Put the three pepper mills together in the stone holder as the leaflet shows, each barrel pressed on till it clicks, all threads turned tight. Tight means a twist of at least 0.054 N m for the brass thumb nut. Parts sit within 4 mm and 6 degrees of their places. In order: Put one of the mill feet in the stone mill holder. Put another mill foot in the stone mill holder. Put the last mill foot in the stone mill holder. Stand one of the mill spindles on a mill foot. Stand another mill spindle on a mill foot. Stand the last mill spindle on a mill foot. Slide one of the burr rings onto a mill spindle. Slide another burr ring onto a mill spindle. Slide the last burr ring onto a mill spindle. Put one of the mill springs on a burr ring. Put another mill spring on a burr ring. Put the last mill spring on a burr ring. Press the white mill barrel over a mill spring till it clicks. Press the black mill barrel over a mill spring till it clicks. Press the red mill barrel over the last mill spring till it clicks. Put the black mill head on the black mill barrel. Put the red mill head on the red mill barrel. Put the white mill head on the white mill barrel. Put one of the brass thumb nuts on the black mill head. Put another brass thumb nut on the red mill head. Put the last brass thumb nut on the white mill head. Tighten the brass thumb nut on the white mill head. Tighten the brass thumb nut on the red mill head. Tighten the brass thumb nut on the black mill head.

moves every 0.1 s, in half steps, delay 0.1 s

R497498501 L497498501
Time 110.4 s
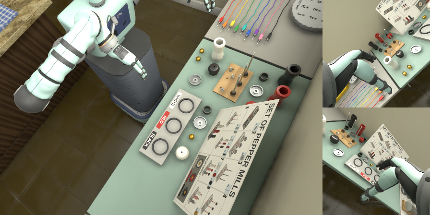C567 R449655345500600500579500439081t513490603i518589604m503590605e376630310 L511656412500600500421500561080t513510603i518411604m503410605e513636494

hold
R498500506503500499500
R499502512510498500500 L499496502
R499506516516498501500e498504499
R497508522523498501500e492506497
R498510532531498501500e492510494
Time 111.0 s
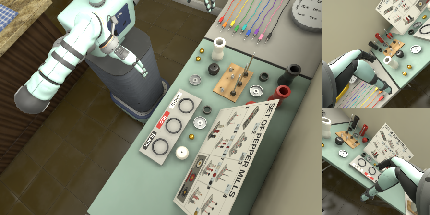C567 R449657348499599512580508441081t513490603i518589604m503590605e376631310 L511656412500600500421500561080t513510603i518411604m503410605e513636494

R498510539538500501500e493510496
R498506547545502501500e492512494
R495500554554504503500e490516493
R495492562564506505500e489516495
R497478565572510505500e486518493
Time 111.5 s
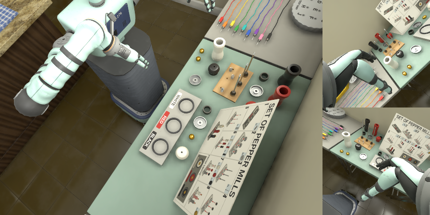C567 R449658364498583555578535449081t513490603i518589604m503590605e373634308 L511656412500600500421500561080t513510603i518411604m503410605e513636494

R498464567582516507500e486522493
R501446563591522511500e480520494
R506428552598526516500e480520494
R513410535605532520500e477520494
R524398511610538526500e479520495
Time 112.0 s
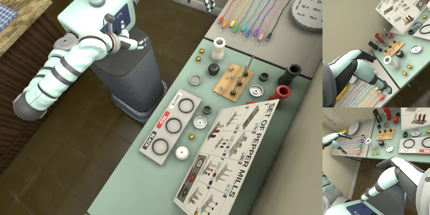C567 R452636380515503599561579488081t513490603i518589604m503590605e368638307 L511656412500600500421500561080t513510603i518411604m503410605e513636494

R534394482616542532500e479522495
R545396448621546538500e478520497
R552410417625548543500e476522496
R554432387627550547500e477518499
R553462364628550550500e476514500
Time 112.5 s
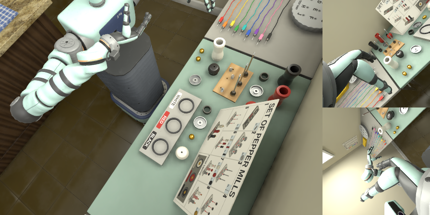C567 R467611357565432533540568561081t513490603i518589604m503590605e361642307 L511656412500600500421500561080t513510603i518411604m503410605e513636494

R547498348627552552500
R535524348628552553500
R517536364634548552500
R498542392637546547500
R482552420635546543500
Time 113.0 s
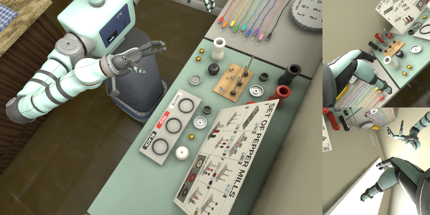C567 R473620320581483444556498583081t513490603i518589604m503590605e356644308 L511656412500600500421500561080t513510603i518411604m503410605e513636494

R468564444628546538500e494500501
R456568465618546536500e497502501
R448568484606544536500e494500501
R444562501596544533500e499496502
R441556513583542534500e500498500
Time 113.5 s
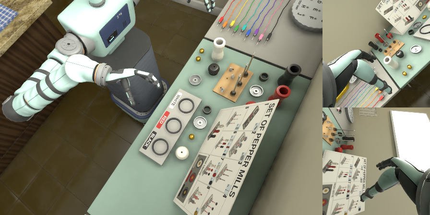C567 R459643312542578453591460515081t513490603i518589604m503590605e353643309 L511656412500600500421500561080t513510603i518411604m503410605e513636494

R441548520571540534500e500498500
R441538523559536530500e502498501
R447528522549532528500e503500499
R451518522539530524500e503498499
R458514520531524521500e504502498
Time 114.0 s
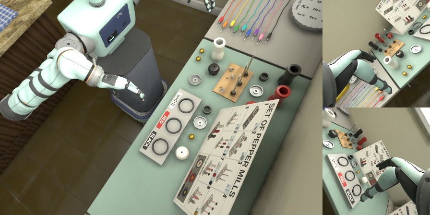C567 R443653319510599489595487472081t513490603i518589604m503590605e351642310 L511656412500600500421500561080t513510603i518411604m503410605e513636494

R464508517524518518500e501500498
R472504513516514516500e507500497
R480502508509510511500e507502497
R489500505
R495498504502502501500
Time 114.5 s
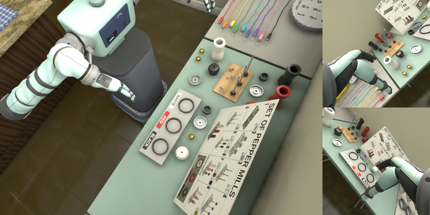C567 R438655321500600500592500462081t513490603i518589604m503590605e351642310 L511656412500600500421500561080t513510603i518411604m503410605e513636494

hold
hold
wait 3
R498494503
hold
hold
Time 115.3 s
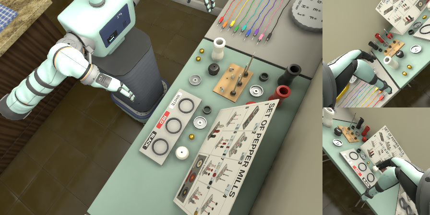C567 R437655322500600500592500462081t513490603i518589604m503590605e351642310 L511656412500600500421500561080t513510603i518411604m503410605e513636494

hold
B504498501
B513493503
B524487506
B535481508
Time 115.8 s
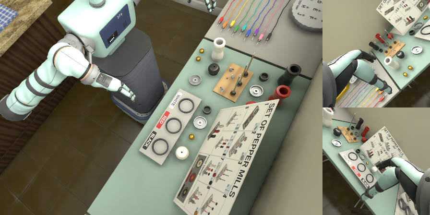C567 R442654316500600499593500463081t513490603i518589604m503590605e356642303 L514655407500600500420500560080t513510603i518411604m503410605e516636489

B544476510
B550472512
B552472512
B551473511
B547475511
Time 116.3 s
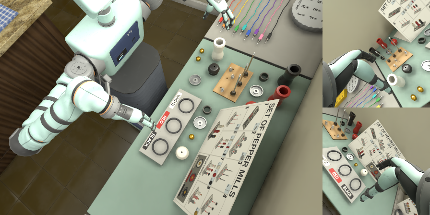C567 R461655288500600500594500467081t513490603i518589604m503590605e374642275 L529656382500600500418500557080t513510603i518411604m503410605e526636467

B539479509
B528484507
B517491504
hold
hold
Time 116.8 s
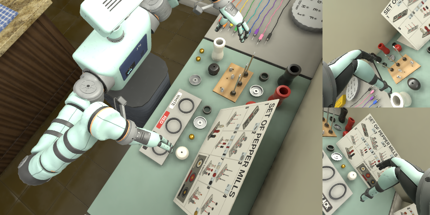C567 R469655278500600500595500468081t513490603i518589604m503590605e383641261 L535656373500600500417500555080t513510603i518411604m503410605e531636457

hold
hold
hold
hold
hold
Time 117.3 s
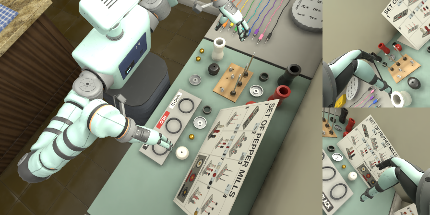C567 R469655278500600500595500468081t513490603i518589604m503590605e383642261 L535656374500600500417500555080t513510603i518411604m503410605e532636456

hold
L521482483499516502500t500499500i500501500m500502500
L548470460499532502500t500495501i500505501m500505500
L558474450499538502500t500496501i500505501
L559478448498538503500t500492501i500507501m500505500
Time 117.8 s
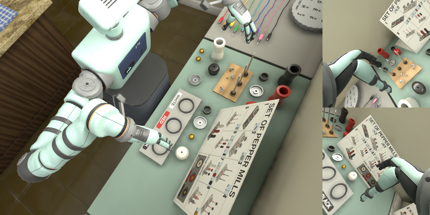C567 R469655279500600500595500468081t513490603i518589604m503590605e383642261 L545651365497600500431498573079t513507604i518416605m503415605e535640450

L559484448498538503500i500505500m500505500
L558494450499536502500t500497500i500502500m500501500
L555506455497536501500t500490501i500506501m500504500
L547518459497538501500t500499500i500501500m500502500
R499498502 L540536466496538502500t500490501i500507501m500504500
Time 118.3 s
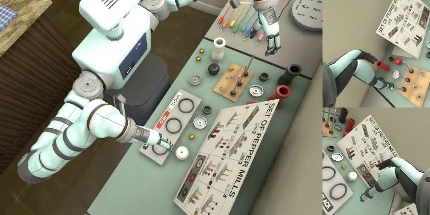C567 R468655279500600500595500468081t513490603i518589604m503590605e383642261 L558652353494600501458497591064t513497605i518422606m504419605e540648434

L532550474496536502500t500504499i500498499m500501500e511556462
L524562482499536502500e509560465
L516572487499538502500e505558475
L512576489499538502500
L511578491498536503500t500501500
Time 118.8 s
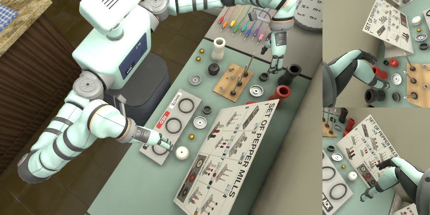C567 R468655279500600500595500468081t513490603i518589604m503590605e383642261 L565672347491600502497498600068t513501604i518420605m504421605e542663426

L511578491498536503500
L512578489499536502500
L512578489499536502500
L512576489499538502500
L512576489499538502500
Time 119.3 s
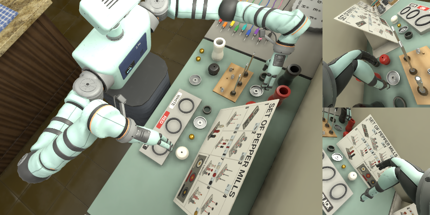C567 R468655279500600500595500468081t513490603i518589604m503590605e383642261 L569695343489599504532500595068t513501604i518420605m504421605e541674418

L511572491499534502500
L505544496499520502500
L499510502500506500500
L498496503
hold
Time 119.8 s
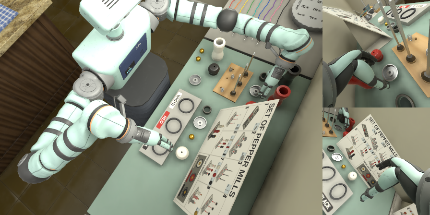C567 R468655279500600500595500468081t513490603i518589604m503590605e383641261 L570703342489599505544500590068t513501604i518420605m504421605e539677411

hold
hold
L499458502
L496426502
L495444504
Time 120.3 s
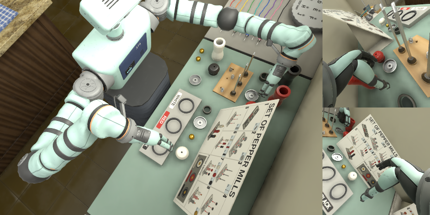C567 R468655279500600500595500468081t513490603i518589604m503590605e383642261 L570694342489599505544500590068t513501604i518420605m504421605e540672410

hold
hold
hold
hold
hold
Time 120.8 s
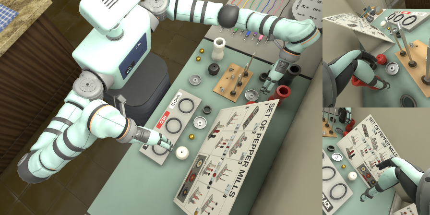C567 R469655279500600500595500468081t513490603i518589604m503590605e383642261 L570693342489599505544500590068t513501604i518420605m504421605e540671410

L495494504
hold
L498496503
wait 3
L498496503t500502500i499497500m500511498
Lt500505500i497494500m500530487
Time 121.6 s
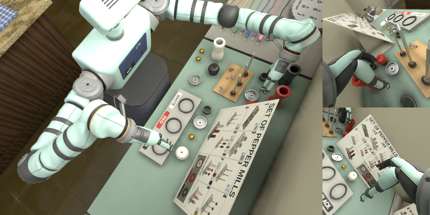C567 R468655279500600500595500468081t513490603i518589604m503590605e383642261 L570693342489599505544500590068t513501604i518420605m504421605e540671410

Lt500508499i496492499m501538471
Lt500507499i496494499m502531462
Lt500505499m502515470
hold
hold
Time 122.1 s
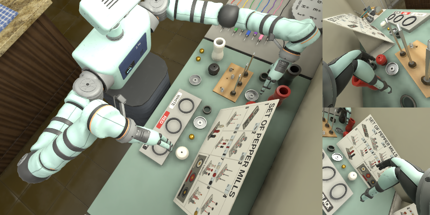C567 R468655279500600500595500468081t513490603i518589604m503590605e383642261 L570693342489599505544500590061t513511603i513411604m505463565e540671410

Lm500500498
L482484498498506496500t500495501i500504501m500500499
L450460485491516492500t500490501i500510501
L427442475487524487500t500490503i500510503m500500499
L424436470486528485500t500498500i500502500
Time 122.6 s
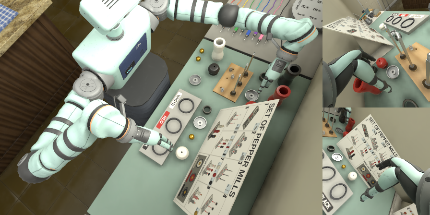C567 R469655279500600500595500468081t513490603i518589604m503590605e383642261 L561686339496600501553502585049t513503605i513419606m505463563e540671412

L428436464485528487500t500498500i500503500
L437436457485528487500t501481500i501520500m500500499
L448436453486528485500t501463498i502535496m500500497
L454434447484530484500t502457492i503541489
L462434443484530484500t500510499i499490499m500500501
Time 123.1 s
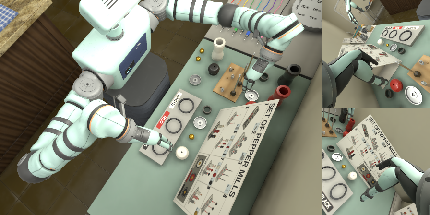C567 R468655279500600500595500468081t513490603i518589604m503590605e383642261 L546668326508599486575503567002t513472604i514452604m505463560e538664402

L470434437486528485500t499523500i498474502m500500502
L478434432486526485500t499532501i497466503
L488434429484526484500i501482499m500500501
L490448443486520488500t500508499i501492499
L493474474493510493500t500503500
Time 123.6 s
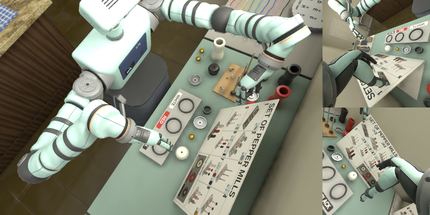C567 R468655278500600500595500468081t513490603i518589604m503590605e383642261 L541653308514595471588501547043t513498604i512423605m505463562e524645382

hold
hold
hold
hold
hold
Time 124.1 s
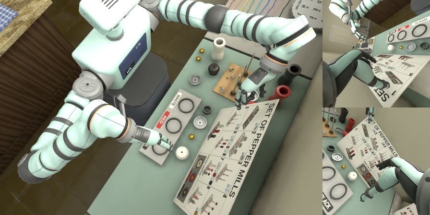C567 R469655279500600500595500468081t513490603i518589604m503590605e383642261 L541651306515594469589500545045t513500605i513421605m506463562e523644381

L496498507
hold
L498498506
hold
hold
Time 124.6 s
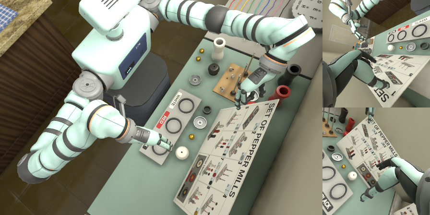C567 R468655279500600500595500468081t513490603i518589604m503590605e383642261 L541651306515594469589500545045t513500605i513421605m506463562e524644382

hold
B500507500
B500519500
B500532500
B500544500
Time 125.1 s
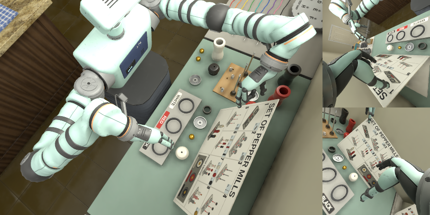C567 R472655284500600500595500468081t513490603i518589604m503590605e388642267 L544651311516594470589499545045t513500605i513421605m506463562e528645389

B500553500
B500558500
B500559500
B499556500
B499550501
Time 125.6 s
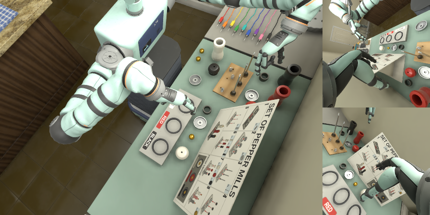C567 R490655311500600500595500468081t513490603i518589604m503590605e404642293 L562651339515594469589500545045t513500605i513421605m506463562e545644414

B500541501
B500528500
B500514500
hold
hold
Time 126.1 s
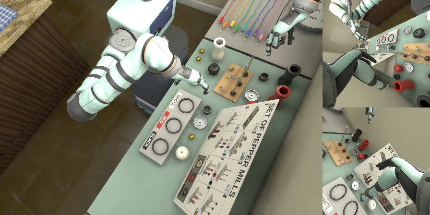C567 R497655322500600500595500469081t513490603i518589604m503590605e411642304 L569651350515594469589500545045t513500605i513421605m506463562e552644425

hold
hold
hold
L480510479498502499500
L458528448497504498500
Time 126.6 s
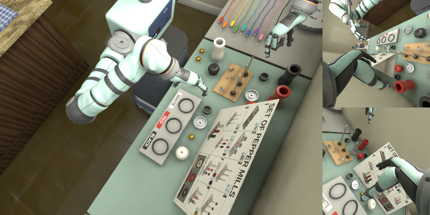C567 R497655322500600500595500469081t513490603i518589604m503590605e412642304 L566653346515594468590500544045t513500605i513421605m506463562e550645423

L462552453496508499500
L477574477494510498500
L491586499491512496500
L499588512489514498500
L500588514491514499500
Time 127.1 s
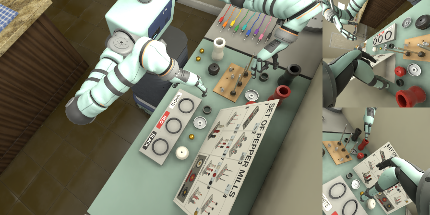C567 R497655322500600500595500469081t513490603i518589604m503590605e412642304 L562673340514591461594500535045t513500605i513421605m506463562e553663423

L498588513492512497500
L496588509492512497500
L498588511491514499500
L499590512491514499500
L499582512494512498500
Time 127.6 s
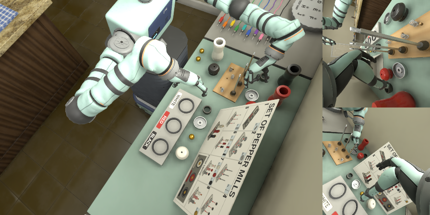C567 R497655322500600500595500469081t513490603i518589604m503590605e411642304 L562701342510587452598501522045t513500605i513421605m506463562e554684429

L499548509497508498500
L498512503498502499500
hold
hold
L499496504
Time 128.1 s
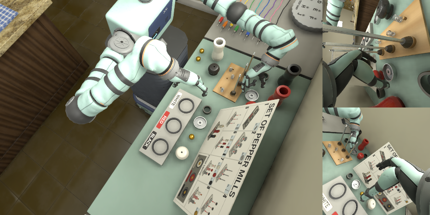C567 R497655322500600500595500469081t513490603i518589604m503590605e411642304 L561705343510587451598500520045t513500605i513421605m506463562e553688429

hold
L500508500
L499530494
L500538490
L501534488
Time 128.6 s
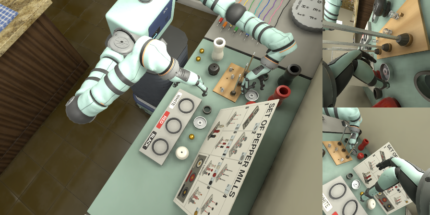C567 R497655322500600500595500469081t513490603i518589604m503590605e411642304 L562711341509587451598501520045t513500605i513421605m506463562e551689428

L500520493
L498506499
hold
hold
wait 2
L501496503
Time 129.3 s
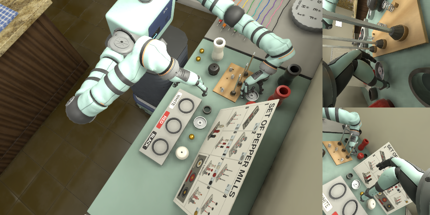C567 R497655322500600500595500469081t513490603i518589604m503590605e411642304 L562714340510587451598500520045t513500605i513421605m506463562e550690427

hold
L501496503
hold
hold
Lt500498500i500504500
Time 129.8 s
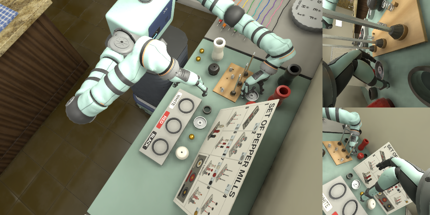C567 R497655322500600500595500469081t513490603i518589604m503590605e411642304 L562714339510587451598500520045t513500605i513422605m506463562e550689427

Lt500495500i500506500
Li500506500
Lt500496500i500506500
Lt500496500i500506500
Lt500496500i500506500
Li500502500
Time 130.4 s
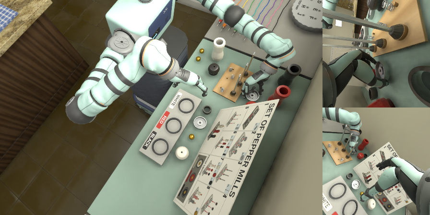C567 R497655322500600500595500469081t513490603i518589604m503590605e411642304 L562714339510587451598500520035t513494605i513431605m506463562e550689427

Lt500498500i500504500
Lt501493500i501509500m500500498
Lt500487500i501515499m500500497
hold
Lt500485499i501514498m500500497
hold
Lm500500497
Lt501485499
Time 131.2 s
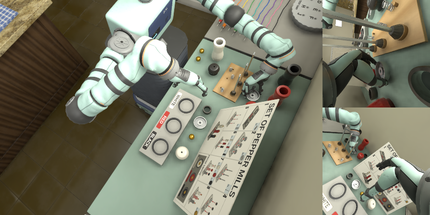C567 R497655322500600500595500469081t513490603i518589604m503590605e411642304 L562714339510587451598500520033t512493605i513433605m506463556e550689427

L498494503
L498482503m500500498
L499466504
L499436504500498500500
L498408503m500500498
L498398503500498500500
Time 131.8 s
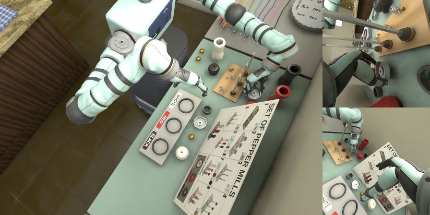C567 R497655322500600500595500469081t513490603i518589604m503590605e411642304 L562701339510587451598500521033t512493605i513433605m506463554e552683426

L498398503500496500500
L498396503500496500500
L497396505500496500500
L494398506
L483402508498496499500
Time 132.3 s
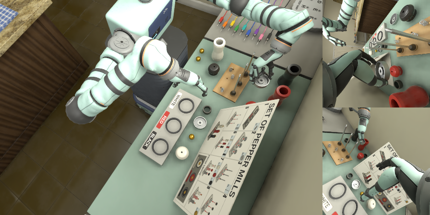C567 R497655322500600500595500469081t513490603i518589604m503590605e411642304 L562676340512587452597500524033t512493605i513433605m506463553e553665423

L459414514498496499500
L438432521499496502500
L423458525499496502500
L417480526500496500500
L446494519
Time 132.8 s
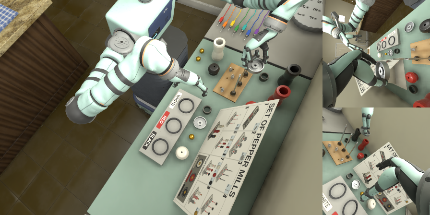C567 R497655322500600500595500469081t513490603i518589604m503590605e411642304 L547658344515586452596500528033t513493605i513433605m506463553e556663426

hold
L498500503
hold
hold
hold
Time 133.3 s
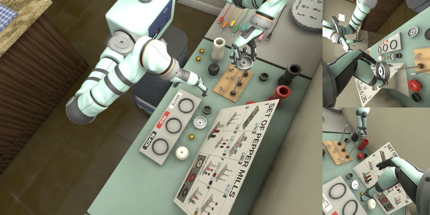C567 R497655322500600500595500469081t513490603i518589604m503590605e412642304 L543658345514587452596500529033t512493605i513433605m506463553e556664427

R497492505 L498492503e501490503
R497480505e499486502 L497480505e497472508
R497464505498500499500e498468503 L497462505e491456510
R496452507e498458506 L496450507498500499500e486444510
R496444507e502458504 L496444507e484440506
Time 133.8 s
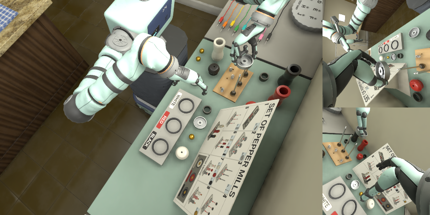C567 R496648322501600499595499469081t513490603i518589604m503590605e411635305 L542651345515586452596500529033t512493605i513433605m506463553e555654429

R498450503e503462502 L498452503e483446503
R502462501e501466503 L501462503e483456503
R502464501e501464503 L501464503e483458503
R501458503e499460504 L501458503e482452502
R499458504e499460504 L499456504e483452500
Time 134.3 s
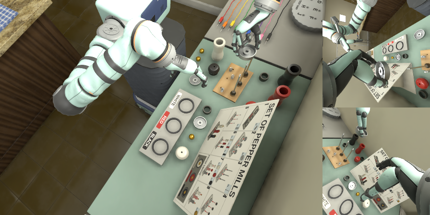C567 R496638322500600500595499469081t513490603i518589604m503590605e410624306 L542641345515586452596500528033t512493605i513433605m506463553e550640430

R499464504e499464504 L499464504e484460499
R501466503e501466503 L501466503e484462499
R501464503e501466503 L501464503e484458499
R501460503e501462503 L501462503e484456499
R501462503e501460503 L501464503e482458498
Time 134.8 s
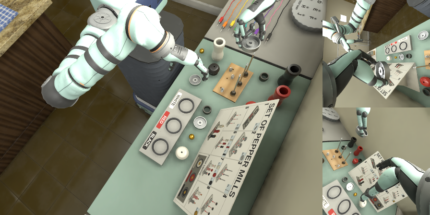C567 R496627322500600499595499469081t513490603i518589604m503590605e410613308 L542630345515586452596500528033t512493605i513433605m506463553e546628431

R501472503500500500500e498464503 L501474503e485466497
R502488501e499480502 L501488503
hold
hold
hold
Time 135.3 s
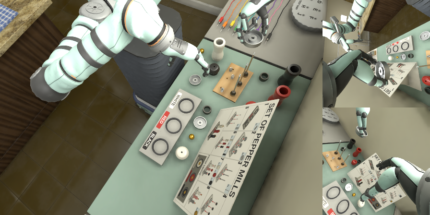C567 R496624322500600500595500469081t513490603i518589604m503590605e409608308 L543627345515586452596500528033t512493605i513433605m506463553e545624431

R499494504500500500500
L497494505500500500500
B500496500
B500487500
B501475500
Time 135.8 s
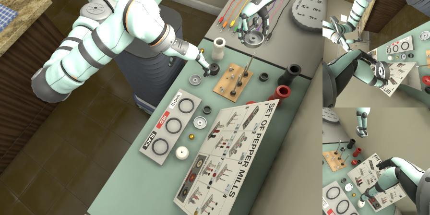C567 R496623322500600500595500469081t513490603i518589604m503590605e408608306 L542627345514586451596500529033t512493605i513433605m506463553e543624428

B501464500
B501455501
B501447501
B501441500
B501438500
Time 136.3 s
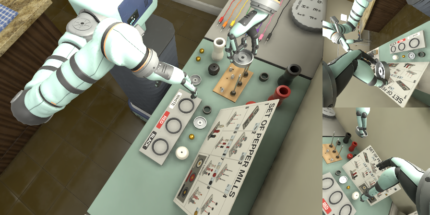C567 R482624298500600500595500469081t513490603i518589604m503590605e394608284 L528627321515586452596500529033t512493605i513433605m506463553e529624406

B502437501
B502439501
L501496506 B501443500
B501450500
B501458500
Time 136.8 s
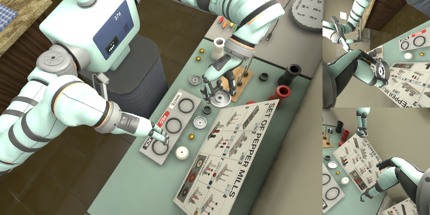C567 R466624272500600500595500469081t513490603i518589604m503590605e378608256 L512627295515587452596500529033t512493605i513433605m506463553e513624380

L502496511499500502500 B500468500
L504496512 B500479500
B500491500
hold
hold
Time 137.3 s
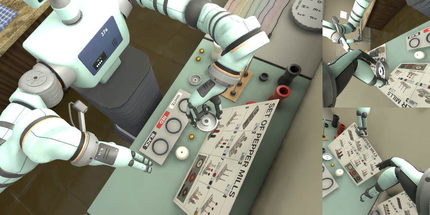C567 R460624262500600500595500469081t513490603i518589604m503590605e373608248 L506627285514587452596500529033t512493605i513433605m506463553e508625372

hold
hold
hold
hold
hold
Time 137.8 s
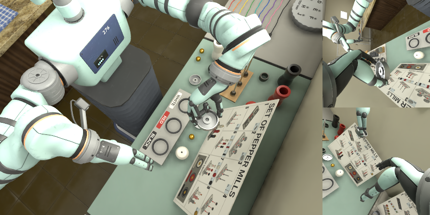C567 R460624262500600500595500469081t513490603i518589604m503590605e372608248 L506627285514587452596500529033t512493605i513433605m506463553e507624371

L502496508
hold
L497500505
L476532503
L456568501
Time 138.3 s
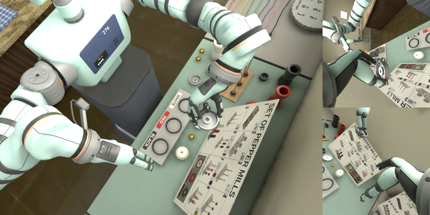C567 R460624262500600500595500469081t513490603i518589604m503590605e372608248 L505628286514586452596500529033t512493605i513433605m506463553e508628372

L447582503500498500500
L446586505
L446586505
L446586505
L446584505
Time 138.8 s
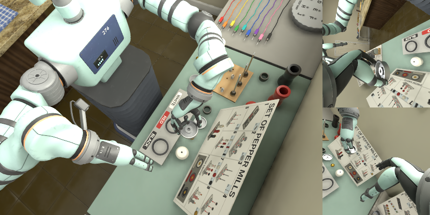C567 R460624262500600500595500469081t513490603i518589604m503590605e372608248 L489655286515586452595500530033t512493605i513433605m506463553e508649376

L445584504500498500500
L445586504
L446586505e485550514
L446584505499500502500e490538515
L449586504499498502500e488534514
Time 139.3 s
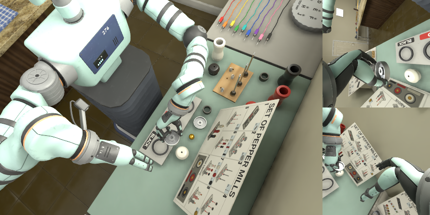C567 R460624262500600500595500469081t513490603i518589604m503590605e372608248 L474679286516586452595500531033t513493605i513433605m506463553e503664380

L446586505
L448584506
L461572505500500500500
L476558503
L491532503
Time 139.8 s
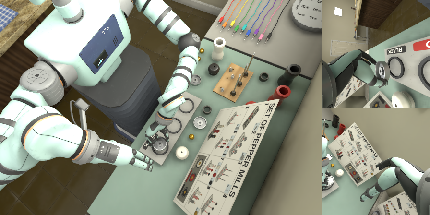C567 R460624262500600500595500469081t513490603i518589604m503590605e372608248 L463701287516586452595501532033t513493605i513433605m506463553e496676382

hold
hold
hold
L499506502503500499500
L499516502
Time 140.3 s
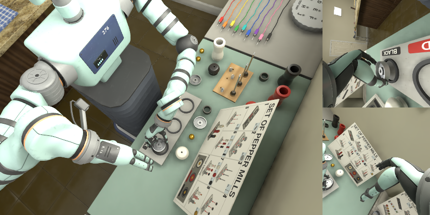C567 R460624262500600500595500469081t513490603i518589604m503590605e372608248 L463704287516587453595500532033t513493605i513433605m506463553e496676382

L499514502
L499512502
L501510503
L501508503
hold
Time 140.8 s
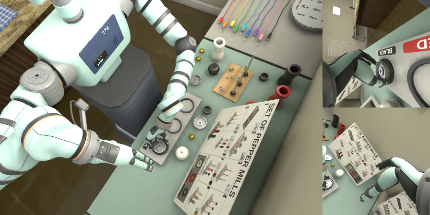C567 R460624262500600500595500469081t513490603i518589604m503590605e372608248 L463708286516587453595500532033t513493605i513433605m506463553e494678382

L498498503
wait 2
Lt501489499i501510499m500499500
Lt500496500i500504500m500499500
Lt500501500i500499500m500501500
Lt500501500i500499500m500501500
Lt500502500i500498500
Lt500502500i500498500
Lt500506500i500493500m500500501
Li500492500m500500505
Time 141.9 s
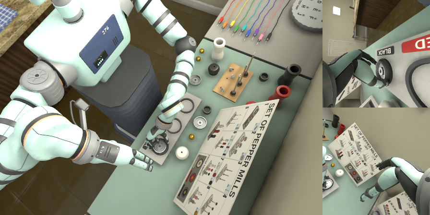C567 R460624262500600500595500469081t513490603i518589604m503590605e372608248 L463708286516587453595500532037t513497605i512430605m506463553e494678382

Lt500503500m500501506
Lt500499500m500501506
Lm500500505
Lt500499500
hold
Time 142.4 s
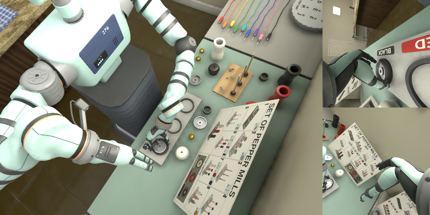C567 R460624262500600500595500469081t513490603i518589604m503590605e372608248 L463708286516587453595500532044t513500605i512422605m506464561e494678382

hold
L501482503
L501466503
L501458498
L502462494
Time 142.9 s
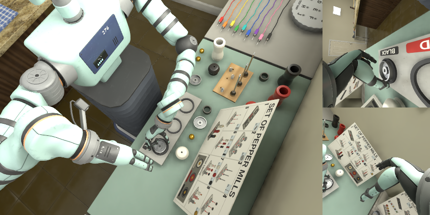C567 R460624262500600500595500469081t513490603i518589604m503590605e372608248 L463703286516587453595500532044t513500605i512422605m506464562e496675381

L501474496
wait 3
Li501499500m500500501
Lt500502500i502496500m499499510
Lt500506500i503493500m498492528
Lt500509499i504491499m498468540
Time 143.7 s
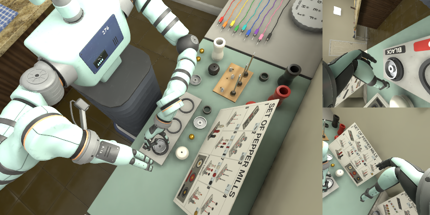C567 R460624262500600500595500469081t513490603i518589604m503590605e372608248 L463700285516587453595500532046t512501605i514420605m505464567e497674380

Lt500509499i504493499m499449533
Lm500460518
Lm500475502
Lm500489499
hold
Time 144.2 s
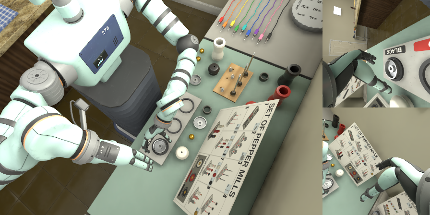C567 R460624262500600500595500469081t513490603i518589604m503590605e372608248 L463700285516587453595500532080t512510603i518411604m503414605e497674380

L502498504502498501500t500493502i500502501m500502500
L517498511504486505500t500491502i500505501
L534498521508474510500
L541498528508468513500t500495500i500505500m500505500
L543500529508466513500t500499500i500504500m500499500e511512529
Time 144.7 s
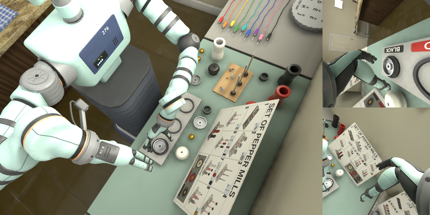C567 R460624262500600500595500469081t513490603i518589604m503590605e372608248 L468700288517590459589503545074t513502605i518416605m503416605e500674385

L543500526509466511500t500497501i500503501m500501500
L543500526509468511500t500499500i500502500m500501500
L543500526510468514500t500497500i500502500m500501500
L544500527510468514500t500493500i500505500m500503500
L544500527509466511500t500488501i500508501m500504500
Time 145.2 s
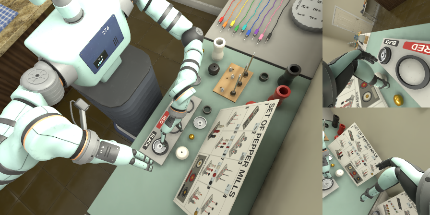C567 R460624262500600500595500469081t513490603i518589604m503590605e372608248 L481701295516595473570508571067t513499605i518421606m503418605e503676393

L543500526509466511500t500503500i500499500m500501500
L543500526509468511500t500506499m500501500
L544500527509468511500i500495499
L544500527508466513500
L544500527508466513500
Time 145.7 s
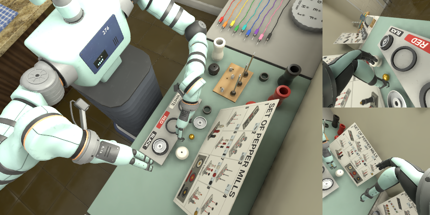C567 R460624262500600500595500469081t513490603i518589604m503590605e372608248 L493702302512598487543507590066t512500605i518421606m503420605e507675400

L544500527511468512500
L544500527511468512500e506498516
L544500527509466511500
L543500526508468510500
L527498518506480506500
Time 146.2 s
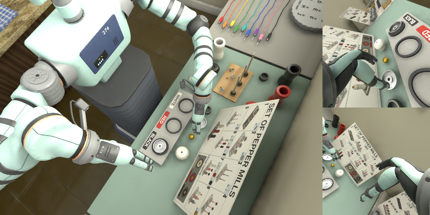C567 R460624262500600500595500469081t513490603i518589604m503590605e372608248 L506703310501600499509501600068t512501604i518421605m503420605e509674405

hold
L499498502500500500500
hold
hold
L493512503
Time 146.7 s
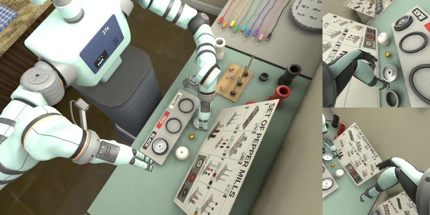C567 R460624262500600500595500469081t513490603i518589604m503590605e372608248 L508703311500600500506500600068t512501604i518421605m503420605e509674405

L486528503
L488532504
L491530503
L494526501
L498522503
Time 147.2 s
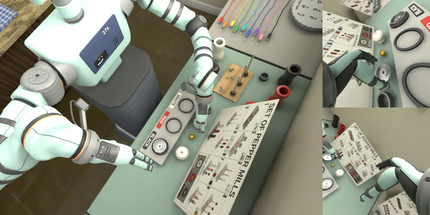C567 R460624262500600500595500469081t513490603i518589604m503590605e372608248 L505712311500600500506500600068t512501604i518421605m503420605e506678406

L498512503
hold
hold
hold
Lt500495500i500505500m500505500
hold
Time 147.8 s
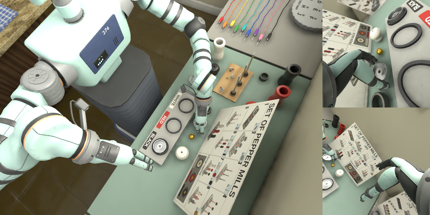C567 R460624262500600500595500469081t513490603i518589604m503590605e372608248 L505714311500600500506500600066t513500604i518421605m503421605e505679406

Lt500495500i500505500m500505500
Lt500495500i500505500m500505500
Lt500495500i500505500m500505500
Lt500495500i500505500m500505500
Lt500495500i500505500m500505500
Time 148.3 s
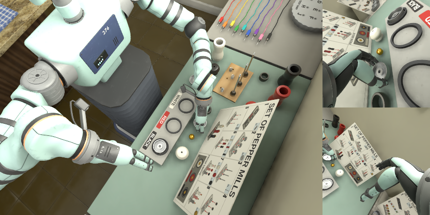C567 R460624262500600500595500469081t513490603i518589604m503590605e372608248 L505714311500600500506500600050t513493604i518430605m504429606e505679406

Lt500501500i500505500m500501500
Lt500496500i500502500m500501500
Lt500490500i500504500m500502500
Lt501483499i500507499m500504499
Lt501485499
Lt501485498i499509499m500506499
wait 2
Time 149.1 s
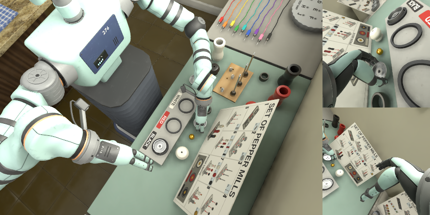C567 R460624262500600500595500469081t513490603i518589604m503590605e372608248 L505714311500600500506500600047t513491604i518431605m503430605e505679406

hold
hold
L499496502
hold
hold
L499476502
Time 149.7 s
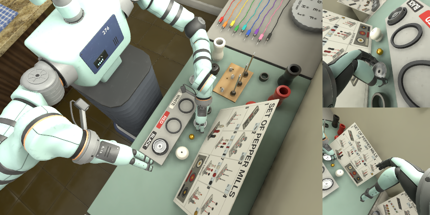C567 R460624262500600500595500469081t513490603i518589604m503590605e372608248 L505713311500600500506500600047t513491604i518431605m503430605e505679406

L497454501
L486446500
L468450500500496500500
L440464496500492500500
L418478493500490500500
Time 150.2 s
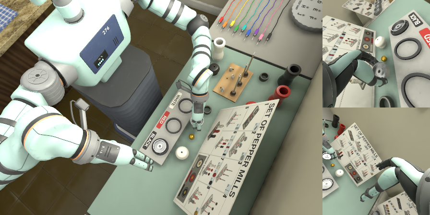C567 R460624262500600500595500469081t513490603i518589604m503590605e372608248 L495702310500600500502500600047t513491604i518431605m503430605e508675404

L408482493499488502500e479516471
L411486493499488502500e474518468
L431500495500492500500e477518473
L455514499500494500500e480518484
L477512502t499486498
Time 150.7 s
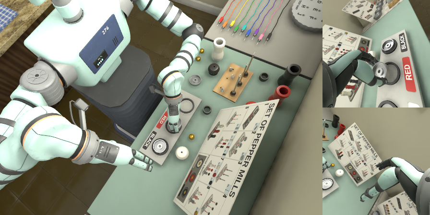C567 R460624262500600500595500469081t513490603i518589604m503590605e372608248 L478702308500600500493500600047t513491604i518431605m503430605e502680397

hold
hold
hold
L501506503
L501516503501500498500
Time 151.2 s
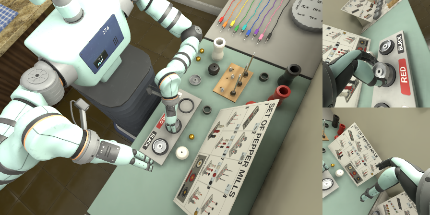C567 R460624262500600500595500469081t513490603i518589604m503590605e372608248 L477704308500600500493500600048t512491604i518431605m503430605e501681398

L499518504
L499514504
L501512503
L501508503t502486499
L501504503
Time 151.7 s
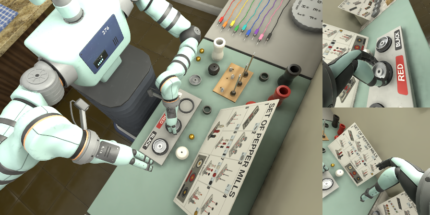C567 R460624262500600500595500469081t513490603i518589604m503590605e372608248 L477708308500600500493500600048t512491604i518431605m503430605e500682399

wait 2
Lt500493500i500505500m500503500
Lt499500500i500500501m500500501
Lt500501500i500499500m500499500
Lt500501500i500498500m500498500
Lt500501500i500497500m500497500
Lt500502500i500497500m500496500
Lt500508500i500491500m500490500
Lt500506500i500490499m500490500
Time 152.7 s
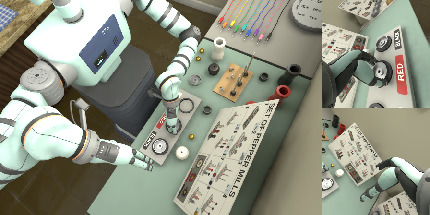C567 R460624262500600500595500469081t513490603i518589604m503590605e372608248 L477708308500600500493500600056t512496605i518427606m503427605e500683399

L499498502i500493500m500490500
Li500499500m500497500
Lm500502500
hold
hold
hold
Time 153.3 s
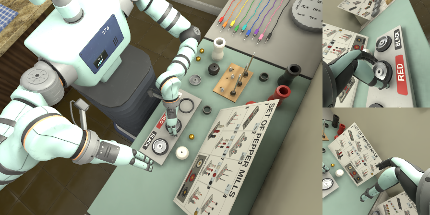C567 R460624262500600500595500469081t513490603i518589604m503590605e372608248 L477708308500600500493500600066t512500605i518421606m503421605e500683399

L501476506t500501500i500499500m500499500
L504456512500502500500
L518456538500506500500
L531464565500508500500
L538472579500510500500
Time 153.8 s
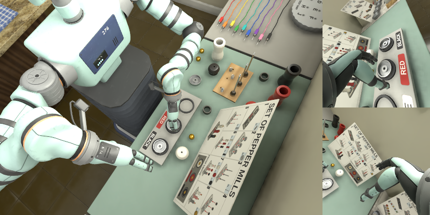C567 R460624262500600500595500469081t513490603i518589604m503590605e372608248 L482699317501600500498500600068t512501604i518421606m503420605e505679405

L541478586502512501500
L542486588502512501500e518484592
L543492587502512501500e507488597
L543500587502512501500
L541506586502512501500
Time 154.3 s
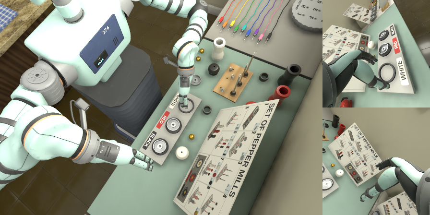C567 R460624262500600500595500469081t513490603i518589604m503590605e372608248 L494697341500600500509500600068t512501604i518421606m503420605e509674430

L541514586500512500500
L542520584500510500500
L542522584502510501500e473484583
L538520576502510501500
L522510546
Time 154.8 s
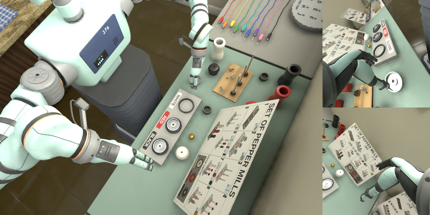C567 R460623263500600500595500469081t513490603i518589604m503590605e372608248 L505702361500600500518501598068t512501604i518421606m503420605e504669455

L506502516501502498500
hold
hold
hold
hold
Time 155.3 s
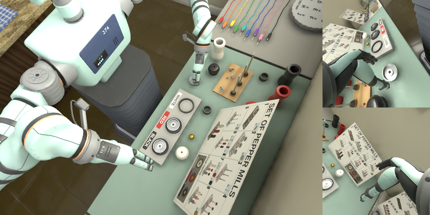C567 R460624262500600500595500469081t513490603i518589604m503590605e372608248 L506703362500600500519500598068t512501604i518421606m503420605e503668456

L493514503
L486530503
L486534503
L489530502
L494526501
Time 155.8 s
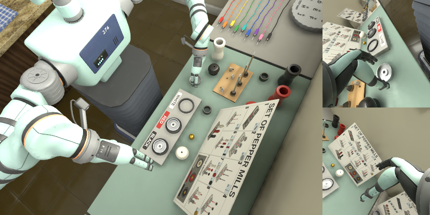C567 R460623263500600500595500469081t513490603i518589604m503590605e372608248 L503711363500600500519500598068t512501604i518421606m503420605e500672457

L497522501
L496512502
hold
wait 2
Lt501495500i500504500m500505500
hold
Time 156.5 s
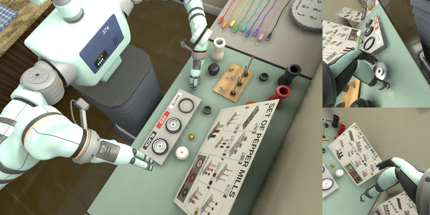C567 R460623262500600500595500469081t513490603i518589604m503590605e372608248 L503714363500600500519500598066t512500605i518421606m503421605e499674457

Li500504500m500505500
Lt500495500i500504500m500505500
Lt500495500i500504500m500505500
Lt500495500i500504500m500505500
Lt500496500i500504500m500505500
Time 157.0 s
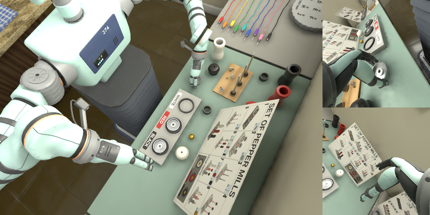C567 R460623262500600500595500469081t513490603i518589604m503590605e372608248 L503714363500600500519500598053t513493605i518427605m503429605e499674457

Lt500501500i500504500m500505500
Lt500501500i500504500m501500500
Li500505500m500499500
Li500505500
Lt500495500i500502500m500502500
Lt500489499i500504499m500504499
Lt501484499i500507499m500506499
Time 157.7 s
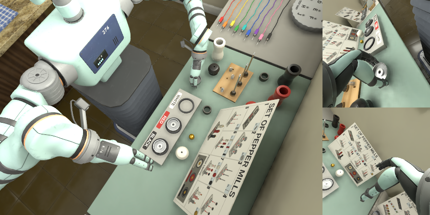C567 R460623262500600500595500469081t513490603i518589604m503590605e372608248 L503714363500600500519500598049t513493604i518432606m504431605e499674457

Li500508499
Lt501485499i499510499m500507499
hold
hold
L500472500
L498448496
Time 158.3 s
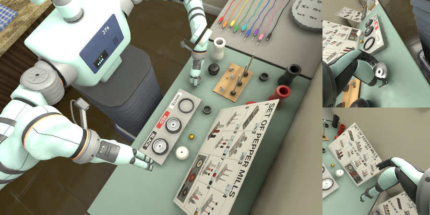C567 R460624263500600500595500469081t513490603i518589604m503590605e372608248 L503711363500600500519500598047t513492604i517433605m503432605e500673457

L490446479e526486476
L483452454e531500451
L473466429e533510423
L468480411e529518404
L465484402e524520393
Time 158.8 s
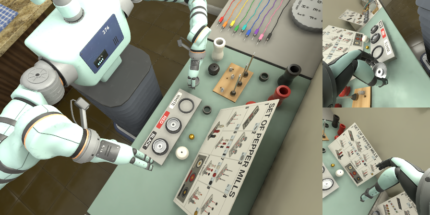C567 R460623263500600500595500469081t513490603i518589604m503590605e373608248 L498701348500600501519499598047t513492604i517433605m503432605e507673441

L465486406e516516395
L470500427
L480514451
L490512476
hold
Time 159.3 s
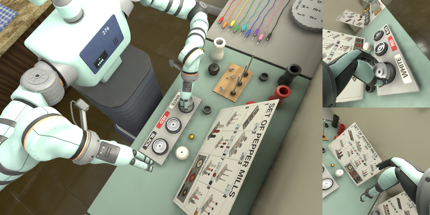C567 R460624262500600500595500469081t513490603i518589604m503590605e372608248 L491702330500600501519499598047t513492604i517433605m503432605e508677422

hold
hold
hold
Lt499485498i500509499
L499502502
L499512502
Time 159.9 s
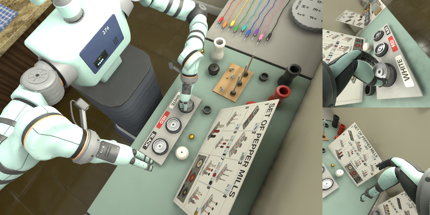C567 R460624262500600500595500469081t513490603i518589604m503590605e372608248 L491703330500600500519500598047t512492604i518433605m503432605e508677422

L499516502
L499514502
L499512502
L499510502
L499506502
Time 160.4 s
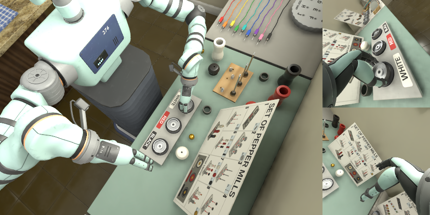C567 R460624262500600500595500469081t513490603i518589604m503590605e372608248 L491708330500600500519500598047t512492604i518433605m503432605e506680423

Lt501485499
L498498503501500498500
hold
L501498503500500500500
Lt501492500i500505500m500503500
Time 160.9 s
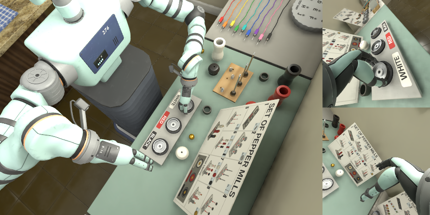C567 R460624262500600500595500469081t513490603i518589604m503590605e372608248 L491708330501600501519499598047t512492604i518433605m503432605e506680423

Lt499500500i499500500m499500500
Lt500501500i500499500m500499500
Lt500501500i500498500m500498500
Lt500501500i500497500m500497500
Lt500502500i500497500m500496500
Lt500508500i500489500m500490500
Lt500506500m501489500
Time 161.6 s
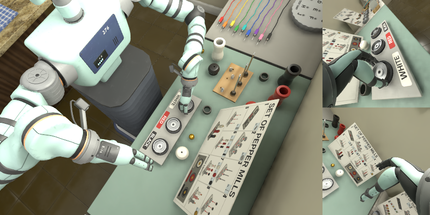C567 R460624262500600500595500469081t513490603i518589604m503590605e372608248 L491708330501600500519499598061t512499605i518425606m503425605e506680423

Lt501503500i500494500m501489500
Lm500497500
Lm500502500
hold
hold
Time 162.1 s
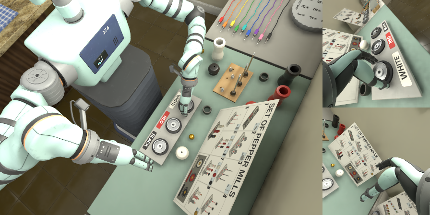C567 R460624262500600500595500469081t513490603i518589604m503590605e372608248 L491708330501600501519499598066t513500604i518421606m504421605e506680423

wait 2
Lt500501500i500499500
Lt500504500i501495500m500497500
Lt500508499i502492499m501493500
Lt500509499i502493499m502490500
Lt500507499i502494499m502491500
Lm501495500
hold
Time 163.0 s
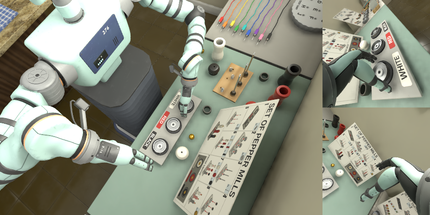C567 R460624262500600500595500469081t513490603i518589604m503590605e372608248 L491708330501600501519499598080t513510603i520411604m505411605e506680423

hold
L501474503t500498501i500503501m500503500
L504446505499498502500t500492501i500508501m500508500
L517422511498490503500t500489501i500512501m500512500e526462501
L528408519499484504500t500488501i500512500m500512500e530450509
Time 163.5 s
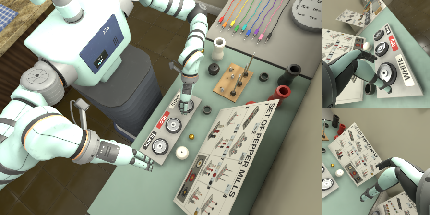C567 R460624262500600500595500469081t513490603i518589604m503590605e372608248 L493698331500600500516500599074t513505604i520419606m505418605e510675423

L535402524498480506500i500511500m500512500e534440514
L538400526497478508500t500494499i500511500m500512500e533436520
L540400527497478508500t500497498i500512500m500512500e530432520
L543400526497478508500t500493499i500511500m500512500e526430522
L549406531497478508500t500489500i500505500m500507500e520434528
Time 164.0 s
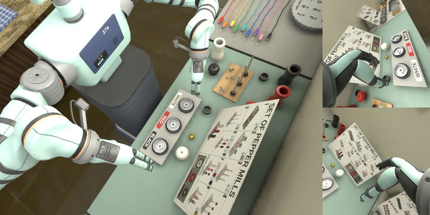C567 R460624262500600500595500469081t513490603i518589604m503590605e372608248 L505669338493600496493503600042t513492604i520438606m505437606e519656428

L556412535498476506500t500488500i500506500m500506500e514440533
L565422539497474508500t500489500m500504500
L574434545496474507500t500499499i500504499m500504499
L582448550496474507500t499500500i500502500m500501500
L587462554497476508500t499500500m500501500
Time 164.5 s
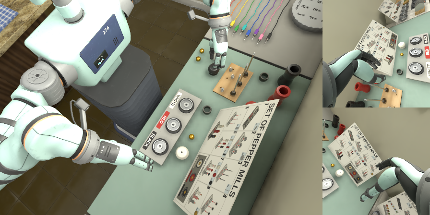C567 R460623262500600500595500469081t513490603i518589604m503590605e372608248 L523652348488599491471505596028t513483604i520443605m505443605e520643440

L590476556497476508500t500493499i499503499m500502499
L590490556498476506500t500498500i499500500m500499500e489498531
L590504556498476506500t501498500i500501500m500501500e490508522
L590516553498474506500t501495499i500502499m500502499
L585538550498472506500t500499500i500499500m500499500
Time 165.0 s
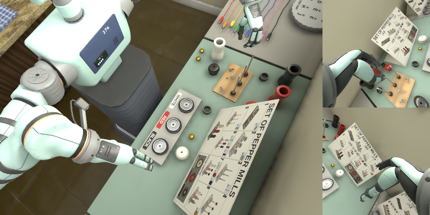C567 R460623263500600500595500469081t513490603i518589604m503590605e372608248 L549650362482597485450504586023t513479604i520444605m505444605e517642448

L574558545497470508500i500498500m500499500
L556576535496470507500m500498501
L536592525497472505500
L519602515498474506500
L507604507498476506500e478560504
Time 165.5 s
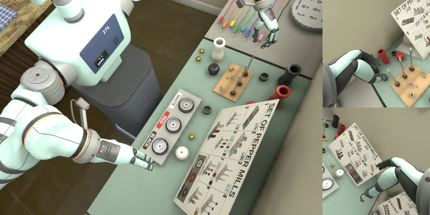C567 R460623263500600500595500469081t513490603i518589604m503590605e372608248 L563676371480595476427501568024t513479604i520442605m505442605e512652453

L501606503498476506500
L499598502497478505500
L497558501499488502500
L496518499
hold
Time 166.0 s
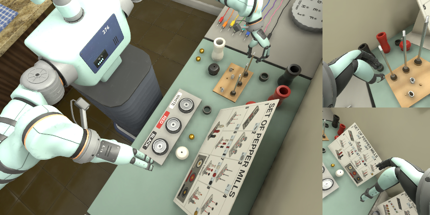C567 R460623263500600500595500469081t513490603i518589604m503590605e372608248 L564693371480594472419500559024t513479604i520442605m505442605e508663454

L497496501
hold
hold
hold
L498496499
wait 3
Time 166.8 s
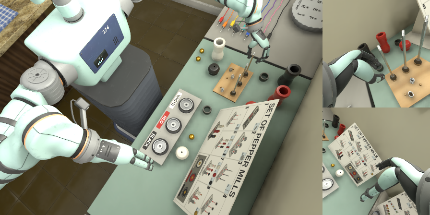C567 R460623263500600500595500469081t513490603i518589604m503590605e372608248 L564692370480594473419500559024t513479604i520442605m505442605e508663453

L490518491
L482538480
L482540480
L486534485
L489530488
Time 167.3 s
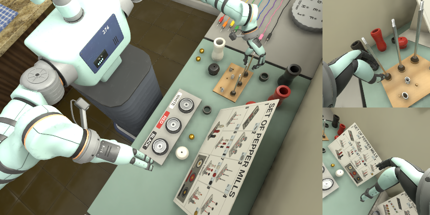C567 R460623263500600500595500469081t513490603i518589604m503590605e372608248 L560702366480594473419500559024t513479604i520442605m505442605e506668451

L491526492498500499500
L495516497
L497504501
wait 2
Lt500496500i500504500m500505500
hold
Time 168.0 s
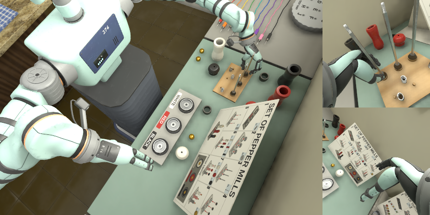C567 R460623263500600500595500469081t513490603i518589604m503590605e372608248 L559705365480594472419500559024t513479604i520442605m505442605e505670450

Lt500496500i500504500m500505500
Lt500497500i500504500m500505500
Lt500497500i500504500m500505500
Lt500497500i500504500m500505500
Lt500497500i500504500m500506500
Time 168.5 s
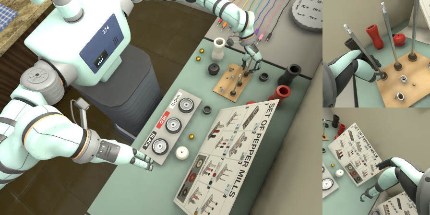C567 R460623263500600500595500469081t513490603i518589604m503590605e372608248 L560705365480594472419500559011t513474604i520449605m505450605e505670450

Lt500497500i500504500m500505500
Lt500497500i500504500m500506499
Lt500496500i500505500
Lt500496500i500505500m500503500
Lt499500500i500503500m500501500
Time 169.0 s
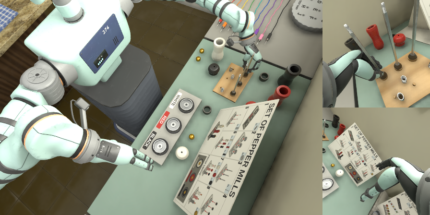C567 R460623263500600500595500469081t513490603i518589604m503590605e372608248 L560705365480594472419500559001t513470604i520455605m505457605e505670450

Lt500497499i500500499m500502499
hold
Lt500494498i500501499m500504498
Lt500495499
hold
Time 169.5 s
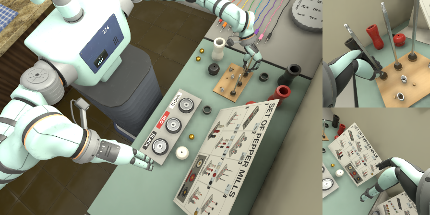C567 R460623263500600500595500469081t513490603i518589604m503590605e372608248 L560705365480594472419500559000t513469604i520456605m506457606e505670450

Li499502500
hold
L497492501
L497486501
L499480502
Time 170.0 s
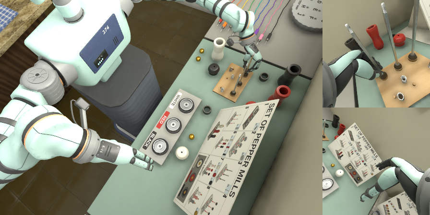C567 R460623263500600500595500469081t513490603i518589604m503590605e372608248 L559705365480594472419500559000t513469605i520456605m506457606e506669451

L497474501
L497470501
L500470500
L499476502
hold
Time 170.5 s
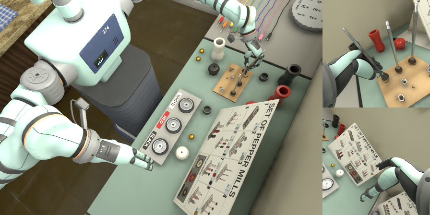C567 R460623263500600500595500469081t513490603i518589604m503590605e372608248 L560698365480594472419500559000t513469605i520456605m506458605e507666451

hold
hold
L484494499
L465492498500502500500
L446490497499504497500
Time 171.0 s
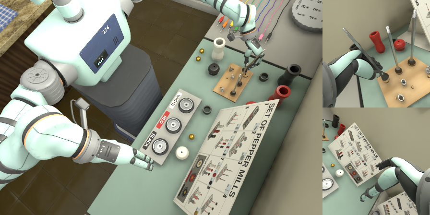C567 R460624263500600500595500469081t513490603i518589604m503590605e372608248 L556697365480594472419500559000t513469605i520456605m506458605e506666453

L430486496498504496500
L414484492497506498500e480508525
L400484488499508497500e479512520
L395486480499508497500
L397486474498508496500t501495498i500501499
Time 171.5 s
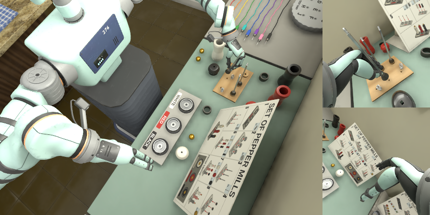C567 R460623263500600500595500469081t513490603i518589604m503590605e372608248 L532694362483594472423505563000t513469605i520456605m506458605e501668459

L398486465498508496500
L404486457498508496500
L409488448498510496500
L412490441498510496500
L419492434499508497500
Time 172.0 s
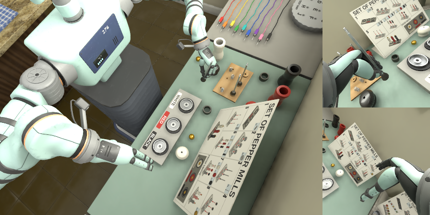C567 R460623263500600500595500469081t513490603i518589604m503590605e372608248 L506692349485595471428509569000t513469604i520455605m506458605e502676449

L427492426498508496500
L432492422498508496500
L437494419497508498500
L442496415497508498500
L443496413498508496500
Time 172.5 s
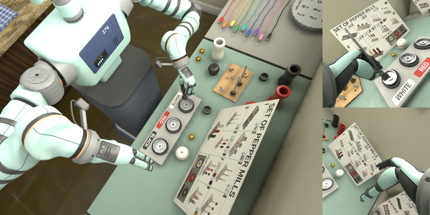C567 R460624262500600500595500469081t513490603i518589604m503590605e372608248 L488691327486595471433513574000t513468604i520455605m506458605e502684421

L446496413498506496500
L448496412496506495500
L448496412496508495500
L447496414498508496500
L453500420497506498500
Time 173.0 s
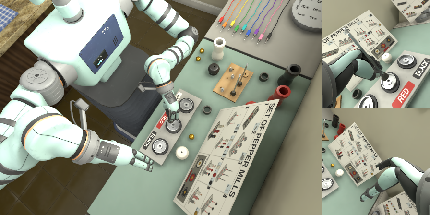C567 R460624262500600500595500469081t513490603i518589604m503590605e372608248 L474691305488595470439516577000t513468604i520455605m506458605e495685394

L459506429497504498500
L467508442497504498500e483486450
L476508457497504498500
L486508474
L492506487498502499500
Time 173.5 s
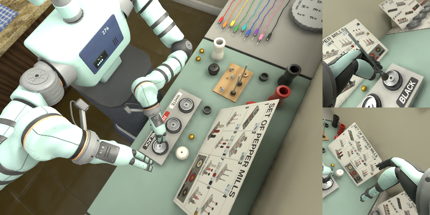C567 R460624262500600500595500469081t513490603i518589604m503590605e373608248 L464693287489595469442519579000t513469604i520455605m506458605e489682381

hold
L500498500
hold
hold
hold
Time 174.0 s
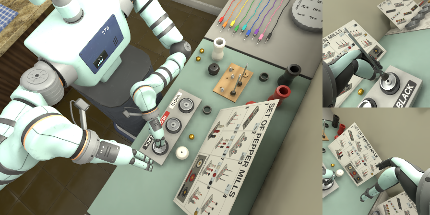C567 R460624262500600500595500469081t513490603i518589604m503590605e373608248 L464694286489595469443520580000t513469604i520455605m506458605e489682381

hold
L501498506
hold
L499496504
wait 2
L499508504493500496500
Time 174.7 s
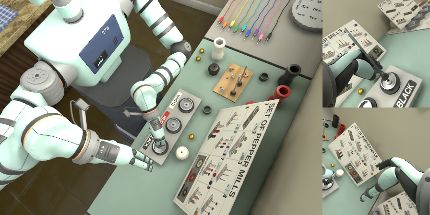C567 R460624262500600500595500469081t513490603i518589604m503590605e373608248 L464694286490594468443520580000t513469604i520455605m506458605e489682381

L498518506488500492500
L498518506
L497512505497500498500
L498510503
L499508502
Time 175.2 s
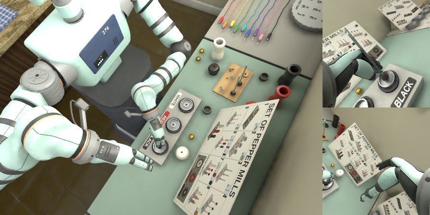C567 R460624262500600500595500469081t513490603i518589604m503590605e373608248 L464699287493593464444526578000t513469604i520455605m506458605e489685384

L501506503
L501504503
hold
L498498503
hold
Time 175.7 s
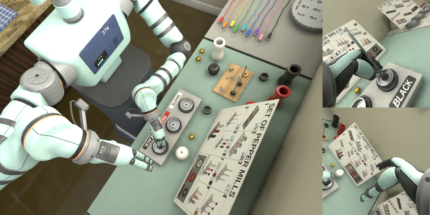C567 R460624262500600500595500469081t513490603i518589604m503590605e373608248 L464701287493593464444526578000t513468604i520455605m506458605e489685385

hold
Lt501497500i500501500
Lt500499500m500501500
Lt500501500i500499500m500499500
Lm500498500
Lt500502500i500498500m500497500
Lt500503500i500497500m500497500
Lt500506500i500493500m500492500
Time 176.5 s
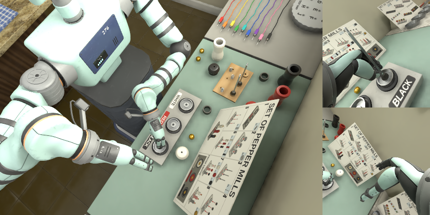C567 R460624262500600500595500469081t513490603i518589604m503590605e373608248 L464701287493593464444526578004t514471604i520453605m506456605e489685385

Lt500510500i500490500m500486500
Lt499507500i500491500
hold
hold
Lm499500500
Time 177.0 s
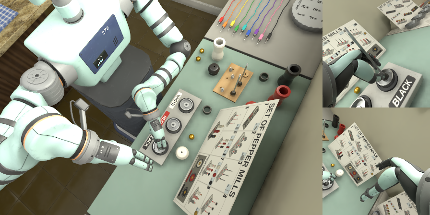C567 R460624262500600500595500469081t513490603i518589604m503590605e373608248 L464701287493593464444526578024t513479604i520443605m506442605e489685385

hold
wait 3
L515482513
L532464524e529486515
L540454530e532482517
L542446531502498501500e530482516
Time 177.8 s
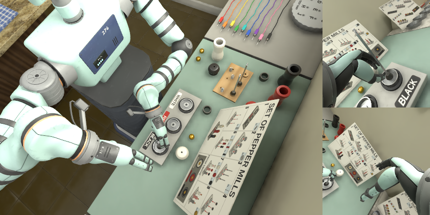C567 R460624262500600500595500469081t513490603i518589604m503590605e373608248 L468696289493593464444526578024t513479604i520442605m505443605e494683388

L543432536503496502500e530478513
L545418540502494504500e531474511
L547410541502494504500
L549410542502494504500
L552412545502494504500
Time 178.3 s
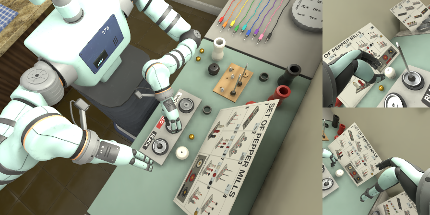C567 R460624262500600500595500469081t513490603i518589604m503590605e372608248 L482673300491593465439523576024t513479604i520442605m505443605e502676391

L555416547504494505500
L559422552504494505500
L564430555502494504500
L570442561502494504500
L574452565504494505500
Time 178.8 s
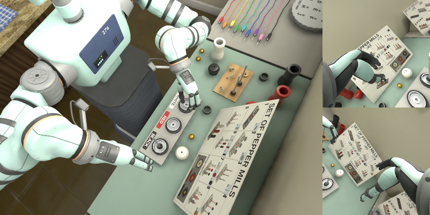C567 R460624262500600500595500469081t513490603i518589604m503590605e372608248 L498655313489594467435519574024t513479604i520442605m505443605e513665399

L579464568504494505500
L581476569502494504500e517490564
L580488571502494504500e506502562
L580494571502492504500e502504562
L583498570502492504500e500502558
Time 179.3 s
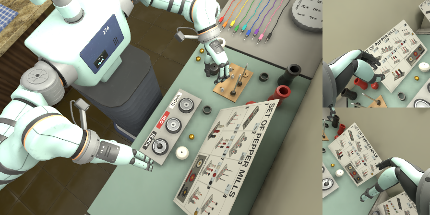C567 R460623262500600500595500469081t513490603i518589604m503590605e372608248 L523649333487594468430514570024t513479604i520442605m505443605e517662417

L581502569504494505500e497504551
L581510569504494505500e491510545
L578522567502492504500e488516540
L571540563502492504500e484526535
L565556558505492503500e479532527
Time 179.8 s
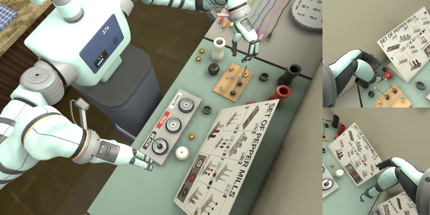C567 R460624262500600500595500469081t513490603i518589604m503590605e372608248 L545654351483594469425508566024t513479604i520442605m505443605e514666430

L552572545504492505500e473540518
L540586534504492505500e469548510
L525596524505492503500e465554505
L514600515505492503500e461554500
L506600506502494504500e459552496
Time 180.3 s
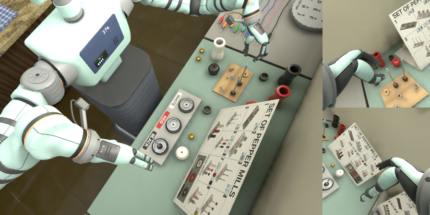C567 R460623263500600500595500469081t513490603i518589604m503590605e372608248 L555679359481594472420502560024t513479604i520442605m505443605e506679433

L501594503502494504500
L497558501
L497516501
hold
hold
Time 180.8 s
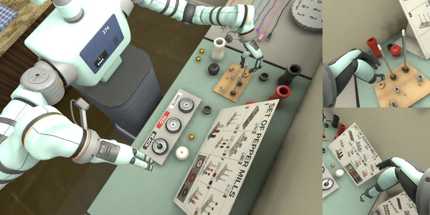C567 R460623262500600500595500469081t513490603i518589604m503590605e372608248 L556692360480594472419500558024t513479604i520442605m505443605e500685433

hold
hold
L497496501
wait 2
L494496501500486500500
L490496500500470500500
L488498499500464500500
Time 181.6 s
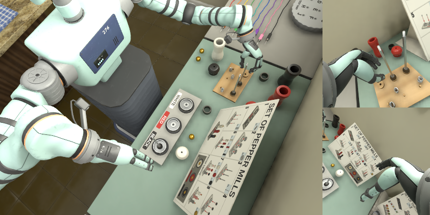C567 R460624263500600500595500469081t513490603i518589604m503590605e372608248 L554692359484594470411500546024t513479604i520442605m505443605e499686433

L488498499500464500500
L490498500498464499500e484518484
L489498502500464500500
L487498501500464500500
L490498500501466498500
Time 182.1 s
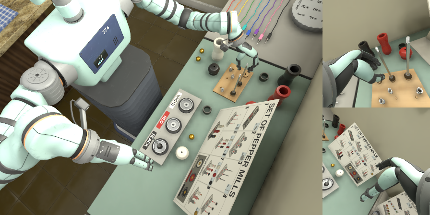C567 R460623262500600500595500469081t513490603i518589604m503590605e372608248 L552692359495594466401500516024t513479604i520442605m505443605e495690430

L490496500500466500500
L488496499500464500500
L488498499503464499500
L488498499502466501500
L488498499500464500500
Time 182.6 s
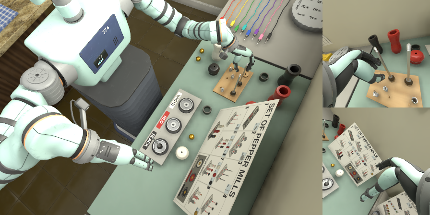C567 R460624262500600500595500469081t513490603i518589604m503590605e372608248 L550692359506594466402500482024t513479604i520442605m505443605e491694421

L490498500501464498500
L491498499501466498500
L489500498500466500500
L489502498502464501500
L492502497502464501500e482500452
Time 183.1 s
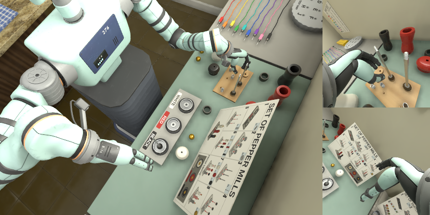C567 R460624262500600500595500469081t513490603i518589604m503590605e372608248 L548693358518594471415500447024t513479604i520442605m505443605e484697407

L492504497500464500500e486498457
L495508497501466498500
L503520492501474498500
L509530487500482500500
L511532488500490500500
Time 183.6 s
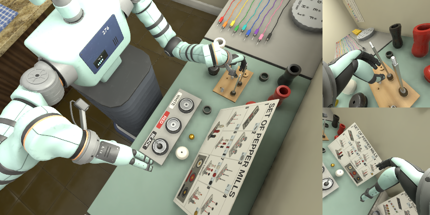C567 R460624262500600500595500469081t513490603i518589604m503590605e372608248 L548698356525594476430500428024t513479604i520442605m505443605e481697398

L511530491
L511528495
L508526496
L503514499
hold
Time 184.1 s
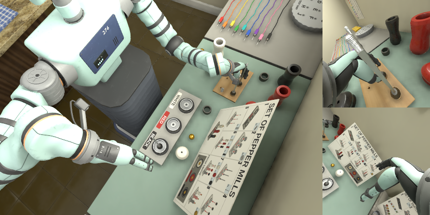C567 R460624262500600500595500469081t513490603i518589604m503590605e372608248 L551705354525594477431501427024t513479604i520442605m505443605e482697400

L499498502
hold
Lt500497500i500503500m500503500
Lt500495500i500505500m500505500
Lt500495500
Lt500496500i500505500m500505500
Lt500496500i500505500m500505500
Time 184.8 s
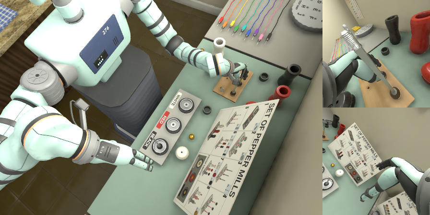C567 R460624262500600500595500469081t513490603i518589604m503590605e372608248 L551705354525594477431501427015t513475604i520447605m505447605e482697400

Lt500496500i500505500m500505500
Lt500496500i499505500m500505500
Lt500496500i499505500m500505500
Lt500496500i500506500m500505500
Lt500496500i500505500m500505500
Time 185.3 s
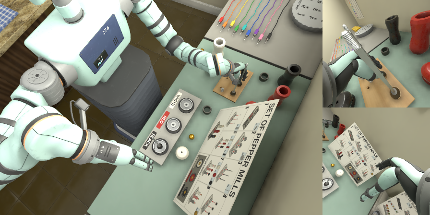C567 R460624262500600500595500469081t513490603i518589604m503590605e372608248 L551705354525594477431501427002t513469605i520455606m505454606e482697400

Lm500500499
Lt500496499i499502499m500502498
Lt500496498
Lt500494498i499502499m500505499
hold
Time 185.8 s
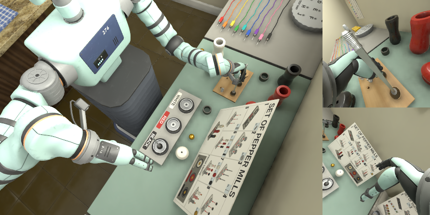C567 R460624262500600500595500469081t513490603i518589604m503590605e372608248 L551705353525594477431500427000t513468604i520458605m505455605e482697400

Li500502500
hold
L499494502
L499486502
L499478502
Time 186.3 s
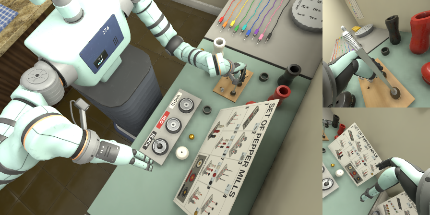C567 R460624262500600500595500469081t513490603i518589604m503590605e372608248 L551705354525594477431500427000t513468605i520458605m506456606e482697399

L499474502e507492493
L499474504
L499472504
L499478502
L499488502
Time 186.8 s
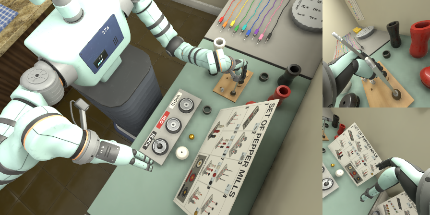C567 R460624262500600500595500469081t513490603i518589604m503590605e372608248 L551698353525594477431500427000t513468605i520459605m506456606e483695397

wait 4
L499498504
hold
hold
hold
L490496500500506500500
L476494496500512500500
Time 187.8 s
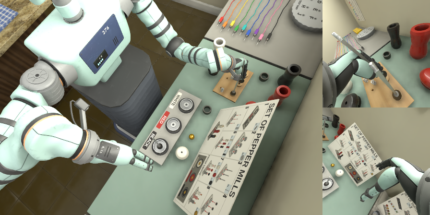C567 R460624262500600500595500469081t513490603i518589604m503590605e372608248 L551698354525594477431501428000t513468605i520459605m506456606e482695397

L464494493502518501500
L452494489502524501500
L441494484502530501500e478516514
L430492482504534501500e476516518
L429492481504536501500e476516515
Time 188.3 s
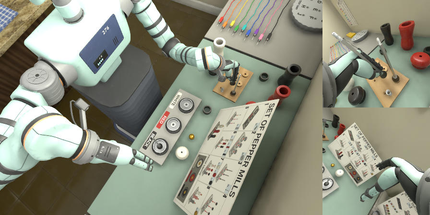C567 R460624262500600500595500469081t513490603i518589604m503590605e372608248 L538697350519594473416502445000t513468605i520459605m506456606e476700401

L427492480503538502500e475514512
L428492478503538502500e476512510
L429492476503538502500e480510508
L430492475503538502500
L433492474503538502500
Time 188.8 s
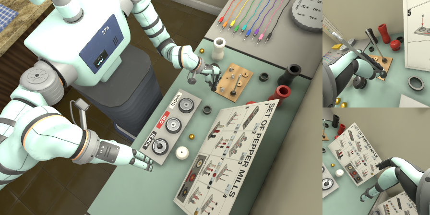C567 R460624262500600500595500469081t513490603i518589604m503590605e372608248 L517695343509596472402503478000t513468605i520459605m506456606e469703404

L436492469503538502500
L437492465503538502500e496500495
L439492459503538502500e502496489
L443492456503538502500e504494483
L446490451503540502500e509492480
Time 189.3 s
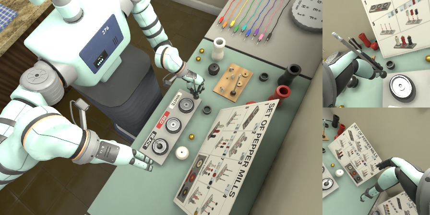C567 R460624262500600500595500469081t513490603i518589604m503590605e373608248 L499694333498597474401502514000t513468605i520459605m506456606e468703401

L450490449503538502500e515488474
L452490446503538502500
L453490441502538501500e533478472
L456494444502536501500e559468480
L461498450501532503500e572460486
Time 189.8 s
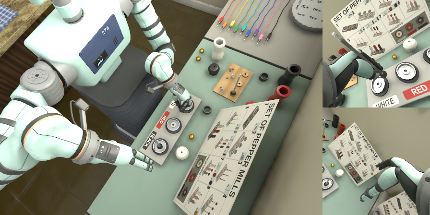C567 R460624262500600500595500469081t513490603i518589604m503590605e373608248 L484692316489597481414500551000t513468605i520459605m506456606e476698394

L469500460501526503500e566460489
L477502470501520503500e553464490
L485504480501514503500e539472495
L492504490500510500500e527480499
L497502498e516490501
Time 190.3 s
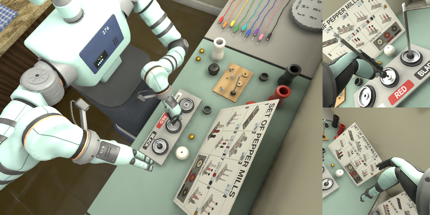C567 R460624262500600500595500469081t513490603i518589604m503590605e372608248 L478694308485598484424499565000t513468605i520459605m506456606e488689392

hold
L501496503499500502500
hold
L501498503
L501508503501500503500e508496506
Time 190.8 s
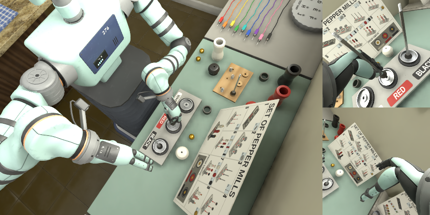C567 R460624262500600500595500469081t513490603i518589604m503590605e373608248 L478694308484597484425499566000t513468605i520459605m506456606e489689392

L501516503501500506500e515492510
L499516502e516490508
L501512503e515490506
L501510503e511494505
L499508502
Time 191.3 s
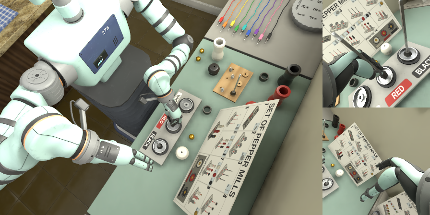C567 R460624262500600500595500469081t513490603i518589604m503590605e372608248 L478699308482597485425496566000t513468605i520459605m506456606e493687394

L499506502
L499504504
hold
L499498502
hold
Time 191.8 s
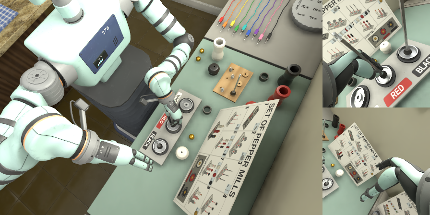C567 R460624262500600500595500469081t513490603i518589604m503590605e372608248 L478701308482597485425496566000t513468605i520459605m506456606e493688395

hold
Lt499496499m500503499
Lt500499500i500501500m500501500
Lt500501500i500499500m500499500
Lt500501500m500498500
Lt500502500i500497501m500497500
Lt500502500i501493502m500497500
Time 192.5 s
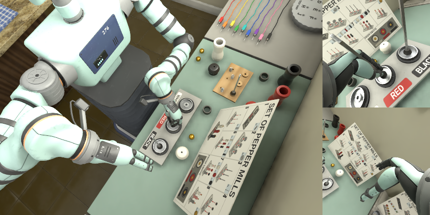C567 R460624262500600500595500469081t513490603i518589604m503590605e372608248 L478701308482597485425496566001t513470605i519460605m506454606e493688395

Lt500505500i501490501m500493500
Lt500510499i500489499m500489499
Li500486500
Lt500505499i500490499
Li500494500
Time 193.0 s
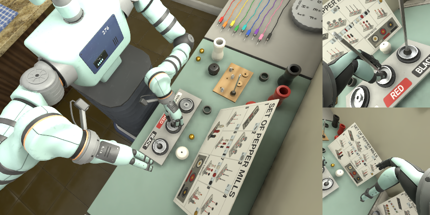C567 R460624262500600500595500469081t513490603i518589604m503590605e372608248 L478701308482597485425496566023t513480604i520444606m506443605e493688395

hold
hold
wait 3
Le519484501
Le552452499
Le570426497
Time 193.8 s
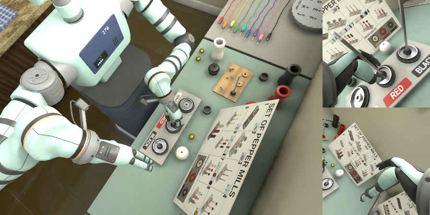C567 R460624262500600500595500469081t513490603i518589604m503590605e372608248 L478701308482597485425497566025t513480604i520442605m506442605e498683395

L501496503e568414493
Le561408488
Le552404484
Le536420486
hold
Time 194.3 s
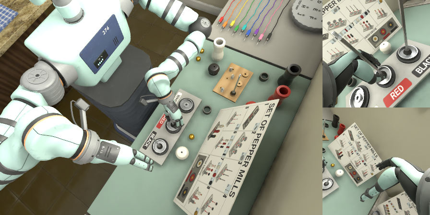C567 R460624262500600500595500469081t513490603i518589604m503590605e372608248 L478701308482597484425497566025t513480604i520442605m506442605e512659391

L501496503
hold
hold
L511482519
L522466532
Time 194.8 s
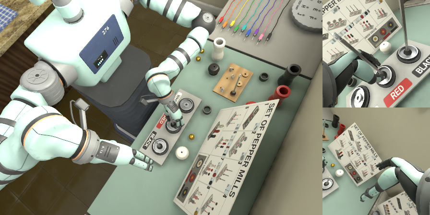C567 R460624262500600500595500469081t513490603i518589604m503590605e372608248 L478700308482597485425496566025t513480604i520442605m506442605e514658392

L527456535
L531446533
L533428530499498502500e525444531
L538412526
L539404524499498502500
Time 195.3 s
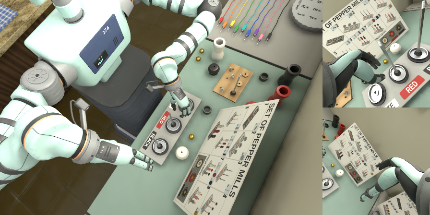C567 R460624262500600500595500469081t513490603i518589604m503590605e372608248 L487685317481597484424496565025t513480604i520442605m506442605e520645402

L539402524499498502500
L544406527497498501500
L549412531497498501500
L559420535497498501500
L568430539497498501500
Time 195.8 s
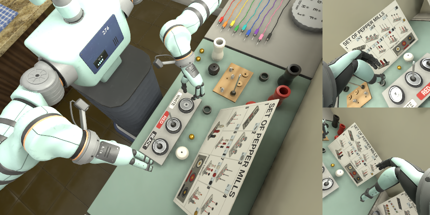C567 R460624262500600500595500469081t513490603i518589604m503590605e372608248 L500660323481596481423497564025t513480604i520442605m506442605e524629415

L576444544499498502500
L583458549499496502500e496500563
L587474549497496501500e493508560
L589490550497498501500e491514557
L588504552497498501500
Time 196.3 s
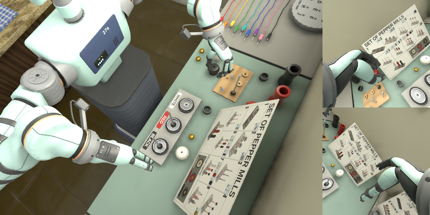C567 R460623262500600500595500469081t513490603i518589604m503590605e372608248 L525649337480595478422497562025t513480604i520442605m506442605e522628433

L586520551
L578540545498496499500
L566560538496496499500
L547576527496496499500
L528590519
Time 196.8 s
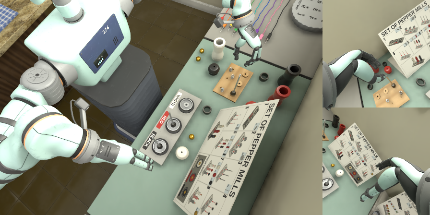C567 R460623263500600500595500469081t513490603i518589604m503590605e372608248 L545660347479595475420499560025t513480604i520442605m506442605e519637443

L512596511497498501500
L504600505497498501500
L499600502497498501500
L497592501497498501500
L497554501498498499500
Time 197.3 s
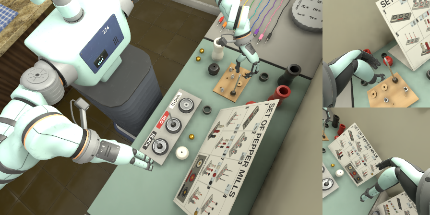C567 R460623263500600500595500469081t513490603i518589604m503590605e372608248 L547690348479594473419499559025t513480604i520442605m506442605e516652445

L499516502
hold
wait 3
L497496501
hold
hold
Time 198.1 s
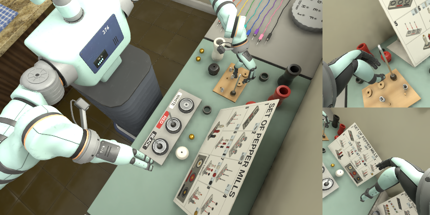C567 R460623263500600500595500469081t513490603i518589604m503590605e372608248 L547692348480594472419500559025t513480604i520442605m506442605e515654445

L491516489
L483536479
L485540480
L487538484
L489532488
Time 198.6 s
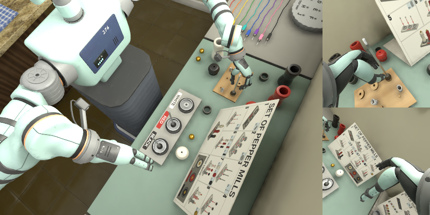C567 R460624262500600500595500469081t513490603i518589604m503590605e372608248 L544701344479594472419499559025t513480604i520442605m506442605e514660442

L493526493
L495514497
L496504499
hold
hold
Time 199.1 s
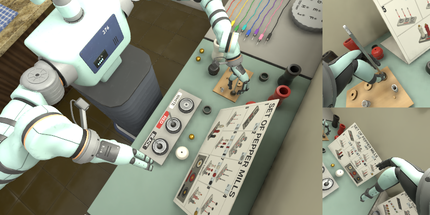C567 R460623262500600500595500469081t513490603i518589604m503590605e372608248 L543705342480594472419500559025t513480604i520442605m506442605e514662440

Lt499499501i500503500m500503500
Lt499496501i500505500m500505500
Li500505500m500505500
Lt500494500i500505500m500505500
Lt500494500i500505500m500505500
Lt500494500i500505500m500505500
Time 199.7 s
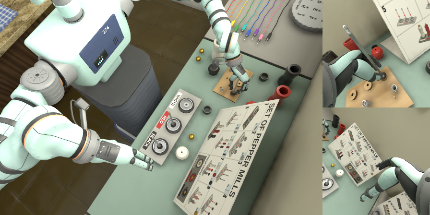C567 R460623262500600500595500469081t513490603i518589604m503590605e372608248 L543705342480594472419500559011t513473605i520450606m506450605e514662440

Lt500494500i500506500m500505500
Lt500494500i500506500m500505500
Lt500494500i500506500m500506500
Lm500503500
Lt500495498i499502499m499502499
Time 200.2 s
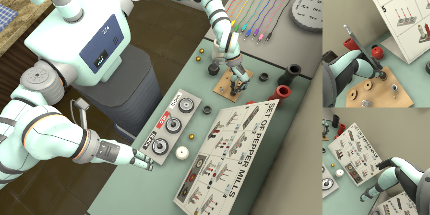C567 R460623263500600500595500469081t513490603i518589604m503590605e372608248 L544705342480594472419500559000t513468606i520456606m506455606e514662440

Lm499501498
hold
Li500500499m500502498
hold
hold
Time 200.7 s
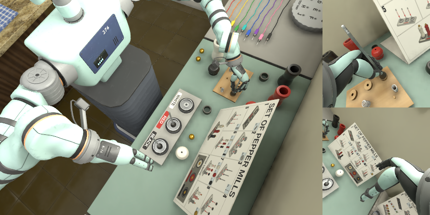C567 R460624262500600500595500469081t513490603i518589604m503590605e372608248 L544705342480594472419500559000t513467604i519456605m505454605e514662440

hold
L499490502
L499482502
L499476502
L497472501
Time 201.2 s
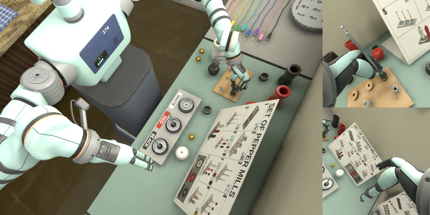C567 R460623262500600500595500469081t513490603i518589604m503590605e372608248 L544703342480594472419500559000t513467604i520456605m505454605e514661441

L499470502
L499472502
L497482501
hold
L499496502
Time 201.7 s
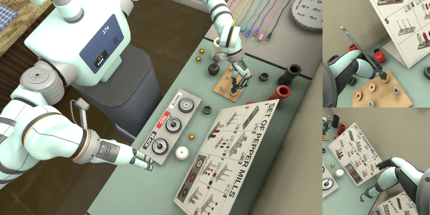C567 R460624262500600500595500469081t513490603i518589604m503590605e372608248 L544698342480594472419500559000t513467604i520456605m505454605e515658441

hold
L496496502
L484494499498504499500
L468492493498510496500
L449490490498516496500
L432490486498522496500t499498499i500501500
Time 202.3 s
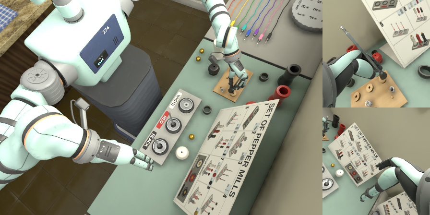C567 R460623263500600500595500469081t513490603i518589604m503590605e372608248 L537697341480594473423502564000t513467604i520456605m505454605e515659442

L416486482497528493500
L402484477496532492500
L396484476494534494500
L396484476494534494500
L404488478496532492500
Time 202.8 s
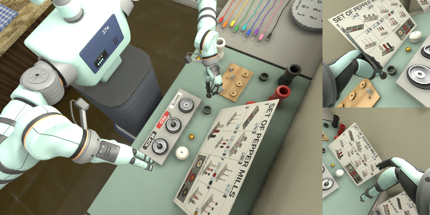C567 R460623262500600500595500469081t513490603i518589604m503590605e372608248 L511693335479594475446510583000t513467604i520457605m505454605e514662440

L411494481496530495500
L428498485498524496500
L445500489498518496500
L461502493497512498500
L478504497498508499500
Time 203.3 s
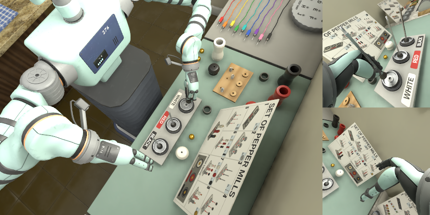C567 R460624262500600500595500469081t513490603i518589604m503590605e372608248 L493694331479595477465515592000t513467604i520457605m505454605e513666434

hold
L497498501
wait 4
L498498503
hold
hold
hold
L501508503502500501500
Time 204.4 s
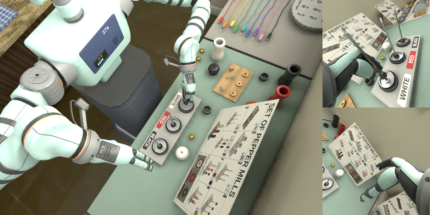C567 R460624262500600500595500469081t513490603i518589604m503590605e372608248 L492694331478595477466514593000t513467604i520457605m505454605e513667434

L500518500
L500518500503500499500
L499512502
L499510502
L499508502
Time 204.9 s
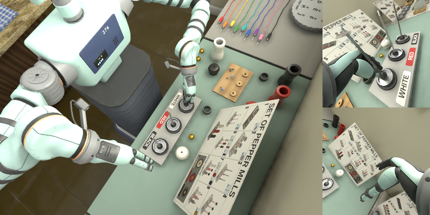C567 R460624262500600500595500469081t513490603i518589604m503590605e372608248 L492699331478595479466513593000t513467604i520457605m505454605e512669434

L499506502
L499504502
L499502502
hold
hold
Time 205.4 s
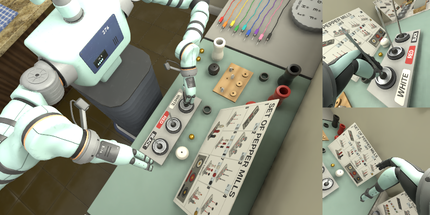C567 R460624262500600500595500469081t513490603i518589604m503590605e372608248 L492701331478595479466513593000t513467604i520457605m505454605e512670434

hold
Lt499499500m500501500
Lt500499500m500501500
Lt500501500i500499500m500499500
Lt500502500i500498500m500498500
Lt500503500i500497500m500497500
Lt500503500i500496500m500497500
Lt500509500i500489501m500492500
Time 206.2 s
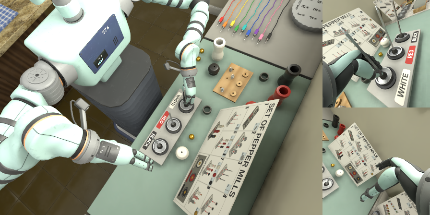C567 R460624262500600500595500469081t513490603i518589604m503590605e372608248 L492701331478595479466513593005t513470604i520454605m505451605e512670434

Lt500509500i500489501m500491500
Li500491500
Li500495500
hold
hold
hold
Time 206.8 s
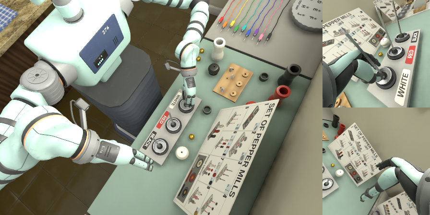C567 R460624262500600500595500469081t513490603i518589604m503590605e372608248 L492701331478595479466513593024t513479604i520443605m505442605e512670434

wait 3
L514484507
L530470513
L535466516
L532468514
L520478509
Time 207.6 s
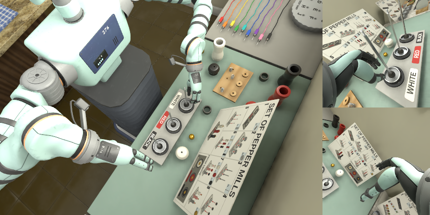C567 R460624262500600500595500469081t513490603i518589604m503590605e372608248 L499695333478595479466513593024t513479604i520443605m505442605e514663437

hold
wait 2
Lt500501500i500498500
Lt499508501i499491502m499507495
Lt500519502i497479502m499518481
Lt500527499i495474499m499520468
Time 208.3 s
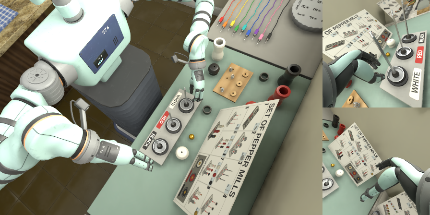C567 R460624262500600500595500469081t513490603i518589604m503590605e372608248 L500694334478595479466513593031t512486606i519433608m504450599e515662437

Lt500525497i495478496m501512466
Lt500516497i495488496
Lm501501490
Li499495498m500501495
hold
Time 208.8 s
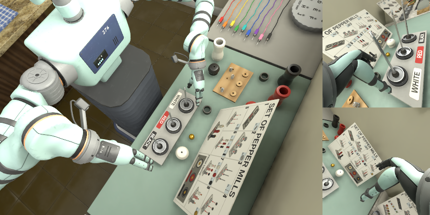C567 R460624262500600500595500469081t513490603i518589604m503590605e372608248 L500694333478595479466513593059t512510603i513415605m505463565e515662437

hold
L537492517501510488500t500495501i500505500
L574486533504518476500t501489501i500511500
L587482539506520470500t500487501i500511500
L589482540506520470500t500487500e503462528
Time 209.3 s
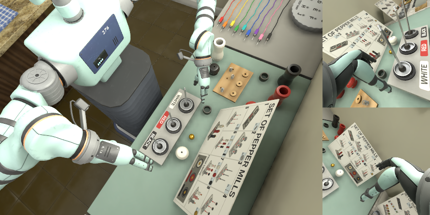C567 R460624262500600500595500469081t513490603i518589604m503590605e372608248 L514692339490598483478515596044t513501604i513425606m505464563e516654443

L585484538505520472500t500498500i500496499
L583486534506522470500t500494500i500502500m500500498
L576488520506522470500t500497500i500502500m500500499
L568490507506520470500i500503500
L559492494506520470500t500496500i500503500m500500499
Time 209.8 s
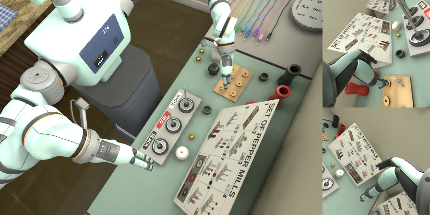C567 R460623263500600500595500469081t513490603i518589604m503590605e372608248 L535689345512598486500514599036t513494604i513427606m505463562e517648445

L553494485506520470500t500499500i500502500m500500501
L550498476504520469500t500498500i500503500m500500501
L548500468505522467500t500497500i500504500m500500499
L549508456506520470500t499500500i499500500m500500501
L551518445505518472500t500501500i500499500
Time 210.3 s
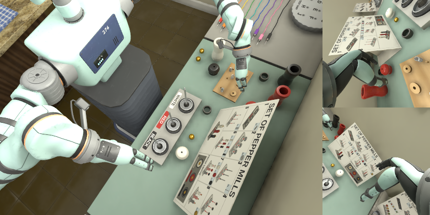C567 R460623263500600500595500469081t513490603i518589604m503590605e372608248 L551689339537592486523506597031t513491604i513431606m505463562e520650434

L546532435503514478500i500498500m500500501
L540544426502508487500
L534552421
L526550429
L513528456
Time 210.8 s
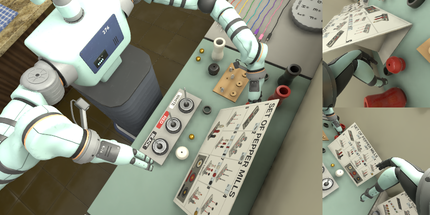C567 R460624262500600500595500469081t513490603i518589604m503590605e372608248 L564702317546587484532500595033t513492604i513430606m505463563e518657409

L502508487
hold
hold
hold
hold
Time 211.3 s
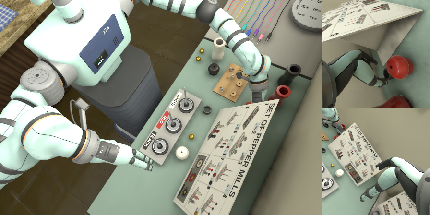C567 R460623263500600500595500469081t513490603i518589604m503590605e372608248 L565704315547587484532500595033t513492604i513429606m505463563e517658407

L507512497
L513526495
L515526496
L514522497
L511520498
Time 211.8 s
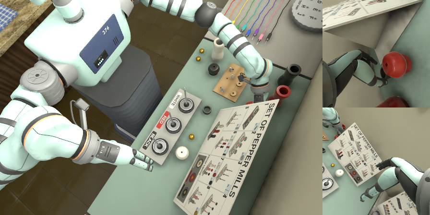C567 R460624262500600500595500469081t513490603i518589604m503590605e372608248 L568710314547587484532500595033t513492604i513429606m505463563e515660401

L508516498
L503508499
hold
hold
hold
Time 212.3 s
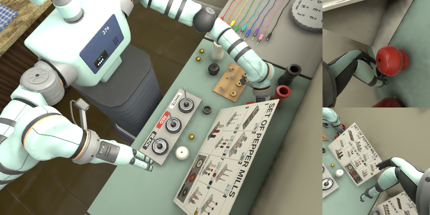C567 R460624262500600500595500469081t513490603i518589604m503590605e372608248 L570713313547587484532500595033t513492604i513429606m505463563e514661398

L498496503498500499500
hold
Lt500495500i500505500
hold
Lt500495500
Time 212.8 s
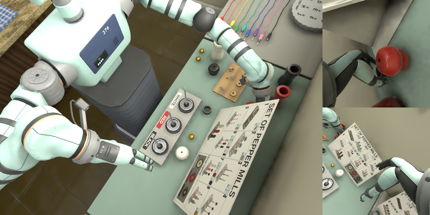C567 R460624262500600500595500469081t513490603i518589604m503590605e372608248 L570713313547587484532501595027t513488604i513433606m505463563e514661398

Lt500496500i500505500
Lt500496500i500505500
Lt500496500i500505500
Lt500496500i500506500
Lt499500500i500502500
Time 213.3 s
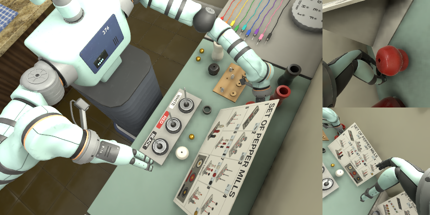C567 R460624262500600500595500469081t513490603i518589604m503590605e372608248 L570713313547587484532501595021t513485605i513438606m505464562e514661398

Lt500496499i500505499m500500499
Lt500495499i500506498m500500497
Lt501493499i501507499
Lm500500497
Lm500500497
Li500506499
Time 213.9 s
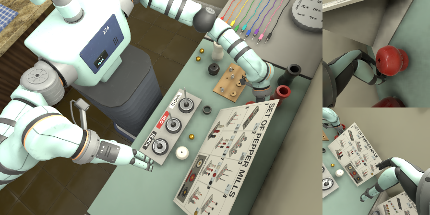C567 R460624262500600500595500469081t513490603i518589604m503590605e372608248 L570713313547587484532501595020t513485604i513440606m505463559e514661398

Lm500500498
hold
L498494503
L498484503
L495470504
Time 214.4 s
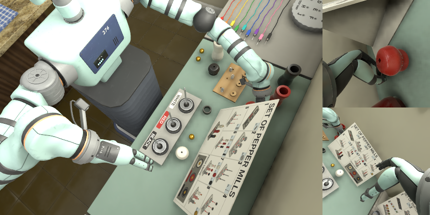C567 R460624262500600500595500469081t513490603i518589604m503590605e372608248 L569711313547587484532501595020t513485604i513440606m505463557e514661399

L486456507
L477448509
L479444513
L484438516
L495420521
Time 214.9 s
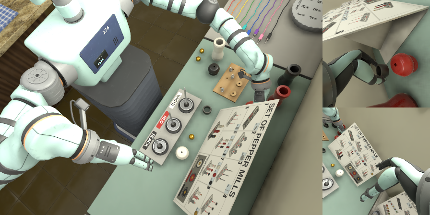C567 R460623262500600500595500469081t513490603i518589604m503590605e372608248 L565698315548586484532500595020t513485604i512440606m505463557e518656408

L508406527
L513398531t499494499m500499499
L509398533500502500500e515448520
L488402533500508500500e513450528
L461412529499512502500e509458533
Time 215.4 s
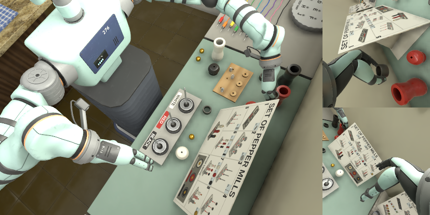C567 R460624262500600500595500469081t513490603i518589604m503590605e372608248 L565670324547586482535500594021t512485604i512440606m505463556e523643416

L434434523499518502500
L414456517500522500500
L403476512502524501500
L398486508501526503500
L398490508501526503500
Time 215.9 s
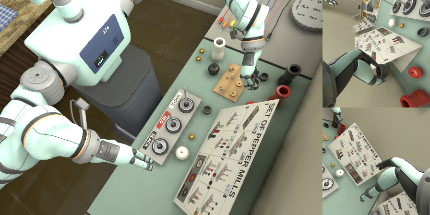C567 R460624262500600500595500469081t513490603i518589604m503590605e372608248 L541662327543586473554500584021t512485604i512440606m505462556e523639427

L398492508501526503500
L397490505499526502500
L397490505499526502500
L396490507501526503500
L396490507501526503500
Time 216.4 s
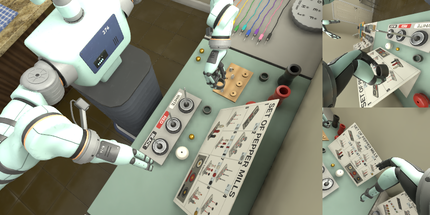C567 R460623262500600500595500469081t513490603i518589604m503590605e372608248 L516660329536586464570500571021t512485604i512440606m505462556e522638430

L396490507499526502500
L402492506499524502500
L422504505500518500500
L447516503500514500500
L472514503
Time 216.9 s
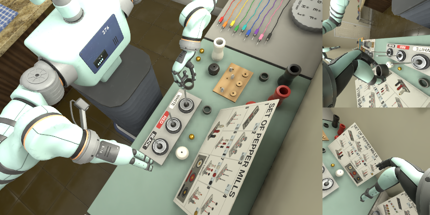C567 R460623262500600500595500469081t513490603i518589604m503590605e372608248 L493661330529586458582500557021t512485604i512440606m505462556e523639427

hold
hold
hold
L498520503501500503500
L497546505502500504500
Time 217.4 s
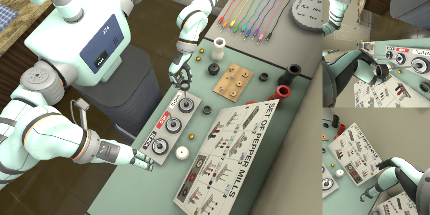C567 R460623262500600500595500469081t513490603i518589604m503590605e372608248 L492664330527586458583501556021t512485604i512440606m505462556e522641427

L497568505
L498582503
L498588503
L498588503
L499588502
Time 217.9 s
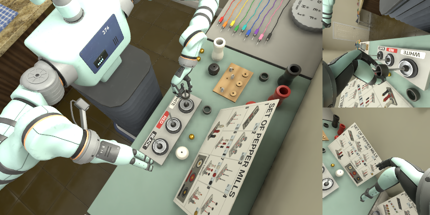C567 R460624262500600500595500469081t513490603i518589604m503590605e372608248 L492687331526587459583502556021t512485604i512440606m505462556e518656430

L499582502
L498562503
L498540503
L498528503
L499520502
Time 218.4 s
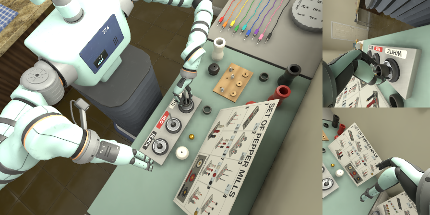C567 R460623262500600500595500469081t513490603i518589604m503590605e372608248 L491703331526587458583502556021t512485604i512440606m505462556e514666431

L499510502
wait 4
Lt500497500i500503500
L499496502t499500500i500501500
Lt500501500i500499500
Lt500502500i500498500
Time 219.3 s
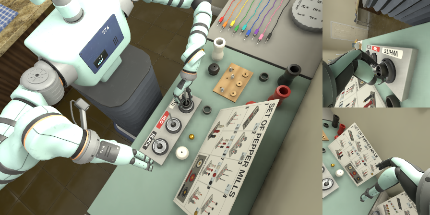C567 R460624262500600500595500469081t513490603i518589604m503590605e372608248 L492705331526587459583502556022t512485604i512439606m505462556e513667431

Lt500502500i500498500
Lt500503500i500497500
Lt500504500i500494500m500501502
Lt500502500m500501504
Lm500500505
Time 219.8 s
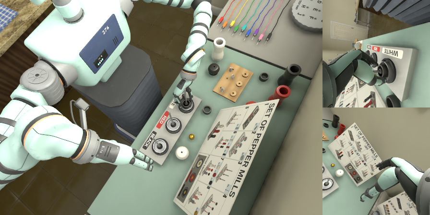C567 R460624262500600500595500469081t513490603i518589604m503590605e372608248 L492705331526587459583502556029t512489604i512433606m505463558e513667431

Lm500500504
L499496502t501500500m500500503
L499494502
hold
hold
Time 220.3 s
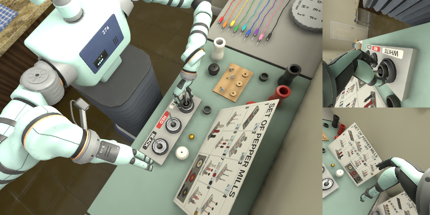C567 R460624262500600500595500469081t513490603i518589604m503590605e372608248 L492704331526587459583502556029t513489604i512432606m505463562e514667431

hold
L489480517
L480462530
L478458533
L477460530
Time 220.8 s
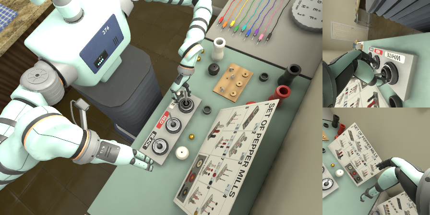C567 R460624262500600500595500469081t513490603i518589604m503590605e372608248 L488698335527587458583501556029t513489604i512432606m505463562e515663435

L485474519
hold
L499498502
hold
hold
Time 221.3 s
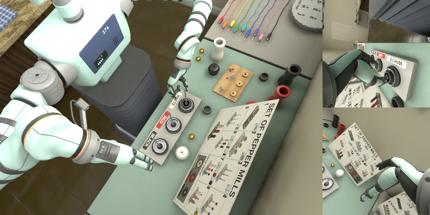C567 R460624262500600500595500469081t513490603i518589604m503590605e372608248 L487695338526587459583502556029t513489604i512432606m505463562e515661437

hold
L514490519498486506500t500503500i501498499
L529482536497472515500
L534482542498468518500t500502500i500498500e483490561
L536486539498468518500
L540488534498466518500
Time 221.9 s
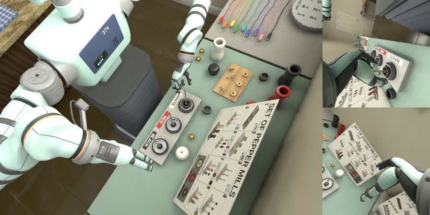C567 R460623263500600500595500469081t513490603i518589604m503590605e372608248 L494692346524590463567512573032t513492604i513429605m505463562e512658449

L542490531498466518500
L543492526496468517500
L545494523496468517500
L548498522499466516500
L549500521499466516500
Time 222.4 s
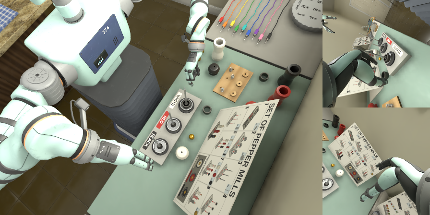C567 R460623262500600500595500469081t513490603i518589604m503590605e372608248 L505691352520592468541522589032t513492604i512429606m505463562e508654460

L552502516498466518500
L554504513498468518500
L555504511497468515500
L554506510497466515500
L555506508498466518500
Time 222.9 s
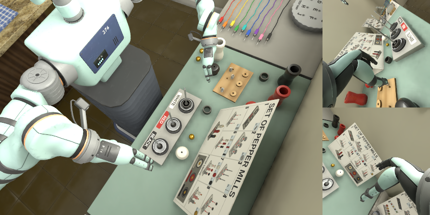C567 R460623263500600500595500469081t513490603i518589604m503590605e372608248 L522693356513595472503528596032t513492604i512429606m505463562e506654462

L555506511498466518500
L555506511497466515500
L557506509497468515500
L557506509499468516500
L555508511499466516500
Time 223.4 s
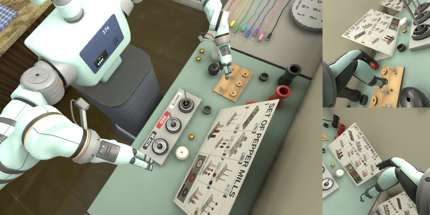C567 R460623263500600500595500469081t513490603i518589604m503590605e372608248 L538696358505596473469527591032t513492604i512429606m505463562e506656461

L555506511497466515500
L555506508497466515500
L555506508499466516500
L555506511498468518500
L555506511496468517500
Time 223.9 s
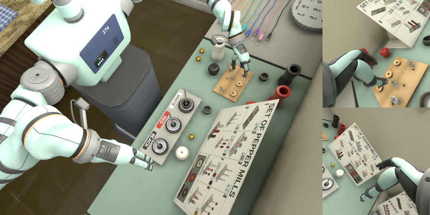C567 R460623263500600500595500469081t513490603i518589604m503590605e372608248 L552698360498596472440522577032t513492604i512429606m505463562e508659457

L555506511499466516500
L557506509499466516500
L557506509497466515500
L554506510499466516500
L554506510499466516500
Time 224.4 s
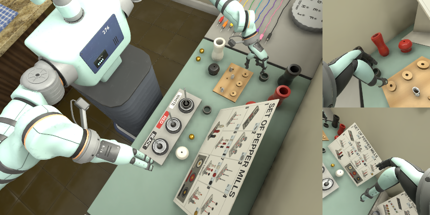C567 R460623263500600500595500469081t513490603i518589604m503590605e372608248 L568701362492594468416511554032t513492604i512429606m505463562e511660450

L554506510497468515500
L551506510498470513500
L530502506499480509500
hold
L499496502
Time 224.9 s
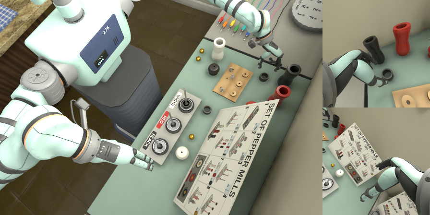C567 R460624262500600500595500469081t513490603i518589604m503590605e372608248 L580703364488592464405500532032t513492604i512429606m505463562e513660443

hold
L498500499
L496514492
L493526488503500499500
L493528488
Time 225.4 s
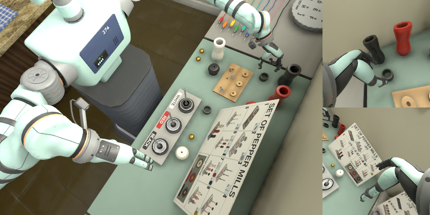C567 R460623263500600500595500469081t513490603i518589604m503590605e372608248 L579706363488593465405500532032t513492604i512429606m505463562e513662442

L495524489
L496522492
L494518494
L495510497
hold
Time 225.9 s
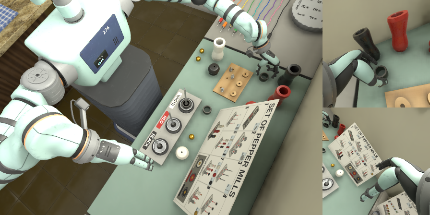C567 R460623263500600500595500469081t513490603i518589604m503590605e372608248 L579712360488593465405500532032t513492604i512429606m505463562e513665439

hold
hold
Lt500494500i500504500
hold
Li500504500
Lt500496500i500505500
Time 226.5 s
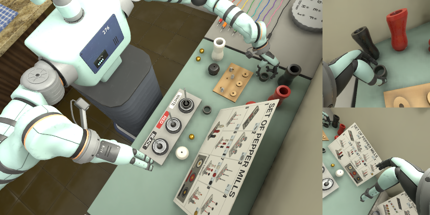C567 R460623263500600500595500469081t513490603i518589604m503590605e372608248 L579712360488593465405500532026t513487604i513433606m505463562e513665439

Lt500496500i500505500
Li500506500
Lt500496500i500506500
Lt499500500i500502500
Lt500496499i501505499m500500499
Lt500495499i501506499m500500497
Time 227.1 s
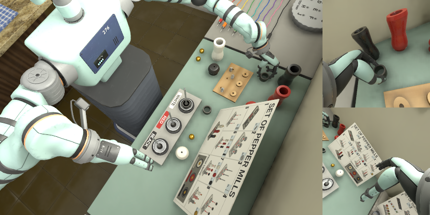C567 R460623263500600500595500469081t513490603i518589604m503590605e372608248 L579712360488593465405500532021t513484605i512438606m505463562e513665439

Lt501493499i501507499
Lm500500497
Lm500500497
hold
Lm500500498
L497484501
L497462501
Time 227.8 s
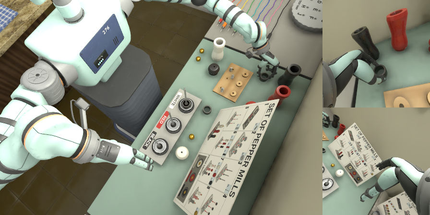C567 R460624263500600500595500469081t513490603i518589604m503590605e372608248 L578711360488593465405500532020t513484604i513439606m505463557e513665439

L491444496
L478436485
L460434473500498500500
L442436461500496500500
L433438452500496500500
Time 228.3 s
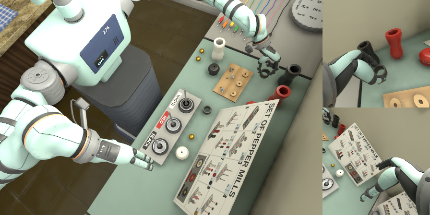C567 R460623263500600500595500469081t513490603i518589604m503590605e372608248 L572697356489593465405500530020t513484604i513439606m505463556e515659442

L428438449500496500500
L428438449499496502500
L430438450499496502500
L430440450502496501500
L429440452502496501500
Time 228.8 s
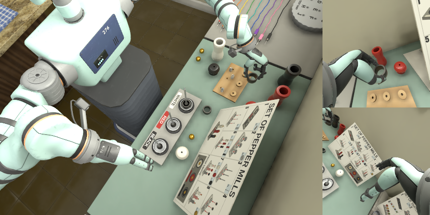C567 R460623263500600500595500469081t513490603i518589604m503590605e372608248 L551679341491593465403501525020t513484604i513439606m505463556e518655435

L427440451499496502500
L430438450500496500500
L430438450500496500500
L430438450500496500500
L429438452
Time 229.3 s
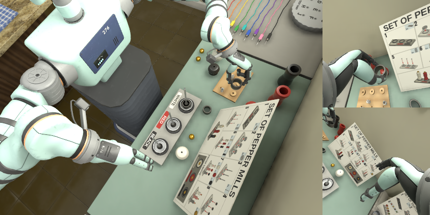C567 R460624262500600500595500469081t513490603i518589604m503590605e372608248 L534665329493593464402501521020t513484604i513439606m505463556e522647419

L430440453502496501500
L447452464
L474476485
hold
hold
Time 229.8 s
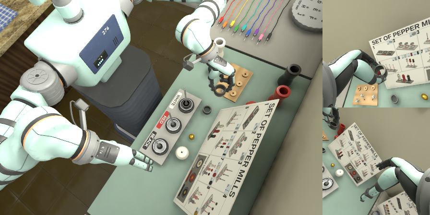C567 R460624262500600500595500469081t513490603i518589604m503590605e372608248 L521654319494593465402500519020t513484604i513439606m505463556e523638407

hold
hold
B499499500
B495494500
B486484500
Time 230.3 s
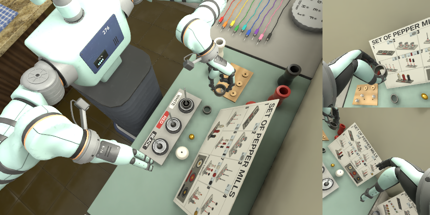C567 R460624262500600500595500469081t513490603i518589604m503590605e371608248 L521655320493593464402500519020t513484604i513439606m505463556e521638407

B476474500
B469466499
B464461499
B461458500
B463459500
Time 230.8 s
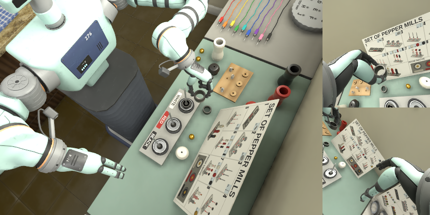C567 R433623256501600500595499469081t513490603i518589604m503590605e346608242 L494654313493593465402501520020t513484604i513439606m505463556e497638401

B467464499
B474472499
B483482500
hold
hold
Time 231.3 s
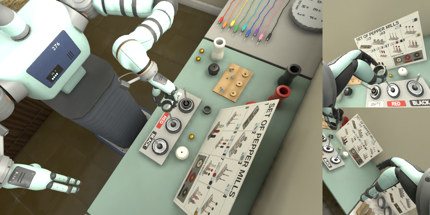C567 R415624251501600500595499469081t513490603i518589604m503590605e330608237 L477654308494593465402501520020t513484604i513439606m505463556e480638397

hold
hold
hold
hold
hold
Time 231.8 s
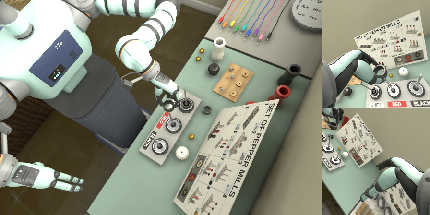C567 R417624251500600500595500469081t513490603i518589604m503590605e329608237 L478655309493593465402500520020t513484604i513439606m505463556e480638396

hold
hold
L506518506
L503534507497498501500
L499532504
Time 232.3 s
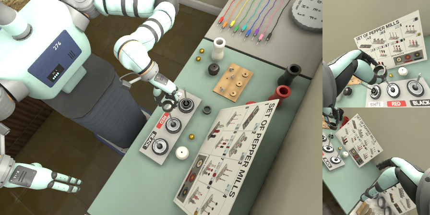C567 R417624251500600500595500469081t513490603i518589604m503590605e329608237 L479658309493593464402500519020t513484604i513439606m505463556e480641397

L498522503
L496510502
hold
hold
hold
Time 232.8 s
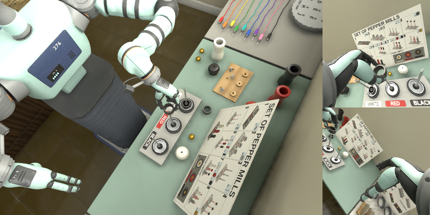C567 R417624251500600500595500469081t513490603i518589604m503590605e329608237 L479662309493593464402500519020t513484604i513439606m505463556e479643398

R498496503 L496520502502500501500t502494499i500506499
L493548503
L495568504
L498582503
L501588503
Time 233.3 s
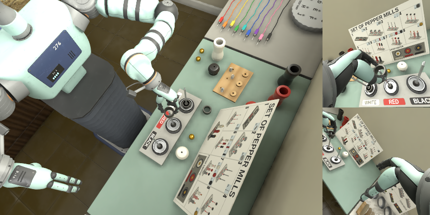C567 R417623251500600500595500469081t513490603i518589604m503590605e329608237 L478677309493593464402499519020t515484604i512439606m505463556e477653400

L498588503
L498586503
L499582504t499494499
L498562503
L499538502
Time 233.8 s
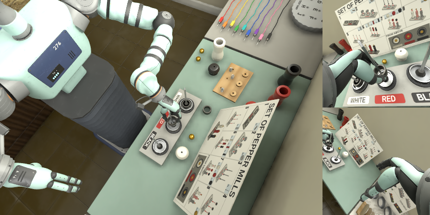C567 R417623251500600500595500469081t513490603i518589604m503590605e329608237 L478700309493593464402499519020t514484604i512439606m505463556e472666403

L499526502
L499520502
L498510503
hold
hold
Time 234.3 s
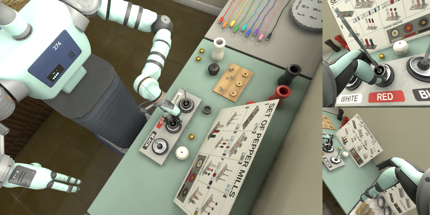C567 R417623251500600500595500469081t513490603i518589604m503590605e329608237 L478705309493593464402499519020t514484604i512439606m505463556e471668403

hold
Lt500497500i501503500
Lt501500500i500501500
L501496503t500501500i500499500
Lt500502500i500498500
L499496502t500502500i500498500
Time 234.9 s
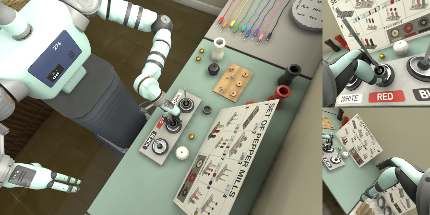C567 R417623251500600500595500469081t513490603i518589604m503590605e329608237 L478705309493593464402499519022t514485605i512438606m505463556e471668403

Lt500503500i500497500
Lt499505500i500494500m500500502
Lt499503500m500500504
Lm500500505
Li500499500
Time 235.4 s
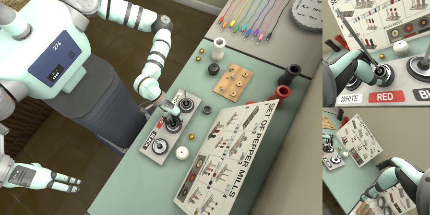C567 R417623251500600500595500469081t513490603i518589604m503590605e329608237 L478705309493593464402499519029t513489605i512431606m505464560e471668403

Lm500500502
L499494502m500500501
Lm500500501
hold
hold
L501480520t499503500i500498500
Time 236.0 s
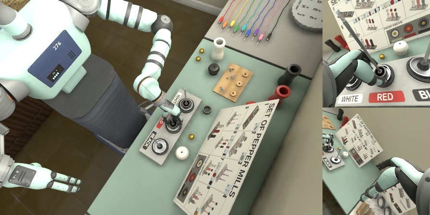C567 R417623251500600500595500469081t513490603i518589604m503590605e329608237 L478704309493593464402500519029t513489605i512431606m505464562e471668403

L504462537
L505454539501502498500t500502500
L498450539501504498500
L479436539500510500500e516460533
L461422536501516503500
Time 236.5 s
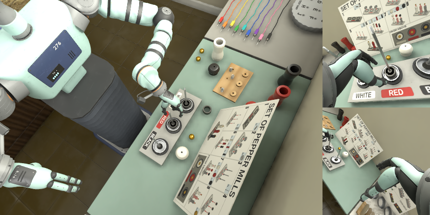C567 R417623251500600500595500469081t513490603i518589604m503590605e329608237 L477692319492593464403500523032t513492605i512430606m505464562e475661412

L451414537502518501500
L447412536500520500500
L448412535500522500500
L449412536502522501500
L459412540501524503500
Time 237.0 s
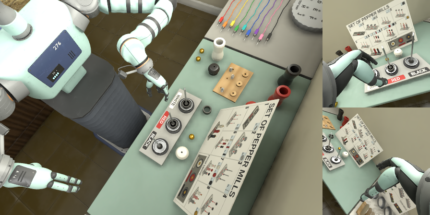C567 R417623251500600500595500469081t513490603i518589604m503590605e329608237 L463668328486593467409501541033t513492605i512430606m505464562e479645419

L476412542501528503500
L516426544501530503500
L557444544501532503500e478498572
L584470537500528500500
L599494528500524500500
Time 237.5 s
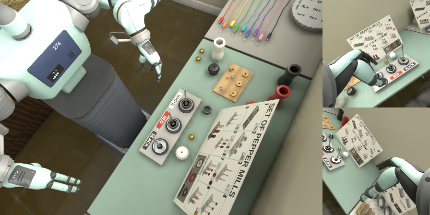C567 R416623251500600500595500469081t513490603i518589604m503590605e329608237 L469652339477593472421499562033t513492605i512430606m505464562e475639435

L601516518499524502500
L595534509498524499500
L584550497499522497500
L572564486501522498500
L561576478500520500500e499562451
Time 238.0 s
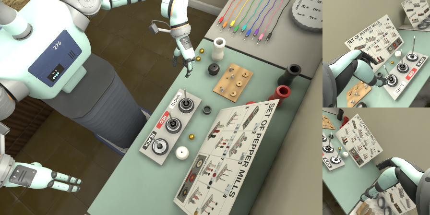C567 R417623251500600500595500469081t513490603i518589604m503590605e329608237 L494661341470593477438499578033t513492605i512430606m505464562e474650433

L550582473498520499500
L545586470499520497500
L545588470501520498500
L545584470501518498500
L544584467499518497500
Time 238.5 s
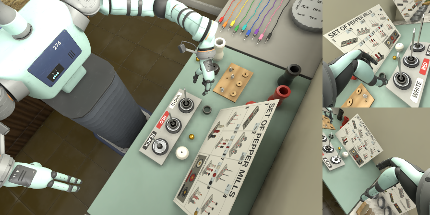C567 R417623251500600500595500469081t513490603i518589604m503590605e329608237 L510686333465592484456499590033t513492605i512430606m505464562e473663418

L544586467499520497500
L539580471499518497500
L520548482502510497500
L503514492
hold
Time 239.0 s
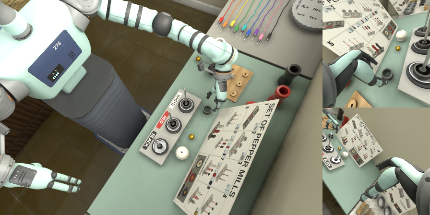C567 R417624251500600500595500469081t513490603i518589604m503590605e329608238 L518703326464592488468499595033t513492605i512430606m505464562e473665401

hold
hold
hold
hold
hold
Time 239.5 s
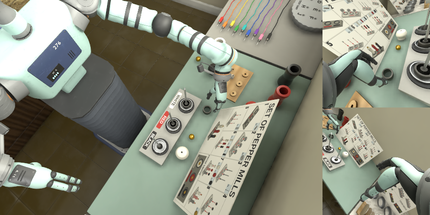C567 R417623251500600500595500469081t513490603i518589604m503590605e329608237 L518703326465593488467499594033t513492605i512430606m505464562e473665401

L497496501
hold
hold
hold
L491514499
L485530497497500501500
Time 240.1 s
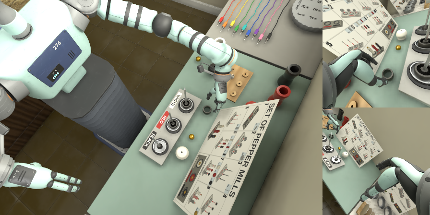C567 R417623251500600500595500469081t513490603i518589604m503590605e329608238 L518704326465593488467499594033t513492605i512430606m505464562e472665401

L485530497
L489524498
L488522499
L488518499
L493510500
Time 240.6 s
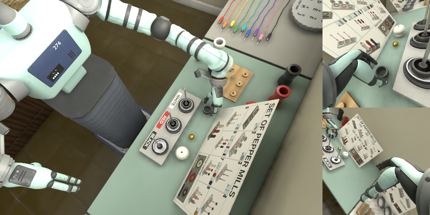C567 R417623251500600500595500469081t513490603i518589604m503590605e329608237 L515711325464593487467500594033t513492605i512430606m505464562e470670401

hold
hold
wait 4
L499496504
hold
hold
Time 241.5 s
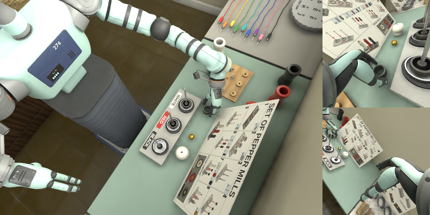C567 R417623251500600500595500469081t513490603i518589604m503590605e329608237 L515712325464593487467500594033t513492605i512430606m505464562e470670401

hold
L497496501t500495500i500503500
hold
Lt500495500
Lt500496500i500504500
Lt500496500i500505500
Lt500496500i500506500
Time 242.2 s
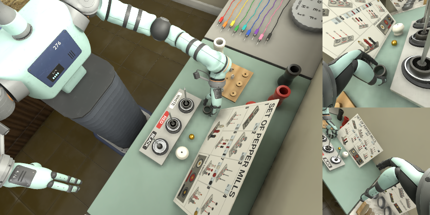C567 R417623251500600500595500469081t513490603i518589604m503590605e329608237 L515712325464593487467500594025t513486605i512434606m505464562e470670401

Lt500496500i500507500
Lt500496500i500508500
Lt500498500i501505499
Lt500495499i501507498m500500498
Lt500494499i501506498m500500497
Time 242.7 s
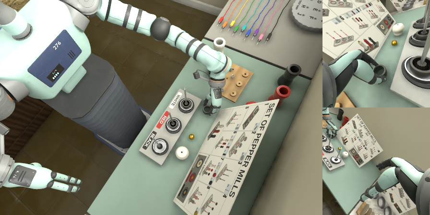C567 R417623251500600500595500469081t513490603i518589604m503590605e329608237 L515712325464593487467500594021t513485605i513439606m505464562e470670401

Lt500491499i500508499
Lm500500497
hold
hold
L499474502t500493499m500500498
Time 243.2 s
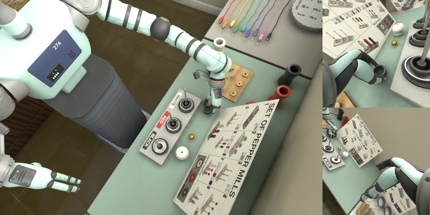C567 R417623251500600500595500469081t513490603i518589604m503590605e329608237 L514712325464593487467500594020t513484605i512439606m505463558e470670401

L497450501
L491436496500496500500
L481430489500488500500
L467424480500478500500
L457418471499470502500
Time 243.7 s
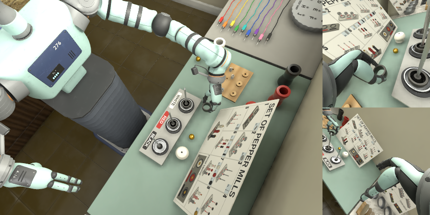C567 R417623251500600500595500469081t513490603i518589604m503590605e329608237 L511696322466593485458500591020t513484605i512439606m505463556e472666407

L452416468499466502500
L450416466500466500500
L451416465497466501500e513474492
L450418466499466502500e513472480
L449420465499466502500
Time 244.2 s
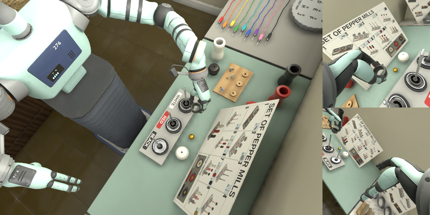C567 R417623251500600500595500469081t513490603i518589604m503590605e329608237 L499676313473593475434501575020t513484605i512439606m505463556e475659408

L446426461499464502500
L441440458499464502500
L436452455499466502500
L430466450500466500500
L425480447500466500500
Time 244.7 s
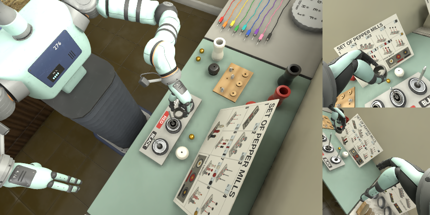C567 R417623251500600500595500469081t513490603i518589604m503590605e329608237 L483660301482593467413501549020t513484605i512439606m505463556e478648394

L422490445499466502500
L423496446499466502500
L440508457500474500500
L460518473500484500500
L480514491500492500500
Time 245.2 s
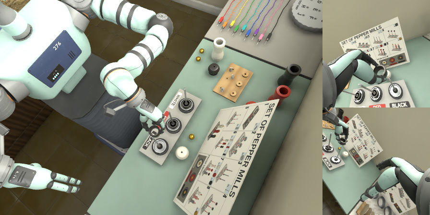C567 R416624251500600500595500469081t513490603i518589604m503590605e329608237 L465660287492593463403501522020t513484605i512439606m505463556e472643374

L494504501
hold
hold
L499520504499500502500e496526502
L499546504498500503500
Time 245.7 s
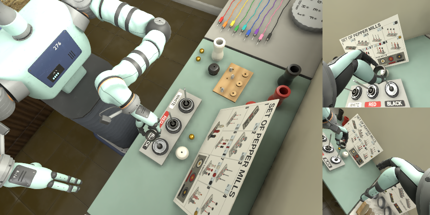C567 R417623251500600500595500469081t513490603i518589604m503590605e329608237 L464664286493593463402500520020t513484605i512439606m505463556e472645374

L499568504
L499582504
L499588504
L499588504
L499588504
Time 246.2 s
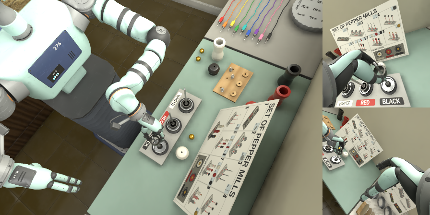C567 R417623251500600500595500469081t513490603i518589604m503590605e329608237 L464684286492592463402499520020t513484605i512439606m505463556e469659378

L499582504e486534510
L498562503e491522506
L499540504
L501526503
L501520503
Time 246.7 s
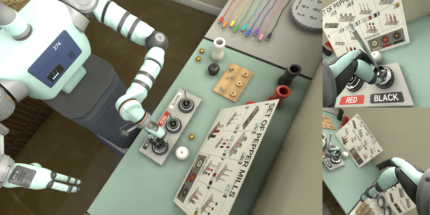C567 R417623251500600500595500469081t513490603i518589604m503590605e329608237 L464703286492592462402499520020t513484605i512439606m505463556e466666380

L499510504
hold
hold
L499496502t499494499i501506499
Lt500498500i501502500
Lt500501500i500499500
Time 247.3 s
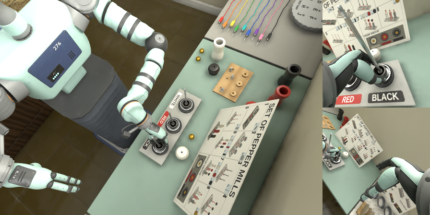C567 R417623251500600500595500469081t513490603i518589604m503590605e329608237 L464705286492592462402499520020t512484605i512439606m505463556e466667380

Li500499500
Lt501502500i500498500
Lt501503500i500498500
Lt500505500i500493500m500500501
Li500494499m500500503
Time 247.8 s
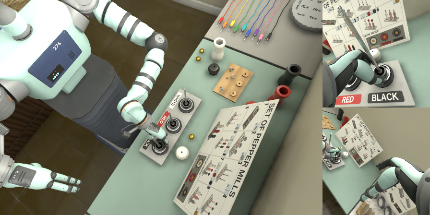C567 R417623251500600500595500469081t513490603i518589604m503590605e329608237 L464705286492592462402499520026t513488605i512435606m505463556e466667380

Lm500500504
Lt500501499i501499499m500500504
Lm500500503
L499494502m500500502
L499492502t500499500
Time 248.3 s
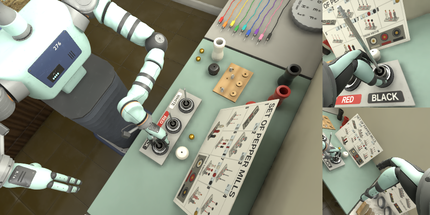C567 R417623251500600500595500469081t513490603i518589604m503590605e329608237 L464705286492592462402499520030t513490604i513431605m505464561e466667380

L499494504
hold
hold
hold
L502480518t500495500i500506500
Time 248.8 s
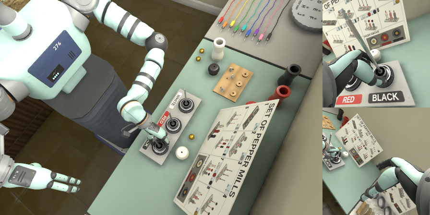C567 R417623251500600500595500469081t513490603i518589604m503590605e329608237 L464704287492592462402499520029t513489604i513431605m505464562e466666380

L503462536t500490500i500511500
L499458545t500496500i500504500
L486462549
L456476555t500497500i500503500e506500523
L426488559i500504500e496514517
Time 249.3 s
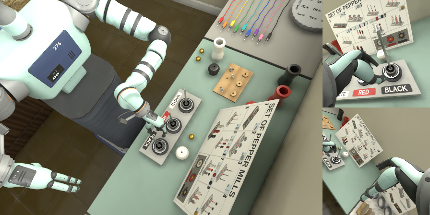C567 R417623251500600500595500469081t513490603i518589604m503590605e329608237 L458695300492592462402500520018t513483604i513439605m505464562e470665388

L418494565e480542518
L425498572e459576528
L466500583503498499500t500495499i500505499m500500498e465568556
L511500592t500499500i499500500m500500501e493526585
L547500587t500496499i500504499m500500499e518486602
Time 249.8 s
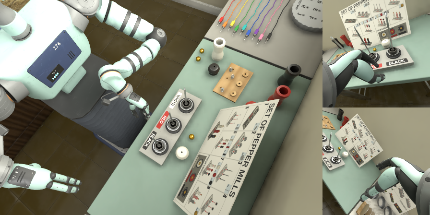C567 R416623251500600500595500469081t513490603i518589604m503590605e329608237 L450695321492592462402500519012t513478604i513443605m505464561e464678402

L570500579t500501501i500499501m500500501e525466609
L581498574t500498500i500502500e520456610
L581498569t500502501i500498501e509450608
L584498564t500501500i500499500
L587498561
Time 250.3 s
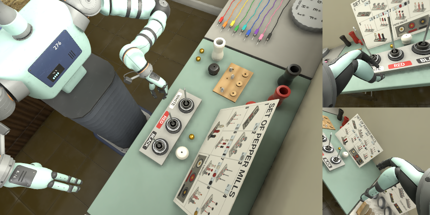C567 R417623251500600500595500469081t513490603i518589604m503590605e329608237 L470695338492592463402499519012t513478605i513443605m505464562e469666431

L590500553
L594502547
L597504539
L598504530
L598504523
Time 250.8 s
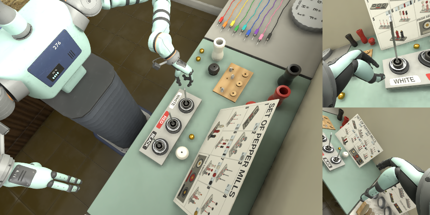C567 R417623251500600500595500469081t513490603i518589604m503590605e329608237 L497697350492593463402499519013t513479604i513442605m505464562e467655445

L600506517
L601508508
L600508502
L599508499
L592508499
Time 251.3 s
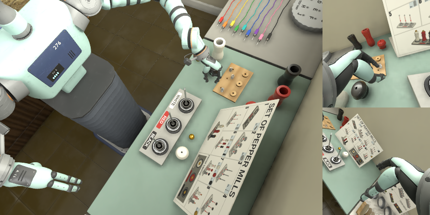C567 R417623252500600500595500469081t513490603i518589604m503590605e329608237 L526699352492592463402499519013t513479604i513442605m505464562e471655438

L554506498
L516502498
hold
hold
hold
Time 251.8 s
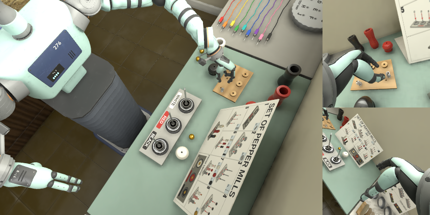C567 R417623252500600500595500469081t513490603i518589604m503590605e329608237 L533700351492593463402500519013t513479604i513442605m505464562e472655434

hold
L499498497
L498498496
hold
hold
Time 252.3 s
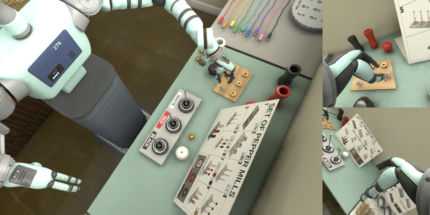C567 R417623251500600500595500469081t513490603i518589604m503590605e329608237 L533701351492593463402500519013t513479604i513442605m505464562e472656434

hold
L496514495
L495530489501498498500
L495530489
L494524491
L496520492
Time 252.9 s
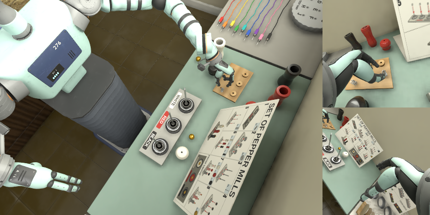C567 R417623251500600500595500469081t513490603i518589604m503590605e329608237 L532707348493593463402500518013t513479604i513442605m505464562e471660431

L496518495
L495510497
hold
hold
hold
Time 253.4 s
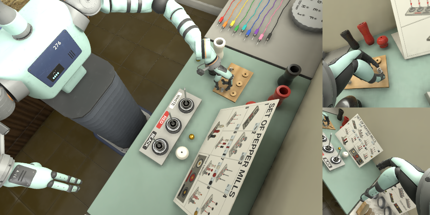C567 R417623251500600500595500469081t513490603i518589604m503590605e329608237 L532710347493593463402500518013t513479604i513442605m505464562e471661430

hold
hold
L501496503
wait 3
Lt500495500i500504500
hold
Lt500495500i500504500
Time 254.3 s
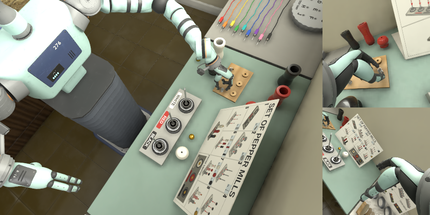C567 R417623251500600500595500469081t513490603i518589604m503590605e329608237 L532710347493593463402500518008t513475605i513445605m505464562e471661430

Lt500495500i500504500
Lt500496500i500504500
Lt499496500i500505500
Lt500495500i501505500
Lt500498499i500502499
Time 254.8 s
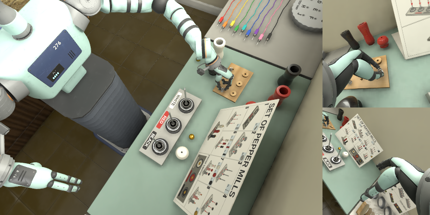C567 R417623251500600500595500469081t513490603i518589604m503590605e329608237 L532710347493593463402500518002t513471605i513449606m505464562e471661430

Lt501496498i501503498m500500499
Lm500500498
Lt501494499i501506499m500500497
Lt500494499
hold
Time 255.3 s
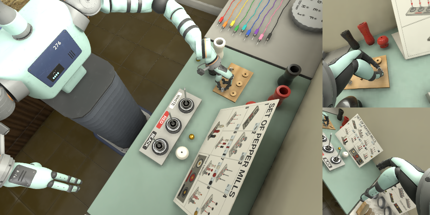C567 R417623251500600500595500469081t513490603i518589604m503590605e329608237 L532710347493593463402500518001t513470605i513450606m505464559e471661430

Lm500500498
hold
L499484502
L497460501
L492444497e510470507
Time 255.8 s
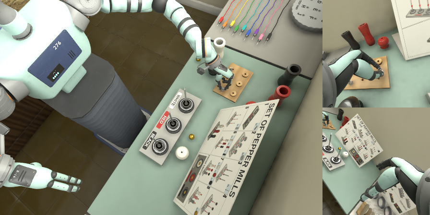C567 R417623251500600500595500469081t513490603i518589604m503590605e329608237 L532706347493593463402500518001t513470605i513450606m505464558e472660431

L483438489
L467436473
L448438453
L435442442
L432444440
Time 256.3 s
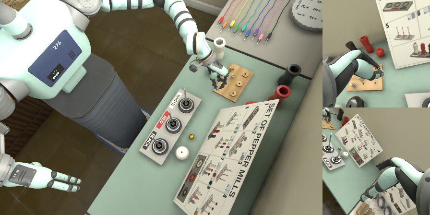C567 R417623252500600500595500469081t513490603i518589604m503590605e329608237 L521690338494593463402500518001t513470605i513450606m506464558e474654429

L430442439
L430442439
L431444441
L433444442
L432442440
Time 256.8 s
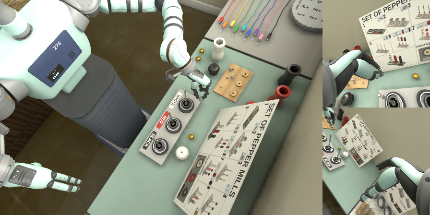C567 R417623251500600500595500469081t513490603i518589604m503590605e329608237 L503675321494593463402500518001t513470605i513450606m506464558e478650416

L432442440
L432444440500502500500
L431446441
L429452440
L426460435
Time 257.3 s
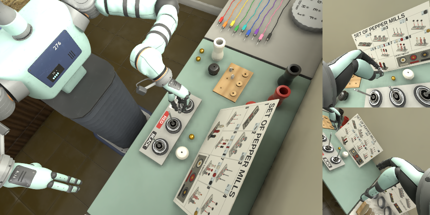C567 R417623251500600500595500469081t513490603i518589604m503590605e329608237 L481660302494593463402501519001t513470605i513450606m506464558e479641395

L424474434
L424486434
L434500444
L450516459
L471518478t501495499
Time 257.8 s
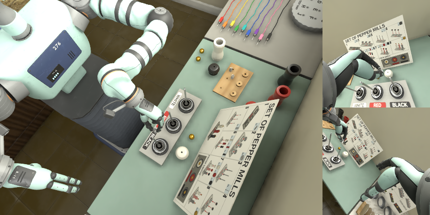C567 R416624251500600500595500469081t513490603i518589604m503590605e329608237 L465660288494593464402500519001t513470605i513450606m506464558e474637375

L489508495
hold
hold
hold
hold
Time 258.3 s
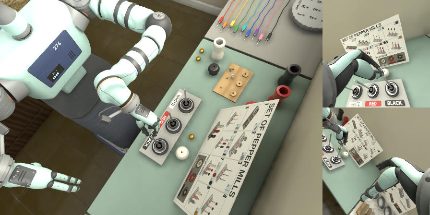C567 R417623251500600500595500469081t513490603i518589604m503590605e329608237 L464661287493593463402500519001t513471605i513450606m506464558e473637374

L501510503
L501522503
L499526504
L499532504
L499556504
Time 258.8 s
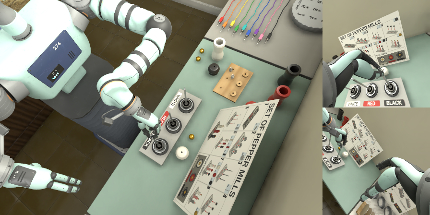C567 R417623251500600500595500469081t513490603i518589604m503590605e329608237 L464668287493593463402500519001t513471605i513450606m506464558e473642375

L499578502
L499586502
L499588504
L499582504500500500500
L498572503
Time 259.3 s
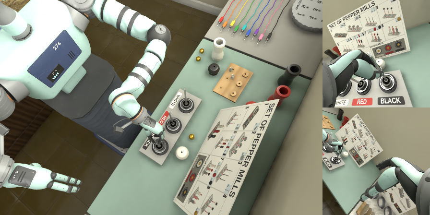C567 R417623251500600500595500469081t513490603i518589604m503590605e329608237 L464692286493593464402500519001t513471605i513450606m506464557e470656377

L498552503
L499530504e496510502
L499512504
hold
L499496502
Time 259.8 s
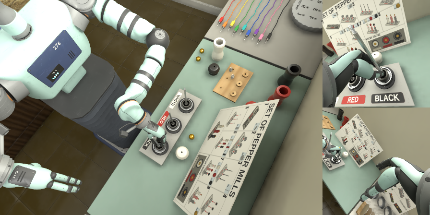C567 R417623251500600500595500469081t513490603i518589604m503590605e329608237 L464700287493593464402500519001t514471605i513450606m506464557e469659378

hold
Lt500496499i500504499
Lt500499500i500501500
Lt500501500i500499500
Lt500501500i500499500
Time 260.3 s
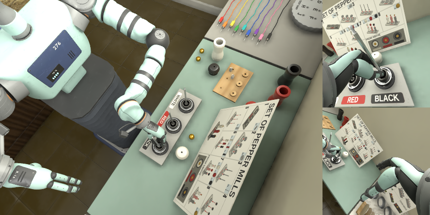C567 R417623251500600500595500469081t513490603i518589604m503590605e329608237 L464700287493593464402500519002t513471605i513449606m506464557e469659378

Lt500502500i500498500
Lt500503500i500497500
Lt500506500i500495500m500500501
Lm500500502
Lt500504499
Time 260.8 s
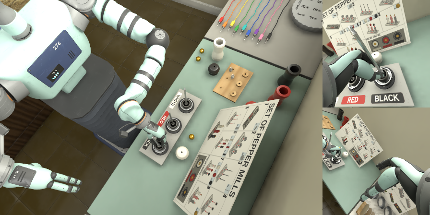C567 R417623251500600500595500469081t513490603i518589604m503590605e329608237 L464700286493593464402500519011t513477605i513444606m506464559e469659378

Lm500500502
Lm500500502
hold
Lm500500502
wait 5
L499498504
hold
hold
L501496503
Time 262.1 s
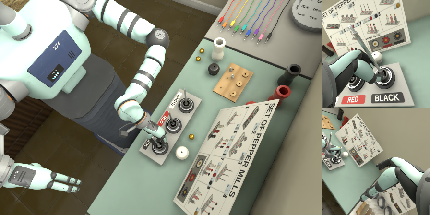C567 R417623251500600500595500469081t513490603i518589604m503590605e329608237 L464700287493593464402500519012t513478604i513443606m506464562e469659378

hold
L500494507i499499499
L503482521
L504466537
L506450541i500499500
L505438535500498500500
L503418521500494500500e518454502
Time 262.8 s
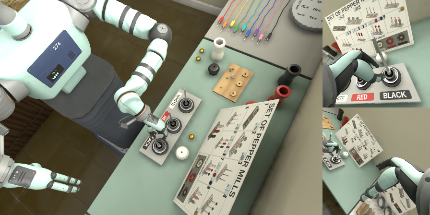C567 R417623251500600500595500469081t513490603i518589604m503590605e329608237 L465690294493593463402500518013t513478604i513442605m506464562e473655384

L500400510500492500500
L508394510502492501500
L520398521502492501500
L540420541500490500500
L560446562500490500500
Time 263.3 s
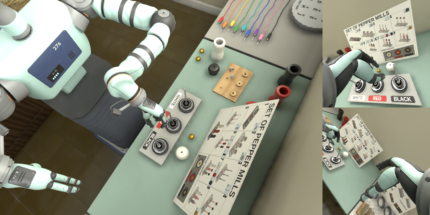C567 R416624251500600500595500469081t513490603i518589604m503590605e329608237 L470665300496593463401500510013t513478604i513442605m506464562e477639386

L570472571500492500500
L575490575500492500500
L578498574500492500500
L576498573501492498500
L573500574501492498500
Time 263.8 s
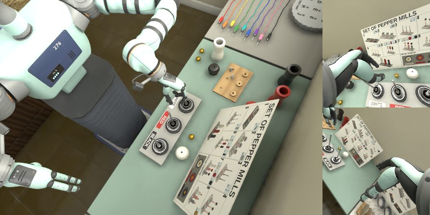C567 R417623251500600500595500469081t513490603i518589604m503590605e329608237 L490662317498593462400500503013t513478604i513442605m506464562e481638408

L575504575500492500500
L574512572500490500500
L574520572500490500500e487518559
L573528571500492500500
L569534569501492498500
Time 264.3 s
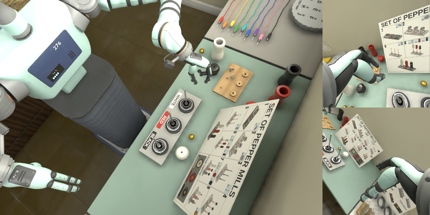C567 R417623251500600500595500469081t513490603i518589604m503590605e329608237 L511666337501593462400499495013t513478604i513442605m506464562e478641427

L566542566501490498500
L564550563500490500500
L559556559500492500500
L554562556501492498500
L552568552499490497500
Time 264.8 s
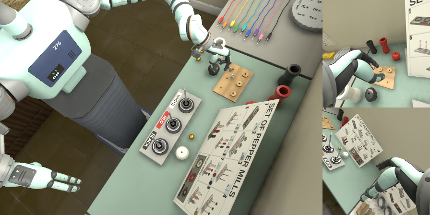C567 R417623251500600500595500469081t513490603i518589604m503590605e329608237 L531682355504593463401499487013t513478604i513442605m506464562e474647436

L549572550498492499500
L545576547500492500500
L541572542501492498500
L524544526
L506512506
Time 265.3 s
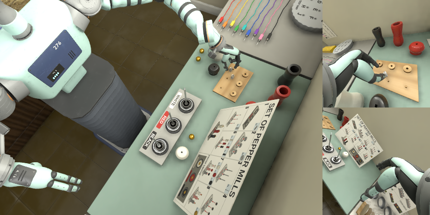C567 R417623252500600500595500469081t513490603i518589604m503590605e329608237 L543700366507593464402500481013t513478604i513442605m506464562e471654437

hold
L497496501
L498500499
L502514494
L502528489498498499500
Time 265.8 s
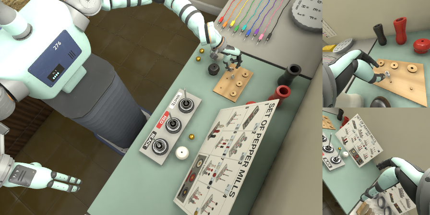C567 R417623252500600500595500469081t513490603i518589604m503590605e329608237 L544702366507593464402500480013t513478604i513442605m506464562e471655436

L502530489
L502524489
L500520490
L498516492
L498510496
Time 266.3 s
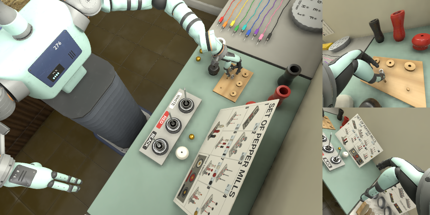C567 R417623251500600500595500469081t513490603i518589604m503590605e329608237 L544710363508593463402500480013t513478604i513442605m506464562e471660432

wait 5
L498496499
hold
hold
hold
Lt499496500i500504500
hold
Li500504500
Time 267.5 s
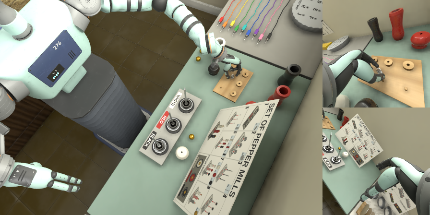C567 R417623251500600500595500469081t513490603i518589604m503590605e329608237 L544710362508593463402500480009t513476604i513445605m506464562e471660432

Lt500496500i500505500
hold
Lt500497500i500505500
Lt500496500i501505500
Li501505500
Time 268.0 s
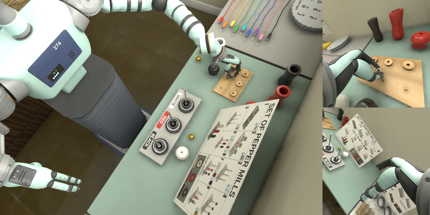C567 R417623251500600500595500469081t513490603i518589604m503590605e329608237 L544710362508593463402500480003t513472604i513450606m506464562e471660432

Lt500498499i500503499
Lt500497499i500503498m500500498
Lt501494498i501506498m500500497
Li501505499
Lm500500498
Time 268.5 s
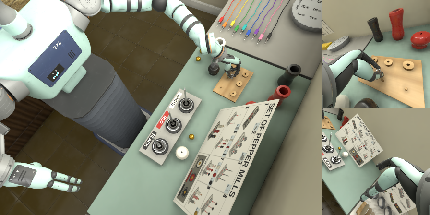C567 R417623251500600500595500469081t513490603i518589604m503590605e329608237 L544710362508593463402500480001t513471604i513452605m506463560e471660432

Lm500500498
Lt500495499
L499484502
L499462502
L492446497
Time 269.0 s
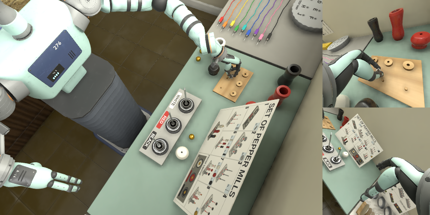C567 R417623251500600500595500469081t513490603i518589604m503590605e329608237 L545708362508593463402500480001t513471604i514452606m506463558e471659433

L485440490500502500500e508470506
L471438478500506500500
L451440462499510502500
L438442449499512502500
L433442445500512500500
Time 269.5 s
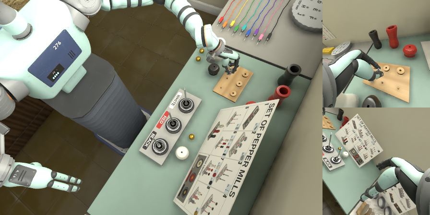C567 R417623252500600500595500469081t513490603i518589604m503590605e329608237 L535691354506592462401500486001t512471604i514452606m506463558e473652434

L433442445502512501500
L432442444501512503500
L432444444499512502500t501496499
L432444444500512500500
L433442445500512500500
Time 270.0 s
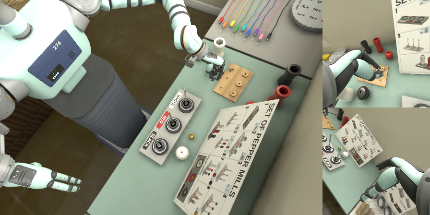C567 R417623251500600500595500469081t513490603i518589604m503590605e329608237 L516676339502593462400501496001t513471604i514452606m506463558e476648428

L433442445499514502500
L432444447501514503500
L430444446500512500500
L430450443500512500500
L428460442500512500500
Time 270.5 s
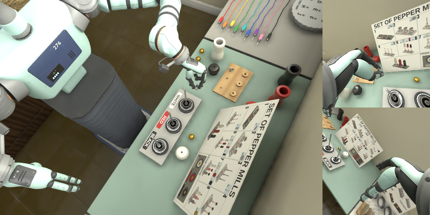C567 R417623251500600500595500469081t513490603i518589604m503590605e329608237 L497661324497593462400501508001t513471604i514452606m506463558e480641414

L425474440499512502500
L423486439499512502500
L434500448500510500500
L451516465500508500500
L472518481
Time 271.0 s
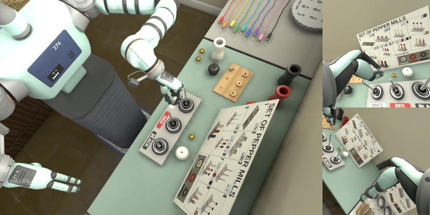C567 R417623251500600500595500469081t513490603i518589604m503590605e329608237 L479660309494593463402501518001t513471604i514452606m506463558e480639399

L489508495499502502500
hold
hold
L499498504t502496499
hold
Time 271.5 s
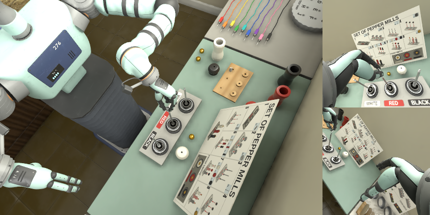C567 R417623251500600500595500469081t513490603i518589604m503590605e329608237 L478662308493593463402500519001t513471604i514452606m506463558e480640398

hold
L499498504
hold
hold
hold
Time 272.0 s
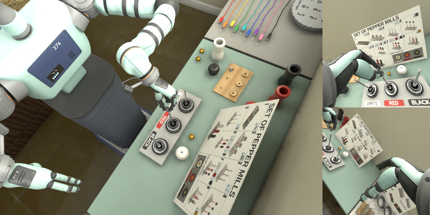C567 R417623251500600500595500469081t513490603i518589604m503590605e329608237 L478662308493593463402500519001t514471604i514452606m506463558e480641398

L501510503
L501522503
L501528503
L499536504
L498556503
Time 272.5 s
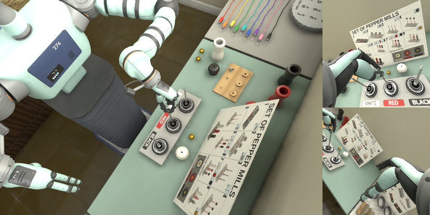C567 R417623251500600500595500469081t513490603i518589604m503590605e329608237 L478670308493593463402500519001t514471604i514452606m506463558e479645399

L499578502
L499586502
L498586503
L498582503t499495499
L498572503
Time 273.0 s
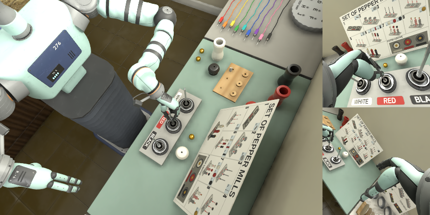C567 R417623251500600500595500469081t513490603i518589604m503590605e329608237 L478692308493593463402500519000t514469604i514454605m506463558e475659402

L499550504
L501528503
L498512503i500502499
hold
hold
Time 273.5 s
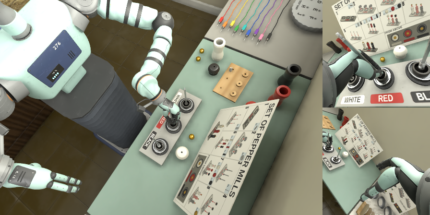C567 R417623251500600500595500469081t513490603i518589604m503590605e329608237 L478700308493593463402500519000t514468604i514456604m506463558e473664403

L501498503i500501500
Lt499502500i500498500m500500501
Lt498507500i499492501m500500502
Lt499510501i499489501m500500504
Lt499509501i499489501m500500504
Li499494500m500500502
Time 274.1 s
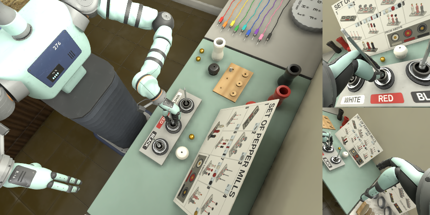C567 R417623251500600500595500469081t513490603i518589604m503590605e329608237 L478700308493593463402500519010t513477605i513445605m506464562e473664403

Lm500500501
hold
hold
hold
hold
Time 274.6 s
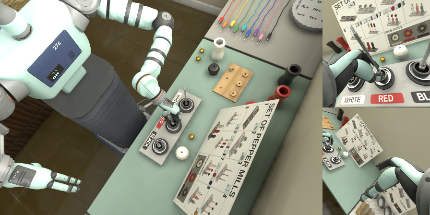C567 R417623251500600500595500469081t513490603i518589604m503590605e329608237 L478700308493593463402500519012t513478605i513444605m506464562e473664403

hold
hold
hold
hold
L503482521i500499500
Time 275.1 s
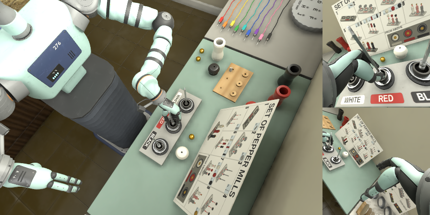C567 R417623251500600500595500469081t513490603i518589604m503590605e329608237 L478700309493593463402500519012t513478605i513444605m506464562e473664403

L506462541
L505446542500498500500e515466532
L504432534500492500500i500499500e517458518
L503412521500486500500e518450495
L500396510500480500500
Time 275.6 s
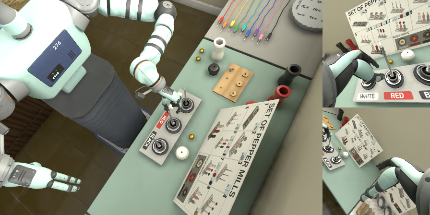C567 R417623252500600500595500469081t513490603i518589604m503590605e329608237 L480681317496592462401500511013t513478605i513443605m506464562e477654408

L510394514503476499500
L524400526503474499500
L545424547502474501500
L565454568500474500500
L576478578500476500500
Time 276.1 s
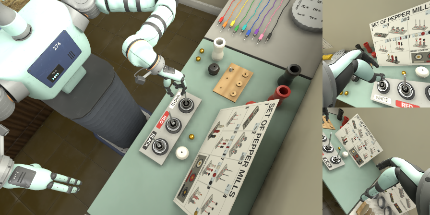C567 R417623251500600500595500469081t513490603i518589604m503590605e329608237 L492662328505593462401500487013t513478605i513442605m506464562e480638412

L577492579500478500500
L577500579500478500500
L577506576500478500500
L575516575501476498500
L572526573503476499500
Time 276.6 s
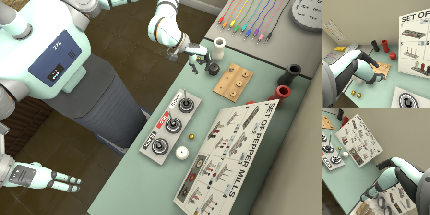C567 R417623251500600500595500469081t513490603i518589604m503590605e329608237 L514665349512593464406500466013t513478605i513442605m506464562e478637429

L568538570501476498500
L565548568501476498500
L558560561500478500500
L554570556500478500500
L549578550501476498500
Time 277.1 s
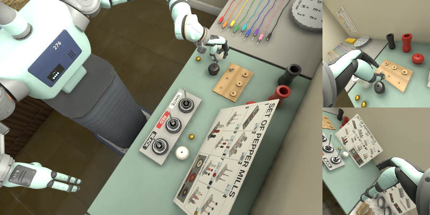C567 R417623252500600500595500469081t513490603i518589604m503590605e329608237 L531679365519593468414499448013t513478605i513442605m506464562e474642436

L542584545501478498500
L540588541499480497500
L536582536499480497500
L519550522
L503514507500496500500
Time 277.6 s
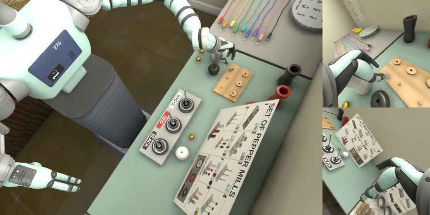C567 R417623252500600500595500469081t513490603i518589604m503590605e329608237 L541700375524593472424500434013t513478605i513442605m506464562e473652435

hold
hold
hold
hold
L498498499
L499496497
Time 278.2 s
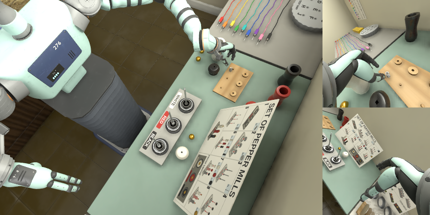C567 R417623251500600500595500469081t513490603i518589604m503590605e329608237 L541701375524593472425500434013t513478605i513442605m506464562e473652435

hold
hold
hold
L501514498
L504530493499500497500
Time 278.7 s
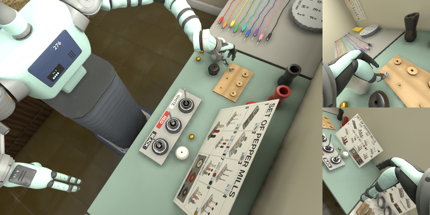C567 R417623252500600500595500469081t513490603i518589604m503590605e329608237 L542703374525593472425500434013t513478605i513442605m506464562e473653434

L506532492
L504526493
L503522495
L502518497
L501510498
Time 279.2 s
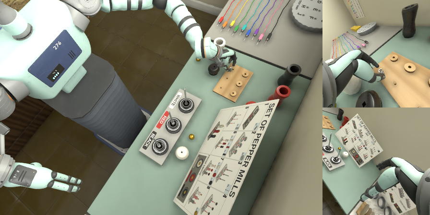C567 R417623251500600500595500469081t513490603i518589604m503590605e329608237 L543710372525593472425500434013t513478605i513442605m506464562e473657430

hold
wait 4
L499496502500498500500
hold
hold
Lt500496499i500502500
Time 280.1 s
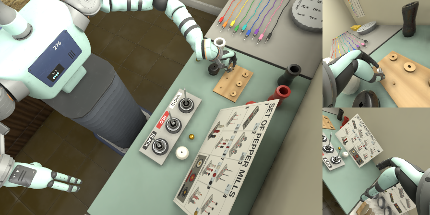C567 R417623251500600500595500469081t513490603i518589604m503590605e329608237 L544710372526593472425501433012t513478605i513443605m506464562e473658430

Lt500493499i500504500
Lt500494500i500504500
Li500504500
Lt499497500i500504500
Lt500495500i501504500
Lt500495500i501505500
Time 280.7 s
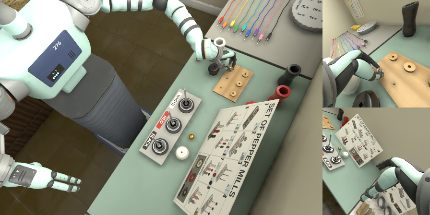C567 R417623251500600500595500469081t513490603i518589604m503590605e329608237 L544710372526593472425501433003t513472605i513448605m506464562e473658430

Lt500499500i500501500
Lt500497498i500504498m500500499
Li500504498m500500498
Lt501494498i501506498m500500497
Li501505499
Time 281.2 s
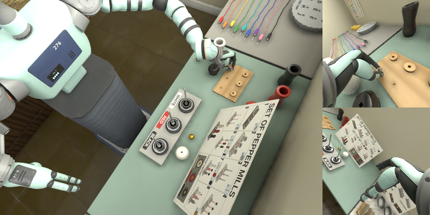C567 R417623251500600500595500469081t513490603i518589604m503590605e329608237 L544710372526593472425501433001t512471604i513450605m506463560e473658430

Lm500500497
hold
hold
L496472502
L496448499500502500500
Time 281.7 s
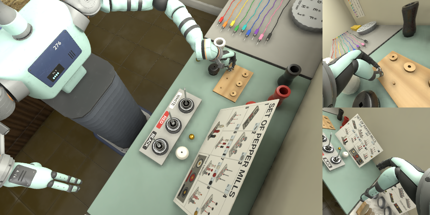C567 R417623251500600500595500469081t513490603i518589604m503590605e329608237 L544708372526593472425501433001t513470604i513449605m506463558e473657430

L488440492500506500500
L477438484500510500500
L459438468500518500500
L442442454500524500500
L432444447499528502500e504476505
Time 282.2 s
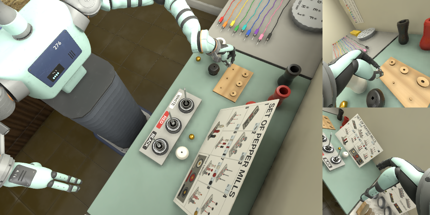C567 R417623252500600500595500469081t513490603i518589604m503590605e329608237 L535692365522592469417501444001t513470604i513449605m506463558e474651434

L432442444499530502500e506474502
L432442444500532500500
L430444446500532500500
L432442444499530502500
L433444445501530503500
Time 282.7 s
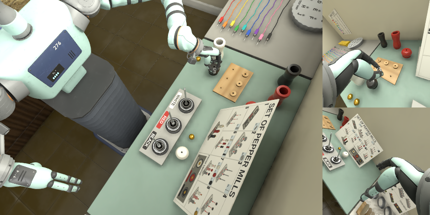C567 R417623251500600500595500469081t513490603i518589604m503590605e329608237 L516677350513592464405501469001t513470604i513449605m506463558e475645432

L432444447501532503500
L430444446499530502500
L430442443499530502500
L433446445500530500500
L445468456500526500500
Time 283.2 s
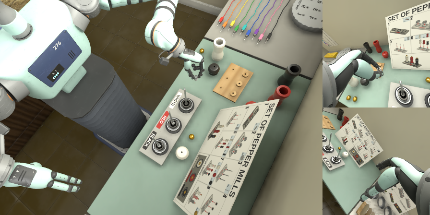C567 R417623251500600500595500469081t513490603i518589604m503590605e329608237 L499664337503593462400501495001t513470604i513449605m506463558e479639424

L461490469499518502500
L478498485499510502500
hold
hold
hold
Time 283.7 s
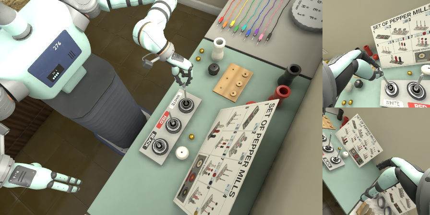C567 R417623251500600500595500469081t513490603i518589604m503590605e329608237 L492661331498593462400501506001t513470604i513449605m506463558e479640421

hold
L500510500
L502522501
L501526503
L499532502
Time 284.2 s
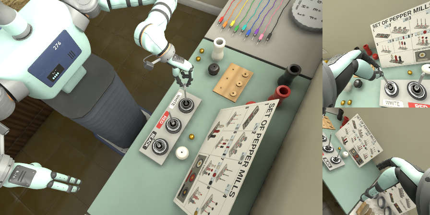C567 R417623251500600500595500469081t513490603i518589604m503590605e329608237 L492666331498593462400501506001t513470604i513449605m506463558e479642422

L499556502
L499578502
L499588502
L497588501
L498584503
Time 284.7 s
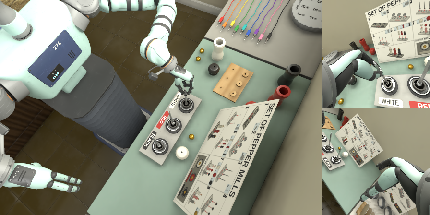C567 R417623251500600500595500469081t513490603i518589604m503590605e329608237 L492687331498593462400500506001t513470604i513449605m506463558e475655423

L498574503
L498552503
L497528501
L499512502
hold
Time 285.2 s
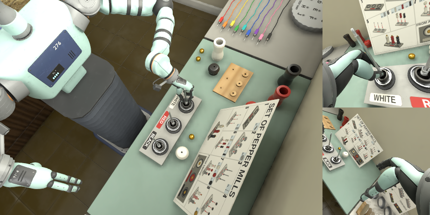C567 R417623251500600500595500469081t513490603i518589604m503590605e329608237 L492700331498593462400501506001t513470604i513449605m506463558e472662424

hold
hold
Lt501497500i500503500
Lt501500500i500501500
Lt500501500i500499500
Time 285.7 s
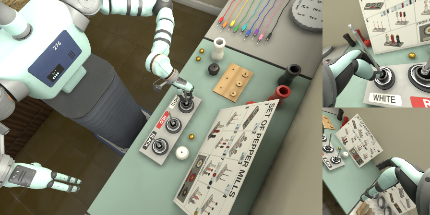C567 R417623251500600500595500469081t513490603i518589604m503590605e329608237 L492700331498592462400501506002t513471605i513449606m506463558e472662424

Lt500502499i500498499
Lt500502500i500497500
Lt500503500i500497500
Lt500505500i500496500m500500502
Lt500505500m500501503
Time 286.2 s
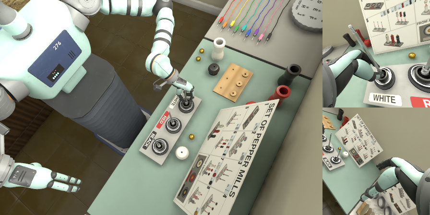C567 R417623251500600500595500469081t513490603i518589604m503590605e329608237 L492700331498592462400501506006t513473605i513446605m506463558e472662424

hold
Lm499500502
Li499500500m499499502
hold
hold
Lm500500501
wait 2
L498484518
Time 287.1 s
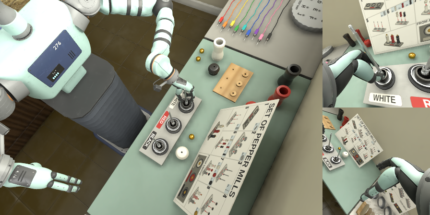C567 R417623251500600500595500469081t513490603i518589604m503590605e329608237 L492700331498592462400501506011t513478604i513443605m505464562e472662424

L499470533
L500464539
L500468539
L500480524
hold
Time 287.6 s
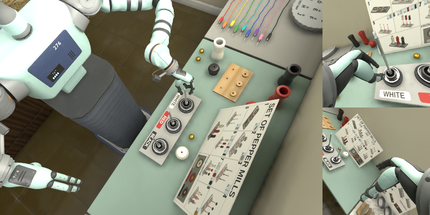C567 R417623252500600500595500469081t513490603i518589604m503590605e329608237 L493693339498592462400501506011t513478604i513443605m505464562e472657432

hold
hold
hold
Lt500504501i500495501m500500504
Lt500514502i501485502m499495519
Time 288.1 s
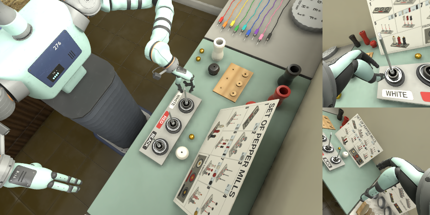C567 R417623251500600500595500469081t513490603i518589604m503590605e329608237 L493693339498592462400501506012t513478605i512443605m505464563e472657432

Lt500525501i501475501m498476537
Lt500528498i503475498m499456537
Lt500521497i503482497m501455525
Lm499466508
Li503494499m500483501
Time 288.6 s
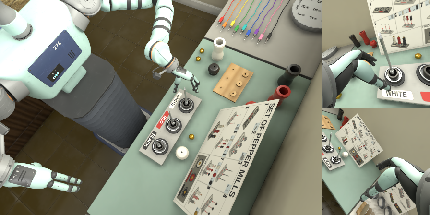C567 R417623251500600500595500469081t513490603i518589604m503590605e329608237 L493693339498592462400501506080t513509604i516413605m504415606e472657432

Lm499492499
Li501501501m500499500
L513490523504502501500t500495501i500507501m500507500
L538482557511504498500t500490501i500508501m500510500
L553476579516504498500t500492501i500504500m500504500e491442559
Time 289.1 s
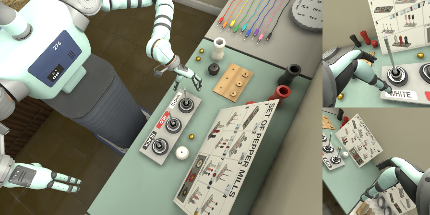C567 R417623251500600500595500469081t513490603i518589604m503590605e329608237 L497692345498594466400501508075t513506604i518419607m504417606e472653437

L556474586517506500500t500495500m500504500e489438553
L557474584518506498500t500498500i500496498e485446548
L557476584517504497500i500496498e481448545
L555476583516504498500i500496498e480452540
L556474581517506500500
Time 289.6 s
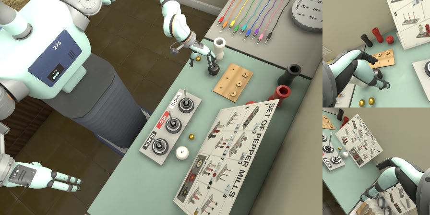C567 R417623252500600500595500469081t513490603i518589604m503590605e329608237 L513686368498598481401501513067t513500605i517421607m504421606e467637451

L556474581518506498500t500498500i500493498
L555474583517504497500t500496501i500495499m500501500
L555476583517504497500t499500500i500497499
L555476583518506498500t500501500i500499499
L541480561513504499500
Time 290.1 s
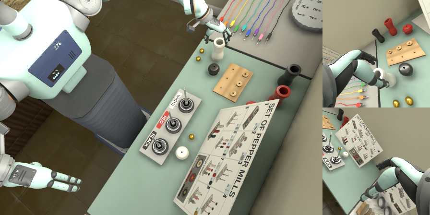C567 R417623252500600500595500469081t513490603i518589604m503590605e329608237 L530680391499600497402500518067t513499605i517418606m504422606e463628457

L516490526506502499500i500502499
L501496506i500503500
Lt500499500i501500500
Lt500496500i500500501m500501499
Lt500499500i500501500
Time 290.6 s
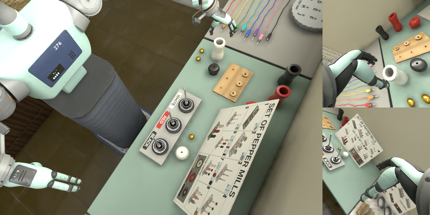C567 R417623252500600500595500469081t513490603i518589604m503590605e329608237 L532679395500600500402500519065t513498605i518419606m504422605e462627457

Lt500498500i500503500m500501500
L496498499t500503499i500500499m500499500
Lt500502500i500501500
hold
Lt500501500i500501500
hold
L498500499
L498516492
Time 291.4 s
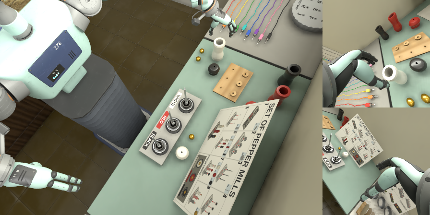C567 R417623252500600500595500469081t513490603i518589604m503590605e329608237 L532679394500600500402500519065t513500604i518422606m504422605e462628457

L496530488
L495534489501500498500
L497530493
L498526496
L496520499
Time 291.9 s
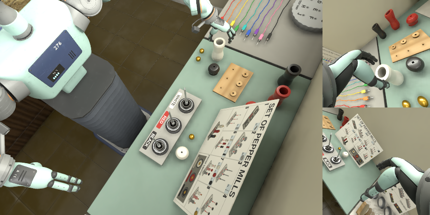C567 R417623252500600500595500469081t513490603i518589604m503590605e329608237 L532687392500600500402500519066t513500604i518422605m504422605e464633456

L497510501
hold
hold
L497496501t500499500m500501500
Lt500494500i500504500m500505500
hold
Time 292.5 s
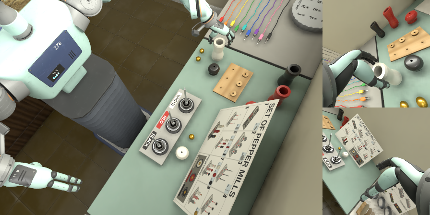C567 R417623252500600500595500469081t513490603i518589604m503590605e329608237 L531690392500600500402500519063t513499604i518422605m504423605e464634456

Lt500495500i500504500m500505500
Lt500495500i500504500m500505500
Lt500495500i500504500m500505500
Lt500495500i500504500m500505500
Lt500495500i500504500m500505500
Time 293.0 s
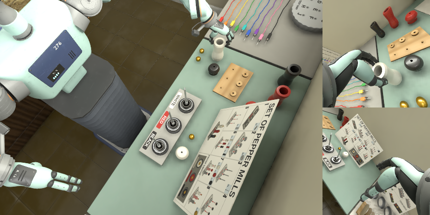C567 R417623252500600500595500469081t513490603i518589604m503590605e329608237 L531690392500600500402500519047t513491604i518430605m504431605e464634456

Lt500501500i500504500m499500500
Lt500501500i500505500m500499500
Li500505500
Lt500498500i500501500m500501500
Lt501481498i500509499m500506499
Lt502466492i500519496m500512498
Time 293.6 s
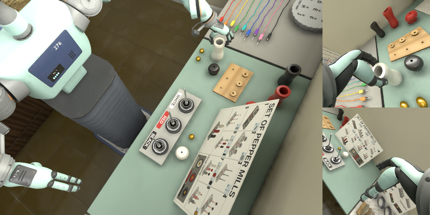C567 R417623252500600500595500469081t513490603i518589604m503590605e329608237 L531690392500600500402500519045t513490604i518433606m503432605e464634456

Lt504459487i499526493m500514497
hold
Lt504460486i499528492m501516496
hold
hold
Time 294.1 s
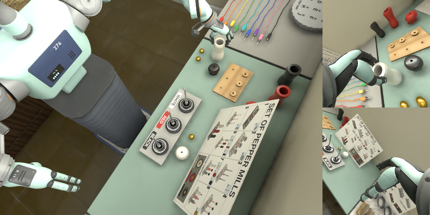C567 R417623252500600500595500469081t513490603i518589604m503590605e329608237 L531690392500600500402500519042t513488605i518433605m503433605e464634456

L497494501t504460485
L497474501
L498452499
L494440494
L487434484
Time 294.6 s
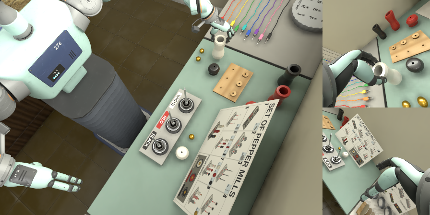C567 R417623252500600500595500469081t513490603i518589604m503590605e329608237 L531680391500600500402500519042t513488605i519433605m504433605e464630456

L474432460
L461432440
L457434432
L456432429
L455432431
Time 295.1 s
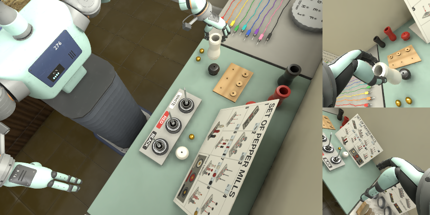C567 R417623251500600500595500469081t513490603i518589604m503590605e329608237 L520662374501600500402500519042t513488605i519433605m504433605e468627449

L455434431
L455434431
L457434432
L455434431
L455434431
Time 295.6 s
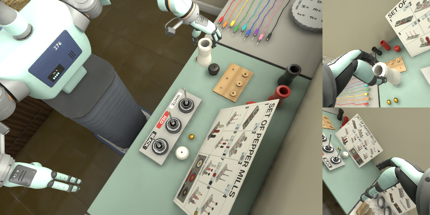C567 R417623251500600500595500469081t513490603i518589604m503590605e329608237 L509646357500600500402500519042t513488605i519433605m504433605e476621433

L454440428
L451450423
L447468421
L447486421t505460485
L459506439497500501500
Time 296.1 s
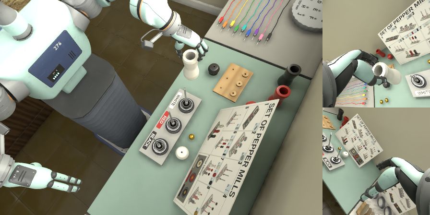C567 R417623251500600500595500469081t513490603i518589604m503590605e329608237 L495636333500600501402500519042t513488605i519433605m504433605e479611412

L474518460
L487514484
hold
hold
L498496503
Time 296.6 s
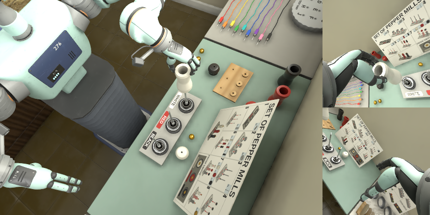C567 R417623251500600500595500469081t513490603i518589604m503590605e329608237 L492639330500600500402500519042t513488605i519433605m504433605e479611407

L499500502
L499522502
L499548504502500501500e507536497
L498572506e509552501
L499588504e508558503
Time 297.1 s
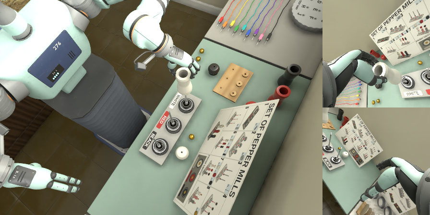C567 R417623251500600500595500469081t513490603i518589604m503590605e329608237 L492652330500600501402500519042t513488605i519433605m504433605e480618408

L498594503e506562502
L498592503e503562502
L498584503e501558503
L498574503
L498556503
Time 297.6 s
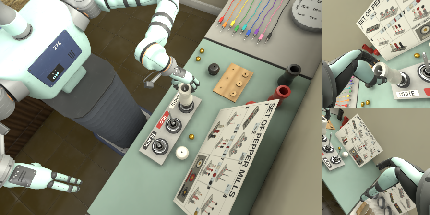C567 R417623251500600500595500469081t513490603i518589604m503590605e329608237 L492676330500600501402499519042t514488605i519433605m504433605e481634409

L499536502
L499524502
L499516502
L497506501
L498502503
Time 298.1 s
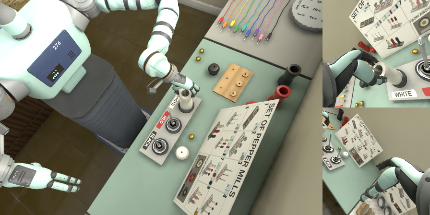C567 R416623251500600500595500469081t513490603i518589604m503590605e329608237 L492681330500600500402500519042t514488605i519433605m504433605e481638409

hold
hold
L501506503
L499510502
L499512502
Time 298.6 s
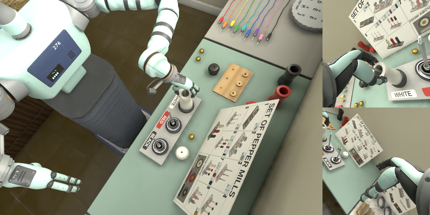C567 R416623251500600500595500469081t513490603i518589604m503590605e329608237 L492682330500600500402500519042t514488605i519433605m504433605e480638409

L499514504
L499516504
L501518503
L502518504
L499516504
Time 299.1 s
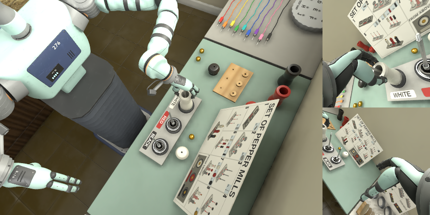C567 R416623251500600500595500469081t513490603i518589604m503590605e329608237 L492684330500600500402500519042t514489605i519434605m504433605e480640409

hold
hold
L501512503
L499506504
L499502504
L501498503
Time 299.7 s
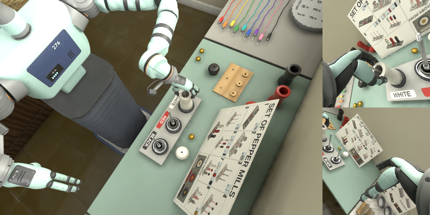C567 R417624251500600500595500469081t513490603i518589604m503590605e329608237 L492683330500600500402500519042t514489605i519434605m504434605e480639409

L498494503
L498490503
L499488504
L498488503
hold
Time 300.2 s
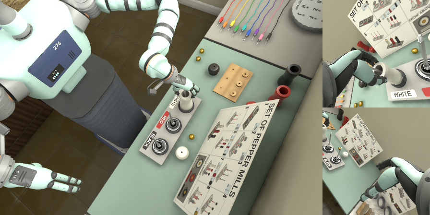C567 R417623251500600500595500469081t513490603i518589604m503590605e329608237 L492682330499600500402499519042t514488605i519434605m504434605e481638409

hold
hold
L499498502
L499502502
L499504502
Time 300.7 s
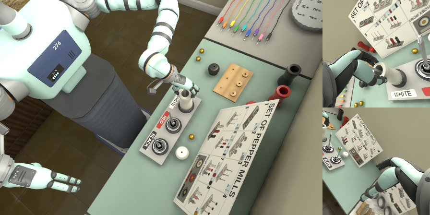C567 R417623251500600500595500469081t513490603i518589604m503590605e329608237 L492683330500600500402499519042t514488605i519434605m504434605e480639409

L499502502
hold
hold
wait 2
L499498504
L501500506
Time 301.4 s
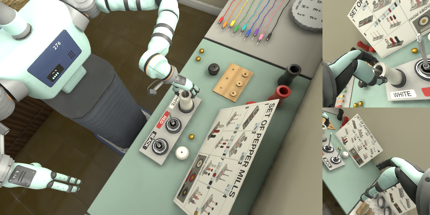C567 R417623251500600500595500469081t513490603i518589604m503590605e329608237 L492683330500600500402500519042t514488605i519434605m504434605e480639409

hold
L499500504
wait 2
Lt501478496i499514498m500507499
Lt500499500i500501500m500501500
Lt500501500i500499500m500499500
Lt500501500i500498500m500498500
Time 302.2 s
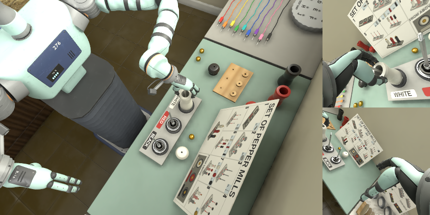C567 R417623251500600500595500469081t513490603i518589604m503590605e329608237 L493683330500600500402500519046t514491605i519433606m504433605e480639409

Lt500501500i500498500m500498500
Lt500501500i500497500m500497500
Lt500508499i500492500m500492500
Lt499513499i499488500m500487500
Lt499509500i499492500m500491500
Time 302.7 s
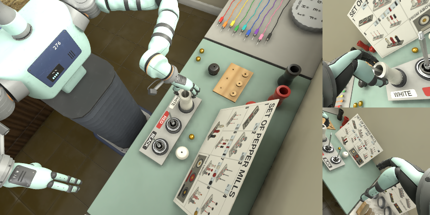C567 R417623251500600500595500469081t513490603i518589604m503590605e329608237 L493684330500600500402499519056t514495604i519427606m504427605e480639409

Lt499503500i499497500m500496500
Lm500501500
Lt500498500
hold
Lt500499500
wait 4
L499474502
L499450502
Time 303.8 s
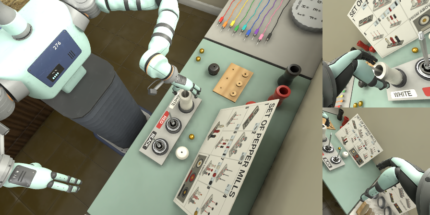C567 R417623251500600500595500469081t513490603i518589604m503590605e329608237 L493682330500600500402500519066t513500604i518421606m504421605e481638409

L498442503
L498442503
L502444504
L510450509500498500500
L535476531500496500500
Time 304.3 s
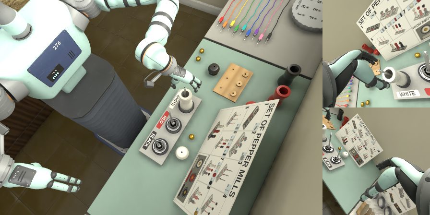C567 R417623251500600500595500469081t513490603i518589604m503590605e329608237 L493668331500600500402500519066t513500604i518421606m504421605e481629410

L561504553500496500500
L576518559500496500500
L582522553500494500500
L588522538499494497500
L592520521499494497500
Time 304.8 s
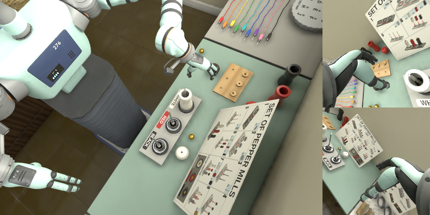C567 R417623252500600500595500469081t513490603i518589604m503590605e329608237 L512671343499600501401499514066t513500604i518421606m504421605e480633421

L595518509501494498500
L595516502499494497500
L595514499499494497500
L596514497499494497500
L596514497498496496500
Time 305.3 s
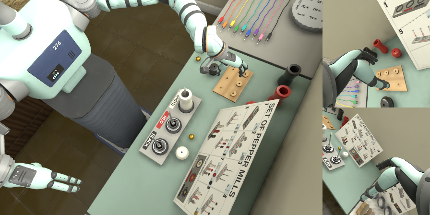C567 R417623251500600500595500469081t513490603i518589604m503590605e329608237 L540676344499600501400499508066t513500604i518421606m504421605e481637410

L589512497498496496500
L553506500
hold
L498496499
hold
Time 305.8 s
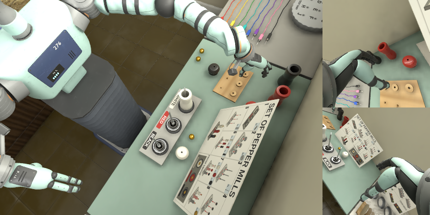C567 R417623251500600500595500469081t513490603i518589604m503590605e329608238 L555679344500600500400500506066t513500604i518421606m504421605e480638400

L497496501
hold
hold
L497496501
L496494499
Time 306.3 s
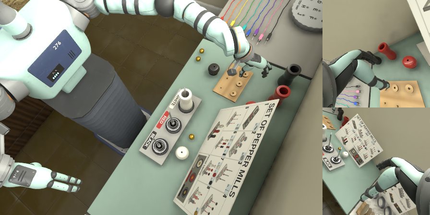C567 R417623251500600500595500469081t513490603i518589604m503590605e329608238 L555679343500600500400500506066t513500604i518421606m504421605e480638400

hold
hold
hold
L499498502
B505506500
B515516500
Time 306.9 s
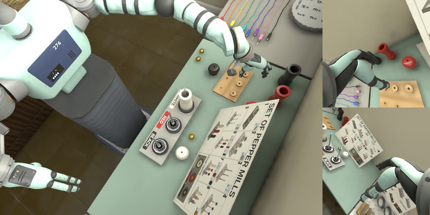C567 R417623251501600500595499469081t513490603i518589604m503590605e330608238 L555678343501600500400501506066t513500604i518421606m504421605e481638400

B525526499
B532534499
B536540500
B538542500
B537540500
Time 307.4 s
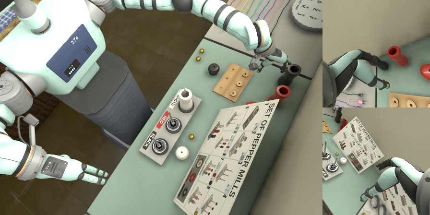C567 R444624258500600500595500469081t513490603i518589604m503590605e356608244 L582680350500600500400500506066t513500604i518421606m504421605e506638406

B533535500
B526527500
B516517500
B506507500
hold
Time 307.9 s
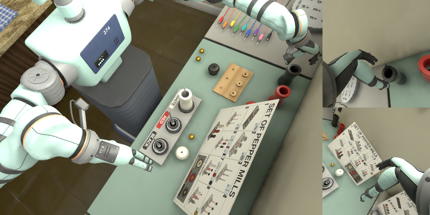C567 R461624262500600500595500469081t513490603i518589604m503590605e370608248 L599680354500600500400500507066t513500604i518421606m504421605e523638411

hold
hold
hold
hold
hold
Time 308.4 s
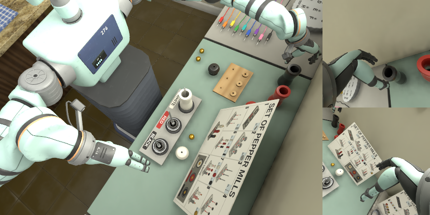C567 R459623262500600500595500469081t513490603i518589604m503590605e372608248 L597679353500600500400500506066t513500604i518421606m504421605e523638410

hold
hold
hold
L495516497
L496534492
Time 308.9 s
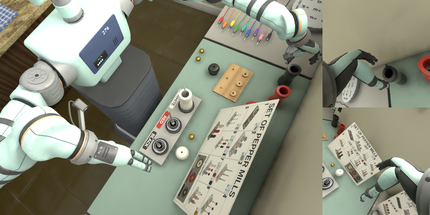C567 R459623262500600500595500469081t513490603i518589604m503590605e371608248 L597679353500600500400500506066t513500604i518421606m504421605e523639410

L497536493
L497530498
L496526499
L494520501
L496510502
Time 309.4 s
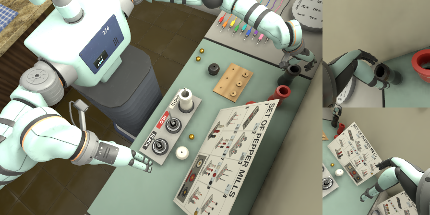C567 R459623262500600500595500469081t513490603i518589604m503590605e371608248 L597689352500600500400500506066t513500604i518421606m504421605e522643408

L498502503
hold
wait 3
L498496503
hold
L498496503
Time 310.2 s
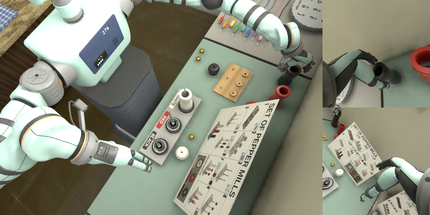C567 R459623262500600500595500469081t513490603i518589604m503590605e371608248 L597690352500600500400500506066t513500604i518421606m504421605e522643409

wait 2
Lt500496500i500501500m500503500
Lt500494500i500503500m500505500
Lt500494500
Lt500494500i500503500m500505500
Lt500495500i500503500m500505500
Lt500495500i500503500m500505500
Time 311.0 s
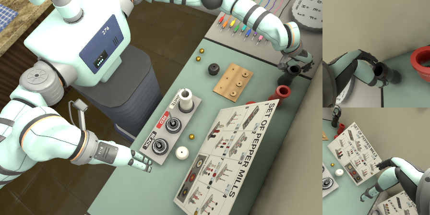C567 R459623262500600500595500469081t513490603i518589604m503590605e371608248 L597690352500600500400500506053t513493604i518425606m504428605e522643409

Lt500495500i500503500m500505500
Lt500495500i500503500m500505500
Lt500501500i500503500m500501500
Li500503500
Li500504500
hold
Li500504500
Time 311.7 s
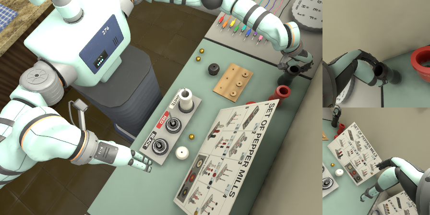C567 R459623262500600500595500469081t513490603i518589604m503590605e371608248 L597690352500600500400500506048t513491604i518431606m504431606e522643409

Lt500493500m500503500
Lt501477496i500513498m500508498
Lt503463490i499522495m500513497
Lt503461487i499526493m500514496
L498498503t504460485i499527492m500517495
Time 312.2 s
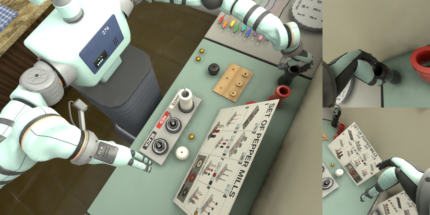C567 R459623262500600500595500469081t513490603i518589604m503590605e371608248 L597690352500600500400500506042t513487604i518433605m503432605e522643409

hold
Li499527492
Lt503461485
R503496499 L499494502
R524490482 L499474502
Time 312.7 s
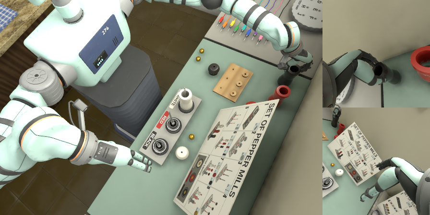C567 R460623261500600500595500469081t513490603i518589604m503590605e372608248 L597689352500600500400500506041t513487604i518433605m502433605e522643409

R546484464 L496452502
R556484456 L485442497
R552484458 L469440489500502500500
R528488476 L441446480500506500500
R506494494 L415454472499510502500e503484528
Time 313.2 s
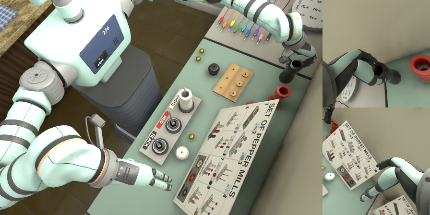C567 R472620251499600501595501469081t513490603i518589604m503590605e384609247 L590676349501600500400501509041t513487604i518433605m502433605e523638413

L405458469499510502500
L401460467502510501500
R499496502 L405462465502510501500
L406464463501510503500
L406464463501510503500
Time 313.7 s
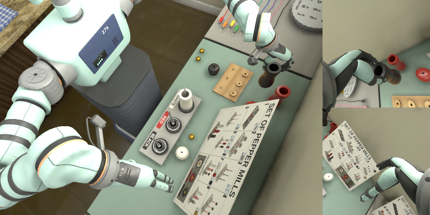C567 R472620251500600500595500469081t513490603i518589604m503590605e385609247 L564666340501600500402501518041t513487604i518434605m502433605e524634417

L405462465501510503500
L403460466501510503500
L403460466501510503500
L403460466501510503500t502461485m502517495
L405462465501510503500
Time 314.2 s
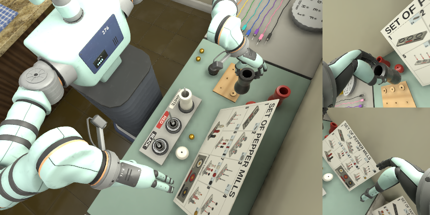C567 R472620251500600500595500469081t513490603i518589604m503590605e384609247 L539656331500600500404500527041t513487604i518434605m502433605e523626411

L405462465500510500500
L405460465500510500500
L404460467501510503500
L404460467501510503500
L404460467500510500500
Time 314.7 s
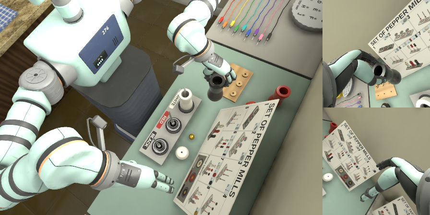C567 R472620251500600500595500469081t513490603i518589604m503590605e385609247 L513647321500600500407500536041t512487604i518434605m503433605e519613398

L406462468499510502500e471460442
L408464465499510502500
L410466461500510500500
L412468455500510500500
L414474449499512502500e452480431
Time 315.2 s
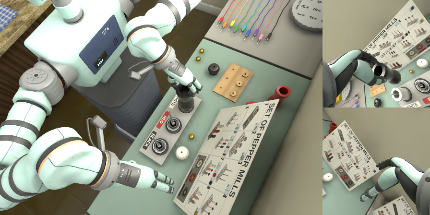C567 R472620251500600500595500469081t513490603i518589604m503590605e385610247 L488638310500600501410500545041t512487604i518434605m503433605e509600382

L421482442499510502500e450496428
L427488434499510502500e447504428
L433494428499510502500e441512426
L437498429497510501500e442522432
L450512445497508501500
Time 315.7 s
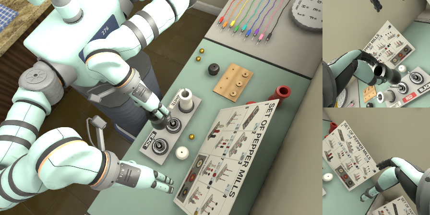C567 R472620251500600500595500469081t513490603i518589604m503590605e385610247 L467636291499600502415499553041t512487604i518434605m503433605e492600363

L469520464497506501500
L486514485
hold
hold
hold
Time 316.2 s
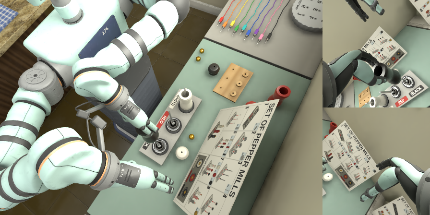C567 R472620251500600500595500469081t513490603i518589604m503590605e385609247 L463639286499600501416499555041t512487604i518434605m503433605e489603358

hold
L499498502
L499512502
L502536501
L502560501
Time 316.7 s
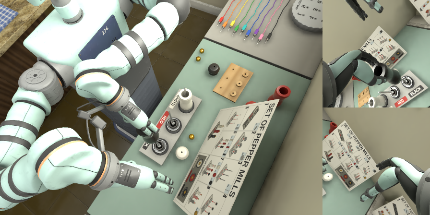C567 R472620251500600500595500469081t513490603i518589604m503590605e385610247 L463643285499600501417499555041t512487604i518434605m503433605e489606358

L501578503
L501588503e509568490
L499592504
L499590504
L498580503
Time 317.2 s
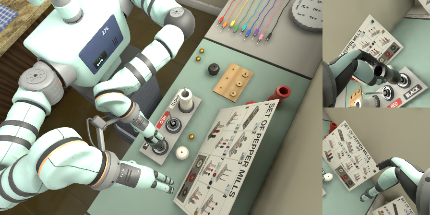C567 R472620251500600500595500469081t513490603i518589604m503590605e385609247 L463668285499600501416499555041t512487604i518434605m503433605e492622356

L498564503t505460485
L499546504
L499530504
L499518504
L501510503
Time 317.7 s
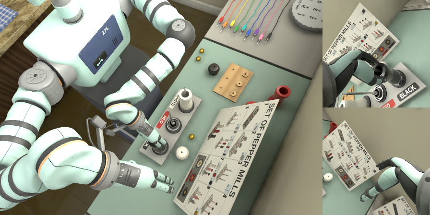C567 R472620251500600500595500469081t513490603i518589604m503590605e385609247 L463681285499600500417499555041t513487605i518434605m503433605e492630356

L501504503
hold
hold
L501506503
L501510503
L501512503
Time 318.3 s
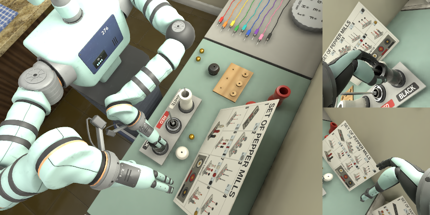C567 R472620251500600500595500469081t513490603i518589604m503590605e385610247 L463682285499600500417499555041t513487605i518434605m503433605e492631356

L499514504
L499514504
L501516503
L501514503
L499516502i499526493m500516496
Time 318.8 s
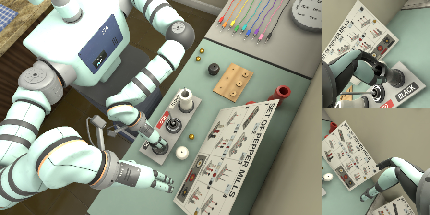C567 R472620251500600500595500469081t513490603i518589604m503590605e385610247 L463683285499600500416499555041t513488605i518434605m503433605e492632356

L499516502
hold
hold
hold
L501510503
L499506502
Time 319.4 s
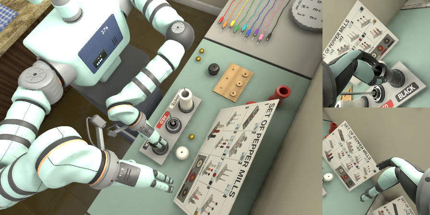C567 R472620251500600500595500469081t513490603i518589604m503590605e385610247 L463683285499600500417499555041t513488604i518434605m502433605e492632356

L499502502
L501498503
L499494504
L498492503
L499490502
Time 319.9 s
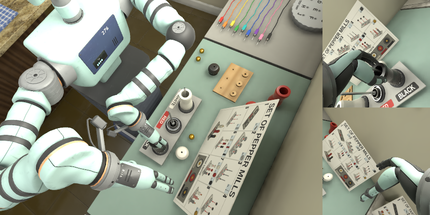C567 R472620251500600500595500469081t513490603i518589604m503590605e385610247 L463683285499600501417499555041t513487605i518434605m502433605e492631356

L499488504
hold
hold
hold
hold
L499500502
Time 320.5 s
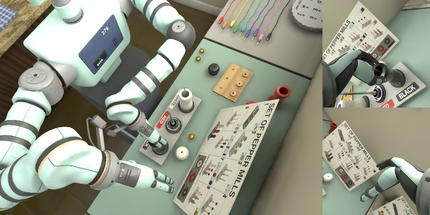C567 R472620251500600500595500469081t513490603i518589604m503590605e385609247 L463682285499600500416499555041t513487605i518434605m502433605e492630356

L499502502
L499500504
hold
hold
hold
hold
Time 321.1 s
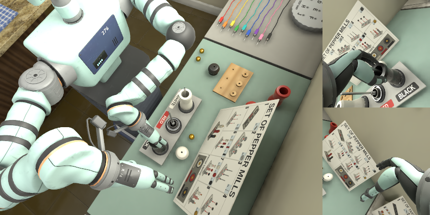C567 R472620251500600500595500469081t513490603i518589604m503590605e385609247 L463683285499600501417499555041t513487605i518434605m502433605e492631356

hold
L501496503
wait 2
Lt502468491i500520496m501512497
Lt500489498i500507499m500504499
Lt500501500i500499500m500499500
Lt500501500i499499500m500499500
L499496504t500501500i499498500m500498500
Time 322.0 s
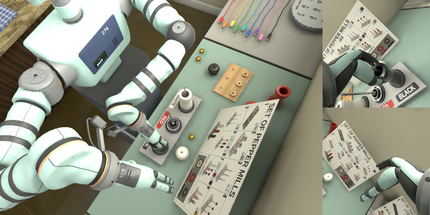C567 R472620251500600500595500469081t513490603i518589604m503590605e385609247 L463683285499600500416499555045t513490605i518432605m502432605e492631356

Lt500501500i500498500m500498500
Lt500505500i500495500m500495500
Lt500510500i500488500m501490500
Lt500510500i500488500m501489500
Li500493500m501493500
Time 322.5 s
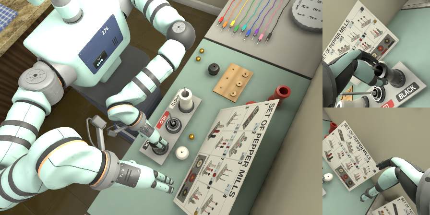C567 R472620251500600500595500469081t513490603i518589604m503590605e385609247 L463683285499600500416499555063t513498605i518421606m503423606e492631356

Lt499502500i500500499m500499500
Li500502500m500501500
hold
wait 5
L498472503
L498448503e502478501
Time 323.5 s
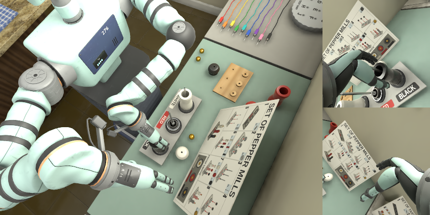C567 R472620251500600500595500469081t513490603i518589604m503590605e385609247 L463680285499600500416499555066t513500605i518421605m503421606e492629356

L499440504
L501440503
L506442506
L517446514500498500500
L546462531500494500500
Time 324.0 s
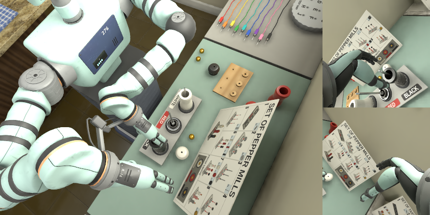C567 R472620251500600500595500469081t513490603i518589604m503590605e385610247 L464667286499600500416499555066t513500605i518421605m503421606e493620358

L578482548500490500500
L592494557500488500500e558506556
L595498559502486501500e557510562
L595498557503486499500e551512564
L591498554501488498500
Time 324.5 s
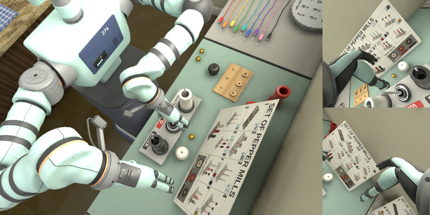C567 R472620251500600500595500469081t513490603i518589604m503590605e385610247 L489663300499600500411499545066t513500605i518421605m503421606e509620374

L590498556501488498500
L592498557501488498500
L593498555500488500500
L594498554500488500500
L595502552501486498500e520522557
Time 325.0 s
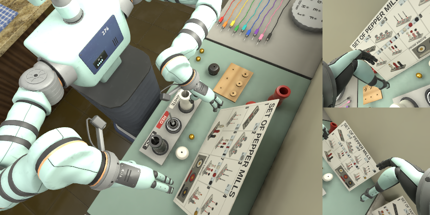C567 R472620251500600500595500469081t513490603i518589604m503590605e385610247 L515663314499600500406499535066t513500605i518421605m503421606e519622393

L596506550501486498500
L597510546501488498500
L596512541499488497500
L596514536498488499500
L599516533498488499500
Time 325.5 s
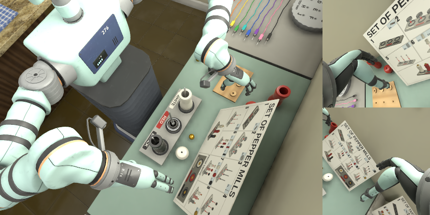C567 R472620251500600500595500469081t513490603i518589604m503590605e384609247 L543667325499600500403499523066t513500605i518421605m503421606e523629406

L598520530499488497500
L597524524501488498500
L596526519499488497500
L595530516499488497500
L596530514499488497500
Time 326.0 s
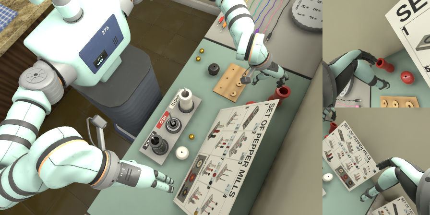C567 R472620251500600500595500469081t513490603i518589604m503590605e384609247 L568673331499600501401499513066t513500605i518421605m503421606e522634404

L590528510498488496500
L553518504
L513502502
L499496502499500497500
hold
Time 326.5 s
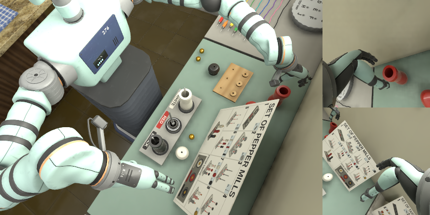C567 R472620251500600500595500469081t513490603i518589604m503590605e384609247 L584679332500600501400500506066t513500605i518421605m503421606e521636398

hold
L497496501
hold
L497496501
L496496499
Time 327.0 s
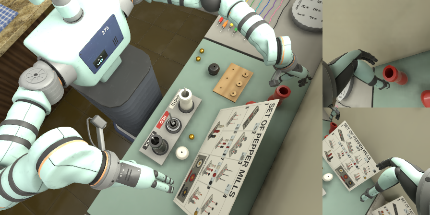C567 R472620251500600500595500469081t513490603i518589604m503590605e384609247 L583679332501600500400500506066t513500605i518421605m503421606e521636398

hold
hold
hold
L497516498
L497534493499500502500
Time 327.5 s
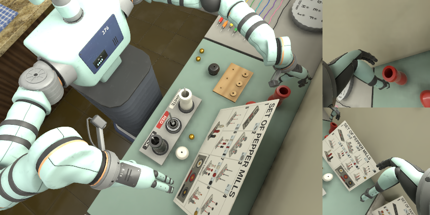C567 R472620251500600500595500469081t513490603i518589604m503590605e384609247 L583680331501600500400500506066t513500605i518421605m503421606e520637397

L497536493
L497530498
L497526501
L498520503
L498510503
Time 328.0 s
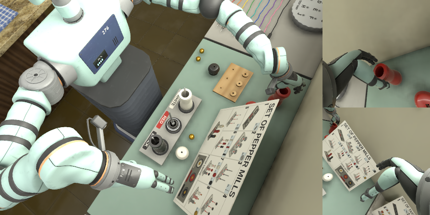C567 R472620251500600500595500469081t513490603i518589604m503590605e384609247 L583690330500600500400500506066t513500605i518421605m503421606e519641395

hold
L498498503
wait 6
Lt500496500i500505500m500505500
hold
Lt500496500
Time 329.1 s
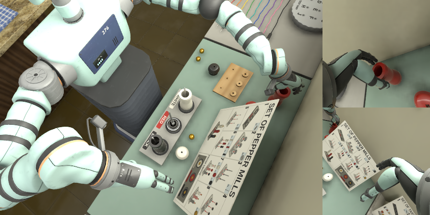C567 R472620251500600500595500469081t513490603i518589604m503590605e384609247 L583690330500600500400500506060t513498605i518425605m503425606e519641395

Lt500496500i500504500m500505500
Lt500496500i500505500m500505500
Lt500496500m500505500
Lt500496500i500505500m500505500
Lt500496500i500505500m500505500
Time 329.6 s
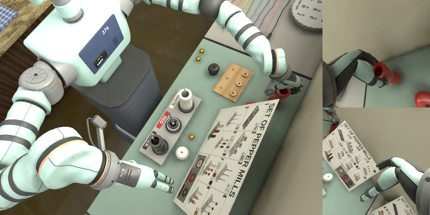C567 R472620251500600500595500469081t513490603i518589604m503590605e384609247 L583690330500600500400500506049t513493605i518431605m503431606e519641395

Lt500496500i500505500m500505500
Lt500499500i500501500m500501500
L498498503t501484499i500509499m500505499
Lt502469493i500518496m501510497
Lt503459487i499526493m501514495
hold
L499498504t503460486i499528492m500517495
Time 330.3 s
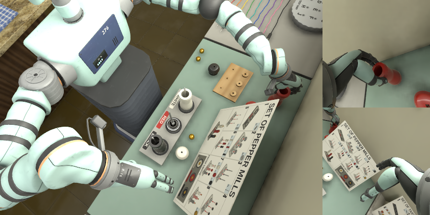C567 R472620251500600500595500469081t513490603i518589604m503590605e384609247 L583690330500600500400500506042t513489605i518434605m504433605e519641395

L499498504
Lt502467490i499524494m500515496
Lt502469492i498521495m501514497
Lt503465489i498523493m501515496
L498484503t504459486i499527492m501516496
L498462503m501517495
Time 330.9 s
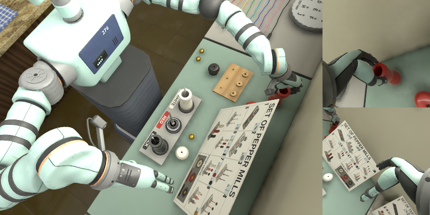C567 R472620251500600500595500469081t513490603i518589604m503590605e384609247 L583689330500600500400500506042t513489605i518435605m503434605e519641395

L489444502t503466490i499522494m501514496
L473438501500502500500t502470493i498519496m500512497
L447442500500506500500t503466490i498522494m500514496e510476531
L417454497500512500500t503463488i499524493m500515496e512480539
L400460498502514501500t504459486i499527492m501516495
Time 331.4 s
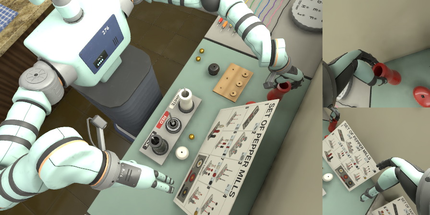C567 R472620251500600500595500469081t513490603i518589604m503590605e384610247 L575676330500600500400501509042t513490605i517435605m503434605e522635403

L396462497501514503500
L396464497501514503500
L396464497501514503500
L395462494501514503500
L395462494501514503500
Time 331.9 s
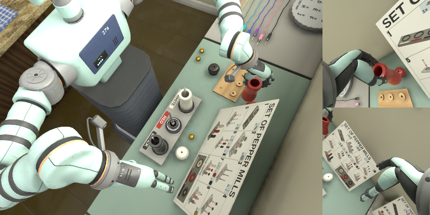C567 R472620251500600500595500469081t513490603i518589604m503590605e385610247 L544666328500600499403501524042t513489605i516435605m503434605e523629410

L396462490502514501500
L397460488502514501500
L400458483501514503500
L401456479501514503500
L403454473502514501500
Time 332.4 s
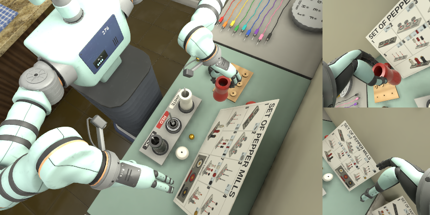C567 R472620251500600500595500469081t513490603i518589604m503590605e385610247 L519657325500600499406501535042t513489605i516435605m503434605e522618403

L405454469502514501500
L407452466501514503500
L411452464501514503500
L415452462500514500500e465462440
L415452462500514500500e461466440
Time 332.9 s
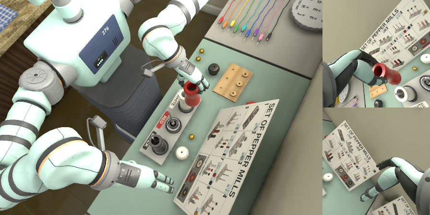C567 R472620251500600500595500469081t513490603i518589604m503590605e385610247 L494645316500600501412500547042t513489605i516435605m503434605e513604388

L424464466499512502500e463472448
L440484474499508502500t503459485e474488460
L461498486499506502500
hold
hold
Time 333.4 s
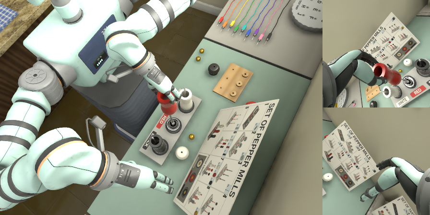C567 R472620251500600500595500469081t513490603i518589604m503590605e385609247 L477639308500600501416499555042t513489605i516435605m503434605e506600378

L499498504
hold
L499510502
L500534500
L500560500499500502500
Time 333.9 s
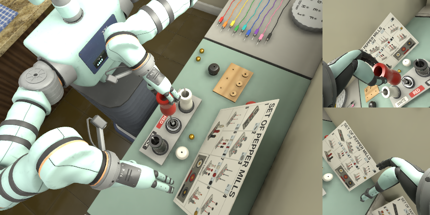C567 R472620251500600500595500469081t513490603i518589604m503590605e385609247 L478642308499600500416499555042t512489605i516435605m503434605e507602378

Re503504499 L499580502e515562488
L499590504e513574487
L499594504
L498586503t502460486
L497580505
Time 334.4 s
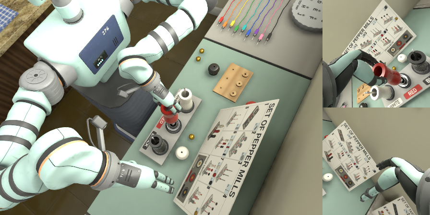C567 R472620251500600500595500469081t513490603i518589604m503590605e385610247 L478668308498600500416499555042t512489605i516435605m503434605e510619375

L499564504
L499546504e501546498
L499530504
L501520503
L499510502
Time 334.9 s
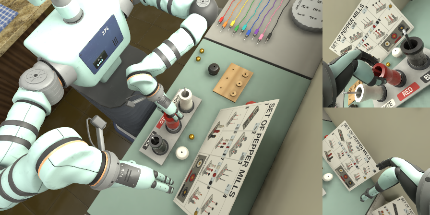C567 R472620251500600500595500469081t513490603i518589604m503590605e385610247 L478681308498600500416499555042t511489604i516435605m503434605e510629375

L498504503
hold
hold
hold
L499506504t505459486
L499510504
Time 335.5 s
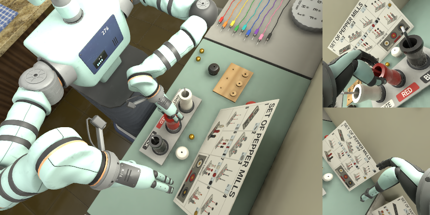C567 R472620251500600500595500469081t513490603i518589604m503590605e385610247 L478682308499600500416499555042t511489604i516435605m503434605e510630375

L498510503
L498514503
L501516503
L501518503
L499514504
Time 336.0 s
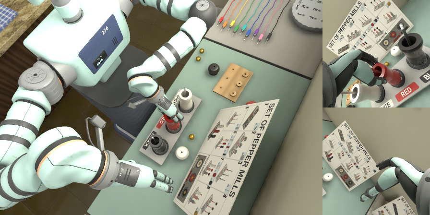C567 R472620251500600500595500469081t513490603i518589604m503590605e385610247 L477684307499600500416499555042t511490604i516435605m503434605e510631374

L499516504
hold
hold
hold
L501510506
L501504506
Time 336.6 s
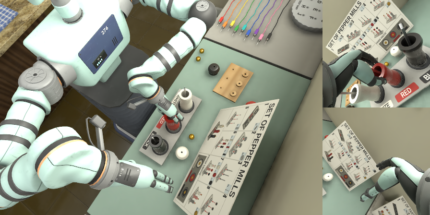C567 R472620251500600500595500469081t513490603i518589604m503590605e385610247 L477684308499600500416499555042t511490604i516435605m503434605e510632375

L499500504
L499496504
L499492504
L499490504
L498488503
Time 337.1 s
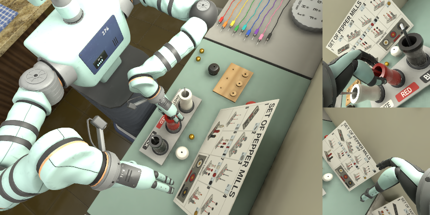C567 R472620251500600500595500469081t513490603i518589604m503590605e385610247 L478683308498600500416499555042t511489604i516435605m503434605e510630375

L498490503
L498492503
hold
hold
hold
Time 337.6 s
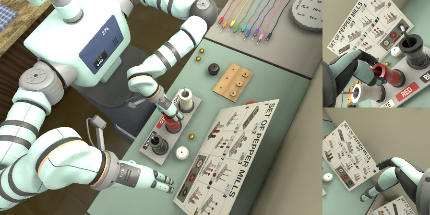C567 R472620251500600500595500469081t513490603i518589604m503590605e385610247 L478682308498600500416499555042t511489604i516435605m503434605e510630374

L499498504
L499502504
L499504502
L499502502
L499500504
L499498504
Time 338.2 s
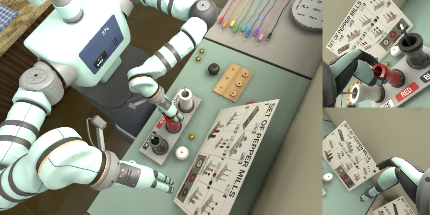C567 R472620251500600500595500469081t513490603i518589604m503590605e385610247 L478683308498600500416499555042t511490604i516435605m503434605e510631374

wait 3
Lt504468492i500520495m501512497
Lt501489499i500507499m500504499
Lt500501500i500499500m500499500
Li500499500
Lt500501500i500498500m500498500
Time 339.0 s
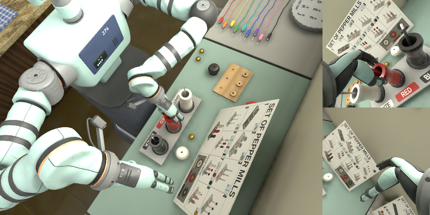C567 R472620251500600500595500469081t513490603i518589604m503590605e385610247 L478683308498600500416499555046t511492605i517433605m502433605e510631375

Lt500501500i499498500m500498500
Lt500505499i500495500m500494500
Lt501509499i500489500m501489500
Lt501509500i501488500m501489500
Lt501505500i501493500m501494500
hold
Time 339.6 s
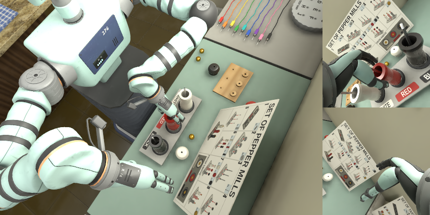C567 R472620251500600500595500469081t513490603i518589604m503590605e385610247 L478683308498600500416499555067t512501604i517421605m503421605e510631375

Lt500499500
Li500501500
hold
hold
Lt500499500
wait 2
L498474503i500499500
L498450503
L501442503t500501500e501466503
L501442503e499472502
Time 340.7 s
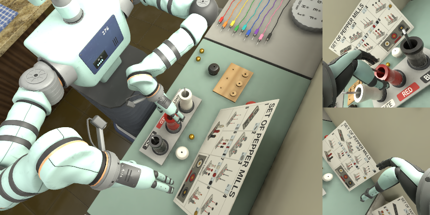C567 R472620251500600500595500469081t513490603i518589604m503590605e385610247 L477677308498600500416499555066t512500604i518421605m503421605e510625375

L501444506500502500500
L507448514500504500500
L528460541500514500500
L547478566501528498500
L556498581500534500500e550554611
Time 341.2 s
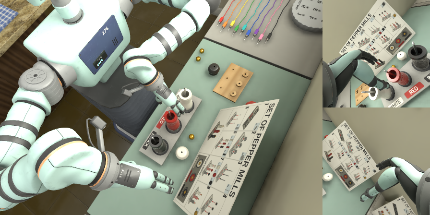C567 R472620251500600500595500469081t513490603i518589604m503590605e385610247 L483664315499600500423499564067t512501604i518421605m503421605e517621386

L558512585500534500500e543572623
L559526581500534500500
L555538576501534498500
L552544574501534498500
L550546572500534500500
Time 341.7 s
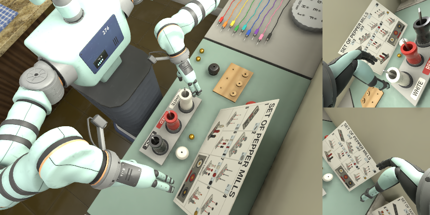C567 R472620251500600500595500469081t513490603i518589604m503590605e385610247 L498671334499600500446500584067t512501604i518421605m503421605e523640422

L552546574500532500500
L552546574501532498500
L552546574501534498500
L553546572500534500500
L551546571498534499500e460502577
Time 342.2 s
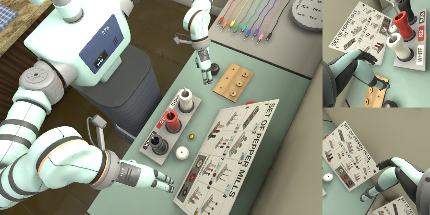C567 R472620252500600500595500469081t513490603i518589604m503590605e385610247 L513684354499600500475499597067t512501604i518421605m503421605e514645452

L551544571498534499500e463502562
L551544571501534498500
L546542567501532498500
L527526542501520498500
L508506513
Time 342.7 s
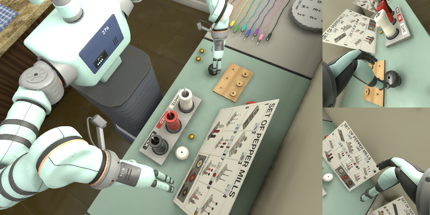C567 R472620252500600500595500469081t513490603i518589604m503590605e385610247 L527697372499600499505501600067t512501604i518421605m503421605e507645464

hold
L497496501500500500500
hold
L497498501
L496500499
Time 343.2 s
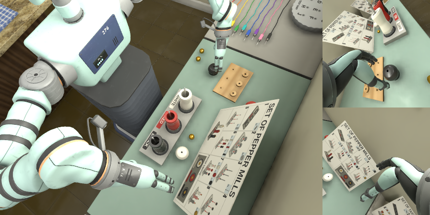C567 R472620251500600500595500469081t513490603i518589604m503590605e385610247 L527697373500600500506500600067t512501604i518421605m503421605e507645464

L490514500
L484530499501500498500
L484534499
L490530500
L494526501
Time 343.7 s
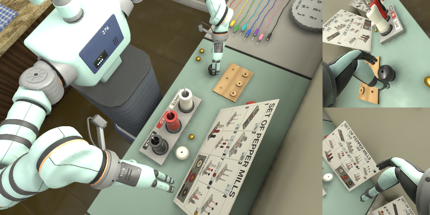C567 R472620251500600500595500469081t513490603i518589604m503590605e385610247 L525705373500600500506500600067t512501604i518421605m503421605e506649464

L497524501
L497524501
L497522501
hold
L499500502
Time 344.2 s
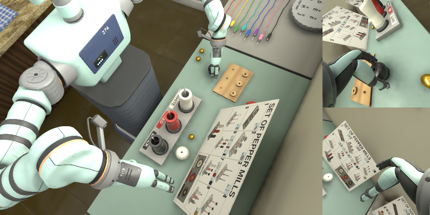C567 R472620251500600500595500469081t513490603i518589604m503590605e385610247 L524711373500600500506500600067t512501604i518421605m503421605e505653463

hold
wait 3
L498498499
L499498497
hold
hold
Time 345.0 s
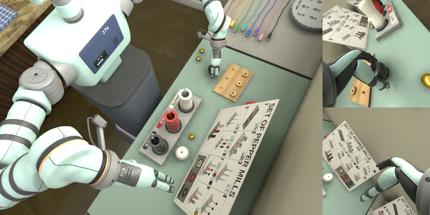C567 R472620251500600500595500469081t513490603i518589604m503590605e385610247 L525711372500600500506500600067t512501604i518421605m503421605e505654463

hold
Lt500493500i500505500m500505500
hold
Lm500505500
Lt500494500i500504500m500505500
Lt500494500i500505500m500505500
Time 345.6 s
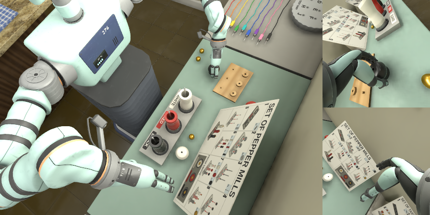C567 R472620251500600500595500469081t513490603i518589604m503590605e385610247 L525711372500600500506500600053t513493604i517427605m504427605e505654463

Lm500505500
Lt500495500i500505500m500505500
Lt500496500i500505500m500505500
Lt500501500i500505500m500502500
Lt500498500i500501500
Lt501491499i500503499m500502499
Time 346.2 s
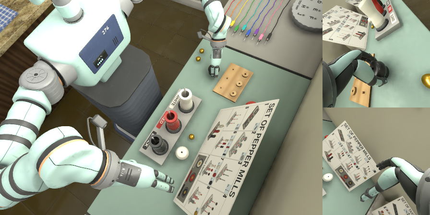C567 R472620251500600500595500469081t513490603i518589604m503590605e385610247 L525711372500600500506500600046t513491604i517432606m504432606e505654463

Lt501485498i500506499m500503499
Lt501485498i500507499m500504499
Lt500486498i500509499m500506499
Lm500507499
hold
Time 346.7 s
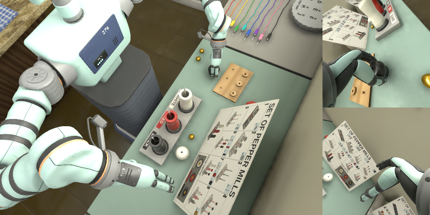C567 R472620251500600500595500469081t513490603i518589604m503590605e385610247 L525711372500600500506500600043t513488604i518432605m503432605e505654463

hold
L497472501
L497448501
L493440496500502500500
L487436484500504500500
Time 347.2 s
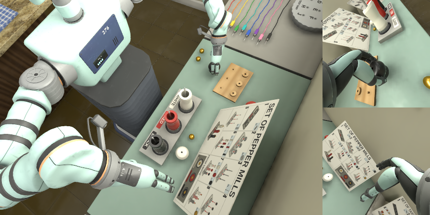C567 R472620252500600500595500469081t513490603i518589604m503590605e385610247 L524702372501600500506500600042t513488604i518433605m503433605e506648464

L473432465500508500500
L463428448500512500500
L457426439500512500500
L453426437499512502500
L455426438499514502500
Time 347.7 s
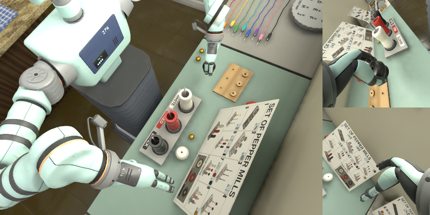C567 R472620251500600500595500469081t513490603i518589604m503590605e385610247 L513681356501600500518500598042t513488604i518433605m503433605e514644453

L455426438500514500500
L453426437500512500500
L453428437499512502500
L453432434497514501500
L451438433498514499500
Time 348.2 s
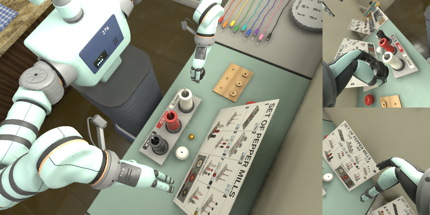C567 R472620251500600500595500469081t513490603i518589604m503590605e385610247 L502664340500600500529500596042t513488604i518433605m503433605e522636432

L447446428498514499500
L445456424497514501500
L442468422497514501500
L442478422498512499500e491494400
L443488420498512499500
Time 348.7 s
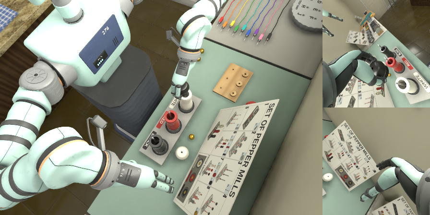C567 R472620251500600500595500469081t513490603i518589604m503590605e385610247 L486654319501600500541499591042t513488604i518433605m503433605e523630404

L441496419497514501500
L441502419497512501500
L441508419497512501500
L443510420497512501500
L445512424497512501500
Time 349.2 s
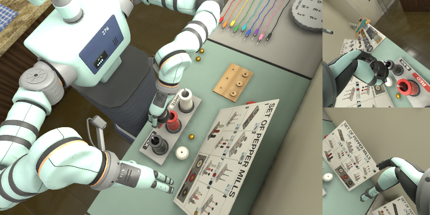C567 R472620251500600500595500469081t513490603i518589604m503590605e385610247 L468656294501600501553499585042t513488604i518433605m503433605e513630378

L457520442497508501500
L474528463496506499500
L488520485
hold
hold
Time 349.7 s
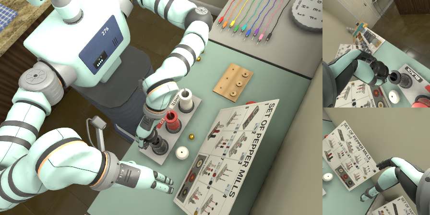C567 R472620251500600500595500469081t513490603i518589604m503590605e385610247 L463661286501600499557500582042t513488604i518433605m503433605e506633370

hold
hold
hold
L498504503499486497500
L499510504499472497500
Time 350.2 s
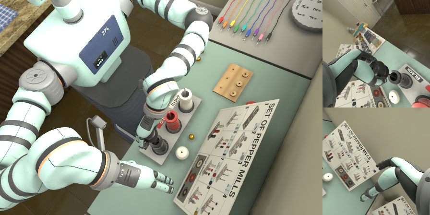C567 R472620251500600500595500469081t513490603i518589604m503590605e385610247 L463661286502600499553500585042t513488604i518433605m503433605e507633370

L499514504498478499500
L498516506
L499518504501498498500
L501518503
L499522502
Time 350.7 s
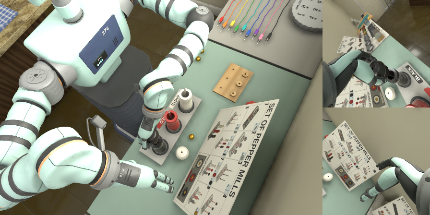C567 R472620251500600500595500469081t513490603i518589604m503590605e385610247 L463667286503600499544499590042t513488604i518433605m503433605e507634371

L498528503
L499536504
L499538504
L498530503
L498520503
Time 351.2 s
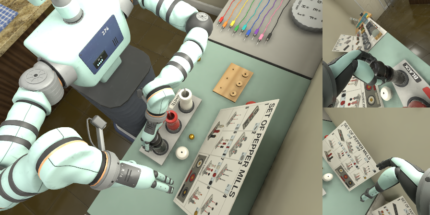C567 R472620251500600500595500469081t513490603i518589604m503590605e385610247 L463677286503600499544499590042t513488604i518433605m503433605e507641371

L499510504
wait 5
L499498504
hold
hold
Lt500489499i499507500m501505499
Lt500496500i500502500m500502500
Lt500501500i500499500m500499500
Lt500501500i500499500
Lt500502500i500498500m500498500
Lt500502500i500498500m500498500
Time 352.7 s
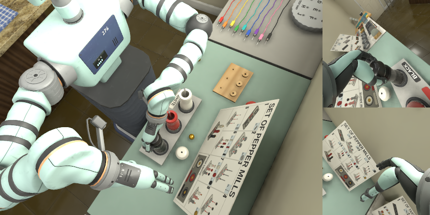C567 R472620251500600500595500469081t513490603i518589604m503590605e385610247 L463678287503600499544499590047t512490604i518431605m503431605e507642372

Lt500506500i500494500m500494500
Lt500511500i500490500m500490500
L501496503t500509500i500492500m500492500
hold
hold
hold
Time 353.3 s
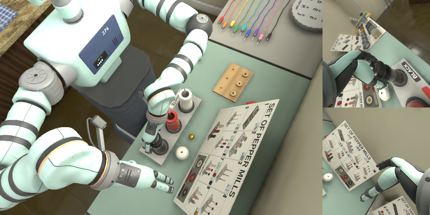C567 R472620251500600500595500469081t513490603i518589604m503590605e385610247 L463678287503600499544499590066t512500604i518421605m503421605e507642372

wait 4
L498472503e499494497
L499448504
L499442509
L500444522
L502452554499496502500
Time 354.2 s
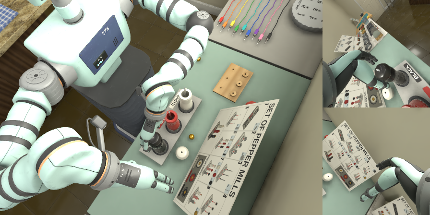C567 R472620251500600500595500469081t513490603i518589604m503590605e385610247 L463668288503600499544499590066t512500604i518421605m503421605e508636372

L507462587499492502500
L513470603502492501500
L522476604502492501500
L543482594502492501500
L563488581503492502500
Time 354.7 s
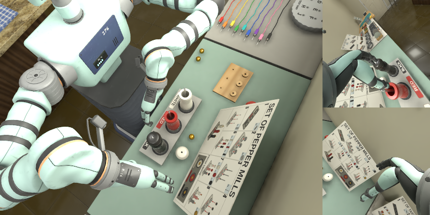C567 R472620251500600500595500469081t513490603i518589604m503590605e385610247 L470659313502600498537501593066t512500604i518421605m503421605e520630394

L580492564503492502500
L593496551503492499500e513512581
L598498544503492499500
L599500543502492501500
L600500541500492500500
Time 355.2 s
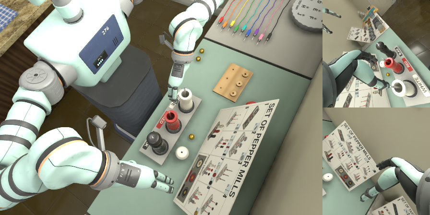C567 R472620251500600500595500469081t513490603i518589604m503590605e385610247 L492659326501600500530500595066t512500604i518421605m503421605e524632417

L600502538500492500500
L599508533502490501500
L597516527503490499500
L598526520501490498500
L598536513501490498500
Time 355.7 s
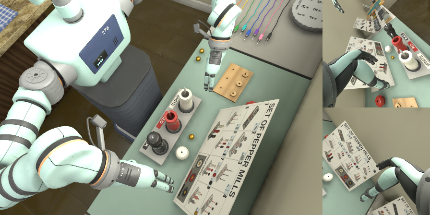C567 R472620251500600500595500469081t513490603i518589604m503590605e385610247 L523663334500600500521500598066t512500604i518421605m503421605e523635427

L592544504501490498500
L585550495498490499500
L578560488498490499500
L571566480501490498500
L564570473501492498500
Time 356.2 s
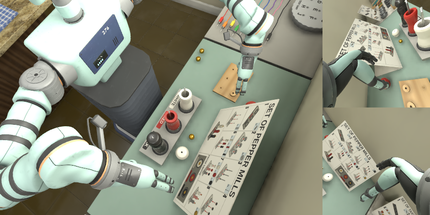C567 R472620251500600500595500469081t513490603i518589604m503590605e385610247 L544677333499600500513500599066t512500604i518421605m503421605e522644421

L560574468499492497500
L558576464499492497500
L550570466499492497500
L526542479
L507512493
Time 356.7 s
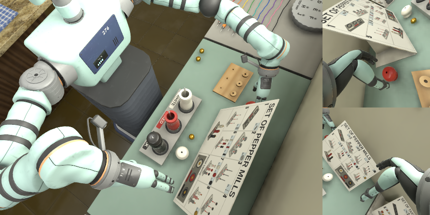C567 R472620251500600500595500469081t513490603i518589604m503590605e385610247 L560697324498600500507500600066t512500604i518421605m503421605e519651404

hold
L496496502499498497500
hold
hold
hold
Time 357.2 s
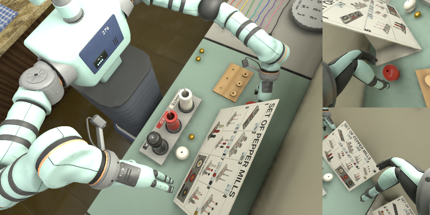C567 R472620251500600500595500469081t513490603i518589604m503590605e384610247 L561697324500600500506500600066t512500604i518421605m503421605e519652404

hold
L497496501
hold
L496496502
hold
hold
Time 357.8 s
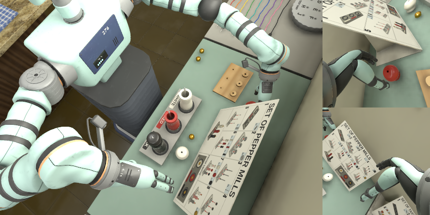C567 R472620251500600500595500469081t513490603i518589604m503590605e384610247 L560697323500600500506500600066t512500604i518421605m503421605e519652404

L491514503
L483532503
L486534503
L491528503500502500500
L493526503
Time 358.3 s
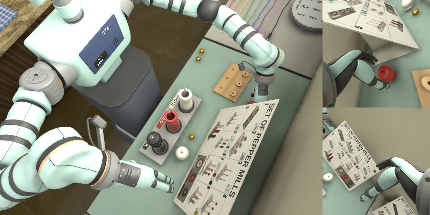C567 R472620251500600500595500469081t513490603i518589604m503590605e384610247 L558705324500600500506500600066t512500604i518421605m503421605e518656405

L496522502
L497522501
L499522502
L498512503
hold
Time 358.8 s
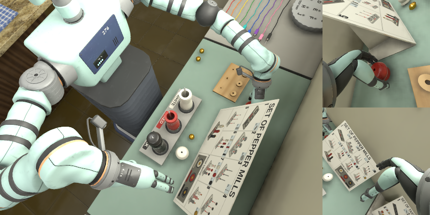C567 R472620251500600500595500469081t513490603i518589604m503590605e385610247 L558711323500600500507500600066t512500604i518421605m503421605e517659403

hold
hold
Lt500494500i500505500m500505500
hold
Lt500494500i500505500m500505500
Lt500495500i500505500m500505500
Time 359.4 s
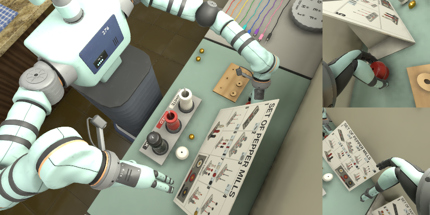C567 R472620251500600500595500469081t513490603i518589604m503590605e384610247 L558711323500600500507500600056t513495604i518426605m503426605e517659403

Lt500495500i500505500m500505500
Lt500495500i500505500m500505500
Lt500495500i500505500m500505500
Lt500495500i500505500m500505500
Lt500501500i500505500m500505500
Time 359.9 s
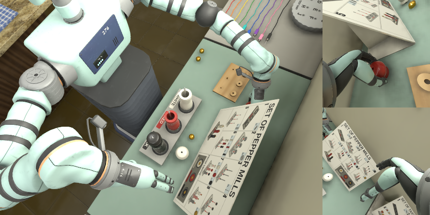C567 R472620251500600500595500469081t513490603i518589604m503590605e384610247 L558711323500600500507500600045t513490604i518433605m503433606e517659403

Lt500497500i500502500m500501500
Lt501491499i500504499m500501499
Lt501484498i500506499m500502499
Lm500503499
Lt501485498i499509499m500506499
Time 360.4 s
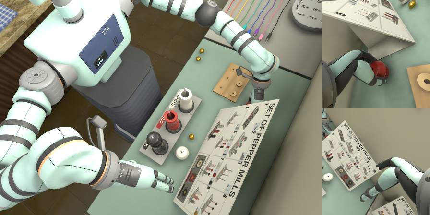C567 R472620251500600500595500469081t513490603i518589604m503590605e384610247 L558711323500600500507500600043t513488604i518433605m503432605e517659403

hold
hold
L499472502t500486498
L498446503
L494436506500498500500
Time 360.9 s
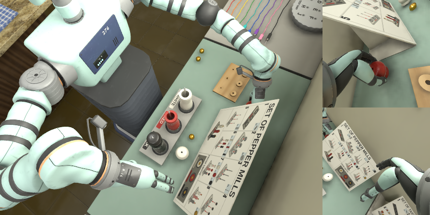C567 R472620251500600500595500469081t513490603i518589604m503590605e384610247 L558705323500600500507500600042t513488604i518434605m503433605e518656405

L490430508
L482416512499496502500
L474404516499492502500
L469398520500492500500
L467396521500492500500e513444535
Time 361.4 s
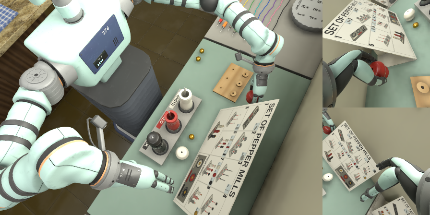C567 R472620251500600500595500469081t513490603i518589604m503590605e384610247 L552680327501600500500500600042t513488604i518434605m503433605e522647415

L458402520501490503500
L445408514501490503500
L431420506499490502500
L418434500500490500500
L405456494502490501500
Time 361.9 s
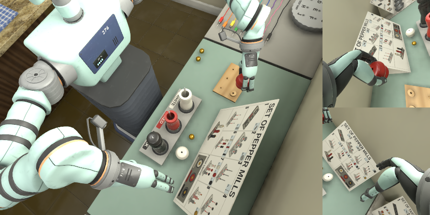C567 R472620251500600500595500469081t513490603i518589604m503590605e384609247 L534659329501600500490500600042t513488604i518434605m503433605e523633423

L398474487501490503500
L394486482501490503500
L393494480499492502500
L394496482499492502500
L395498480502492501500
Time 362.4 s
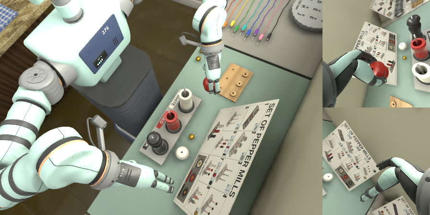C567 R472620251500600500595500469081t513490603i518589604m503590605e385609247 L508657325501600500482500598042t513488604i518434605m503433605e524626418

L396498476502492501500
L399496468499492502500
L409496453499492502500
L421498442500492500500
L443510449500494500500
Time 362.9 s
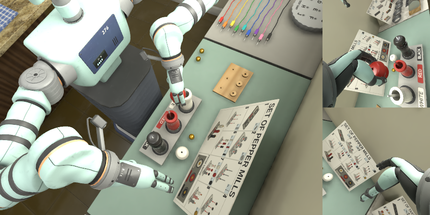C567 R472620251500600500595500469081t513490603i518589604m503590605e385609247 L482657314501600501474499597042t513488604i518434605m503433605e520619396

L464520464497496501500
L484514484
hold
hold
L499496504500500500500
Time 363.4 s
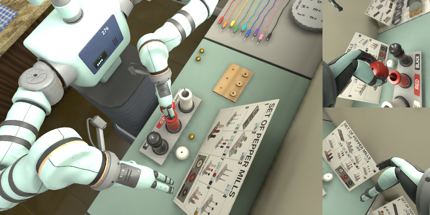C567 R472620251500600500595500469081t513490603i518589604m503590605e385609247 L477660308500600500472500596042t513488604i518434605m503433605e518620389

hold
L497500501
L497508501
L498516503503500499500
L499518504
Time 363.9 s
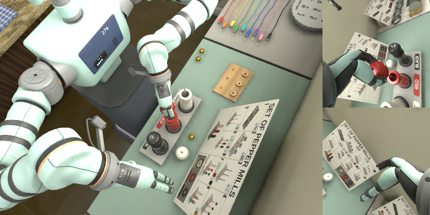C567 R472620251500600500595500469081t513490603i518589604m503590605e385609247 L477663308501600501472499596042t513488604i518434605m503433605e517621389

L499518504
L499516504
L499518502
L499524502e501528498
L498530503e501532498
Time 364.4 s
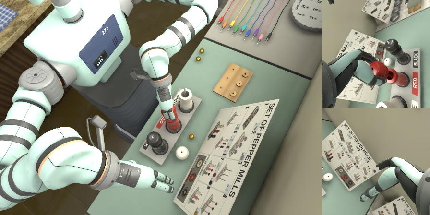C567 R472620251500600500595500469081t513490603i518589604m503590605e385609247 L477669308501600502472499596042t513488604i518434605m503433605e518626388

L499534504e500532500
L499534504
L498526503
L498520503
Lt499486498i500509499m501506499
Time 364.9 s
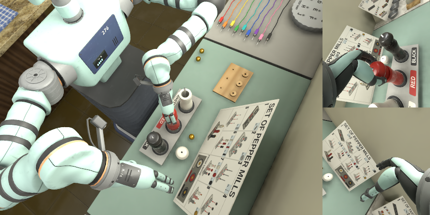C567 R472620251500600500595500469081t513490603i518589604m503590605e385609247 L477678308501600502472499596042t512488604i518434605m503433605e518632388

L501500503
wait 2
Lt500489499i500507499m500504499
Lt500496500i500502500m500502500
Lt500501500i500499500m500499500
Lt500501500i500498500
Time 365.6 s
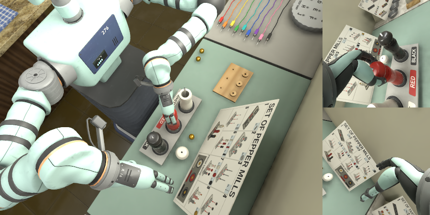C567 R472620251500600500595500469081t513490603i518589604m503590605e385609247 L477678308501600502472499596046t511490604i518432605m503432605e518633388

Lt500501500i500498500m500498500
Lt500502500i500497500m500497500
Lt500506500i500495500m500494500
Lt501510500i500490500m500490500
hold
Li499494500
hold
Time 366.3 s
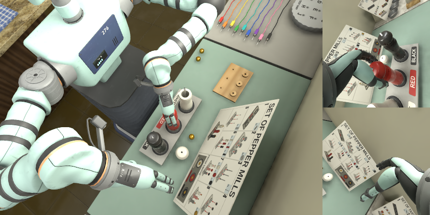C567 R472620251500600500595500469081t513490603i518589604m503590605e385609247 L477678308501600502472499596066t512500604i518422605m503421605e518633388

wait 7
L499498504
hold
hold
hold
R505530513500486500500t500505501i500495501m500494500 L499474504
R512562525500472500500t500510501i500490501m500489500 L499450504
R514574529500468500500t500511503i500494502m500496501 L502444504
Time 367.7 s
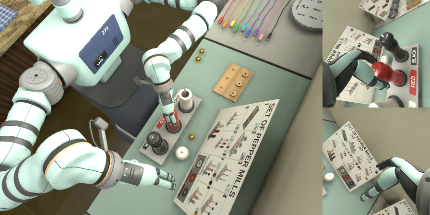C567 R474629254500600500598500482073t513496605i518582606m503582605e384613246 L477672309501600501472499596067t512501604i517421605m503421605e518629389

R514574529500466500500t500503500i500499500m500499500 L508448510
R513574531500466500500t500502500i500499500m500500499 L527456535
R513572531500466500500t500516501i500488501m500492500 L549464560
R515574532502466501500t501534498i499478500m500487500 L559472574
R515574532500466500500t500498499i500506498m500498500 L561478577
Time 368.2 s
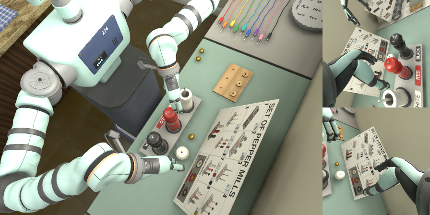C567 R478649261500600500599500511049t513512606i517570608m503577606e386626244 L487662319501600501472499596067t512501604i517421605m503421605e522622403

R514572529500466500500 L562482576
R513572528500466500500t500482499i501512498m500508500 L563482574
R513574528500466500500t500496499i500498498m500497500 L563482574500498500500e495504600
R513574528500468500500t500496499i500499499m500501500 L562482576
R514574529500468500500t500497500 L564482577
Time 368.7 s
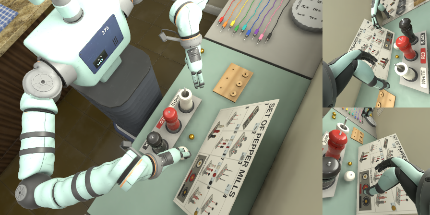C567 R482670268500600500591500543061t513503605i517576605m503577605e391641245 L504658339501600500471500596067t512501604i517421605m503421605e522622431

R514572529500466500500m500502500 L564480577
R513574528500466500500 L562480576
R513574528500466500500 L562482573
R513574528500466500500 L562482573500500500500
R510568524500470500500 L562480573
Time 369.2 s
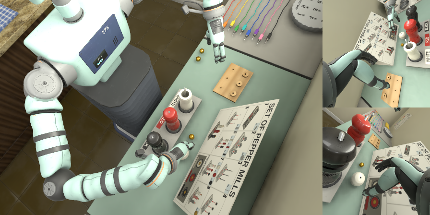C567 R486692276499600500572500570067t513499605i518579605m503579605e400655250 L522653359500600500472500596067t512501604i517421605m503421605e513618455

R506540516498482499500 L562480573
L557482570
L532488541500500500500
L508494513
hold
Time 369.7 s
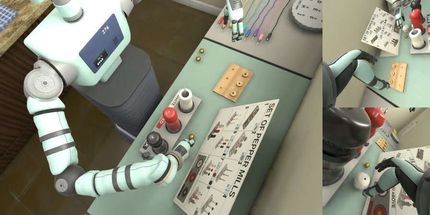C567 R487697278500600500566500575067t513500605i518579605m503579605e402658252 L534650373500600499472501596067t512501604i517421605m503421605e506615464

hold
R497498501
hold
L494498501
hold
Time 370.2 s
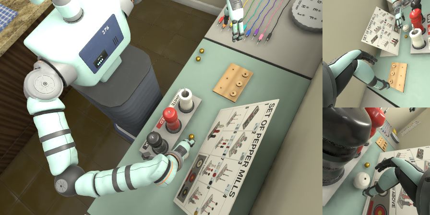C567 R487697278500600500566500575067t513500605i518579605m503579605e402658252 L534650372500600500472500596067t512501604i517421605m503421605e506615464

hold
hold
R494516506e498520506
R489532509501498498500
R490534508
R492528504500500500500 L496496499
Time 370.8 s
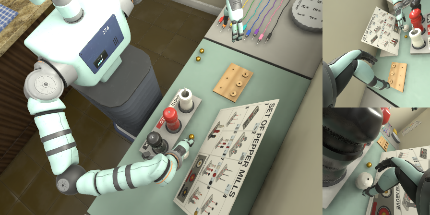C567 R486702279500600500565500576067t513500605i518579605m503579605e400663253 L534650372500600500472500596067t512501604i517421605m503421605e506615464

R495526504
R498524503
R499524502
R497522501
R497512501
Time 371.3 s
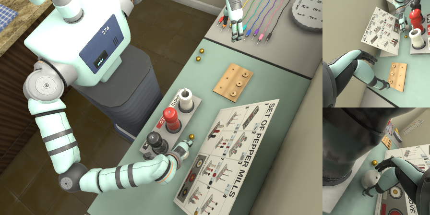C567 R486710279500600500566500576067t513500605i518579605m503579605e400667255 L534650372500600500472500596067t512501604i517421605m503421605e506615464

hold
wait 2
Rt500504500i500494500m500495500
hold
Ri500494500m500495500
Rt500503500i500494500m500495500
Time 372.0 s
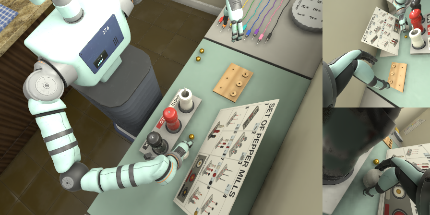C567 R486711280500600500566500575058t513503605i518573605m503575605e400667255 L534650372500600500472500596067t512501604i517421605m503421605e506615464

Rt500504500i500494500m500495500
Ri500495500m500495500
Rt500503500i500495500m500495500
Rt500504500i500495500m500495500
Ri500495500m500495500
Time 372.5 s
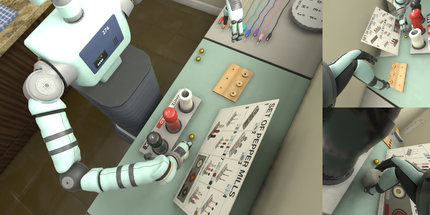C567 R486711280500600500566500575048t513507605i517566605m504568605e400667255 L534650372500600500472500596067t512501604i517421605m503421605e506615464

Rt499500500i501500500m500495500
Rt500499500i500501500m500495500
Rt500503500i500498500m500499500
Rt500509499i500494499m500499499
Rt501515499i500491499m500498499
Rt501515499m500496499
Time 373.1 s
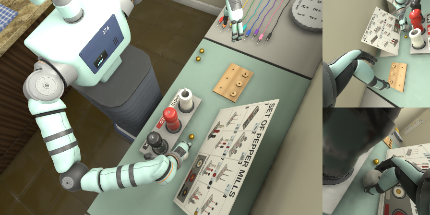C567 R486711280500600500566500575044t513508605i518564605m503565605e400667255 L534650372500600500472500596067t512501604i517421605m503421605e506615464

Rt501515499i499490499m500493499
hold
hold
hold
R497474501
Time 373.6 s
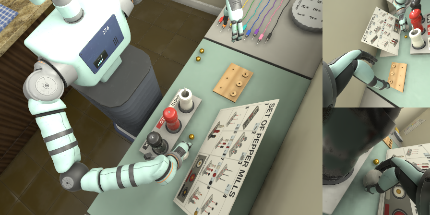C567 R486711280500600500566500575042t513509605i518563606m503564606e400667255 L534650372500600500472500596067t512501604i517421605m503421605e506615464

R497450501
R498440503500502500500
R499436512500504500500
R501426527500512500500
R504414544502520501500
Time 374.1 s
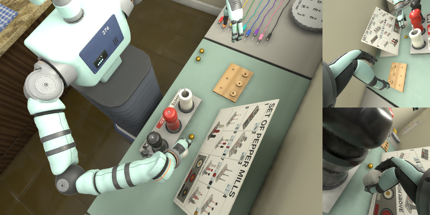C567 R486695282500600500569500572042t513509605i518563606m503564606e400659251 L534650372500600500472500596067t512501604i517421605m503421605e506615464

R504410551502524501500
R506410552501524498500
R506410552501524498500
R505412554502524501500
R504416558502524501500
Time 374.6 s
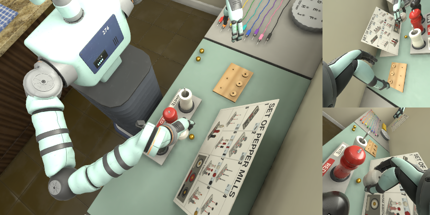C567 R488673295500600500583500556042t513509605i518563606m503564606e407644249 L534650372500600500472500596067t512501604i517421605m503421605e506615464

R506422567501524498500
R508438578501526498500e556454521
R508458588502526501500e566460530
R510478596502526501500e572464539
R509494593501524498500
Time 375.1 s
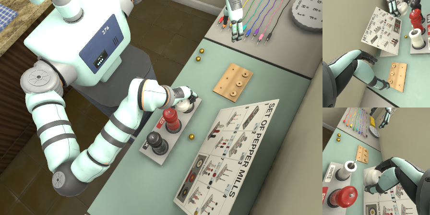C567 R491657319500600500595500532042t513509605i518563606m503564606e424630255 L534650372500600500472500596067t512501604i517421605m503421605e506615464

R507508572501518498500t500515498
R502518547501512498500
R497514522
hold
R496498499 L497496498
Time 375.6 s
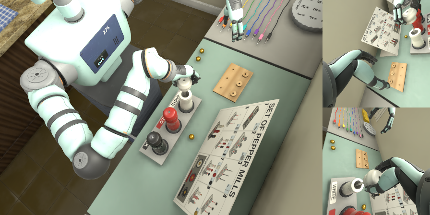C567 R493660331501600500597499523042t513509605i518563606m503564606e432628262 L534650373500600500472500596067t512501604i517421605m503421605e506615464

hold
hold
R498506503501492498500
R498516503501486498500
R497518501501490498500
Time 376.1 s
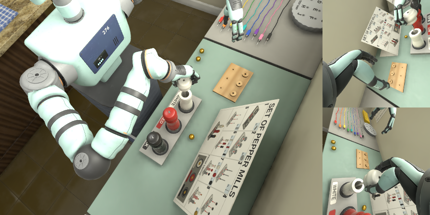C567 R493662332501600501596499528042t513509605i518563606m503564606e432631261 L534650373500600500472500596067t512501604i517421605m503421605e506615464

R496518499
R496516499
R497516501
R497522501
R497530501
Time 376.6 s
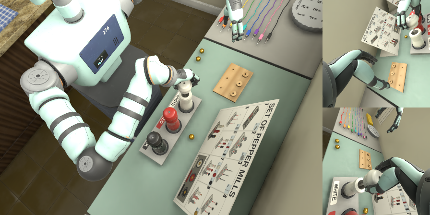C567 R493668332502600501596498529042t513509605i518563606m503564606e431636261 L534650372500600500472500596067t512501604i517421605m503421605e506615464

R496536499
R497534498500500500500
R497528498
R497520501
R497508501
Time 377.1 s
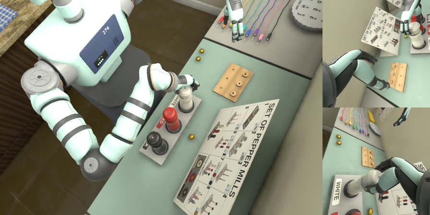C567 R493677331501600501596498529042t513509605i518563606m503564606e430643261 L534650372500600500472500596067t512501604i517421605m503421605e506615464

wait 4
R497498498
hold
R497498498
hold
hold
Rt499511499i500493499m501496499
Rt500504500i500498500m500499500
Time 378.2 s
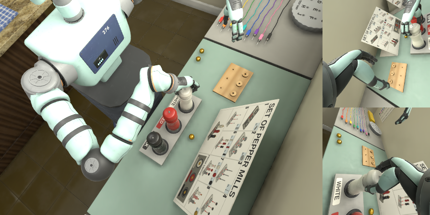C567 R493678331501600501596498529042t513509605i518563606m503564606e430643261 L534650372500600500472500596067t512501604i517421605m503421605e506615464

Rt500499500i500501500m500501500
Rt500499500i500501500m500501500
Rt500498500i500502500m500502500
Rt500498500i500502500m500502500
Rt500495500i500507500m500507500
Rt500491500i500513500m500512500
Ri500513500m500512500
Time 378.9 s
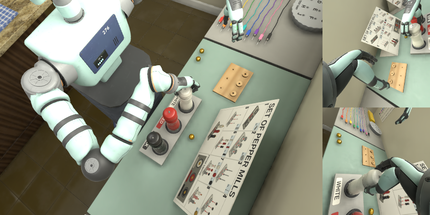C567 R493678331501600501596498529052t513504605i518569606m503569606e430643261 L534650372500600500472500596067t512501604i517421605m503421605e506615464

Rt500497500
Ri500503499m500503499
hold
hold
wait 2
R496472499 L480510465500516500500t500494500i500506500m500506500
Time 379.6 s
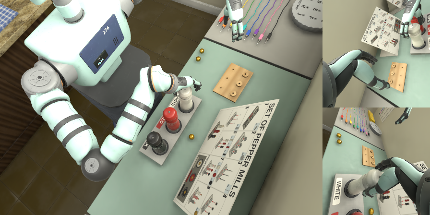C567 R493678331501600501596498529067t513499605i518579605m503579605e430643261 L534650372500600500472500596067t512501604i517421605m503421605e506615464

R497448498e506470499 L465522430500530500500t500488500i500512500m500511500
R496442495e504466498 L463526419500536500500t500487500i500512500m500512500
R490442486500504500500 L463528419500536500500t500493500i500507500
R470442463502510501500 L460526420500536500500t501496500m500501500
R452442439502516501500 L458526423500536500500t501500500i500502500m500502500
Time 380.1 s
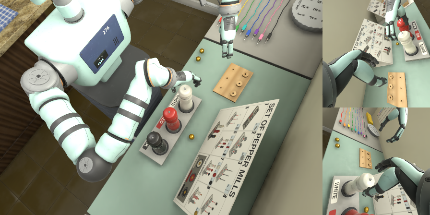C567 R492665329501600501596498527067t513499605i518579605m503579605e428632258 L526657354500600500500500600043t512489604i517433605m503433605e518626446

R444444426499518502500 L457524420498536499500t500497500i500503500m500504500
R442448422499520502500 L459526422498536499500m500502500
R447450418499520502500 L461526423498536499500t500492499i500506499m500503499
R453450415499520502500 L463526422498536499500t500501500i501500500m500501500
R461450411499520502500e412472477 L463528422500536500500t500496500i500503500m500503500
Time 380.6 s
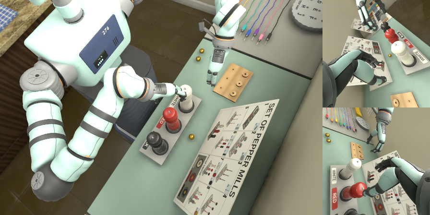C567 R476649306501600501600498508067t513499605i518579605m503579605e405620248 L514666330500600501538500592034t513484604i517438605m503436605e523635422

R469452409499522502500e421478485 L462528424500536500500t500501500i500498500m500500501
R478454408499522502500 L462526424498536499500i500499500
R486454406499520502500 L462526424498536499500t500501500m500499500
R496456406499520502500 L462526424498534499500
R501458406499520502500 L462526424498534499500
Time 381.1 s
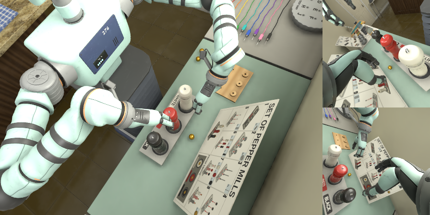C567 R471638282501600501599499490067t513499605i518579605m503579605e386614246 L505674310500600501565499576035t513484604i518437605m503436606e519642395

R503458406499520502500 L464526425498536499500
R505458407497520501500 L468524430498534499500
R505458407497520501500 L480514458498520499500
R505460414498518499500
R504474452498512499500 L501496506
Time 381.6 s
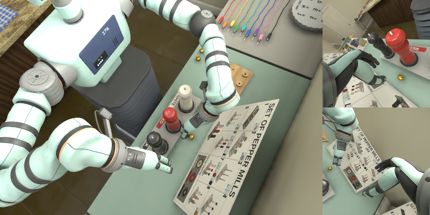C567 R472627252500600502595500470067t513499605i518579605m503579605e383611246 L496680293500600501583499556036t513485604i518436605m503436605e510643376

hold
hold
hold
hold
R499498502
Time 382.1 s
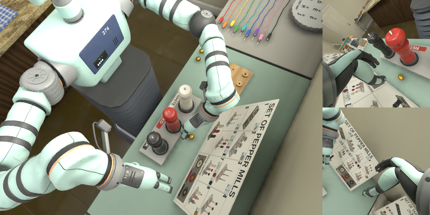C567 R472626251500600501595500468067t513499605i518579605m503579605e383611246 L497680294500600501583499556036t513485604i518436605m503436605e510643376

hold
R503496507 L501496506
hold
hold
hold
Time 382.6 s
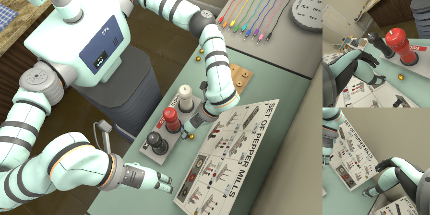C567 R473626251500600501595500468067t513499605i518579605m503579605e383611246 L497680294500600501583499556036t513485604i518436605m503436605e510643376

hold
R498502503 L499502502
R501514503e507518497 L501516503e498528496
R502532504e508534496 L499532504e502554497
R503546502501500503500e506544494 L501544503e506564494
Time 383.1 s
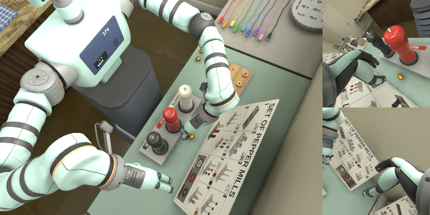C567 R473630251500600501595500468067t513499605i518579605m503579605e383615246 L497684294500600501583500556036t513485604i518436605m503436605e510649376

R502548501e504544493 L502548501e508562496
R501544503e502544494 L501546503499500502500e509558497
R498536503e502540494 L498536503e511550498
R497532505e503538495 L498532503500500500500e512546496
R497534505e504542493 L499534504e512550496
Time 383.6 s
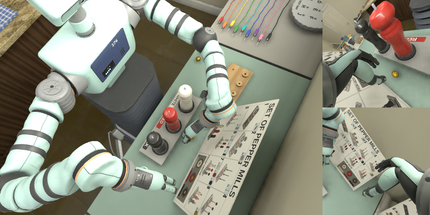C567 R473643251499600501595501468067t513499605i518579605m503579605e383626244 L497697294500600501583500556036t513485604i518436605m503436605e513665376

R498534503e504544493 L499536504e514550497
R498528503e504540493 L498528503e517544497
R497514505498500499500e506532494 L498514503e517532497
R497498505 L498500503498500499500
hold
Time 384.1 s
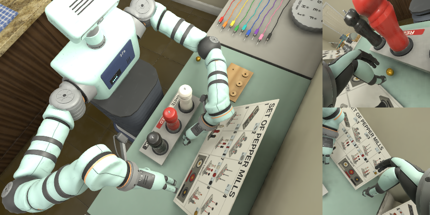C567 R473649251500600500595500468067t513499605i518579605m503579605e384635243 L497704294500600500583500556036t513485604i518436605m503436605e518675376

R496494507
hold
L501500503
L499506504
L497522512
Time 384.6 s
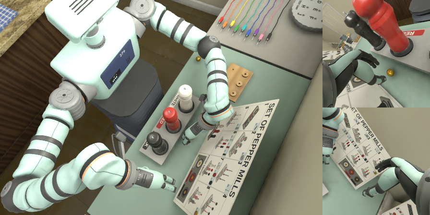C567 R472649251500600500595500468067t513499605i518579605m503579605e384634243 L497705294500600500583500556036t513485604i518436605m503436605e517675376

L492532519
L492532516
L496528509
L499526504502500501500
L501522503
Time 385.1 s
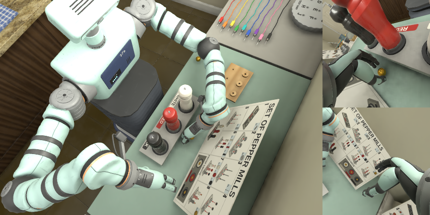C567 R472649251500600500595500468067t513499605i518579605m503579605e384634243 L496714297500600501583500556036t513485604i518436605m503436605e517681379

L499512502
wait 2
Lt500499500i500501500m500501500
Lt500495500i500504500m500505500
hold
Li500504500m500505500
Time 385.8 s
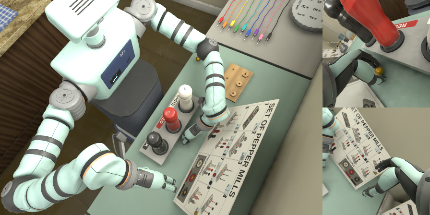C567 R472649251500600500595500468067t513499605i518579605m503579605e384634243 L496715296500600501583500556029t513481604i518439605m503440605e516682379

Lt500496500i500504500m500505500
Li500504500m500505500
Lt500497500i500504500m500505500
Lt500496500i500504500m500505500
Lt500496500i500504500m500505500
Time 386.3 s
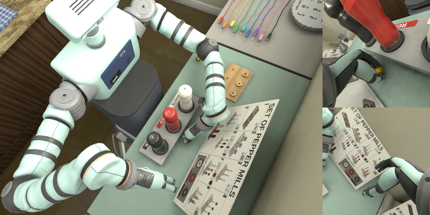C567 R472649251500600500595500468067t513499605i518579605m503579605e384634243 L496715296500600501583500556020t513478604i518444605m503446605e516682379

Lt500501500i500504500m500501500
Lt500499500i499500500m500501499
Lt500495499i500502500m500502499
Lt501489498i500503499m500504499
Lt500491498m500503499
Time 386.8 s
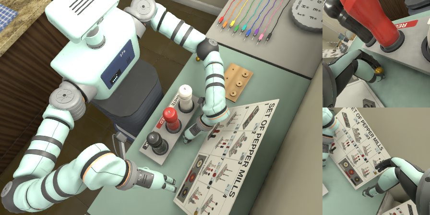C567 R472649251500600500595500468067t513499605i518579605m503579605e384634243 L496715296500600501583500556017t513477605i517446605m503447605e516682379

Lt500491498i500505499m500504499
Lt500492498m500505499
hold
hold
L499474504
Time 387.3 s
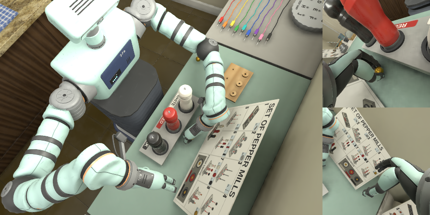C567 R472649251500600500595500468067t513499605i518579605m503579605e384634243 L496714297500600501583500556016t513476605i518447606m503448606e516682379

L498448503
L488432499
L479424495
L465414491
L453408488
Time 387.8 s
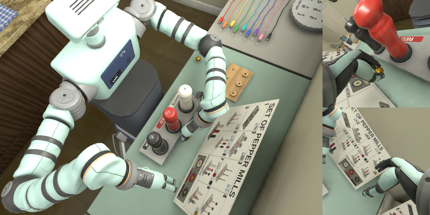C567 R472649251500600500595500468067t513499605i518579605m503579605e384634243 L490694295500600501583500556016t513476605i518447606m503448606e518671376

L447406486
L447406486
L448406487
L447406486
L441414484
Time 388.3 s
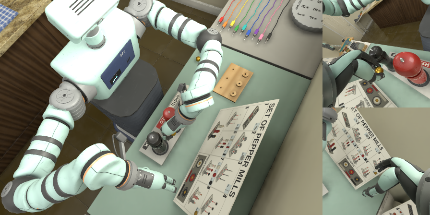C567 R472649251500600500595500468067t513499605i518579605m503579605e384634243 L477671290500600501583499556016t513476605i518447606m503448606e514653367

L435430482
L441470484
L455508489
L476514496
L493504503
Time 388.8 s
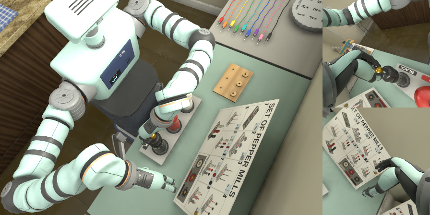C567 R472649251500600500595500468067t513499605i518579605m503579605e384634243 L463665286500600501583499556016t513476605i518447606m503448606e508647360

hold
hold
L498504503496502499500
L498510503493502500500
L499512504
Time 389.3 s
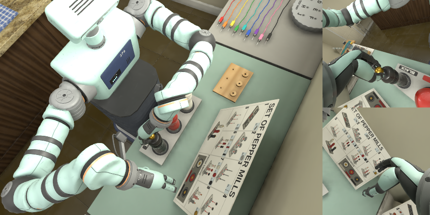C567 R472649251500600500595500468067t513499605i518579605m503579605e384634243 L463667286500600498583501556016t513476605i518447606m503448606e509650361

L499510504
hold
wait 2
L499498504t500496499i500502499m500502499
Lt500499500i500501500m500501500
L501498503t500501500i500499500m500499500
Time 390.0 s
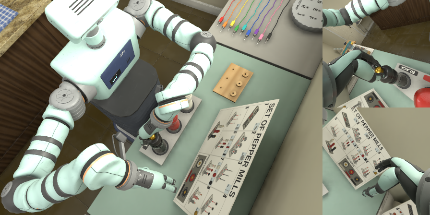C567 R472649251500600500595500468067t513499605i518579605m503579605e384634243 L463668286500600498583502556018t513478605i518447606m503447606e510651361

Lt500502500i500498500m500498500
Lt500502500i500497500m500497500
Lt500503500i500497500m500497500
Lt500507500i500492500m500490500
Lt500506500m500492499
Lt500504500
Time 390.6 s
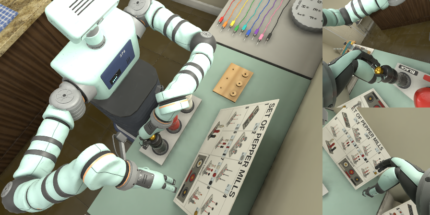C567 R472649251500600500595500468067t513499605i518579605m503579605e384634243 L463669286500600498583501556033t513484605i518439606m503438606e509651361

Lm501498499
hold
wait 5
L500474514i500499500m500499500
L501454530500502500500
L505466564500506500500
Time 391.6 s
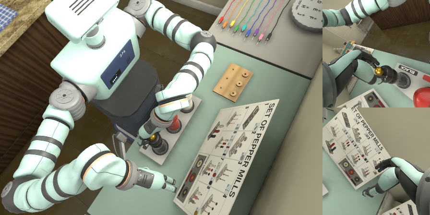C567 R472649251500600500595500468067t513499605i518579605m503579605e384634243 L464664289500600498583501555035t513485605i518437606m504436605e511648363

L509492593500510500500
L511524599502512501500
L509550590503512499500
L508570578503512499500
L506582567504512501500
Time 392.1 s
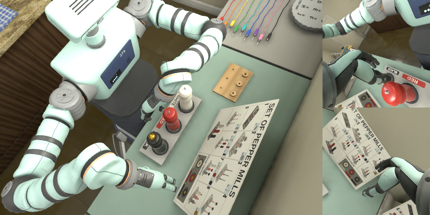C567 R473649251500600500595500468067t513499605i518579605m503579605e384634243 L466670311500600497588501548036t513485605i518437606m504436605e522657379

L504586563504514501500
L504580558503512499500e509572547
L503548538
L502514516502502501500
hold
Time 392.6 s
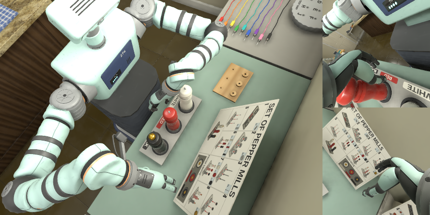C567 R473649251500600500595500468067t513499605i518579605m503579605e384635243 L468689324500600499592501540036t513485605i518437606m504436605e525671389

L496498502
L496496502
R498488503e502492501 L498488503e501482503
R497474505e499480504 L499476504e499456509
R496460507499500497500e499466504 L499462504498500499500e495440514
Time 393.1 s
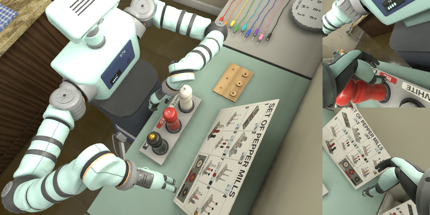C567 R472647251500600500595500468067t513499605i518579605m503579605e384632243 L468687324500600499592501540036t513485605i518437606m504436605e525666390

R496450507e501458506 L497452505e491434513
R497442505e504452508 L498446503e491430510
R501450503e506456506 L499452502e492440509
R502460501e506462506 L501458503500500500500e490450508
R503462502e504462505 L503460502e490454508
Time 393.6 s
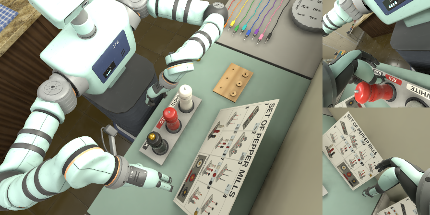C567 R472635252501600500595499468067t513499605i518579605m503579605e383620245 L467675324500600499592500540036t513485605i518437606m504436605e523648393

R501462503e501462506 L501462503e490456508
R498460503e502464504 L498462503e491458506
R498458503e504462505 L498460503e491456506
R499460504e504462505 L501460503e491456506
R501462503e504462505 L501462503e491458506
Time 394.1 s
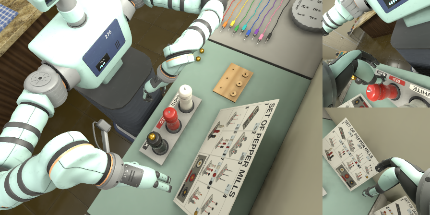C567 R472623252501600500595499468067t513499605i518579605m503579605e383609247 L467663324500600499592500540036t513485605i518437606m504436605e520635395

R501462503e504462505 L501462503e492460504
R501464503499500502500e505464503 L501464503e492460504
R501464503e505462503 L499464502e492460504
R502466501500500500500e501462503 L499466502e491462503
R501478503e501472503 L501476503e493472503
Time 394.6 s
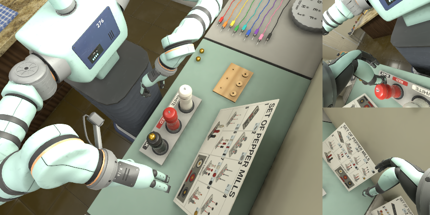C567 R472615251500600500595500468067t513499605i518579605m503579605e383598248 L468654324500600499592500540036t513485605i518437606m504436605e518624396

Le497488501
R501498503 L501498503502500501500
hold
hold
hold
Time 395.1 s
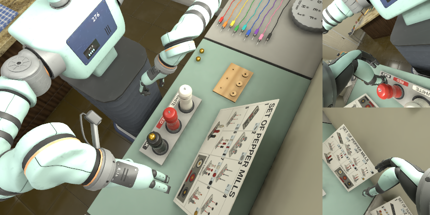C567 R473614251500600500595500468067t513499605i518579605m503579605e382597248 L468653323500600500592500540036t513485605i518437606m504436605e518622396

B499500500
B491500500
B476500500
B462500500
B453501500
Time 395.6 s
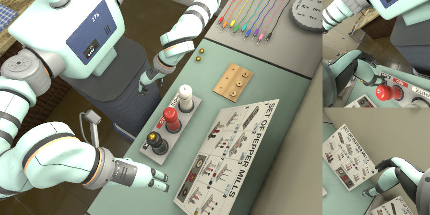C567 R467614255499600501595501468067t513499605i518579605m503579605e373597253 L462653328499600500592501540036t513485605i518437606m504436605e510622402

B451501501
B457500501
B469500500
L519504489501500503500 B484500500
hold
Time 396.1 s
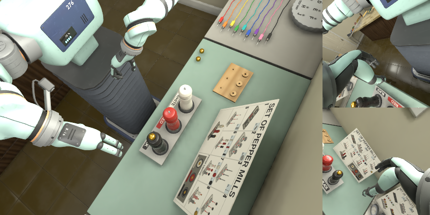C567 R446612269501600500595499468067t513499605i518579605m503579605e359597264 L441652341500600499592500540036t513485605i518437606m504436605e493623413

hold
hold
hold
L484492513
hold
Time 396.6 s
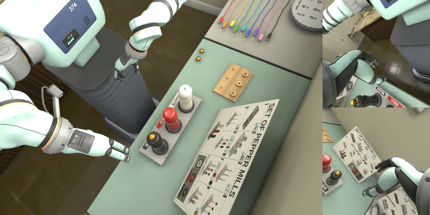C567 R449614267500600500595500469067t513499605i518579605m503579605e358597264 L445653339499600499592501540036t513485605i518437606m504436605e494622413

hold
hold
R506500499 L534522521
L559542545500498500500
L565548558
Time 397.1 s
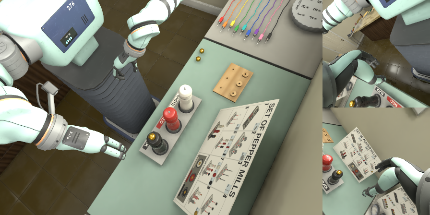C567 R449614267500600501595500469067t513499605i518579605m503579605e358597264 L448656343499600499592501540036t513485605i518437606m504436605e495626420

L562548559
L562548554
L565548551501498498500
L566550549
L567550550503498499500
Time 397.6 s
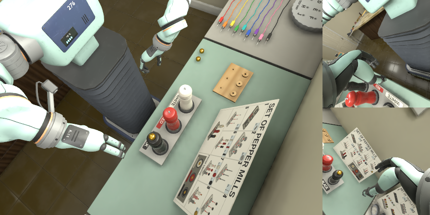C567 R448613268500600500595500469067t513499605i518579605m503579605e358597264 L469672358499600499591501541036t513485605i518437606m504436605e495634438

L566548552
L563548553501498498500
L563548553
R498496503 L563548553
L565548551501498498500
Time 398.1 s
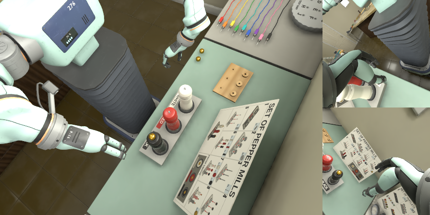C567 R449613268500600500595500469067t513499605i518579605m503579605e358597264 L487687372499600500590501543036t513485605i518437606m504436605e493639450

L565550551
L565550551
L565548551501498498500
L565548551
L560544548501498498500
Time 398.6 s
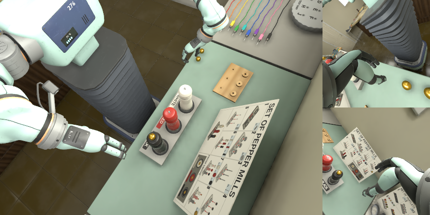C567 R449613268500600500595500469067t513499605i518579605m503579605e358597264 L504700385499600500590501544036t513485605i518437606m504436605e490644453

L534526528
L509506508
hold
hold
hold
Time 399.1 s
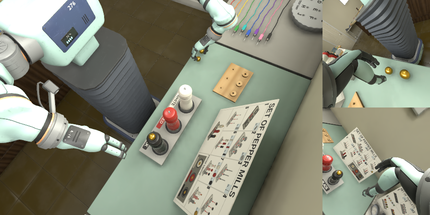C567 R449613268500600500595500469067t513499605i518579605m503579605e358597264 L511705390499600500590500545036t513485605i518437606m504436605e490645453

hold
L498496499
hold
hold
L491512510498500499500
L483526518
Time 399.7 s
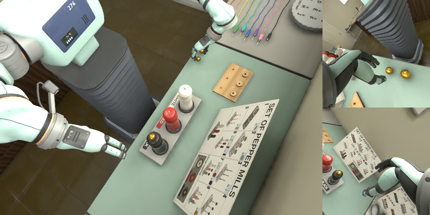C567 R449613268500600500595500469067t513499605i518579605m503579605e358597264 L511705389500600500590500545036t513485605i518437606m504436605e490646454

L485528514
L493526507
L497524505
L499522502
L497512501
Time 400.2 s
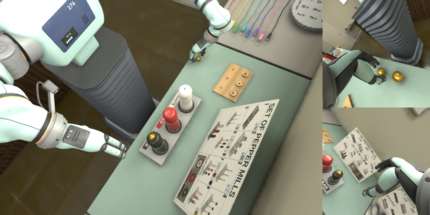C567 R449613268500600500595500469067t513499605i518579605m503579605e358597264 L509714392500600500589500545036t513485605i518437606m504436605e488650454

hold
hold
hold
hold
hold
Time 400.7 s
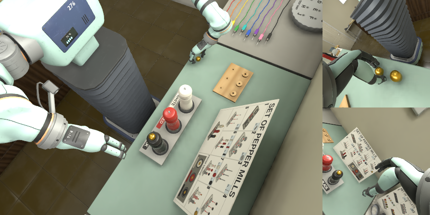C567 R449613268500600500595500469067t513499605i518579605m503579605e358597264 L508715392500600500589500545036t513485605i518437606m504436605e488650454

Lt500494500i500506500m500505500
hold
Lt500494500i500506500m500505500
Lt500494500i500506500m500505500
Lt500495500i500506500m500505500
Lt500495500i500506500m500505500
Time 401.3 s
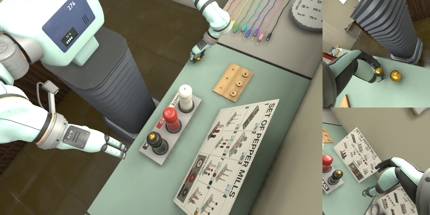C567 R449613268500600500595500469067t513499605i518579605m503579605e358597264 L508715392500600500589500545021t513477605i518444606m504443605e488650454

Lt500499500i500505500m500505500
Lt500498499i500503499m500501500
Lt500493498i499504498m500501499
Lt501488497i499506498m500501499
Lt501486496i499508497m500503498
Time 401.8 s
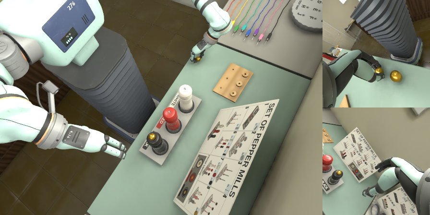C567 R449613268500600500595500469067t513499605i518579605m503579605e358597264 L509715392500600500589500545016t513475605i518448605m504445605e488650454

hold
Lt501489497
Lm500504499
hold
hold
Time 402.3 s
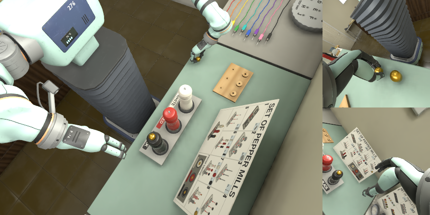C567 R449613268500600500595500469067t513499605i518579605m503579605e358597264 L508715392500600500589500545015t513474605i518448605m503445605e488650454

L500474500
L499450497
L493440486
L485438468500498500500
L478438447500496500500
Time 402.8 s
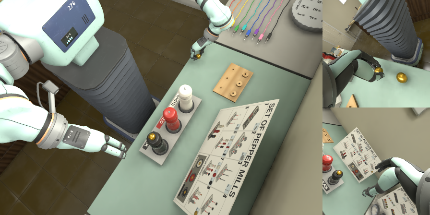C567 R449613268500600500595500469067t513499605i518579605m503579605e358597264 L507703388500600500589500545015t513474605i518448605m503446605e490645455

L473440429
L470442419499496502500
L468442418
L469440421500496500500
L469440421498496499500
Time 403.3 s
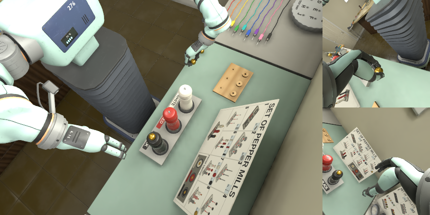C567 R449613267500600500595500469067t513499605i518579605m503579605e358597264 L500689369500600500588500548015t513474605i518448605m503446605e494639442

L469442421497496501500
L471442422499496502500
L471442422500496500500
L469442421498496499500t500489497i500507498
L469442421498496499500
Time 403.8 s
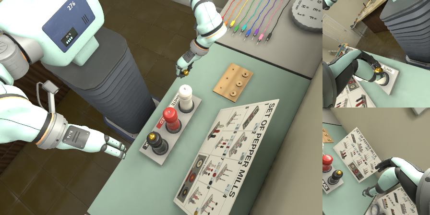C567 R449613267500600500595500469067t513499605i518579605m503579605e358597264 L492673347500600500586500551015t513474605i518448605m503446605e495632424

L469446421498496499500
L467454417498496499500e483468421
L467466413497496501500e475472416
L467480410497496501500
L466492414498496499500
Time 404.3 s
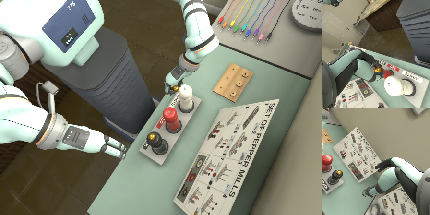C567 R449613267500600500595500469067t513499605i518579605m503579605e358597264 L483662323500600500584500554015t513474605i518448605m503445605e489624401

L473510433498496499500
L483520457
L492516483
L498504499
hold
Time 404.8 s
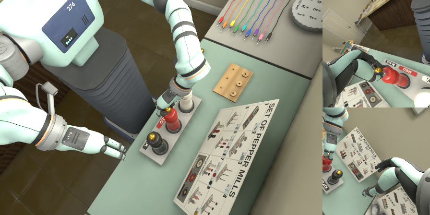C567 R448613267500600500595500469067t513499605i518579605m503579605e358597264 L478665309500600500583500556015t513474605i518448605m503445605e482625390

hold
hold
L498498503
L498500503498500499500
L498506506497498498500
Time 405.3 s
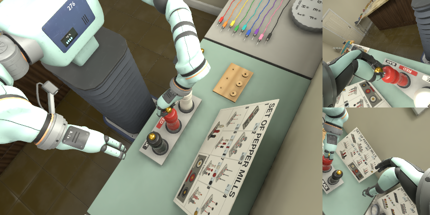C567 R448613267500600500595500469067t513499605i518579605m503579605e358597264 L478665309500600499583500556015t513474605i518448605m503445605e482625391

L497510508497498498500
L498508506
L498506503
L498506503
L498504503
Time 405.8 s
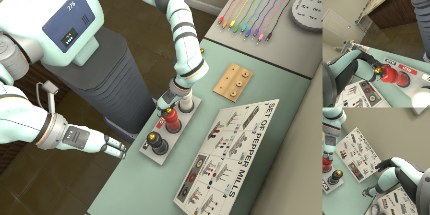C567 R449613267500600500595500469067t513499605i518579605m503579605e358597264 L477668309501600498583500556015t513474605i518448605m503445605e483627392

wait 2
Lt500492498i499505499
Lt500497499i500502499m500501499
Lt500501500i500499500m500499500
Lt500501500i500499500m500498500
Lt500502500i500498500m500498500
Lt500502500i500497500m500497500
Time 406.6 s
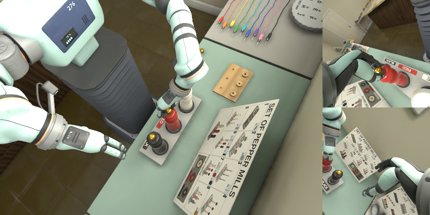C567 R448613267500600500595500469067t513499605i518579605m503579605e358597264 L477668309501600498583500556019t513476605i518446605m503444605e483628392

Lt500506500i500493500m500495500
Lt500507500i500492500m500494500
hold
hold
hold
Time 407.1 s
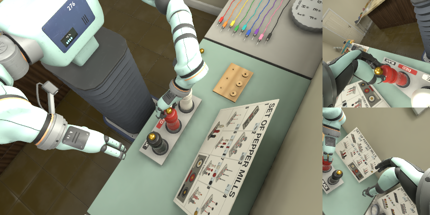C567 R448613267500600500595500469067t513499605i518579605m503579605e358597264 L477669309501600498583500556034t512484605i518438605m503437605e483628392

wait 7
L498498506
hold
L498496506
hold
hold
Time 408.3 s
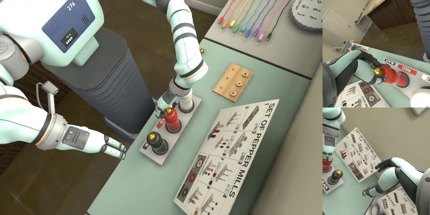C567 R448613267500600500595500469067t513499605i518579605m503579605e358597264 L477668310501600498583500556034t512484605i518438605m503437605e483628393

L502474508t500501500i499499500m500499500
L505454521
L517452550500498500500
L528462579500494500500i500499500
L537474595500494500500e541492590
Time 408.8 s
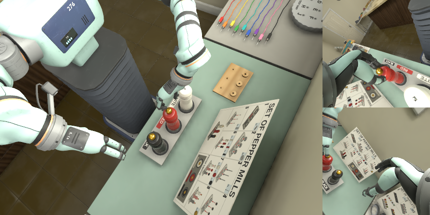C567 R448613267500600500595500469067t513499605i518579605m503579605e358597264 L482659322502600497581500559035t512485605i517437605m503436605e490625403

L539488599501494503500e533496590
L536508597502492504500
L534526593503492502500
L531540586502494501500
L532548582502494501500
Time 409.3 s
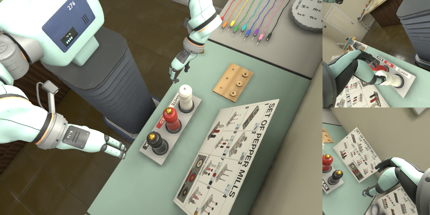C567 R449613267500600500595500469067t513499605i518579605m503579605e358597264 L492664344502600498577500564036t512485605i518436605m503436605e496628429

L532552582502494501500
L530554581502494501500
L530554581502494501500
L530552581502494501500
L530552581502494501500
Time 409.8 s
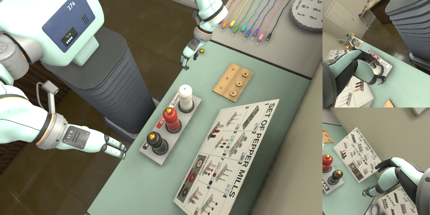C567 R449613268500600500595500469067t513499605i518579605m503579605e358597264 L501679366501600498573501568036t512485605i518436605m503436605e494635449

L529552578502494501500
L529552578503494499500
L528552579501492498500
L528552579500492500500
L529552578502494501500
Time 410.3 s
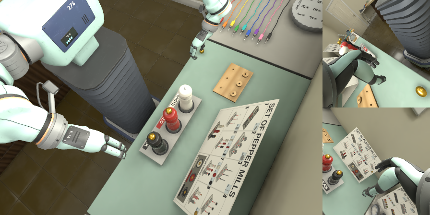C567 R449613268500600500595500469067t513499605i518579605m503579605e358597264 L511696390500600499568501574036t512485605i518436605m503436605e489640463

L529552578503494499500e484508530
L527548574501494498500
L515528546
L504506515
hold
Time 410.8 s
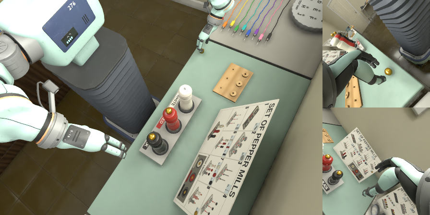C567 R449613268500600500595500469067t513499605i518579605m503579605e358597264 L516705402500600499566500575036t512485605i518436605m503436605e485642469

hold
hold
hold
L497496501
L497496498
hold
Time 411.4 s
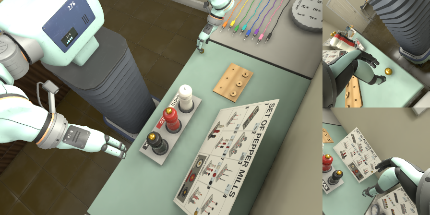C567 R449613268500600500595500469067t513499605i518579605m503579605e358597264 L516705402501600500566500575036t512485605i518436605m503436605e485642469

hold
hold
L491514506502500501500
L484530509
L487530505
L493524503
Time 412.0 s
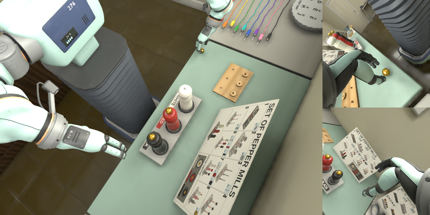C567 R449613268500600500595500469067t513499605i518579605m503579605e358597264 L514710403500600500566500575036t512485605i518436605m503436605e484644469

L496522502
L496522502
L497512501
hold
hold
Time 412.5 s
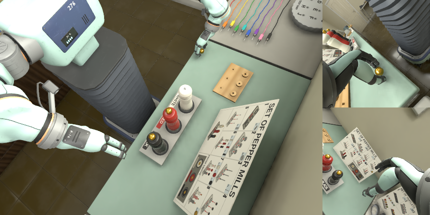C567 R449613268500600500595500469067t513499605i518579605m503579605e358597264 L513715403500600500566500575036t512485605i518436605m503436605e484647468

Lt500497500i500503500m500503500
Lt500494500i500505500m500505500
Li500505500
Lt500495500i500505500m500505500
Lt500495500i500505500m500505500
L497498501t500495500i500505500m500505500
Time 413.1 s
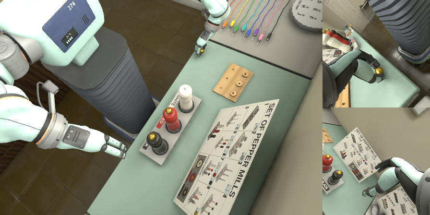C567 R449613268500600500595500469067t513499605i518579605m503579605e358597264 L513714403500600500566500575024t512479605i518442605m503442605e484647468

Li500505500m500505500
Lt501500500i500505500m500505500
Lt500498500i500501500m500501500
Lt501493498i500503499
Lt501488497i500505498m500501499
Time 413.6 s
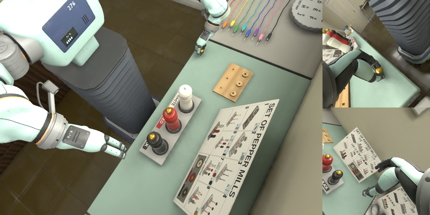C567 R449613268500600500595500469067t513499605i518579605m503579605e358597264 L513715403500600500566500575017t513476605i518446606m503446606e484647468

Lt501487496i500507497m500503498
hold
Li499508498m501504499
hold
hold
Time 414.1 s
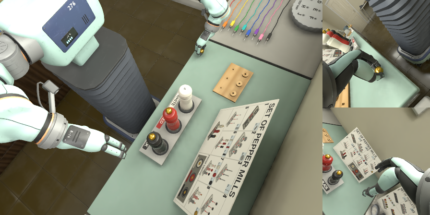C567 R449613268500600500595500469067t513499605i518579605m503579605e358597264 L513715403500600500566500575016t513475604i517446606m504446605e484647468

L499474502
L498450499
L495442487
L490442469
L484442446
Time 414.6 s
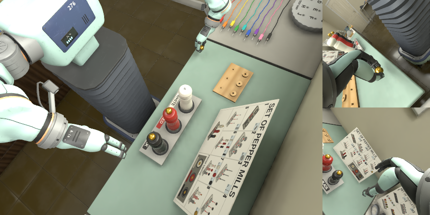C567 R449613268500600500595500469067t513499605i518579605m503579605e358597264 L512702398500600501566499576016t513475604i517446606m504446606e485642469

L479446428
L476448418
L474448417
L474448420
L474448420e521482444
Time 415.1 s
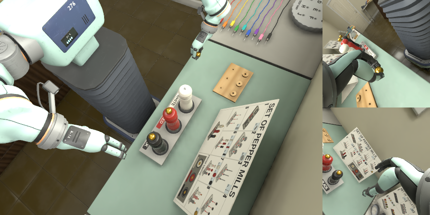C567 R449613268500600500595500469067t513499605i518579605m503579605e358597264 L505688375500600501566499575016t513475604i517446606m504446606e491639458

L476448421
L476448421
L474450420
L474448420
L476448421
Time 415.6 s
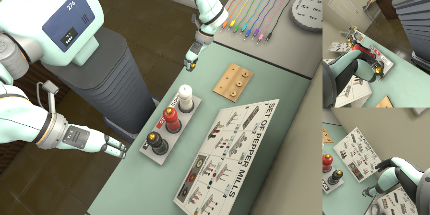C567 R449613268500600500595500469067t513499605i518579605m503579605e358597264 L499676355500600501566499575016t513475604i517446606m504446606e495633440

L476448421
L476448421
L477452424
L479472438
L485492458
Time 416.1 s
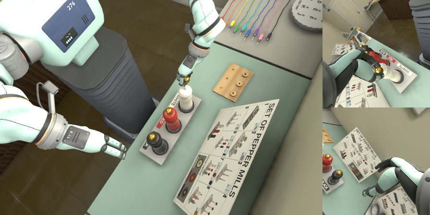C567 R448613267500600500595500469067t513499605i518579605m503579605e358597264 L493665333500600501566499575016t513475604i517446606m504446606e495627420

L492500480m500505498
hold
hold
hold
hold
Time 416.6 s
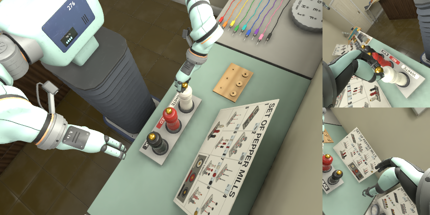C567 R449613268500600500595500469067t513499605i518579605m503579605e358597264 L492665331500600501566500575016t513475604i517446606m504447605e494628417

hold
hold
L499498504
hold
hold
hold
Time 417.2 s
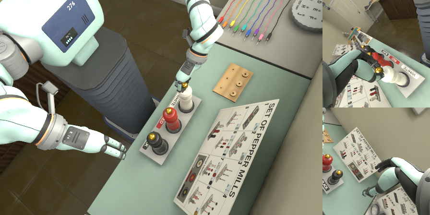C567 R449613267500600500595500469067t513499605i518579605m503579605e358597264 L492665331500600501566500575016t513475604i517446606m504447605e494628418

L499504502499500502500
L498512499
L497512501
L499510502
hold
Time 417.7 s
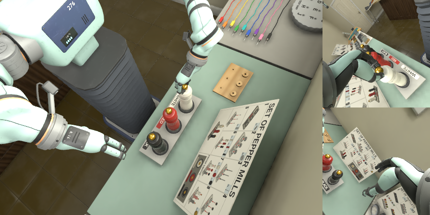C567 R449613267500600500595500469067t513499605i518579605m503579605e358597264 L492668331499600500566500575016t513475604i517446606m504447605e494630417

hold
L499498504
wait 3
Lt500495499i500504499m500502499
Lt500501500i500501500m500501500
Li500499500m500499500
Lt500501500i500498500m500498500
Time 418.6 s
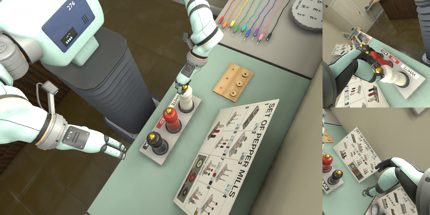C567 R448613267500600500595500469067t513499605i518579605m503579605e358597264 L492668331499600500566500575019t513477605i517445606m504446605e494630417

Lt500501500i500497500m500497500
Lt500502500i500497500m500497500
Lt500507500i500493500m500492500
hold
Lm500495500
hold
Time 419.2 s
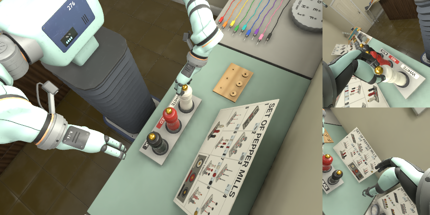C567 R449613267500600500595500469067t513499605i518579605m503579605e358597264 L492668331499600500566500575034t512484605i518437606m503437605e494630417

hold
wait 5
R511510519500484500500t500505500i500493500m500494500 L492480504494496494500t500505500i500495500m500495500
R523522537500468500500t500511500i500487500m500488500 L488464507490494486500t500511500i500490500m500490500
R527526545500464500500t500511500i500487500m500488500 L486474510487494477500t500514500i500486500m500486500
R527528545500464500500t500511500i500489500m500488500 L483490510483492472500
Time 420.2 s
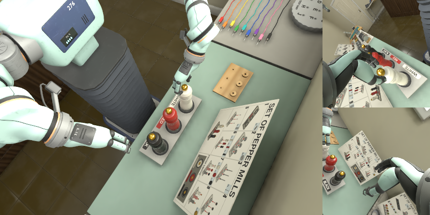C567 R453617273500600500599500487049t513507605i518568605m503569605e362600263 L491664331510599494563498578051t512492605i518428606m503429605e495628423

R526528544500462500500t500509500i500495500m500495500 L481498511483492472500e506498538
R526526544500462500500t500503500i500496500m500496500 L481502511483492472500
R527526542500464500500t500503500 L482506509481492470500
R527526542501464498500t500501500m500499500 L482506509481492470500
R527528542501464498500t500507499i500495500m500497500 L480508508483494472500
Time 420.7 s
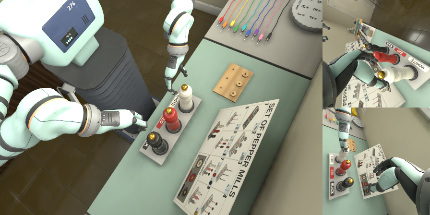C567 R460625283500600500598500519035t513514605i518562605m503563605e372608263 L487665333535591480556496583063t512498605i518423606m503423605e496629432

R525528541500464500500t500502499i500499500m500499500 L480508508481492470500
R525528541500464500500t500501500i500501500 L482508509481492470500
R527528542498464499500m500501500 L482508509482492469500
R526526544498464499500 L481510507482492469500
R527526542500464500500 L483510508481492470500
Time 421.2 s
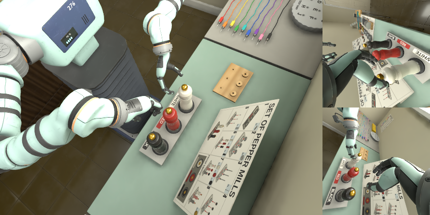C567 R468634295500600500586500552032t513517604i518562605m503562605e384615266 L483667335561573470548496587063t512499605i518423606m503423605e494640436

R525526541500462500500 L483510508481492470500
R525526541501464498500 L483508508482492469500
R527528542500464500500 L481508507482492469500
R527528542500464500500 L481508507483492472500
R525526541500464500500 L488504507488494482500
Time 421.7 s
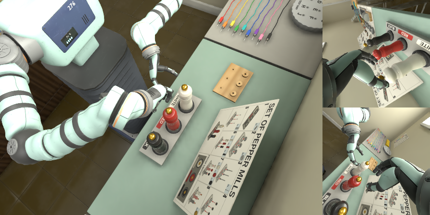C567 R476642306499600500562500579033t513517605i518562605m503562605e398621273 L480670336580548464541500591063t512499605i518423606m503423605e487656437

R524526543498464499500
R526526544498464499500 L499498502
R525528541500464500500
R525528541501464498500
R525526541499464497500
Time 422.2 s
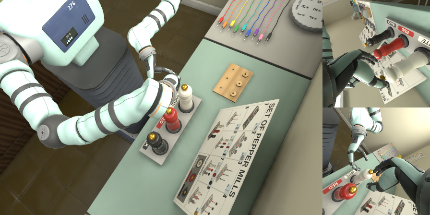C567 R484650317499600500531500595033t513517605i518562605m503562605e412625285 L479670337583542464539501592063t512499605i518423606m503423605e486657437

R525526541498464499500
R525526541498464499500
R525526541498464499500
R523524537498468499500
R513514523500480500500
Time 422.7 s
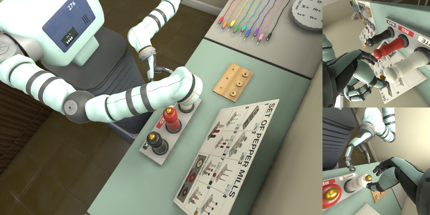C567 R493659329500600500493500600033t513517605i518562605m503562605e425623305 L479670337583542464539501592063t512499605i518423606m503423605e486657437

R502502508
R494496501498500499500
hold
hold
hold
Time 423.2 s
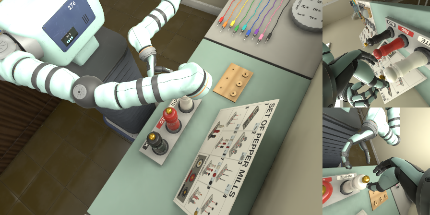C567 R493660330500600500490500600033t513517605i518562605m503562605e427622308 L479670337583542464539501592063t512499605i518423606m503423605e486657437

hold
R494496501
R493496500
hold
hold
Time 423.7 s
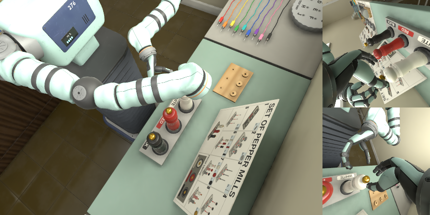C567 R493660330500600500490500600033t513517605i518562605m503562605e426623307 L479670337583542464539501592063t512499605i518423606m503423605e486657437

hold
hold
R492506502 L514508490501500498500
R489516502 L531516482
R492518502501500498500 L531516482
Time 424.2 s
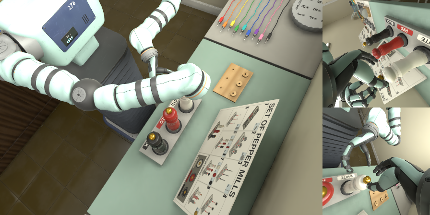C567 R492662330500600500490500600033t513517605i518562605m503562605e426624306 L484673334584542464539500592063t512499605i518423606m503423605e486657437

R493518500 L526512486
R494514501 L521510490
R494514501 L520508492
R493514503 L520508492
R494512501 L517508492
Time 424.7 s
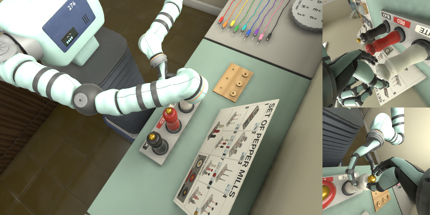C567 R492667330500600500490500600033t513517605i518562605m503562605e425628305 L490676331583542464539500592063t512499605i518423606m503423605e487655437

R497506501 L508504496
L501498498
hold
hold
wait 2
L497498498
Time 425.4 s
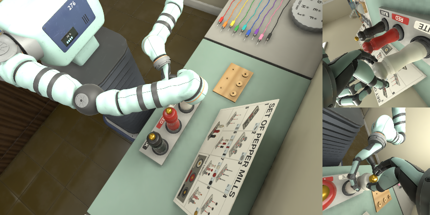C567 R492668330500600500490500600033t513517605i518562605m503562605e425629305 L491677331583542464539500592063t512499605i518423606m503423605e487655437

R494498498
L496496499
R496496499 L496496499
hold
hold
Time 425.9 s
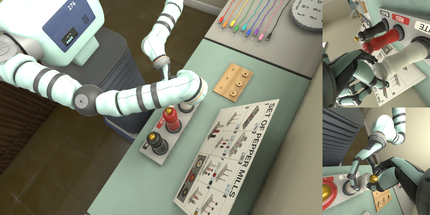C567 R492668330500600500490500600033t513517605i518562605m503562605e424629305 L491677330583542464539500592063t512499605i518423606m503423605e487655436

Lt500495500i500504500m500506500
Lt500489500i500509500m500511500
Lt500488500i500510500m500512500
Lt500489500i500510500m500507500
Lt500502500i500504500m500505500
Lt501495499i500502499m500502499
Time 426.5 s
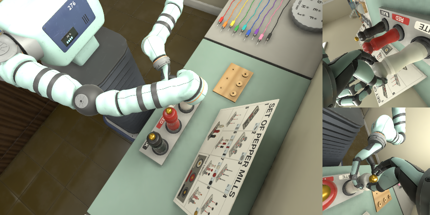C567 R492668330500600500490500600033t513517605i518562605m503562605e425629305 L491677330583542464539500592045t512491605i518432606m503433606e487655436

Lt501484498i500508499m500505499
Lt502472494i500514497m500506498
Lt502472494i500516497m500508498
L497498501t502471493i499518496m500511497
Lt502472493
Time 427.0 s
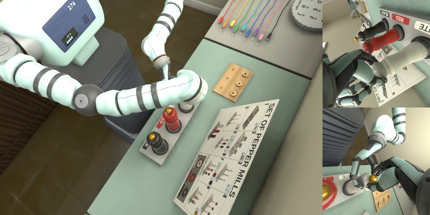C567 R492668330500600500490500600033t513517605i518562605m503562605e425629305 L491677330583542464539500592042t513488604i518432605m503434605e487655436

Li499518497
hold
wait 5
R496498499500502500500t500506500i500495500m500495500
R496498499500504500500t500512500i500489500m500489500
R496496499500504500500i500488500m500488500
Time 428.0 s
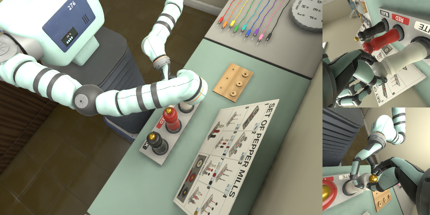C567 R492668330500600500491500600028t513519605i518560605m503560605e424629304 L491677330583542464539500592042t513488604i518432605m503434605e487656436

R496496502500510500500t500504499i500498500m500499500 Le505492496
R496498502500544500500t500507498i500498499m500500499
R497498501500578500500t501512496i499496498m500499498
R496496499501592498500i499494498 L497498498
R496496499501596498500t501512497i499493498m500496499
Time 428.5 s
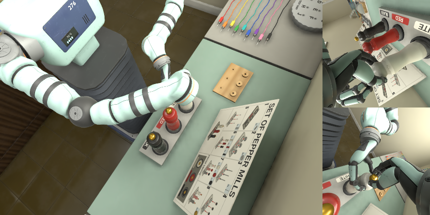C567 R492668330500600499541501591016t513526604i518553605m503555605e415635291 L491677330583542464539500592042t513489604i518433605m503435605e488655436

R496496502501596498500t501511497
R498496503501596498500
R499496502501594498500
R499496502501594498500m501496499 Lt501472493m501510498
R499496502503596499500
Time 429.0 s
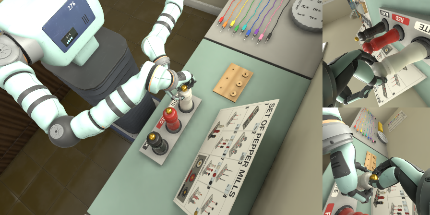C567 R491668330500600499595501532015t512526604i517553605m503555605e408630283 L491677330583542464539500592042t513488604i518433605m503434605e488655436

R499496502501596498500
R500496500500596500500
R500496500499596502500
R498496499499596502500
R497496501497596501500
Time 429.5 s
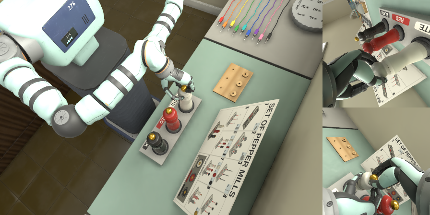C567 R492668330500600501578501437015t513527604i518554605m504555605e418623293 L491677330583542464539500592042t512488604i518433605m503434605e488655436

R497496501497598501500
R498496499499590502500
R496496499499556502500
R496494499
L498498499503500499500
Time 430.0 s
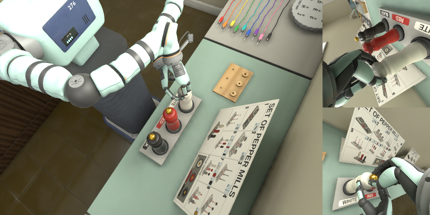C567 R492668330501600500527500404015t513526604i518554605m504555605e427616307 L491677330583542464539501592042t512488604i518432605m503434605e488655436

R494496498499500502500
hold
hold
Rt500508498i500495499
R497496501500504500500t500503499i500498499m500499499
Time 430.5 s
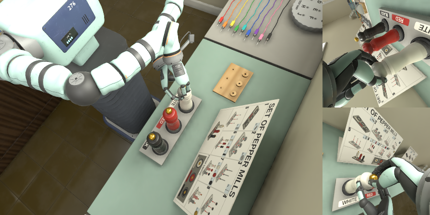C567 R492668330501600500527500404015t513526604i518554605m504555605e427615307 L491677330583542464539500592042t512488604i518432605m503434605e488654436

Rt500499500i500501500m500501500
R496496499501496503500t500499500i500501500m500501500
R496496499501460503500t500498500i500502500m500502500
R496498499500422500500t500498500i500502500m500503500
R496498499500404500500t500493500i499506500m500506500
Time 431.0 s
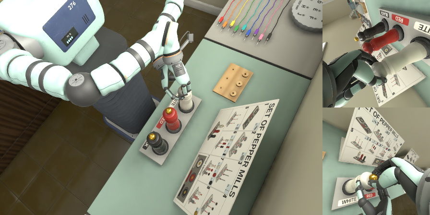C567 R492668331500600500552500415020t514524604i518557605m504557605e423619301 L491677331583542464539500592042t512488604i518432605m503434605e488654436

R496496499500398500500t499494500m500504500
R496496499501398498500i500504500
R496498499501398498500i500501500
R497498498500398500500
R498498499500398500500t500499500
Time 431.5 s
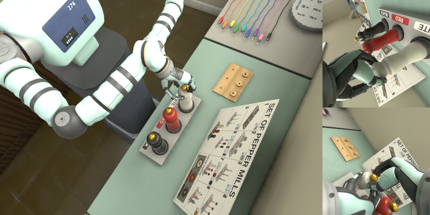C567 R491668331499600499599500485030t513518604i517562605m504561605e411629285 L491677330583542465539500592042t512488604i518433605m503434605e488654436

R498498499503398499500
R498496499503400499500
R499496497501400498500
R498496499501398498500
R497496501502400501500
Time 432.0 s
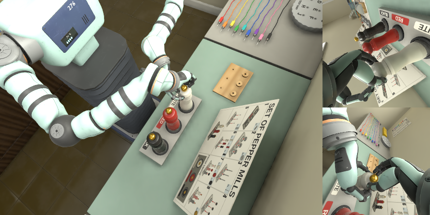C567 R491668330500600499569501572031t513518604i517561605m504561605e411633286 L491677330583542465539499592042t512488604i518433605m503434605e488654436

R499496502502400501500
R499498502500400500500
R497498501500406500500
R496496502500442500500
hold
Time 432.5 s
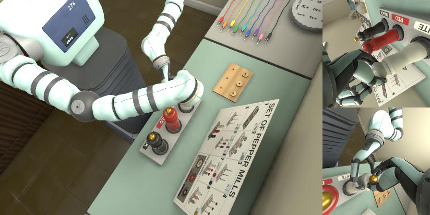C567 R491668330500600501487499599031t513518604i517561605m504561605e425627306 L491677330583542465539500592042t512488604i518433605m503434605e488654436

R496496499497498501500
hold
hold
Lt503472493m501511497
Rt500506500i500494500m500494500
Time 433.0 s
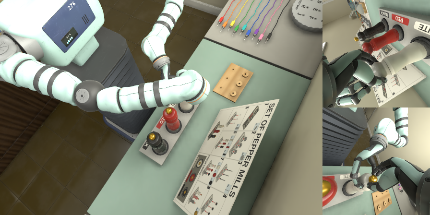C567 R491668330500600501483499599031t513518604i517561605m504561605e426627307 L491677330583542465539500592042t512488604i518433605m503434605e488654436

R497498498498502499500t500511500i500489500m500489500
R497498498498504499500t500503500i500498500m500499500
R497498498500504500500t500507499i500496499m500498499
R496498499500526500500t501510497i500495498m500499498
R497498501500564500500t501511497i500493498m500496499
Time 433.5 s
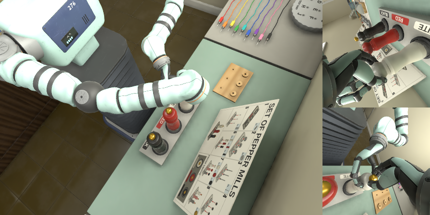C567 R492668330500600499493501600018t513525604i517555605m504555605e424628303 L491677331583542464539500592042t512488604i518433605m503434605e488654436

R496496499501590498500t501511497i500493498m500496499
R496496499501598498500
R496498499503598499500i500493498
R496498502503598499500t502511497
R498498503501598498500i499493498e474484468
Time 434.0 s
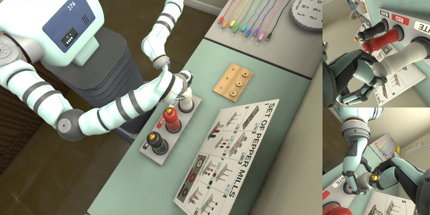C567 R491668330499600499574501567016t512526604i518554605m504554605e409632285 L491677330583542464539500592042t513488604i518433605m503434605e488654436

R499498502501598498500
R500496500501598498500
R500496500501600498500
R500498500500600500500
R500496500498598499500
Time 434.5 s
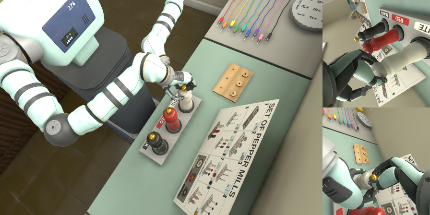C567 R492668330499600501598501480016t513526604i518554605m504554605e412625285 L491677330583542465539500592042t513488604i518433605m503434605e488654436

R500496500497598501500
R500496500497600501500
R498496499497600501500
R498496499497598501500
R498496499497576501500
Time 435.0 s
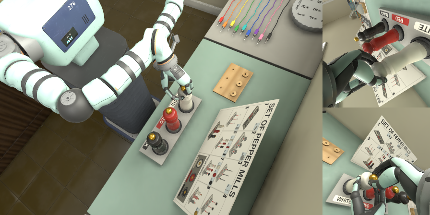C567 R492669330500600501550501414016t513526604i518555605m504554605e425616303 L491677330583542464539500592042t513488604i518433605m503434605e488654436

R497494498498536499500
R497494498498508499500
hold
hold
R496496499500502500500t500505499i500496499m500498500
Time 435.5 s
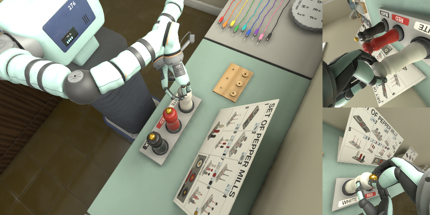C567 R492668330500600500527500404016t514526604i518554605m504554605e427614307 L491677330583542464539500592042t512488604i518432605m503434605e488654436

R497496501500504500500t500499500i500499500m500499500
R497496501500504500500i500501500m500501500
R496498499500498500500t500499500i500502500m500502500
R496498499500460500500t500499500i500503500m500503500
R497498501500420500500t500497500i500503500m500504500
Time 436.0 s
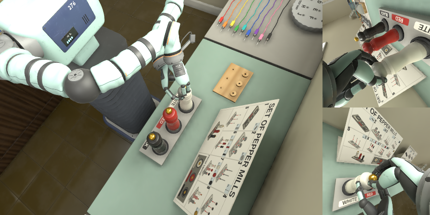C567 R492668330500600500537500407020t513524604i518557605m504556605e426615305 L491677331583542464539500592042t513488604i518432605m503434605e488654436

R497498498500404500500t500495500i500505500m500505500
R497498498500400500500t500495500i500503500
R496496499501400498500
R496496499501400498500t499498500
R497498501501398498500
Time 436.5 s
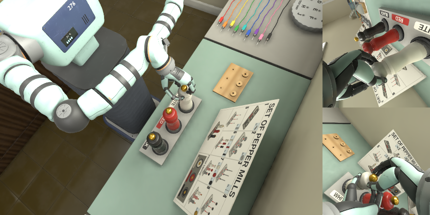C567 R492668330499600499597500475030t513518604i518561605m504561605e413626287 L491677330583542464539500592042t513488604i518433605m503434605e488654436

R497498501503398499500
R498498499503400499500
R498496499501400498500
R498496499501398498500
R498498499502400501500
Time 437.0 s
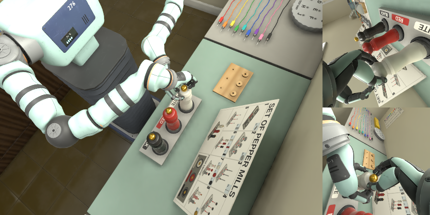C567 R491668330500600499582501558030t513518604i518561605m504561605e409631284 L491677330583542465539500592042t513488604i518433605m503434605e488654436

R499496502502400501500
R499496502500400500500
R497498501500400500500
R497496501500406500500
R496496502500442500500
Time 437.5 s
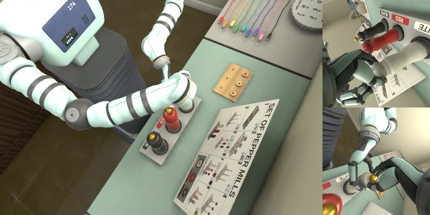C567 R492668330501600501492499600030t513518604i518561605m504561605e424628303 L491677330583542465539500592042t513488604i518433605m503434605e488654436

R495498504497480501500
hold
hold
hold
hold
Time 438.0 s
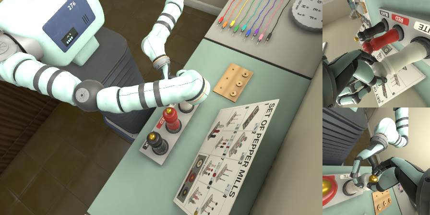C567 R491668330500600500483500599030t513518604i518561605m504561605e426626307 L491677330583542465539500592042t513488604i518433605m503434605e488654436

R497496501500502500500t500505500i500496500m500496500
R497496501500504500500t500510500i500490500m500490500
R496498499500504500500t500503500i500498500m500499500
R496498499500512500500t501507498i500496499m500498499
R497496501500546500500t501510497i500496498m500500499
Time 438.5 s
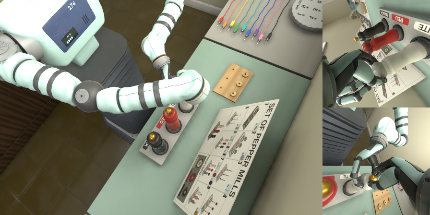C567 R492668330500600500486500599020t512522605i518555605m504556605e425627305 L491677330583542465539500592042t513488604i518433605m503434605e488654436

R496498499500580500500t501509498i500496499
R496498499501594498500t501508498
R496496499501598498500t502509498i499496499
R496496502501598498500i499495498m500499499
R498498503501598498500t502510497i499493498m500497499
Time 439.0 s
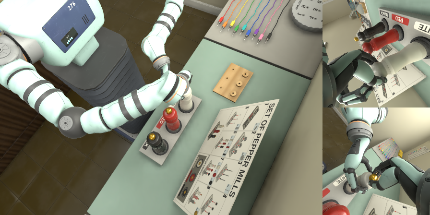C567 R491668330499600499560502580017t512525604i518555605m504555604e410631285 L491677330583542465539500592042t513488604i518433605m503434605e488654436

R501498503501598498500
R501496503501598498500e497478493
R499496502501598498500 Lt500472493i499518497m502511498
R500496500501598498500
R500496500501598498500
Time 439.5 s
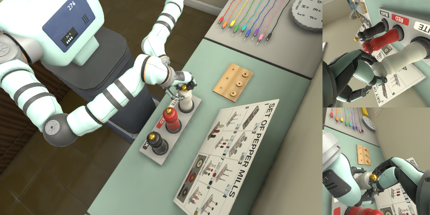C567 R492668330499600500600501499016t512526604i517555605m503554604e411624284 L491677330583542464539500592042t513488604i518433605m504434605e488654436

R500496500498598499500
R500496500497598501500
R500496500499598502500
R500496500499600502500
R498496499497592501500
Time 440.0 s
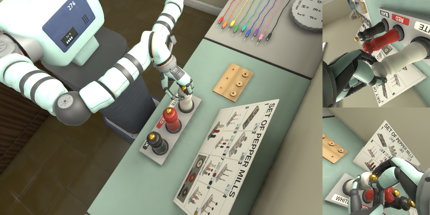C567 R492669330500600501550501414016t512525604i517554605m503554604e424616301 L491677330583542464539500592042t512488604i517432605m504434605e488654436

R498496499497556501500
R497494498497520501500
hold
hold
R497496501500502500500t501509498i500494499m500499500
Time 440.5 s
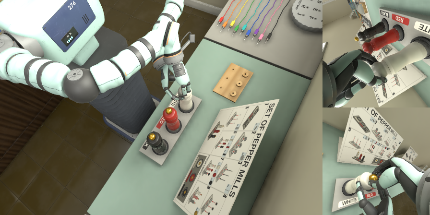C567 R492668330500600500527500404016t512525604i517554605m503554604e427613308 L491677330583542464539500592042t512488604i517432605m504434605e488654436

R497496501500504500500t500504499i500498499
R497496501500504500500t500499500i500501500m500501500
R497496501500496500500t500499500
R497498501500460500500t500498500i500502500m500502500 Lt502472493
R496498499500420500500t500498500i500502500m500503500
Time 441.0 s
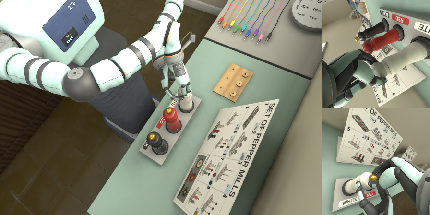C567 R492668330500600500537500407020t512523604i517556605m503555604e426614305 L491677331583542464539500592042t512488604i517432605m504434605e488654436

R494498498502404501500t500497500i500504500m500504500
R496498499502400501500t500497500i500503500
R497498501501400498500
R497496501501400498500t501497500i500501500m500502500
R496498499501398498500i500501500
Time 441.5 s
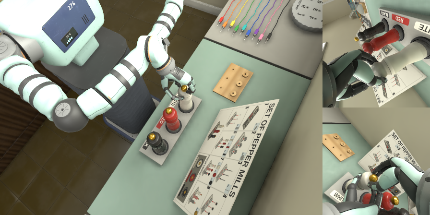C567 R492668330499600499597501475027t512520604i517559605m503559604e413624287 L491677330583542464539500592042t512488604i517433605m504434605e488654436

R496498499503398499500m500502501
R496498499503398499500i500501501
R497498501503400499500
R498498499503400499500i500501500 Lt503472493m500511498
R500496500500400500500
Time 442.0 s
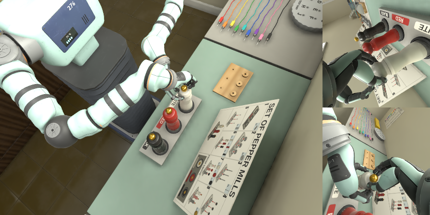C567 R491668330500600499576501565030t513518604i517561606m503561605e409631284 L491677330583542465539500592042t512488604i517433605m504434605e488654436

R500496500500400500500
R497496501502400501500
R497498501500400500500
R497496501500406500500
R496496502500442500500
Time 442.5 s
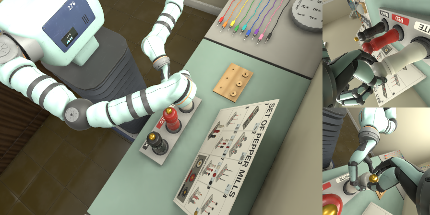C567 R492668330500600501501499600030t513518604i517561605m503561605e424628303 L491677330583542465539500592042t512488604i517433605m504434606e488654436

R495496504498480499500
hold
R495498497
hold
hold
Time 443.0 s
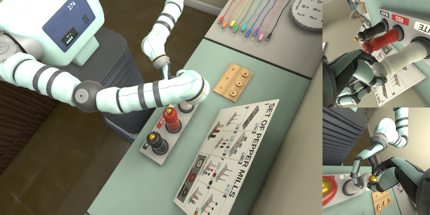C567 R491668330501600501483500599030t513518604i517561605m503561605e426626307 L491677330583542465539500592042t512488604i517433605m504434606e488654436

Rm500499500
R497498501500502500500t500505500i500495500m500494500
R496498499500504500500t500511500i500489500m500488500
R496498499500504500500t500508501i500491501m500492500
R496498499500510500500t500503499i500498499m500499499
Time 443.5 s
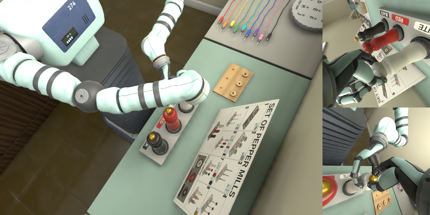C567 R491668330500600500485500599018t513523604i517555605m503554606e425627306 L491677330583542464539500592042t513488604i517433605m504434606e488654436

R497498501500544500500t500506498i500499499m500500499
R497498501500580500500t501510496i500497497m500498498
R496496499500596500500
R496496499501598498500t501510498i500494499m500495499
R499496502501598498500
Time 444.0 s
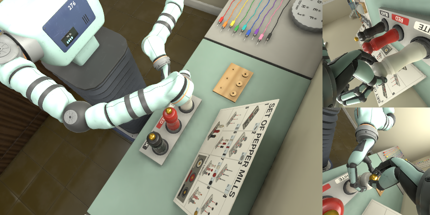C567 R491669330499600498544502590016t513526603i518554604m503554605e413632288 L491677330583542464539500592042t513488604i517433605m504434606e488654436

R498496503503598499500
R499498504501598498500t500510497i499493498m501495498
R499498502501598498500m501494498
R500498500501598498500
R500496500501598498500
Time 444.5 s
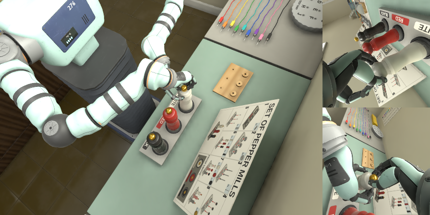C567 R492669330499600500598501517015t513526604i517553605m504554605e410624283 L491677330583542464539500592042t513488604i517432606m504434606e488654436

R500496500500598500500
R500496500498598499500
R500496500497598501500
R500498500499600502500
R498498499499600502500
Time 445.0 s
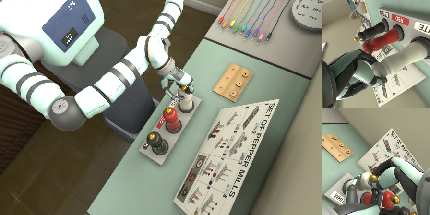C567 R492669330500600501572501431015t513525604i517553605m504553605e421615297 L491677330583542464539500592042t513488604i517432606m504434606e488654436

R497496498497592501500
R498496499497556501500
hold
Rt501512497i500495499
R494496498
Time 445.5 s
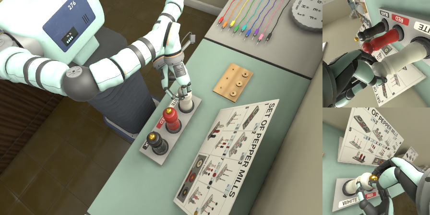C567 R493669330500600500527500404015t513525604i517552605m504553605e427611308 L491677330583542464539500592042t513488604i517432606m504434606e488654436

hold
Rt500509498i500496499m500496499
R497496501500502500500t500503499i500498499m500499499
R498496499500504500500t500499500i500501500m500501500
R498498499500506500500t500498500m500501500
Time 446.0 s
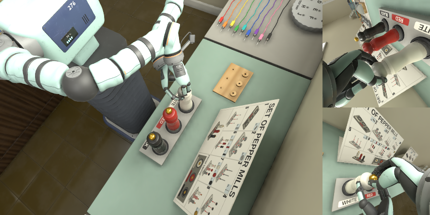C567 R492669330500600500526500403017t513524604i518553605m504554605e427611308 L491677330583542464539500592042t513488604i517432606m504434606e488654436

R496496499500498500500t500498500i500502500m500502500
R496496499500460500500t500498500i500503500m500503500
R497498501500420500500t500494500i500506500m500507500
R496498499501404498500
R496498499501400498500t500496500i500504500m500504500
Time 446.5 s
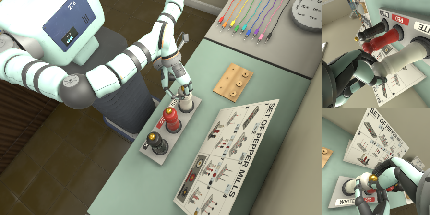C567 R492669330500600500568500426028t513519604i518559605m504560606e421616297 L491677330583542464539500592042t513488604i517432606m504434606e488654436

R496498499500398500500
R494498501500398500500i500501500
R496498502501400498500
R497496501503400499500
R497496498503398499500
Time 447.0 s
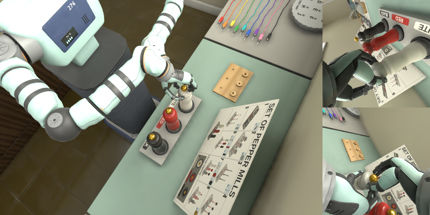C567 R492669330499600499600501504031t513517604i518561605m504561606e409625283 L491677330583542464539500592042t513488604i517432606m504434606e488654436

R497496498503398499500
R498496499501400498500
R498498499501400498500
R497498501502400501500
R497496501502400501500 Lt501472493m501512497
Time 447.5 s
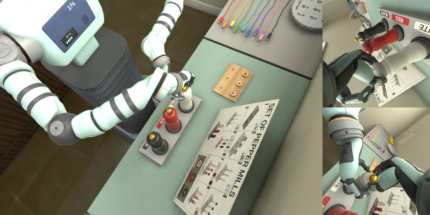C567 R491669330500600500546500589031t513517604i518561605m504561606e413631288 L491677330583542465539500592042t513488604i517432606m504434606e488654436

R499496502500400500500
R499498502500406500500
R496496502500442500500
R494496501497480501500
hold
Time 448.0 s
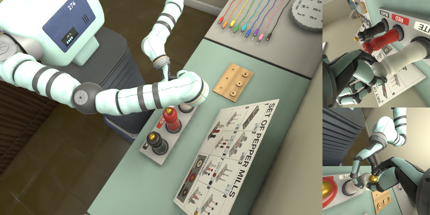C567 R492669330500600501483499599031t513517604i518561605m504561606e426626307 L491677331583542464539500592042t513488604i517432606m504434606e488654436

hold
hold
hold
R496498502500502500500t500503500i500497500m500496500
R497498501500504500500t500509500i500491500m500490500
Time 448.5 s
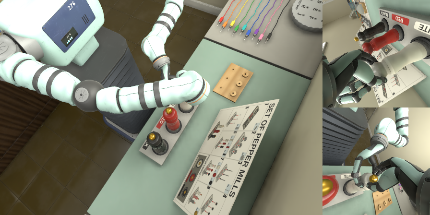C567 R491669330500600500484500599030t513518604i518560605m504561606e426626307 L491677330583542464539500592042t512488604i517432606m504434606e488654436

R497496501500504500500t500503500i500497500m500498500
R496496499500512500500t500506499i500497499m500498499
R496498499498546499500t499499500i500497500m500496499
R497498501498580499500i500496500
R496498499501594498500
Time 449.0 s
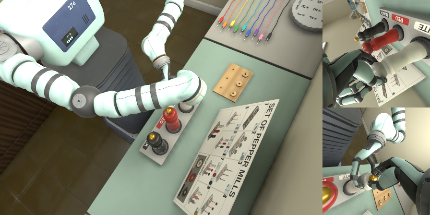C567 R492669330500600498518502598019t512522604i518554605m504553605e419630295 L491677330583542464539500592042t512488604i517432606m504434606e488654436

R496498499503598499500t501503500i500500499m500501500
R497498501503598499500t501508498i500498499m500499499
R499498502501598498500t501512497i499495498m500498498
R501496503501598498500t501511497m500496498
R499496502501598498500i499493498m500495498
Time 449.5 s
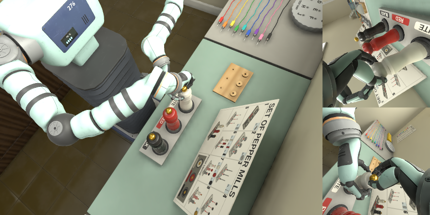C567 R492669330499600499590501544015t513526604i518553605m504554605e408626282 L491677330583542464539500592042t512488604i517432606m504434606e488654436

R500496500501598498500m500495499
R500496500501598498500
R500496500500598500500
R500496500498600499500
R500496500498600499500
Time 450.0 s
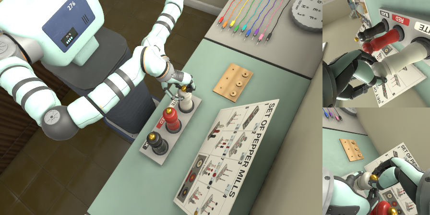C567 R492669330499600500593501462015t514526604i517553605m503554605e416617290 L491677330583542464539500592042t512488604i517432606m504434606e488654436

R500496500500598500500
R498496499500598500500
R497496498498592499500t499509497
R496494499498556499500
R497494501498518499500
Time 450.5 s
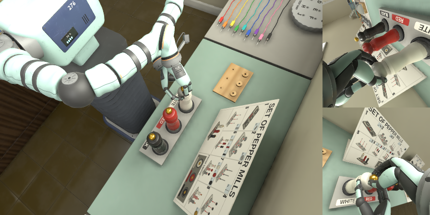C567 R492669330500600501530500405015t514525604i517552605m503553605e427610308 L491677330583542464539500592042t512488604i517432606m504434606e488654436

hold
R495496497500500500500
hold
Rt499508498i500495499m500497499
R497496501500500500500t499504499i500498499m500499499
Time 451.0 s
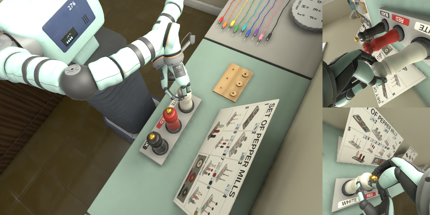C567 R492669330500600500526500404015t513525604i517552605m503553605e427609308 L491677330583542464539500592042t512488604i517432606m504434606e488654436

R497496501500502500500t500499500i500501500m500501500
R496496499500504500500m500501500
R496496499t500498500i500502500m500502500
R497498501500468500500t500498500i500502500m500503500
R497498501500426500500t500496500i500505500m500506500
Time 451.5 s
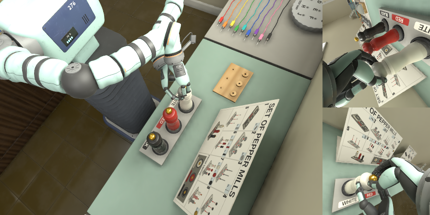C567 R492669330500600500528500404019t514522604i518554605m503555605e426610307 L491677330583542464539500592042t512488604i517432606m504434606e488654436

R496496499503404499500t499495500i500506500m500506500
R496496499503398499500
R496498499501398498500t499498500e450536428
R496498499501398498500
R496498502501398498500
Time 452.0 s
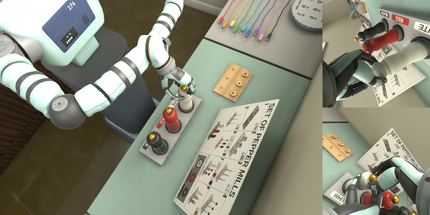C567 R492669330499600500596501472030t513518604i518560605m503561605e414619287 L491677330583542464539500592042t512488604i517433606m504434606e488654436

R497496501501400498500i500501500
R496496499501400498500
R496498499503398499500
R498498499503398499500
R500496500503400499500
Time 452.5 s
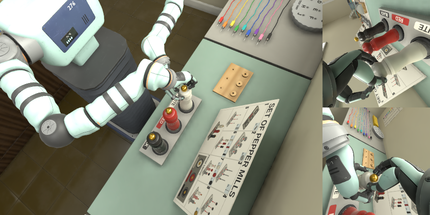C567 R491669330500600499578501562031t512518604i518561605m503561605e409627283 L491677330583542465539500592042t512488604i517433606m504434606e488654436

R500496500500400500500
R497498501500400500500
R497496501500400500500
R497496501500402500500
R496498502500434500500
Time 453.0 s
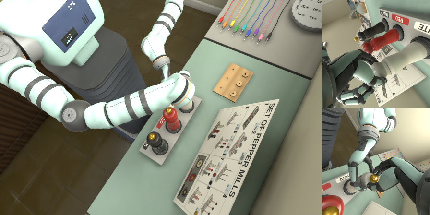C567 R491669329500600501495499600031t512518604i518561605m503561605e423627302 L491677330583542465539500592042t512488604i517433606m504434606e488654436

R496496502500474500500
R496496499
R494498498497500501500
hold
hold
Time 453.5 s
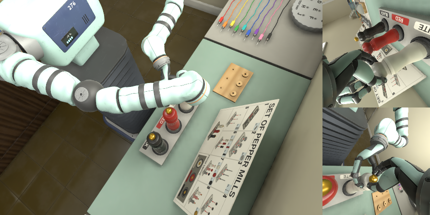C567 R491669330500600501483500599031t512518604i518561605m503561605e426626307 L491677330583542465539500592042t512488604i517433606m504434606e488654436

R497496501500502500500t500504500i500497500m500496500 Lt503472493m500512496
R498496499500504500500t500509500i500492500m500490500
R497498498500506500500t500511500i500490500m500489500
R496498499500512500500t500501500i500500501m500499500
R496498499498544499500t501504499i500499500m500500499
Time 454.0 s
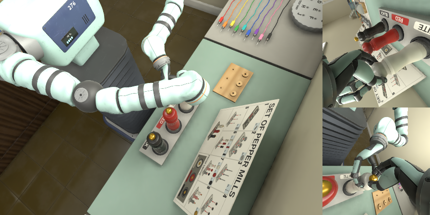C567 R491669330500600500487500599017t512524605i518554605m503554606e425626304 L491677330583542465539500592042t513488604i517433606m503434605e488654436

R496498499498580499500t501509497i500497498m500498498
R496498499501596498500t501511497i500494498
R496496499503598499500t501510497i500493498m500495498
R497496501503598499500
R499496502501598498500
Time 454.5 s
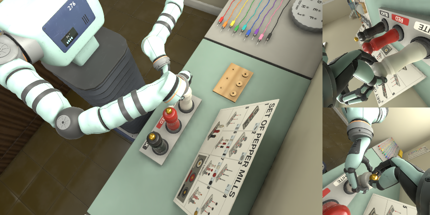C567 R491669330499600499560501580016t513526604i518555605m503555605e410628284 L491677330583542465539499592042t513488604i517433606m503434605e488654436

R501496503501598498500m501495499
R501496503501598498500
R499496502501598498500
R498496499501598498500
R500496500501598498500
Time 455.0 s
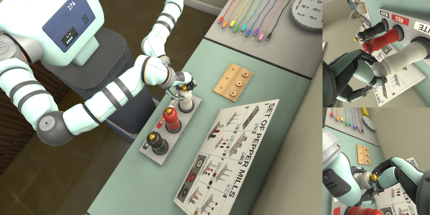C567 R492669330499600500599501489015t514526604i519554605m504554605e411618284 L491677330583542465539499592042t512488604i517432606m503434605e488654436

R500496500498598499500
R500496500498600499500
R500496500500598500500
R498496499500598500500
R497496498498592499500
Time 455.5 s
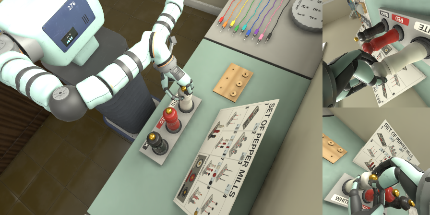C567 R492669330500600501558501419015t514525604i519554605m504553605e424610302 L491677330583542465539500592042t512488604i517432606m503434605e488654436

R497494498498556499500
hold
R497496498500502500500
R495496497500500500500 Lt501472493m501512497
Rt499511497i499495499m500498499
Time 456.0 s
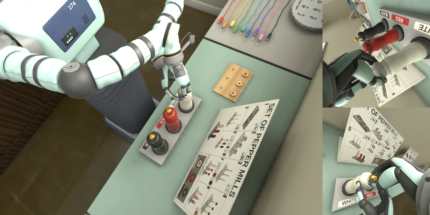C567 R492669330500600500527500404016t514525604i519554605m504553605e427608309 L491677330583542464539500592042t512488604i517432606m503434605e488654436

R497496501t499508498i499496499
R497496501500500500500t500503500i500499500m500499500
R497496501500502500500t500499500i501500500m500501500
R497496498500504500500t500499500i500501500
R496498499500496500500t500498500i500502500m500502500
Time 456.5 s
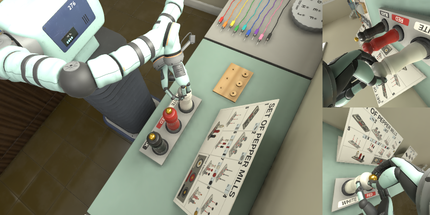C567 R492669330500600500524500403019t514523604i519555605m504554605e427607309 L491677330583542464539500592042t512488604i517432606m503434605e488654436

R497498501500460500500t500498500i500503500m500503500
R497498501500420500500t500496500i500505500m500506500
R496498499501404498500
R496498499503400499500t499497500i499503500m500504500e451534419
R496496499503398499500t499498500i499502500
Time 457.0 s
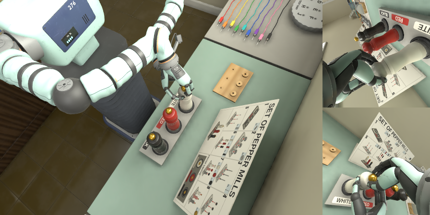C567 R492669330499600500580501440028t514519604i519560605m504560605e419613293 L491677330583542465539500592042t512488604i517432606m503434605e488654436

R496496502501398498500
R497498501501398498500
R497496501501398498500
R497496501503400499500
R498496499503400499500
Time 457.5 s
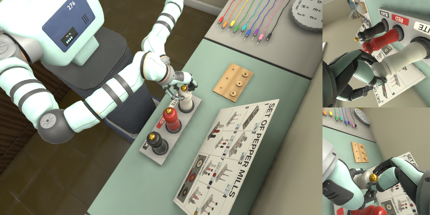C567 R491669330499600499595501532030t513518604i518561605m504561605e409622282 L491677330583542465539500592042t512488604i517432606m503434605e488654436

R498496499501398498500
R497496501503398499500
R497498501503400499500
R499498502503400499500
R499496502500400500500
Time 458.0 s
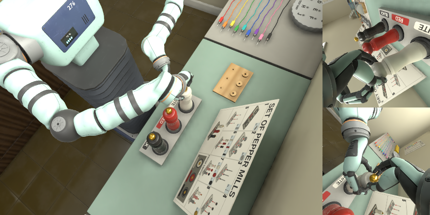C567 R491669329500600500537500593030t513518604i518561605m504561605e416629292 L491677330583542465539499592042t512488604i517432606m503434605e488654436

R497496501500408500500
R496496502500442500500
R495496504497480501500
hold
hold
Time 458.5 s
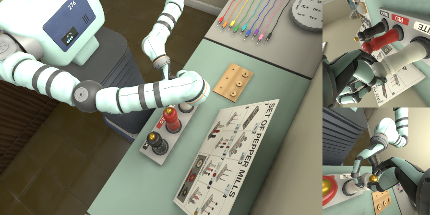C567 R491669330500600500483500599030t513518604i518561605m504561605e426625306 L491677330583542464539500592042t512488604i517432606m503434605e488654436

R494498498500500500500
R496498499
Rt500503500i500498500m500497500
R497496501500502500500t500508500i500492500m500492500
R497496501500504500500t500505500i500495500m500496500
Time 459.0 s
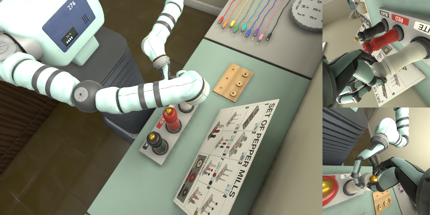C567 R491669330500600500483500599025t513520604i518559605m504558605e426625306 L491677330583542465539500592042t512488604i517432606m503434605e488654436

R497498501500506500500t500505499
R497498501500512500500t500509498i500496499m500499499
R497498501500544500500t501512497i500494498m500497499
R497498501500580500500
R496496499500594500500t501511497i500494498m500497499
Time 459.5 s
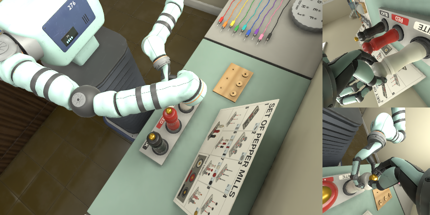C567 R492669330500600499509501600016t513525604i518554605m503555605e419628295 L491677331583542464539500592042t512488604i517433606m503434605e488654436

R496496499501598498500m500497499
R496498502501598498500e454476443
R498496503501598498500
R501496503501598498500
R499496502501596498500
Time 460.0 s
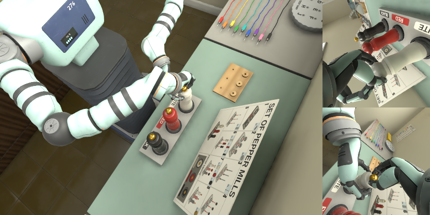C567 R492669330499600499590501544015t513526604i518553604m503555605e409620282 L491677330583542464539500592042t512488604i517433606m503434605e488654436

R500496500501596498500
R500496500501598498500
R500496500501600498500
R500496500500600500500 Lt503472493
R500496500500600500500
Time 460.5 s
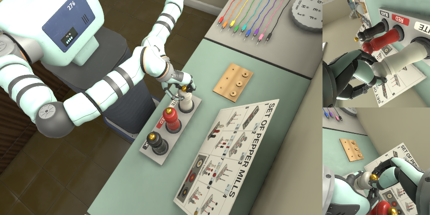C567 R492669330500600501589500454015t513526604i519554604m503555605e416611290 L491677330583542464539500592042t512488604i517432606m503434605e488654436

R500496500500600500500
R498496499497598501500
R497496498497590501500
R498496499498556499500
R498496499498520499500
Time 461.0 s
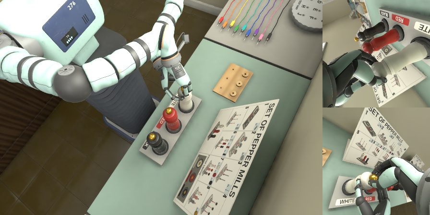C567 R492669330500600500528500404015t513526604i519553604m503554605e427605310 L491677330583542464539500592042t512488604i517432606m503434605e488654436

hold
R495496497
Rt501508498i499496499
R497496498500500500500t500503500i500499500m500499500
R498496499500502500500t500499500i500501500m500501500
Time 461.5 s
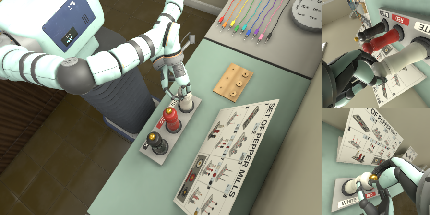C567 R492669330500600500526500404016t513525604i518554604m503554605e427605310 L491677330583542464539500592042t512488604i517432606m503434605e488654436

R497498501501504498500t500499500m500502500
R496498499501496498500t500499499i500502500m500503500
R497498498500460500500t500499499i500503500m500503500
R497498501502420501500t500497499i500504500m500504500
R496498499502402501500t500497500
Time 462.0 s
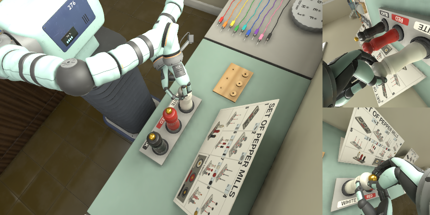C567 R492669330500600500552500415023t513522604i519557605m503558605e424607303 L491677331583542464539500592042t513488604i517432606m503434605e488654436

R496498499501398498500i500501500
R496496502501398498500t500498500i500501500m500502500
R496496502501398498500t500498501i500502501
R497498501501398498500i499502501
R496498499501398498500i499502501m500501501
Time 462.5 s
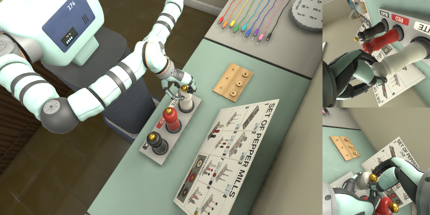C567 R492669330499600499599501484029t513518604i518559605m503561605e411617284 L491677330583542465539500592042t513488604i517432606m503434605e488654436

R496496499503398499500
R497494501503398499500
R498494499501398498500
R498496499501400498500
R499498502503400499500
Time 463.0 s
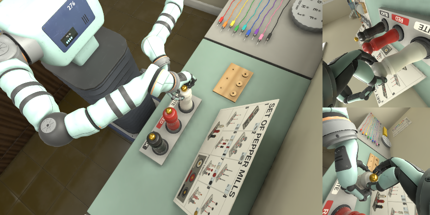C567 R491669330499600498569501572031t513518605i518561606m503561606e411626285 L491677330583542465539499592042t513488604i517432606m503434605e488654436

R499498502503400499500
R497496501500400500500
R497496501500406500500
R496496502500442500500t499500500 Lt501472493m501511498
R495498504497480501500
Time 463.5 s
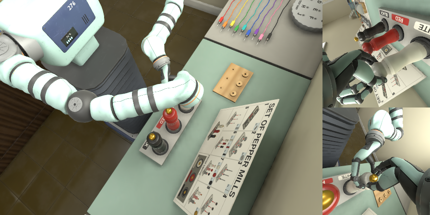C567 R492669330500600501485499599031t513518605i518561606m503561606e425625305 L491677330583542465539500592042t513488604i517432606m503434605e488654436

hold
hold
hold
hold
R497496501
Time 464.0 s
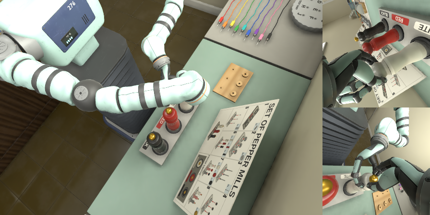C567 R491669330500600500483500599031t512518605i518561606m503561606e426625307 L491677330583542465539500592042t512488604i517432606m503434605e488654436

R498496499
hold
hold
hold
R496498502500502500500t500506500i500493500m500494500
R496498502500504500500m500488500
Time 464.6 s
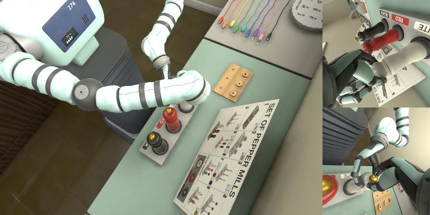C567 R492669330500600500484500599029t512519605i518560606m503560606e426625307 L491677330583542465539500592042t512488604i517432606m503434605e488654436

R494496501500506500500t500506500i500493500m500491500e498510496
R494496501500512500500t500505500i500493500m500494500
R496498499500544500500t500502499i500497499m500499499
R497498501500578500500t501506498i500496498m500497498
R496498499501594498500t501511497i500494498m500496498
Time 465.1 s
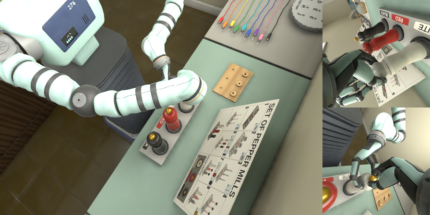C567 R492669330499600499518501598017t512523605i518553605m503553606e419629296 L491677330583542464539500592042t512488604i517432606m503434605e488654436

R496498499501598498500t502513496i500493497m500495498
R497496501501600498500
R499496502501600498500i499492497m501495498
R498498503501598498500i499492498
R498498503501596498500
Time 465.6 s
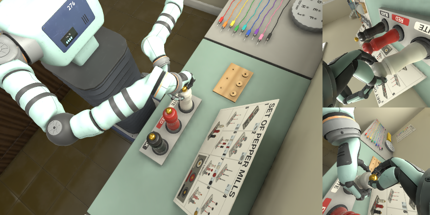C567 R492669330499600499586501552015t513525604i518552605m503552605e408625282 L491677330583542464539500592042t512488604i517432606m503434605e488654436

R499496502501598498500
R499496502501600498500
R499496502500598500500
R500496500498598499500
R500496500498600499500
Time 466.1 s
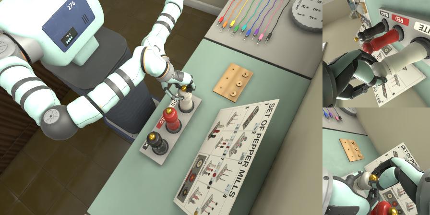C567 R492669330499600501593501463015t513525604i518553605m504553605e416616290 L491677330583542465539500592042t512488604i517432606m503434605e488654436

R500496500497600501500
R498496499497598501500e548460586
R497496501497590501500
R497494501497558501500
hold
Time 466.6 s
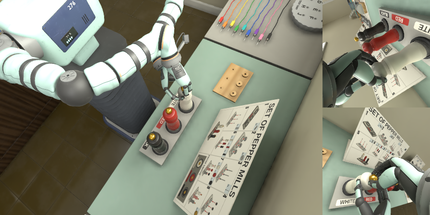C567 R492669330500600501531500405015t513525604i518552605m504553605e427608308 L491677331583542465539500592042t512488604i517432606m503434605e488654436

Rt501509498i499493498
Rt500508498i499494498
hold
Rm500496499
hold
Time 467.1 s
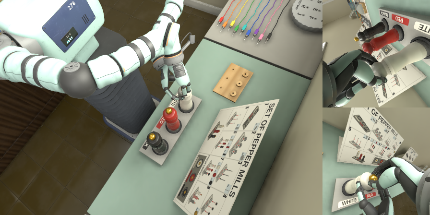C567 R492669330500600500527500404016t513524604i518553605m504553605e427608309 L491677330583542464539500592042t512488604i517432606m503434605e488654436

hold
hold
R494496501500502500500t501506499i500495499m500496499
R494496501500504500500t500502500i500498500m500499500
R497496501500504500500t500499500i500501500m500501500
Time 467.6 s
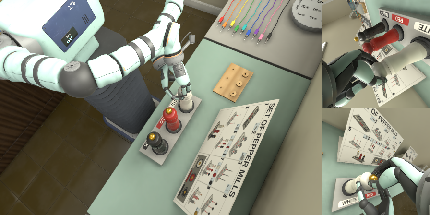C567 R492669330500600500525500403017t513524604i518554606m503553606e427608310 L491677330583542464539500592042t512488604i517432606m503434605e488654436

R497496501500498500500t500498500m500501500
R496496499500462500500i500502499m500502499
R496496499500420500500t500497500i500502500m500502500
R496496499501402498500t500494500i500506500m500507499
R496498499503400499500t500495500i499506500
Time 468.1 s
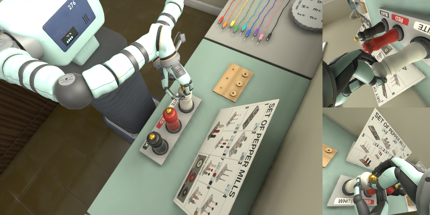C567 R492669330500600500568500427023t513521604i518557606m503557606e422612297 L491677330583542464539500592042t512488604i517432606m503434605e488654436

R496498499502400501500t500497500
R496498499501400498500i500502500
R497498501501400498500
R497498501501400498500
R497498498503398499500
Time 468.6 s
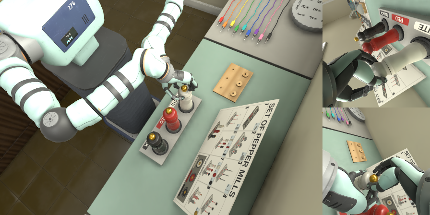C567 R492669331500600499599501513031t513518604i518562606m503561605e410621283 L491677330583542465539500592042t512488604i517432606m503434605e488654436

R497498498503398499500
R498498499503400499500
R497498501502400501500
R497496501500400500500
R497496501501400498500
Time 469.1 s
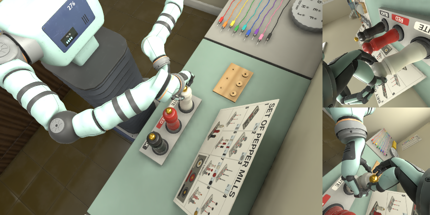C567 R491669330500600499546501589031t513518604i518562606m503561605e413629288 L491677330583542465539499592042t512488604i517433606m503434605e488654436

R497498501500400500500
R497498501500406500500
R496496502499442502500
R496496502497480501500
hold
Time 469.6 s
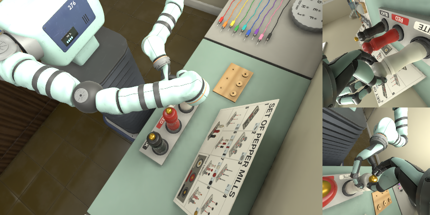C567 R492669330501600501483500598031t513518604i518562606m503561605e426625306 L491677331583542464539500592042t512488604i517432606m503434605e488654436

hold
hold
hold
hold
R497498501
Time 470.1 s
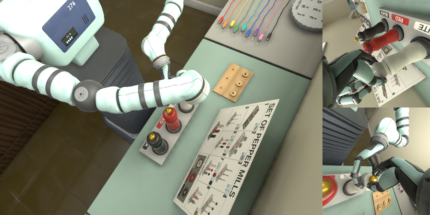C567 R491669330500600500483500599031t513518604i518562606m503561605e426625307 L491677330583542465539500592042t512488604i517432606m503434605e488654436

hold
R496498499
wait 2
R496496499500502500500t500506500i500493500m500494500
R496496499500504500500t500511500i500488500m500489500
R496498499500506500500t500504500i500497500m500499500
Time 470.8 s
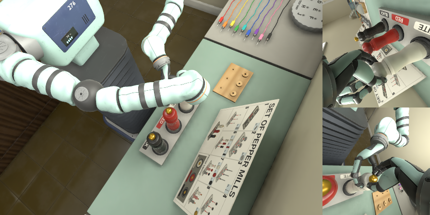C567 R491669330500600500485500599022t513522604i518556606m503557605e426626306 L491677330583542465539500592042t512488604i517432606m503434605e488654436

R496498499500512500500t501507498i500496498m501498499 Lt503472493m501512497
R497498501500544500500t501510497i499495498m501499499
R497498501500578500500t501511497i499494498
R494496501501594498500t501511497i499494498m500497499
R494496501501598498500i500493498m500497499
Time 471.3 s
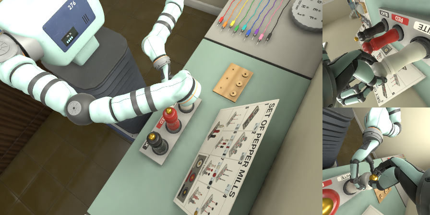C567 R492669330500600499527501596016t512525604i517553605m504555605e415629291 L491677330583542464539500592042t513488604i517433606m503434605e488654436

R499496502501598498500
R501498503501598498500
R499498504501598498500
R499496502501598498500
R499496502501598498500
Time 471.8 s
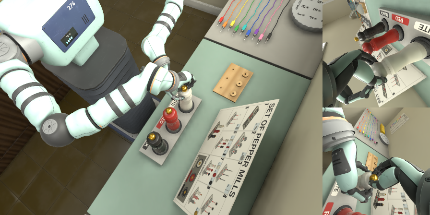C567 R492669330499600499593501536015t512526604i518553605m504555605e409621282 L491677330583542464539500592042t513488604i517433606m503434605e488654436

R500496500501598498500
R500496500501600498500
R500496500500600500500
R501496498500598500500e549462567
R498496499497598501500
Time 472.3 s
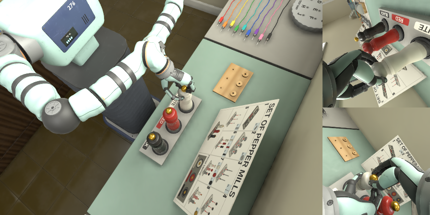C567 R492669330500600501584501446015t512526604i518553605m504555605e419612294 L491677330583542465539500592042t513488604i517432606m503434605e488654436

R498496499497598501500
R498496499500592500500
R497496498500556500500
R497496498497520501500
hold
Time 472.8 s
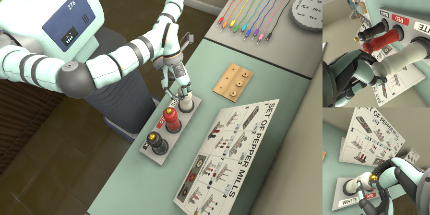C567 R492669330500600500527500404015t513525604i518553605m504554605e427606310 L491677330583542464539500592042t513488604i517432606m503434605e488654436

R496496499
Rt502508498i499496499
R497496501500500500500t501503500i500498500m500499500
R497496501500502500500t500499500i500501500m500501500
R496496499501504498500t500499500i500501500m500502500
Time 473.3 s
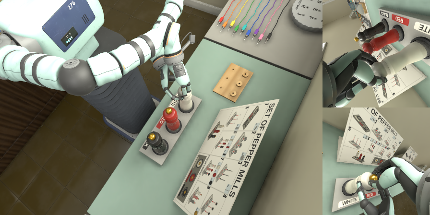C567 R492669330500600500526500403017t512525604i518553605m504555605e428606310 L491677330583542464539500592042t513488604i517432606m503434605e488654436

R497498498501504498500t500498500i500502500m500502500
R497498498500504500500t500498500i500502500m500503500
R497498501500498500500t500496500i500504500m500504500 Lt501472493
R497496501500460500500
R497498501500420500500i500504500
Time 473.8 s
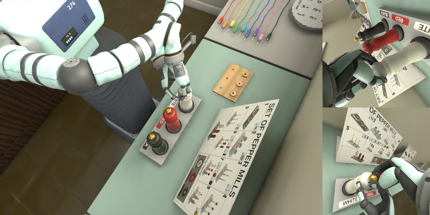C567 R492669330500600500528500404024t512521604i518557605m504559605e426607307 L491677330583542464539500592042t513488604i517432606m503434605e488654436

R496498499502402501500t500498500m500501500
R496498499502398501500i500502500m500501500
R494498501501398498500
R494498501501400498500t500499500i499501500
R497496501501398498500
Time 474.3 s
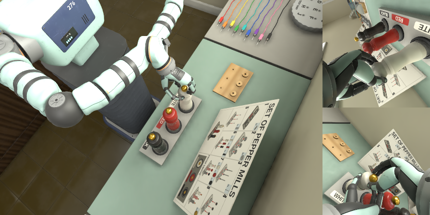C567 R492669330499600499594500465029t512519604i518560605m504561605e414616287 L491677330583542465539500592042t513488604i517433606m503434605e488654436

R497498501503398499500
R496498499503398499500
R496496499501398498500
R498496499501400498500
R500498500502400501500
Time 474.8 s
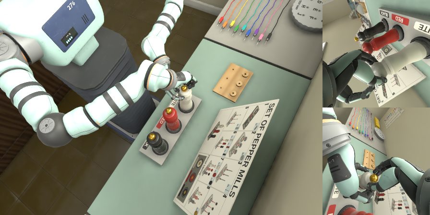C567 R491669330500600499582501557030t512518604i517561605m504561605e409625283 L491677330583542465539500592042t513488604i517433606m503434605e488654436

R499498502502398501500
R497496501502398501500
R497496501500400500500
R499496502500406500500
R496498502500442500500e549488584
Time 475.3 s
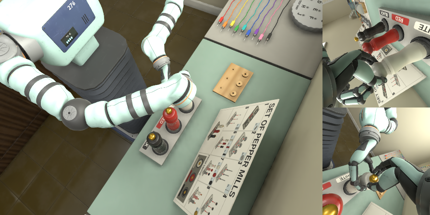C567 R492669330500600500501500600030t512518604i517561605m504561605e424626303 L491677330583542465539500592042t512488604i517433606m503434605e488654436

R493498503497480501500
hold
hold
hold
hold
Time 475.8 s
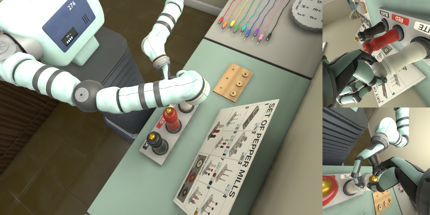C567 R491669330500600500483500599030t512518604i517561605m504561605e426626307 L491677330583542465539500592042t512488604i517433606m503434605e488654436

R499496502500502500500t501504500i500496500m500496500
R499496502500504500500t501510500i500491500m500491500
R497498501500504500500t501502500i500499500m499500500
R496498499500510500500t500506499i500497499m500499500
R496498502500542500500t501509497i500496498m500499499
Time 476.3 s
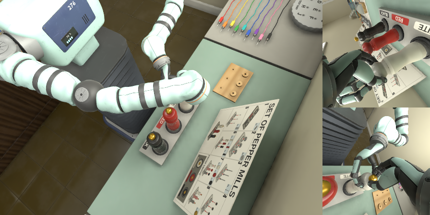C567 R492669330500600500488500599022t513523604i517556605m503557605e425626305 L491677330583542464539500592042t513488604i517433606m503434605e488654436

R496498502500574500500t501512497i500493498m500496499
R496496499501586498500
R496496499501588498500t502511497i500494499 Lt500472493
R496496502501590498500m500498500
R498496503502588497500t504511498i499493499
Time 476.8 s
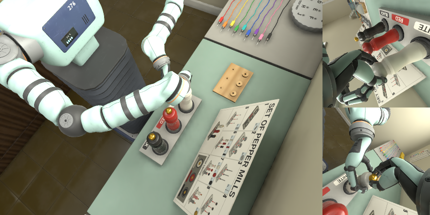C567 R492669330499600499555501584016t510526603i518554604m503554604e411630286 L491677330583542464539500592042t513489604i517433606m503434605e488654436

R499496504502588497500t506511497m500497499
R499496504503582499500t507511497
R499496502503550499500t508511497
R500498500500518500500
Rt505510498i500497499
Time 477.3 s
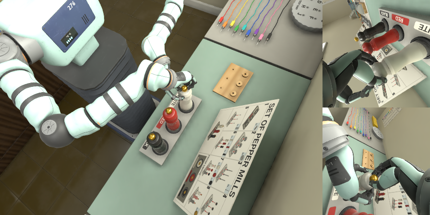C567 R492669330500600500594500534015t511526604i518552605m503555605e408624282 L491677330583542464540500592042t512489604i517433606m503434605e488654436

Rt505511497
R497496501500506500500
R497498501500532500500
R499498502500560500500i499496499
R500498500500574500500
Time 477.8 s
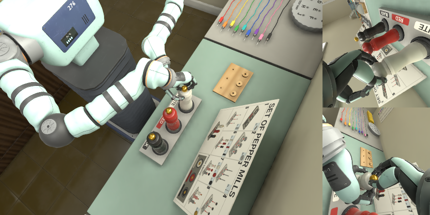C567 R492669330500600500598500518015t512526604i518552605m503556605e409622283 L491677330583542464540500592042t512488604i517433606m503434605e488654436

R501498498498578499500t502507498i499499499
R499496497498578499500t500507498i499499499m501494498
R499496497500572500500
R499498497499544502500t499507498m500492497
R497498498497516501500t498507498i500498500m500493498
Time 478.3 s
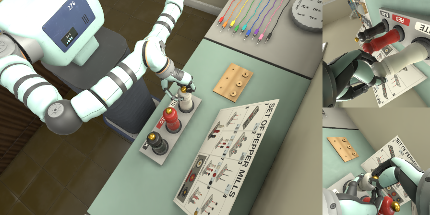C567 R492669331500600500587500451010t516530603i517549603m504555605e417616291 L491677330583542464540500592042t511487604i517431606m503433605e488654436

hold
hold
R497498498502502501500t498507498
R496498499502504501500t499503499i500499500m500498499
R496498499499504502500t501500500i500501500m500501500 Lt503474493i500520496
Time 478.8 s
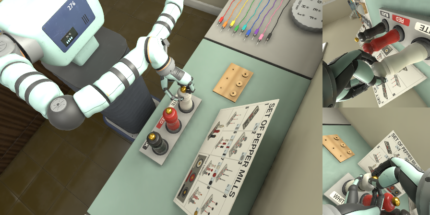C567 R492669330501600500586499448010t516529604i517548604m504554605e417616291 L490677330583542464540500592042t511487604i517431606m503433605e488654436

R496498499499504502500t500499500i500502500m500501500
R497498498502506501500t500498500i500503500m500502500
R497498498502498501500t499498500i500503500m500502500
R496498499500460500500t499495500i500505500m500504500
R494500501500422500500t497492500i500509501m500504500
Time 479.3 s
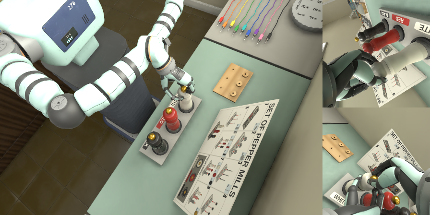C567 R492669330500600500587500451016t517526604i518552604m504557605e416617289 L491677330583542464540500592042t512488604i518432606m504433605e488654436

R494498498502406501500t496491500i500510501
R494498498502402501500i500507501 Lt503472493i499518496
R496498499500402500500t498497500i500502500
R497496501501402498500
R499496502503402499500i500499500
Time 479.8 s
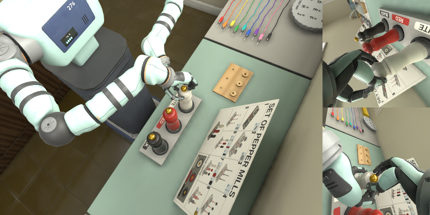C567 R491669330499600498593501536032t513517604i518562605m504561605e408624282 L491677330583542465539500592042t512488604i518433605m504434605e488654436

R499496502503408499500
R499496502504442498500
hold
hold
hold
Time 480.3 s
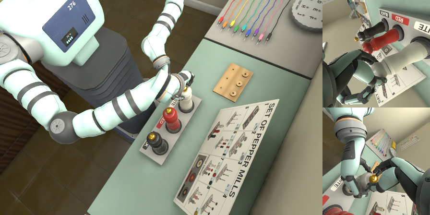C567 R492669330501600500562499579031t513517604i518561605m504561605e411629285 L491677330583542464539500592042t512488604i518433605m504434605e488654436

R497498501500502500500t500505500i500495500m499495500
R500498500499504502500t500510500i500490500m499489500
R500498500499506502500t500511500i500489500
Ri500495500m500495500 Lt504472493
R497498501501504498500t500499500i500500499m500499500
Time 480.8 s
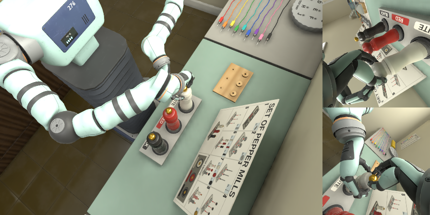C567 R492669330500600500564500577016t513523605i518553606m503553606e411628285 L491677330583542464539500592042t512488604i518433605m504434605e488654436

R497498501501512498500t500504499i500498499m501498499
R497498501500540500500t501509497i500494498m501496498
R500498500499570502500t501512496i500493498m500495498
R500496500500584500500e495468489
R499496502501588498500t501512497i499493498m500494498
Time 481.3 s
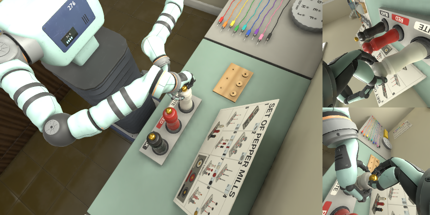C567 R492669330499600500588501547015t513524604i518552605m503553605e409623282 L491677330583542464539500592042t513489604i518433605m504434605e488654436

R499496502501588498500
R500496500500590500500t505511497
R500496500500590500500
R499496497500584500500t510512497i499496499m500492497
R499496497498552499500
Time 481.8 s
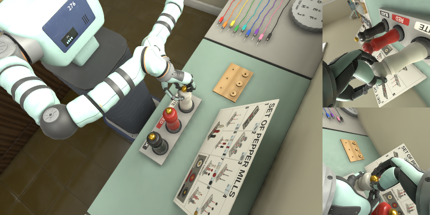C567 R492669331500600500594500467013t511525604i518548604m503554606e416616289 L491677330583542464540500592042t512487604i518432605m504433605e488654436

R497496498498518499500
hold
Rt499509497m501491496
R497498498t498506498m501493497 Lt503480496i499515498m500510498
Rt499501500i500499500m500498499 Lt501493500i499505500m500503500
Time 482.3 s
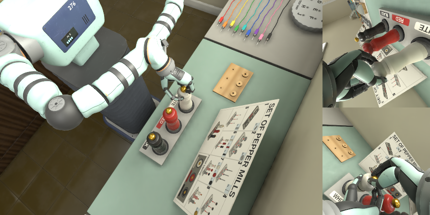C567 R492669330501600500588499453009t517528603i518548604m503553606e417615291 L490677330583542464540500592042t512487604i518432605m504433605e488654436

Rt500499500i500501500m499501500 Lt500501500i500499500m500499500
Rt500498500i500502500m499502500 Lt500501500i500499500m500499500
Rt500498500i500503500m500502500 Lt500502500i500499500m500499500
R497498498502500501500t500497500i500503500m500502500 Lt500503500i500499500m500499500
Rt499493501i500508501m500507500 Lt501507500i500495500m500495500
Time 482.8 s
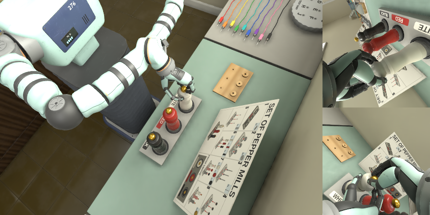C567 R493669330501600500588499453015t518525603i518551604m503555606e417615290 L491677330583542464539499592048t512490604i518429605m503430606e488654436

Rt496489501i500512501m500507500 Lt501510500i500490500m501490500
Rt495488501 Lt501507500i500492500
Rt495492500i500506500m501502499 Lt500504500i500498500m500497500
Rt498499500 Li500503500
Rt499503500
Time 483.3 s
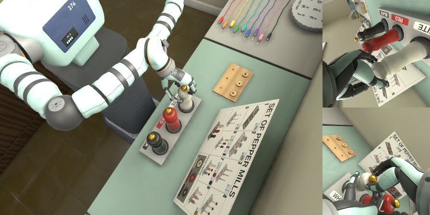C567 R492669330500600500588500453036t513513604i518562605m504562605e417615290 L491677330583542465539499592064t513498605i518422605m504422606e488654436

Rt500503500 L497496501
hold
hold
L497496501
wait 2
R497476501 L478486507i500499500
R496456499500498500500 L458478515
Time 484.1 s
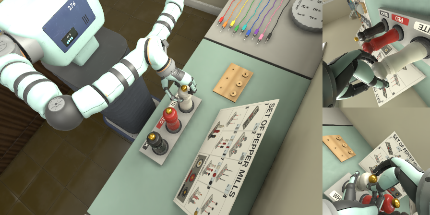C567 R492669330500600500588500453033t513516604i518562605m504562605e417614290 L490676331583542465539499592063t512499605i518423605m503423606e488655436

R492456497500486500500 L454476517
R490468493500474500500 L452476514
R491480489500468500500 L447478496
R490488486500466500500 L444484472
R488494485500464500500 L445490449
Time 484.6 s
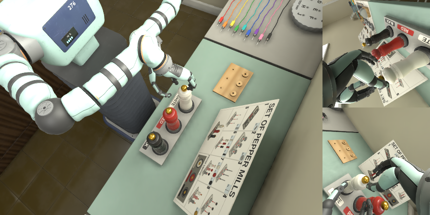C567 R491660328500600500597500474033t513516604i518562605m504562605e412612284 L476671331583542465539500592063t512499605i518422605m503423606e485659430

R488498485500464500500 L448494431e473516414
R490496486500464500500 L448496424e469508409
R489496488502464501500 L450496430e467506420
R490498491502464501500 L469496460e479502452
R490496491500462500500
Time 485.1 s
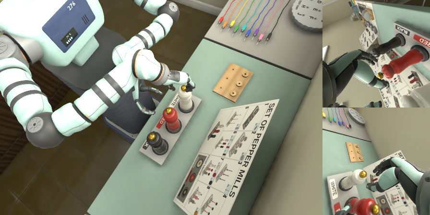C567 R489660324500600500600500506033t513516604i518562605m504562605e405616278 L464670315584542465539499592063t512499605i518422605m503423606e477662410

R491498492500462500500
R493496493500464500500
R491498492500464500500
R489498488500464500500
R489498488500464500500
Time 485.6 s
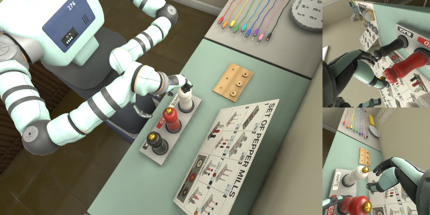C567 R486660321500600500592500540033t513516604i518562605m504562605e401620275 L464670314583542465539499592063t512499605i518422605m503423606e477662410

R491496489500464500500 L497496501
R491498489500464500500
R491498489500464500500
R490496491500464500500
R491496492500464500500
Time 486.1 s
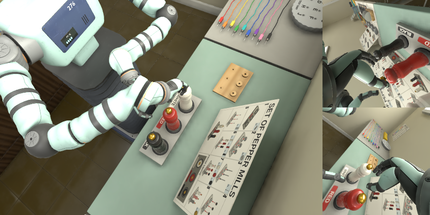C567 R484660318500600501572500569033t513516604i518562605m504562605e401624276 L464670314583542465539499592063t512499605i518422605m503423606e477662410

R492498490500464500500
R491498489497462501500
R490498491497462501500
R490496491500464500500
R491496489500466500500
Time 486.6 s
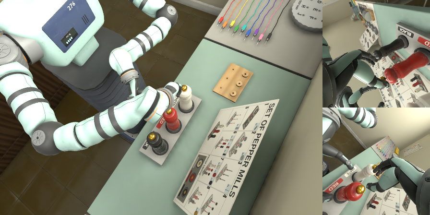C567 R481660314500600500540500591033t513516604i518562605m504562605e404626278 L464670314583542465539499592063t512499605i518422605m503423606e477662410

R491496492499464502500
R490496491499464502500 L499498502
R490498491500464500500
R491498489500464500500
R492496490497464501500
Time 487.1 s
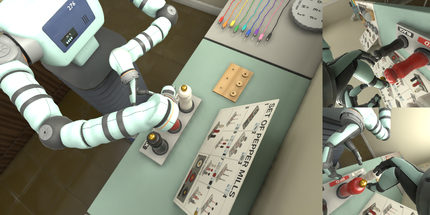C567 R479660311500600501510499599033t513516604i518562605m504562605e409625282 L464670314583542465539499592063t512499605i518422605m503423606e477662410

R491496492497464501500
R491498492500466500500
R493496496500480500500
R496496499
hold
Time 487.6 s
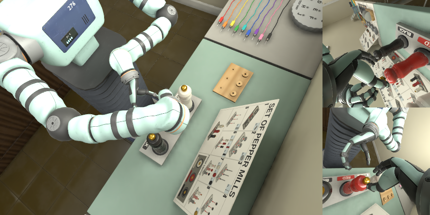C567 R478660308500600501483499599033t513516604i518562605m504562605e413623286 L464670314583542465539499592063t512499605i518422605m503423606e477662410

hold
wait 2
R498498503 L501498503
R498498506 L501498506
L499496504
hold
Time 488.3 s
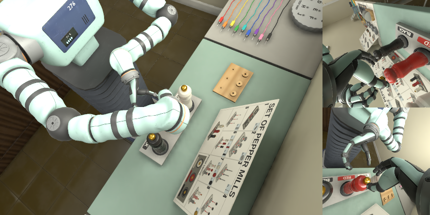C567 R478660309500600500484500599033t513516604i518562605m504562605e413623286 L464670314583542465539499592063t512499605i518422605m503423606e477662410

hold
R497496501
R497502501 L509502497
R497512501 L527512489498498499500
R497518501 L535516487
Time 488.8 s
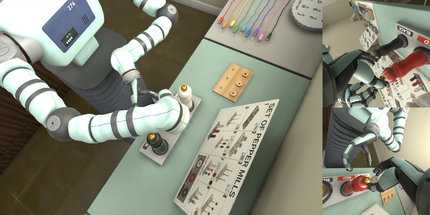C567 R478661308500600500484500599033t513516604i518562605m504562605e413624286 L467672313584542465539500592063t512499605i518422605m503423606e478662411

R497516501 L531514490499500502500
R497516501 L526510491
R497516501 L523508491
R496514502 L522508493
R498512503 L522508493
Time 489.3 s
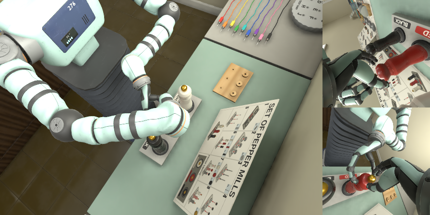C567 R477667308500600500484500599033t513516604i518562605m504562605e412627286 L475676310584542465538500592063t512499605i518422605m503423606e480660412

R498508503 L516506494
hold
hold
R497498501
hold
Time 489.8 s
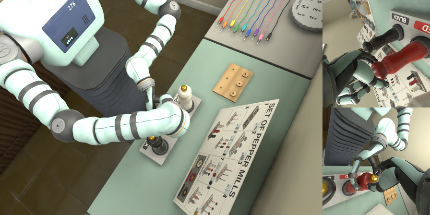C567 R477668308500600500484500599033t513516604i518562605m504562605e412628286 L477677309584542465539500592063t512499605i518422605m503423606e480659412

hold
Lt500497500i500502500m500503500
Lt500492500i500508500m500508500
L499498502t500488500i500512500m500512500
Lt500489500i500511500m500512500
Lt500497500i500501500m500501500
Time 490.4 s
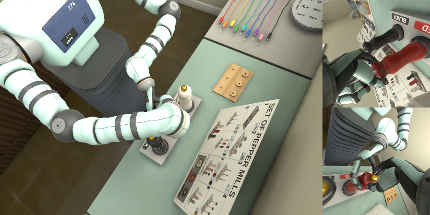C567 R478668308500600500484500599033t513516604i518562605m504562605e412628286 L477677309584542465539500592046t513491605i518431606m503434606e480659412

Lt501488499i499506499m500501499
Lt502478496i499513498m500503498
Lt502474495i499517498m500507498
Li500517498
Lt502473493i499521496m500511498
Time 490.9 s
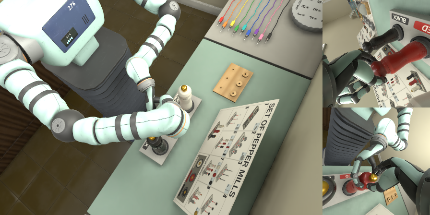C567 R478668308500600500484500599033t513516604i518562605m504562605e412628286 L477677309584542465539500592043t513488604i518431605m503433605e480659412

hold
Li499521496
hold
hold
hold
L497498501
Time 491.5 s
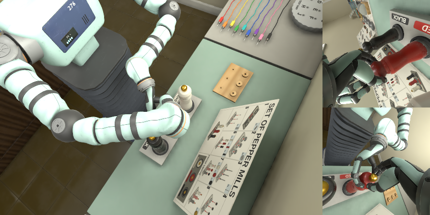C567 R478668308500600500484500599033t513516604i518562605m504562605e412628286 L477677309584542465539500592042t513488604i518432605m503434605e480659412

hold
hold
R498498503498502499500t500503500i500498500m500498500
Rt500508500i500493500m500492500
R496496502500504500500t500512500i500489500m500488500
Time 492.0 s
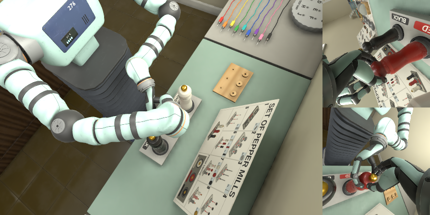C567 R478668308500600500485500599025t513520604i518558605m504558605e412628286 L477677309584542465539500592042t513488604i518432605m503434605e480659412

R496496502500512500500t500508500m500492500
R496498502500544500500t500504499i500498499m500499499
R496498502500580500500t501508498i499497499m500500499
R496498502500596500500t501512496i499495498m500498498
R499496502501598498500e436500452
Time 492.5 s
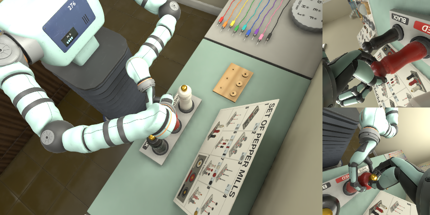C567 R477668308499600499536502593017t512525604i518554605m504554605e400631277 L477677309584542465539500592042t513488604i518432605m503435605e480659412

R501496503501598498500t502512497i500493498m500496499 Le504492498
R499496504501598498500
R499496504501596498500t501511497
R499496504501598498500
R502496504501598498500e511478502
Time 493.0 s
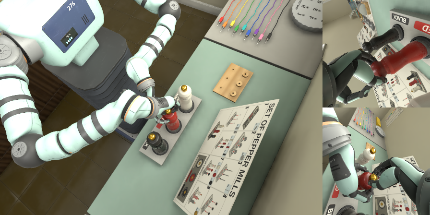C567 R477668308499600500599501517016t512525604i518553605m504553605e390624269 L477677309584542465539500592042t513488604i518432605m503435605e480658412

R502496504500598500500
R501496503500598500500
R502496501500598500500 Lt501472493m501508498
R502496501497598501500
R502496501497598501500
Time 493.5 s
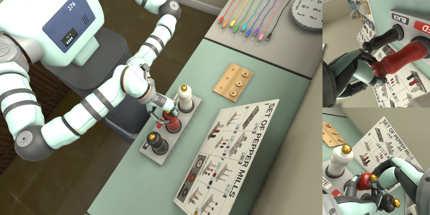C567 R478668308500600502579501438016t512525604i518553605m504553605e401618275 L477677308584542465539500592042t512489604i518432605m503435605e481659412

R502496501497598501500
R500496500496592502500
R500494500496558502500t504512497i499495499
hold
R498496499499504502500
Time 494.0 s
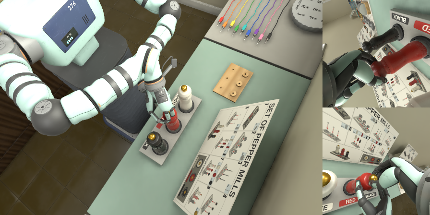C567 R478668308500600501527501404016t512525604i517553605m504553605e413609286 L477677309583542465539501592042t512488604i518432605m503435605e480659411

hold
Rt502509497i500496498m500498499
R499496502t501503500i500499500m500499500
R499496502499504502500t500499500i500501500m500501500
Rt500499500i500501500m500502500
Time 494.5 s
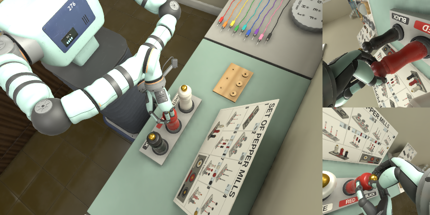C567 R478668308500600501525500403018t512523605i517554605m503554605e413609287 L477677308583542465539501592042t512488604i518432605m503435605e480659411

R499496502502496501500t500499500i500502500m500502500
R499496502502460501500t500498500i500503500m500503500
R496498502500422500500t500495500i500506500m500505500
R494498501500404500500t501494499m500505500
R494498501500398500500t501496500
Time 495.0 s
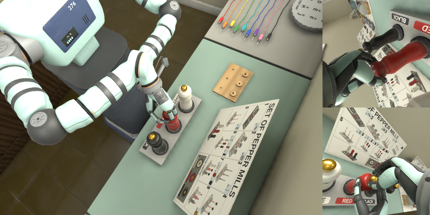C567 R478668309499600501574502433029t512518604i517560605m503560605e405616278 L477677309583542465539500592042t512488604i518432605m503435605e480659412

R496498502500398500500
R497496501501398498500
R499496502501398498500t500501500
R499498502501398498500
R497498501501398498500
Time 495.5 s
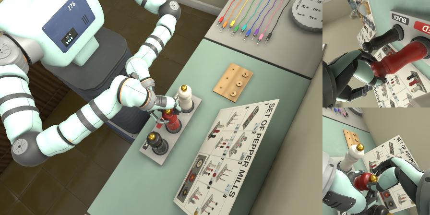C567 R477668309498600499597502523030t513518605i517561605m503561605e391625270 L477677309584542465539500592042t512488604i518432605m503435605e480659412

R497496501501400498500
R497496501503400499500
R499496502503400499500
R499496502501398498500
R498496503500398500500
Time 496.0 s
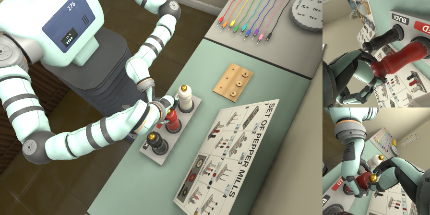C567 R477668308500600499537500593030t513518604i517561605m503561605e398630274 L477677308584542465539500592042t512488604i518432605m503435605e480659411

R498496503500398500500
R499496504500406500500
R499496504499442502500
R498496503499480502500
hold
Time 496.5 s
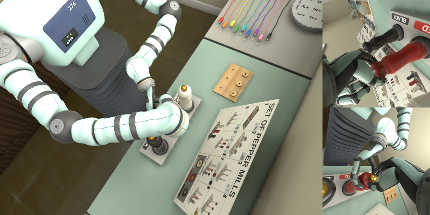C567 R477668308500600500483500599030t513518604i517561605m503561605e412628286 L477677309583542465539501592042t512488604i518432605m503435605e480659411

hold
hold
hold
Rt500503500i500498500m500497500
R496498502500502500500t500509500i500492500m500491500
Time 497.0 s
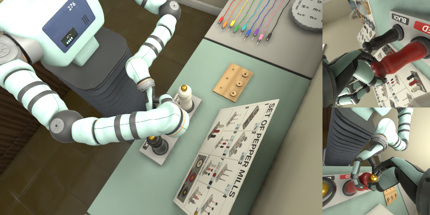C567 R477668308500600500484500599028t513519604i517560605m503559605e412628286 L477677309584542465539500592042t512488604i518432605m503435605e480659411

R496498502500504500500t500505500i500495500m500496500
R496498502500512500500t500505499m500499500
R498498503500546500500t500509498i500496499m500499499
R498498503500580500500t501512496i500494498m500497498
R498496503500594500500m500496499
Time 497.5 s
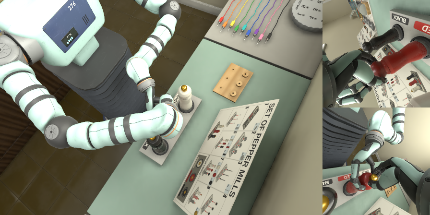C567 R477669308499600499518501598017t512525604i518554605m503555604e404630279 L477677309583542465539501592042t512488604i518432605m503435605e480659412

R498496503500598500500t502511497i500494498
R499496504501598498500
R501496506501598498500
R501496506501598498500 Lt503472493m501508499
R501496506501598498500
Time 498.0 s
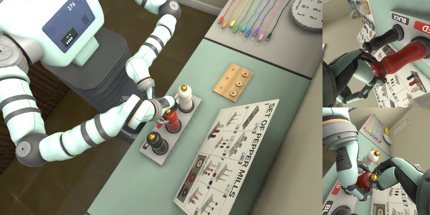C567 R477669309498600500593502535016t512525604i518554604m503553604e390626269 L477677309584542465539500592042t512488604i518432605m503435605e481659412

R501496506501598498500
R502496504498598499500
R502496504498598499500
R503494502498598499500
R503494502498598499500
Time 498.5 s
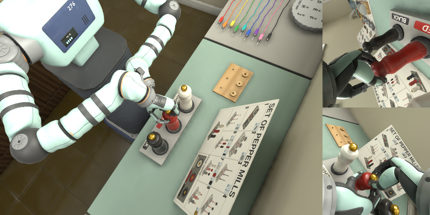C567 R478669309499600502584502446016t512525604i518554604m503553604e398618273 L477677309584542465539500592042t512488604i518432605m503435606e481659412

R502496501497600501500
R500496500497600501500
R500494500497592501500
R500494500497556501500
R500494500497520501500
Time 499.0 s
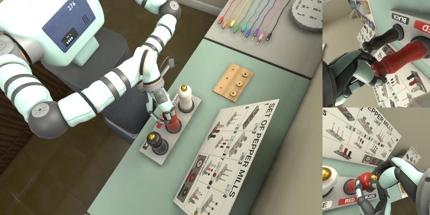C567 R478669309500600501529501404016t512525604i518554604m503553604e413609286 L477677309584542465539501592042t512488604i518432605m503434606e480659411

Rt504511497
hold
Rt503508498i499496499
R499494502499502502500t500503500i500499500m500499500
R499496502499504502500t499500500i500501500m500501500
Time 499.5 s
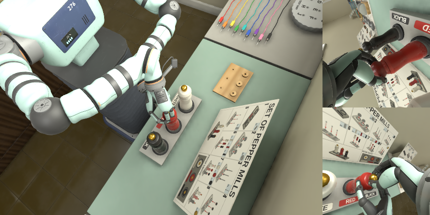C567 R478668308500600501526501403017t512524604i518555605m503553605e413608287 L477677308584542465539500592042t512488604i518432605m503434606e481658411

R500496500500504500500t499499500m500502500
R500496500500496500500t500498500i500502500m500503500
R499496502500460500500i500503500m500503500
R498498503500420500500t501497499i500504500m500504500
R496498502500404500500t501497499i500502500
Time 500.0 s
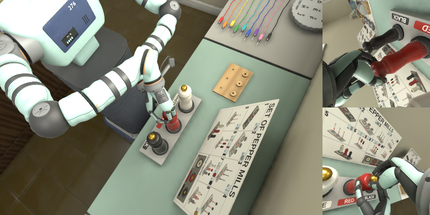C567 R478668309499600501561501421024t512521604i518558605m503558605e408612281 L477677309583542465539501592042t512488604i518432605m503434606e480659411

R494496501501400498500t500497500m500503500
R494496501501398498500t500498500i500501500
R496498502501398498500i500502501m500502501
R497498505501398498500t501499501
R498498503501398498500
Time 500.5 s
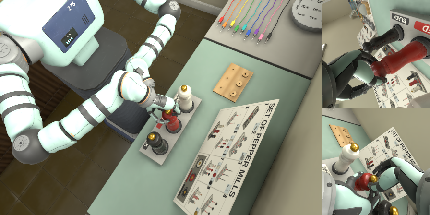C567 R477668309499600500600501495029t512518604i518560605m503561605e392622270 L477677309584542465539500592042t512488604i518432605m503434606e480659412

R497498501501400498500i500501500
R497496501501400498500
R497496501503400499500
R499496502502398501500
R498498503502398501500
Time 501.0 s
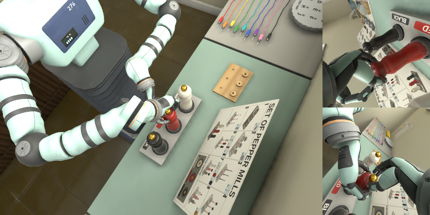C567 R477668308499600499554501584031t513518605i518561605m503561606e394628272 L477677308584542465539500592042t512488604i518432605m503434606e480659411

R498496503503398499500
R498496503500400500500
R498496503500406500500
R498496503500440500500
hold
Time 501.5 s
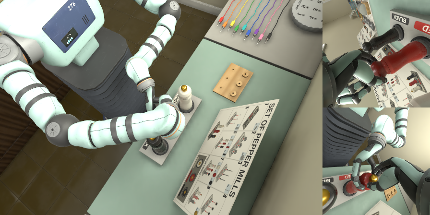C567 R477668308500600501484500599031t513518605i518561605m503561606e411627285 L477677309583542465539501592042t512488604i518432605m503434606e480659411

hold
R497496501
hold
hold
hold
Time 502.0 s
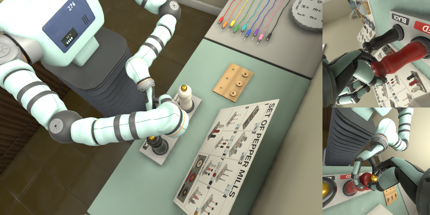C567 R477668308500600500483500599031t513518605i518561605m503561606e412627285 L477677309584542465539500592042t512488604i518432605m503434606e480659412

R498498503500502500500t500507500i500494500m500494500
R498498503500504500500i500489500m500489500
R496496502500504500500m500494500
R496496502500510500500t500501500i500494500m500494500
R498498503500544500500t500505498i500499499m500499499
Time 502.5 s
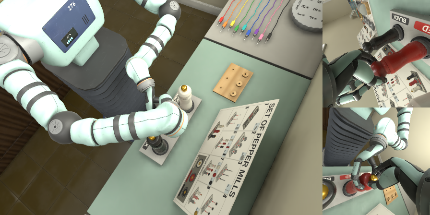C567 R477668308500600500488500599018t512522605i518553606m503553606e410628284 L477677309584542465539500592042t512488604i518432605m503434606e480659412

R498498503500580500500t501510497i500497498m500498498
R499498502500594500500t502515496i499495498m500497498
R499496502500598500500i499494498
R501496503501600498500m500496499
R499496504501598498500i500493498
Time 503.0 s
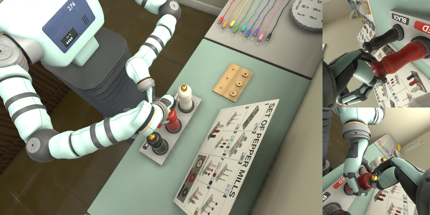C567 R477669309499600499574501567015t513525604i518552605m503553605e394628272 L477677308584542465539500592042t513488604i518432605m503435606e481659412

R499496504500596500500t500511497
R502496504500596500500
R503496502501598498500
R502496501499598497500
R502496501498598499500
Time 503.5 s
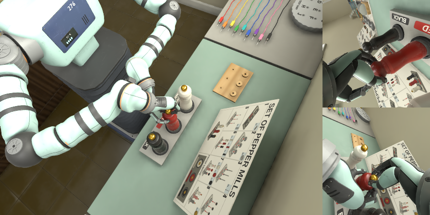C567 R477669309499600501599501490015t512525604i518552605m503553605e392620270 L477677308584542465539500592042t513488604i518432605m503435606e480659411

R502496501499600502500
R502496501499600502500
R502496501497598501500
R501496498497598501500
R498496499496592502500
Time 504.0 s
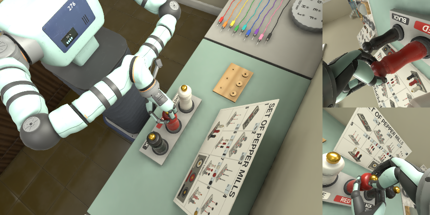C567 R478669308501600502551501414015t512525604i518551605m503553605e408611281 L477677308584542465539501592042t513488604i518432605m503434606e480659411

R498494499496558502500
Rt502512496
hold
hold
R497496501500502500500t501506499i499497499m500498499
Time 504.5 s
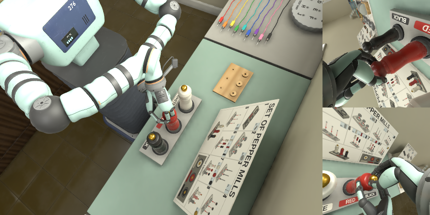C567 R478668308500600501527501404015t512524604i518551605m503553605e413607287 L477677308584542465539500592042t513488604i518432605m503434606e480659411

R499496502500504500500t500500501i500499500m500499500
R499496502500504500500t500499500i500501500m500501500
R498496503500498500500t500499500i500502500m500502500
R498496503500460500500t500499499i500503500m500503500
R498498503502420501500t500498500i500503500m500503500
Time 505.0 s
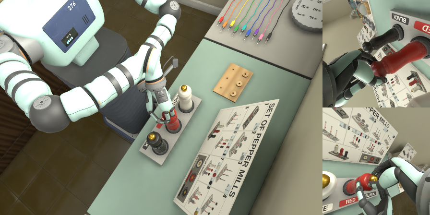C567 R478668309500600501537501407019t512522605i518553605m503555605e411609285 L477677309583542465539501592042t513488604i518432605m503434606e480659411

R496498502500404500500t500494500i500507500m500507500
R494498501501400498500t501495500
R496498502501398498500t501497500i500505500
R496498502501398498500m501501500
R496496502501398498500
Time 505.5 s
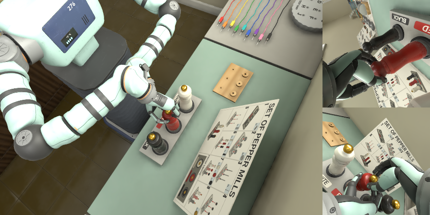C567 R478668309498600500597502475031t513517605i518560605m503561605e395620271 L477677309584542465539500592042t513488604i518432605m503434606e480659412

R496496502501398498500
R497498501501400498500
R499498502501400498500
R499496502503400499500
R498496503503400499500
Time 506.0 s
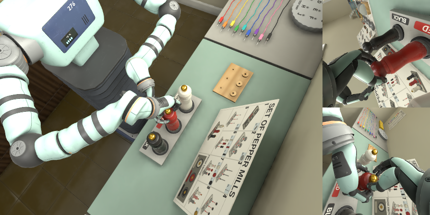C567 R477668309499600499576501565031t513517605i518561605m504561605e392626270 L477677308584542465539500592042t513488604i518432605m503434606e480659411

R498496503503398499500
R496498502500398500500
R498498503500400500500
R499496502500406500500
R499496502499442502500
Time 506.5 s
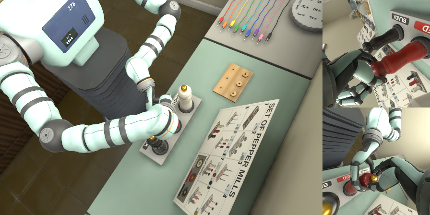C567 R477668308501600501487499599031t513517605i518561605m504561605e409628283 L477677309584542465539500592042t513488604i518432605m503434606e480659411

R498496503499480502500
hold
hold
hold
hold
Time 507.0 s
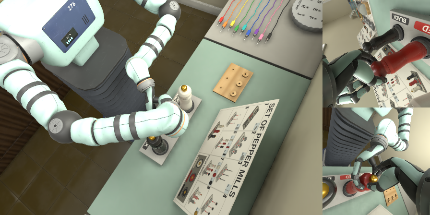C567 R477668308500600500483500599031t513517605i518561605m504561605e411627285 L477677309584542465539500592042t513488604i518432605m503434606e480659411

R499496502498502499500t500507500i500495500m500494500
R499496502498504499500t500512500i500490500m500489500
R496498502500504500500t500504499i500499500m500499499
R496498502500510500500t501508498i499496499m500498499
R498498503500544500500t501511496i499495498m500498498
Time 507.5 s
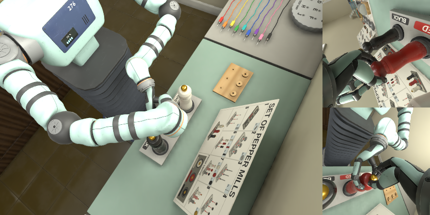C567 R477668309500600499493501600019t513524604i518555605m504556605e410627284 L477677309584542465539500592042t513488604i518432605m503435606e480659412

R498498503500580500500t501512497
R498496503500596500500
R498496503501598498500
R499496504501598498500i500494498
R501496503501598498500
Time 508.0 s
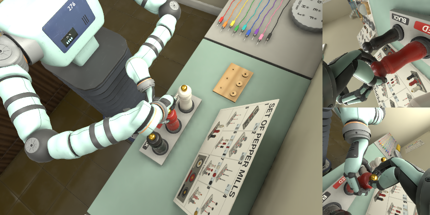C567 R477669309499600499574502567016t512525604i518554604m504554604e394628272 L477677309584542465539500592042t513488604i518432605m503435606e480659412

R502496504501598498500i500494499
R501496506501598498500
R499496504501598498500
R501496503500598500500
R502496501500598500500
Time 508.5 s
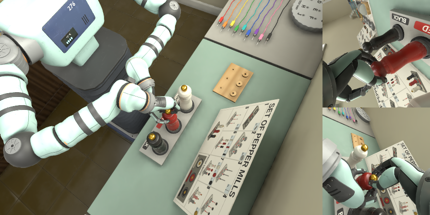C567 R477668309499600501599501490016t512525604i518554605m504554604e392619270 L477677308584542465539500592042t513488604i518432605m503435606e480659412

R503496502498598499500t503511497i499493498m500496499
R502496501497600501500
R500496500499600502500
R500496500499598502500
R500496500497592501500
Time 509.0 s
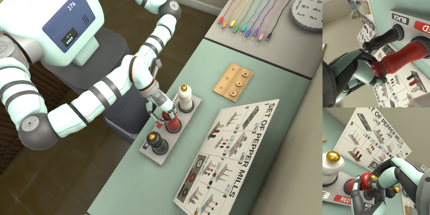C567 R478669308500600502551502414016t513525604i517554605m503553604e408610281 L477677308584542465539501592042t513488604i518432605m503434606e480659411

R500496500496558502500 Lt501473493m500509497
hold
hold
R496496499
R497496501500500500500t501509498i500495499m500498500
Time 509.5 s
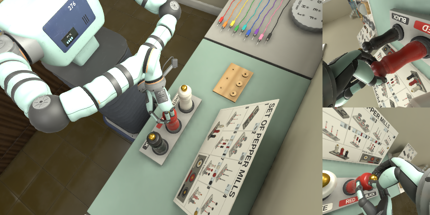C567 R478668308500600501527501404016t513525604i517554605m503553604e413606287 L477677308584542465539500592042t512488604i518432605m503435605e480659411

R499496502500502500500t500503500i500498500m500499500
R499496502500504500500t500499500i500501500m500501500
R496496502500504500500t500499500
R496498502500498500500t501499500i500502500m500502500
R499498502500460500500t501498500i500503500m500503500
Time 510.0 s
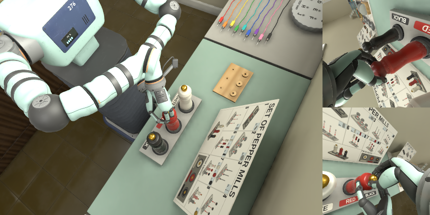C567 R478668308500600501526501403019t513523605i517555605m503555605e413606287 L477677309583542465539501592042t512488604i518432605m503435605e480659411

R498498503500420500500t500495500i500505500m500505500
R496496502500404500500t500495500i500505500m500505500
R494496501500400500500
R496498502500398500500
R498498503501398498500
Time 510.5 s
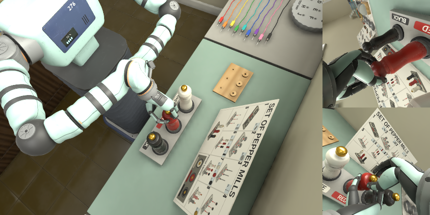C567 R477669309498600500594502466030t513518605i517561605m503560605e398617273 L477677308584542465539500592042t512488604i518432605m503435605e480659412

R496498502501398498500m500501500
R496496502501398498500
R497496501503400499500
R499496502503400499500
R499496502501400498500
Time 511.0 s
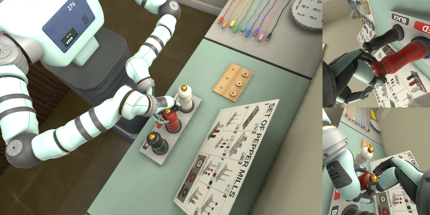C567 R477668309498600499587502550031t513517605i517561605m503561605e390624269 L477677308584542465539500592042t512488604i518432605m503435605e480659411

R499496502501398498500
R498498503503400499500
R498498503502400501500
R498496503500400500500
R498496503500406500500
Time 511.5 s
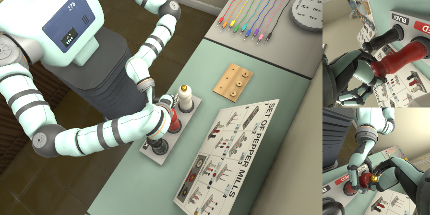C567 R477669308500600500509500600031t513517605i517561605m503561605e405628280 L477677308584542465539500592042t512488604i518432605m503435605e480659411

R499496502499442502500
R498496503497480501500
R496496502497496501500
hold
hold
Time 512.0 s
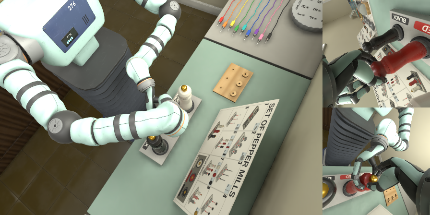C567 R476668308500600500483500599031t513517605i517561605m503561605e411626285 L477677309584542465539500592042t512488604i518432605m503435605e480659411

hold
hold
R498498503500502500500t500506500i500495500m500495500
R498498503500504500500t500512500i500489500m500489500
R497498501500504500500t500504499i500498500m500499500
R497496501500512500500t500507498i500497499m500499499
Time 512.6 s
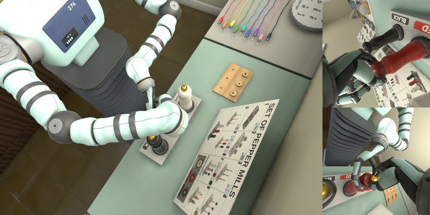C567 R477669308500600499485500599018t513523605i518554606m503554605e411627285 L477677309584542465539500592042t512488604i518432605m503435605e480659412

R498496503500546500500t501510497i500496498m500500499
R498498503500580500500t501512497i500494498
R498498503500594500500m500497499e432502447
R498496503501598498500t501510497i500494498
R499496504501598498500
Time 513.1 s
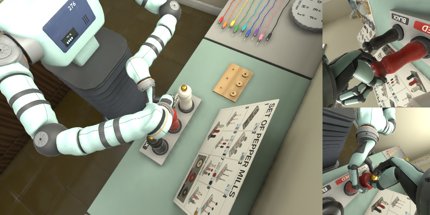C567 R477669308499600499544502590016t513526604i518553604m503555604e396627273 L477677309584542465539500592042t512488604i518432605m503435605e480658412

R501496506501598498500i499494499
R502496504501598498500i499495499
R502496504501598498500
R501496503500596500500i500494498m500498500
R501496503500598500500
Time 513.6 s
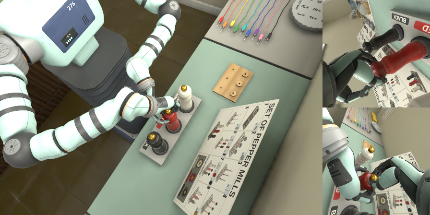C567 R477669309498600500600501509015t513526604i518553605m503555604e391617269 L477677308583542465539500592042t512488604i518432605m503435605e480658412

R502496501500600500500
R503496499498600499500
R503496499497598501500
R502496501497598501500
R500496500497598501500
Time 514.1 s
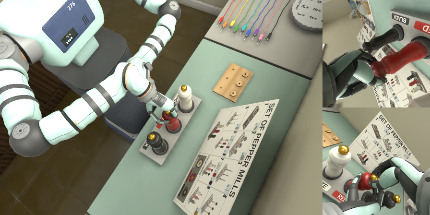C567 R478669309500600502566501425015t512526604i518553604m503555604e405610279 L477677308584542465539500592042t512488604i518432605m503435605e480658411

R498496499499592502500
R498496499499558502500t502511497m501497499
hold
R497496501499504502500
hold
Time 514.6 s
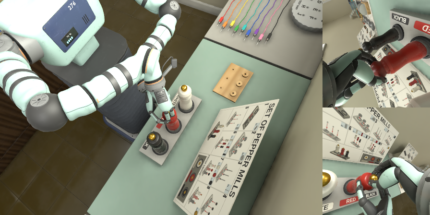C567 R478669308501600501527501404015t513526604i518553604m504554604e413605287 L477677308583542465539501592042t512488604i518432605m503434605e480658411

R497496501t502509498i499496499m500498500
Rt501505499i499498500m500499500
R499496502499502502500t500502500i500499500
R499496502499504502500t500500499i501500500m500501500
R497496501500504500500t500499500i501501500 Lt500473494m501508499
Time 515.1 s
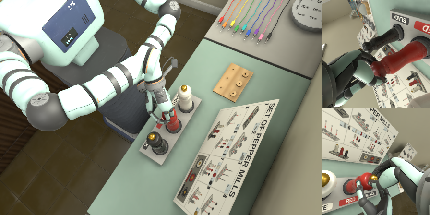C567 R478669308499600501526501403017t513524604i518553605m504554605e414604288 L477677308583542465539500592042t512488604i518432605m503434605e480658411

R497496501500496500500t500499500i500502500m500503500
R499498502500460500500t500498500i500503500m500503500
R498498503501420498500t500497500i500504500m500504500
R496498502501404498500
R494498501501400498500t500497500i500503500m500502500
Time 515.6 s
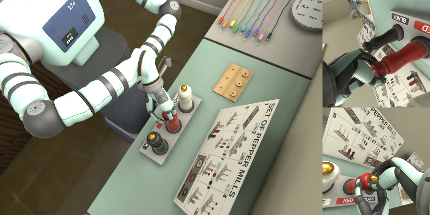C567 R478669309499600501568501426025t512521604i518557605m504559605e405611279 L477677309583542465539501592042t511488604i518432605m503434605e480658412

R495498504501398498500i499503500m500502500 Lt503473494m501509498
R497496505501398498500t500498500
R498496503501398498500
R496498502501398498500i500501500
R497498501501398498500
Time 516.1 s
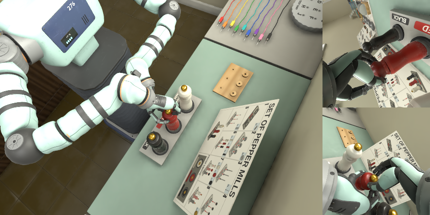C567 R477669309498600500599502514029t512518604i518560605m504561605e391619269 L477677309584542465539500592042t511488604i518432605m503434605e480658412

R497496501501400498500
R499496502503400499500 Lt504472493
R499496502503400499500
R498496503503400499500
R498498503500398500500
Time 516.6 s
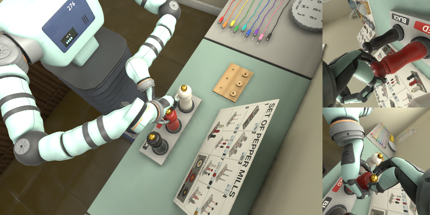C567 R477669308499600500546501589030t512518604i518561605m504561605e397627274 L477677308584542465539500592042t511488604i518432605m503434605e480658411

R498496503500398500500
R498496503500406500500
R498496503500442500500
hold
hold
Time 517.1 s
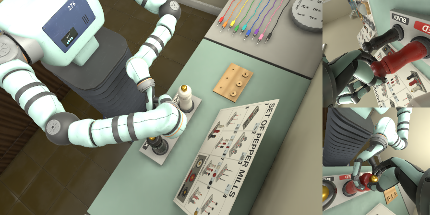C567 R477668309501600501483499599030t512518604i518561605m504561605e411626285 L477677309583542465539501592042t512488604i518432605m503434605e480658411

hold
hold
R499498502i500501500
Rt500506500i500495500m500495500
R499498502500504500500t500511500i500489500m500489500 Lt504473493m500509498
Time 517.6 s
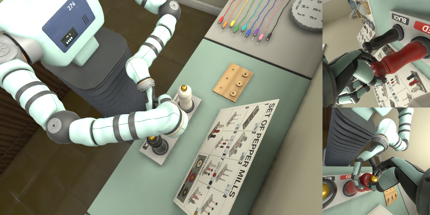C567 R477669308500600500483500599030t512518604i518561605m504561605e411626285 L477677309584542465539500592042t512488604i518432605m503434605e480658412

hold
R497498501500510500500t501503500i500499500m499500500
R498498503499544502500t501506498i500500499m500501499
R498498503499580502500t502511496i499498498m500500498
R497498501500596500500
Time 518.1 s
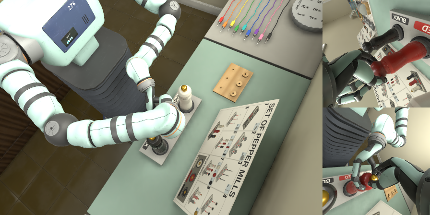C567 R477669309499600499517501598017t513525604i518555605m503555605e404627279 L477677309583542465539500592042t513488604i518432605m503435605e480658412

R499496502499598497500t501511497i499493498m500495499
R501496503499598497500e442476461
R499496504501598498500i500492498
R501496503501598498500
R501496503501598498500t500511497
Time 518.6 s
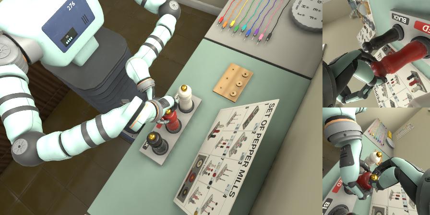C567 R477669308498600499590502544016t513526604i518554605m503554605e390620269 L477677308584542465539500592042t513488604i518432605m503435605e480658412

R501496503501598498500
R502496501500598500500
R502496501500598500500
R502496501498598499500 Lt501473494
R502496501498598499500
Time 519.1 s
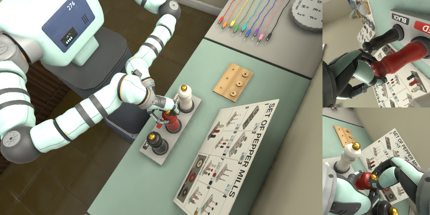C567 R477669308499600501593502463015t513526604i518554605m503554605e398612274 L477677308584542465539500592042t513488604i518432605m503434605e480658411

R500496500498600499500
R500496500500598500500
R500496500499592502500
R500496500497558501500
Rt499512497i500495499
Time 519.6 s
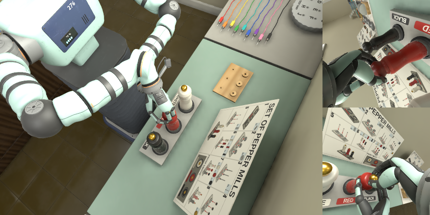C567 R478669308500600501531501405016t513525604i518553604m503553605e413604288 L477677308583542465539500592042t512488604i518432605m503434605e480658411

R496496499
hold
hold
Rt500511497m501497499
R499496502502502501500t500505498i500498499m500499499
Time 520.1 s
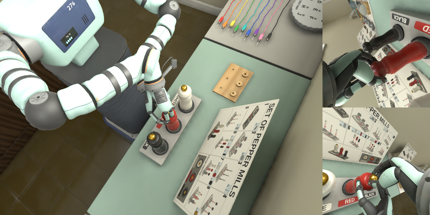C567 R478669308500600500527500404016t512525605i518553605m503554605e414603288 L477677308583542465539500592042t512487604i518432605m503434605e480658411

R499496502502504501500t500499500i500501500m499500500
R497498501500504500500m500501500
R497498501500498500500t500499500i500502500m500502500
R498498503502460501500t500499500i500503500m500503500
R498498503503420499500t500498500i500504500m500504500
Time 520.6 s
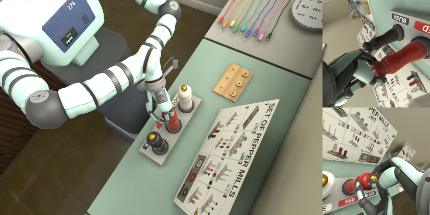C567 R478669308499600500530501405020t512522605i519555605m503555605e412605286 L477677309583542465539501592042t512488604i518432605m503434605e480658411

R496498502501402498500t500494499i500505500m500505500
R494498501501398498500t500495499
R496498502501398498500t500497500i499503501m500503500
R498496503501398498500
R498496503501398498500
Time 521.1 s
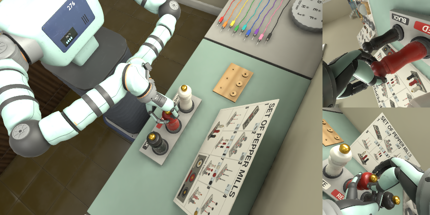C567 R477669309498600500594502466031t512517604i518561605m503561605e395615271 L477677308584542465539500592042t512488604i518432605m503434605e480658412

R498498503501398498500
R499498502503398499500
R497496501503400499500
R499494502501400498500
R499496502503400499500
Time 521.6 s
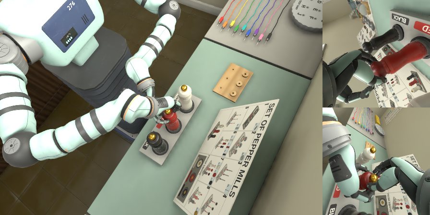C567 R477669308499600498576502565031t512517605i518561606m503561605e392622270 L477677308584542465539500592042t512488604i518432605m503434605e480658412

R498498503503398499500
R498496503503398499500
R498496503500400500500
R498496503500406500500
R499496504500442500500
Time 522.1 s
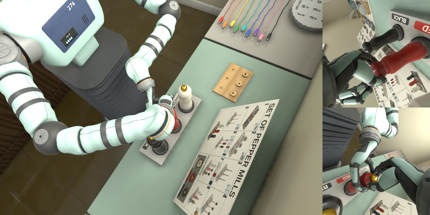C567 R476669308500600500492500600031t512517605i518561606m503561605e409626283 L477677308584542465539500592042t512488604i518432605m503434605e480658411

R499496504500480500500
R497496501
hold
hold
hold
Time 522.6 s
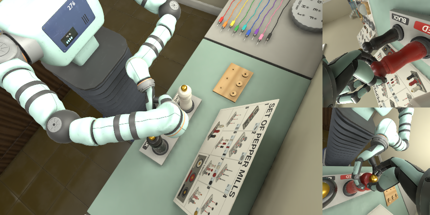C567 R477669308500600500483500599031t512517605i518561606m503561605e411625285 L477677308584542465539500592042t512488604i518432605m503434605e480658412

R498498503500502500500t500504500i500496500m500498500
R498498503500504500500t500510500i500493500m500492500
R496498502500504500500t500509500m500489500
R497496501500510500500t500505500i500493500m500495500
R498496503500544500500t500499500i500494500m500495500
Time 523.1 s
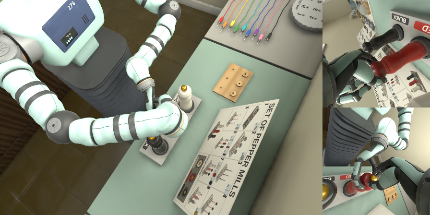C567 R476669308500600500486500599018t512523605i518555606m503553605e410626284 L477677309584542465539500592042t512488604i518432605m503434605e480658412

R498498503500580500500t501505498i500496499m501499499
R497498501500596500500t501511497i500496498m501498499
R497496501500598500500t502515495i500495497m500497498e436486452
R499496502500598500500t501513496m500496498
R501496503499598497500t501512497i499493498m500495498
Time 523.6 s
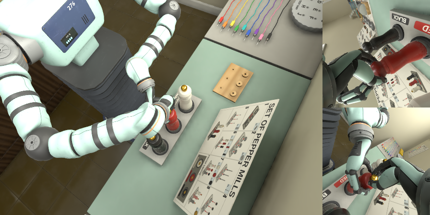C567 R476669308498600499560502580015t513526604i518552605m503554605e393624271 L477677308584542465539500592042t512488604i518432605m503434605e480658412

R502496504499598497500
R501496503501598498500
R501496503501598498500
R502496501500600500500
R502496501500600500500
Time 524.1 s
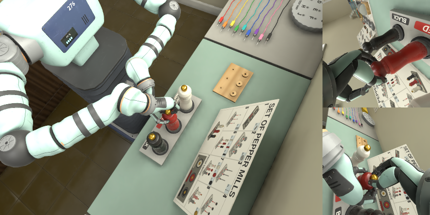C567 R477669309499600501599502490015t513526604i517552605m503554605e393613270 L477677308584542465539500592042t512488604i518432605m503434605e480658411

R500496500498598499500
R500496500498598499500
R500496500500600500500
R500496500499598502500
R498496499497592501500
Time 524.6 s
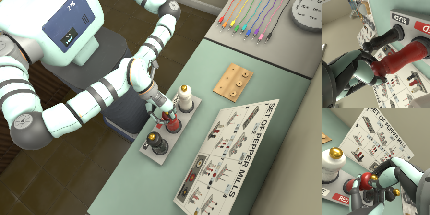C567 R477669308499600502558502419014t514525604i517552605m503553605e409605283 L477677308583542465539500592042t512487604i518432605m503434605e480658411

R497494501498556499500
R497494501498518499500
R496496499t498512497
R496496499500500500500
hold
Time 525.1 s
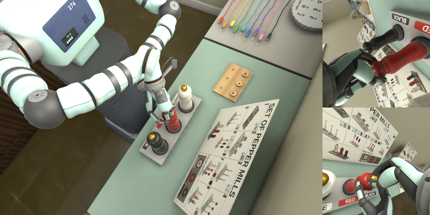C567 R477669308500600501527501404015t513525605i517552605m503553605e413602288 L477677308583542465539500592042t512487604i518432605m503434605e480658411

hold
hold
R497496501500502500500t500506498i500497499m500498499
Rt501500500i500500501m500499500
R497498501500502500500t500499500i500501500m500501500
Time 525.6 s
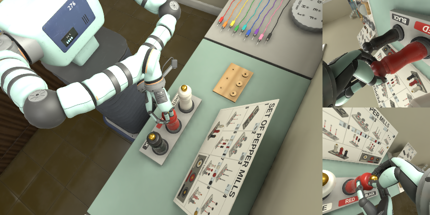C567 R477669308500600501526501403016t513524605i518552605m503553605e414602289 L477677308583542465539500592042t512487604i518432605m503434605e480658411

R497498501500496500500t500499500i500502500m500502500
R498498503500460500500t499499500i500502499m500503500
R498498503502420501500t499498500i500503500m500504500
R496496502503402499500t499493499i500508500m500507500
R496496502501398498500i500507500m500505500
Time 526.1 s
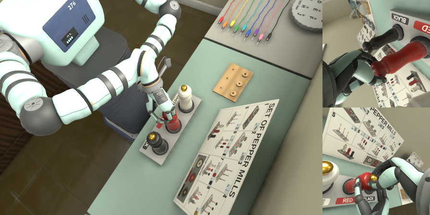C567 R477669308498600501568502426024t513520605i518556605m503558605e405608279 L477677309583542465539500592042t512487604i518432605m503434605e480658412

R496498502501398498500t500496499i500505500
R498498503501398498500t500499500
R498496503502398497500t500501500
R498496503502398497500
R497496501501398498500
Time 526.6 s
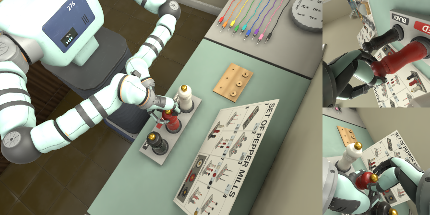C567 R477669309498600500599502513031t512517604i518561605m503561605e391616269 L477677309584542465539500592042t512488604i518432605m503434605e480658412

R498496499501398498500
R499496502504398498500
R501496503503400499500
R501496503501400498500
R498496503501398498500
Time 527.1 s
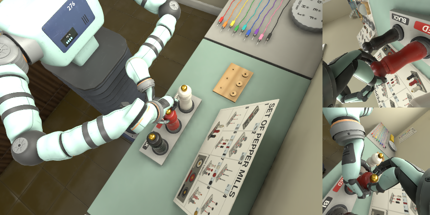C567 R477669308499600499546501589031t512517604i518561605m503561605e397625274 L477677308584542465539500592042t512488604i518432605m503434605e480658411

R496496502501398498500
R499496502500406500500
R499496502500442500500
R498496503
R496498502497496501500
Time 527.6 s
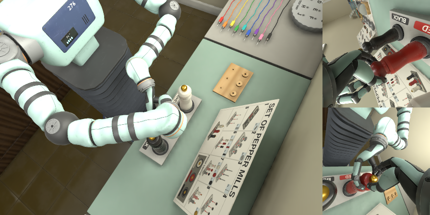C567 R477669308500600500484500599031t512517604i518561605m503561605e411625284 L477677309583542465539500592042t512487604i518432605m503434605e480658411

hold
R497496501
R499496502
hold
R499498502500502500500t500505500i500494500m500495500
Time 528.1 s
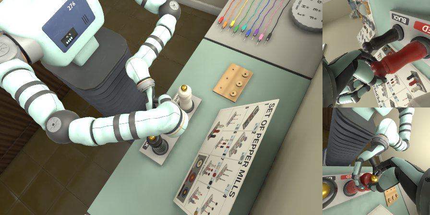C567 R476669308500600499483501599031t512517604i518561605m503561605e411625285 L477677309584542465539500592042t512488604i518432605m503434605e480658412

R499498502500504500500t500511500i500489500m500489500
R497496501500504500500t500503500i500498500m500499500
R496496502500504500500t501507499i500496499m500498499
R498498503500526500500t501510497i500494497m500498498
R499498502500564500500t501512497i500492498m500496499
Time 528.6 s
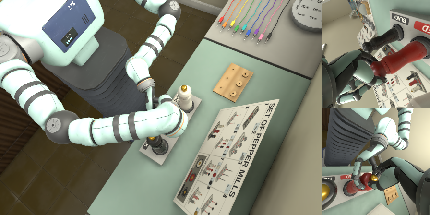C567 R477669308500600499489501599019t513523604i518555605m503556605e409625283 L477677309584542465539500592042t512488604i518432605m503434605e480658412

R499496502500590500500
R497496501501598498500
R499496502501598498500t501511497i499493498m500497499
R501496503501598498500m500496499
R501496503501598498500
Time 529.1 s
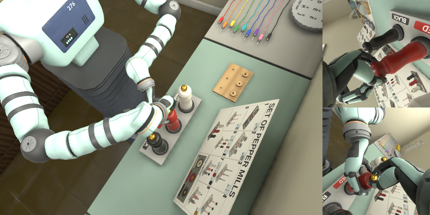C567 R477669308499600499567501574016t512525604i518554605m503554605e392623270 L477677308584542465539500592042t512488604i518432605m503434605e480658412

R501496503500598500500
R501498503500596500500
R501498503498598499500
R499496502498598499500
R502496501501598498500
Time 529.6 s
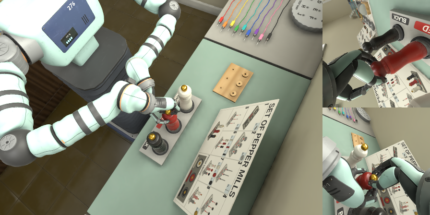C567 R477669308499600500598501481016t513525604i518554605m503553605e394613271 L477677308584542465539500592042t512487604i518432605m503434605e480658411

R502496501500600500500
R500496500499600502500
R499496502497598501500
R499498502497598501500
R499496502498576499500
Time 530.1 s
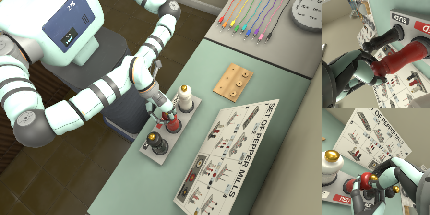C567 R477669308499600501551501414016t513525604i518553605m503553605e411605285 L477677308583542465539500592042t512487604i518432605m503434605e480658411

R497496501498536499500
hold
hold
hold
R499496502500502500500t500506499i500496499m500499500
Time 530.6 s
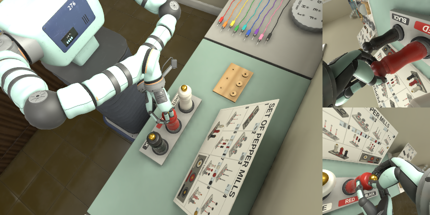C567 R477669308500600500527500404016t513525604i518553605m503553605e413603288 L477677308583542465539500592042t512487604i518432605m503434605e480658411

R499496502502504501500t500501500i500500501m500499500
R499496502502504501500t500499500i500501500m500501500
R497498501500496500500t500499500i500502500m500502500
R497498501500460500500t500498500i500502500m500503500
R498498503500420500500t500498500i500503500m500504500
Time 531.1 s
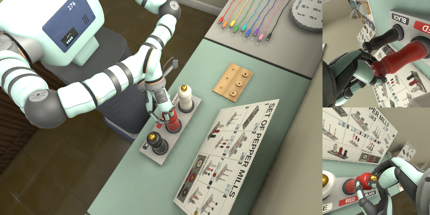C567 R478669308499600501537501407020t513522605i518555605m503555605e412604286 L477677309583542465539501592042t512487604i518432605m503434605e480658411

R496498502501402498500t500495500i500505500m500506500
R496496502501398498500
R496496502501398498500t500497500
R498498503501398498500i500502500
R498498503501398498500
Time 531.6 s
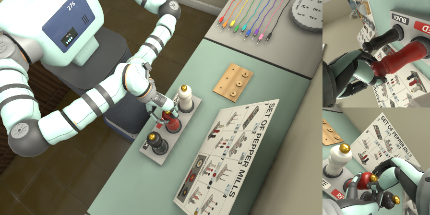C567 R477669309498600500594502466030t513518605i518560605m503561605e395615271 L477677308584542465539500592042t512488604i518432605m503434605e480658412

R499496502501400498500
R499494502502400497500
R499494502504398498500
R499496502503398499500
R499496502501400498500
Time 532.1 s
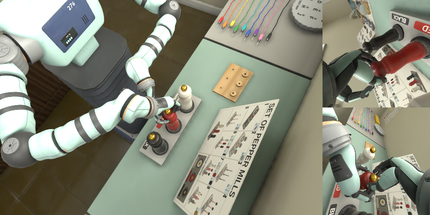C567 R477669308499600499576502565031t513518605i518561605m503561605e392622270 L477677308584542465539500592042t512488604i518432605m503434605e480658412

R499496504501400498500
R499496504503398499500
R498496503502398501500
R498496503500406500500
R499496504498442499500
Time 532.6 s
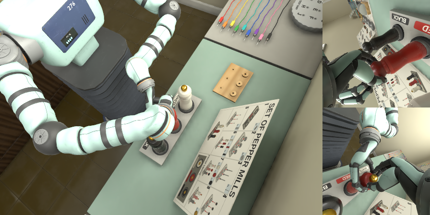C567 R476669308500600500492500600031t513518605i518561605m503561605e409626283 L477677308584542465539500592042t512488604i518432605m503434605e480658411

R499496504498478499500
hold
hold
hold
Lm502508498
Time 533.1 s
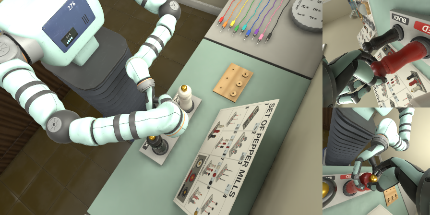C567 R477669308500600500483500598031t513518605i518561605m503561605e411625285 L477677308584542465539500592042t512488604i518432605m503434605e480658412

R499498502500502500500t500506500i500494500m501495500
R496498502500504500500t500511500i500489500m501489500
R494498501500504500500t500504499i500498499m500499500
R497498501500504500500t500508498i500496499m500499499
R498498503500526500500t501511497i499496498m500500499
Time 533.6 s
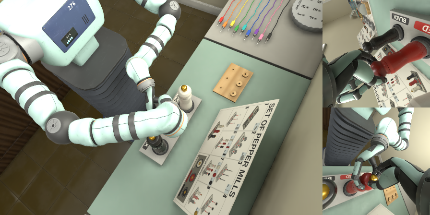C567 R476669308500600500485500599019t513523605i518555605m504555605e410625284 L477677309584542465539501592042t512488604i518432605m504434605e480658412

R498498503499564502500t501512497
R498496503500590500500t501509498
R496496502501598498500t501509498i500495499m500498500
R499496502501598498500t501510497m500498499
R501496503501598498500t502511497i500494498m500497499
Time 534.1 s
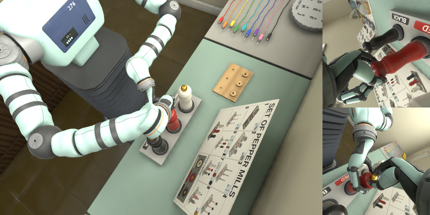C567 R476669308499600499553502585016t512526604i518554605m504555605e394625272 L477677308584542465539501592042t513488605i518432605m504434605e480658412

R501496503501598498500i500493498m500496499
R501496503501596498500e483466489
R501496503500598500500
R501496503500598500500
R502496501501598498500
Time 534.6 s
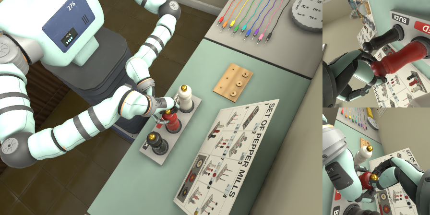C567 R477669308498600500600502499015t513526604i518554605m503555605e391616269 L477677308583542465539501592042t513488605i518432605m504434605e480659411

R502496501500600500500
R500496500498600499500
R500496500498598499500 L499498504
R500496500499598502500
R500496500499598502500
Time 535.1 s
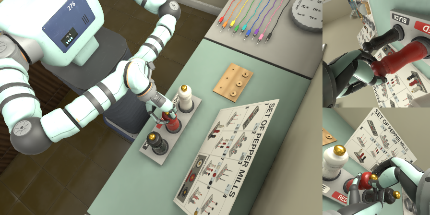C567 R477669308500600502566502425015t514526604i518553605m504554605e407609280 L477677308583542465539501592042t512487605i518432605m504434605e480659411

R500496500497576501500
R497496501497536501500
hold
R497496498
hold
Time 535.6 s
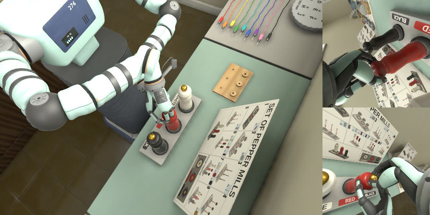C567 R477669308500600501527501404015t513525604i518553605m504554605e413604287 L477677308583542465539501592042t512487605i518431605m504433605e480659411

R497496501500502500500t500506498i499497499m500499499 Lt503474493i499521495m500509499
Rt500501500i500501500m500501500
R499496502500502500500t500499500
R497498501501504498500t501499500i500502500m500502500
R497498501501504498500t500499500i500502500m500503500
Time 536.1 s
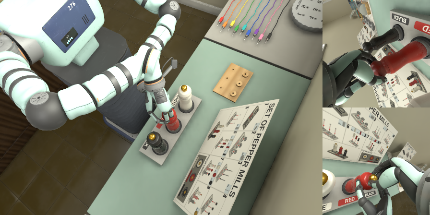C567 R477669308500600501525501403019t513523605i518554605m503554605e414604288 L477677309583542465539501592042t513487604i518431605m503434606e480659412

R497496501500504500500t500498500i500503500m500503500
R499496502500480500500t500495499i500506500m500505500
R498498503500438500500t499495500
R498498503500410500500i500504501m500503501
R496498502501400498500t500499501
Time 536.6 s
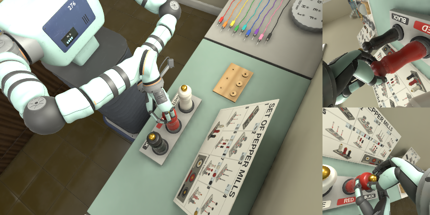C567 R477669308499600501551501414029t513518604i518560605m503560605e407609280 L477677309583542465539501592042t513487604i518432605m503434606e480659412

R496498502501398498500
R497498501501398498500t500501500i499500500
R498498503501398498500
R498496503501398498500
R499496502503398499500
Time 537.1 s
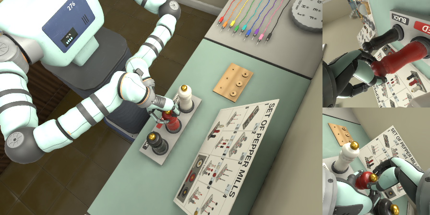C567 R477669309498600499600502503030t513518605i517561605m503561606e391618269 L477677309584542465539500592042t513488604i518432605m503434606e480659412

R499496502503400499500
R499496502501398498500
R499496502503398499500
R498496503503400499500
R499496504503398499500
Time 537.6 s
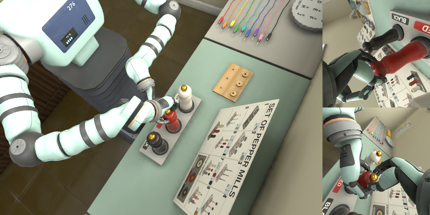C567 R476669308499600499562502578030t513518605i517561605m503561606e395625272 L477677309584542465539500592042t513488604i518432605m503434606e480659412

R498496503502398501500
R498496503500400500500
R499496504500422500500
R499496504500462500500
hold
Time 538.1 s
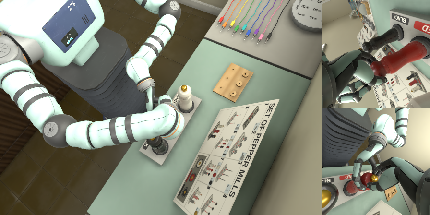C567 R477669308500600500484500599030t513518605i517561605m503561606e411626284 L477677309583542465539501592042t513488604i518432605m503434606e480659412

hold
hold
hold
hold
R498498503500502500500t500504500i500497500m500497500
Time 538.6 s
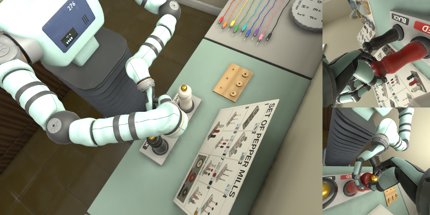C567 R476669308500600500483500599030t513518605i517561605m503561606e411626285 L477677309584542465539500592042t513488604i518432605m503434606e480659412

R496498502500504500500t500509500i500491500m500491500
R496496502500504500500t500503500i500496500m500498500
R498496503500510500500t500507498i500496499m500497499
R498496503500540500500t500501500i500496500m500496500
R498496503500572500500t500503499i500498499m500498499 Lt501473493i499520496
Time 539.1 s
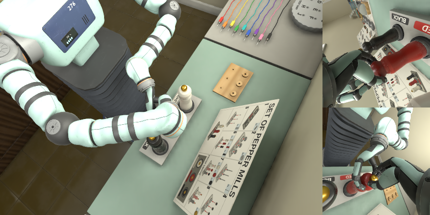C567 R476669309500600500499500600019t513524604i517554605m503555605e407627281 L477677309583542465539501592042t513488604i518432605m503434606e480659412

R499498502500586500500t501508498i500495499m500497499e437500450
R497498501500590500500t502514496i500493498m500497498
R499496502500590500500i500493498
R501496503501590498500m500496499
R501496503501590498500
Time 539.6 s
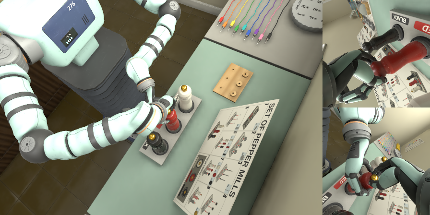C567 R476669309499600499574501567015t511526604i518552605m503555605e392623270 L477677308584542465539500592042t512488604i518432605m503434606e480658412

R501496503501582498500t503511497i499494498
R501496503501550498500t504511497m500494498
Rt505511497
R500496500498504499500
hold
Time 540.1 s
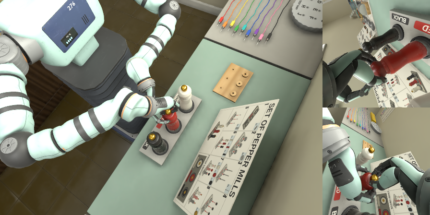C567 R477669309500600500594500534015t510526604i518551604m503555605e389618269 L477677308583542464539501592042t512487604i518432605m503434606e481658412

hold
R499496502500502500500t505509498i499497499m500496498
R499496502499504502500t502503500i500499500m500498500
R499496502499504502500t500499500i500501500m500501500
R500496500500504500500t500499500m500501500
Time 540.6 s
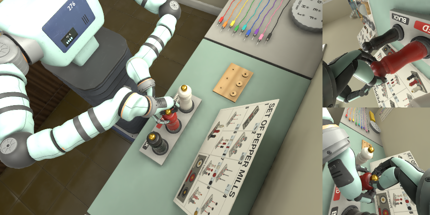C567 R477669309500600500595500532016t510525604i518552605m503556606e390617269 L477677308583542465539501592042t512487604i518432605m503434606e480658412

R500498500500506500500t500498500i500502500m500502500
R497498501500498500500t500498500i500502500m500503500
R496498502499462502500t501495500i500506500m500505500
R496498502499426502500t502495500i499508500
R499496502500408500500i499508500
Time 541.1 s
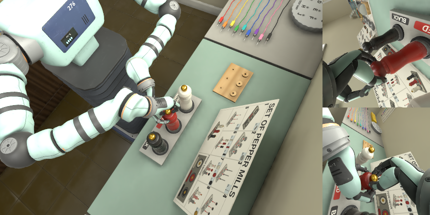C567 R476669308499600499588501548025t510521604i518556605m503560605e390620269 L477677309584542465539501592042t512487604i518432605m503434606e480659412

R499498502500406500500t502498500i499504501
R498498503500406500500i500501500
R497496505502404501500i500499500
R498496506502404501500
R499496504500412500500
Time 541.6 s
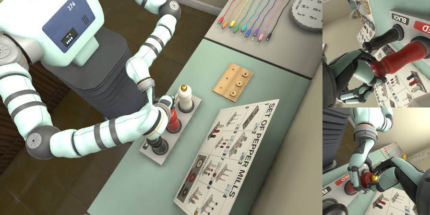C567 R476669308500600500517500599031t512518604i518561605m503561605e405626279 L477677308584542465539500592042t512487604i518432605m503434606e480659412

R498496503498444499500
hold
hold
R496496502499500502500
hold
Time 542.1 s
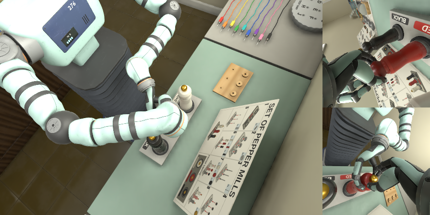C567 R476669308500600500483500599031t512518604i518561605m503561605e411625284 L477677309584542465539501592042t512487604i518432605m503434606e480659412

R499498502
Rt500502500i500498500m500497500
R499496502500502500500t500508500i500493500m500491500
R497496501500504500500t500511500i500489500m500489500
R496498502500504500500t500503500i500499500m500499500
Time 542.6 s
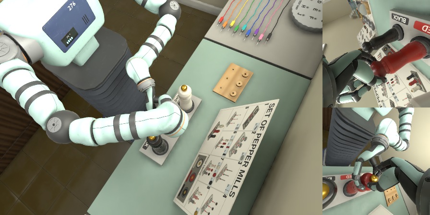C567 R476669308500600500484500599023t512522604i518557605m503556606e411625284 L477677309584542465539501592042t512487604i518432605m503434606e480659412

R498498503500504500500t501506498i500498499m500500499
R499498502500506500500t501510496i500497498m501499498
R499498502500512500500t501510497
R498498503498540499500t501507498i500497499m500499499
R498496503498570499500t500505499i500499500
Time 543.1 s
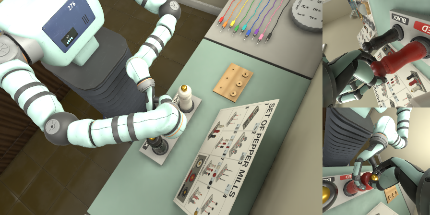C567 R477669308500600499501501600016t513525603i518554604m504555605e407626281 L477677309583542465539501592042t513488604i517432605m503434606e480659412

R498496503500584500500t501505499i500499500
R498496503501588498500t502507498i500498499m500498499
R499496502501588498500t503508498i499496499
R501496503501588498500t503509497m500497499
R501496506501586498500t504510498i499494499m500497500
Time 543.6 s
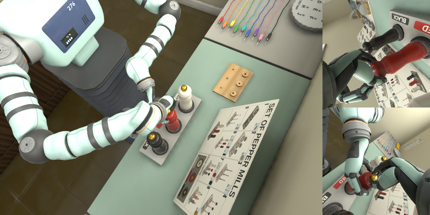C567 R477669308499600499574501567016t510525603i518554604m503554604e392623270 L477677309583542465539500592042t513488604i517432605m503434606e480658412

R501496506501580498500
R501496503501550498500t506511498
R499496502501518498500m500496499
hold
R500496500
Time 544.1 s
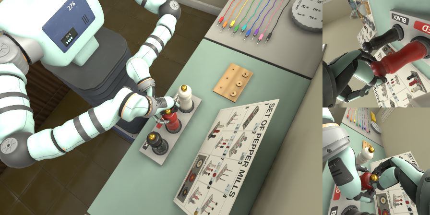C567 R477669309500600500594500534015t511526604i518553604m503555605e389618269 L477677308583542465539501592042t512488604i518432605m503434606e481658412

Rt504508498i499496499 Lt501479496i500515498m500507499
Rt501503500i500499500m500499500 Lt500493500i500505500m500502500
Rt500499500i500501500m500501500 Lt500501500i500499500m500499500
Rt500499500m500502500 L498496503t500501500
Rt500498500i500502500m500502500 Lt500501500i500498500m500498500
Rt500498500i500503500m500503500 Lt500502500i500498500m500498500
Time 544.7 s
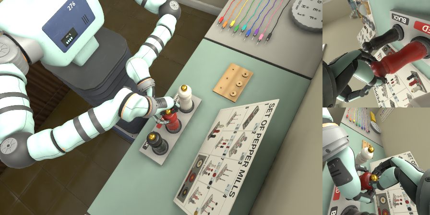C567 R477669309500600500594500534019t510524604i518554605m503556605e389618269 L477677308583542465539500592046t512490605i518429605m503432606e480658412

Rt501494500i500507500m500506500 Lt500506500i500495500m500494500
Rt501494500i500508500m500505500 Lt501510499i500491500m500491499
Rt502495500i500505500 Lt501507500i500494500
Rm501501500 Li500498500m500496499
Rt501498500 Li500502500
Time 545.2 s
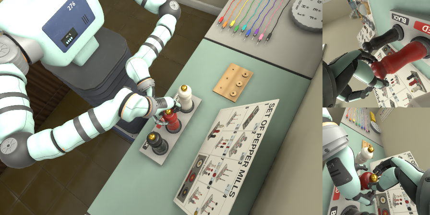C567 R477669308500600500594500534032t512518604i518562605m503562605e389618269 L477677309584542465539500592063t513498604i518421605m503423605e480658412

hold
Lt500499500
hold
L498496503
hold
L499496502
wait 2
Lt500497500i500503500m500503500
Lt500492500i500509500m500509500
Lt500488500i500512500m500512500
Lt499489500i500511500m500511500
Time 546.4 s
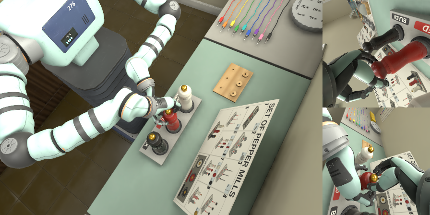C567 R477669308500600500594500534033t512517604i518562605m504562605e389618269 L477677309584542465539500592052t513494605i518429605m503428605e480658411

Lt500494500i500503500m501501500
Lt501485498i499509499m501501499
Lt502474495i499516498m501504499
Lt502474494i499517497m500506498
Lt502473493i500521496m500510498
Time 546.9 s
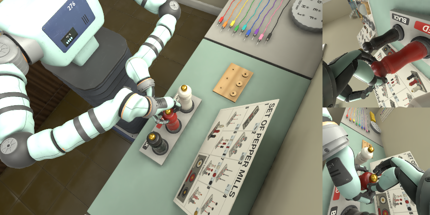C567 R477669308500600500594500534033t512517604i518562605m504562605e389618269 L477677309584542465539500592043t513488604i518431605m504433605e480658411

hold
Li499522496
hold
L498498503
hold
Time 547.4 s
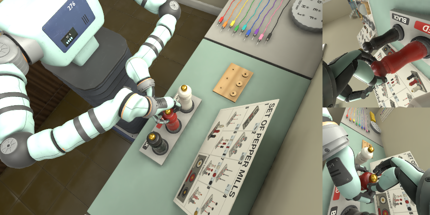C567 R477669308500600500594500534033t512517604i518562605m504562605e389618269 L477677309584542465539500592042t513488604i517432605m503434605e480658412

hold
L499498502
hold
hold
R498498503499502502500t501503500i499499500m500497500
R499498504499504502500t501508500i499493500m500491500
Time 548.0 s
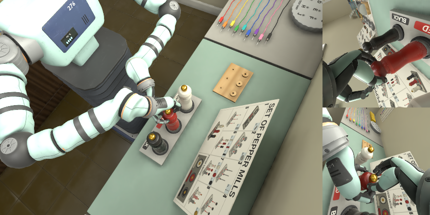C567 R477669309499600500594501533031t512518604i518562605m504561605e390618269 L477677308584542465539500592042t513488604i517432605m503435605e480658411

R499496504500504500500t500512500i500489500m500488500
R499496502500504500500t500510500i500489500m500495500
R499498502500504500500t500501500i500496500m500495500
R498498503500512500500t500502499i499500500m500497499
R499498502500540500500t501507498i500497499m500496499
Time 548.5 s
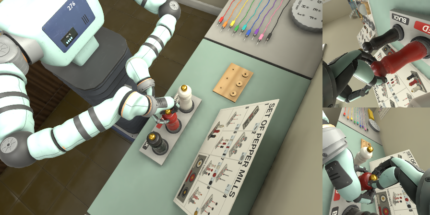C567 R477669309499600500596501527018t513523605i518554605m504553606e390617269 L477677308584542465539500592042t513488604i517432605m503435605e480658411

R499498502500570500500t501512497i500495498m500496498
R501496503500584500500t501512497i500493498m500495498
R501496503498588499500t502513496 Lt501476495i500518497m500507499
R502496501497590501500t504512496 Lt501481497i500515498m500505500
R500496500500590500500t504508498i499498499 Lt502478496i500517497m500506499
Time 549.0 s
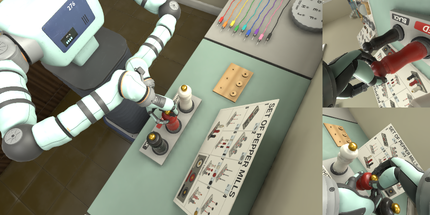C567 R477669309499600501588501453015t510525604i518551605m503554606e398612274 L477677308583542465539500592043t512488604i518432606m503434605e480658411

R500496500500588500500t506509497 Lt502476494i500519496m501508498
R498496499497582501500t506510497i499497499m500493497 Lt503473494i499522496m501509498
R497496501497552501500t506512497m500492497 Lt503475494m501510498
Rt503508498i500499500m500495498
Ri500498500 Lt503474494
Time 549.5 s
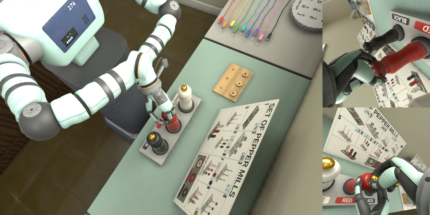C567 R477669309500600501550501413015t513525604i518552605m503553606e409606283 L477677309583542464539501592042t513487604i518431605m503434605e480658411

Rt503510497i500497499m501494497
R497496501500502500500t502508498m500495498
Rt500503500i500499500m500498500
R499496502500504500500t500499500i500501500m500501500
R499496502500504500500t500499500i500502500m500502500
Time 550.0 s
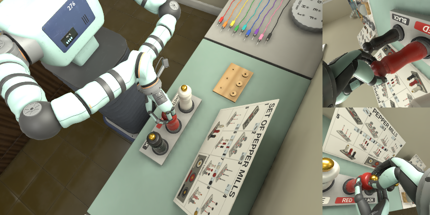C567 R477669308500600501548501412017t512524604i518552605m503554606e409606283 L477677308583542465539500592042t513487604i518431605m503434605e480658411

R497498501500504500500t500499500i500502500m500502500
R497498501500506500500t500498500i500503500m500503500
R498496503500498500500t500495500i500506500m500507500
R498496503500458500500t500494499i499507500
R498498503500416500500t500496500m500504500
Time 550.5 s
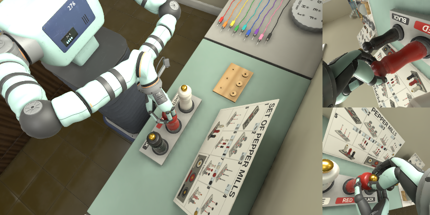C567 R478669309499600501557501418028t512519604i518558605m503560606e407607281 L477677309583542465539501592042t513488604i518432605m503434605e480658411

R496498502501398498500m500501499 L497498501
R496498499501394498500
R496498499501394498500
R498496503501394498500
R498496503501394498500
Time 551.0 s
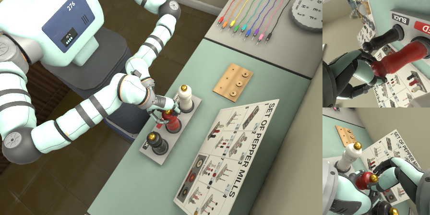C567 R477669309498600500600502503032t512517604i517561605m503561605e392616270 L477677309584542465539500592042t513488604i518432606m503435605e480658412

R499496502501394498500
R500496500503394499500
R499496502503402499500
R499496504504438498500
hold
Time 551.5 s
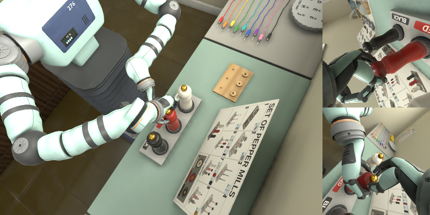C567 R477669309499600500562500579031t512517604i517561605m503561605e394624271 L477677309583542465539500592042t513488604i518432606m503435605e480658412

hold
hold
R499496502500502500500t500506500i500496500m500495500
R499496502500504500500t500512500i500490500m500489500
R499498502498504499500i500489500m500489500
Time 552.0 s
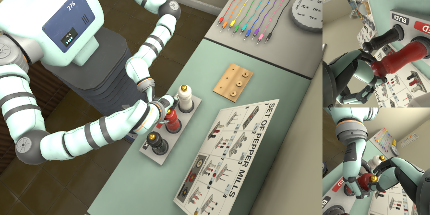C567 R477669309499600500563500577020t512523605i517556605m503555605e394624271 L477677309584542465539500592042t513488605i518432606m503435605e480658412

R499498502498504499500t501503499i501500500m501500500
R499496502500506500500t501505498i500501499m500503499
R499498502500510500500t501510496i500498498m500501498
R501498503500540500500t501511497
R501496503500572500500t501511497i500495499m500497499
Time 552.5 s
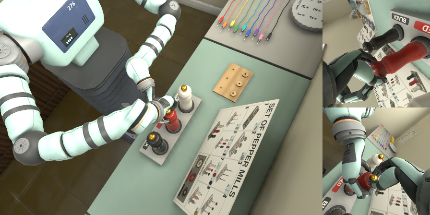C567 R477669309499600500580501560016t512526604i518554604m503555604e392622270 L477677309584542465539500592042t513489605i517433606m503435605e480658412

R499496504500584500500
R499496504500586500500m500497500
R501496503500588500500t503508498i499497499
R503496499500590500500t505506499i499499500
R503496499500590500500
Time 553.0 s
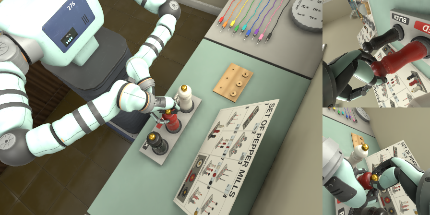C567 R477669309499600501600501491015t511526604i518552604m503556605e393613270 L477677308583542465539501592042t513488605i518432606m503434605e480658411

R501496498498584499500t504507498i499499500
R500496500498552499500t503509498i499496499
Rt503511497m500497499
hold
hold
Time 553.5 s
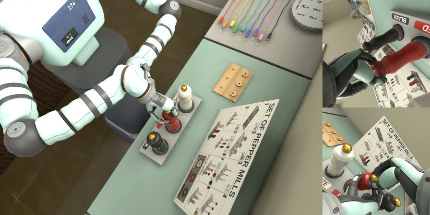C567 R477669309500600501588501453016t512526604i518553605m503555605e398610274 L477677308583542465539501592042t513488605i518432606m503434605e480658411

R497496501500546500500
R500498500501590503500
R502498501499604502500
R501496503497598501500
R499496502497562501500t508511497i499494498
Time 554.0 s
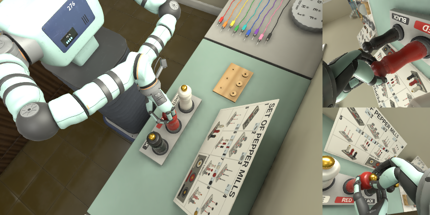C567 R477669308500600501532500405015t508526604i518555605m503553604e412603286 L478677309583542465539501592042t513488605i517432606m503434605e480658412

R497496501499524502500
Rt510511497
hold
hold
hold
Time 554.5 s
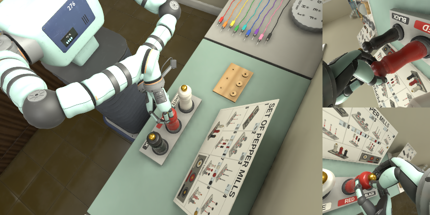C567 R477669308500600500527500404015t512525604i517554605m503552604e414602288 L477677308584542465539500592042t513488605i517432606m503434605e481658412

Rt504507498i500496499 Lt502482497i500514498m500505499
Rt500502500i500499500 Lt500496500i500503500m500501500
Rt499499500i500501500m500501500 Lt500501500i500499500m500499500
Rt500499500i500502500m500502500 Lt500501500i500499500m500498500
Rt501499500i500503500m500503500 Lt500501500i500498500m500498500
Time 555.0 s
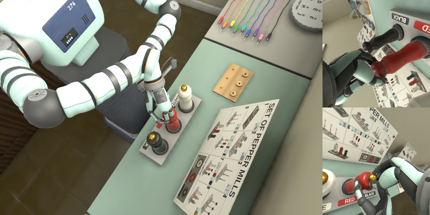C567 R477669308500600500527500404019t510523604i517556605m503553604e414602289 L477677309583542465539500592047t513491605i518430606m503433605e480658412

Rt501498500i500503500m500503500 Lt500502500i500498500m500498500
Rt501494500i500506501m500506501 Lt500507500i500493500m500494500
Rt501493500i500504500m500506501 Lt500509500i500491500m501492500
Rt501495500m500506501 Lt500506500i500494500
Rt501498500 L499496502i500499500
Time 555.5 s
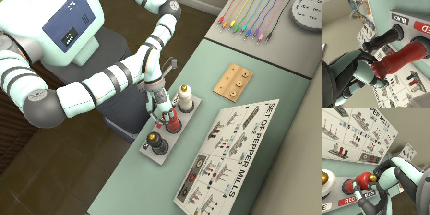C567 R477669308500600501527501404031t512517604i517561605m503560605e414602289 L477677309583542465539500592062t513498605i518422606m503425605e480659412

Ri500501500 Lm500498500
hold
hold
Lt500499500
R499496502
L497496501
hold
L499496502
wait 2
R497476501 L479488510t500501500i500498500m500499500
R497456501501496498500 L459478518i500500499
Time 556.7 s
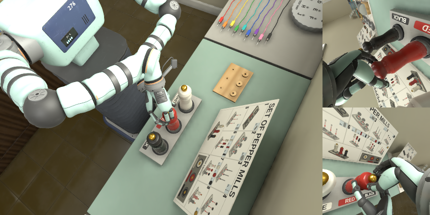C567 R477667308500600501527501404033t512516604i517562605m503562605e413600289 L476676309583542465539500592062t513498605i518423606m503423605e480659412

R494458498500484500500 L452474518
R492468494500472500500 L451476512
R491480492500466500500 L447480496
R491490489500464500500 L444484472e472504452
R492494487500462500500 L447490447
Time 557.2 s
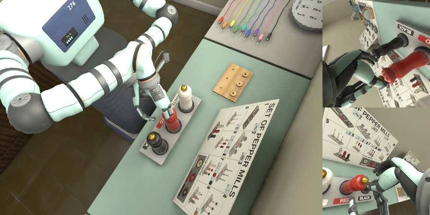C567 R476660307500600501547501412033t512516604i517562605m503562605e406600282 L463671311583542465539500592063t512499605i518423605m503423605e474662406

R492498490500462500500 L449494432
R492498490500462500500 L448494426
R491496492500462500500 L452494431
R491496492501464498500 L470496458500502500500
R493496493500464500500 L489496488
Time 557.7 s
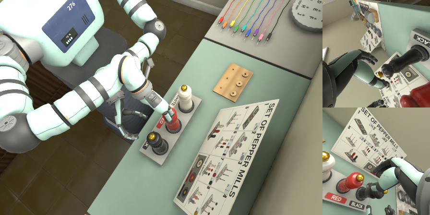C567 R474660303499600500576501435033t512516604i517562605m503562605e396605273 L450670293584542465538500592063t512499605i518423605m503423605e463660389

R493496496500462500500
R494498494500462500500
R493498493500462500500
R491496492500462500500
R491496492500462500500
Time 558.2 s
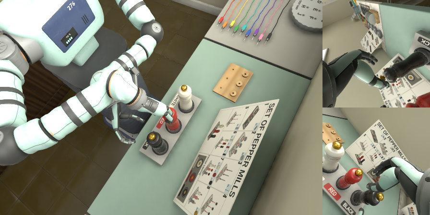C567 R472660300499600500595501469033t512516604i517562605m503562605e387609268 L450670292583542465539500592063t512499605i518423605m503423605e463660389

R494498491500462500500
R493498493500462500500
R493498493502464501500
R493496493500464500500
R493496493500462500500
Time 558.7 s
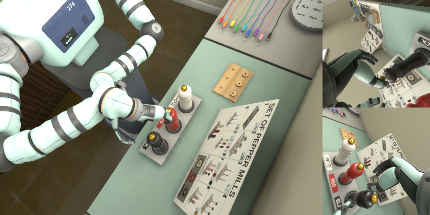C567 R470660297499600500600501505033t512516604i517562605m503562605e380612265 L450670292583542465539500592063t512499605i518423605m503423605e463660389

R493496493500462500500
R493498493500462500500
R493498493500462500500
R493496493500462500500
R493496493500462500500
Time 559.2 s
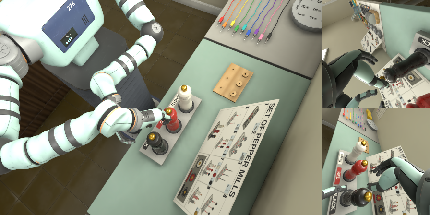C567 R469660295499600500593501537033t512516604i517562605m503562605e378616264 L450670292583542465539500592063t512499605i518423605m503423605e463660389

R493498493500462500500
R493498493500462500500
R493498493500462500500
R493496493500462500500
R493496493500462500500
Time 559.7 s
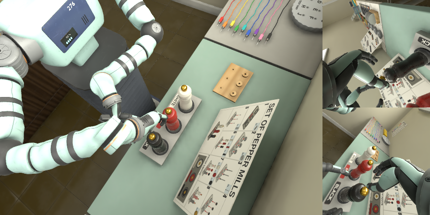C567 R467660291500600500571500571033t512517604i517562605m503562605e380620265 L450670292583542465539500592063t512499605i518423605m503423605e463660389

R493496493498464499500
R493498493497464501500
R493496493499462502500
R493496493500462500500
R493496493500464500500
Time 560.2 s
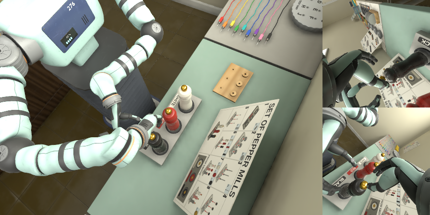C567 R465659289500600500544500590033t512517604i517562605m503562605e386622267 L450670292583542465539500592063t512499605i518423605m503423605e463660389

R493496493499464502500
R493496493497462501500
R493498496500464500500
R497498498500478500500
hold
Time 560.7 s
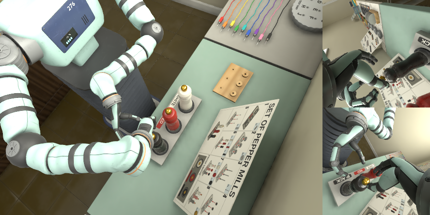C567 R463660286500600500511500599033t512517604i517562605m503562605e392622270 L450670292583542465539500592063t512499605i518423605m503423605e463660389

hold
R498496503
R498498503 L503498502
R498506503 L519506496e513488502
R499516504 L534514492e519484503
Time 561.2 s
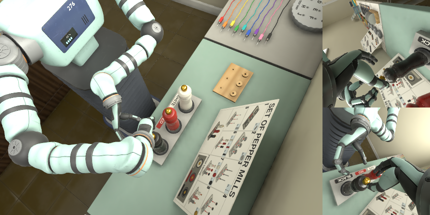C567 R463661286500600500511500599033t512517604i517562605m503562605e392622270 L452672291583542465539500592063t512499605i518423605m503423605e464659389

R499518504499500502500 L537514491
R499518504 L532512492
R498516503 L526510493
R498514503 L523508494498500499500
R498512503 L521508495
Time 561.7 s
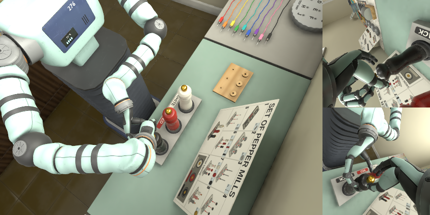C567 R463666286499600500511500599033t512517604i517562605m503562605e392625270 L460675288584542465539500592063t512499605i518423605m503423605e467657390

R498512503 L521506495
L514502497
R499500504
hold
hold
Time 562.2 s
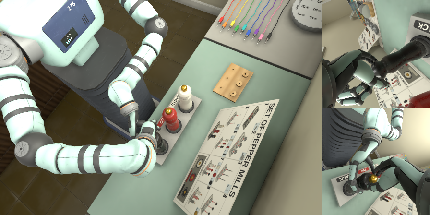C567 R463668286499600500511500599033t512517604i517562605m503562605e392626271 L463677287584542465539500592063t512499605i518423605m503423605e467656390

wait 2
Lt500496500i500507501m500506500
L498498503t500490500i500513501m500511500
Lt500490500i500513500m500512500
Lt500490500i500509500m500507500
Lt500503500i500495500m500505500
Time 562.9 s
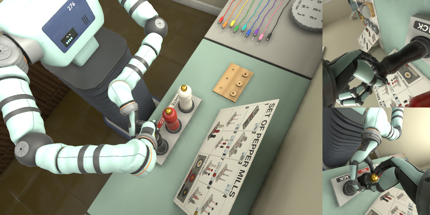C567 R463668286499600500511500599033t512517604i517562605m503562605e392626271 L463677287584542465539500592046t513491605i518433606m503434606e467656390

Lt500496499i500504499m500501499
Lt501486498i500512498m500504499
Lt502474495i500519496m500507498
Lt502473495i499518497m500508498
Lt502472494i499521496m500511498
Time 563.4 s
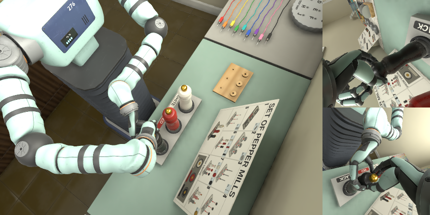C567 R463668286499600500511500599033t512517604i517562605m503562605e392626271 L463677287584542465539500592043t513490604i518434605m503435605e467656390

hold
hold
hold
hold
L501498503
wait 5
L499498504
hold
Lt501472493m501510497
hold
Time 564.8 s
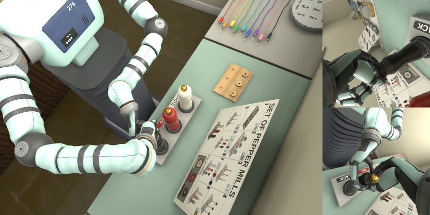C567 R463668286499600500511500599033t512517604i517562605m503562605e392626271 L463677287584542465539500592042t513490604i518434606m503436605e467656390

hold
R501498503500502500500t500506500i500495500m500495500
R499498504500504500500t500512500i500490500m500489500
R498496506498504499500i500489500m500488500
R499496504498512499500t501503500i500499500m500499500
R499496504500548500500t501505498i500498499m500500499
R499498504500586500500t501510496i500496498m501499498
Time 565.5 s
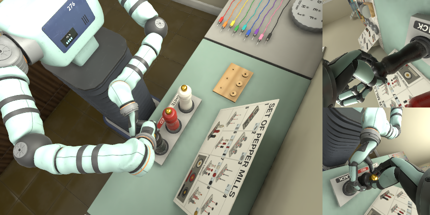C567 R463668287499600499522501598018t512524605i517555605m503555606e387627268 L463677287584542464539501592042t513490604i518434606m503435605e467656390

R501498503500604500500t501511496i500494498m501497498e422486469
R501496503499608497500t501510497i500493498m500495498
R501494503499608497500
R502494504501608498500t500509498m500496499
R502496504501606498500
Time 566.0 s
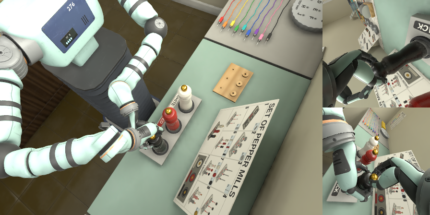C567 R463669287498600500596502526015t514526604i518554605m503554604e372619263 L463677287584542465539500592042t512490604i518434606m503435605e467656390

R502494504498606499500
R502494501498608499500
R503496499499608497500 L499496504
R503496499498608499500t500511496
R500494500497608501500
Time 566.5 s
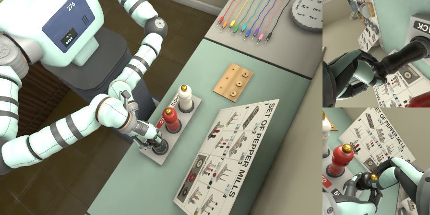C567 R464669286499600501573502432016t513525604i518553604m504553604e382614266 L463677287584542465539500592042t512489604i518434606m503435605e467656390

R500494500497608501500
R500496500497602501500
R499494502497562501500
R496494502499522502500
hold
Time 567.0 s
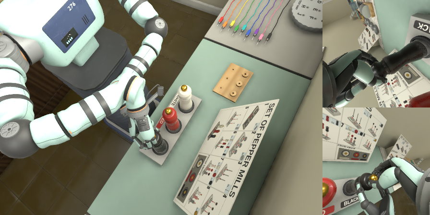C567 R464668286500600500514500401016t513524604i518552604m504553604e398607274 L463677287584542464539501592042t512489604i518433606m503434605e467656390

hold
R499496502500502500500t500510498i500497500m500499500
R501496503500504500500t500503500i500499500
R501496503502504501500t500499500i500501500m500501500
R498496503502498501500t500499500i500502500
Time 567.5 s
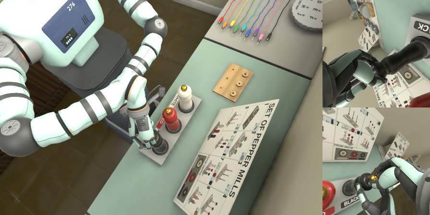C567 R464668286500600500511500401017t512523605i518552605m504553605e398606274 L463677287584542464539500592042t512489604i518433606m503434605e467656390

R497498505502462501500t501499499i500503500m500503500
R498498506502422501500t501499499i500503500m500503500
R498498503502404501500t500497499i500504500m500505500
R496498502502402501500
R498498503501400498500
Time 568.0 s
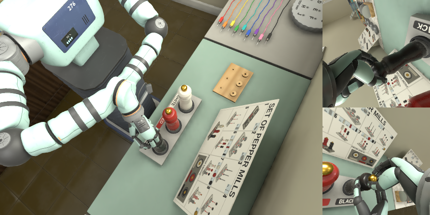C567 R464668286498600500570501428026t513519604i518557605m504558605e384614266 L463677287584542465539500592042t512489604i518434606m503435605e467656390

R500498507501400498500i500502500m500502500
R498498506503400499500t500499501i500502501
R499496504503402499500i500502501m500502501
R499496502501402498500 Lt503473494m501511497
R499496502503402499500i500501500
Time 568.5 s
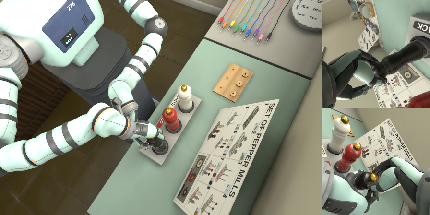C567 R463669287498600499599502514030t513518604i518560606m504561605e371619263 L463677287584542465539500592042t512489604i518434606m503435605e467656390

R499494504503402499500
R499496504503400499500
R499496504503400499500
R499496504503402499500
R499496504503402499500
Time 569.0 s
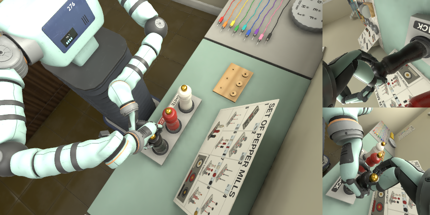C567 R463668286499600498547502588031t513518605i518561606m504561606e382626266 L463677287584542465539500592042t513489604i518434606m503435605e467656390

R499494504502408501500
R499494504502442501500
R501496506500480500500
R499496504
hold
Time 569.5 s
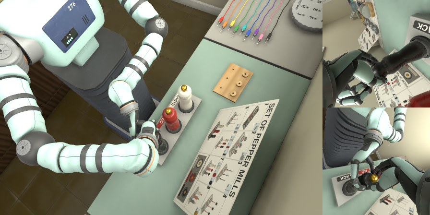C567 R463668287500600499505501600031t513518605i518561606m504561606e393626271 L463677287584542465539500592042t513489604i518434606m503435605e467656390

hold
hold
R501496506
hold
hold
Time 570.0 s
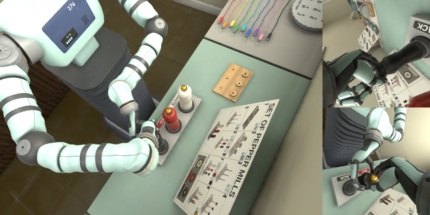C567 R463668287500600499505501600031t513518605i518561606m504561606e394626271 L463677287584542465539500592042t513489604i518434606m503435605e467656390

hold
R499498504500502500500t500506500i500494500m500494500
R499498504500504500500t500511500i500489500m500489500
R499496504500504500500t500504499i500497499m500498499
R498496506500510500500t500501500i500498500m500498500
R499498504500544500500i499498500m500496500
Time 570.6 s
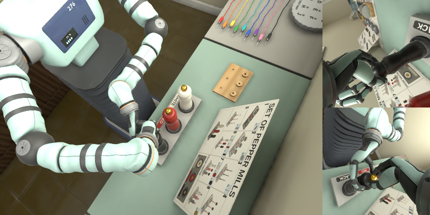C567 R463668287500600499510501600020t513523604i518555605m504556605e392626271 L463677287584542465539500592042t513490604i518434606m503435605e467656390

R499496502500578500500t500506499i499494499m500496499
R498496503498592499500t501511498i499492498m500496499e429490469
R498496503498596499500t501514496i500491497m500497498
R501496503501596498500
R502496504501596498500t502513496i500491497m500496498
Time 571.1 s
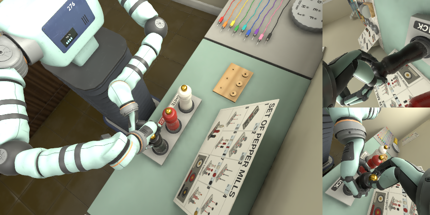C567 R463668287498600499575502567015t512524604i518553605m503552605e375622264 L463677287584542465539500592042t513490604i518434606m503435605e467656390

R502496504499596497500m500496499
R501496503499596497500
R501496503501596498500
R501496503498596499500
R501496503498596499500
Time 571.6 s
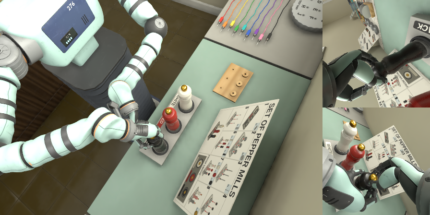C567 R464669287499600501596502473015t512524604i518553605m503552605e374615263 L463677287584542465539500592042t513490604i518434606m503435605e467656390

R502494501498596499500
R502494501497596501500
R502496501497596501500
R499496502497596501500
R499494502496590502500
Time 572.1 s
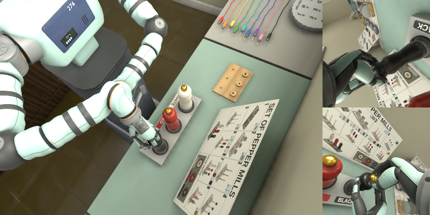C567 R464669287501600501537501407015t512524604i518552605m503551605e392609270 L463677287584542465539500592042t513490604i518434606m503435605e467656390

R499494502498556503500
R499494502499520502500 Li498521494
hold
hold
R499494502499502502500t502510497i499494498m500499499
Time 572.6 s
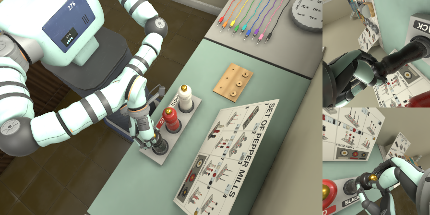C567 R464668286500600501512501401015t512524604i518552605m503551605e398606274 L463677287584542465539500592042t513490604i517434605m503435605e467656390

Rt501503500i500498500m500499500
R501496503499504502500t500499500i500501500m500501500
R501496503500498500500t500499500i500501500m500501500
R499496504500460500500t500499500i500502500m500502500
R498498503500422500500t500499500i500503500m500503500
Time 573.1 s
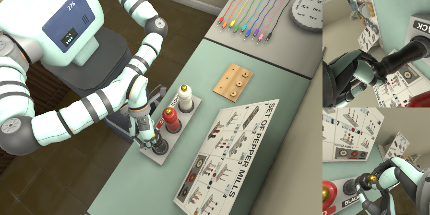C567 R464668287499600501523501403019t512521605i518553605m503552605e396607273 L463677287584542465539500592042t513490604i516434605m503435605e467656390

R496498502500406500500t500495500i500507500m500508500
R496496502500402500500t501495499i500507500m500508500
R498496503500400500500
R498498506501400498500t501500500e437516479
R500496507501400498500
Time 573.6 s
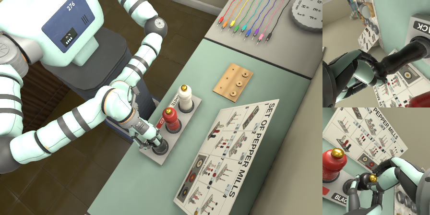C567 R464669287498600500591502459032t513516604i518561605m503561605e377615264 L463677287584542465539500592042t513490604i516435605m503436605e467656390

R499496504501402498500 Lt501472494i500520495
R499496502503402499500
R499496502503400499500
R499496504503400499500
R499496504503402499500
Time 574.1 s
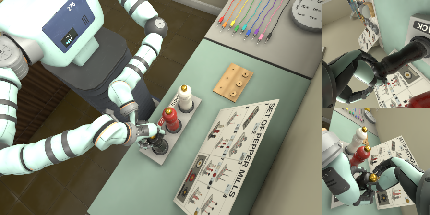C567 R464668287498600499587502550031t513518605i518561605m503561605e374620263 L463677287584542465539500592042t513490604i517435605m503436605e467657390

R499496504503402499500
R498496503501400498500
R498496506500400500500
R498496506500408500500
R499494504500442500500
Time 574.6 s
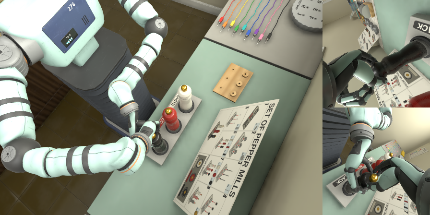C567 R463668287500600499513500599031t513518605i518561605m503561605e391625270 L463677287584542465539500592042t513490604i517435605m503436605e467657390

hold
R498496503
hold
hold
hold
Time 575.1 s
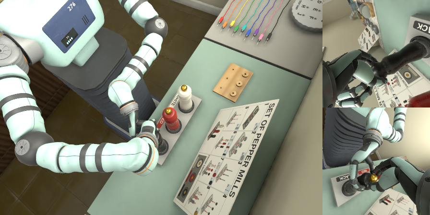C567 R463668287500600499505501600031t513518605i518561605m503561605e393625271 L463677287584542465539500592042t513490604i517435605m503436605e467657390

Rt500504500i499497500m500498500
R498498506500502500500t500509500i499491500m500492500
R497498505500504500500t500505500i500494500m500496500
R498496503500512500500t500506499i500496499
R499496504500544500500t501509497i500496498m500499499
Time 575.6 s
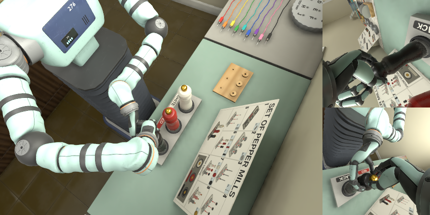C567 R463668287500600499508501600019t513523605i518555605m503556605e392625270 L463677287584542465539500592042t513490604i517435605m503436605e467657390

R499496504500578500500t501512497i500495498m500497499
R499496504500592500500t501509497m500498499 Lt500472494
R499496504500596500500t501509498i500495499
R501496506499596497500t501509497m500498499e443468481
R502496504499596497500t501510497i499494498m500497499
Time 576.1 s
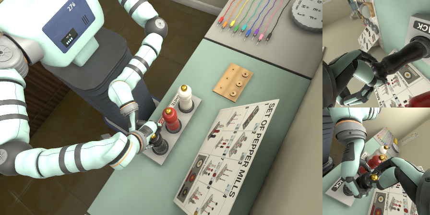C567 R463669287499600499581502559016t513526604i518553605m503555604e375622264 L463677287584542465539500592042t512491604i517435605m503436605e467656390

R502496504501596498500
R502496504501596498500
R501496503498594499500
R502496501498596499500
R502496501498596499500
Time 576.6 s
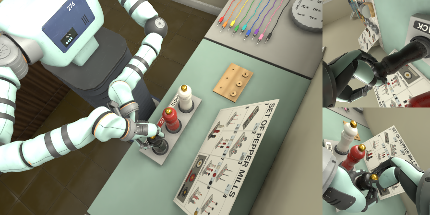C567 R464669287498600500598502482015t513526604i518553604m503555604e375614264 L463677287584542464539500592042t512490604i517435605m503436605e467656390

R502494501498596499500
R502494501500598500500
R501496498500596500500
R500496500497596501500
R499494502496590502500
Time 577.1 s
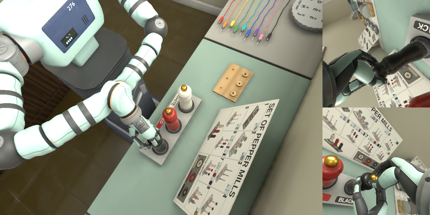C567 R464669287500600502546501411015t514526604i518553604m503554604e393608271 L463677287584542464539501592042t512490604i517435605m503436605e467656390

R499494502498556503500
R499494502499520502500
hold
hold
R497496501500502500500t499508498i500496499
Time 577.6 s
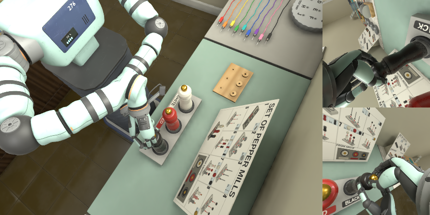C567 R464668287500600500513500401015t513525604i517553604m503554604e398605275 L463677286584542464539501592042t511490604i517435605m503436605e467656390

R499496502500504500500t500503499i500499500m500499500
R501496503501506503500t500499500i500501500m500501500
R499496502501498503500i500502500m500502500
R498498503502460501500t501499500i500503500m500503500 Lt502471494i500520496
R497498505502422501500t500499500i500503500m500503500
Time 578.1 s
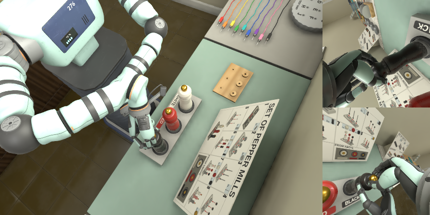C567 R464668287499600500516500401020t513522604i518554604m503555604e396606273 L463677287584542464539501592042t511490604i517435605m503436605e467656390

R497496505500406500500t500497500i500504500m500503500
R498496503501402498500i500502500
R498498503503400499500
R498498506502400501500t500498500m500501501
R498498506501402498500i500502501m500502501
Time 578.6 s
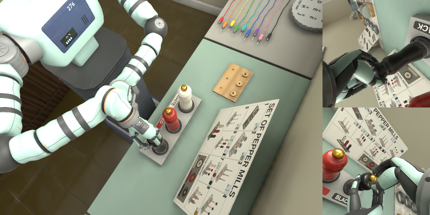C567 R464669287498600500587502451026t513520604i518558604m503559604e377615264 L463677287584542465539500592042t511490604i518435605m503436605e467656390

R499496504501400498500t500498500i500503501
R499496502503400499500 Lt503471494
R499496502503402499500
R501496503501402498500i500501500
R499496504503402499500
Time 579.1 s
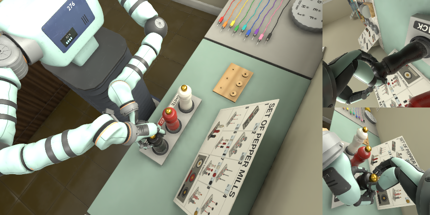C567 R463669287498600498591502541030t513518604i518560605m503560605e374620263 L463677287584542465539500592042t512490604i518435605m503436605e467656390

R498496503503402499500
R498494503503402499500
R499496504502400501500
R499496504502408501500
R499494504500444500500
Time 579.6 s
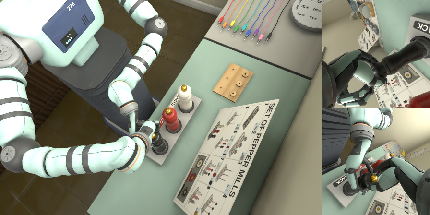C567 R463669287500600500513500599030t513518604i518561605m503560605e391625270 L463677287584542465539500592042t512490604i518435605m503436605e467656390

R499496504500480500500
R498496503
Lt504471494
hold
hold
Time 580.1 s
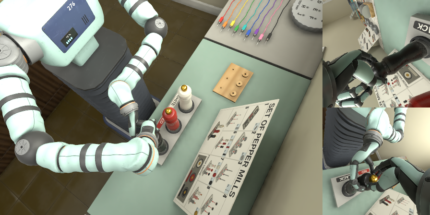C567 R463668287500600500505500600030t513518604i518561605m503560605e393625271 L463677287584542465539500592042t513490605i518435605m503436605e467656390

hold
R499498504500502500500t500501500i500499500m500499500
R499498504500504500500t500507500i500494500m500494500
R499496502500504500500t500511500i500489500m500489500
R499496502500510500500t500504500i500498500m501499500
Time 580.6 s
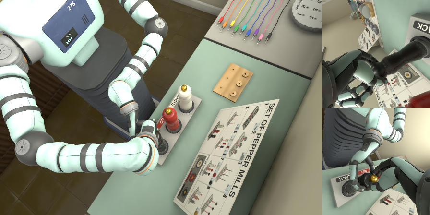C567 R463668287500600500507500600020t513523604i518556605m503555605e393625271 L463677287584542465539500592042t513490605i518435605m503436605e467656390

R499498504498544499500i500499500m501499500
R499498504497578501500t500503499i500498499m500499499e436494469
R499496504500592500500t500508498i500494499m500496499
R501494503501596498500t501512497i500491498m500495499
R501496503501596498500m500495499
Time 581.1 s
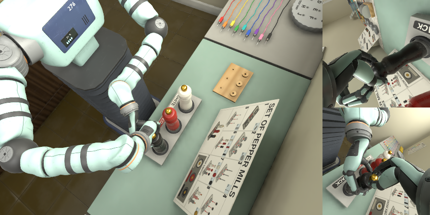C567 R463669287498600499561502579016t513524604i518553605m503554605e378623264 L463677287584542465539500592042t513490605i518435605m503436605e467656390

R502496504499596497500t501511497
R502494504499596497500t501511497i499493498m500495498
R502494504501596498500
R501496503500596500500
R501496503498596499500
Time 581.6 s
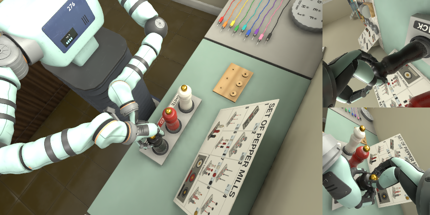C567 R464669287498600500600502500015t514525604i518552605m503553605e373614263 L463677287584542465539500592042t513490605i518435605m503436605e467656390

R502494501498596499500
R502494501498596499500
R502496501498596499500
R500496500498598499500
R499496502499598502500t499512496 Lt501472494i499520495
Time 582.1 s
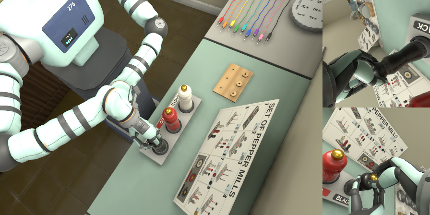C567 R464669287500600501553501415015t514525604i518552605m503552605e389609269 L463677287584542465539500592042t513490605i518434605m503436605e467656390

R499494502499590502500
R499494502497556501500
hold
hold
hold
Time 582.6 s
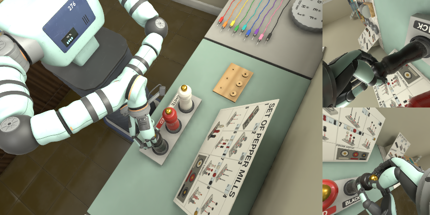C567 R464669287500600500513500401015t513524604i518551605m503552605e398604275 L463677287584542464539500592042t513490605i517434605m503436605e467656390

R499496502501502503500t500506498i500497499m500498499
R501496503501504503500t501500500i500499500m500499500
R499496504500504500500t500499500i500501500m500501500
R498496503500498500500t500499500i500502500m500502500
R498496503500462500500t500499500i500503500m500503500
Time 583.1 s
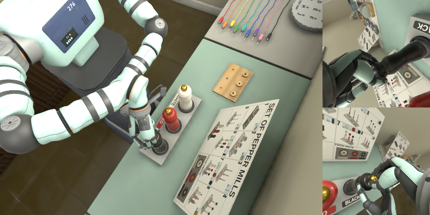C567 R464669287499600500512501401019t513522605i518553605m503553605e399604275 L463677287584542465539500592042t513490605i517434605m503436605e467656390

R499496504500422500500t500498500i500503500m500504500
R497496505501404498500t500495500i500507500m500506500
R497498505501402498500t500495500m500505500e420528461
R498498503500400500500t500497500i500505500m500504500
R499496504500400500500
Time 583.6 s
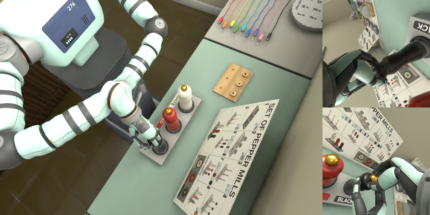C567 R464668287498600500582501443030t513517604i518560605m503560605e381612265 L463677287584542465539500592042t513490605i517435605m503436605e467656390

R498498506501400498500
R498496506503400499500
R498496503503402499500
R499496502502402497500
R499496502502402497500
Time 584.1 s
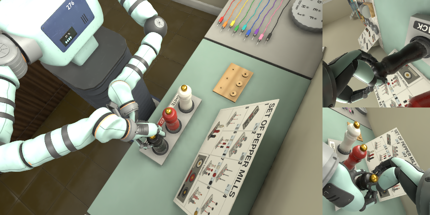C567 R464669287498600499595502533031t513517604i518561605m503561605e372616263 L463677287584542465539500592042t513490605i517435605m503436605e467656390

R501496503503402499500
R499496504502400501500
R498496506502400501500
R498496506502402501500
R498496503500408500500
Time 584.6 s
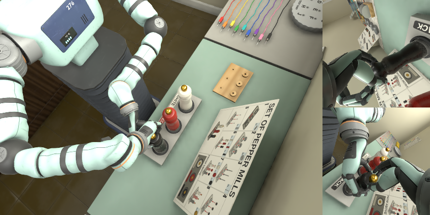C567 R463669287499600499530501595031t513517604i518561605m503561605e387624268 L463677287584542465539500592042t513490605i517435605m503436605e467656390

R498496503500442500500
R499496504
hold
hold
hold
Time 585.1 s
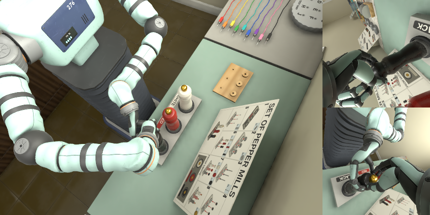C567 R463668287500600500505500600031t513517604i518561605m503561605e393624271 L463677287584542465539500592042t513490605i517435605m503436605e467656390

hold
hold
R499496504500502500500t500506500i500495500m500495500
R498496503500504500500t500512500i500489500m500489500
R498498503500504500500t500504500i500499500m500499500
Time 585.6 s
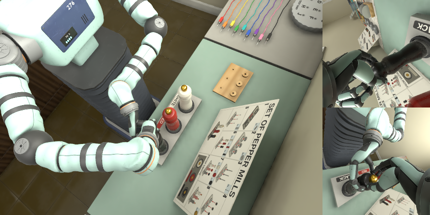C567 R463668287500600500506500600023t513521605i518557605m503557605e393624271 L463677287584542465539500592042t513490605i517435605m503436605e467656390

R498498503500510500500t501508498i500496499m500498499
R499498504498544499500t501511497i500495498m501499499
R499496504498578499500t501512496
R499496504500592500500t501511497i499494498m500497499
R499496504501596498500t502511497m500497499 Lm500509498
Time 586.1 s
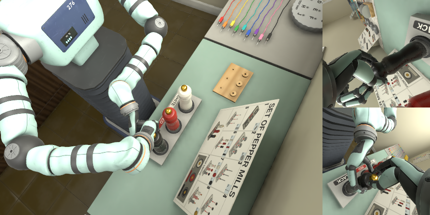C567 R463669287499600499546502589016t512525604i518554605m504555605e381623266 L463677287584542465539500592042t513491605i517435605m503436605e467656390

R501496506499596497500i499494498e446468480
R502496504499596497500
R502496504501596498500
R502496504501596498500
R501496503500594500500
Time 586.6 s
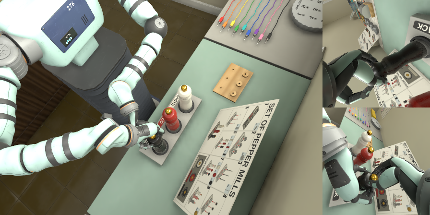C567 R464669287499600500600501508016t513525604i517554604m504554604e372613263 L463677287584542465539500592042t512490605i517435605m503436605e467656390

R501496503500596500500
R502496501498596499500
R503496499498596499500
R502496501497598501500
R500494500497598501500
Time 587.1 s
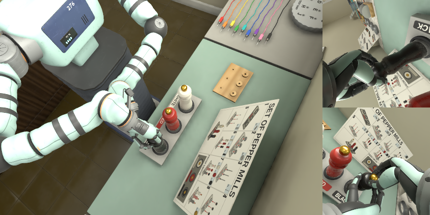C567 R464669287499600502574501433016t513525604i517554604m504554604e385609267 L463677287584542465539500592042t512490605i517435605m503436605e467656390

R500494500497596501500
R500496500496590502500
R499494502496556502500
R499494502499520502500
hold
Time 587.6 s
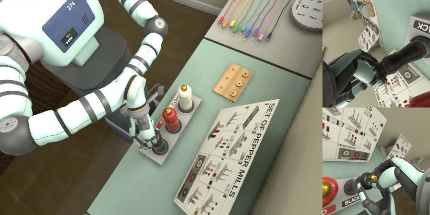C567 R465669287500600500513500401016t513525604i517554604m504554604e398603275 L463677287584542465539500592042t512490605i517435605m503436605e467656390

R496496499499500502500
R497496501t500508498i500495499m500499500
R499496502499502502500t500503499i500498500
R501496503501504503500t500499500i500501500m500501500
R501496503501504503500t500499500i500502500m500502500
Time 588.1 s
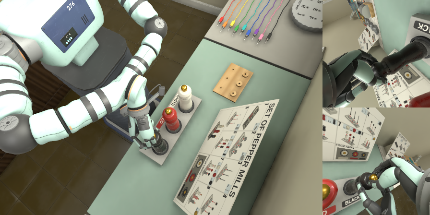C567 R464669287500600500511500401018t513523604i518554605m504554605e399603275 L463677287584542465539500592042t512490605i517435605m503436605e467656390

R499496502500498500500t500499500i500503500m500503500
R498496503500462500500t500499500i500503500m500503500
R498496503500422500500t500497500i500504500m500504500
R497498505500404500500i500501500
R497498505500402500500e426532462
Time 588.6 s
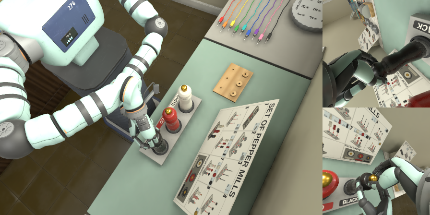C567 R464669287499600500547501412025t513521604i518558605m504558604e389609269 L463677287584542465539500592042t512490605i517435605m503436605e467656390

R498496503500402500500t500498500i500501500m500501500
R499496504502400501500m500501501
R499496504503400499500i500502501m500502501
R498496503501400498500t500499500i500502501
R498496503501400498500m500501500
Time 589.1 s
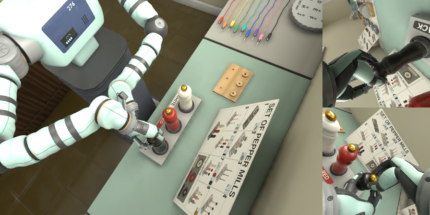C567 R464669287498600499599502486029t513518604i518560605m504560605e373613263 L463677287584542465539500592042t512490605i517435605m503436605e467656390

R499496502503402499500
R499496502503402499500
R499496504503400499500
R499496504503400499500
R499496504503400499500
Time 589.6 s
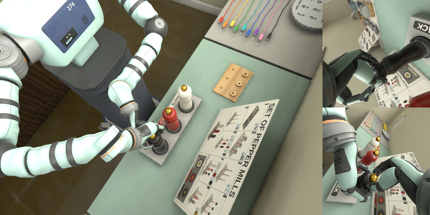C567 R463669287499600499570502571030t512518604i518561606m504561605e379622265 L463677287584542465539500592042t512490605i517435605m503436605e467656390

R498496503503400499500
R498496503500408500500
R499496504500442500500
hold
hold
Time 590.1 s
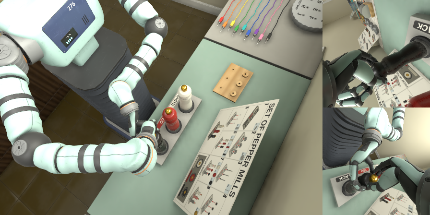C567 R463669287500600500505500600030t512518604i518561606m504561605e393624271 L463677287584542465539500592042t512490605i517435605m503436605e467656390

hold
hold
hold
hold
R499498504500502500500t500505500i500494500m500495500
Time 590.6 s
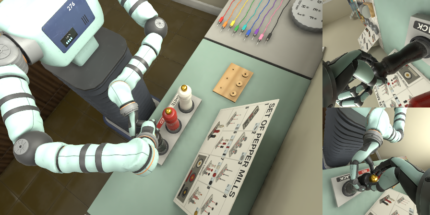C567 R463668287500600500505500600030t512518604i518561606m504561605e393624271 L463677287584542465539500592042t512490605i517435605m503436605e467656390

R499498504500504500500t500511500m500489500
R498496503500504500500i500493500m500489500
R498496503500510500500t500504500i500493500m500495500
R499498504499544502500i500497499m500499499
R499498504497578501500t501507497i500496498m500498498e438492470
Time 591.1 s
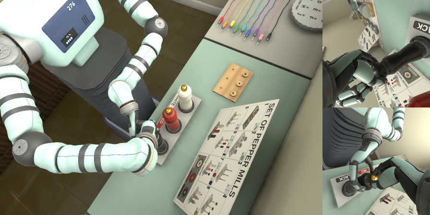C567 R463669287499600500514500599017t512523605i518553606m503553606e389624269 L463677287584542465539500592042t512490605i517435605m503436605e467656390

R499496504498592499500t502513496i500495498m500497498
R499496504501596498500t502513496i500494498m500496498
R499496504499596497500m500495498 Lt500471494m501509498
R502496504499596497500t501512497
R502496504499596497500i499494498
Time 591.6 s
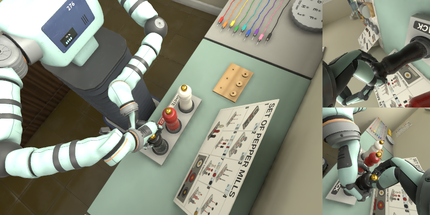C567 R464669287498600499590502544015t513525604i518552605m503553605e373617263 L463677287584542465539500592042t512490605i517435605m503436605e467656390

R501496506501596498500
R502496504501596498500
R501496503498596499500
R502496501498596499500
R502496501498596499500
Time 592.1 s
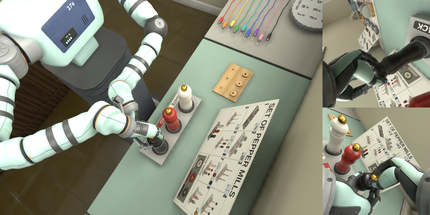C567 R464669287499600500593501464015t513525604i518553605m503553605e378611265 L463677287584542464539500592042t512490605i517435605m503436605e467656390

R502496501499596502500e570474528
R500496500499596502500
R499496502497598501500
R499496502496590502500t499512496
R499494502496556502500
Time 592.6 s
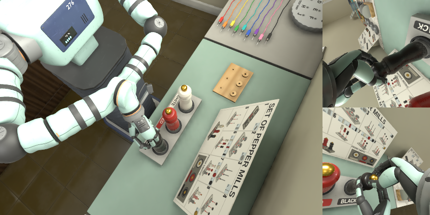C567 R464669287500600501529501404015t513525605i518552605m503553605e397603274 L463677287584542464539501592042t512490605i517434605m503435605e467656390

hold
hold
hold
R498496503502502501500t500506498i500497499m500498499
R498496503502504501500t501500500i500500501m500499500
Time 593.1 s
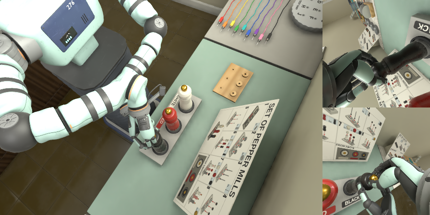C567 R464669287500600500512500401015t512525604i518552605m503553605e399602276 L463677287584542464539500592042t512490605i517434605m503435605e467656390

R499496504500504500500t500499500i500501500m500501500 Lt502472493
R499496504500498500500t500499500i500502500m500502500
R499496504500462500500t500498500i500503500m500503500
R498496503500422500500t500498500i500503500m500503500
R495498504500404500500t500494500i500506500m500506500
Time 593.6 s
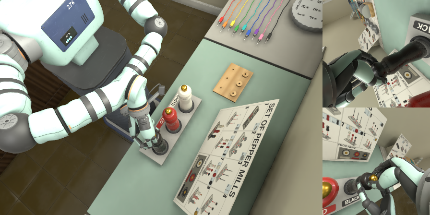C567 R465669287499600501530501405020t513522605i518555605m503555605e393605271 L463677287584542464539501592042t512490604i517434605m503435605e467656390

R496498502500402500500t500495500
R498496503501402498500t500497500i500504500
R499496504501400498500i500502500
R498496506501400498500
R498496506501400498500
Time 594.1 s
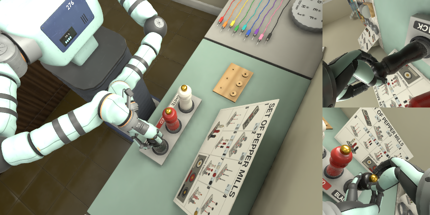C567 R464669287498600500595502468030t513517605i518560605m503561605e375612264 L463677287584542465539500592042t512490604i517435605m503435605e467656390

R498496503501400498500
R499496502503402499500
R499496502503402499500
R501496503503402499500
R499496504503400499500
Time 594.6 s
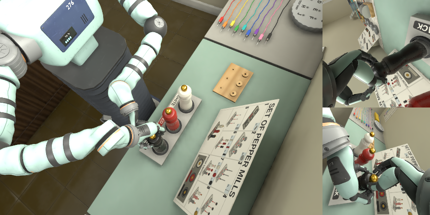C567 R463669287499600499576502565031t513517605i518561605m503561605e376619264 L463677287584542465539500592042t512490604i517435605m503435605e467656390

R498496503503400499500
R498496503501402498500
R499496504500408500500
R499496504499442502500
hold
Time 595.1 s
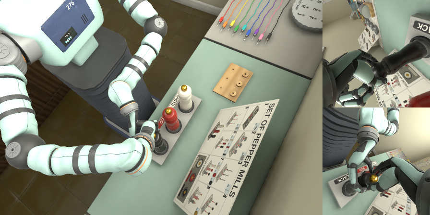C567 R463669287500600500506500600031t513517605i518561605m503561605e393623271 L463677287584542465539500592042t512490604i517435605m503435605e467656390

hold
R496496502500500500500
R498496503 Lt503472494m501510497
hold
Rt500502500i500499500m500499500
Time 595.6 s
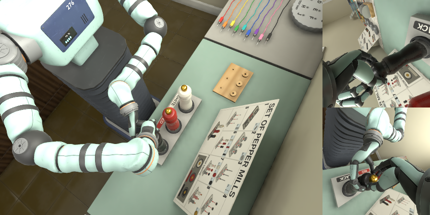C567 R463669287500600500505500600031t513517605i518561605m503561605e393623271 L463677287584542465539500592042t512490604i517435605m503436605e467656390

Rt500508500i500493500m500493500
R498496503500502500500t500509500i500491500m500491500
R498496503500504500500t500505499i500497500m500499500
R498496503500508500500t501509498i500496499m501498499
R498498503498536499500t501512497i500495498m501498499
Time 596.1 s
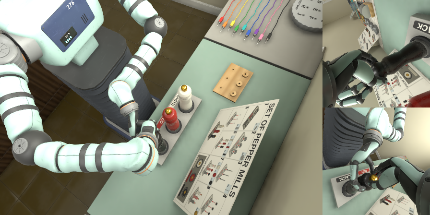C567 R463669287500600500508500600019t513524604i518555605m503556605e392623271 L463677287584542465539500592042t513490604i517435605m503436605e467656390

R499498504497572501500t501510497i500495498
R499496504500592500500t501509497e430486467
R499496504501596498500t501510497i499495499m500497499
R499496504501596498500t501511497i499494499m500496499
R502496504499596497500
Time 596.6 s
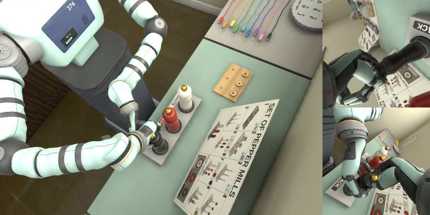C567 R463669287499600499572502569016t513526604i518554605m504555605e375618264 L463677287584542465539500592042t513490604i517435605m503436605e467656390

R502496504498596499500
R499496504500596500500
R501496503501594498500
R502496501499596497500
R502496501498598499500
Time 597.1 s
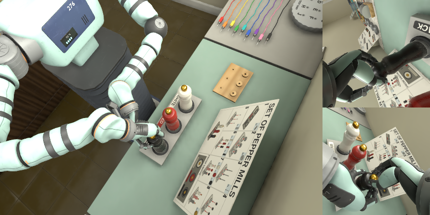C567 R464669287499600500597501476016t514526604i518554605m504555605e375609264 L463677287584542465539500592042t513490604i517435605m503436605e467656390

R502496501498596499500
R502496501500596500500t498510497i500493498
R499496502500598500500
R499496502497596501500e579468544 Le500500500
R499496502497592501500
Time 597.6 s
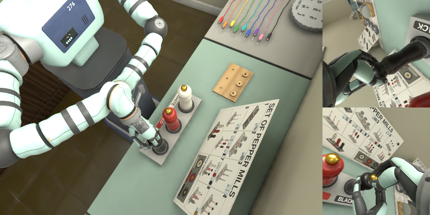C567 R464669287500600501540501408016t513525604i518553605m504554605e393604271 L463677287584542465539500592042t513490604i518434605m503436605e467656390

R499494502497562501500
R499494502497526501500
hold
hold
R497496501500500500500t500510497i499496499
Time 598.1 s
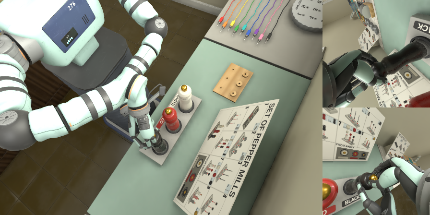C567 R464669287499600500512500401016t513525604i518553605m504554605e399600276 L463677287584542464539500592042t513490604i518434605m503436605e467656390

R499496502500502500500t500504499i500498499m500499499
R501496503500504500500t500499500i500501500m500501500
R498496503500498500500t500499500
R498496503502460501500t500499500i500502500m500502500
R499498504503422499500t500499500i500503500m500503500
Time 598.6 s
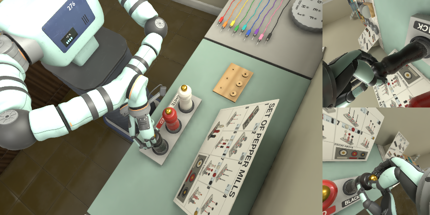C567 R464669287499600500516500401019t513523605i518554605m504555605e397602274 L463677287584542464539500592042t513490604i518435605m503436605e467656390

R498498503501406498500t499496500i500505500m500505500
R496498502501400498500t499495500i500506500m500505500 Lt501472494
R498496503501398498500
R498496506501400498500
R498496506501400498500t500499500
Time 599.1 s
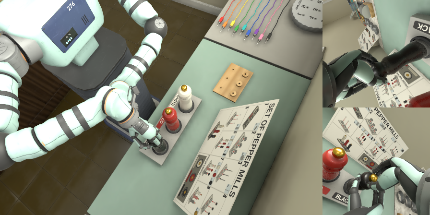C567 R464669287498600500587502451030t513518605i518560605m504561605e377610264 L463677287584542465539500592042t513490604i517435605m503436605e467656390

R499496504501400498500
R499494504501400498500
R499494502501400498500
R499494502504402498500
R501496503504402498500
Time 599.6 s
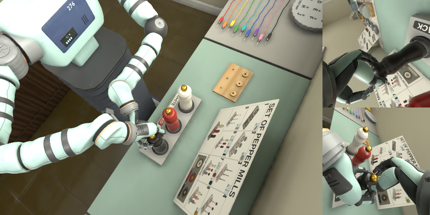C567 R463669287498600499587502549031t513518605i518561605m504561605e374616263 L463677287584542465539500592042t513490604i517435605m503436605e467656390

R501496503501400498500
R499496504501400498500
R499496504501402498500
R499496502501408498500
R499494502500442500500
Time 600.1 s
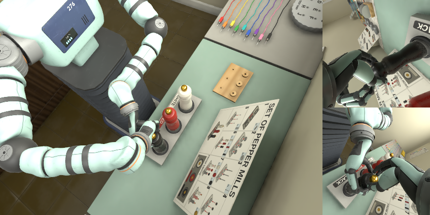C567 R463669287500600500522500598031t513518605i518561605m504561605e391623269 L463677287584542465539500592042t513490604i517435605m503436605e467656390

R499496504
hold
hold
hold
hold
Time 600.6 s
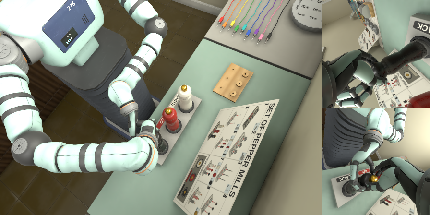C567 R463669287500600500505500600031t513518605i518561605m504561605e393623271 L463677287584542465539500592042t513490604i517435605m503436605e467656390

Rt500503500i499498500m500498500
R501496503500502500500t500509500i499493500m500492500
R499496502500504500500t500511500i500489500m500489500
R499498502500512500500t500504499i500499500m500499500
R499498504500544500500t501506498i500498499m500500499e466494482
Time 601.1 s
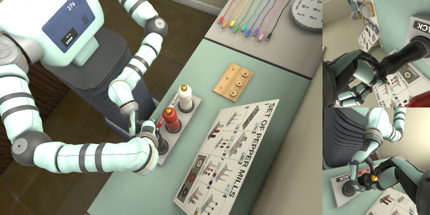C567 R463669287500600500510500600017t513524605i518554605m504554605e392623270 L463677287584542465539500592042t513490604i517435605m503436605e467656390

R499498504500578500500t501511496i499497498m500499498
R498496503498592499500i500495498m500498499
R499496504498596499500i500495499m500497500
R501494506499596497500
R502494504499596497500m500497499
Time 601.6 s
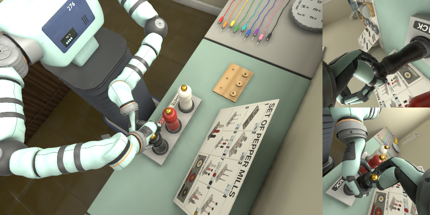C567 R463669287498600499575502566016t513526604i518554604m504555605e375617263 L463677287584542465539500592042t513490605i517435605m503436605e467656390

R502496504501596498500t501510498i499494499m500497499
R501496503501596498500
R501496503500596500500
R501496503498596499500
R502496501498596499500
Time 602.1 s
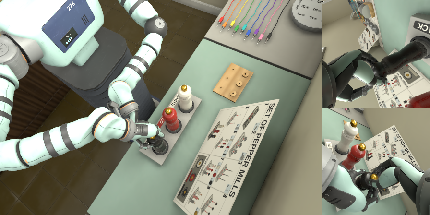C567 R464669287498600500596502473015t514527604i517554605m504555605e375608264 L463677287584542464539500592042t513490605i517435605m503436605e467656390

R502496501498596499500
R502496501498598499500e570476528
R502496501498598499500
R499496502497596501500t499511496i500494498m500497499
R497496501497588501500
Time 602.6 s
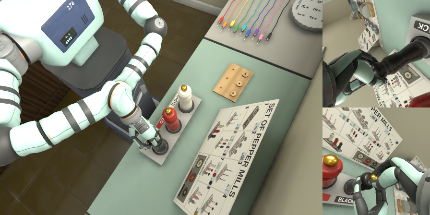C567 R464669287500600501545501411015t514526604i517554605m504554605e394602272 L463677287584542464539500592042t512490605i518434605m503435605e467656390

R499494502497556501500
R499494502
hold
hold
R499496502500502500500t500509498i500497499m500498500
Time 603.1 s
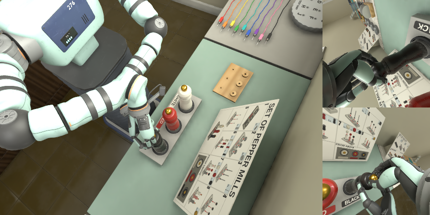C567 R464669287499600500513500401015t513525604i518553605m503554605e400600276 L463677287584542464539500592042t512490605i518434605m503435605e467656390

R501496503500504500500t500503500i500499500m500499500
R501496503501504498500t500499500i500501500m500501500
R498496503503496499500t500499500i500502500m500502500
R498498503502460501500t500499499i500502500m500503500
R498498503500422500500t500499499i500503500m500503500
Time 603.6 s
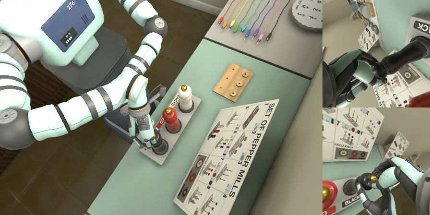C567 R464669287499600500523500403020t513522605i518555605m503556605e397601275 L463677287584542464539501592042t512490605i517434605m503435605e467656390

R497496505500404500500t500496499i500505500m500505500
R497496505503400499500t500495500i500505500
R498498503503400499500e426524467
R499498504501400498500
R501496506501400498500i500501500m500501500
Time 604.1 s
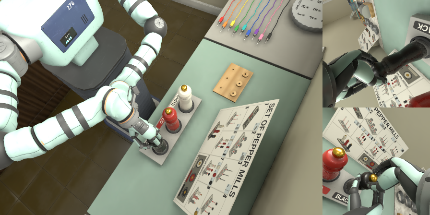C567 R464669287498600500591502459030t513518604i518560605m503560605e378608265 L463677287584542465539500592042t512490605i517434605m503435605e467656390

R499494504501400498500
R498494503502400497500
R499494502504402498500
R499494502503402499500
R501496503501400498500
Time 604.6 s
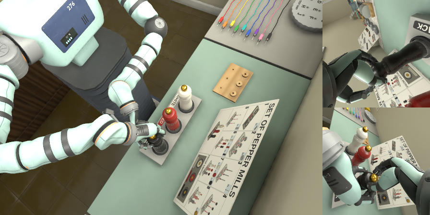C567 R463669287498600499591503541031t513517604i518561605m503561605e374614263 L463677287584542465539500592042t512490605i517434605m503435605e467656390

R501496503502400497500
R499496504503402499500
R499496504503402499500
R499496504501408498500
R499496504500442500500
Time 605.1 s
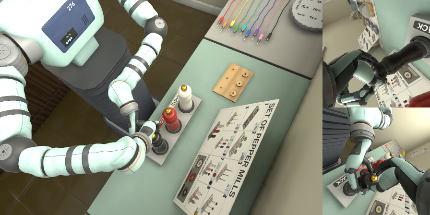C567 R463669287500600500522500598031t513517604i518561605m503561605e391622269 L463677287584542465539500592042t512490605i517434605m503435605e467656390

hold
R498496503498496499500
hold
R499498502500500500500
hold
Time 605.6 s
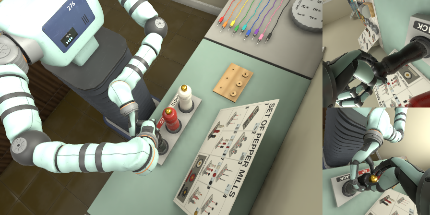C567 R463669287500600499504501600031t513517604i518561605m503561605e393622271 L463677287584542465539500592042t512490605i517434605m503435605e467656390

hold
R499496504500502500500t500502500i500499500m500498500
R498496503500504500500t500508500i500493500m500492500
R498496503500504500500t500511500i500490500m500489500
R499496504500512500500t500502500i500498500m500499500
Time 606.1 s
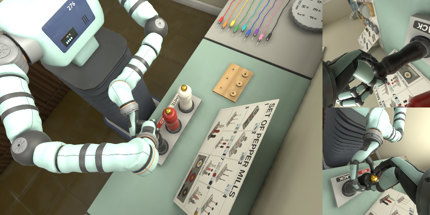C567 R463669287500600500506500600023t513521604i518557605m503557605e393622271 L463677287584542465539500592042t512490605i517434605m503435605e467656390

R499498504499544502500t500505499i500498500m500499500
R499498504497578501500t501509498i499497499m500499499e438490470
R499496504498592499500t501512497i499494499m500496499
R498496503499596497500i500494498
R501496503499596497500t501511497i500494498m500495499
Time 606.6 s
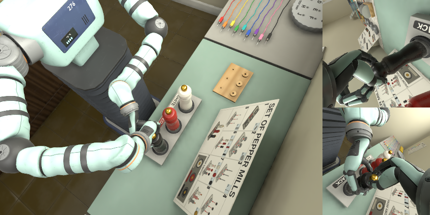C567 R463669287498600498561502579016t513526604i517553605m503554605e378618264 L463677287584542465539500592042t512490605i517435605m503435605e467656390

R502496504501596498500
R502494504501596498500
R501494503499596497500
R501496503499596497500
R501496503498596499500e532478510
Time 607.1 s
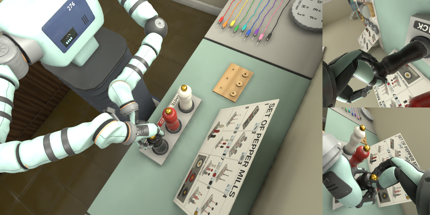C567 R464669287498600500600502500015t513526604i518553605m503554605e373608264 L463677287584542464539500592042t512490605i517434605m503435605e467656390

R502494501498596499500
R502494501498596499500
R502496501500598500500
R502496501498596499500
R499496502497596501500t499511496e578466548
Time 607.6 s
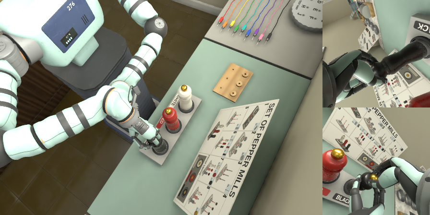C567 R464669287500600501553501415015t514526604i518553605m503553605e390603270 L463677287584542464539500592042t512490605i517434605m503435605e467656390

R499494502497590501500 Le503496499
R499494502497556501500
hold
R494498501500504500500
hold
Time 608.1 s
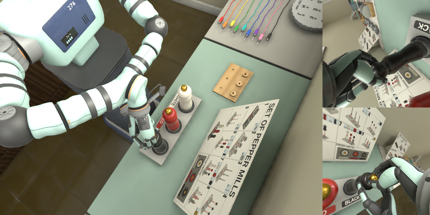C567 R464669287500600500513500401015t513525604i518553604m503553605e400598277 L463677287584542464539501592042t512490605i517434605m503435605e467656390

R499496502
Rt499509498i500496499m500498499
Rt500503500i500499500m500499500
R498496503502502501500t500499500i500501500m500501500 Lt503472493m500509498
R498496503502504501500t500499500i500502500
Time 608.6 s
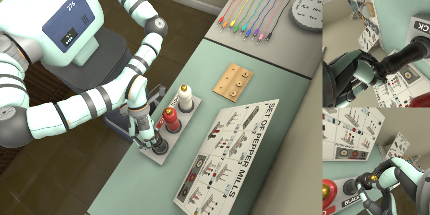C567 R464669287499600500511500401017t513524605i518553605m503553606e400597277 L463677287584542464539501592042t512490605i517434605m503435605e467656390

R498496503500504500500t500499500i500502500m500502500
R498496503500504500500t500499499i500503500m500503500
R499498504500498500500t500496499i500505500m500507500
R499498504500462500500t500495500i500505501
R499496504500422500500
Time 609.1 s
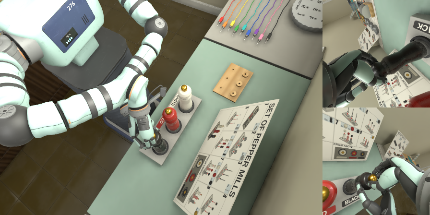C567 R464669287499600500514500401025t513521604i518557605m503558605e398598276 L463677287584542465539500592042t513490604i517434605m503435605e467656390

R498498503503404499500
R496498502503400499500i500501500
R498496503501400498500
R499496504501400498500
R499498504501400498500
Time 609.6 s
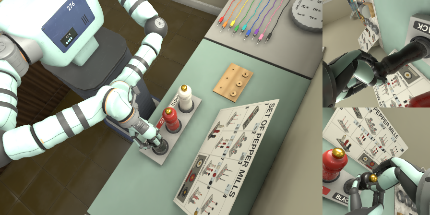C567 R464669287498600500586502450031t513517604i518561605m503561605e378607265 L463677287584542465539500592042t513490604i517434605m503436605e467656390

R498496503501400498500
R498496503501400498500
R499496502501402498500
R500496500503402499500
R501496503503400499500
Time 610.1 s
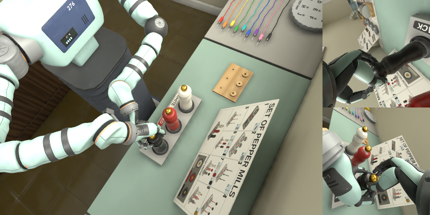C567 R463669287498600498592502540031t513517605i518561605m503561605e374613263 L463677287584542465539500592042t513490604i517434605m503436605e467656390

R499496504503400499500
R498496503503400499500 Lt501472494
R499496504503400499500
R499496504500408500500
R499496504500442500500
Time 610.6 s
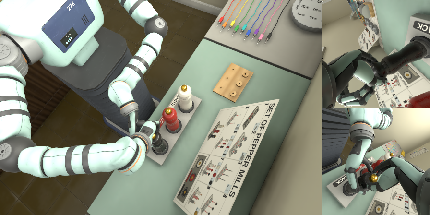C567 R463669287500600499514501599031t513517605i518561605m503561605e391621270 L463677287584542465539500592042t513490604i517434605m503435605e467656390

R499496504500480500500
hold
hold
R498496503
hold
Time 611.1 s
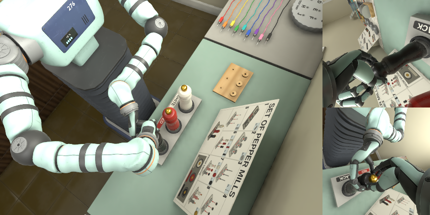C567 R463669287500600500505500600031t513517605i518561605m503561605e393621271 L463677287584542465539500592042t512490604i517434605m503436605e467656390

Rt500505500i500495500m500495500
R499498504500502500500t500511500i500490500m500489500
R498498503500504500500t500503500i500498500m500499500
R498498503500504500500t500507499i499495499m500498499
R498498503500520500500t500510497i499494498m501498498
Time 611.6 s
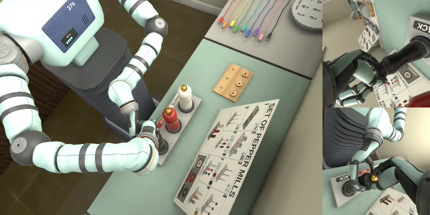C567 R463669287500600500507500600020t513523605i518555606m503556606e393622270 L463677287584542465539500592042t512490604i517434605m503436605e467656390

R498496503499558502500t501512497i499492498m501495499
R499496504497590501500t501511497m500496499
R499496504498602499500t502511497i500493498
R498496503499602497500m500496499
R501496503499602497500t501511497
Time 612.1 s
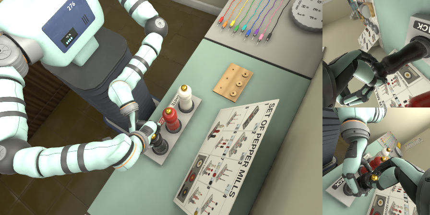C567 R463669287498600498576502565016t513525604i518553605m503554605e376618264 L463677287584542465539500592042t512490604i517434605m503436605e467656390

R501496503501602498500
R501496503501602498500
R501496503499586497500
R502494501499546497500
R500496500498514499500
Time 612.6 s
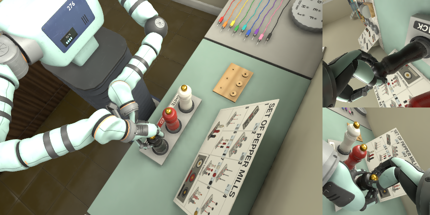C567 R464669287499600500600501493016t511525604i518553605m504554605e373609263 L463677287584542464539500592042t512490604i517434605m503435605e467656390

R499496502t503510498m500497499
Rt503511497i499492498
Rt504511497
R499496504500512500500t504512497e506494502
R499496502500542500500
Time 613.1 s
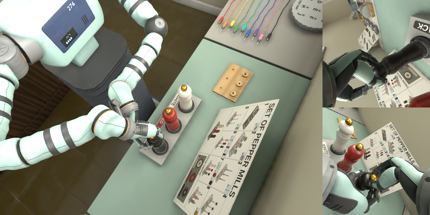C567 R464669287499600500599501489016t512525604i518553605m503554605e373608264 L463677287584542464539500592042t512490604i517434605m503435605e468656390

R499496502500566500500i499492497
R501496503499574502500t504508498i499494498m500498499
R501496503499576502500
R500496500498578499500i499496499m500497499
R499496502498566499500
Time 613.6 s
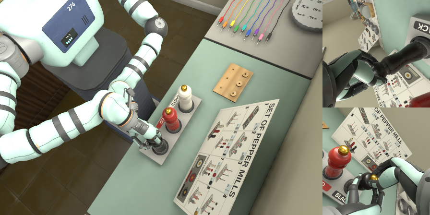C567 R464669287499600501570501429015t513525604i518552605m503554605e385605267 L463677287584542464539500592042t512489604i517434605m503435605e467656390

R499496502497534501500t503509498
Rt504511497i499495498m500495498
Rt504512496i499494498
Ri499495498
R496496502500512500500
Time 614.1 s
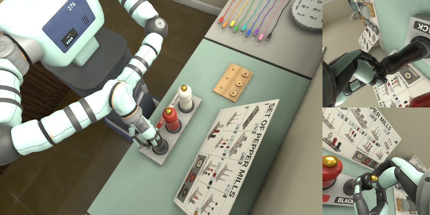C567 R464669287499600500559500419015t512525604i518551605m503554605e388604269 L462677287583542464539500592042t512489604i517434605m503435605e467656390

R499496502500536500500
R499496502500556500500
R499496502500564500500
R499496502499556502500t506513497m500494498
R496496502499530502500 Lt502474494m501512498
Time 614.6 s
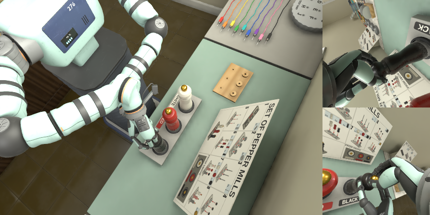C567 R464669287500600501521501402012t514527604i518549604m503555605e399600276 L462677287583542464540500592042t512488604i518433605m503434605e467656389

hold
R494496501500502500500t500509497i500499500m501492497
Rt497506498i500499500m501491497
hold
Rt498504499m500495498
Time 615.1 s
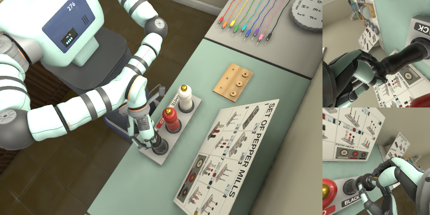C567 R464669287500600500513500401007t517531603i518547603m503554605e400600277 L462677287583542464539500592042t512489604i518433605m503434605e467656389

R498498503500502500500t500501500m500499500
R496498502500504500500t500500499i500502500m500501500
R496498502502504501500t500499500i500503500m500502500
R496498502502504501500t500499500i500504501m500503500
R495496504500504500500t499498500i500503500m500503500
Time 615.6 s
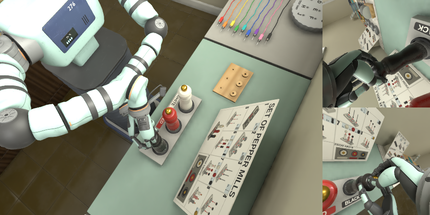C567 R464669286499600500510500400011t519528604i518549604m503555605e400599277 L462677287583542464539500592042t512489604i518433605m503434605e467656390

R497496505500488500500t497492500i500508501m500506500
R498498506502444501500t494490500i500510501m500504500
R499498504502408501500t493489500i499512501m500503500
R498498503503396499500t494493500i500506501e418532450
R495498504503394499500t498498500i500501500
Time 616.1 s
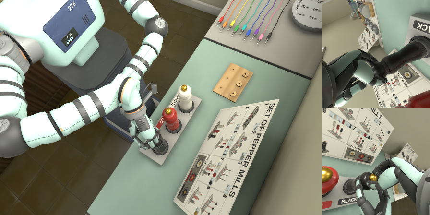C567 R464669287498600500553501415031t514517604i518561605m503561605e388604269 L463677287584542465539500592042t512489604i518434605m503435606e468656390

R497498505501392498500t500501501
R499496504501394498500
R499496504501396498500
R498496506504396498500
R499494504504398498500
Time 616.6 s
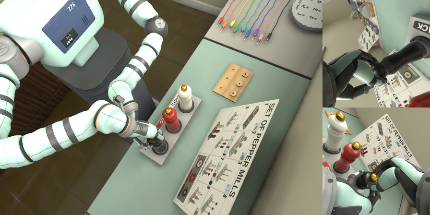C567 R463670287497600499600503508031t513517605i518561605m503561605e373610263 L463677287584542465539500592042t512489604i518434605m503435606e468656390

R502492501502408497500
R502494504503444495500
hold
hold
hold
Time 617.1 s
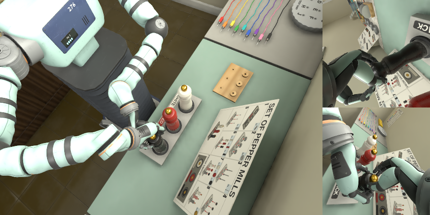C567 R464669287499600500587501549031t513517605i518561605m503561605e373614263 L463677287584542465539500592042t512489604i518434605m503435606e468656390

hold
hold
R500496500
R500496500497500501500
hold
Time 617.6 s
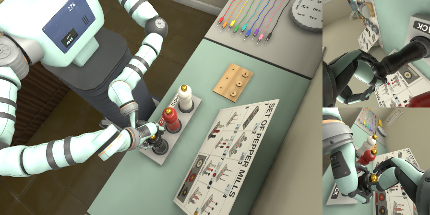C567 R464669287499600499587501549031t513517605i518561605m503561605e373614263 L463677287584542465539500592042t512489604i518434605m503435606e468656390

R498496503500500500500
hold
Rt500501500m500499500
R499498504t500507500i500495501m500494500 Lt503473494
R499498504500504500500t500511500i500489501m500489500
Rt500506500i500489500m500495500
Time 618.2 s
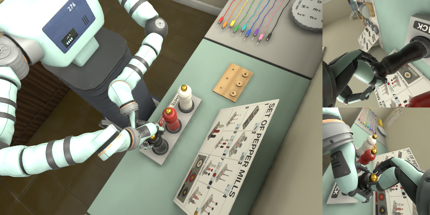C567 R463669287499600500588501548022t513522605i518557606m503556606e373614263 L463677287584542465539500592042t513490604i518434605m503435606e468656390

R499496504498504499500t500505500i500493500m500494500
R499496504498506499500t500504499i500497499m500499499
R499496504500506500500t501510497i499495498m500497499
R499498504499526502500t501511496i499494497
R499498504499560502500t501512497i499493498m501495499
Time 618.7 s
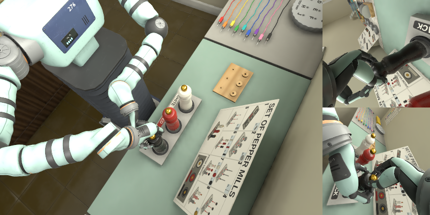C567 R464669287499600499591501542016t513525605i518553606m503554606e373612263 L463677287584542465539500592042t513490604i518434605m503435606e468656390

R498496503500580500500i500492498m501495498
R499496502500586500500t501513497i500491498m500494498
R502496501498590499500t502514496
R502496501498590499500t504515495i499491497m500493497
R502496501498588499500
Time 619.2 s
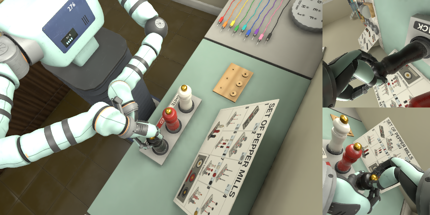C567 R464669287499600500591501459014t508526604i519551606m503554606e378606265 L463677287584542464539500592042t513489604i518434605m503435606e468656390

R500496500498588499500t509514496m501493497
R498496499498566499500t512515496i498494498
R498494503498530499500
Rt514515496i498491497m500495499
hold
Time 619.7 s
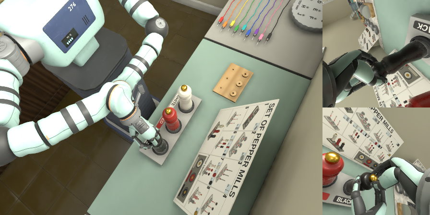C567 R464669287500600500564500423013t506526604i519552606m504552605e386604268 L463677287583542464539500592042t513489604i518434605m503435606e468656390

hold
hold
Lt501472494
R501496506
R499496504502502501500
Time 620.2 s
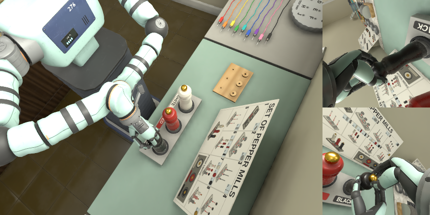C567 R464669287500600500564500423013t506526604i519552606m503551605e387604268 L463677287583542464539500592042t513490605i518434605m503435606e468656390

hold
hold
R499496504t509511498i498493498m500498499 Lt501479497i499514498m501507498
Rt503503500i499498500m500499500 Lt500494500i500504500m500502500
Rt500499500i500501500m500501500 L499496504t500501500i500499500m500499500
Rt501499500i500501500m500501500 Lt500501500i500498500m500498500
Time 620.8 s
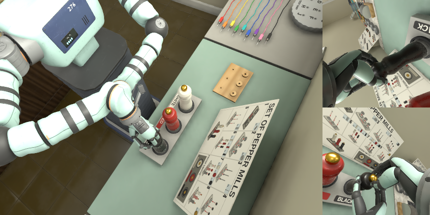C567 R464669287499600501564501423015t505525604i519553606m503552606e387604268 L463677287583542464539500592045t513492605i518434605m503435606e468656390

R498496503t501498500i500502500m500502500 Lt500501500i500498500m500498500
Rt501498500i500502500m500503500 Lt500502500i500498500m500497500
Rt503494500i500507499m500506500 Lt500505499i500494500m500493500
Rt505492500i499510499m500509500 Lt500507500i500489500m500490500
Rt505494500i499507499m500507500 Lt500505500i500492500
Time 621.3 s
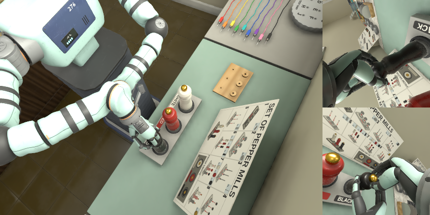C567 R464669287499600501564501423024t507521604i519558606m503557606e387604268 L463677287584542465539500592053t512495604i518429605m503430606e468656390

Rt504497500i499503500 Lt500502500i500497500
hold
Rt502500500
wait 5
L501494503
hold
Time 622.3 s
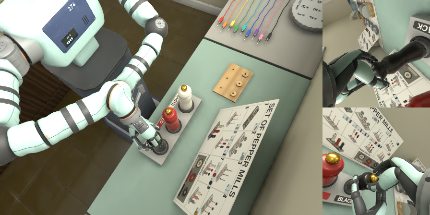C567 R464669287499600501564501423034t513516604i518563606m503562606e387604269 L463677287584542465539500592062t512498604i518424605m503423606e468656390

hold
hold
hold
R499478504t500497500i500503500m500503500 L479488513t500503500i500496500m501497500
R499460504t500491500i500508500m500509500 L461478519t500509500i500491500m501491500
R498454503t500486500i500514500m500514500 L454474522t500512499i500490500m500488500
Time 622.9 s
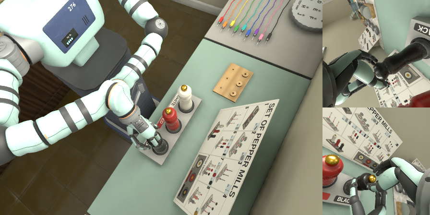C567 R464665287499600501564501423039t512514604i518565606m503565606e386602269 L459675289584542465539500592069t512502605i518419606m504420606e467658390

R495450504498496499500t500483500i500517500m500517500 L455474523i500491499e488504499
R490434508498486499500t500482499i500515499m500518499 L462468532
R488416511499478502500t500485498i500511499m500514499 L469456542
R489416512501472503500t500491499i500508499 L482446555
R498424506500470500500i500505499 L495436564
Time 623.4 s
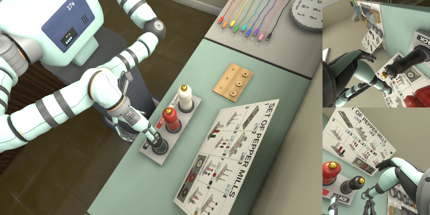C567 R461644289499600500577501436081t512490603i518588605m503589605e379593268 L450663300583542464539500592080t512511603i518411604m503411606e466661392

R517448492500468500500 L498434567
R537474477500468500500 L501440563e510506517
R557500466500470500500 L503462538
R562516462500474500500 L501486513
R540514476501484498500 L501496503
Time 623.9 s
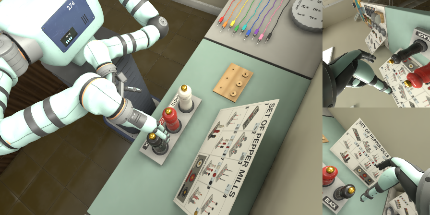C567 R472642281498600500590501457081t513489603i518587605m503589605e381597268 L450653311583542464539500592080t512511603i518411604m503411606e468662396

R512504493499494497500
hold
hold
hold
hold
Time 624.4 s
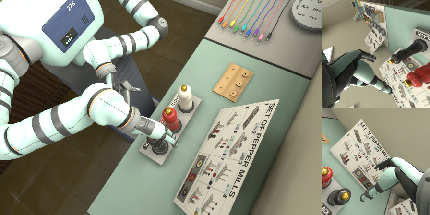C567 R474642280500600500592500460081t513489603i518587605m503589605e381598268 L450653311584542465539500592080t512511603i518411604m503411606e467662396

hold
R502498501
R501498503
hold
hold
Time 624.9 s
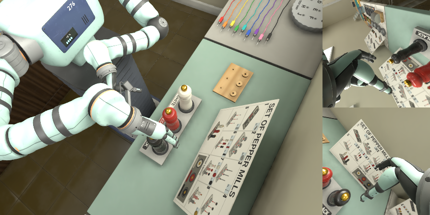C567 R474643280500600500592500460081t513489603i518587605m503589605e382599268 L450653310584542465539500592080t512511603i518411604m503411606e467662396

hold
hold
hold
hold
hold
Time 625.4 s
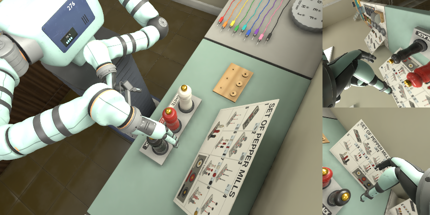C567 R474643280500600500592500460081t513489603i518587605m503589605e382599268 L450653310584542465539500592080t512511603i518411604m503411606e467662396

hold
hold
hold
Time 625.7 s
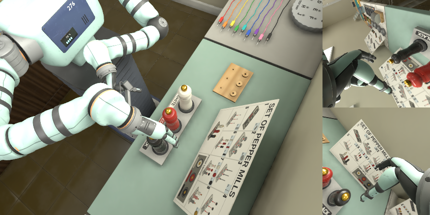C567 R474643280500600500592500460081t513489603i518587605m503589605e382599268 L450653310584542465539500592080t512511603i518411604m503411606e467662396

hold
hold
hold
hold
hold
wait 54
done
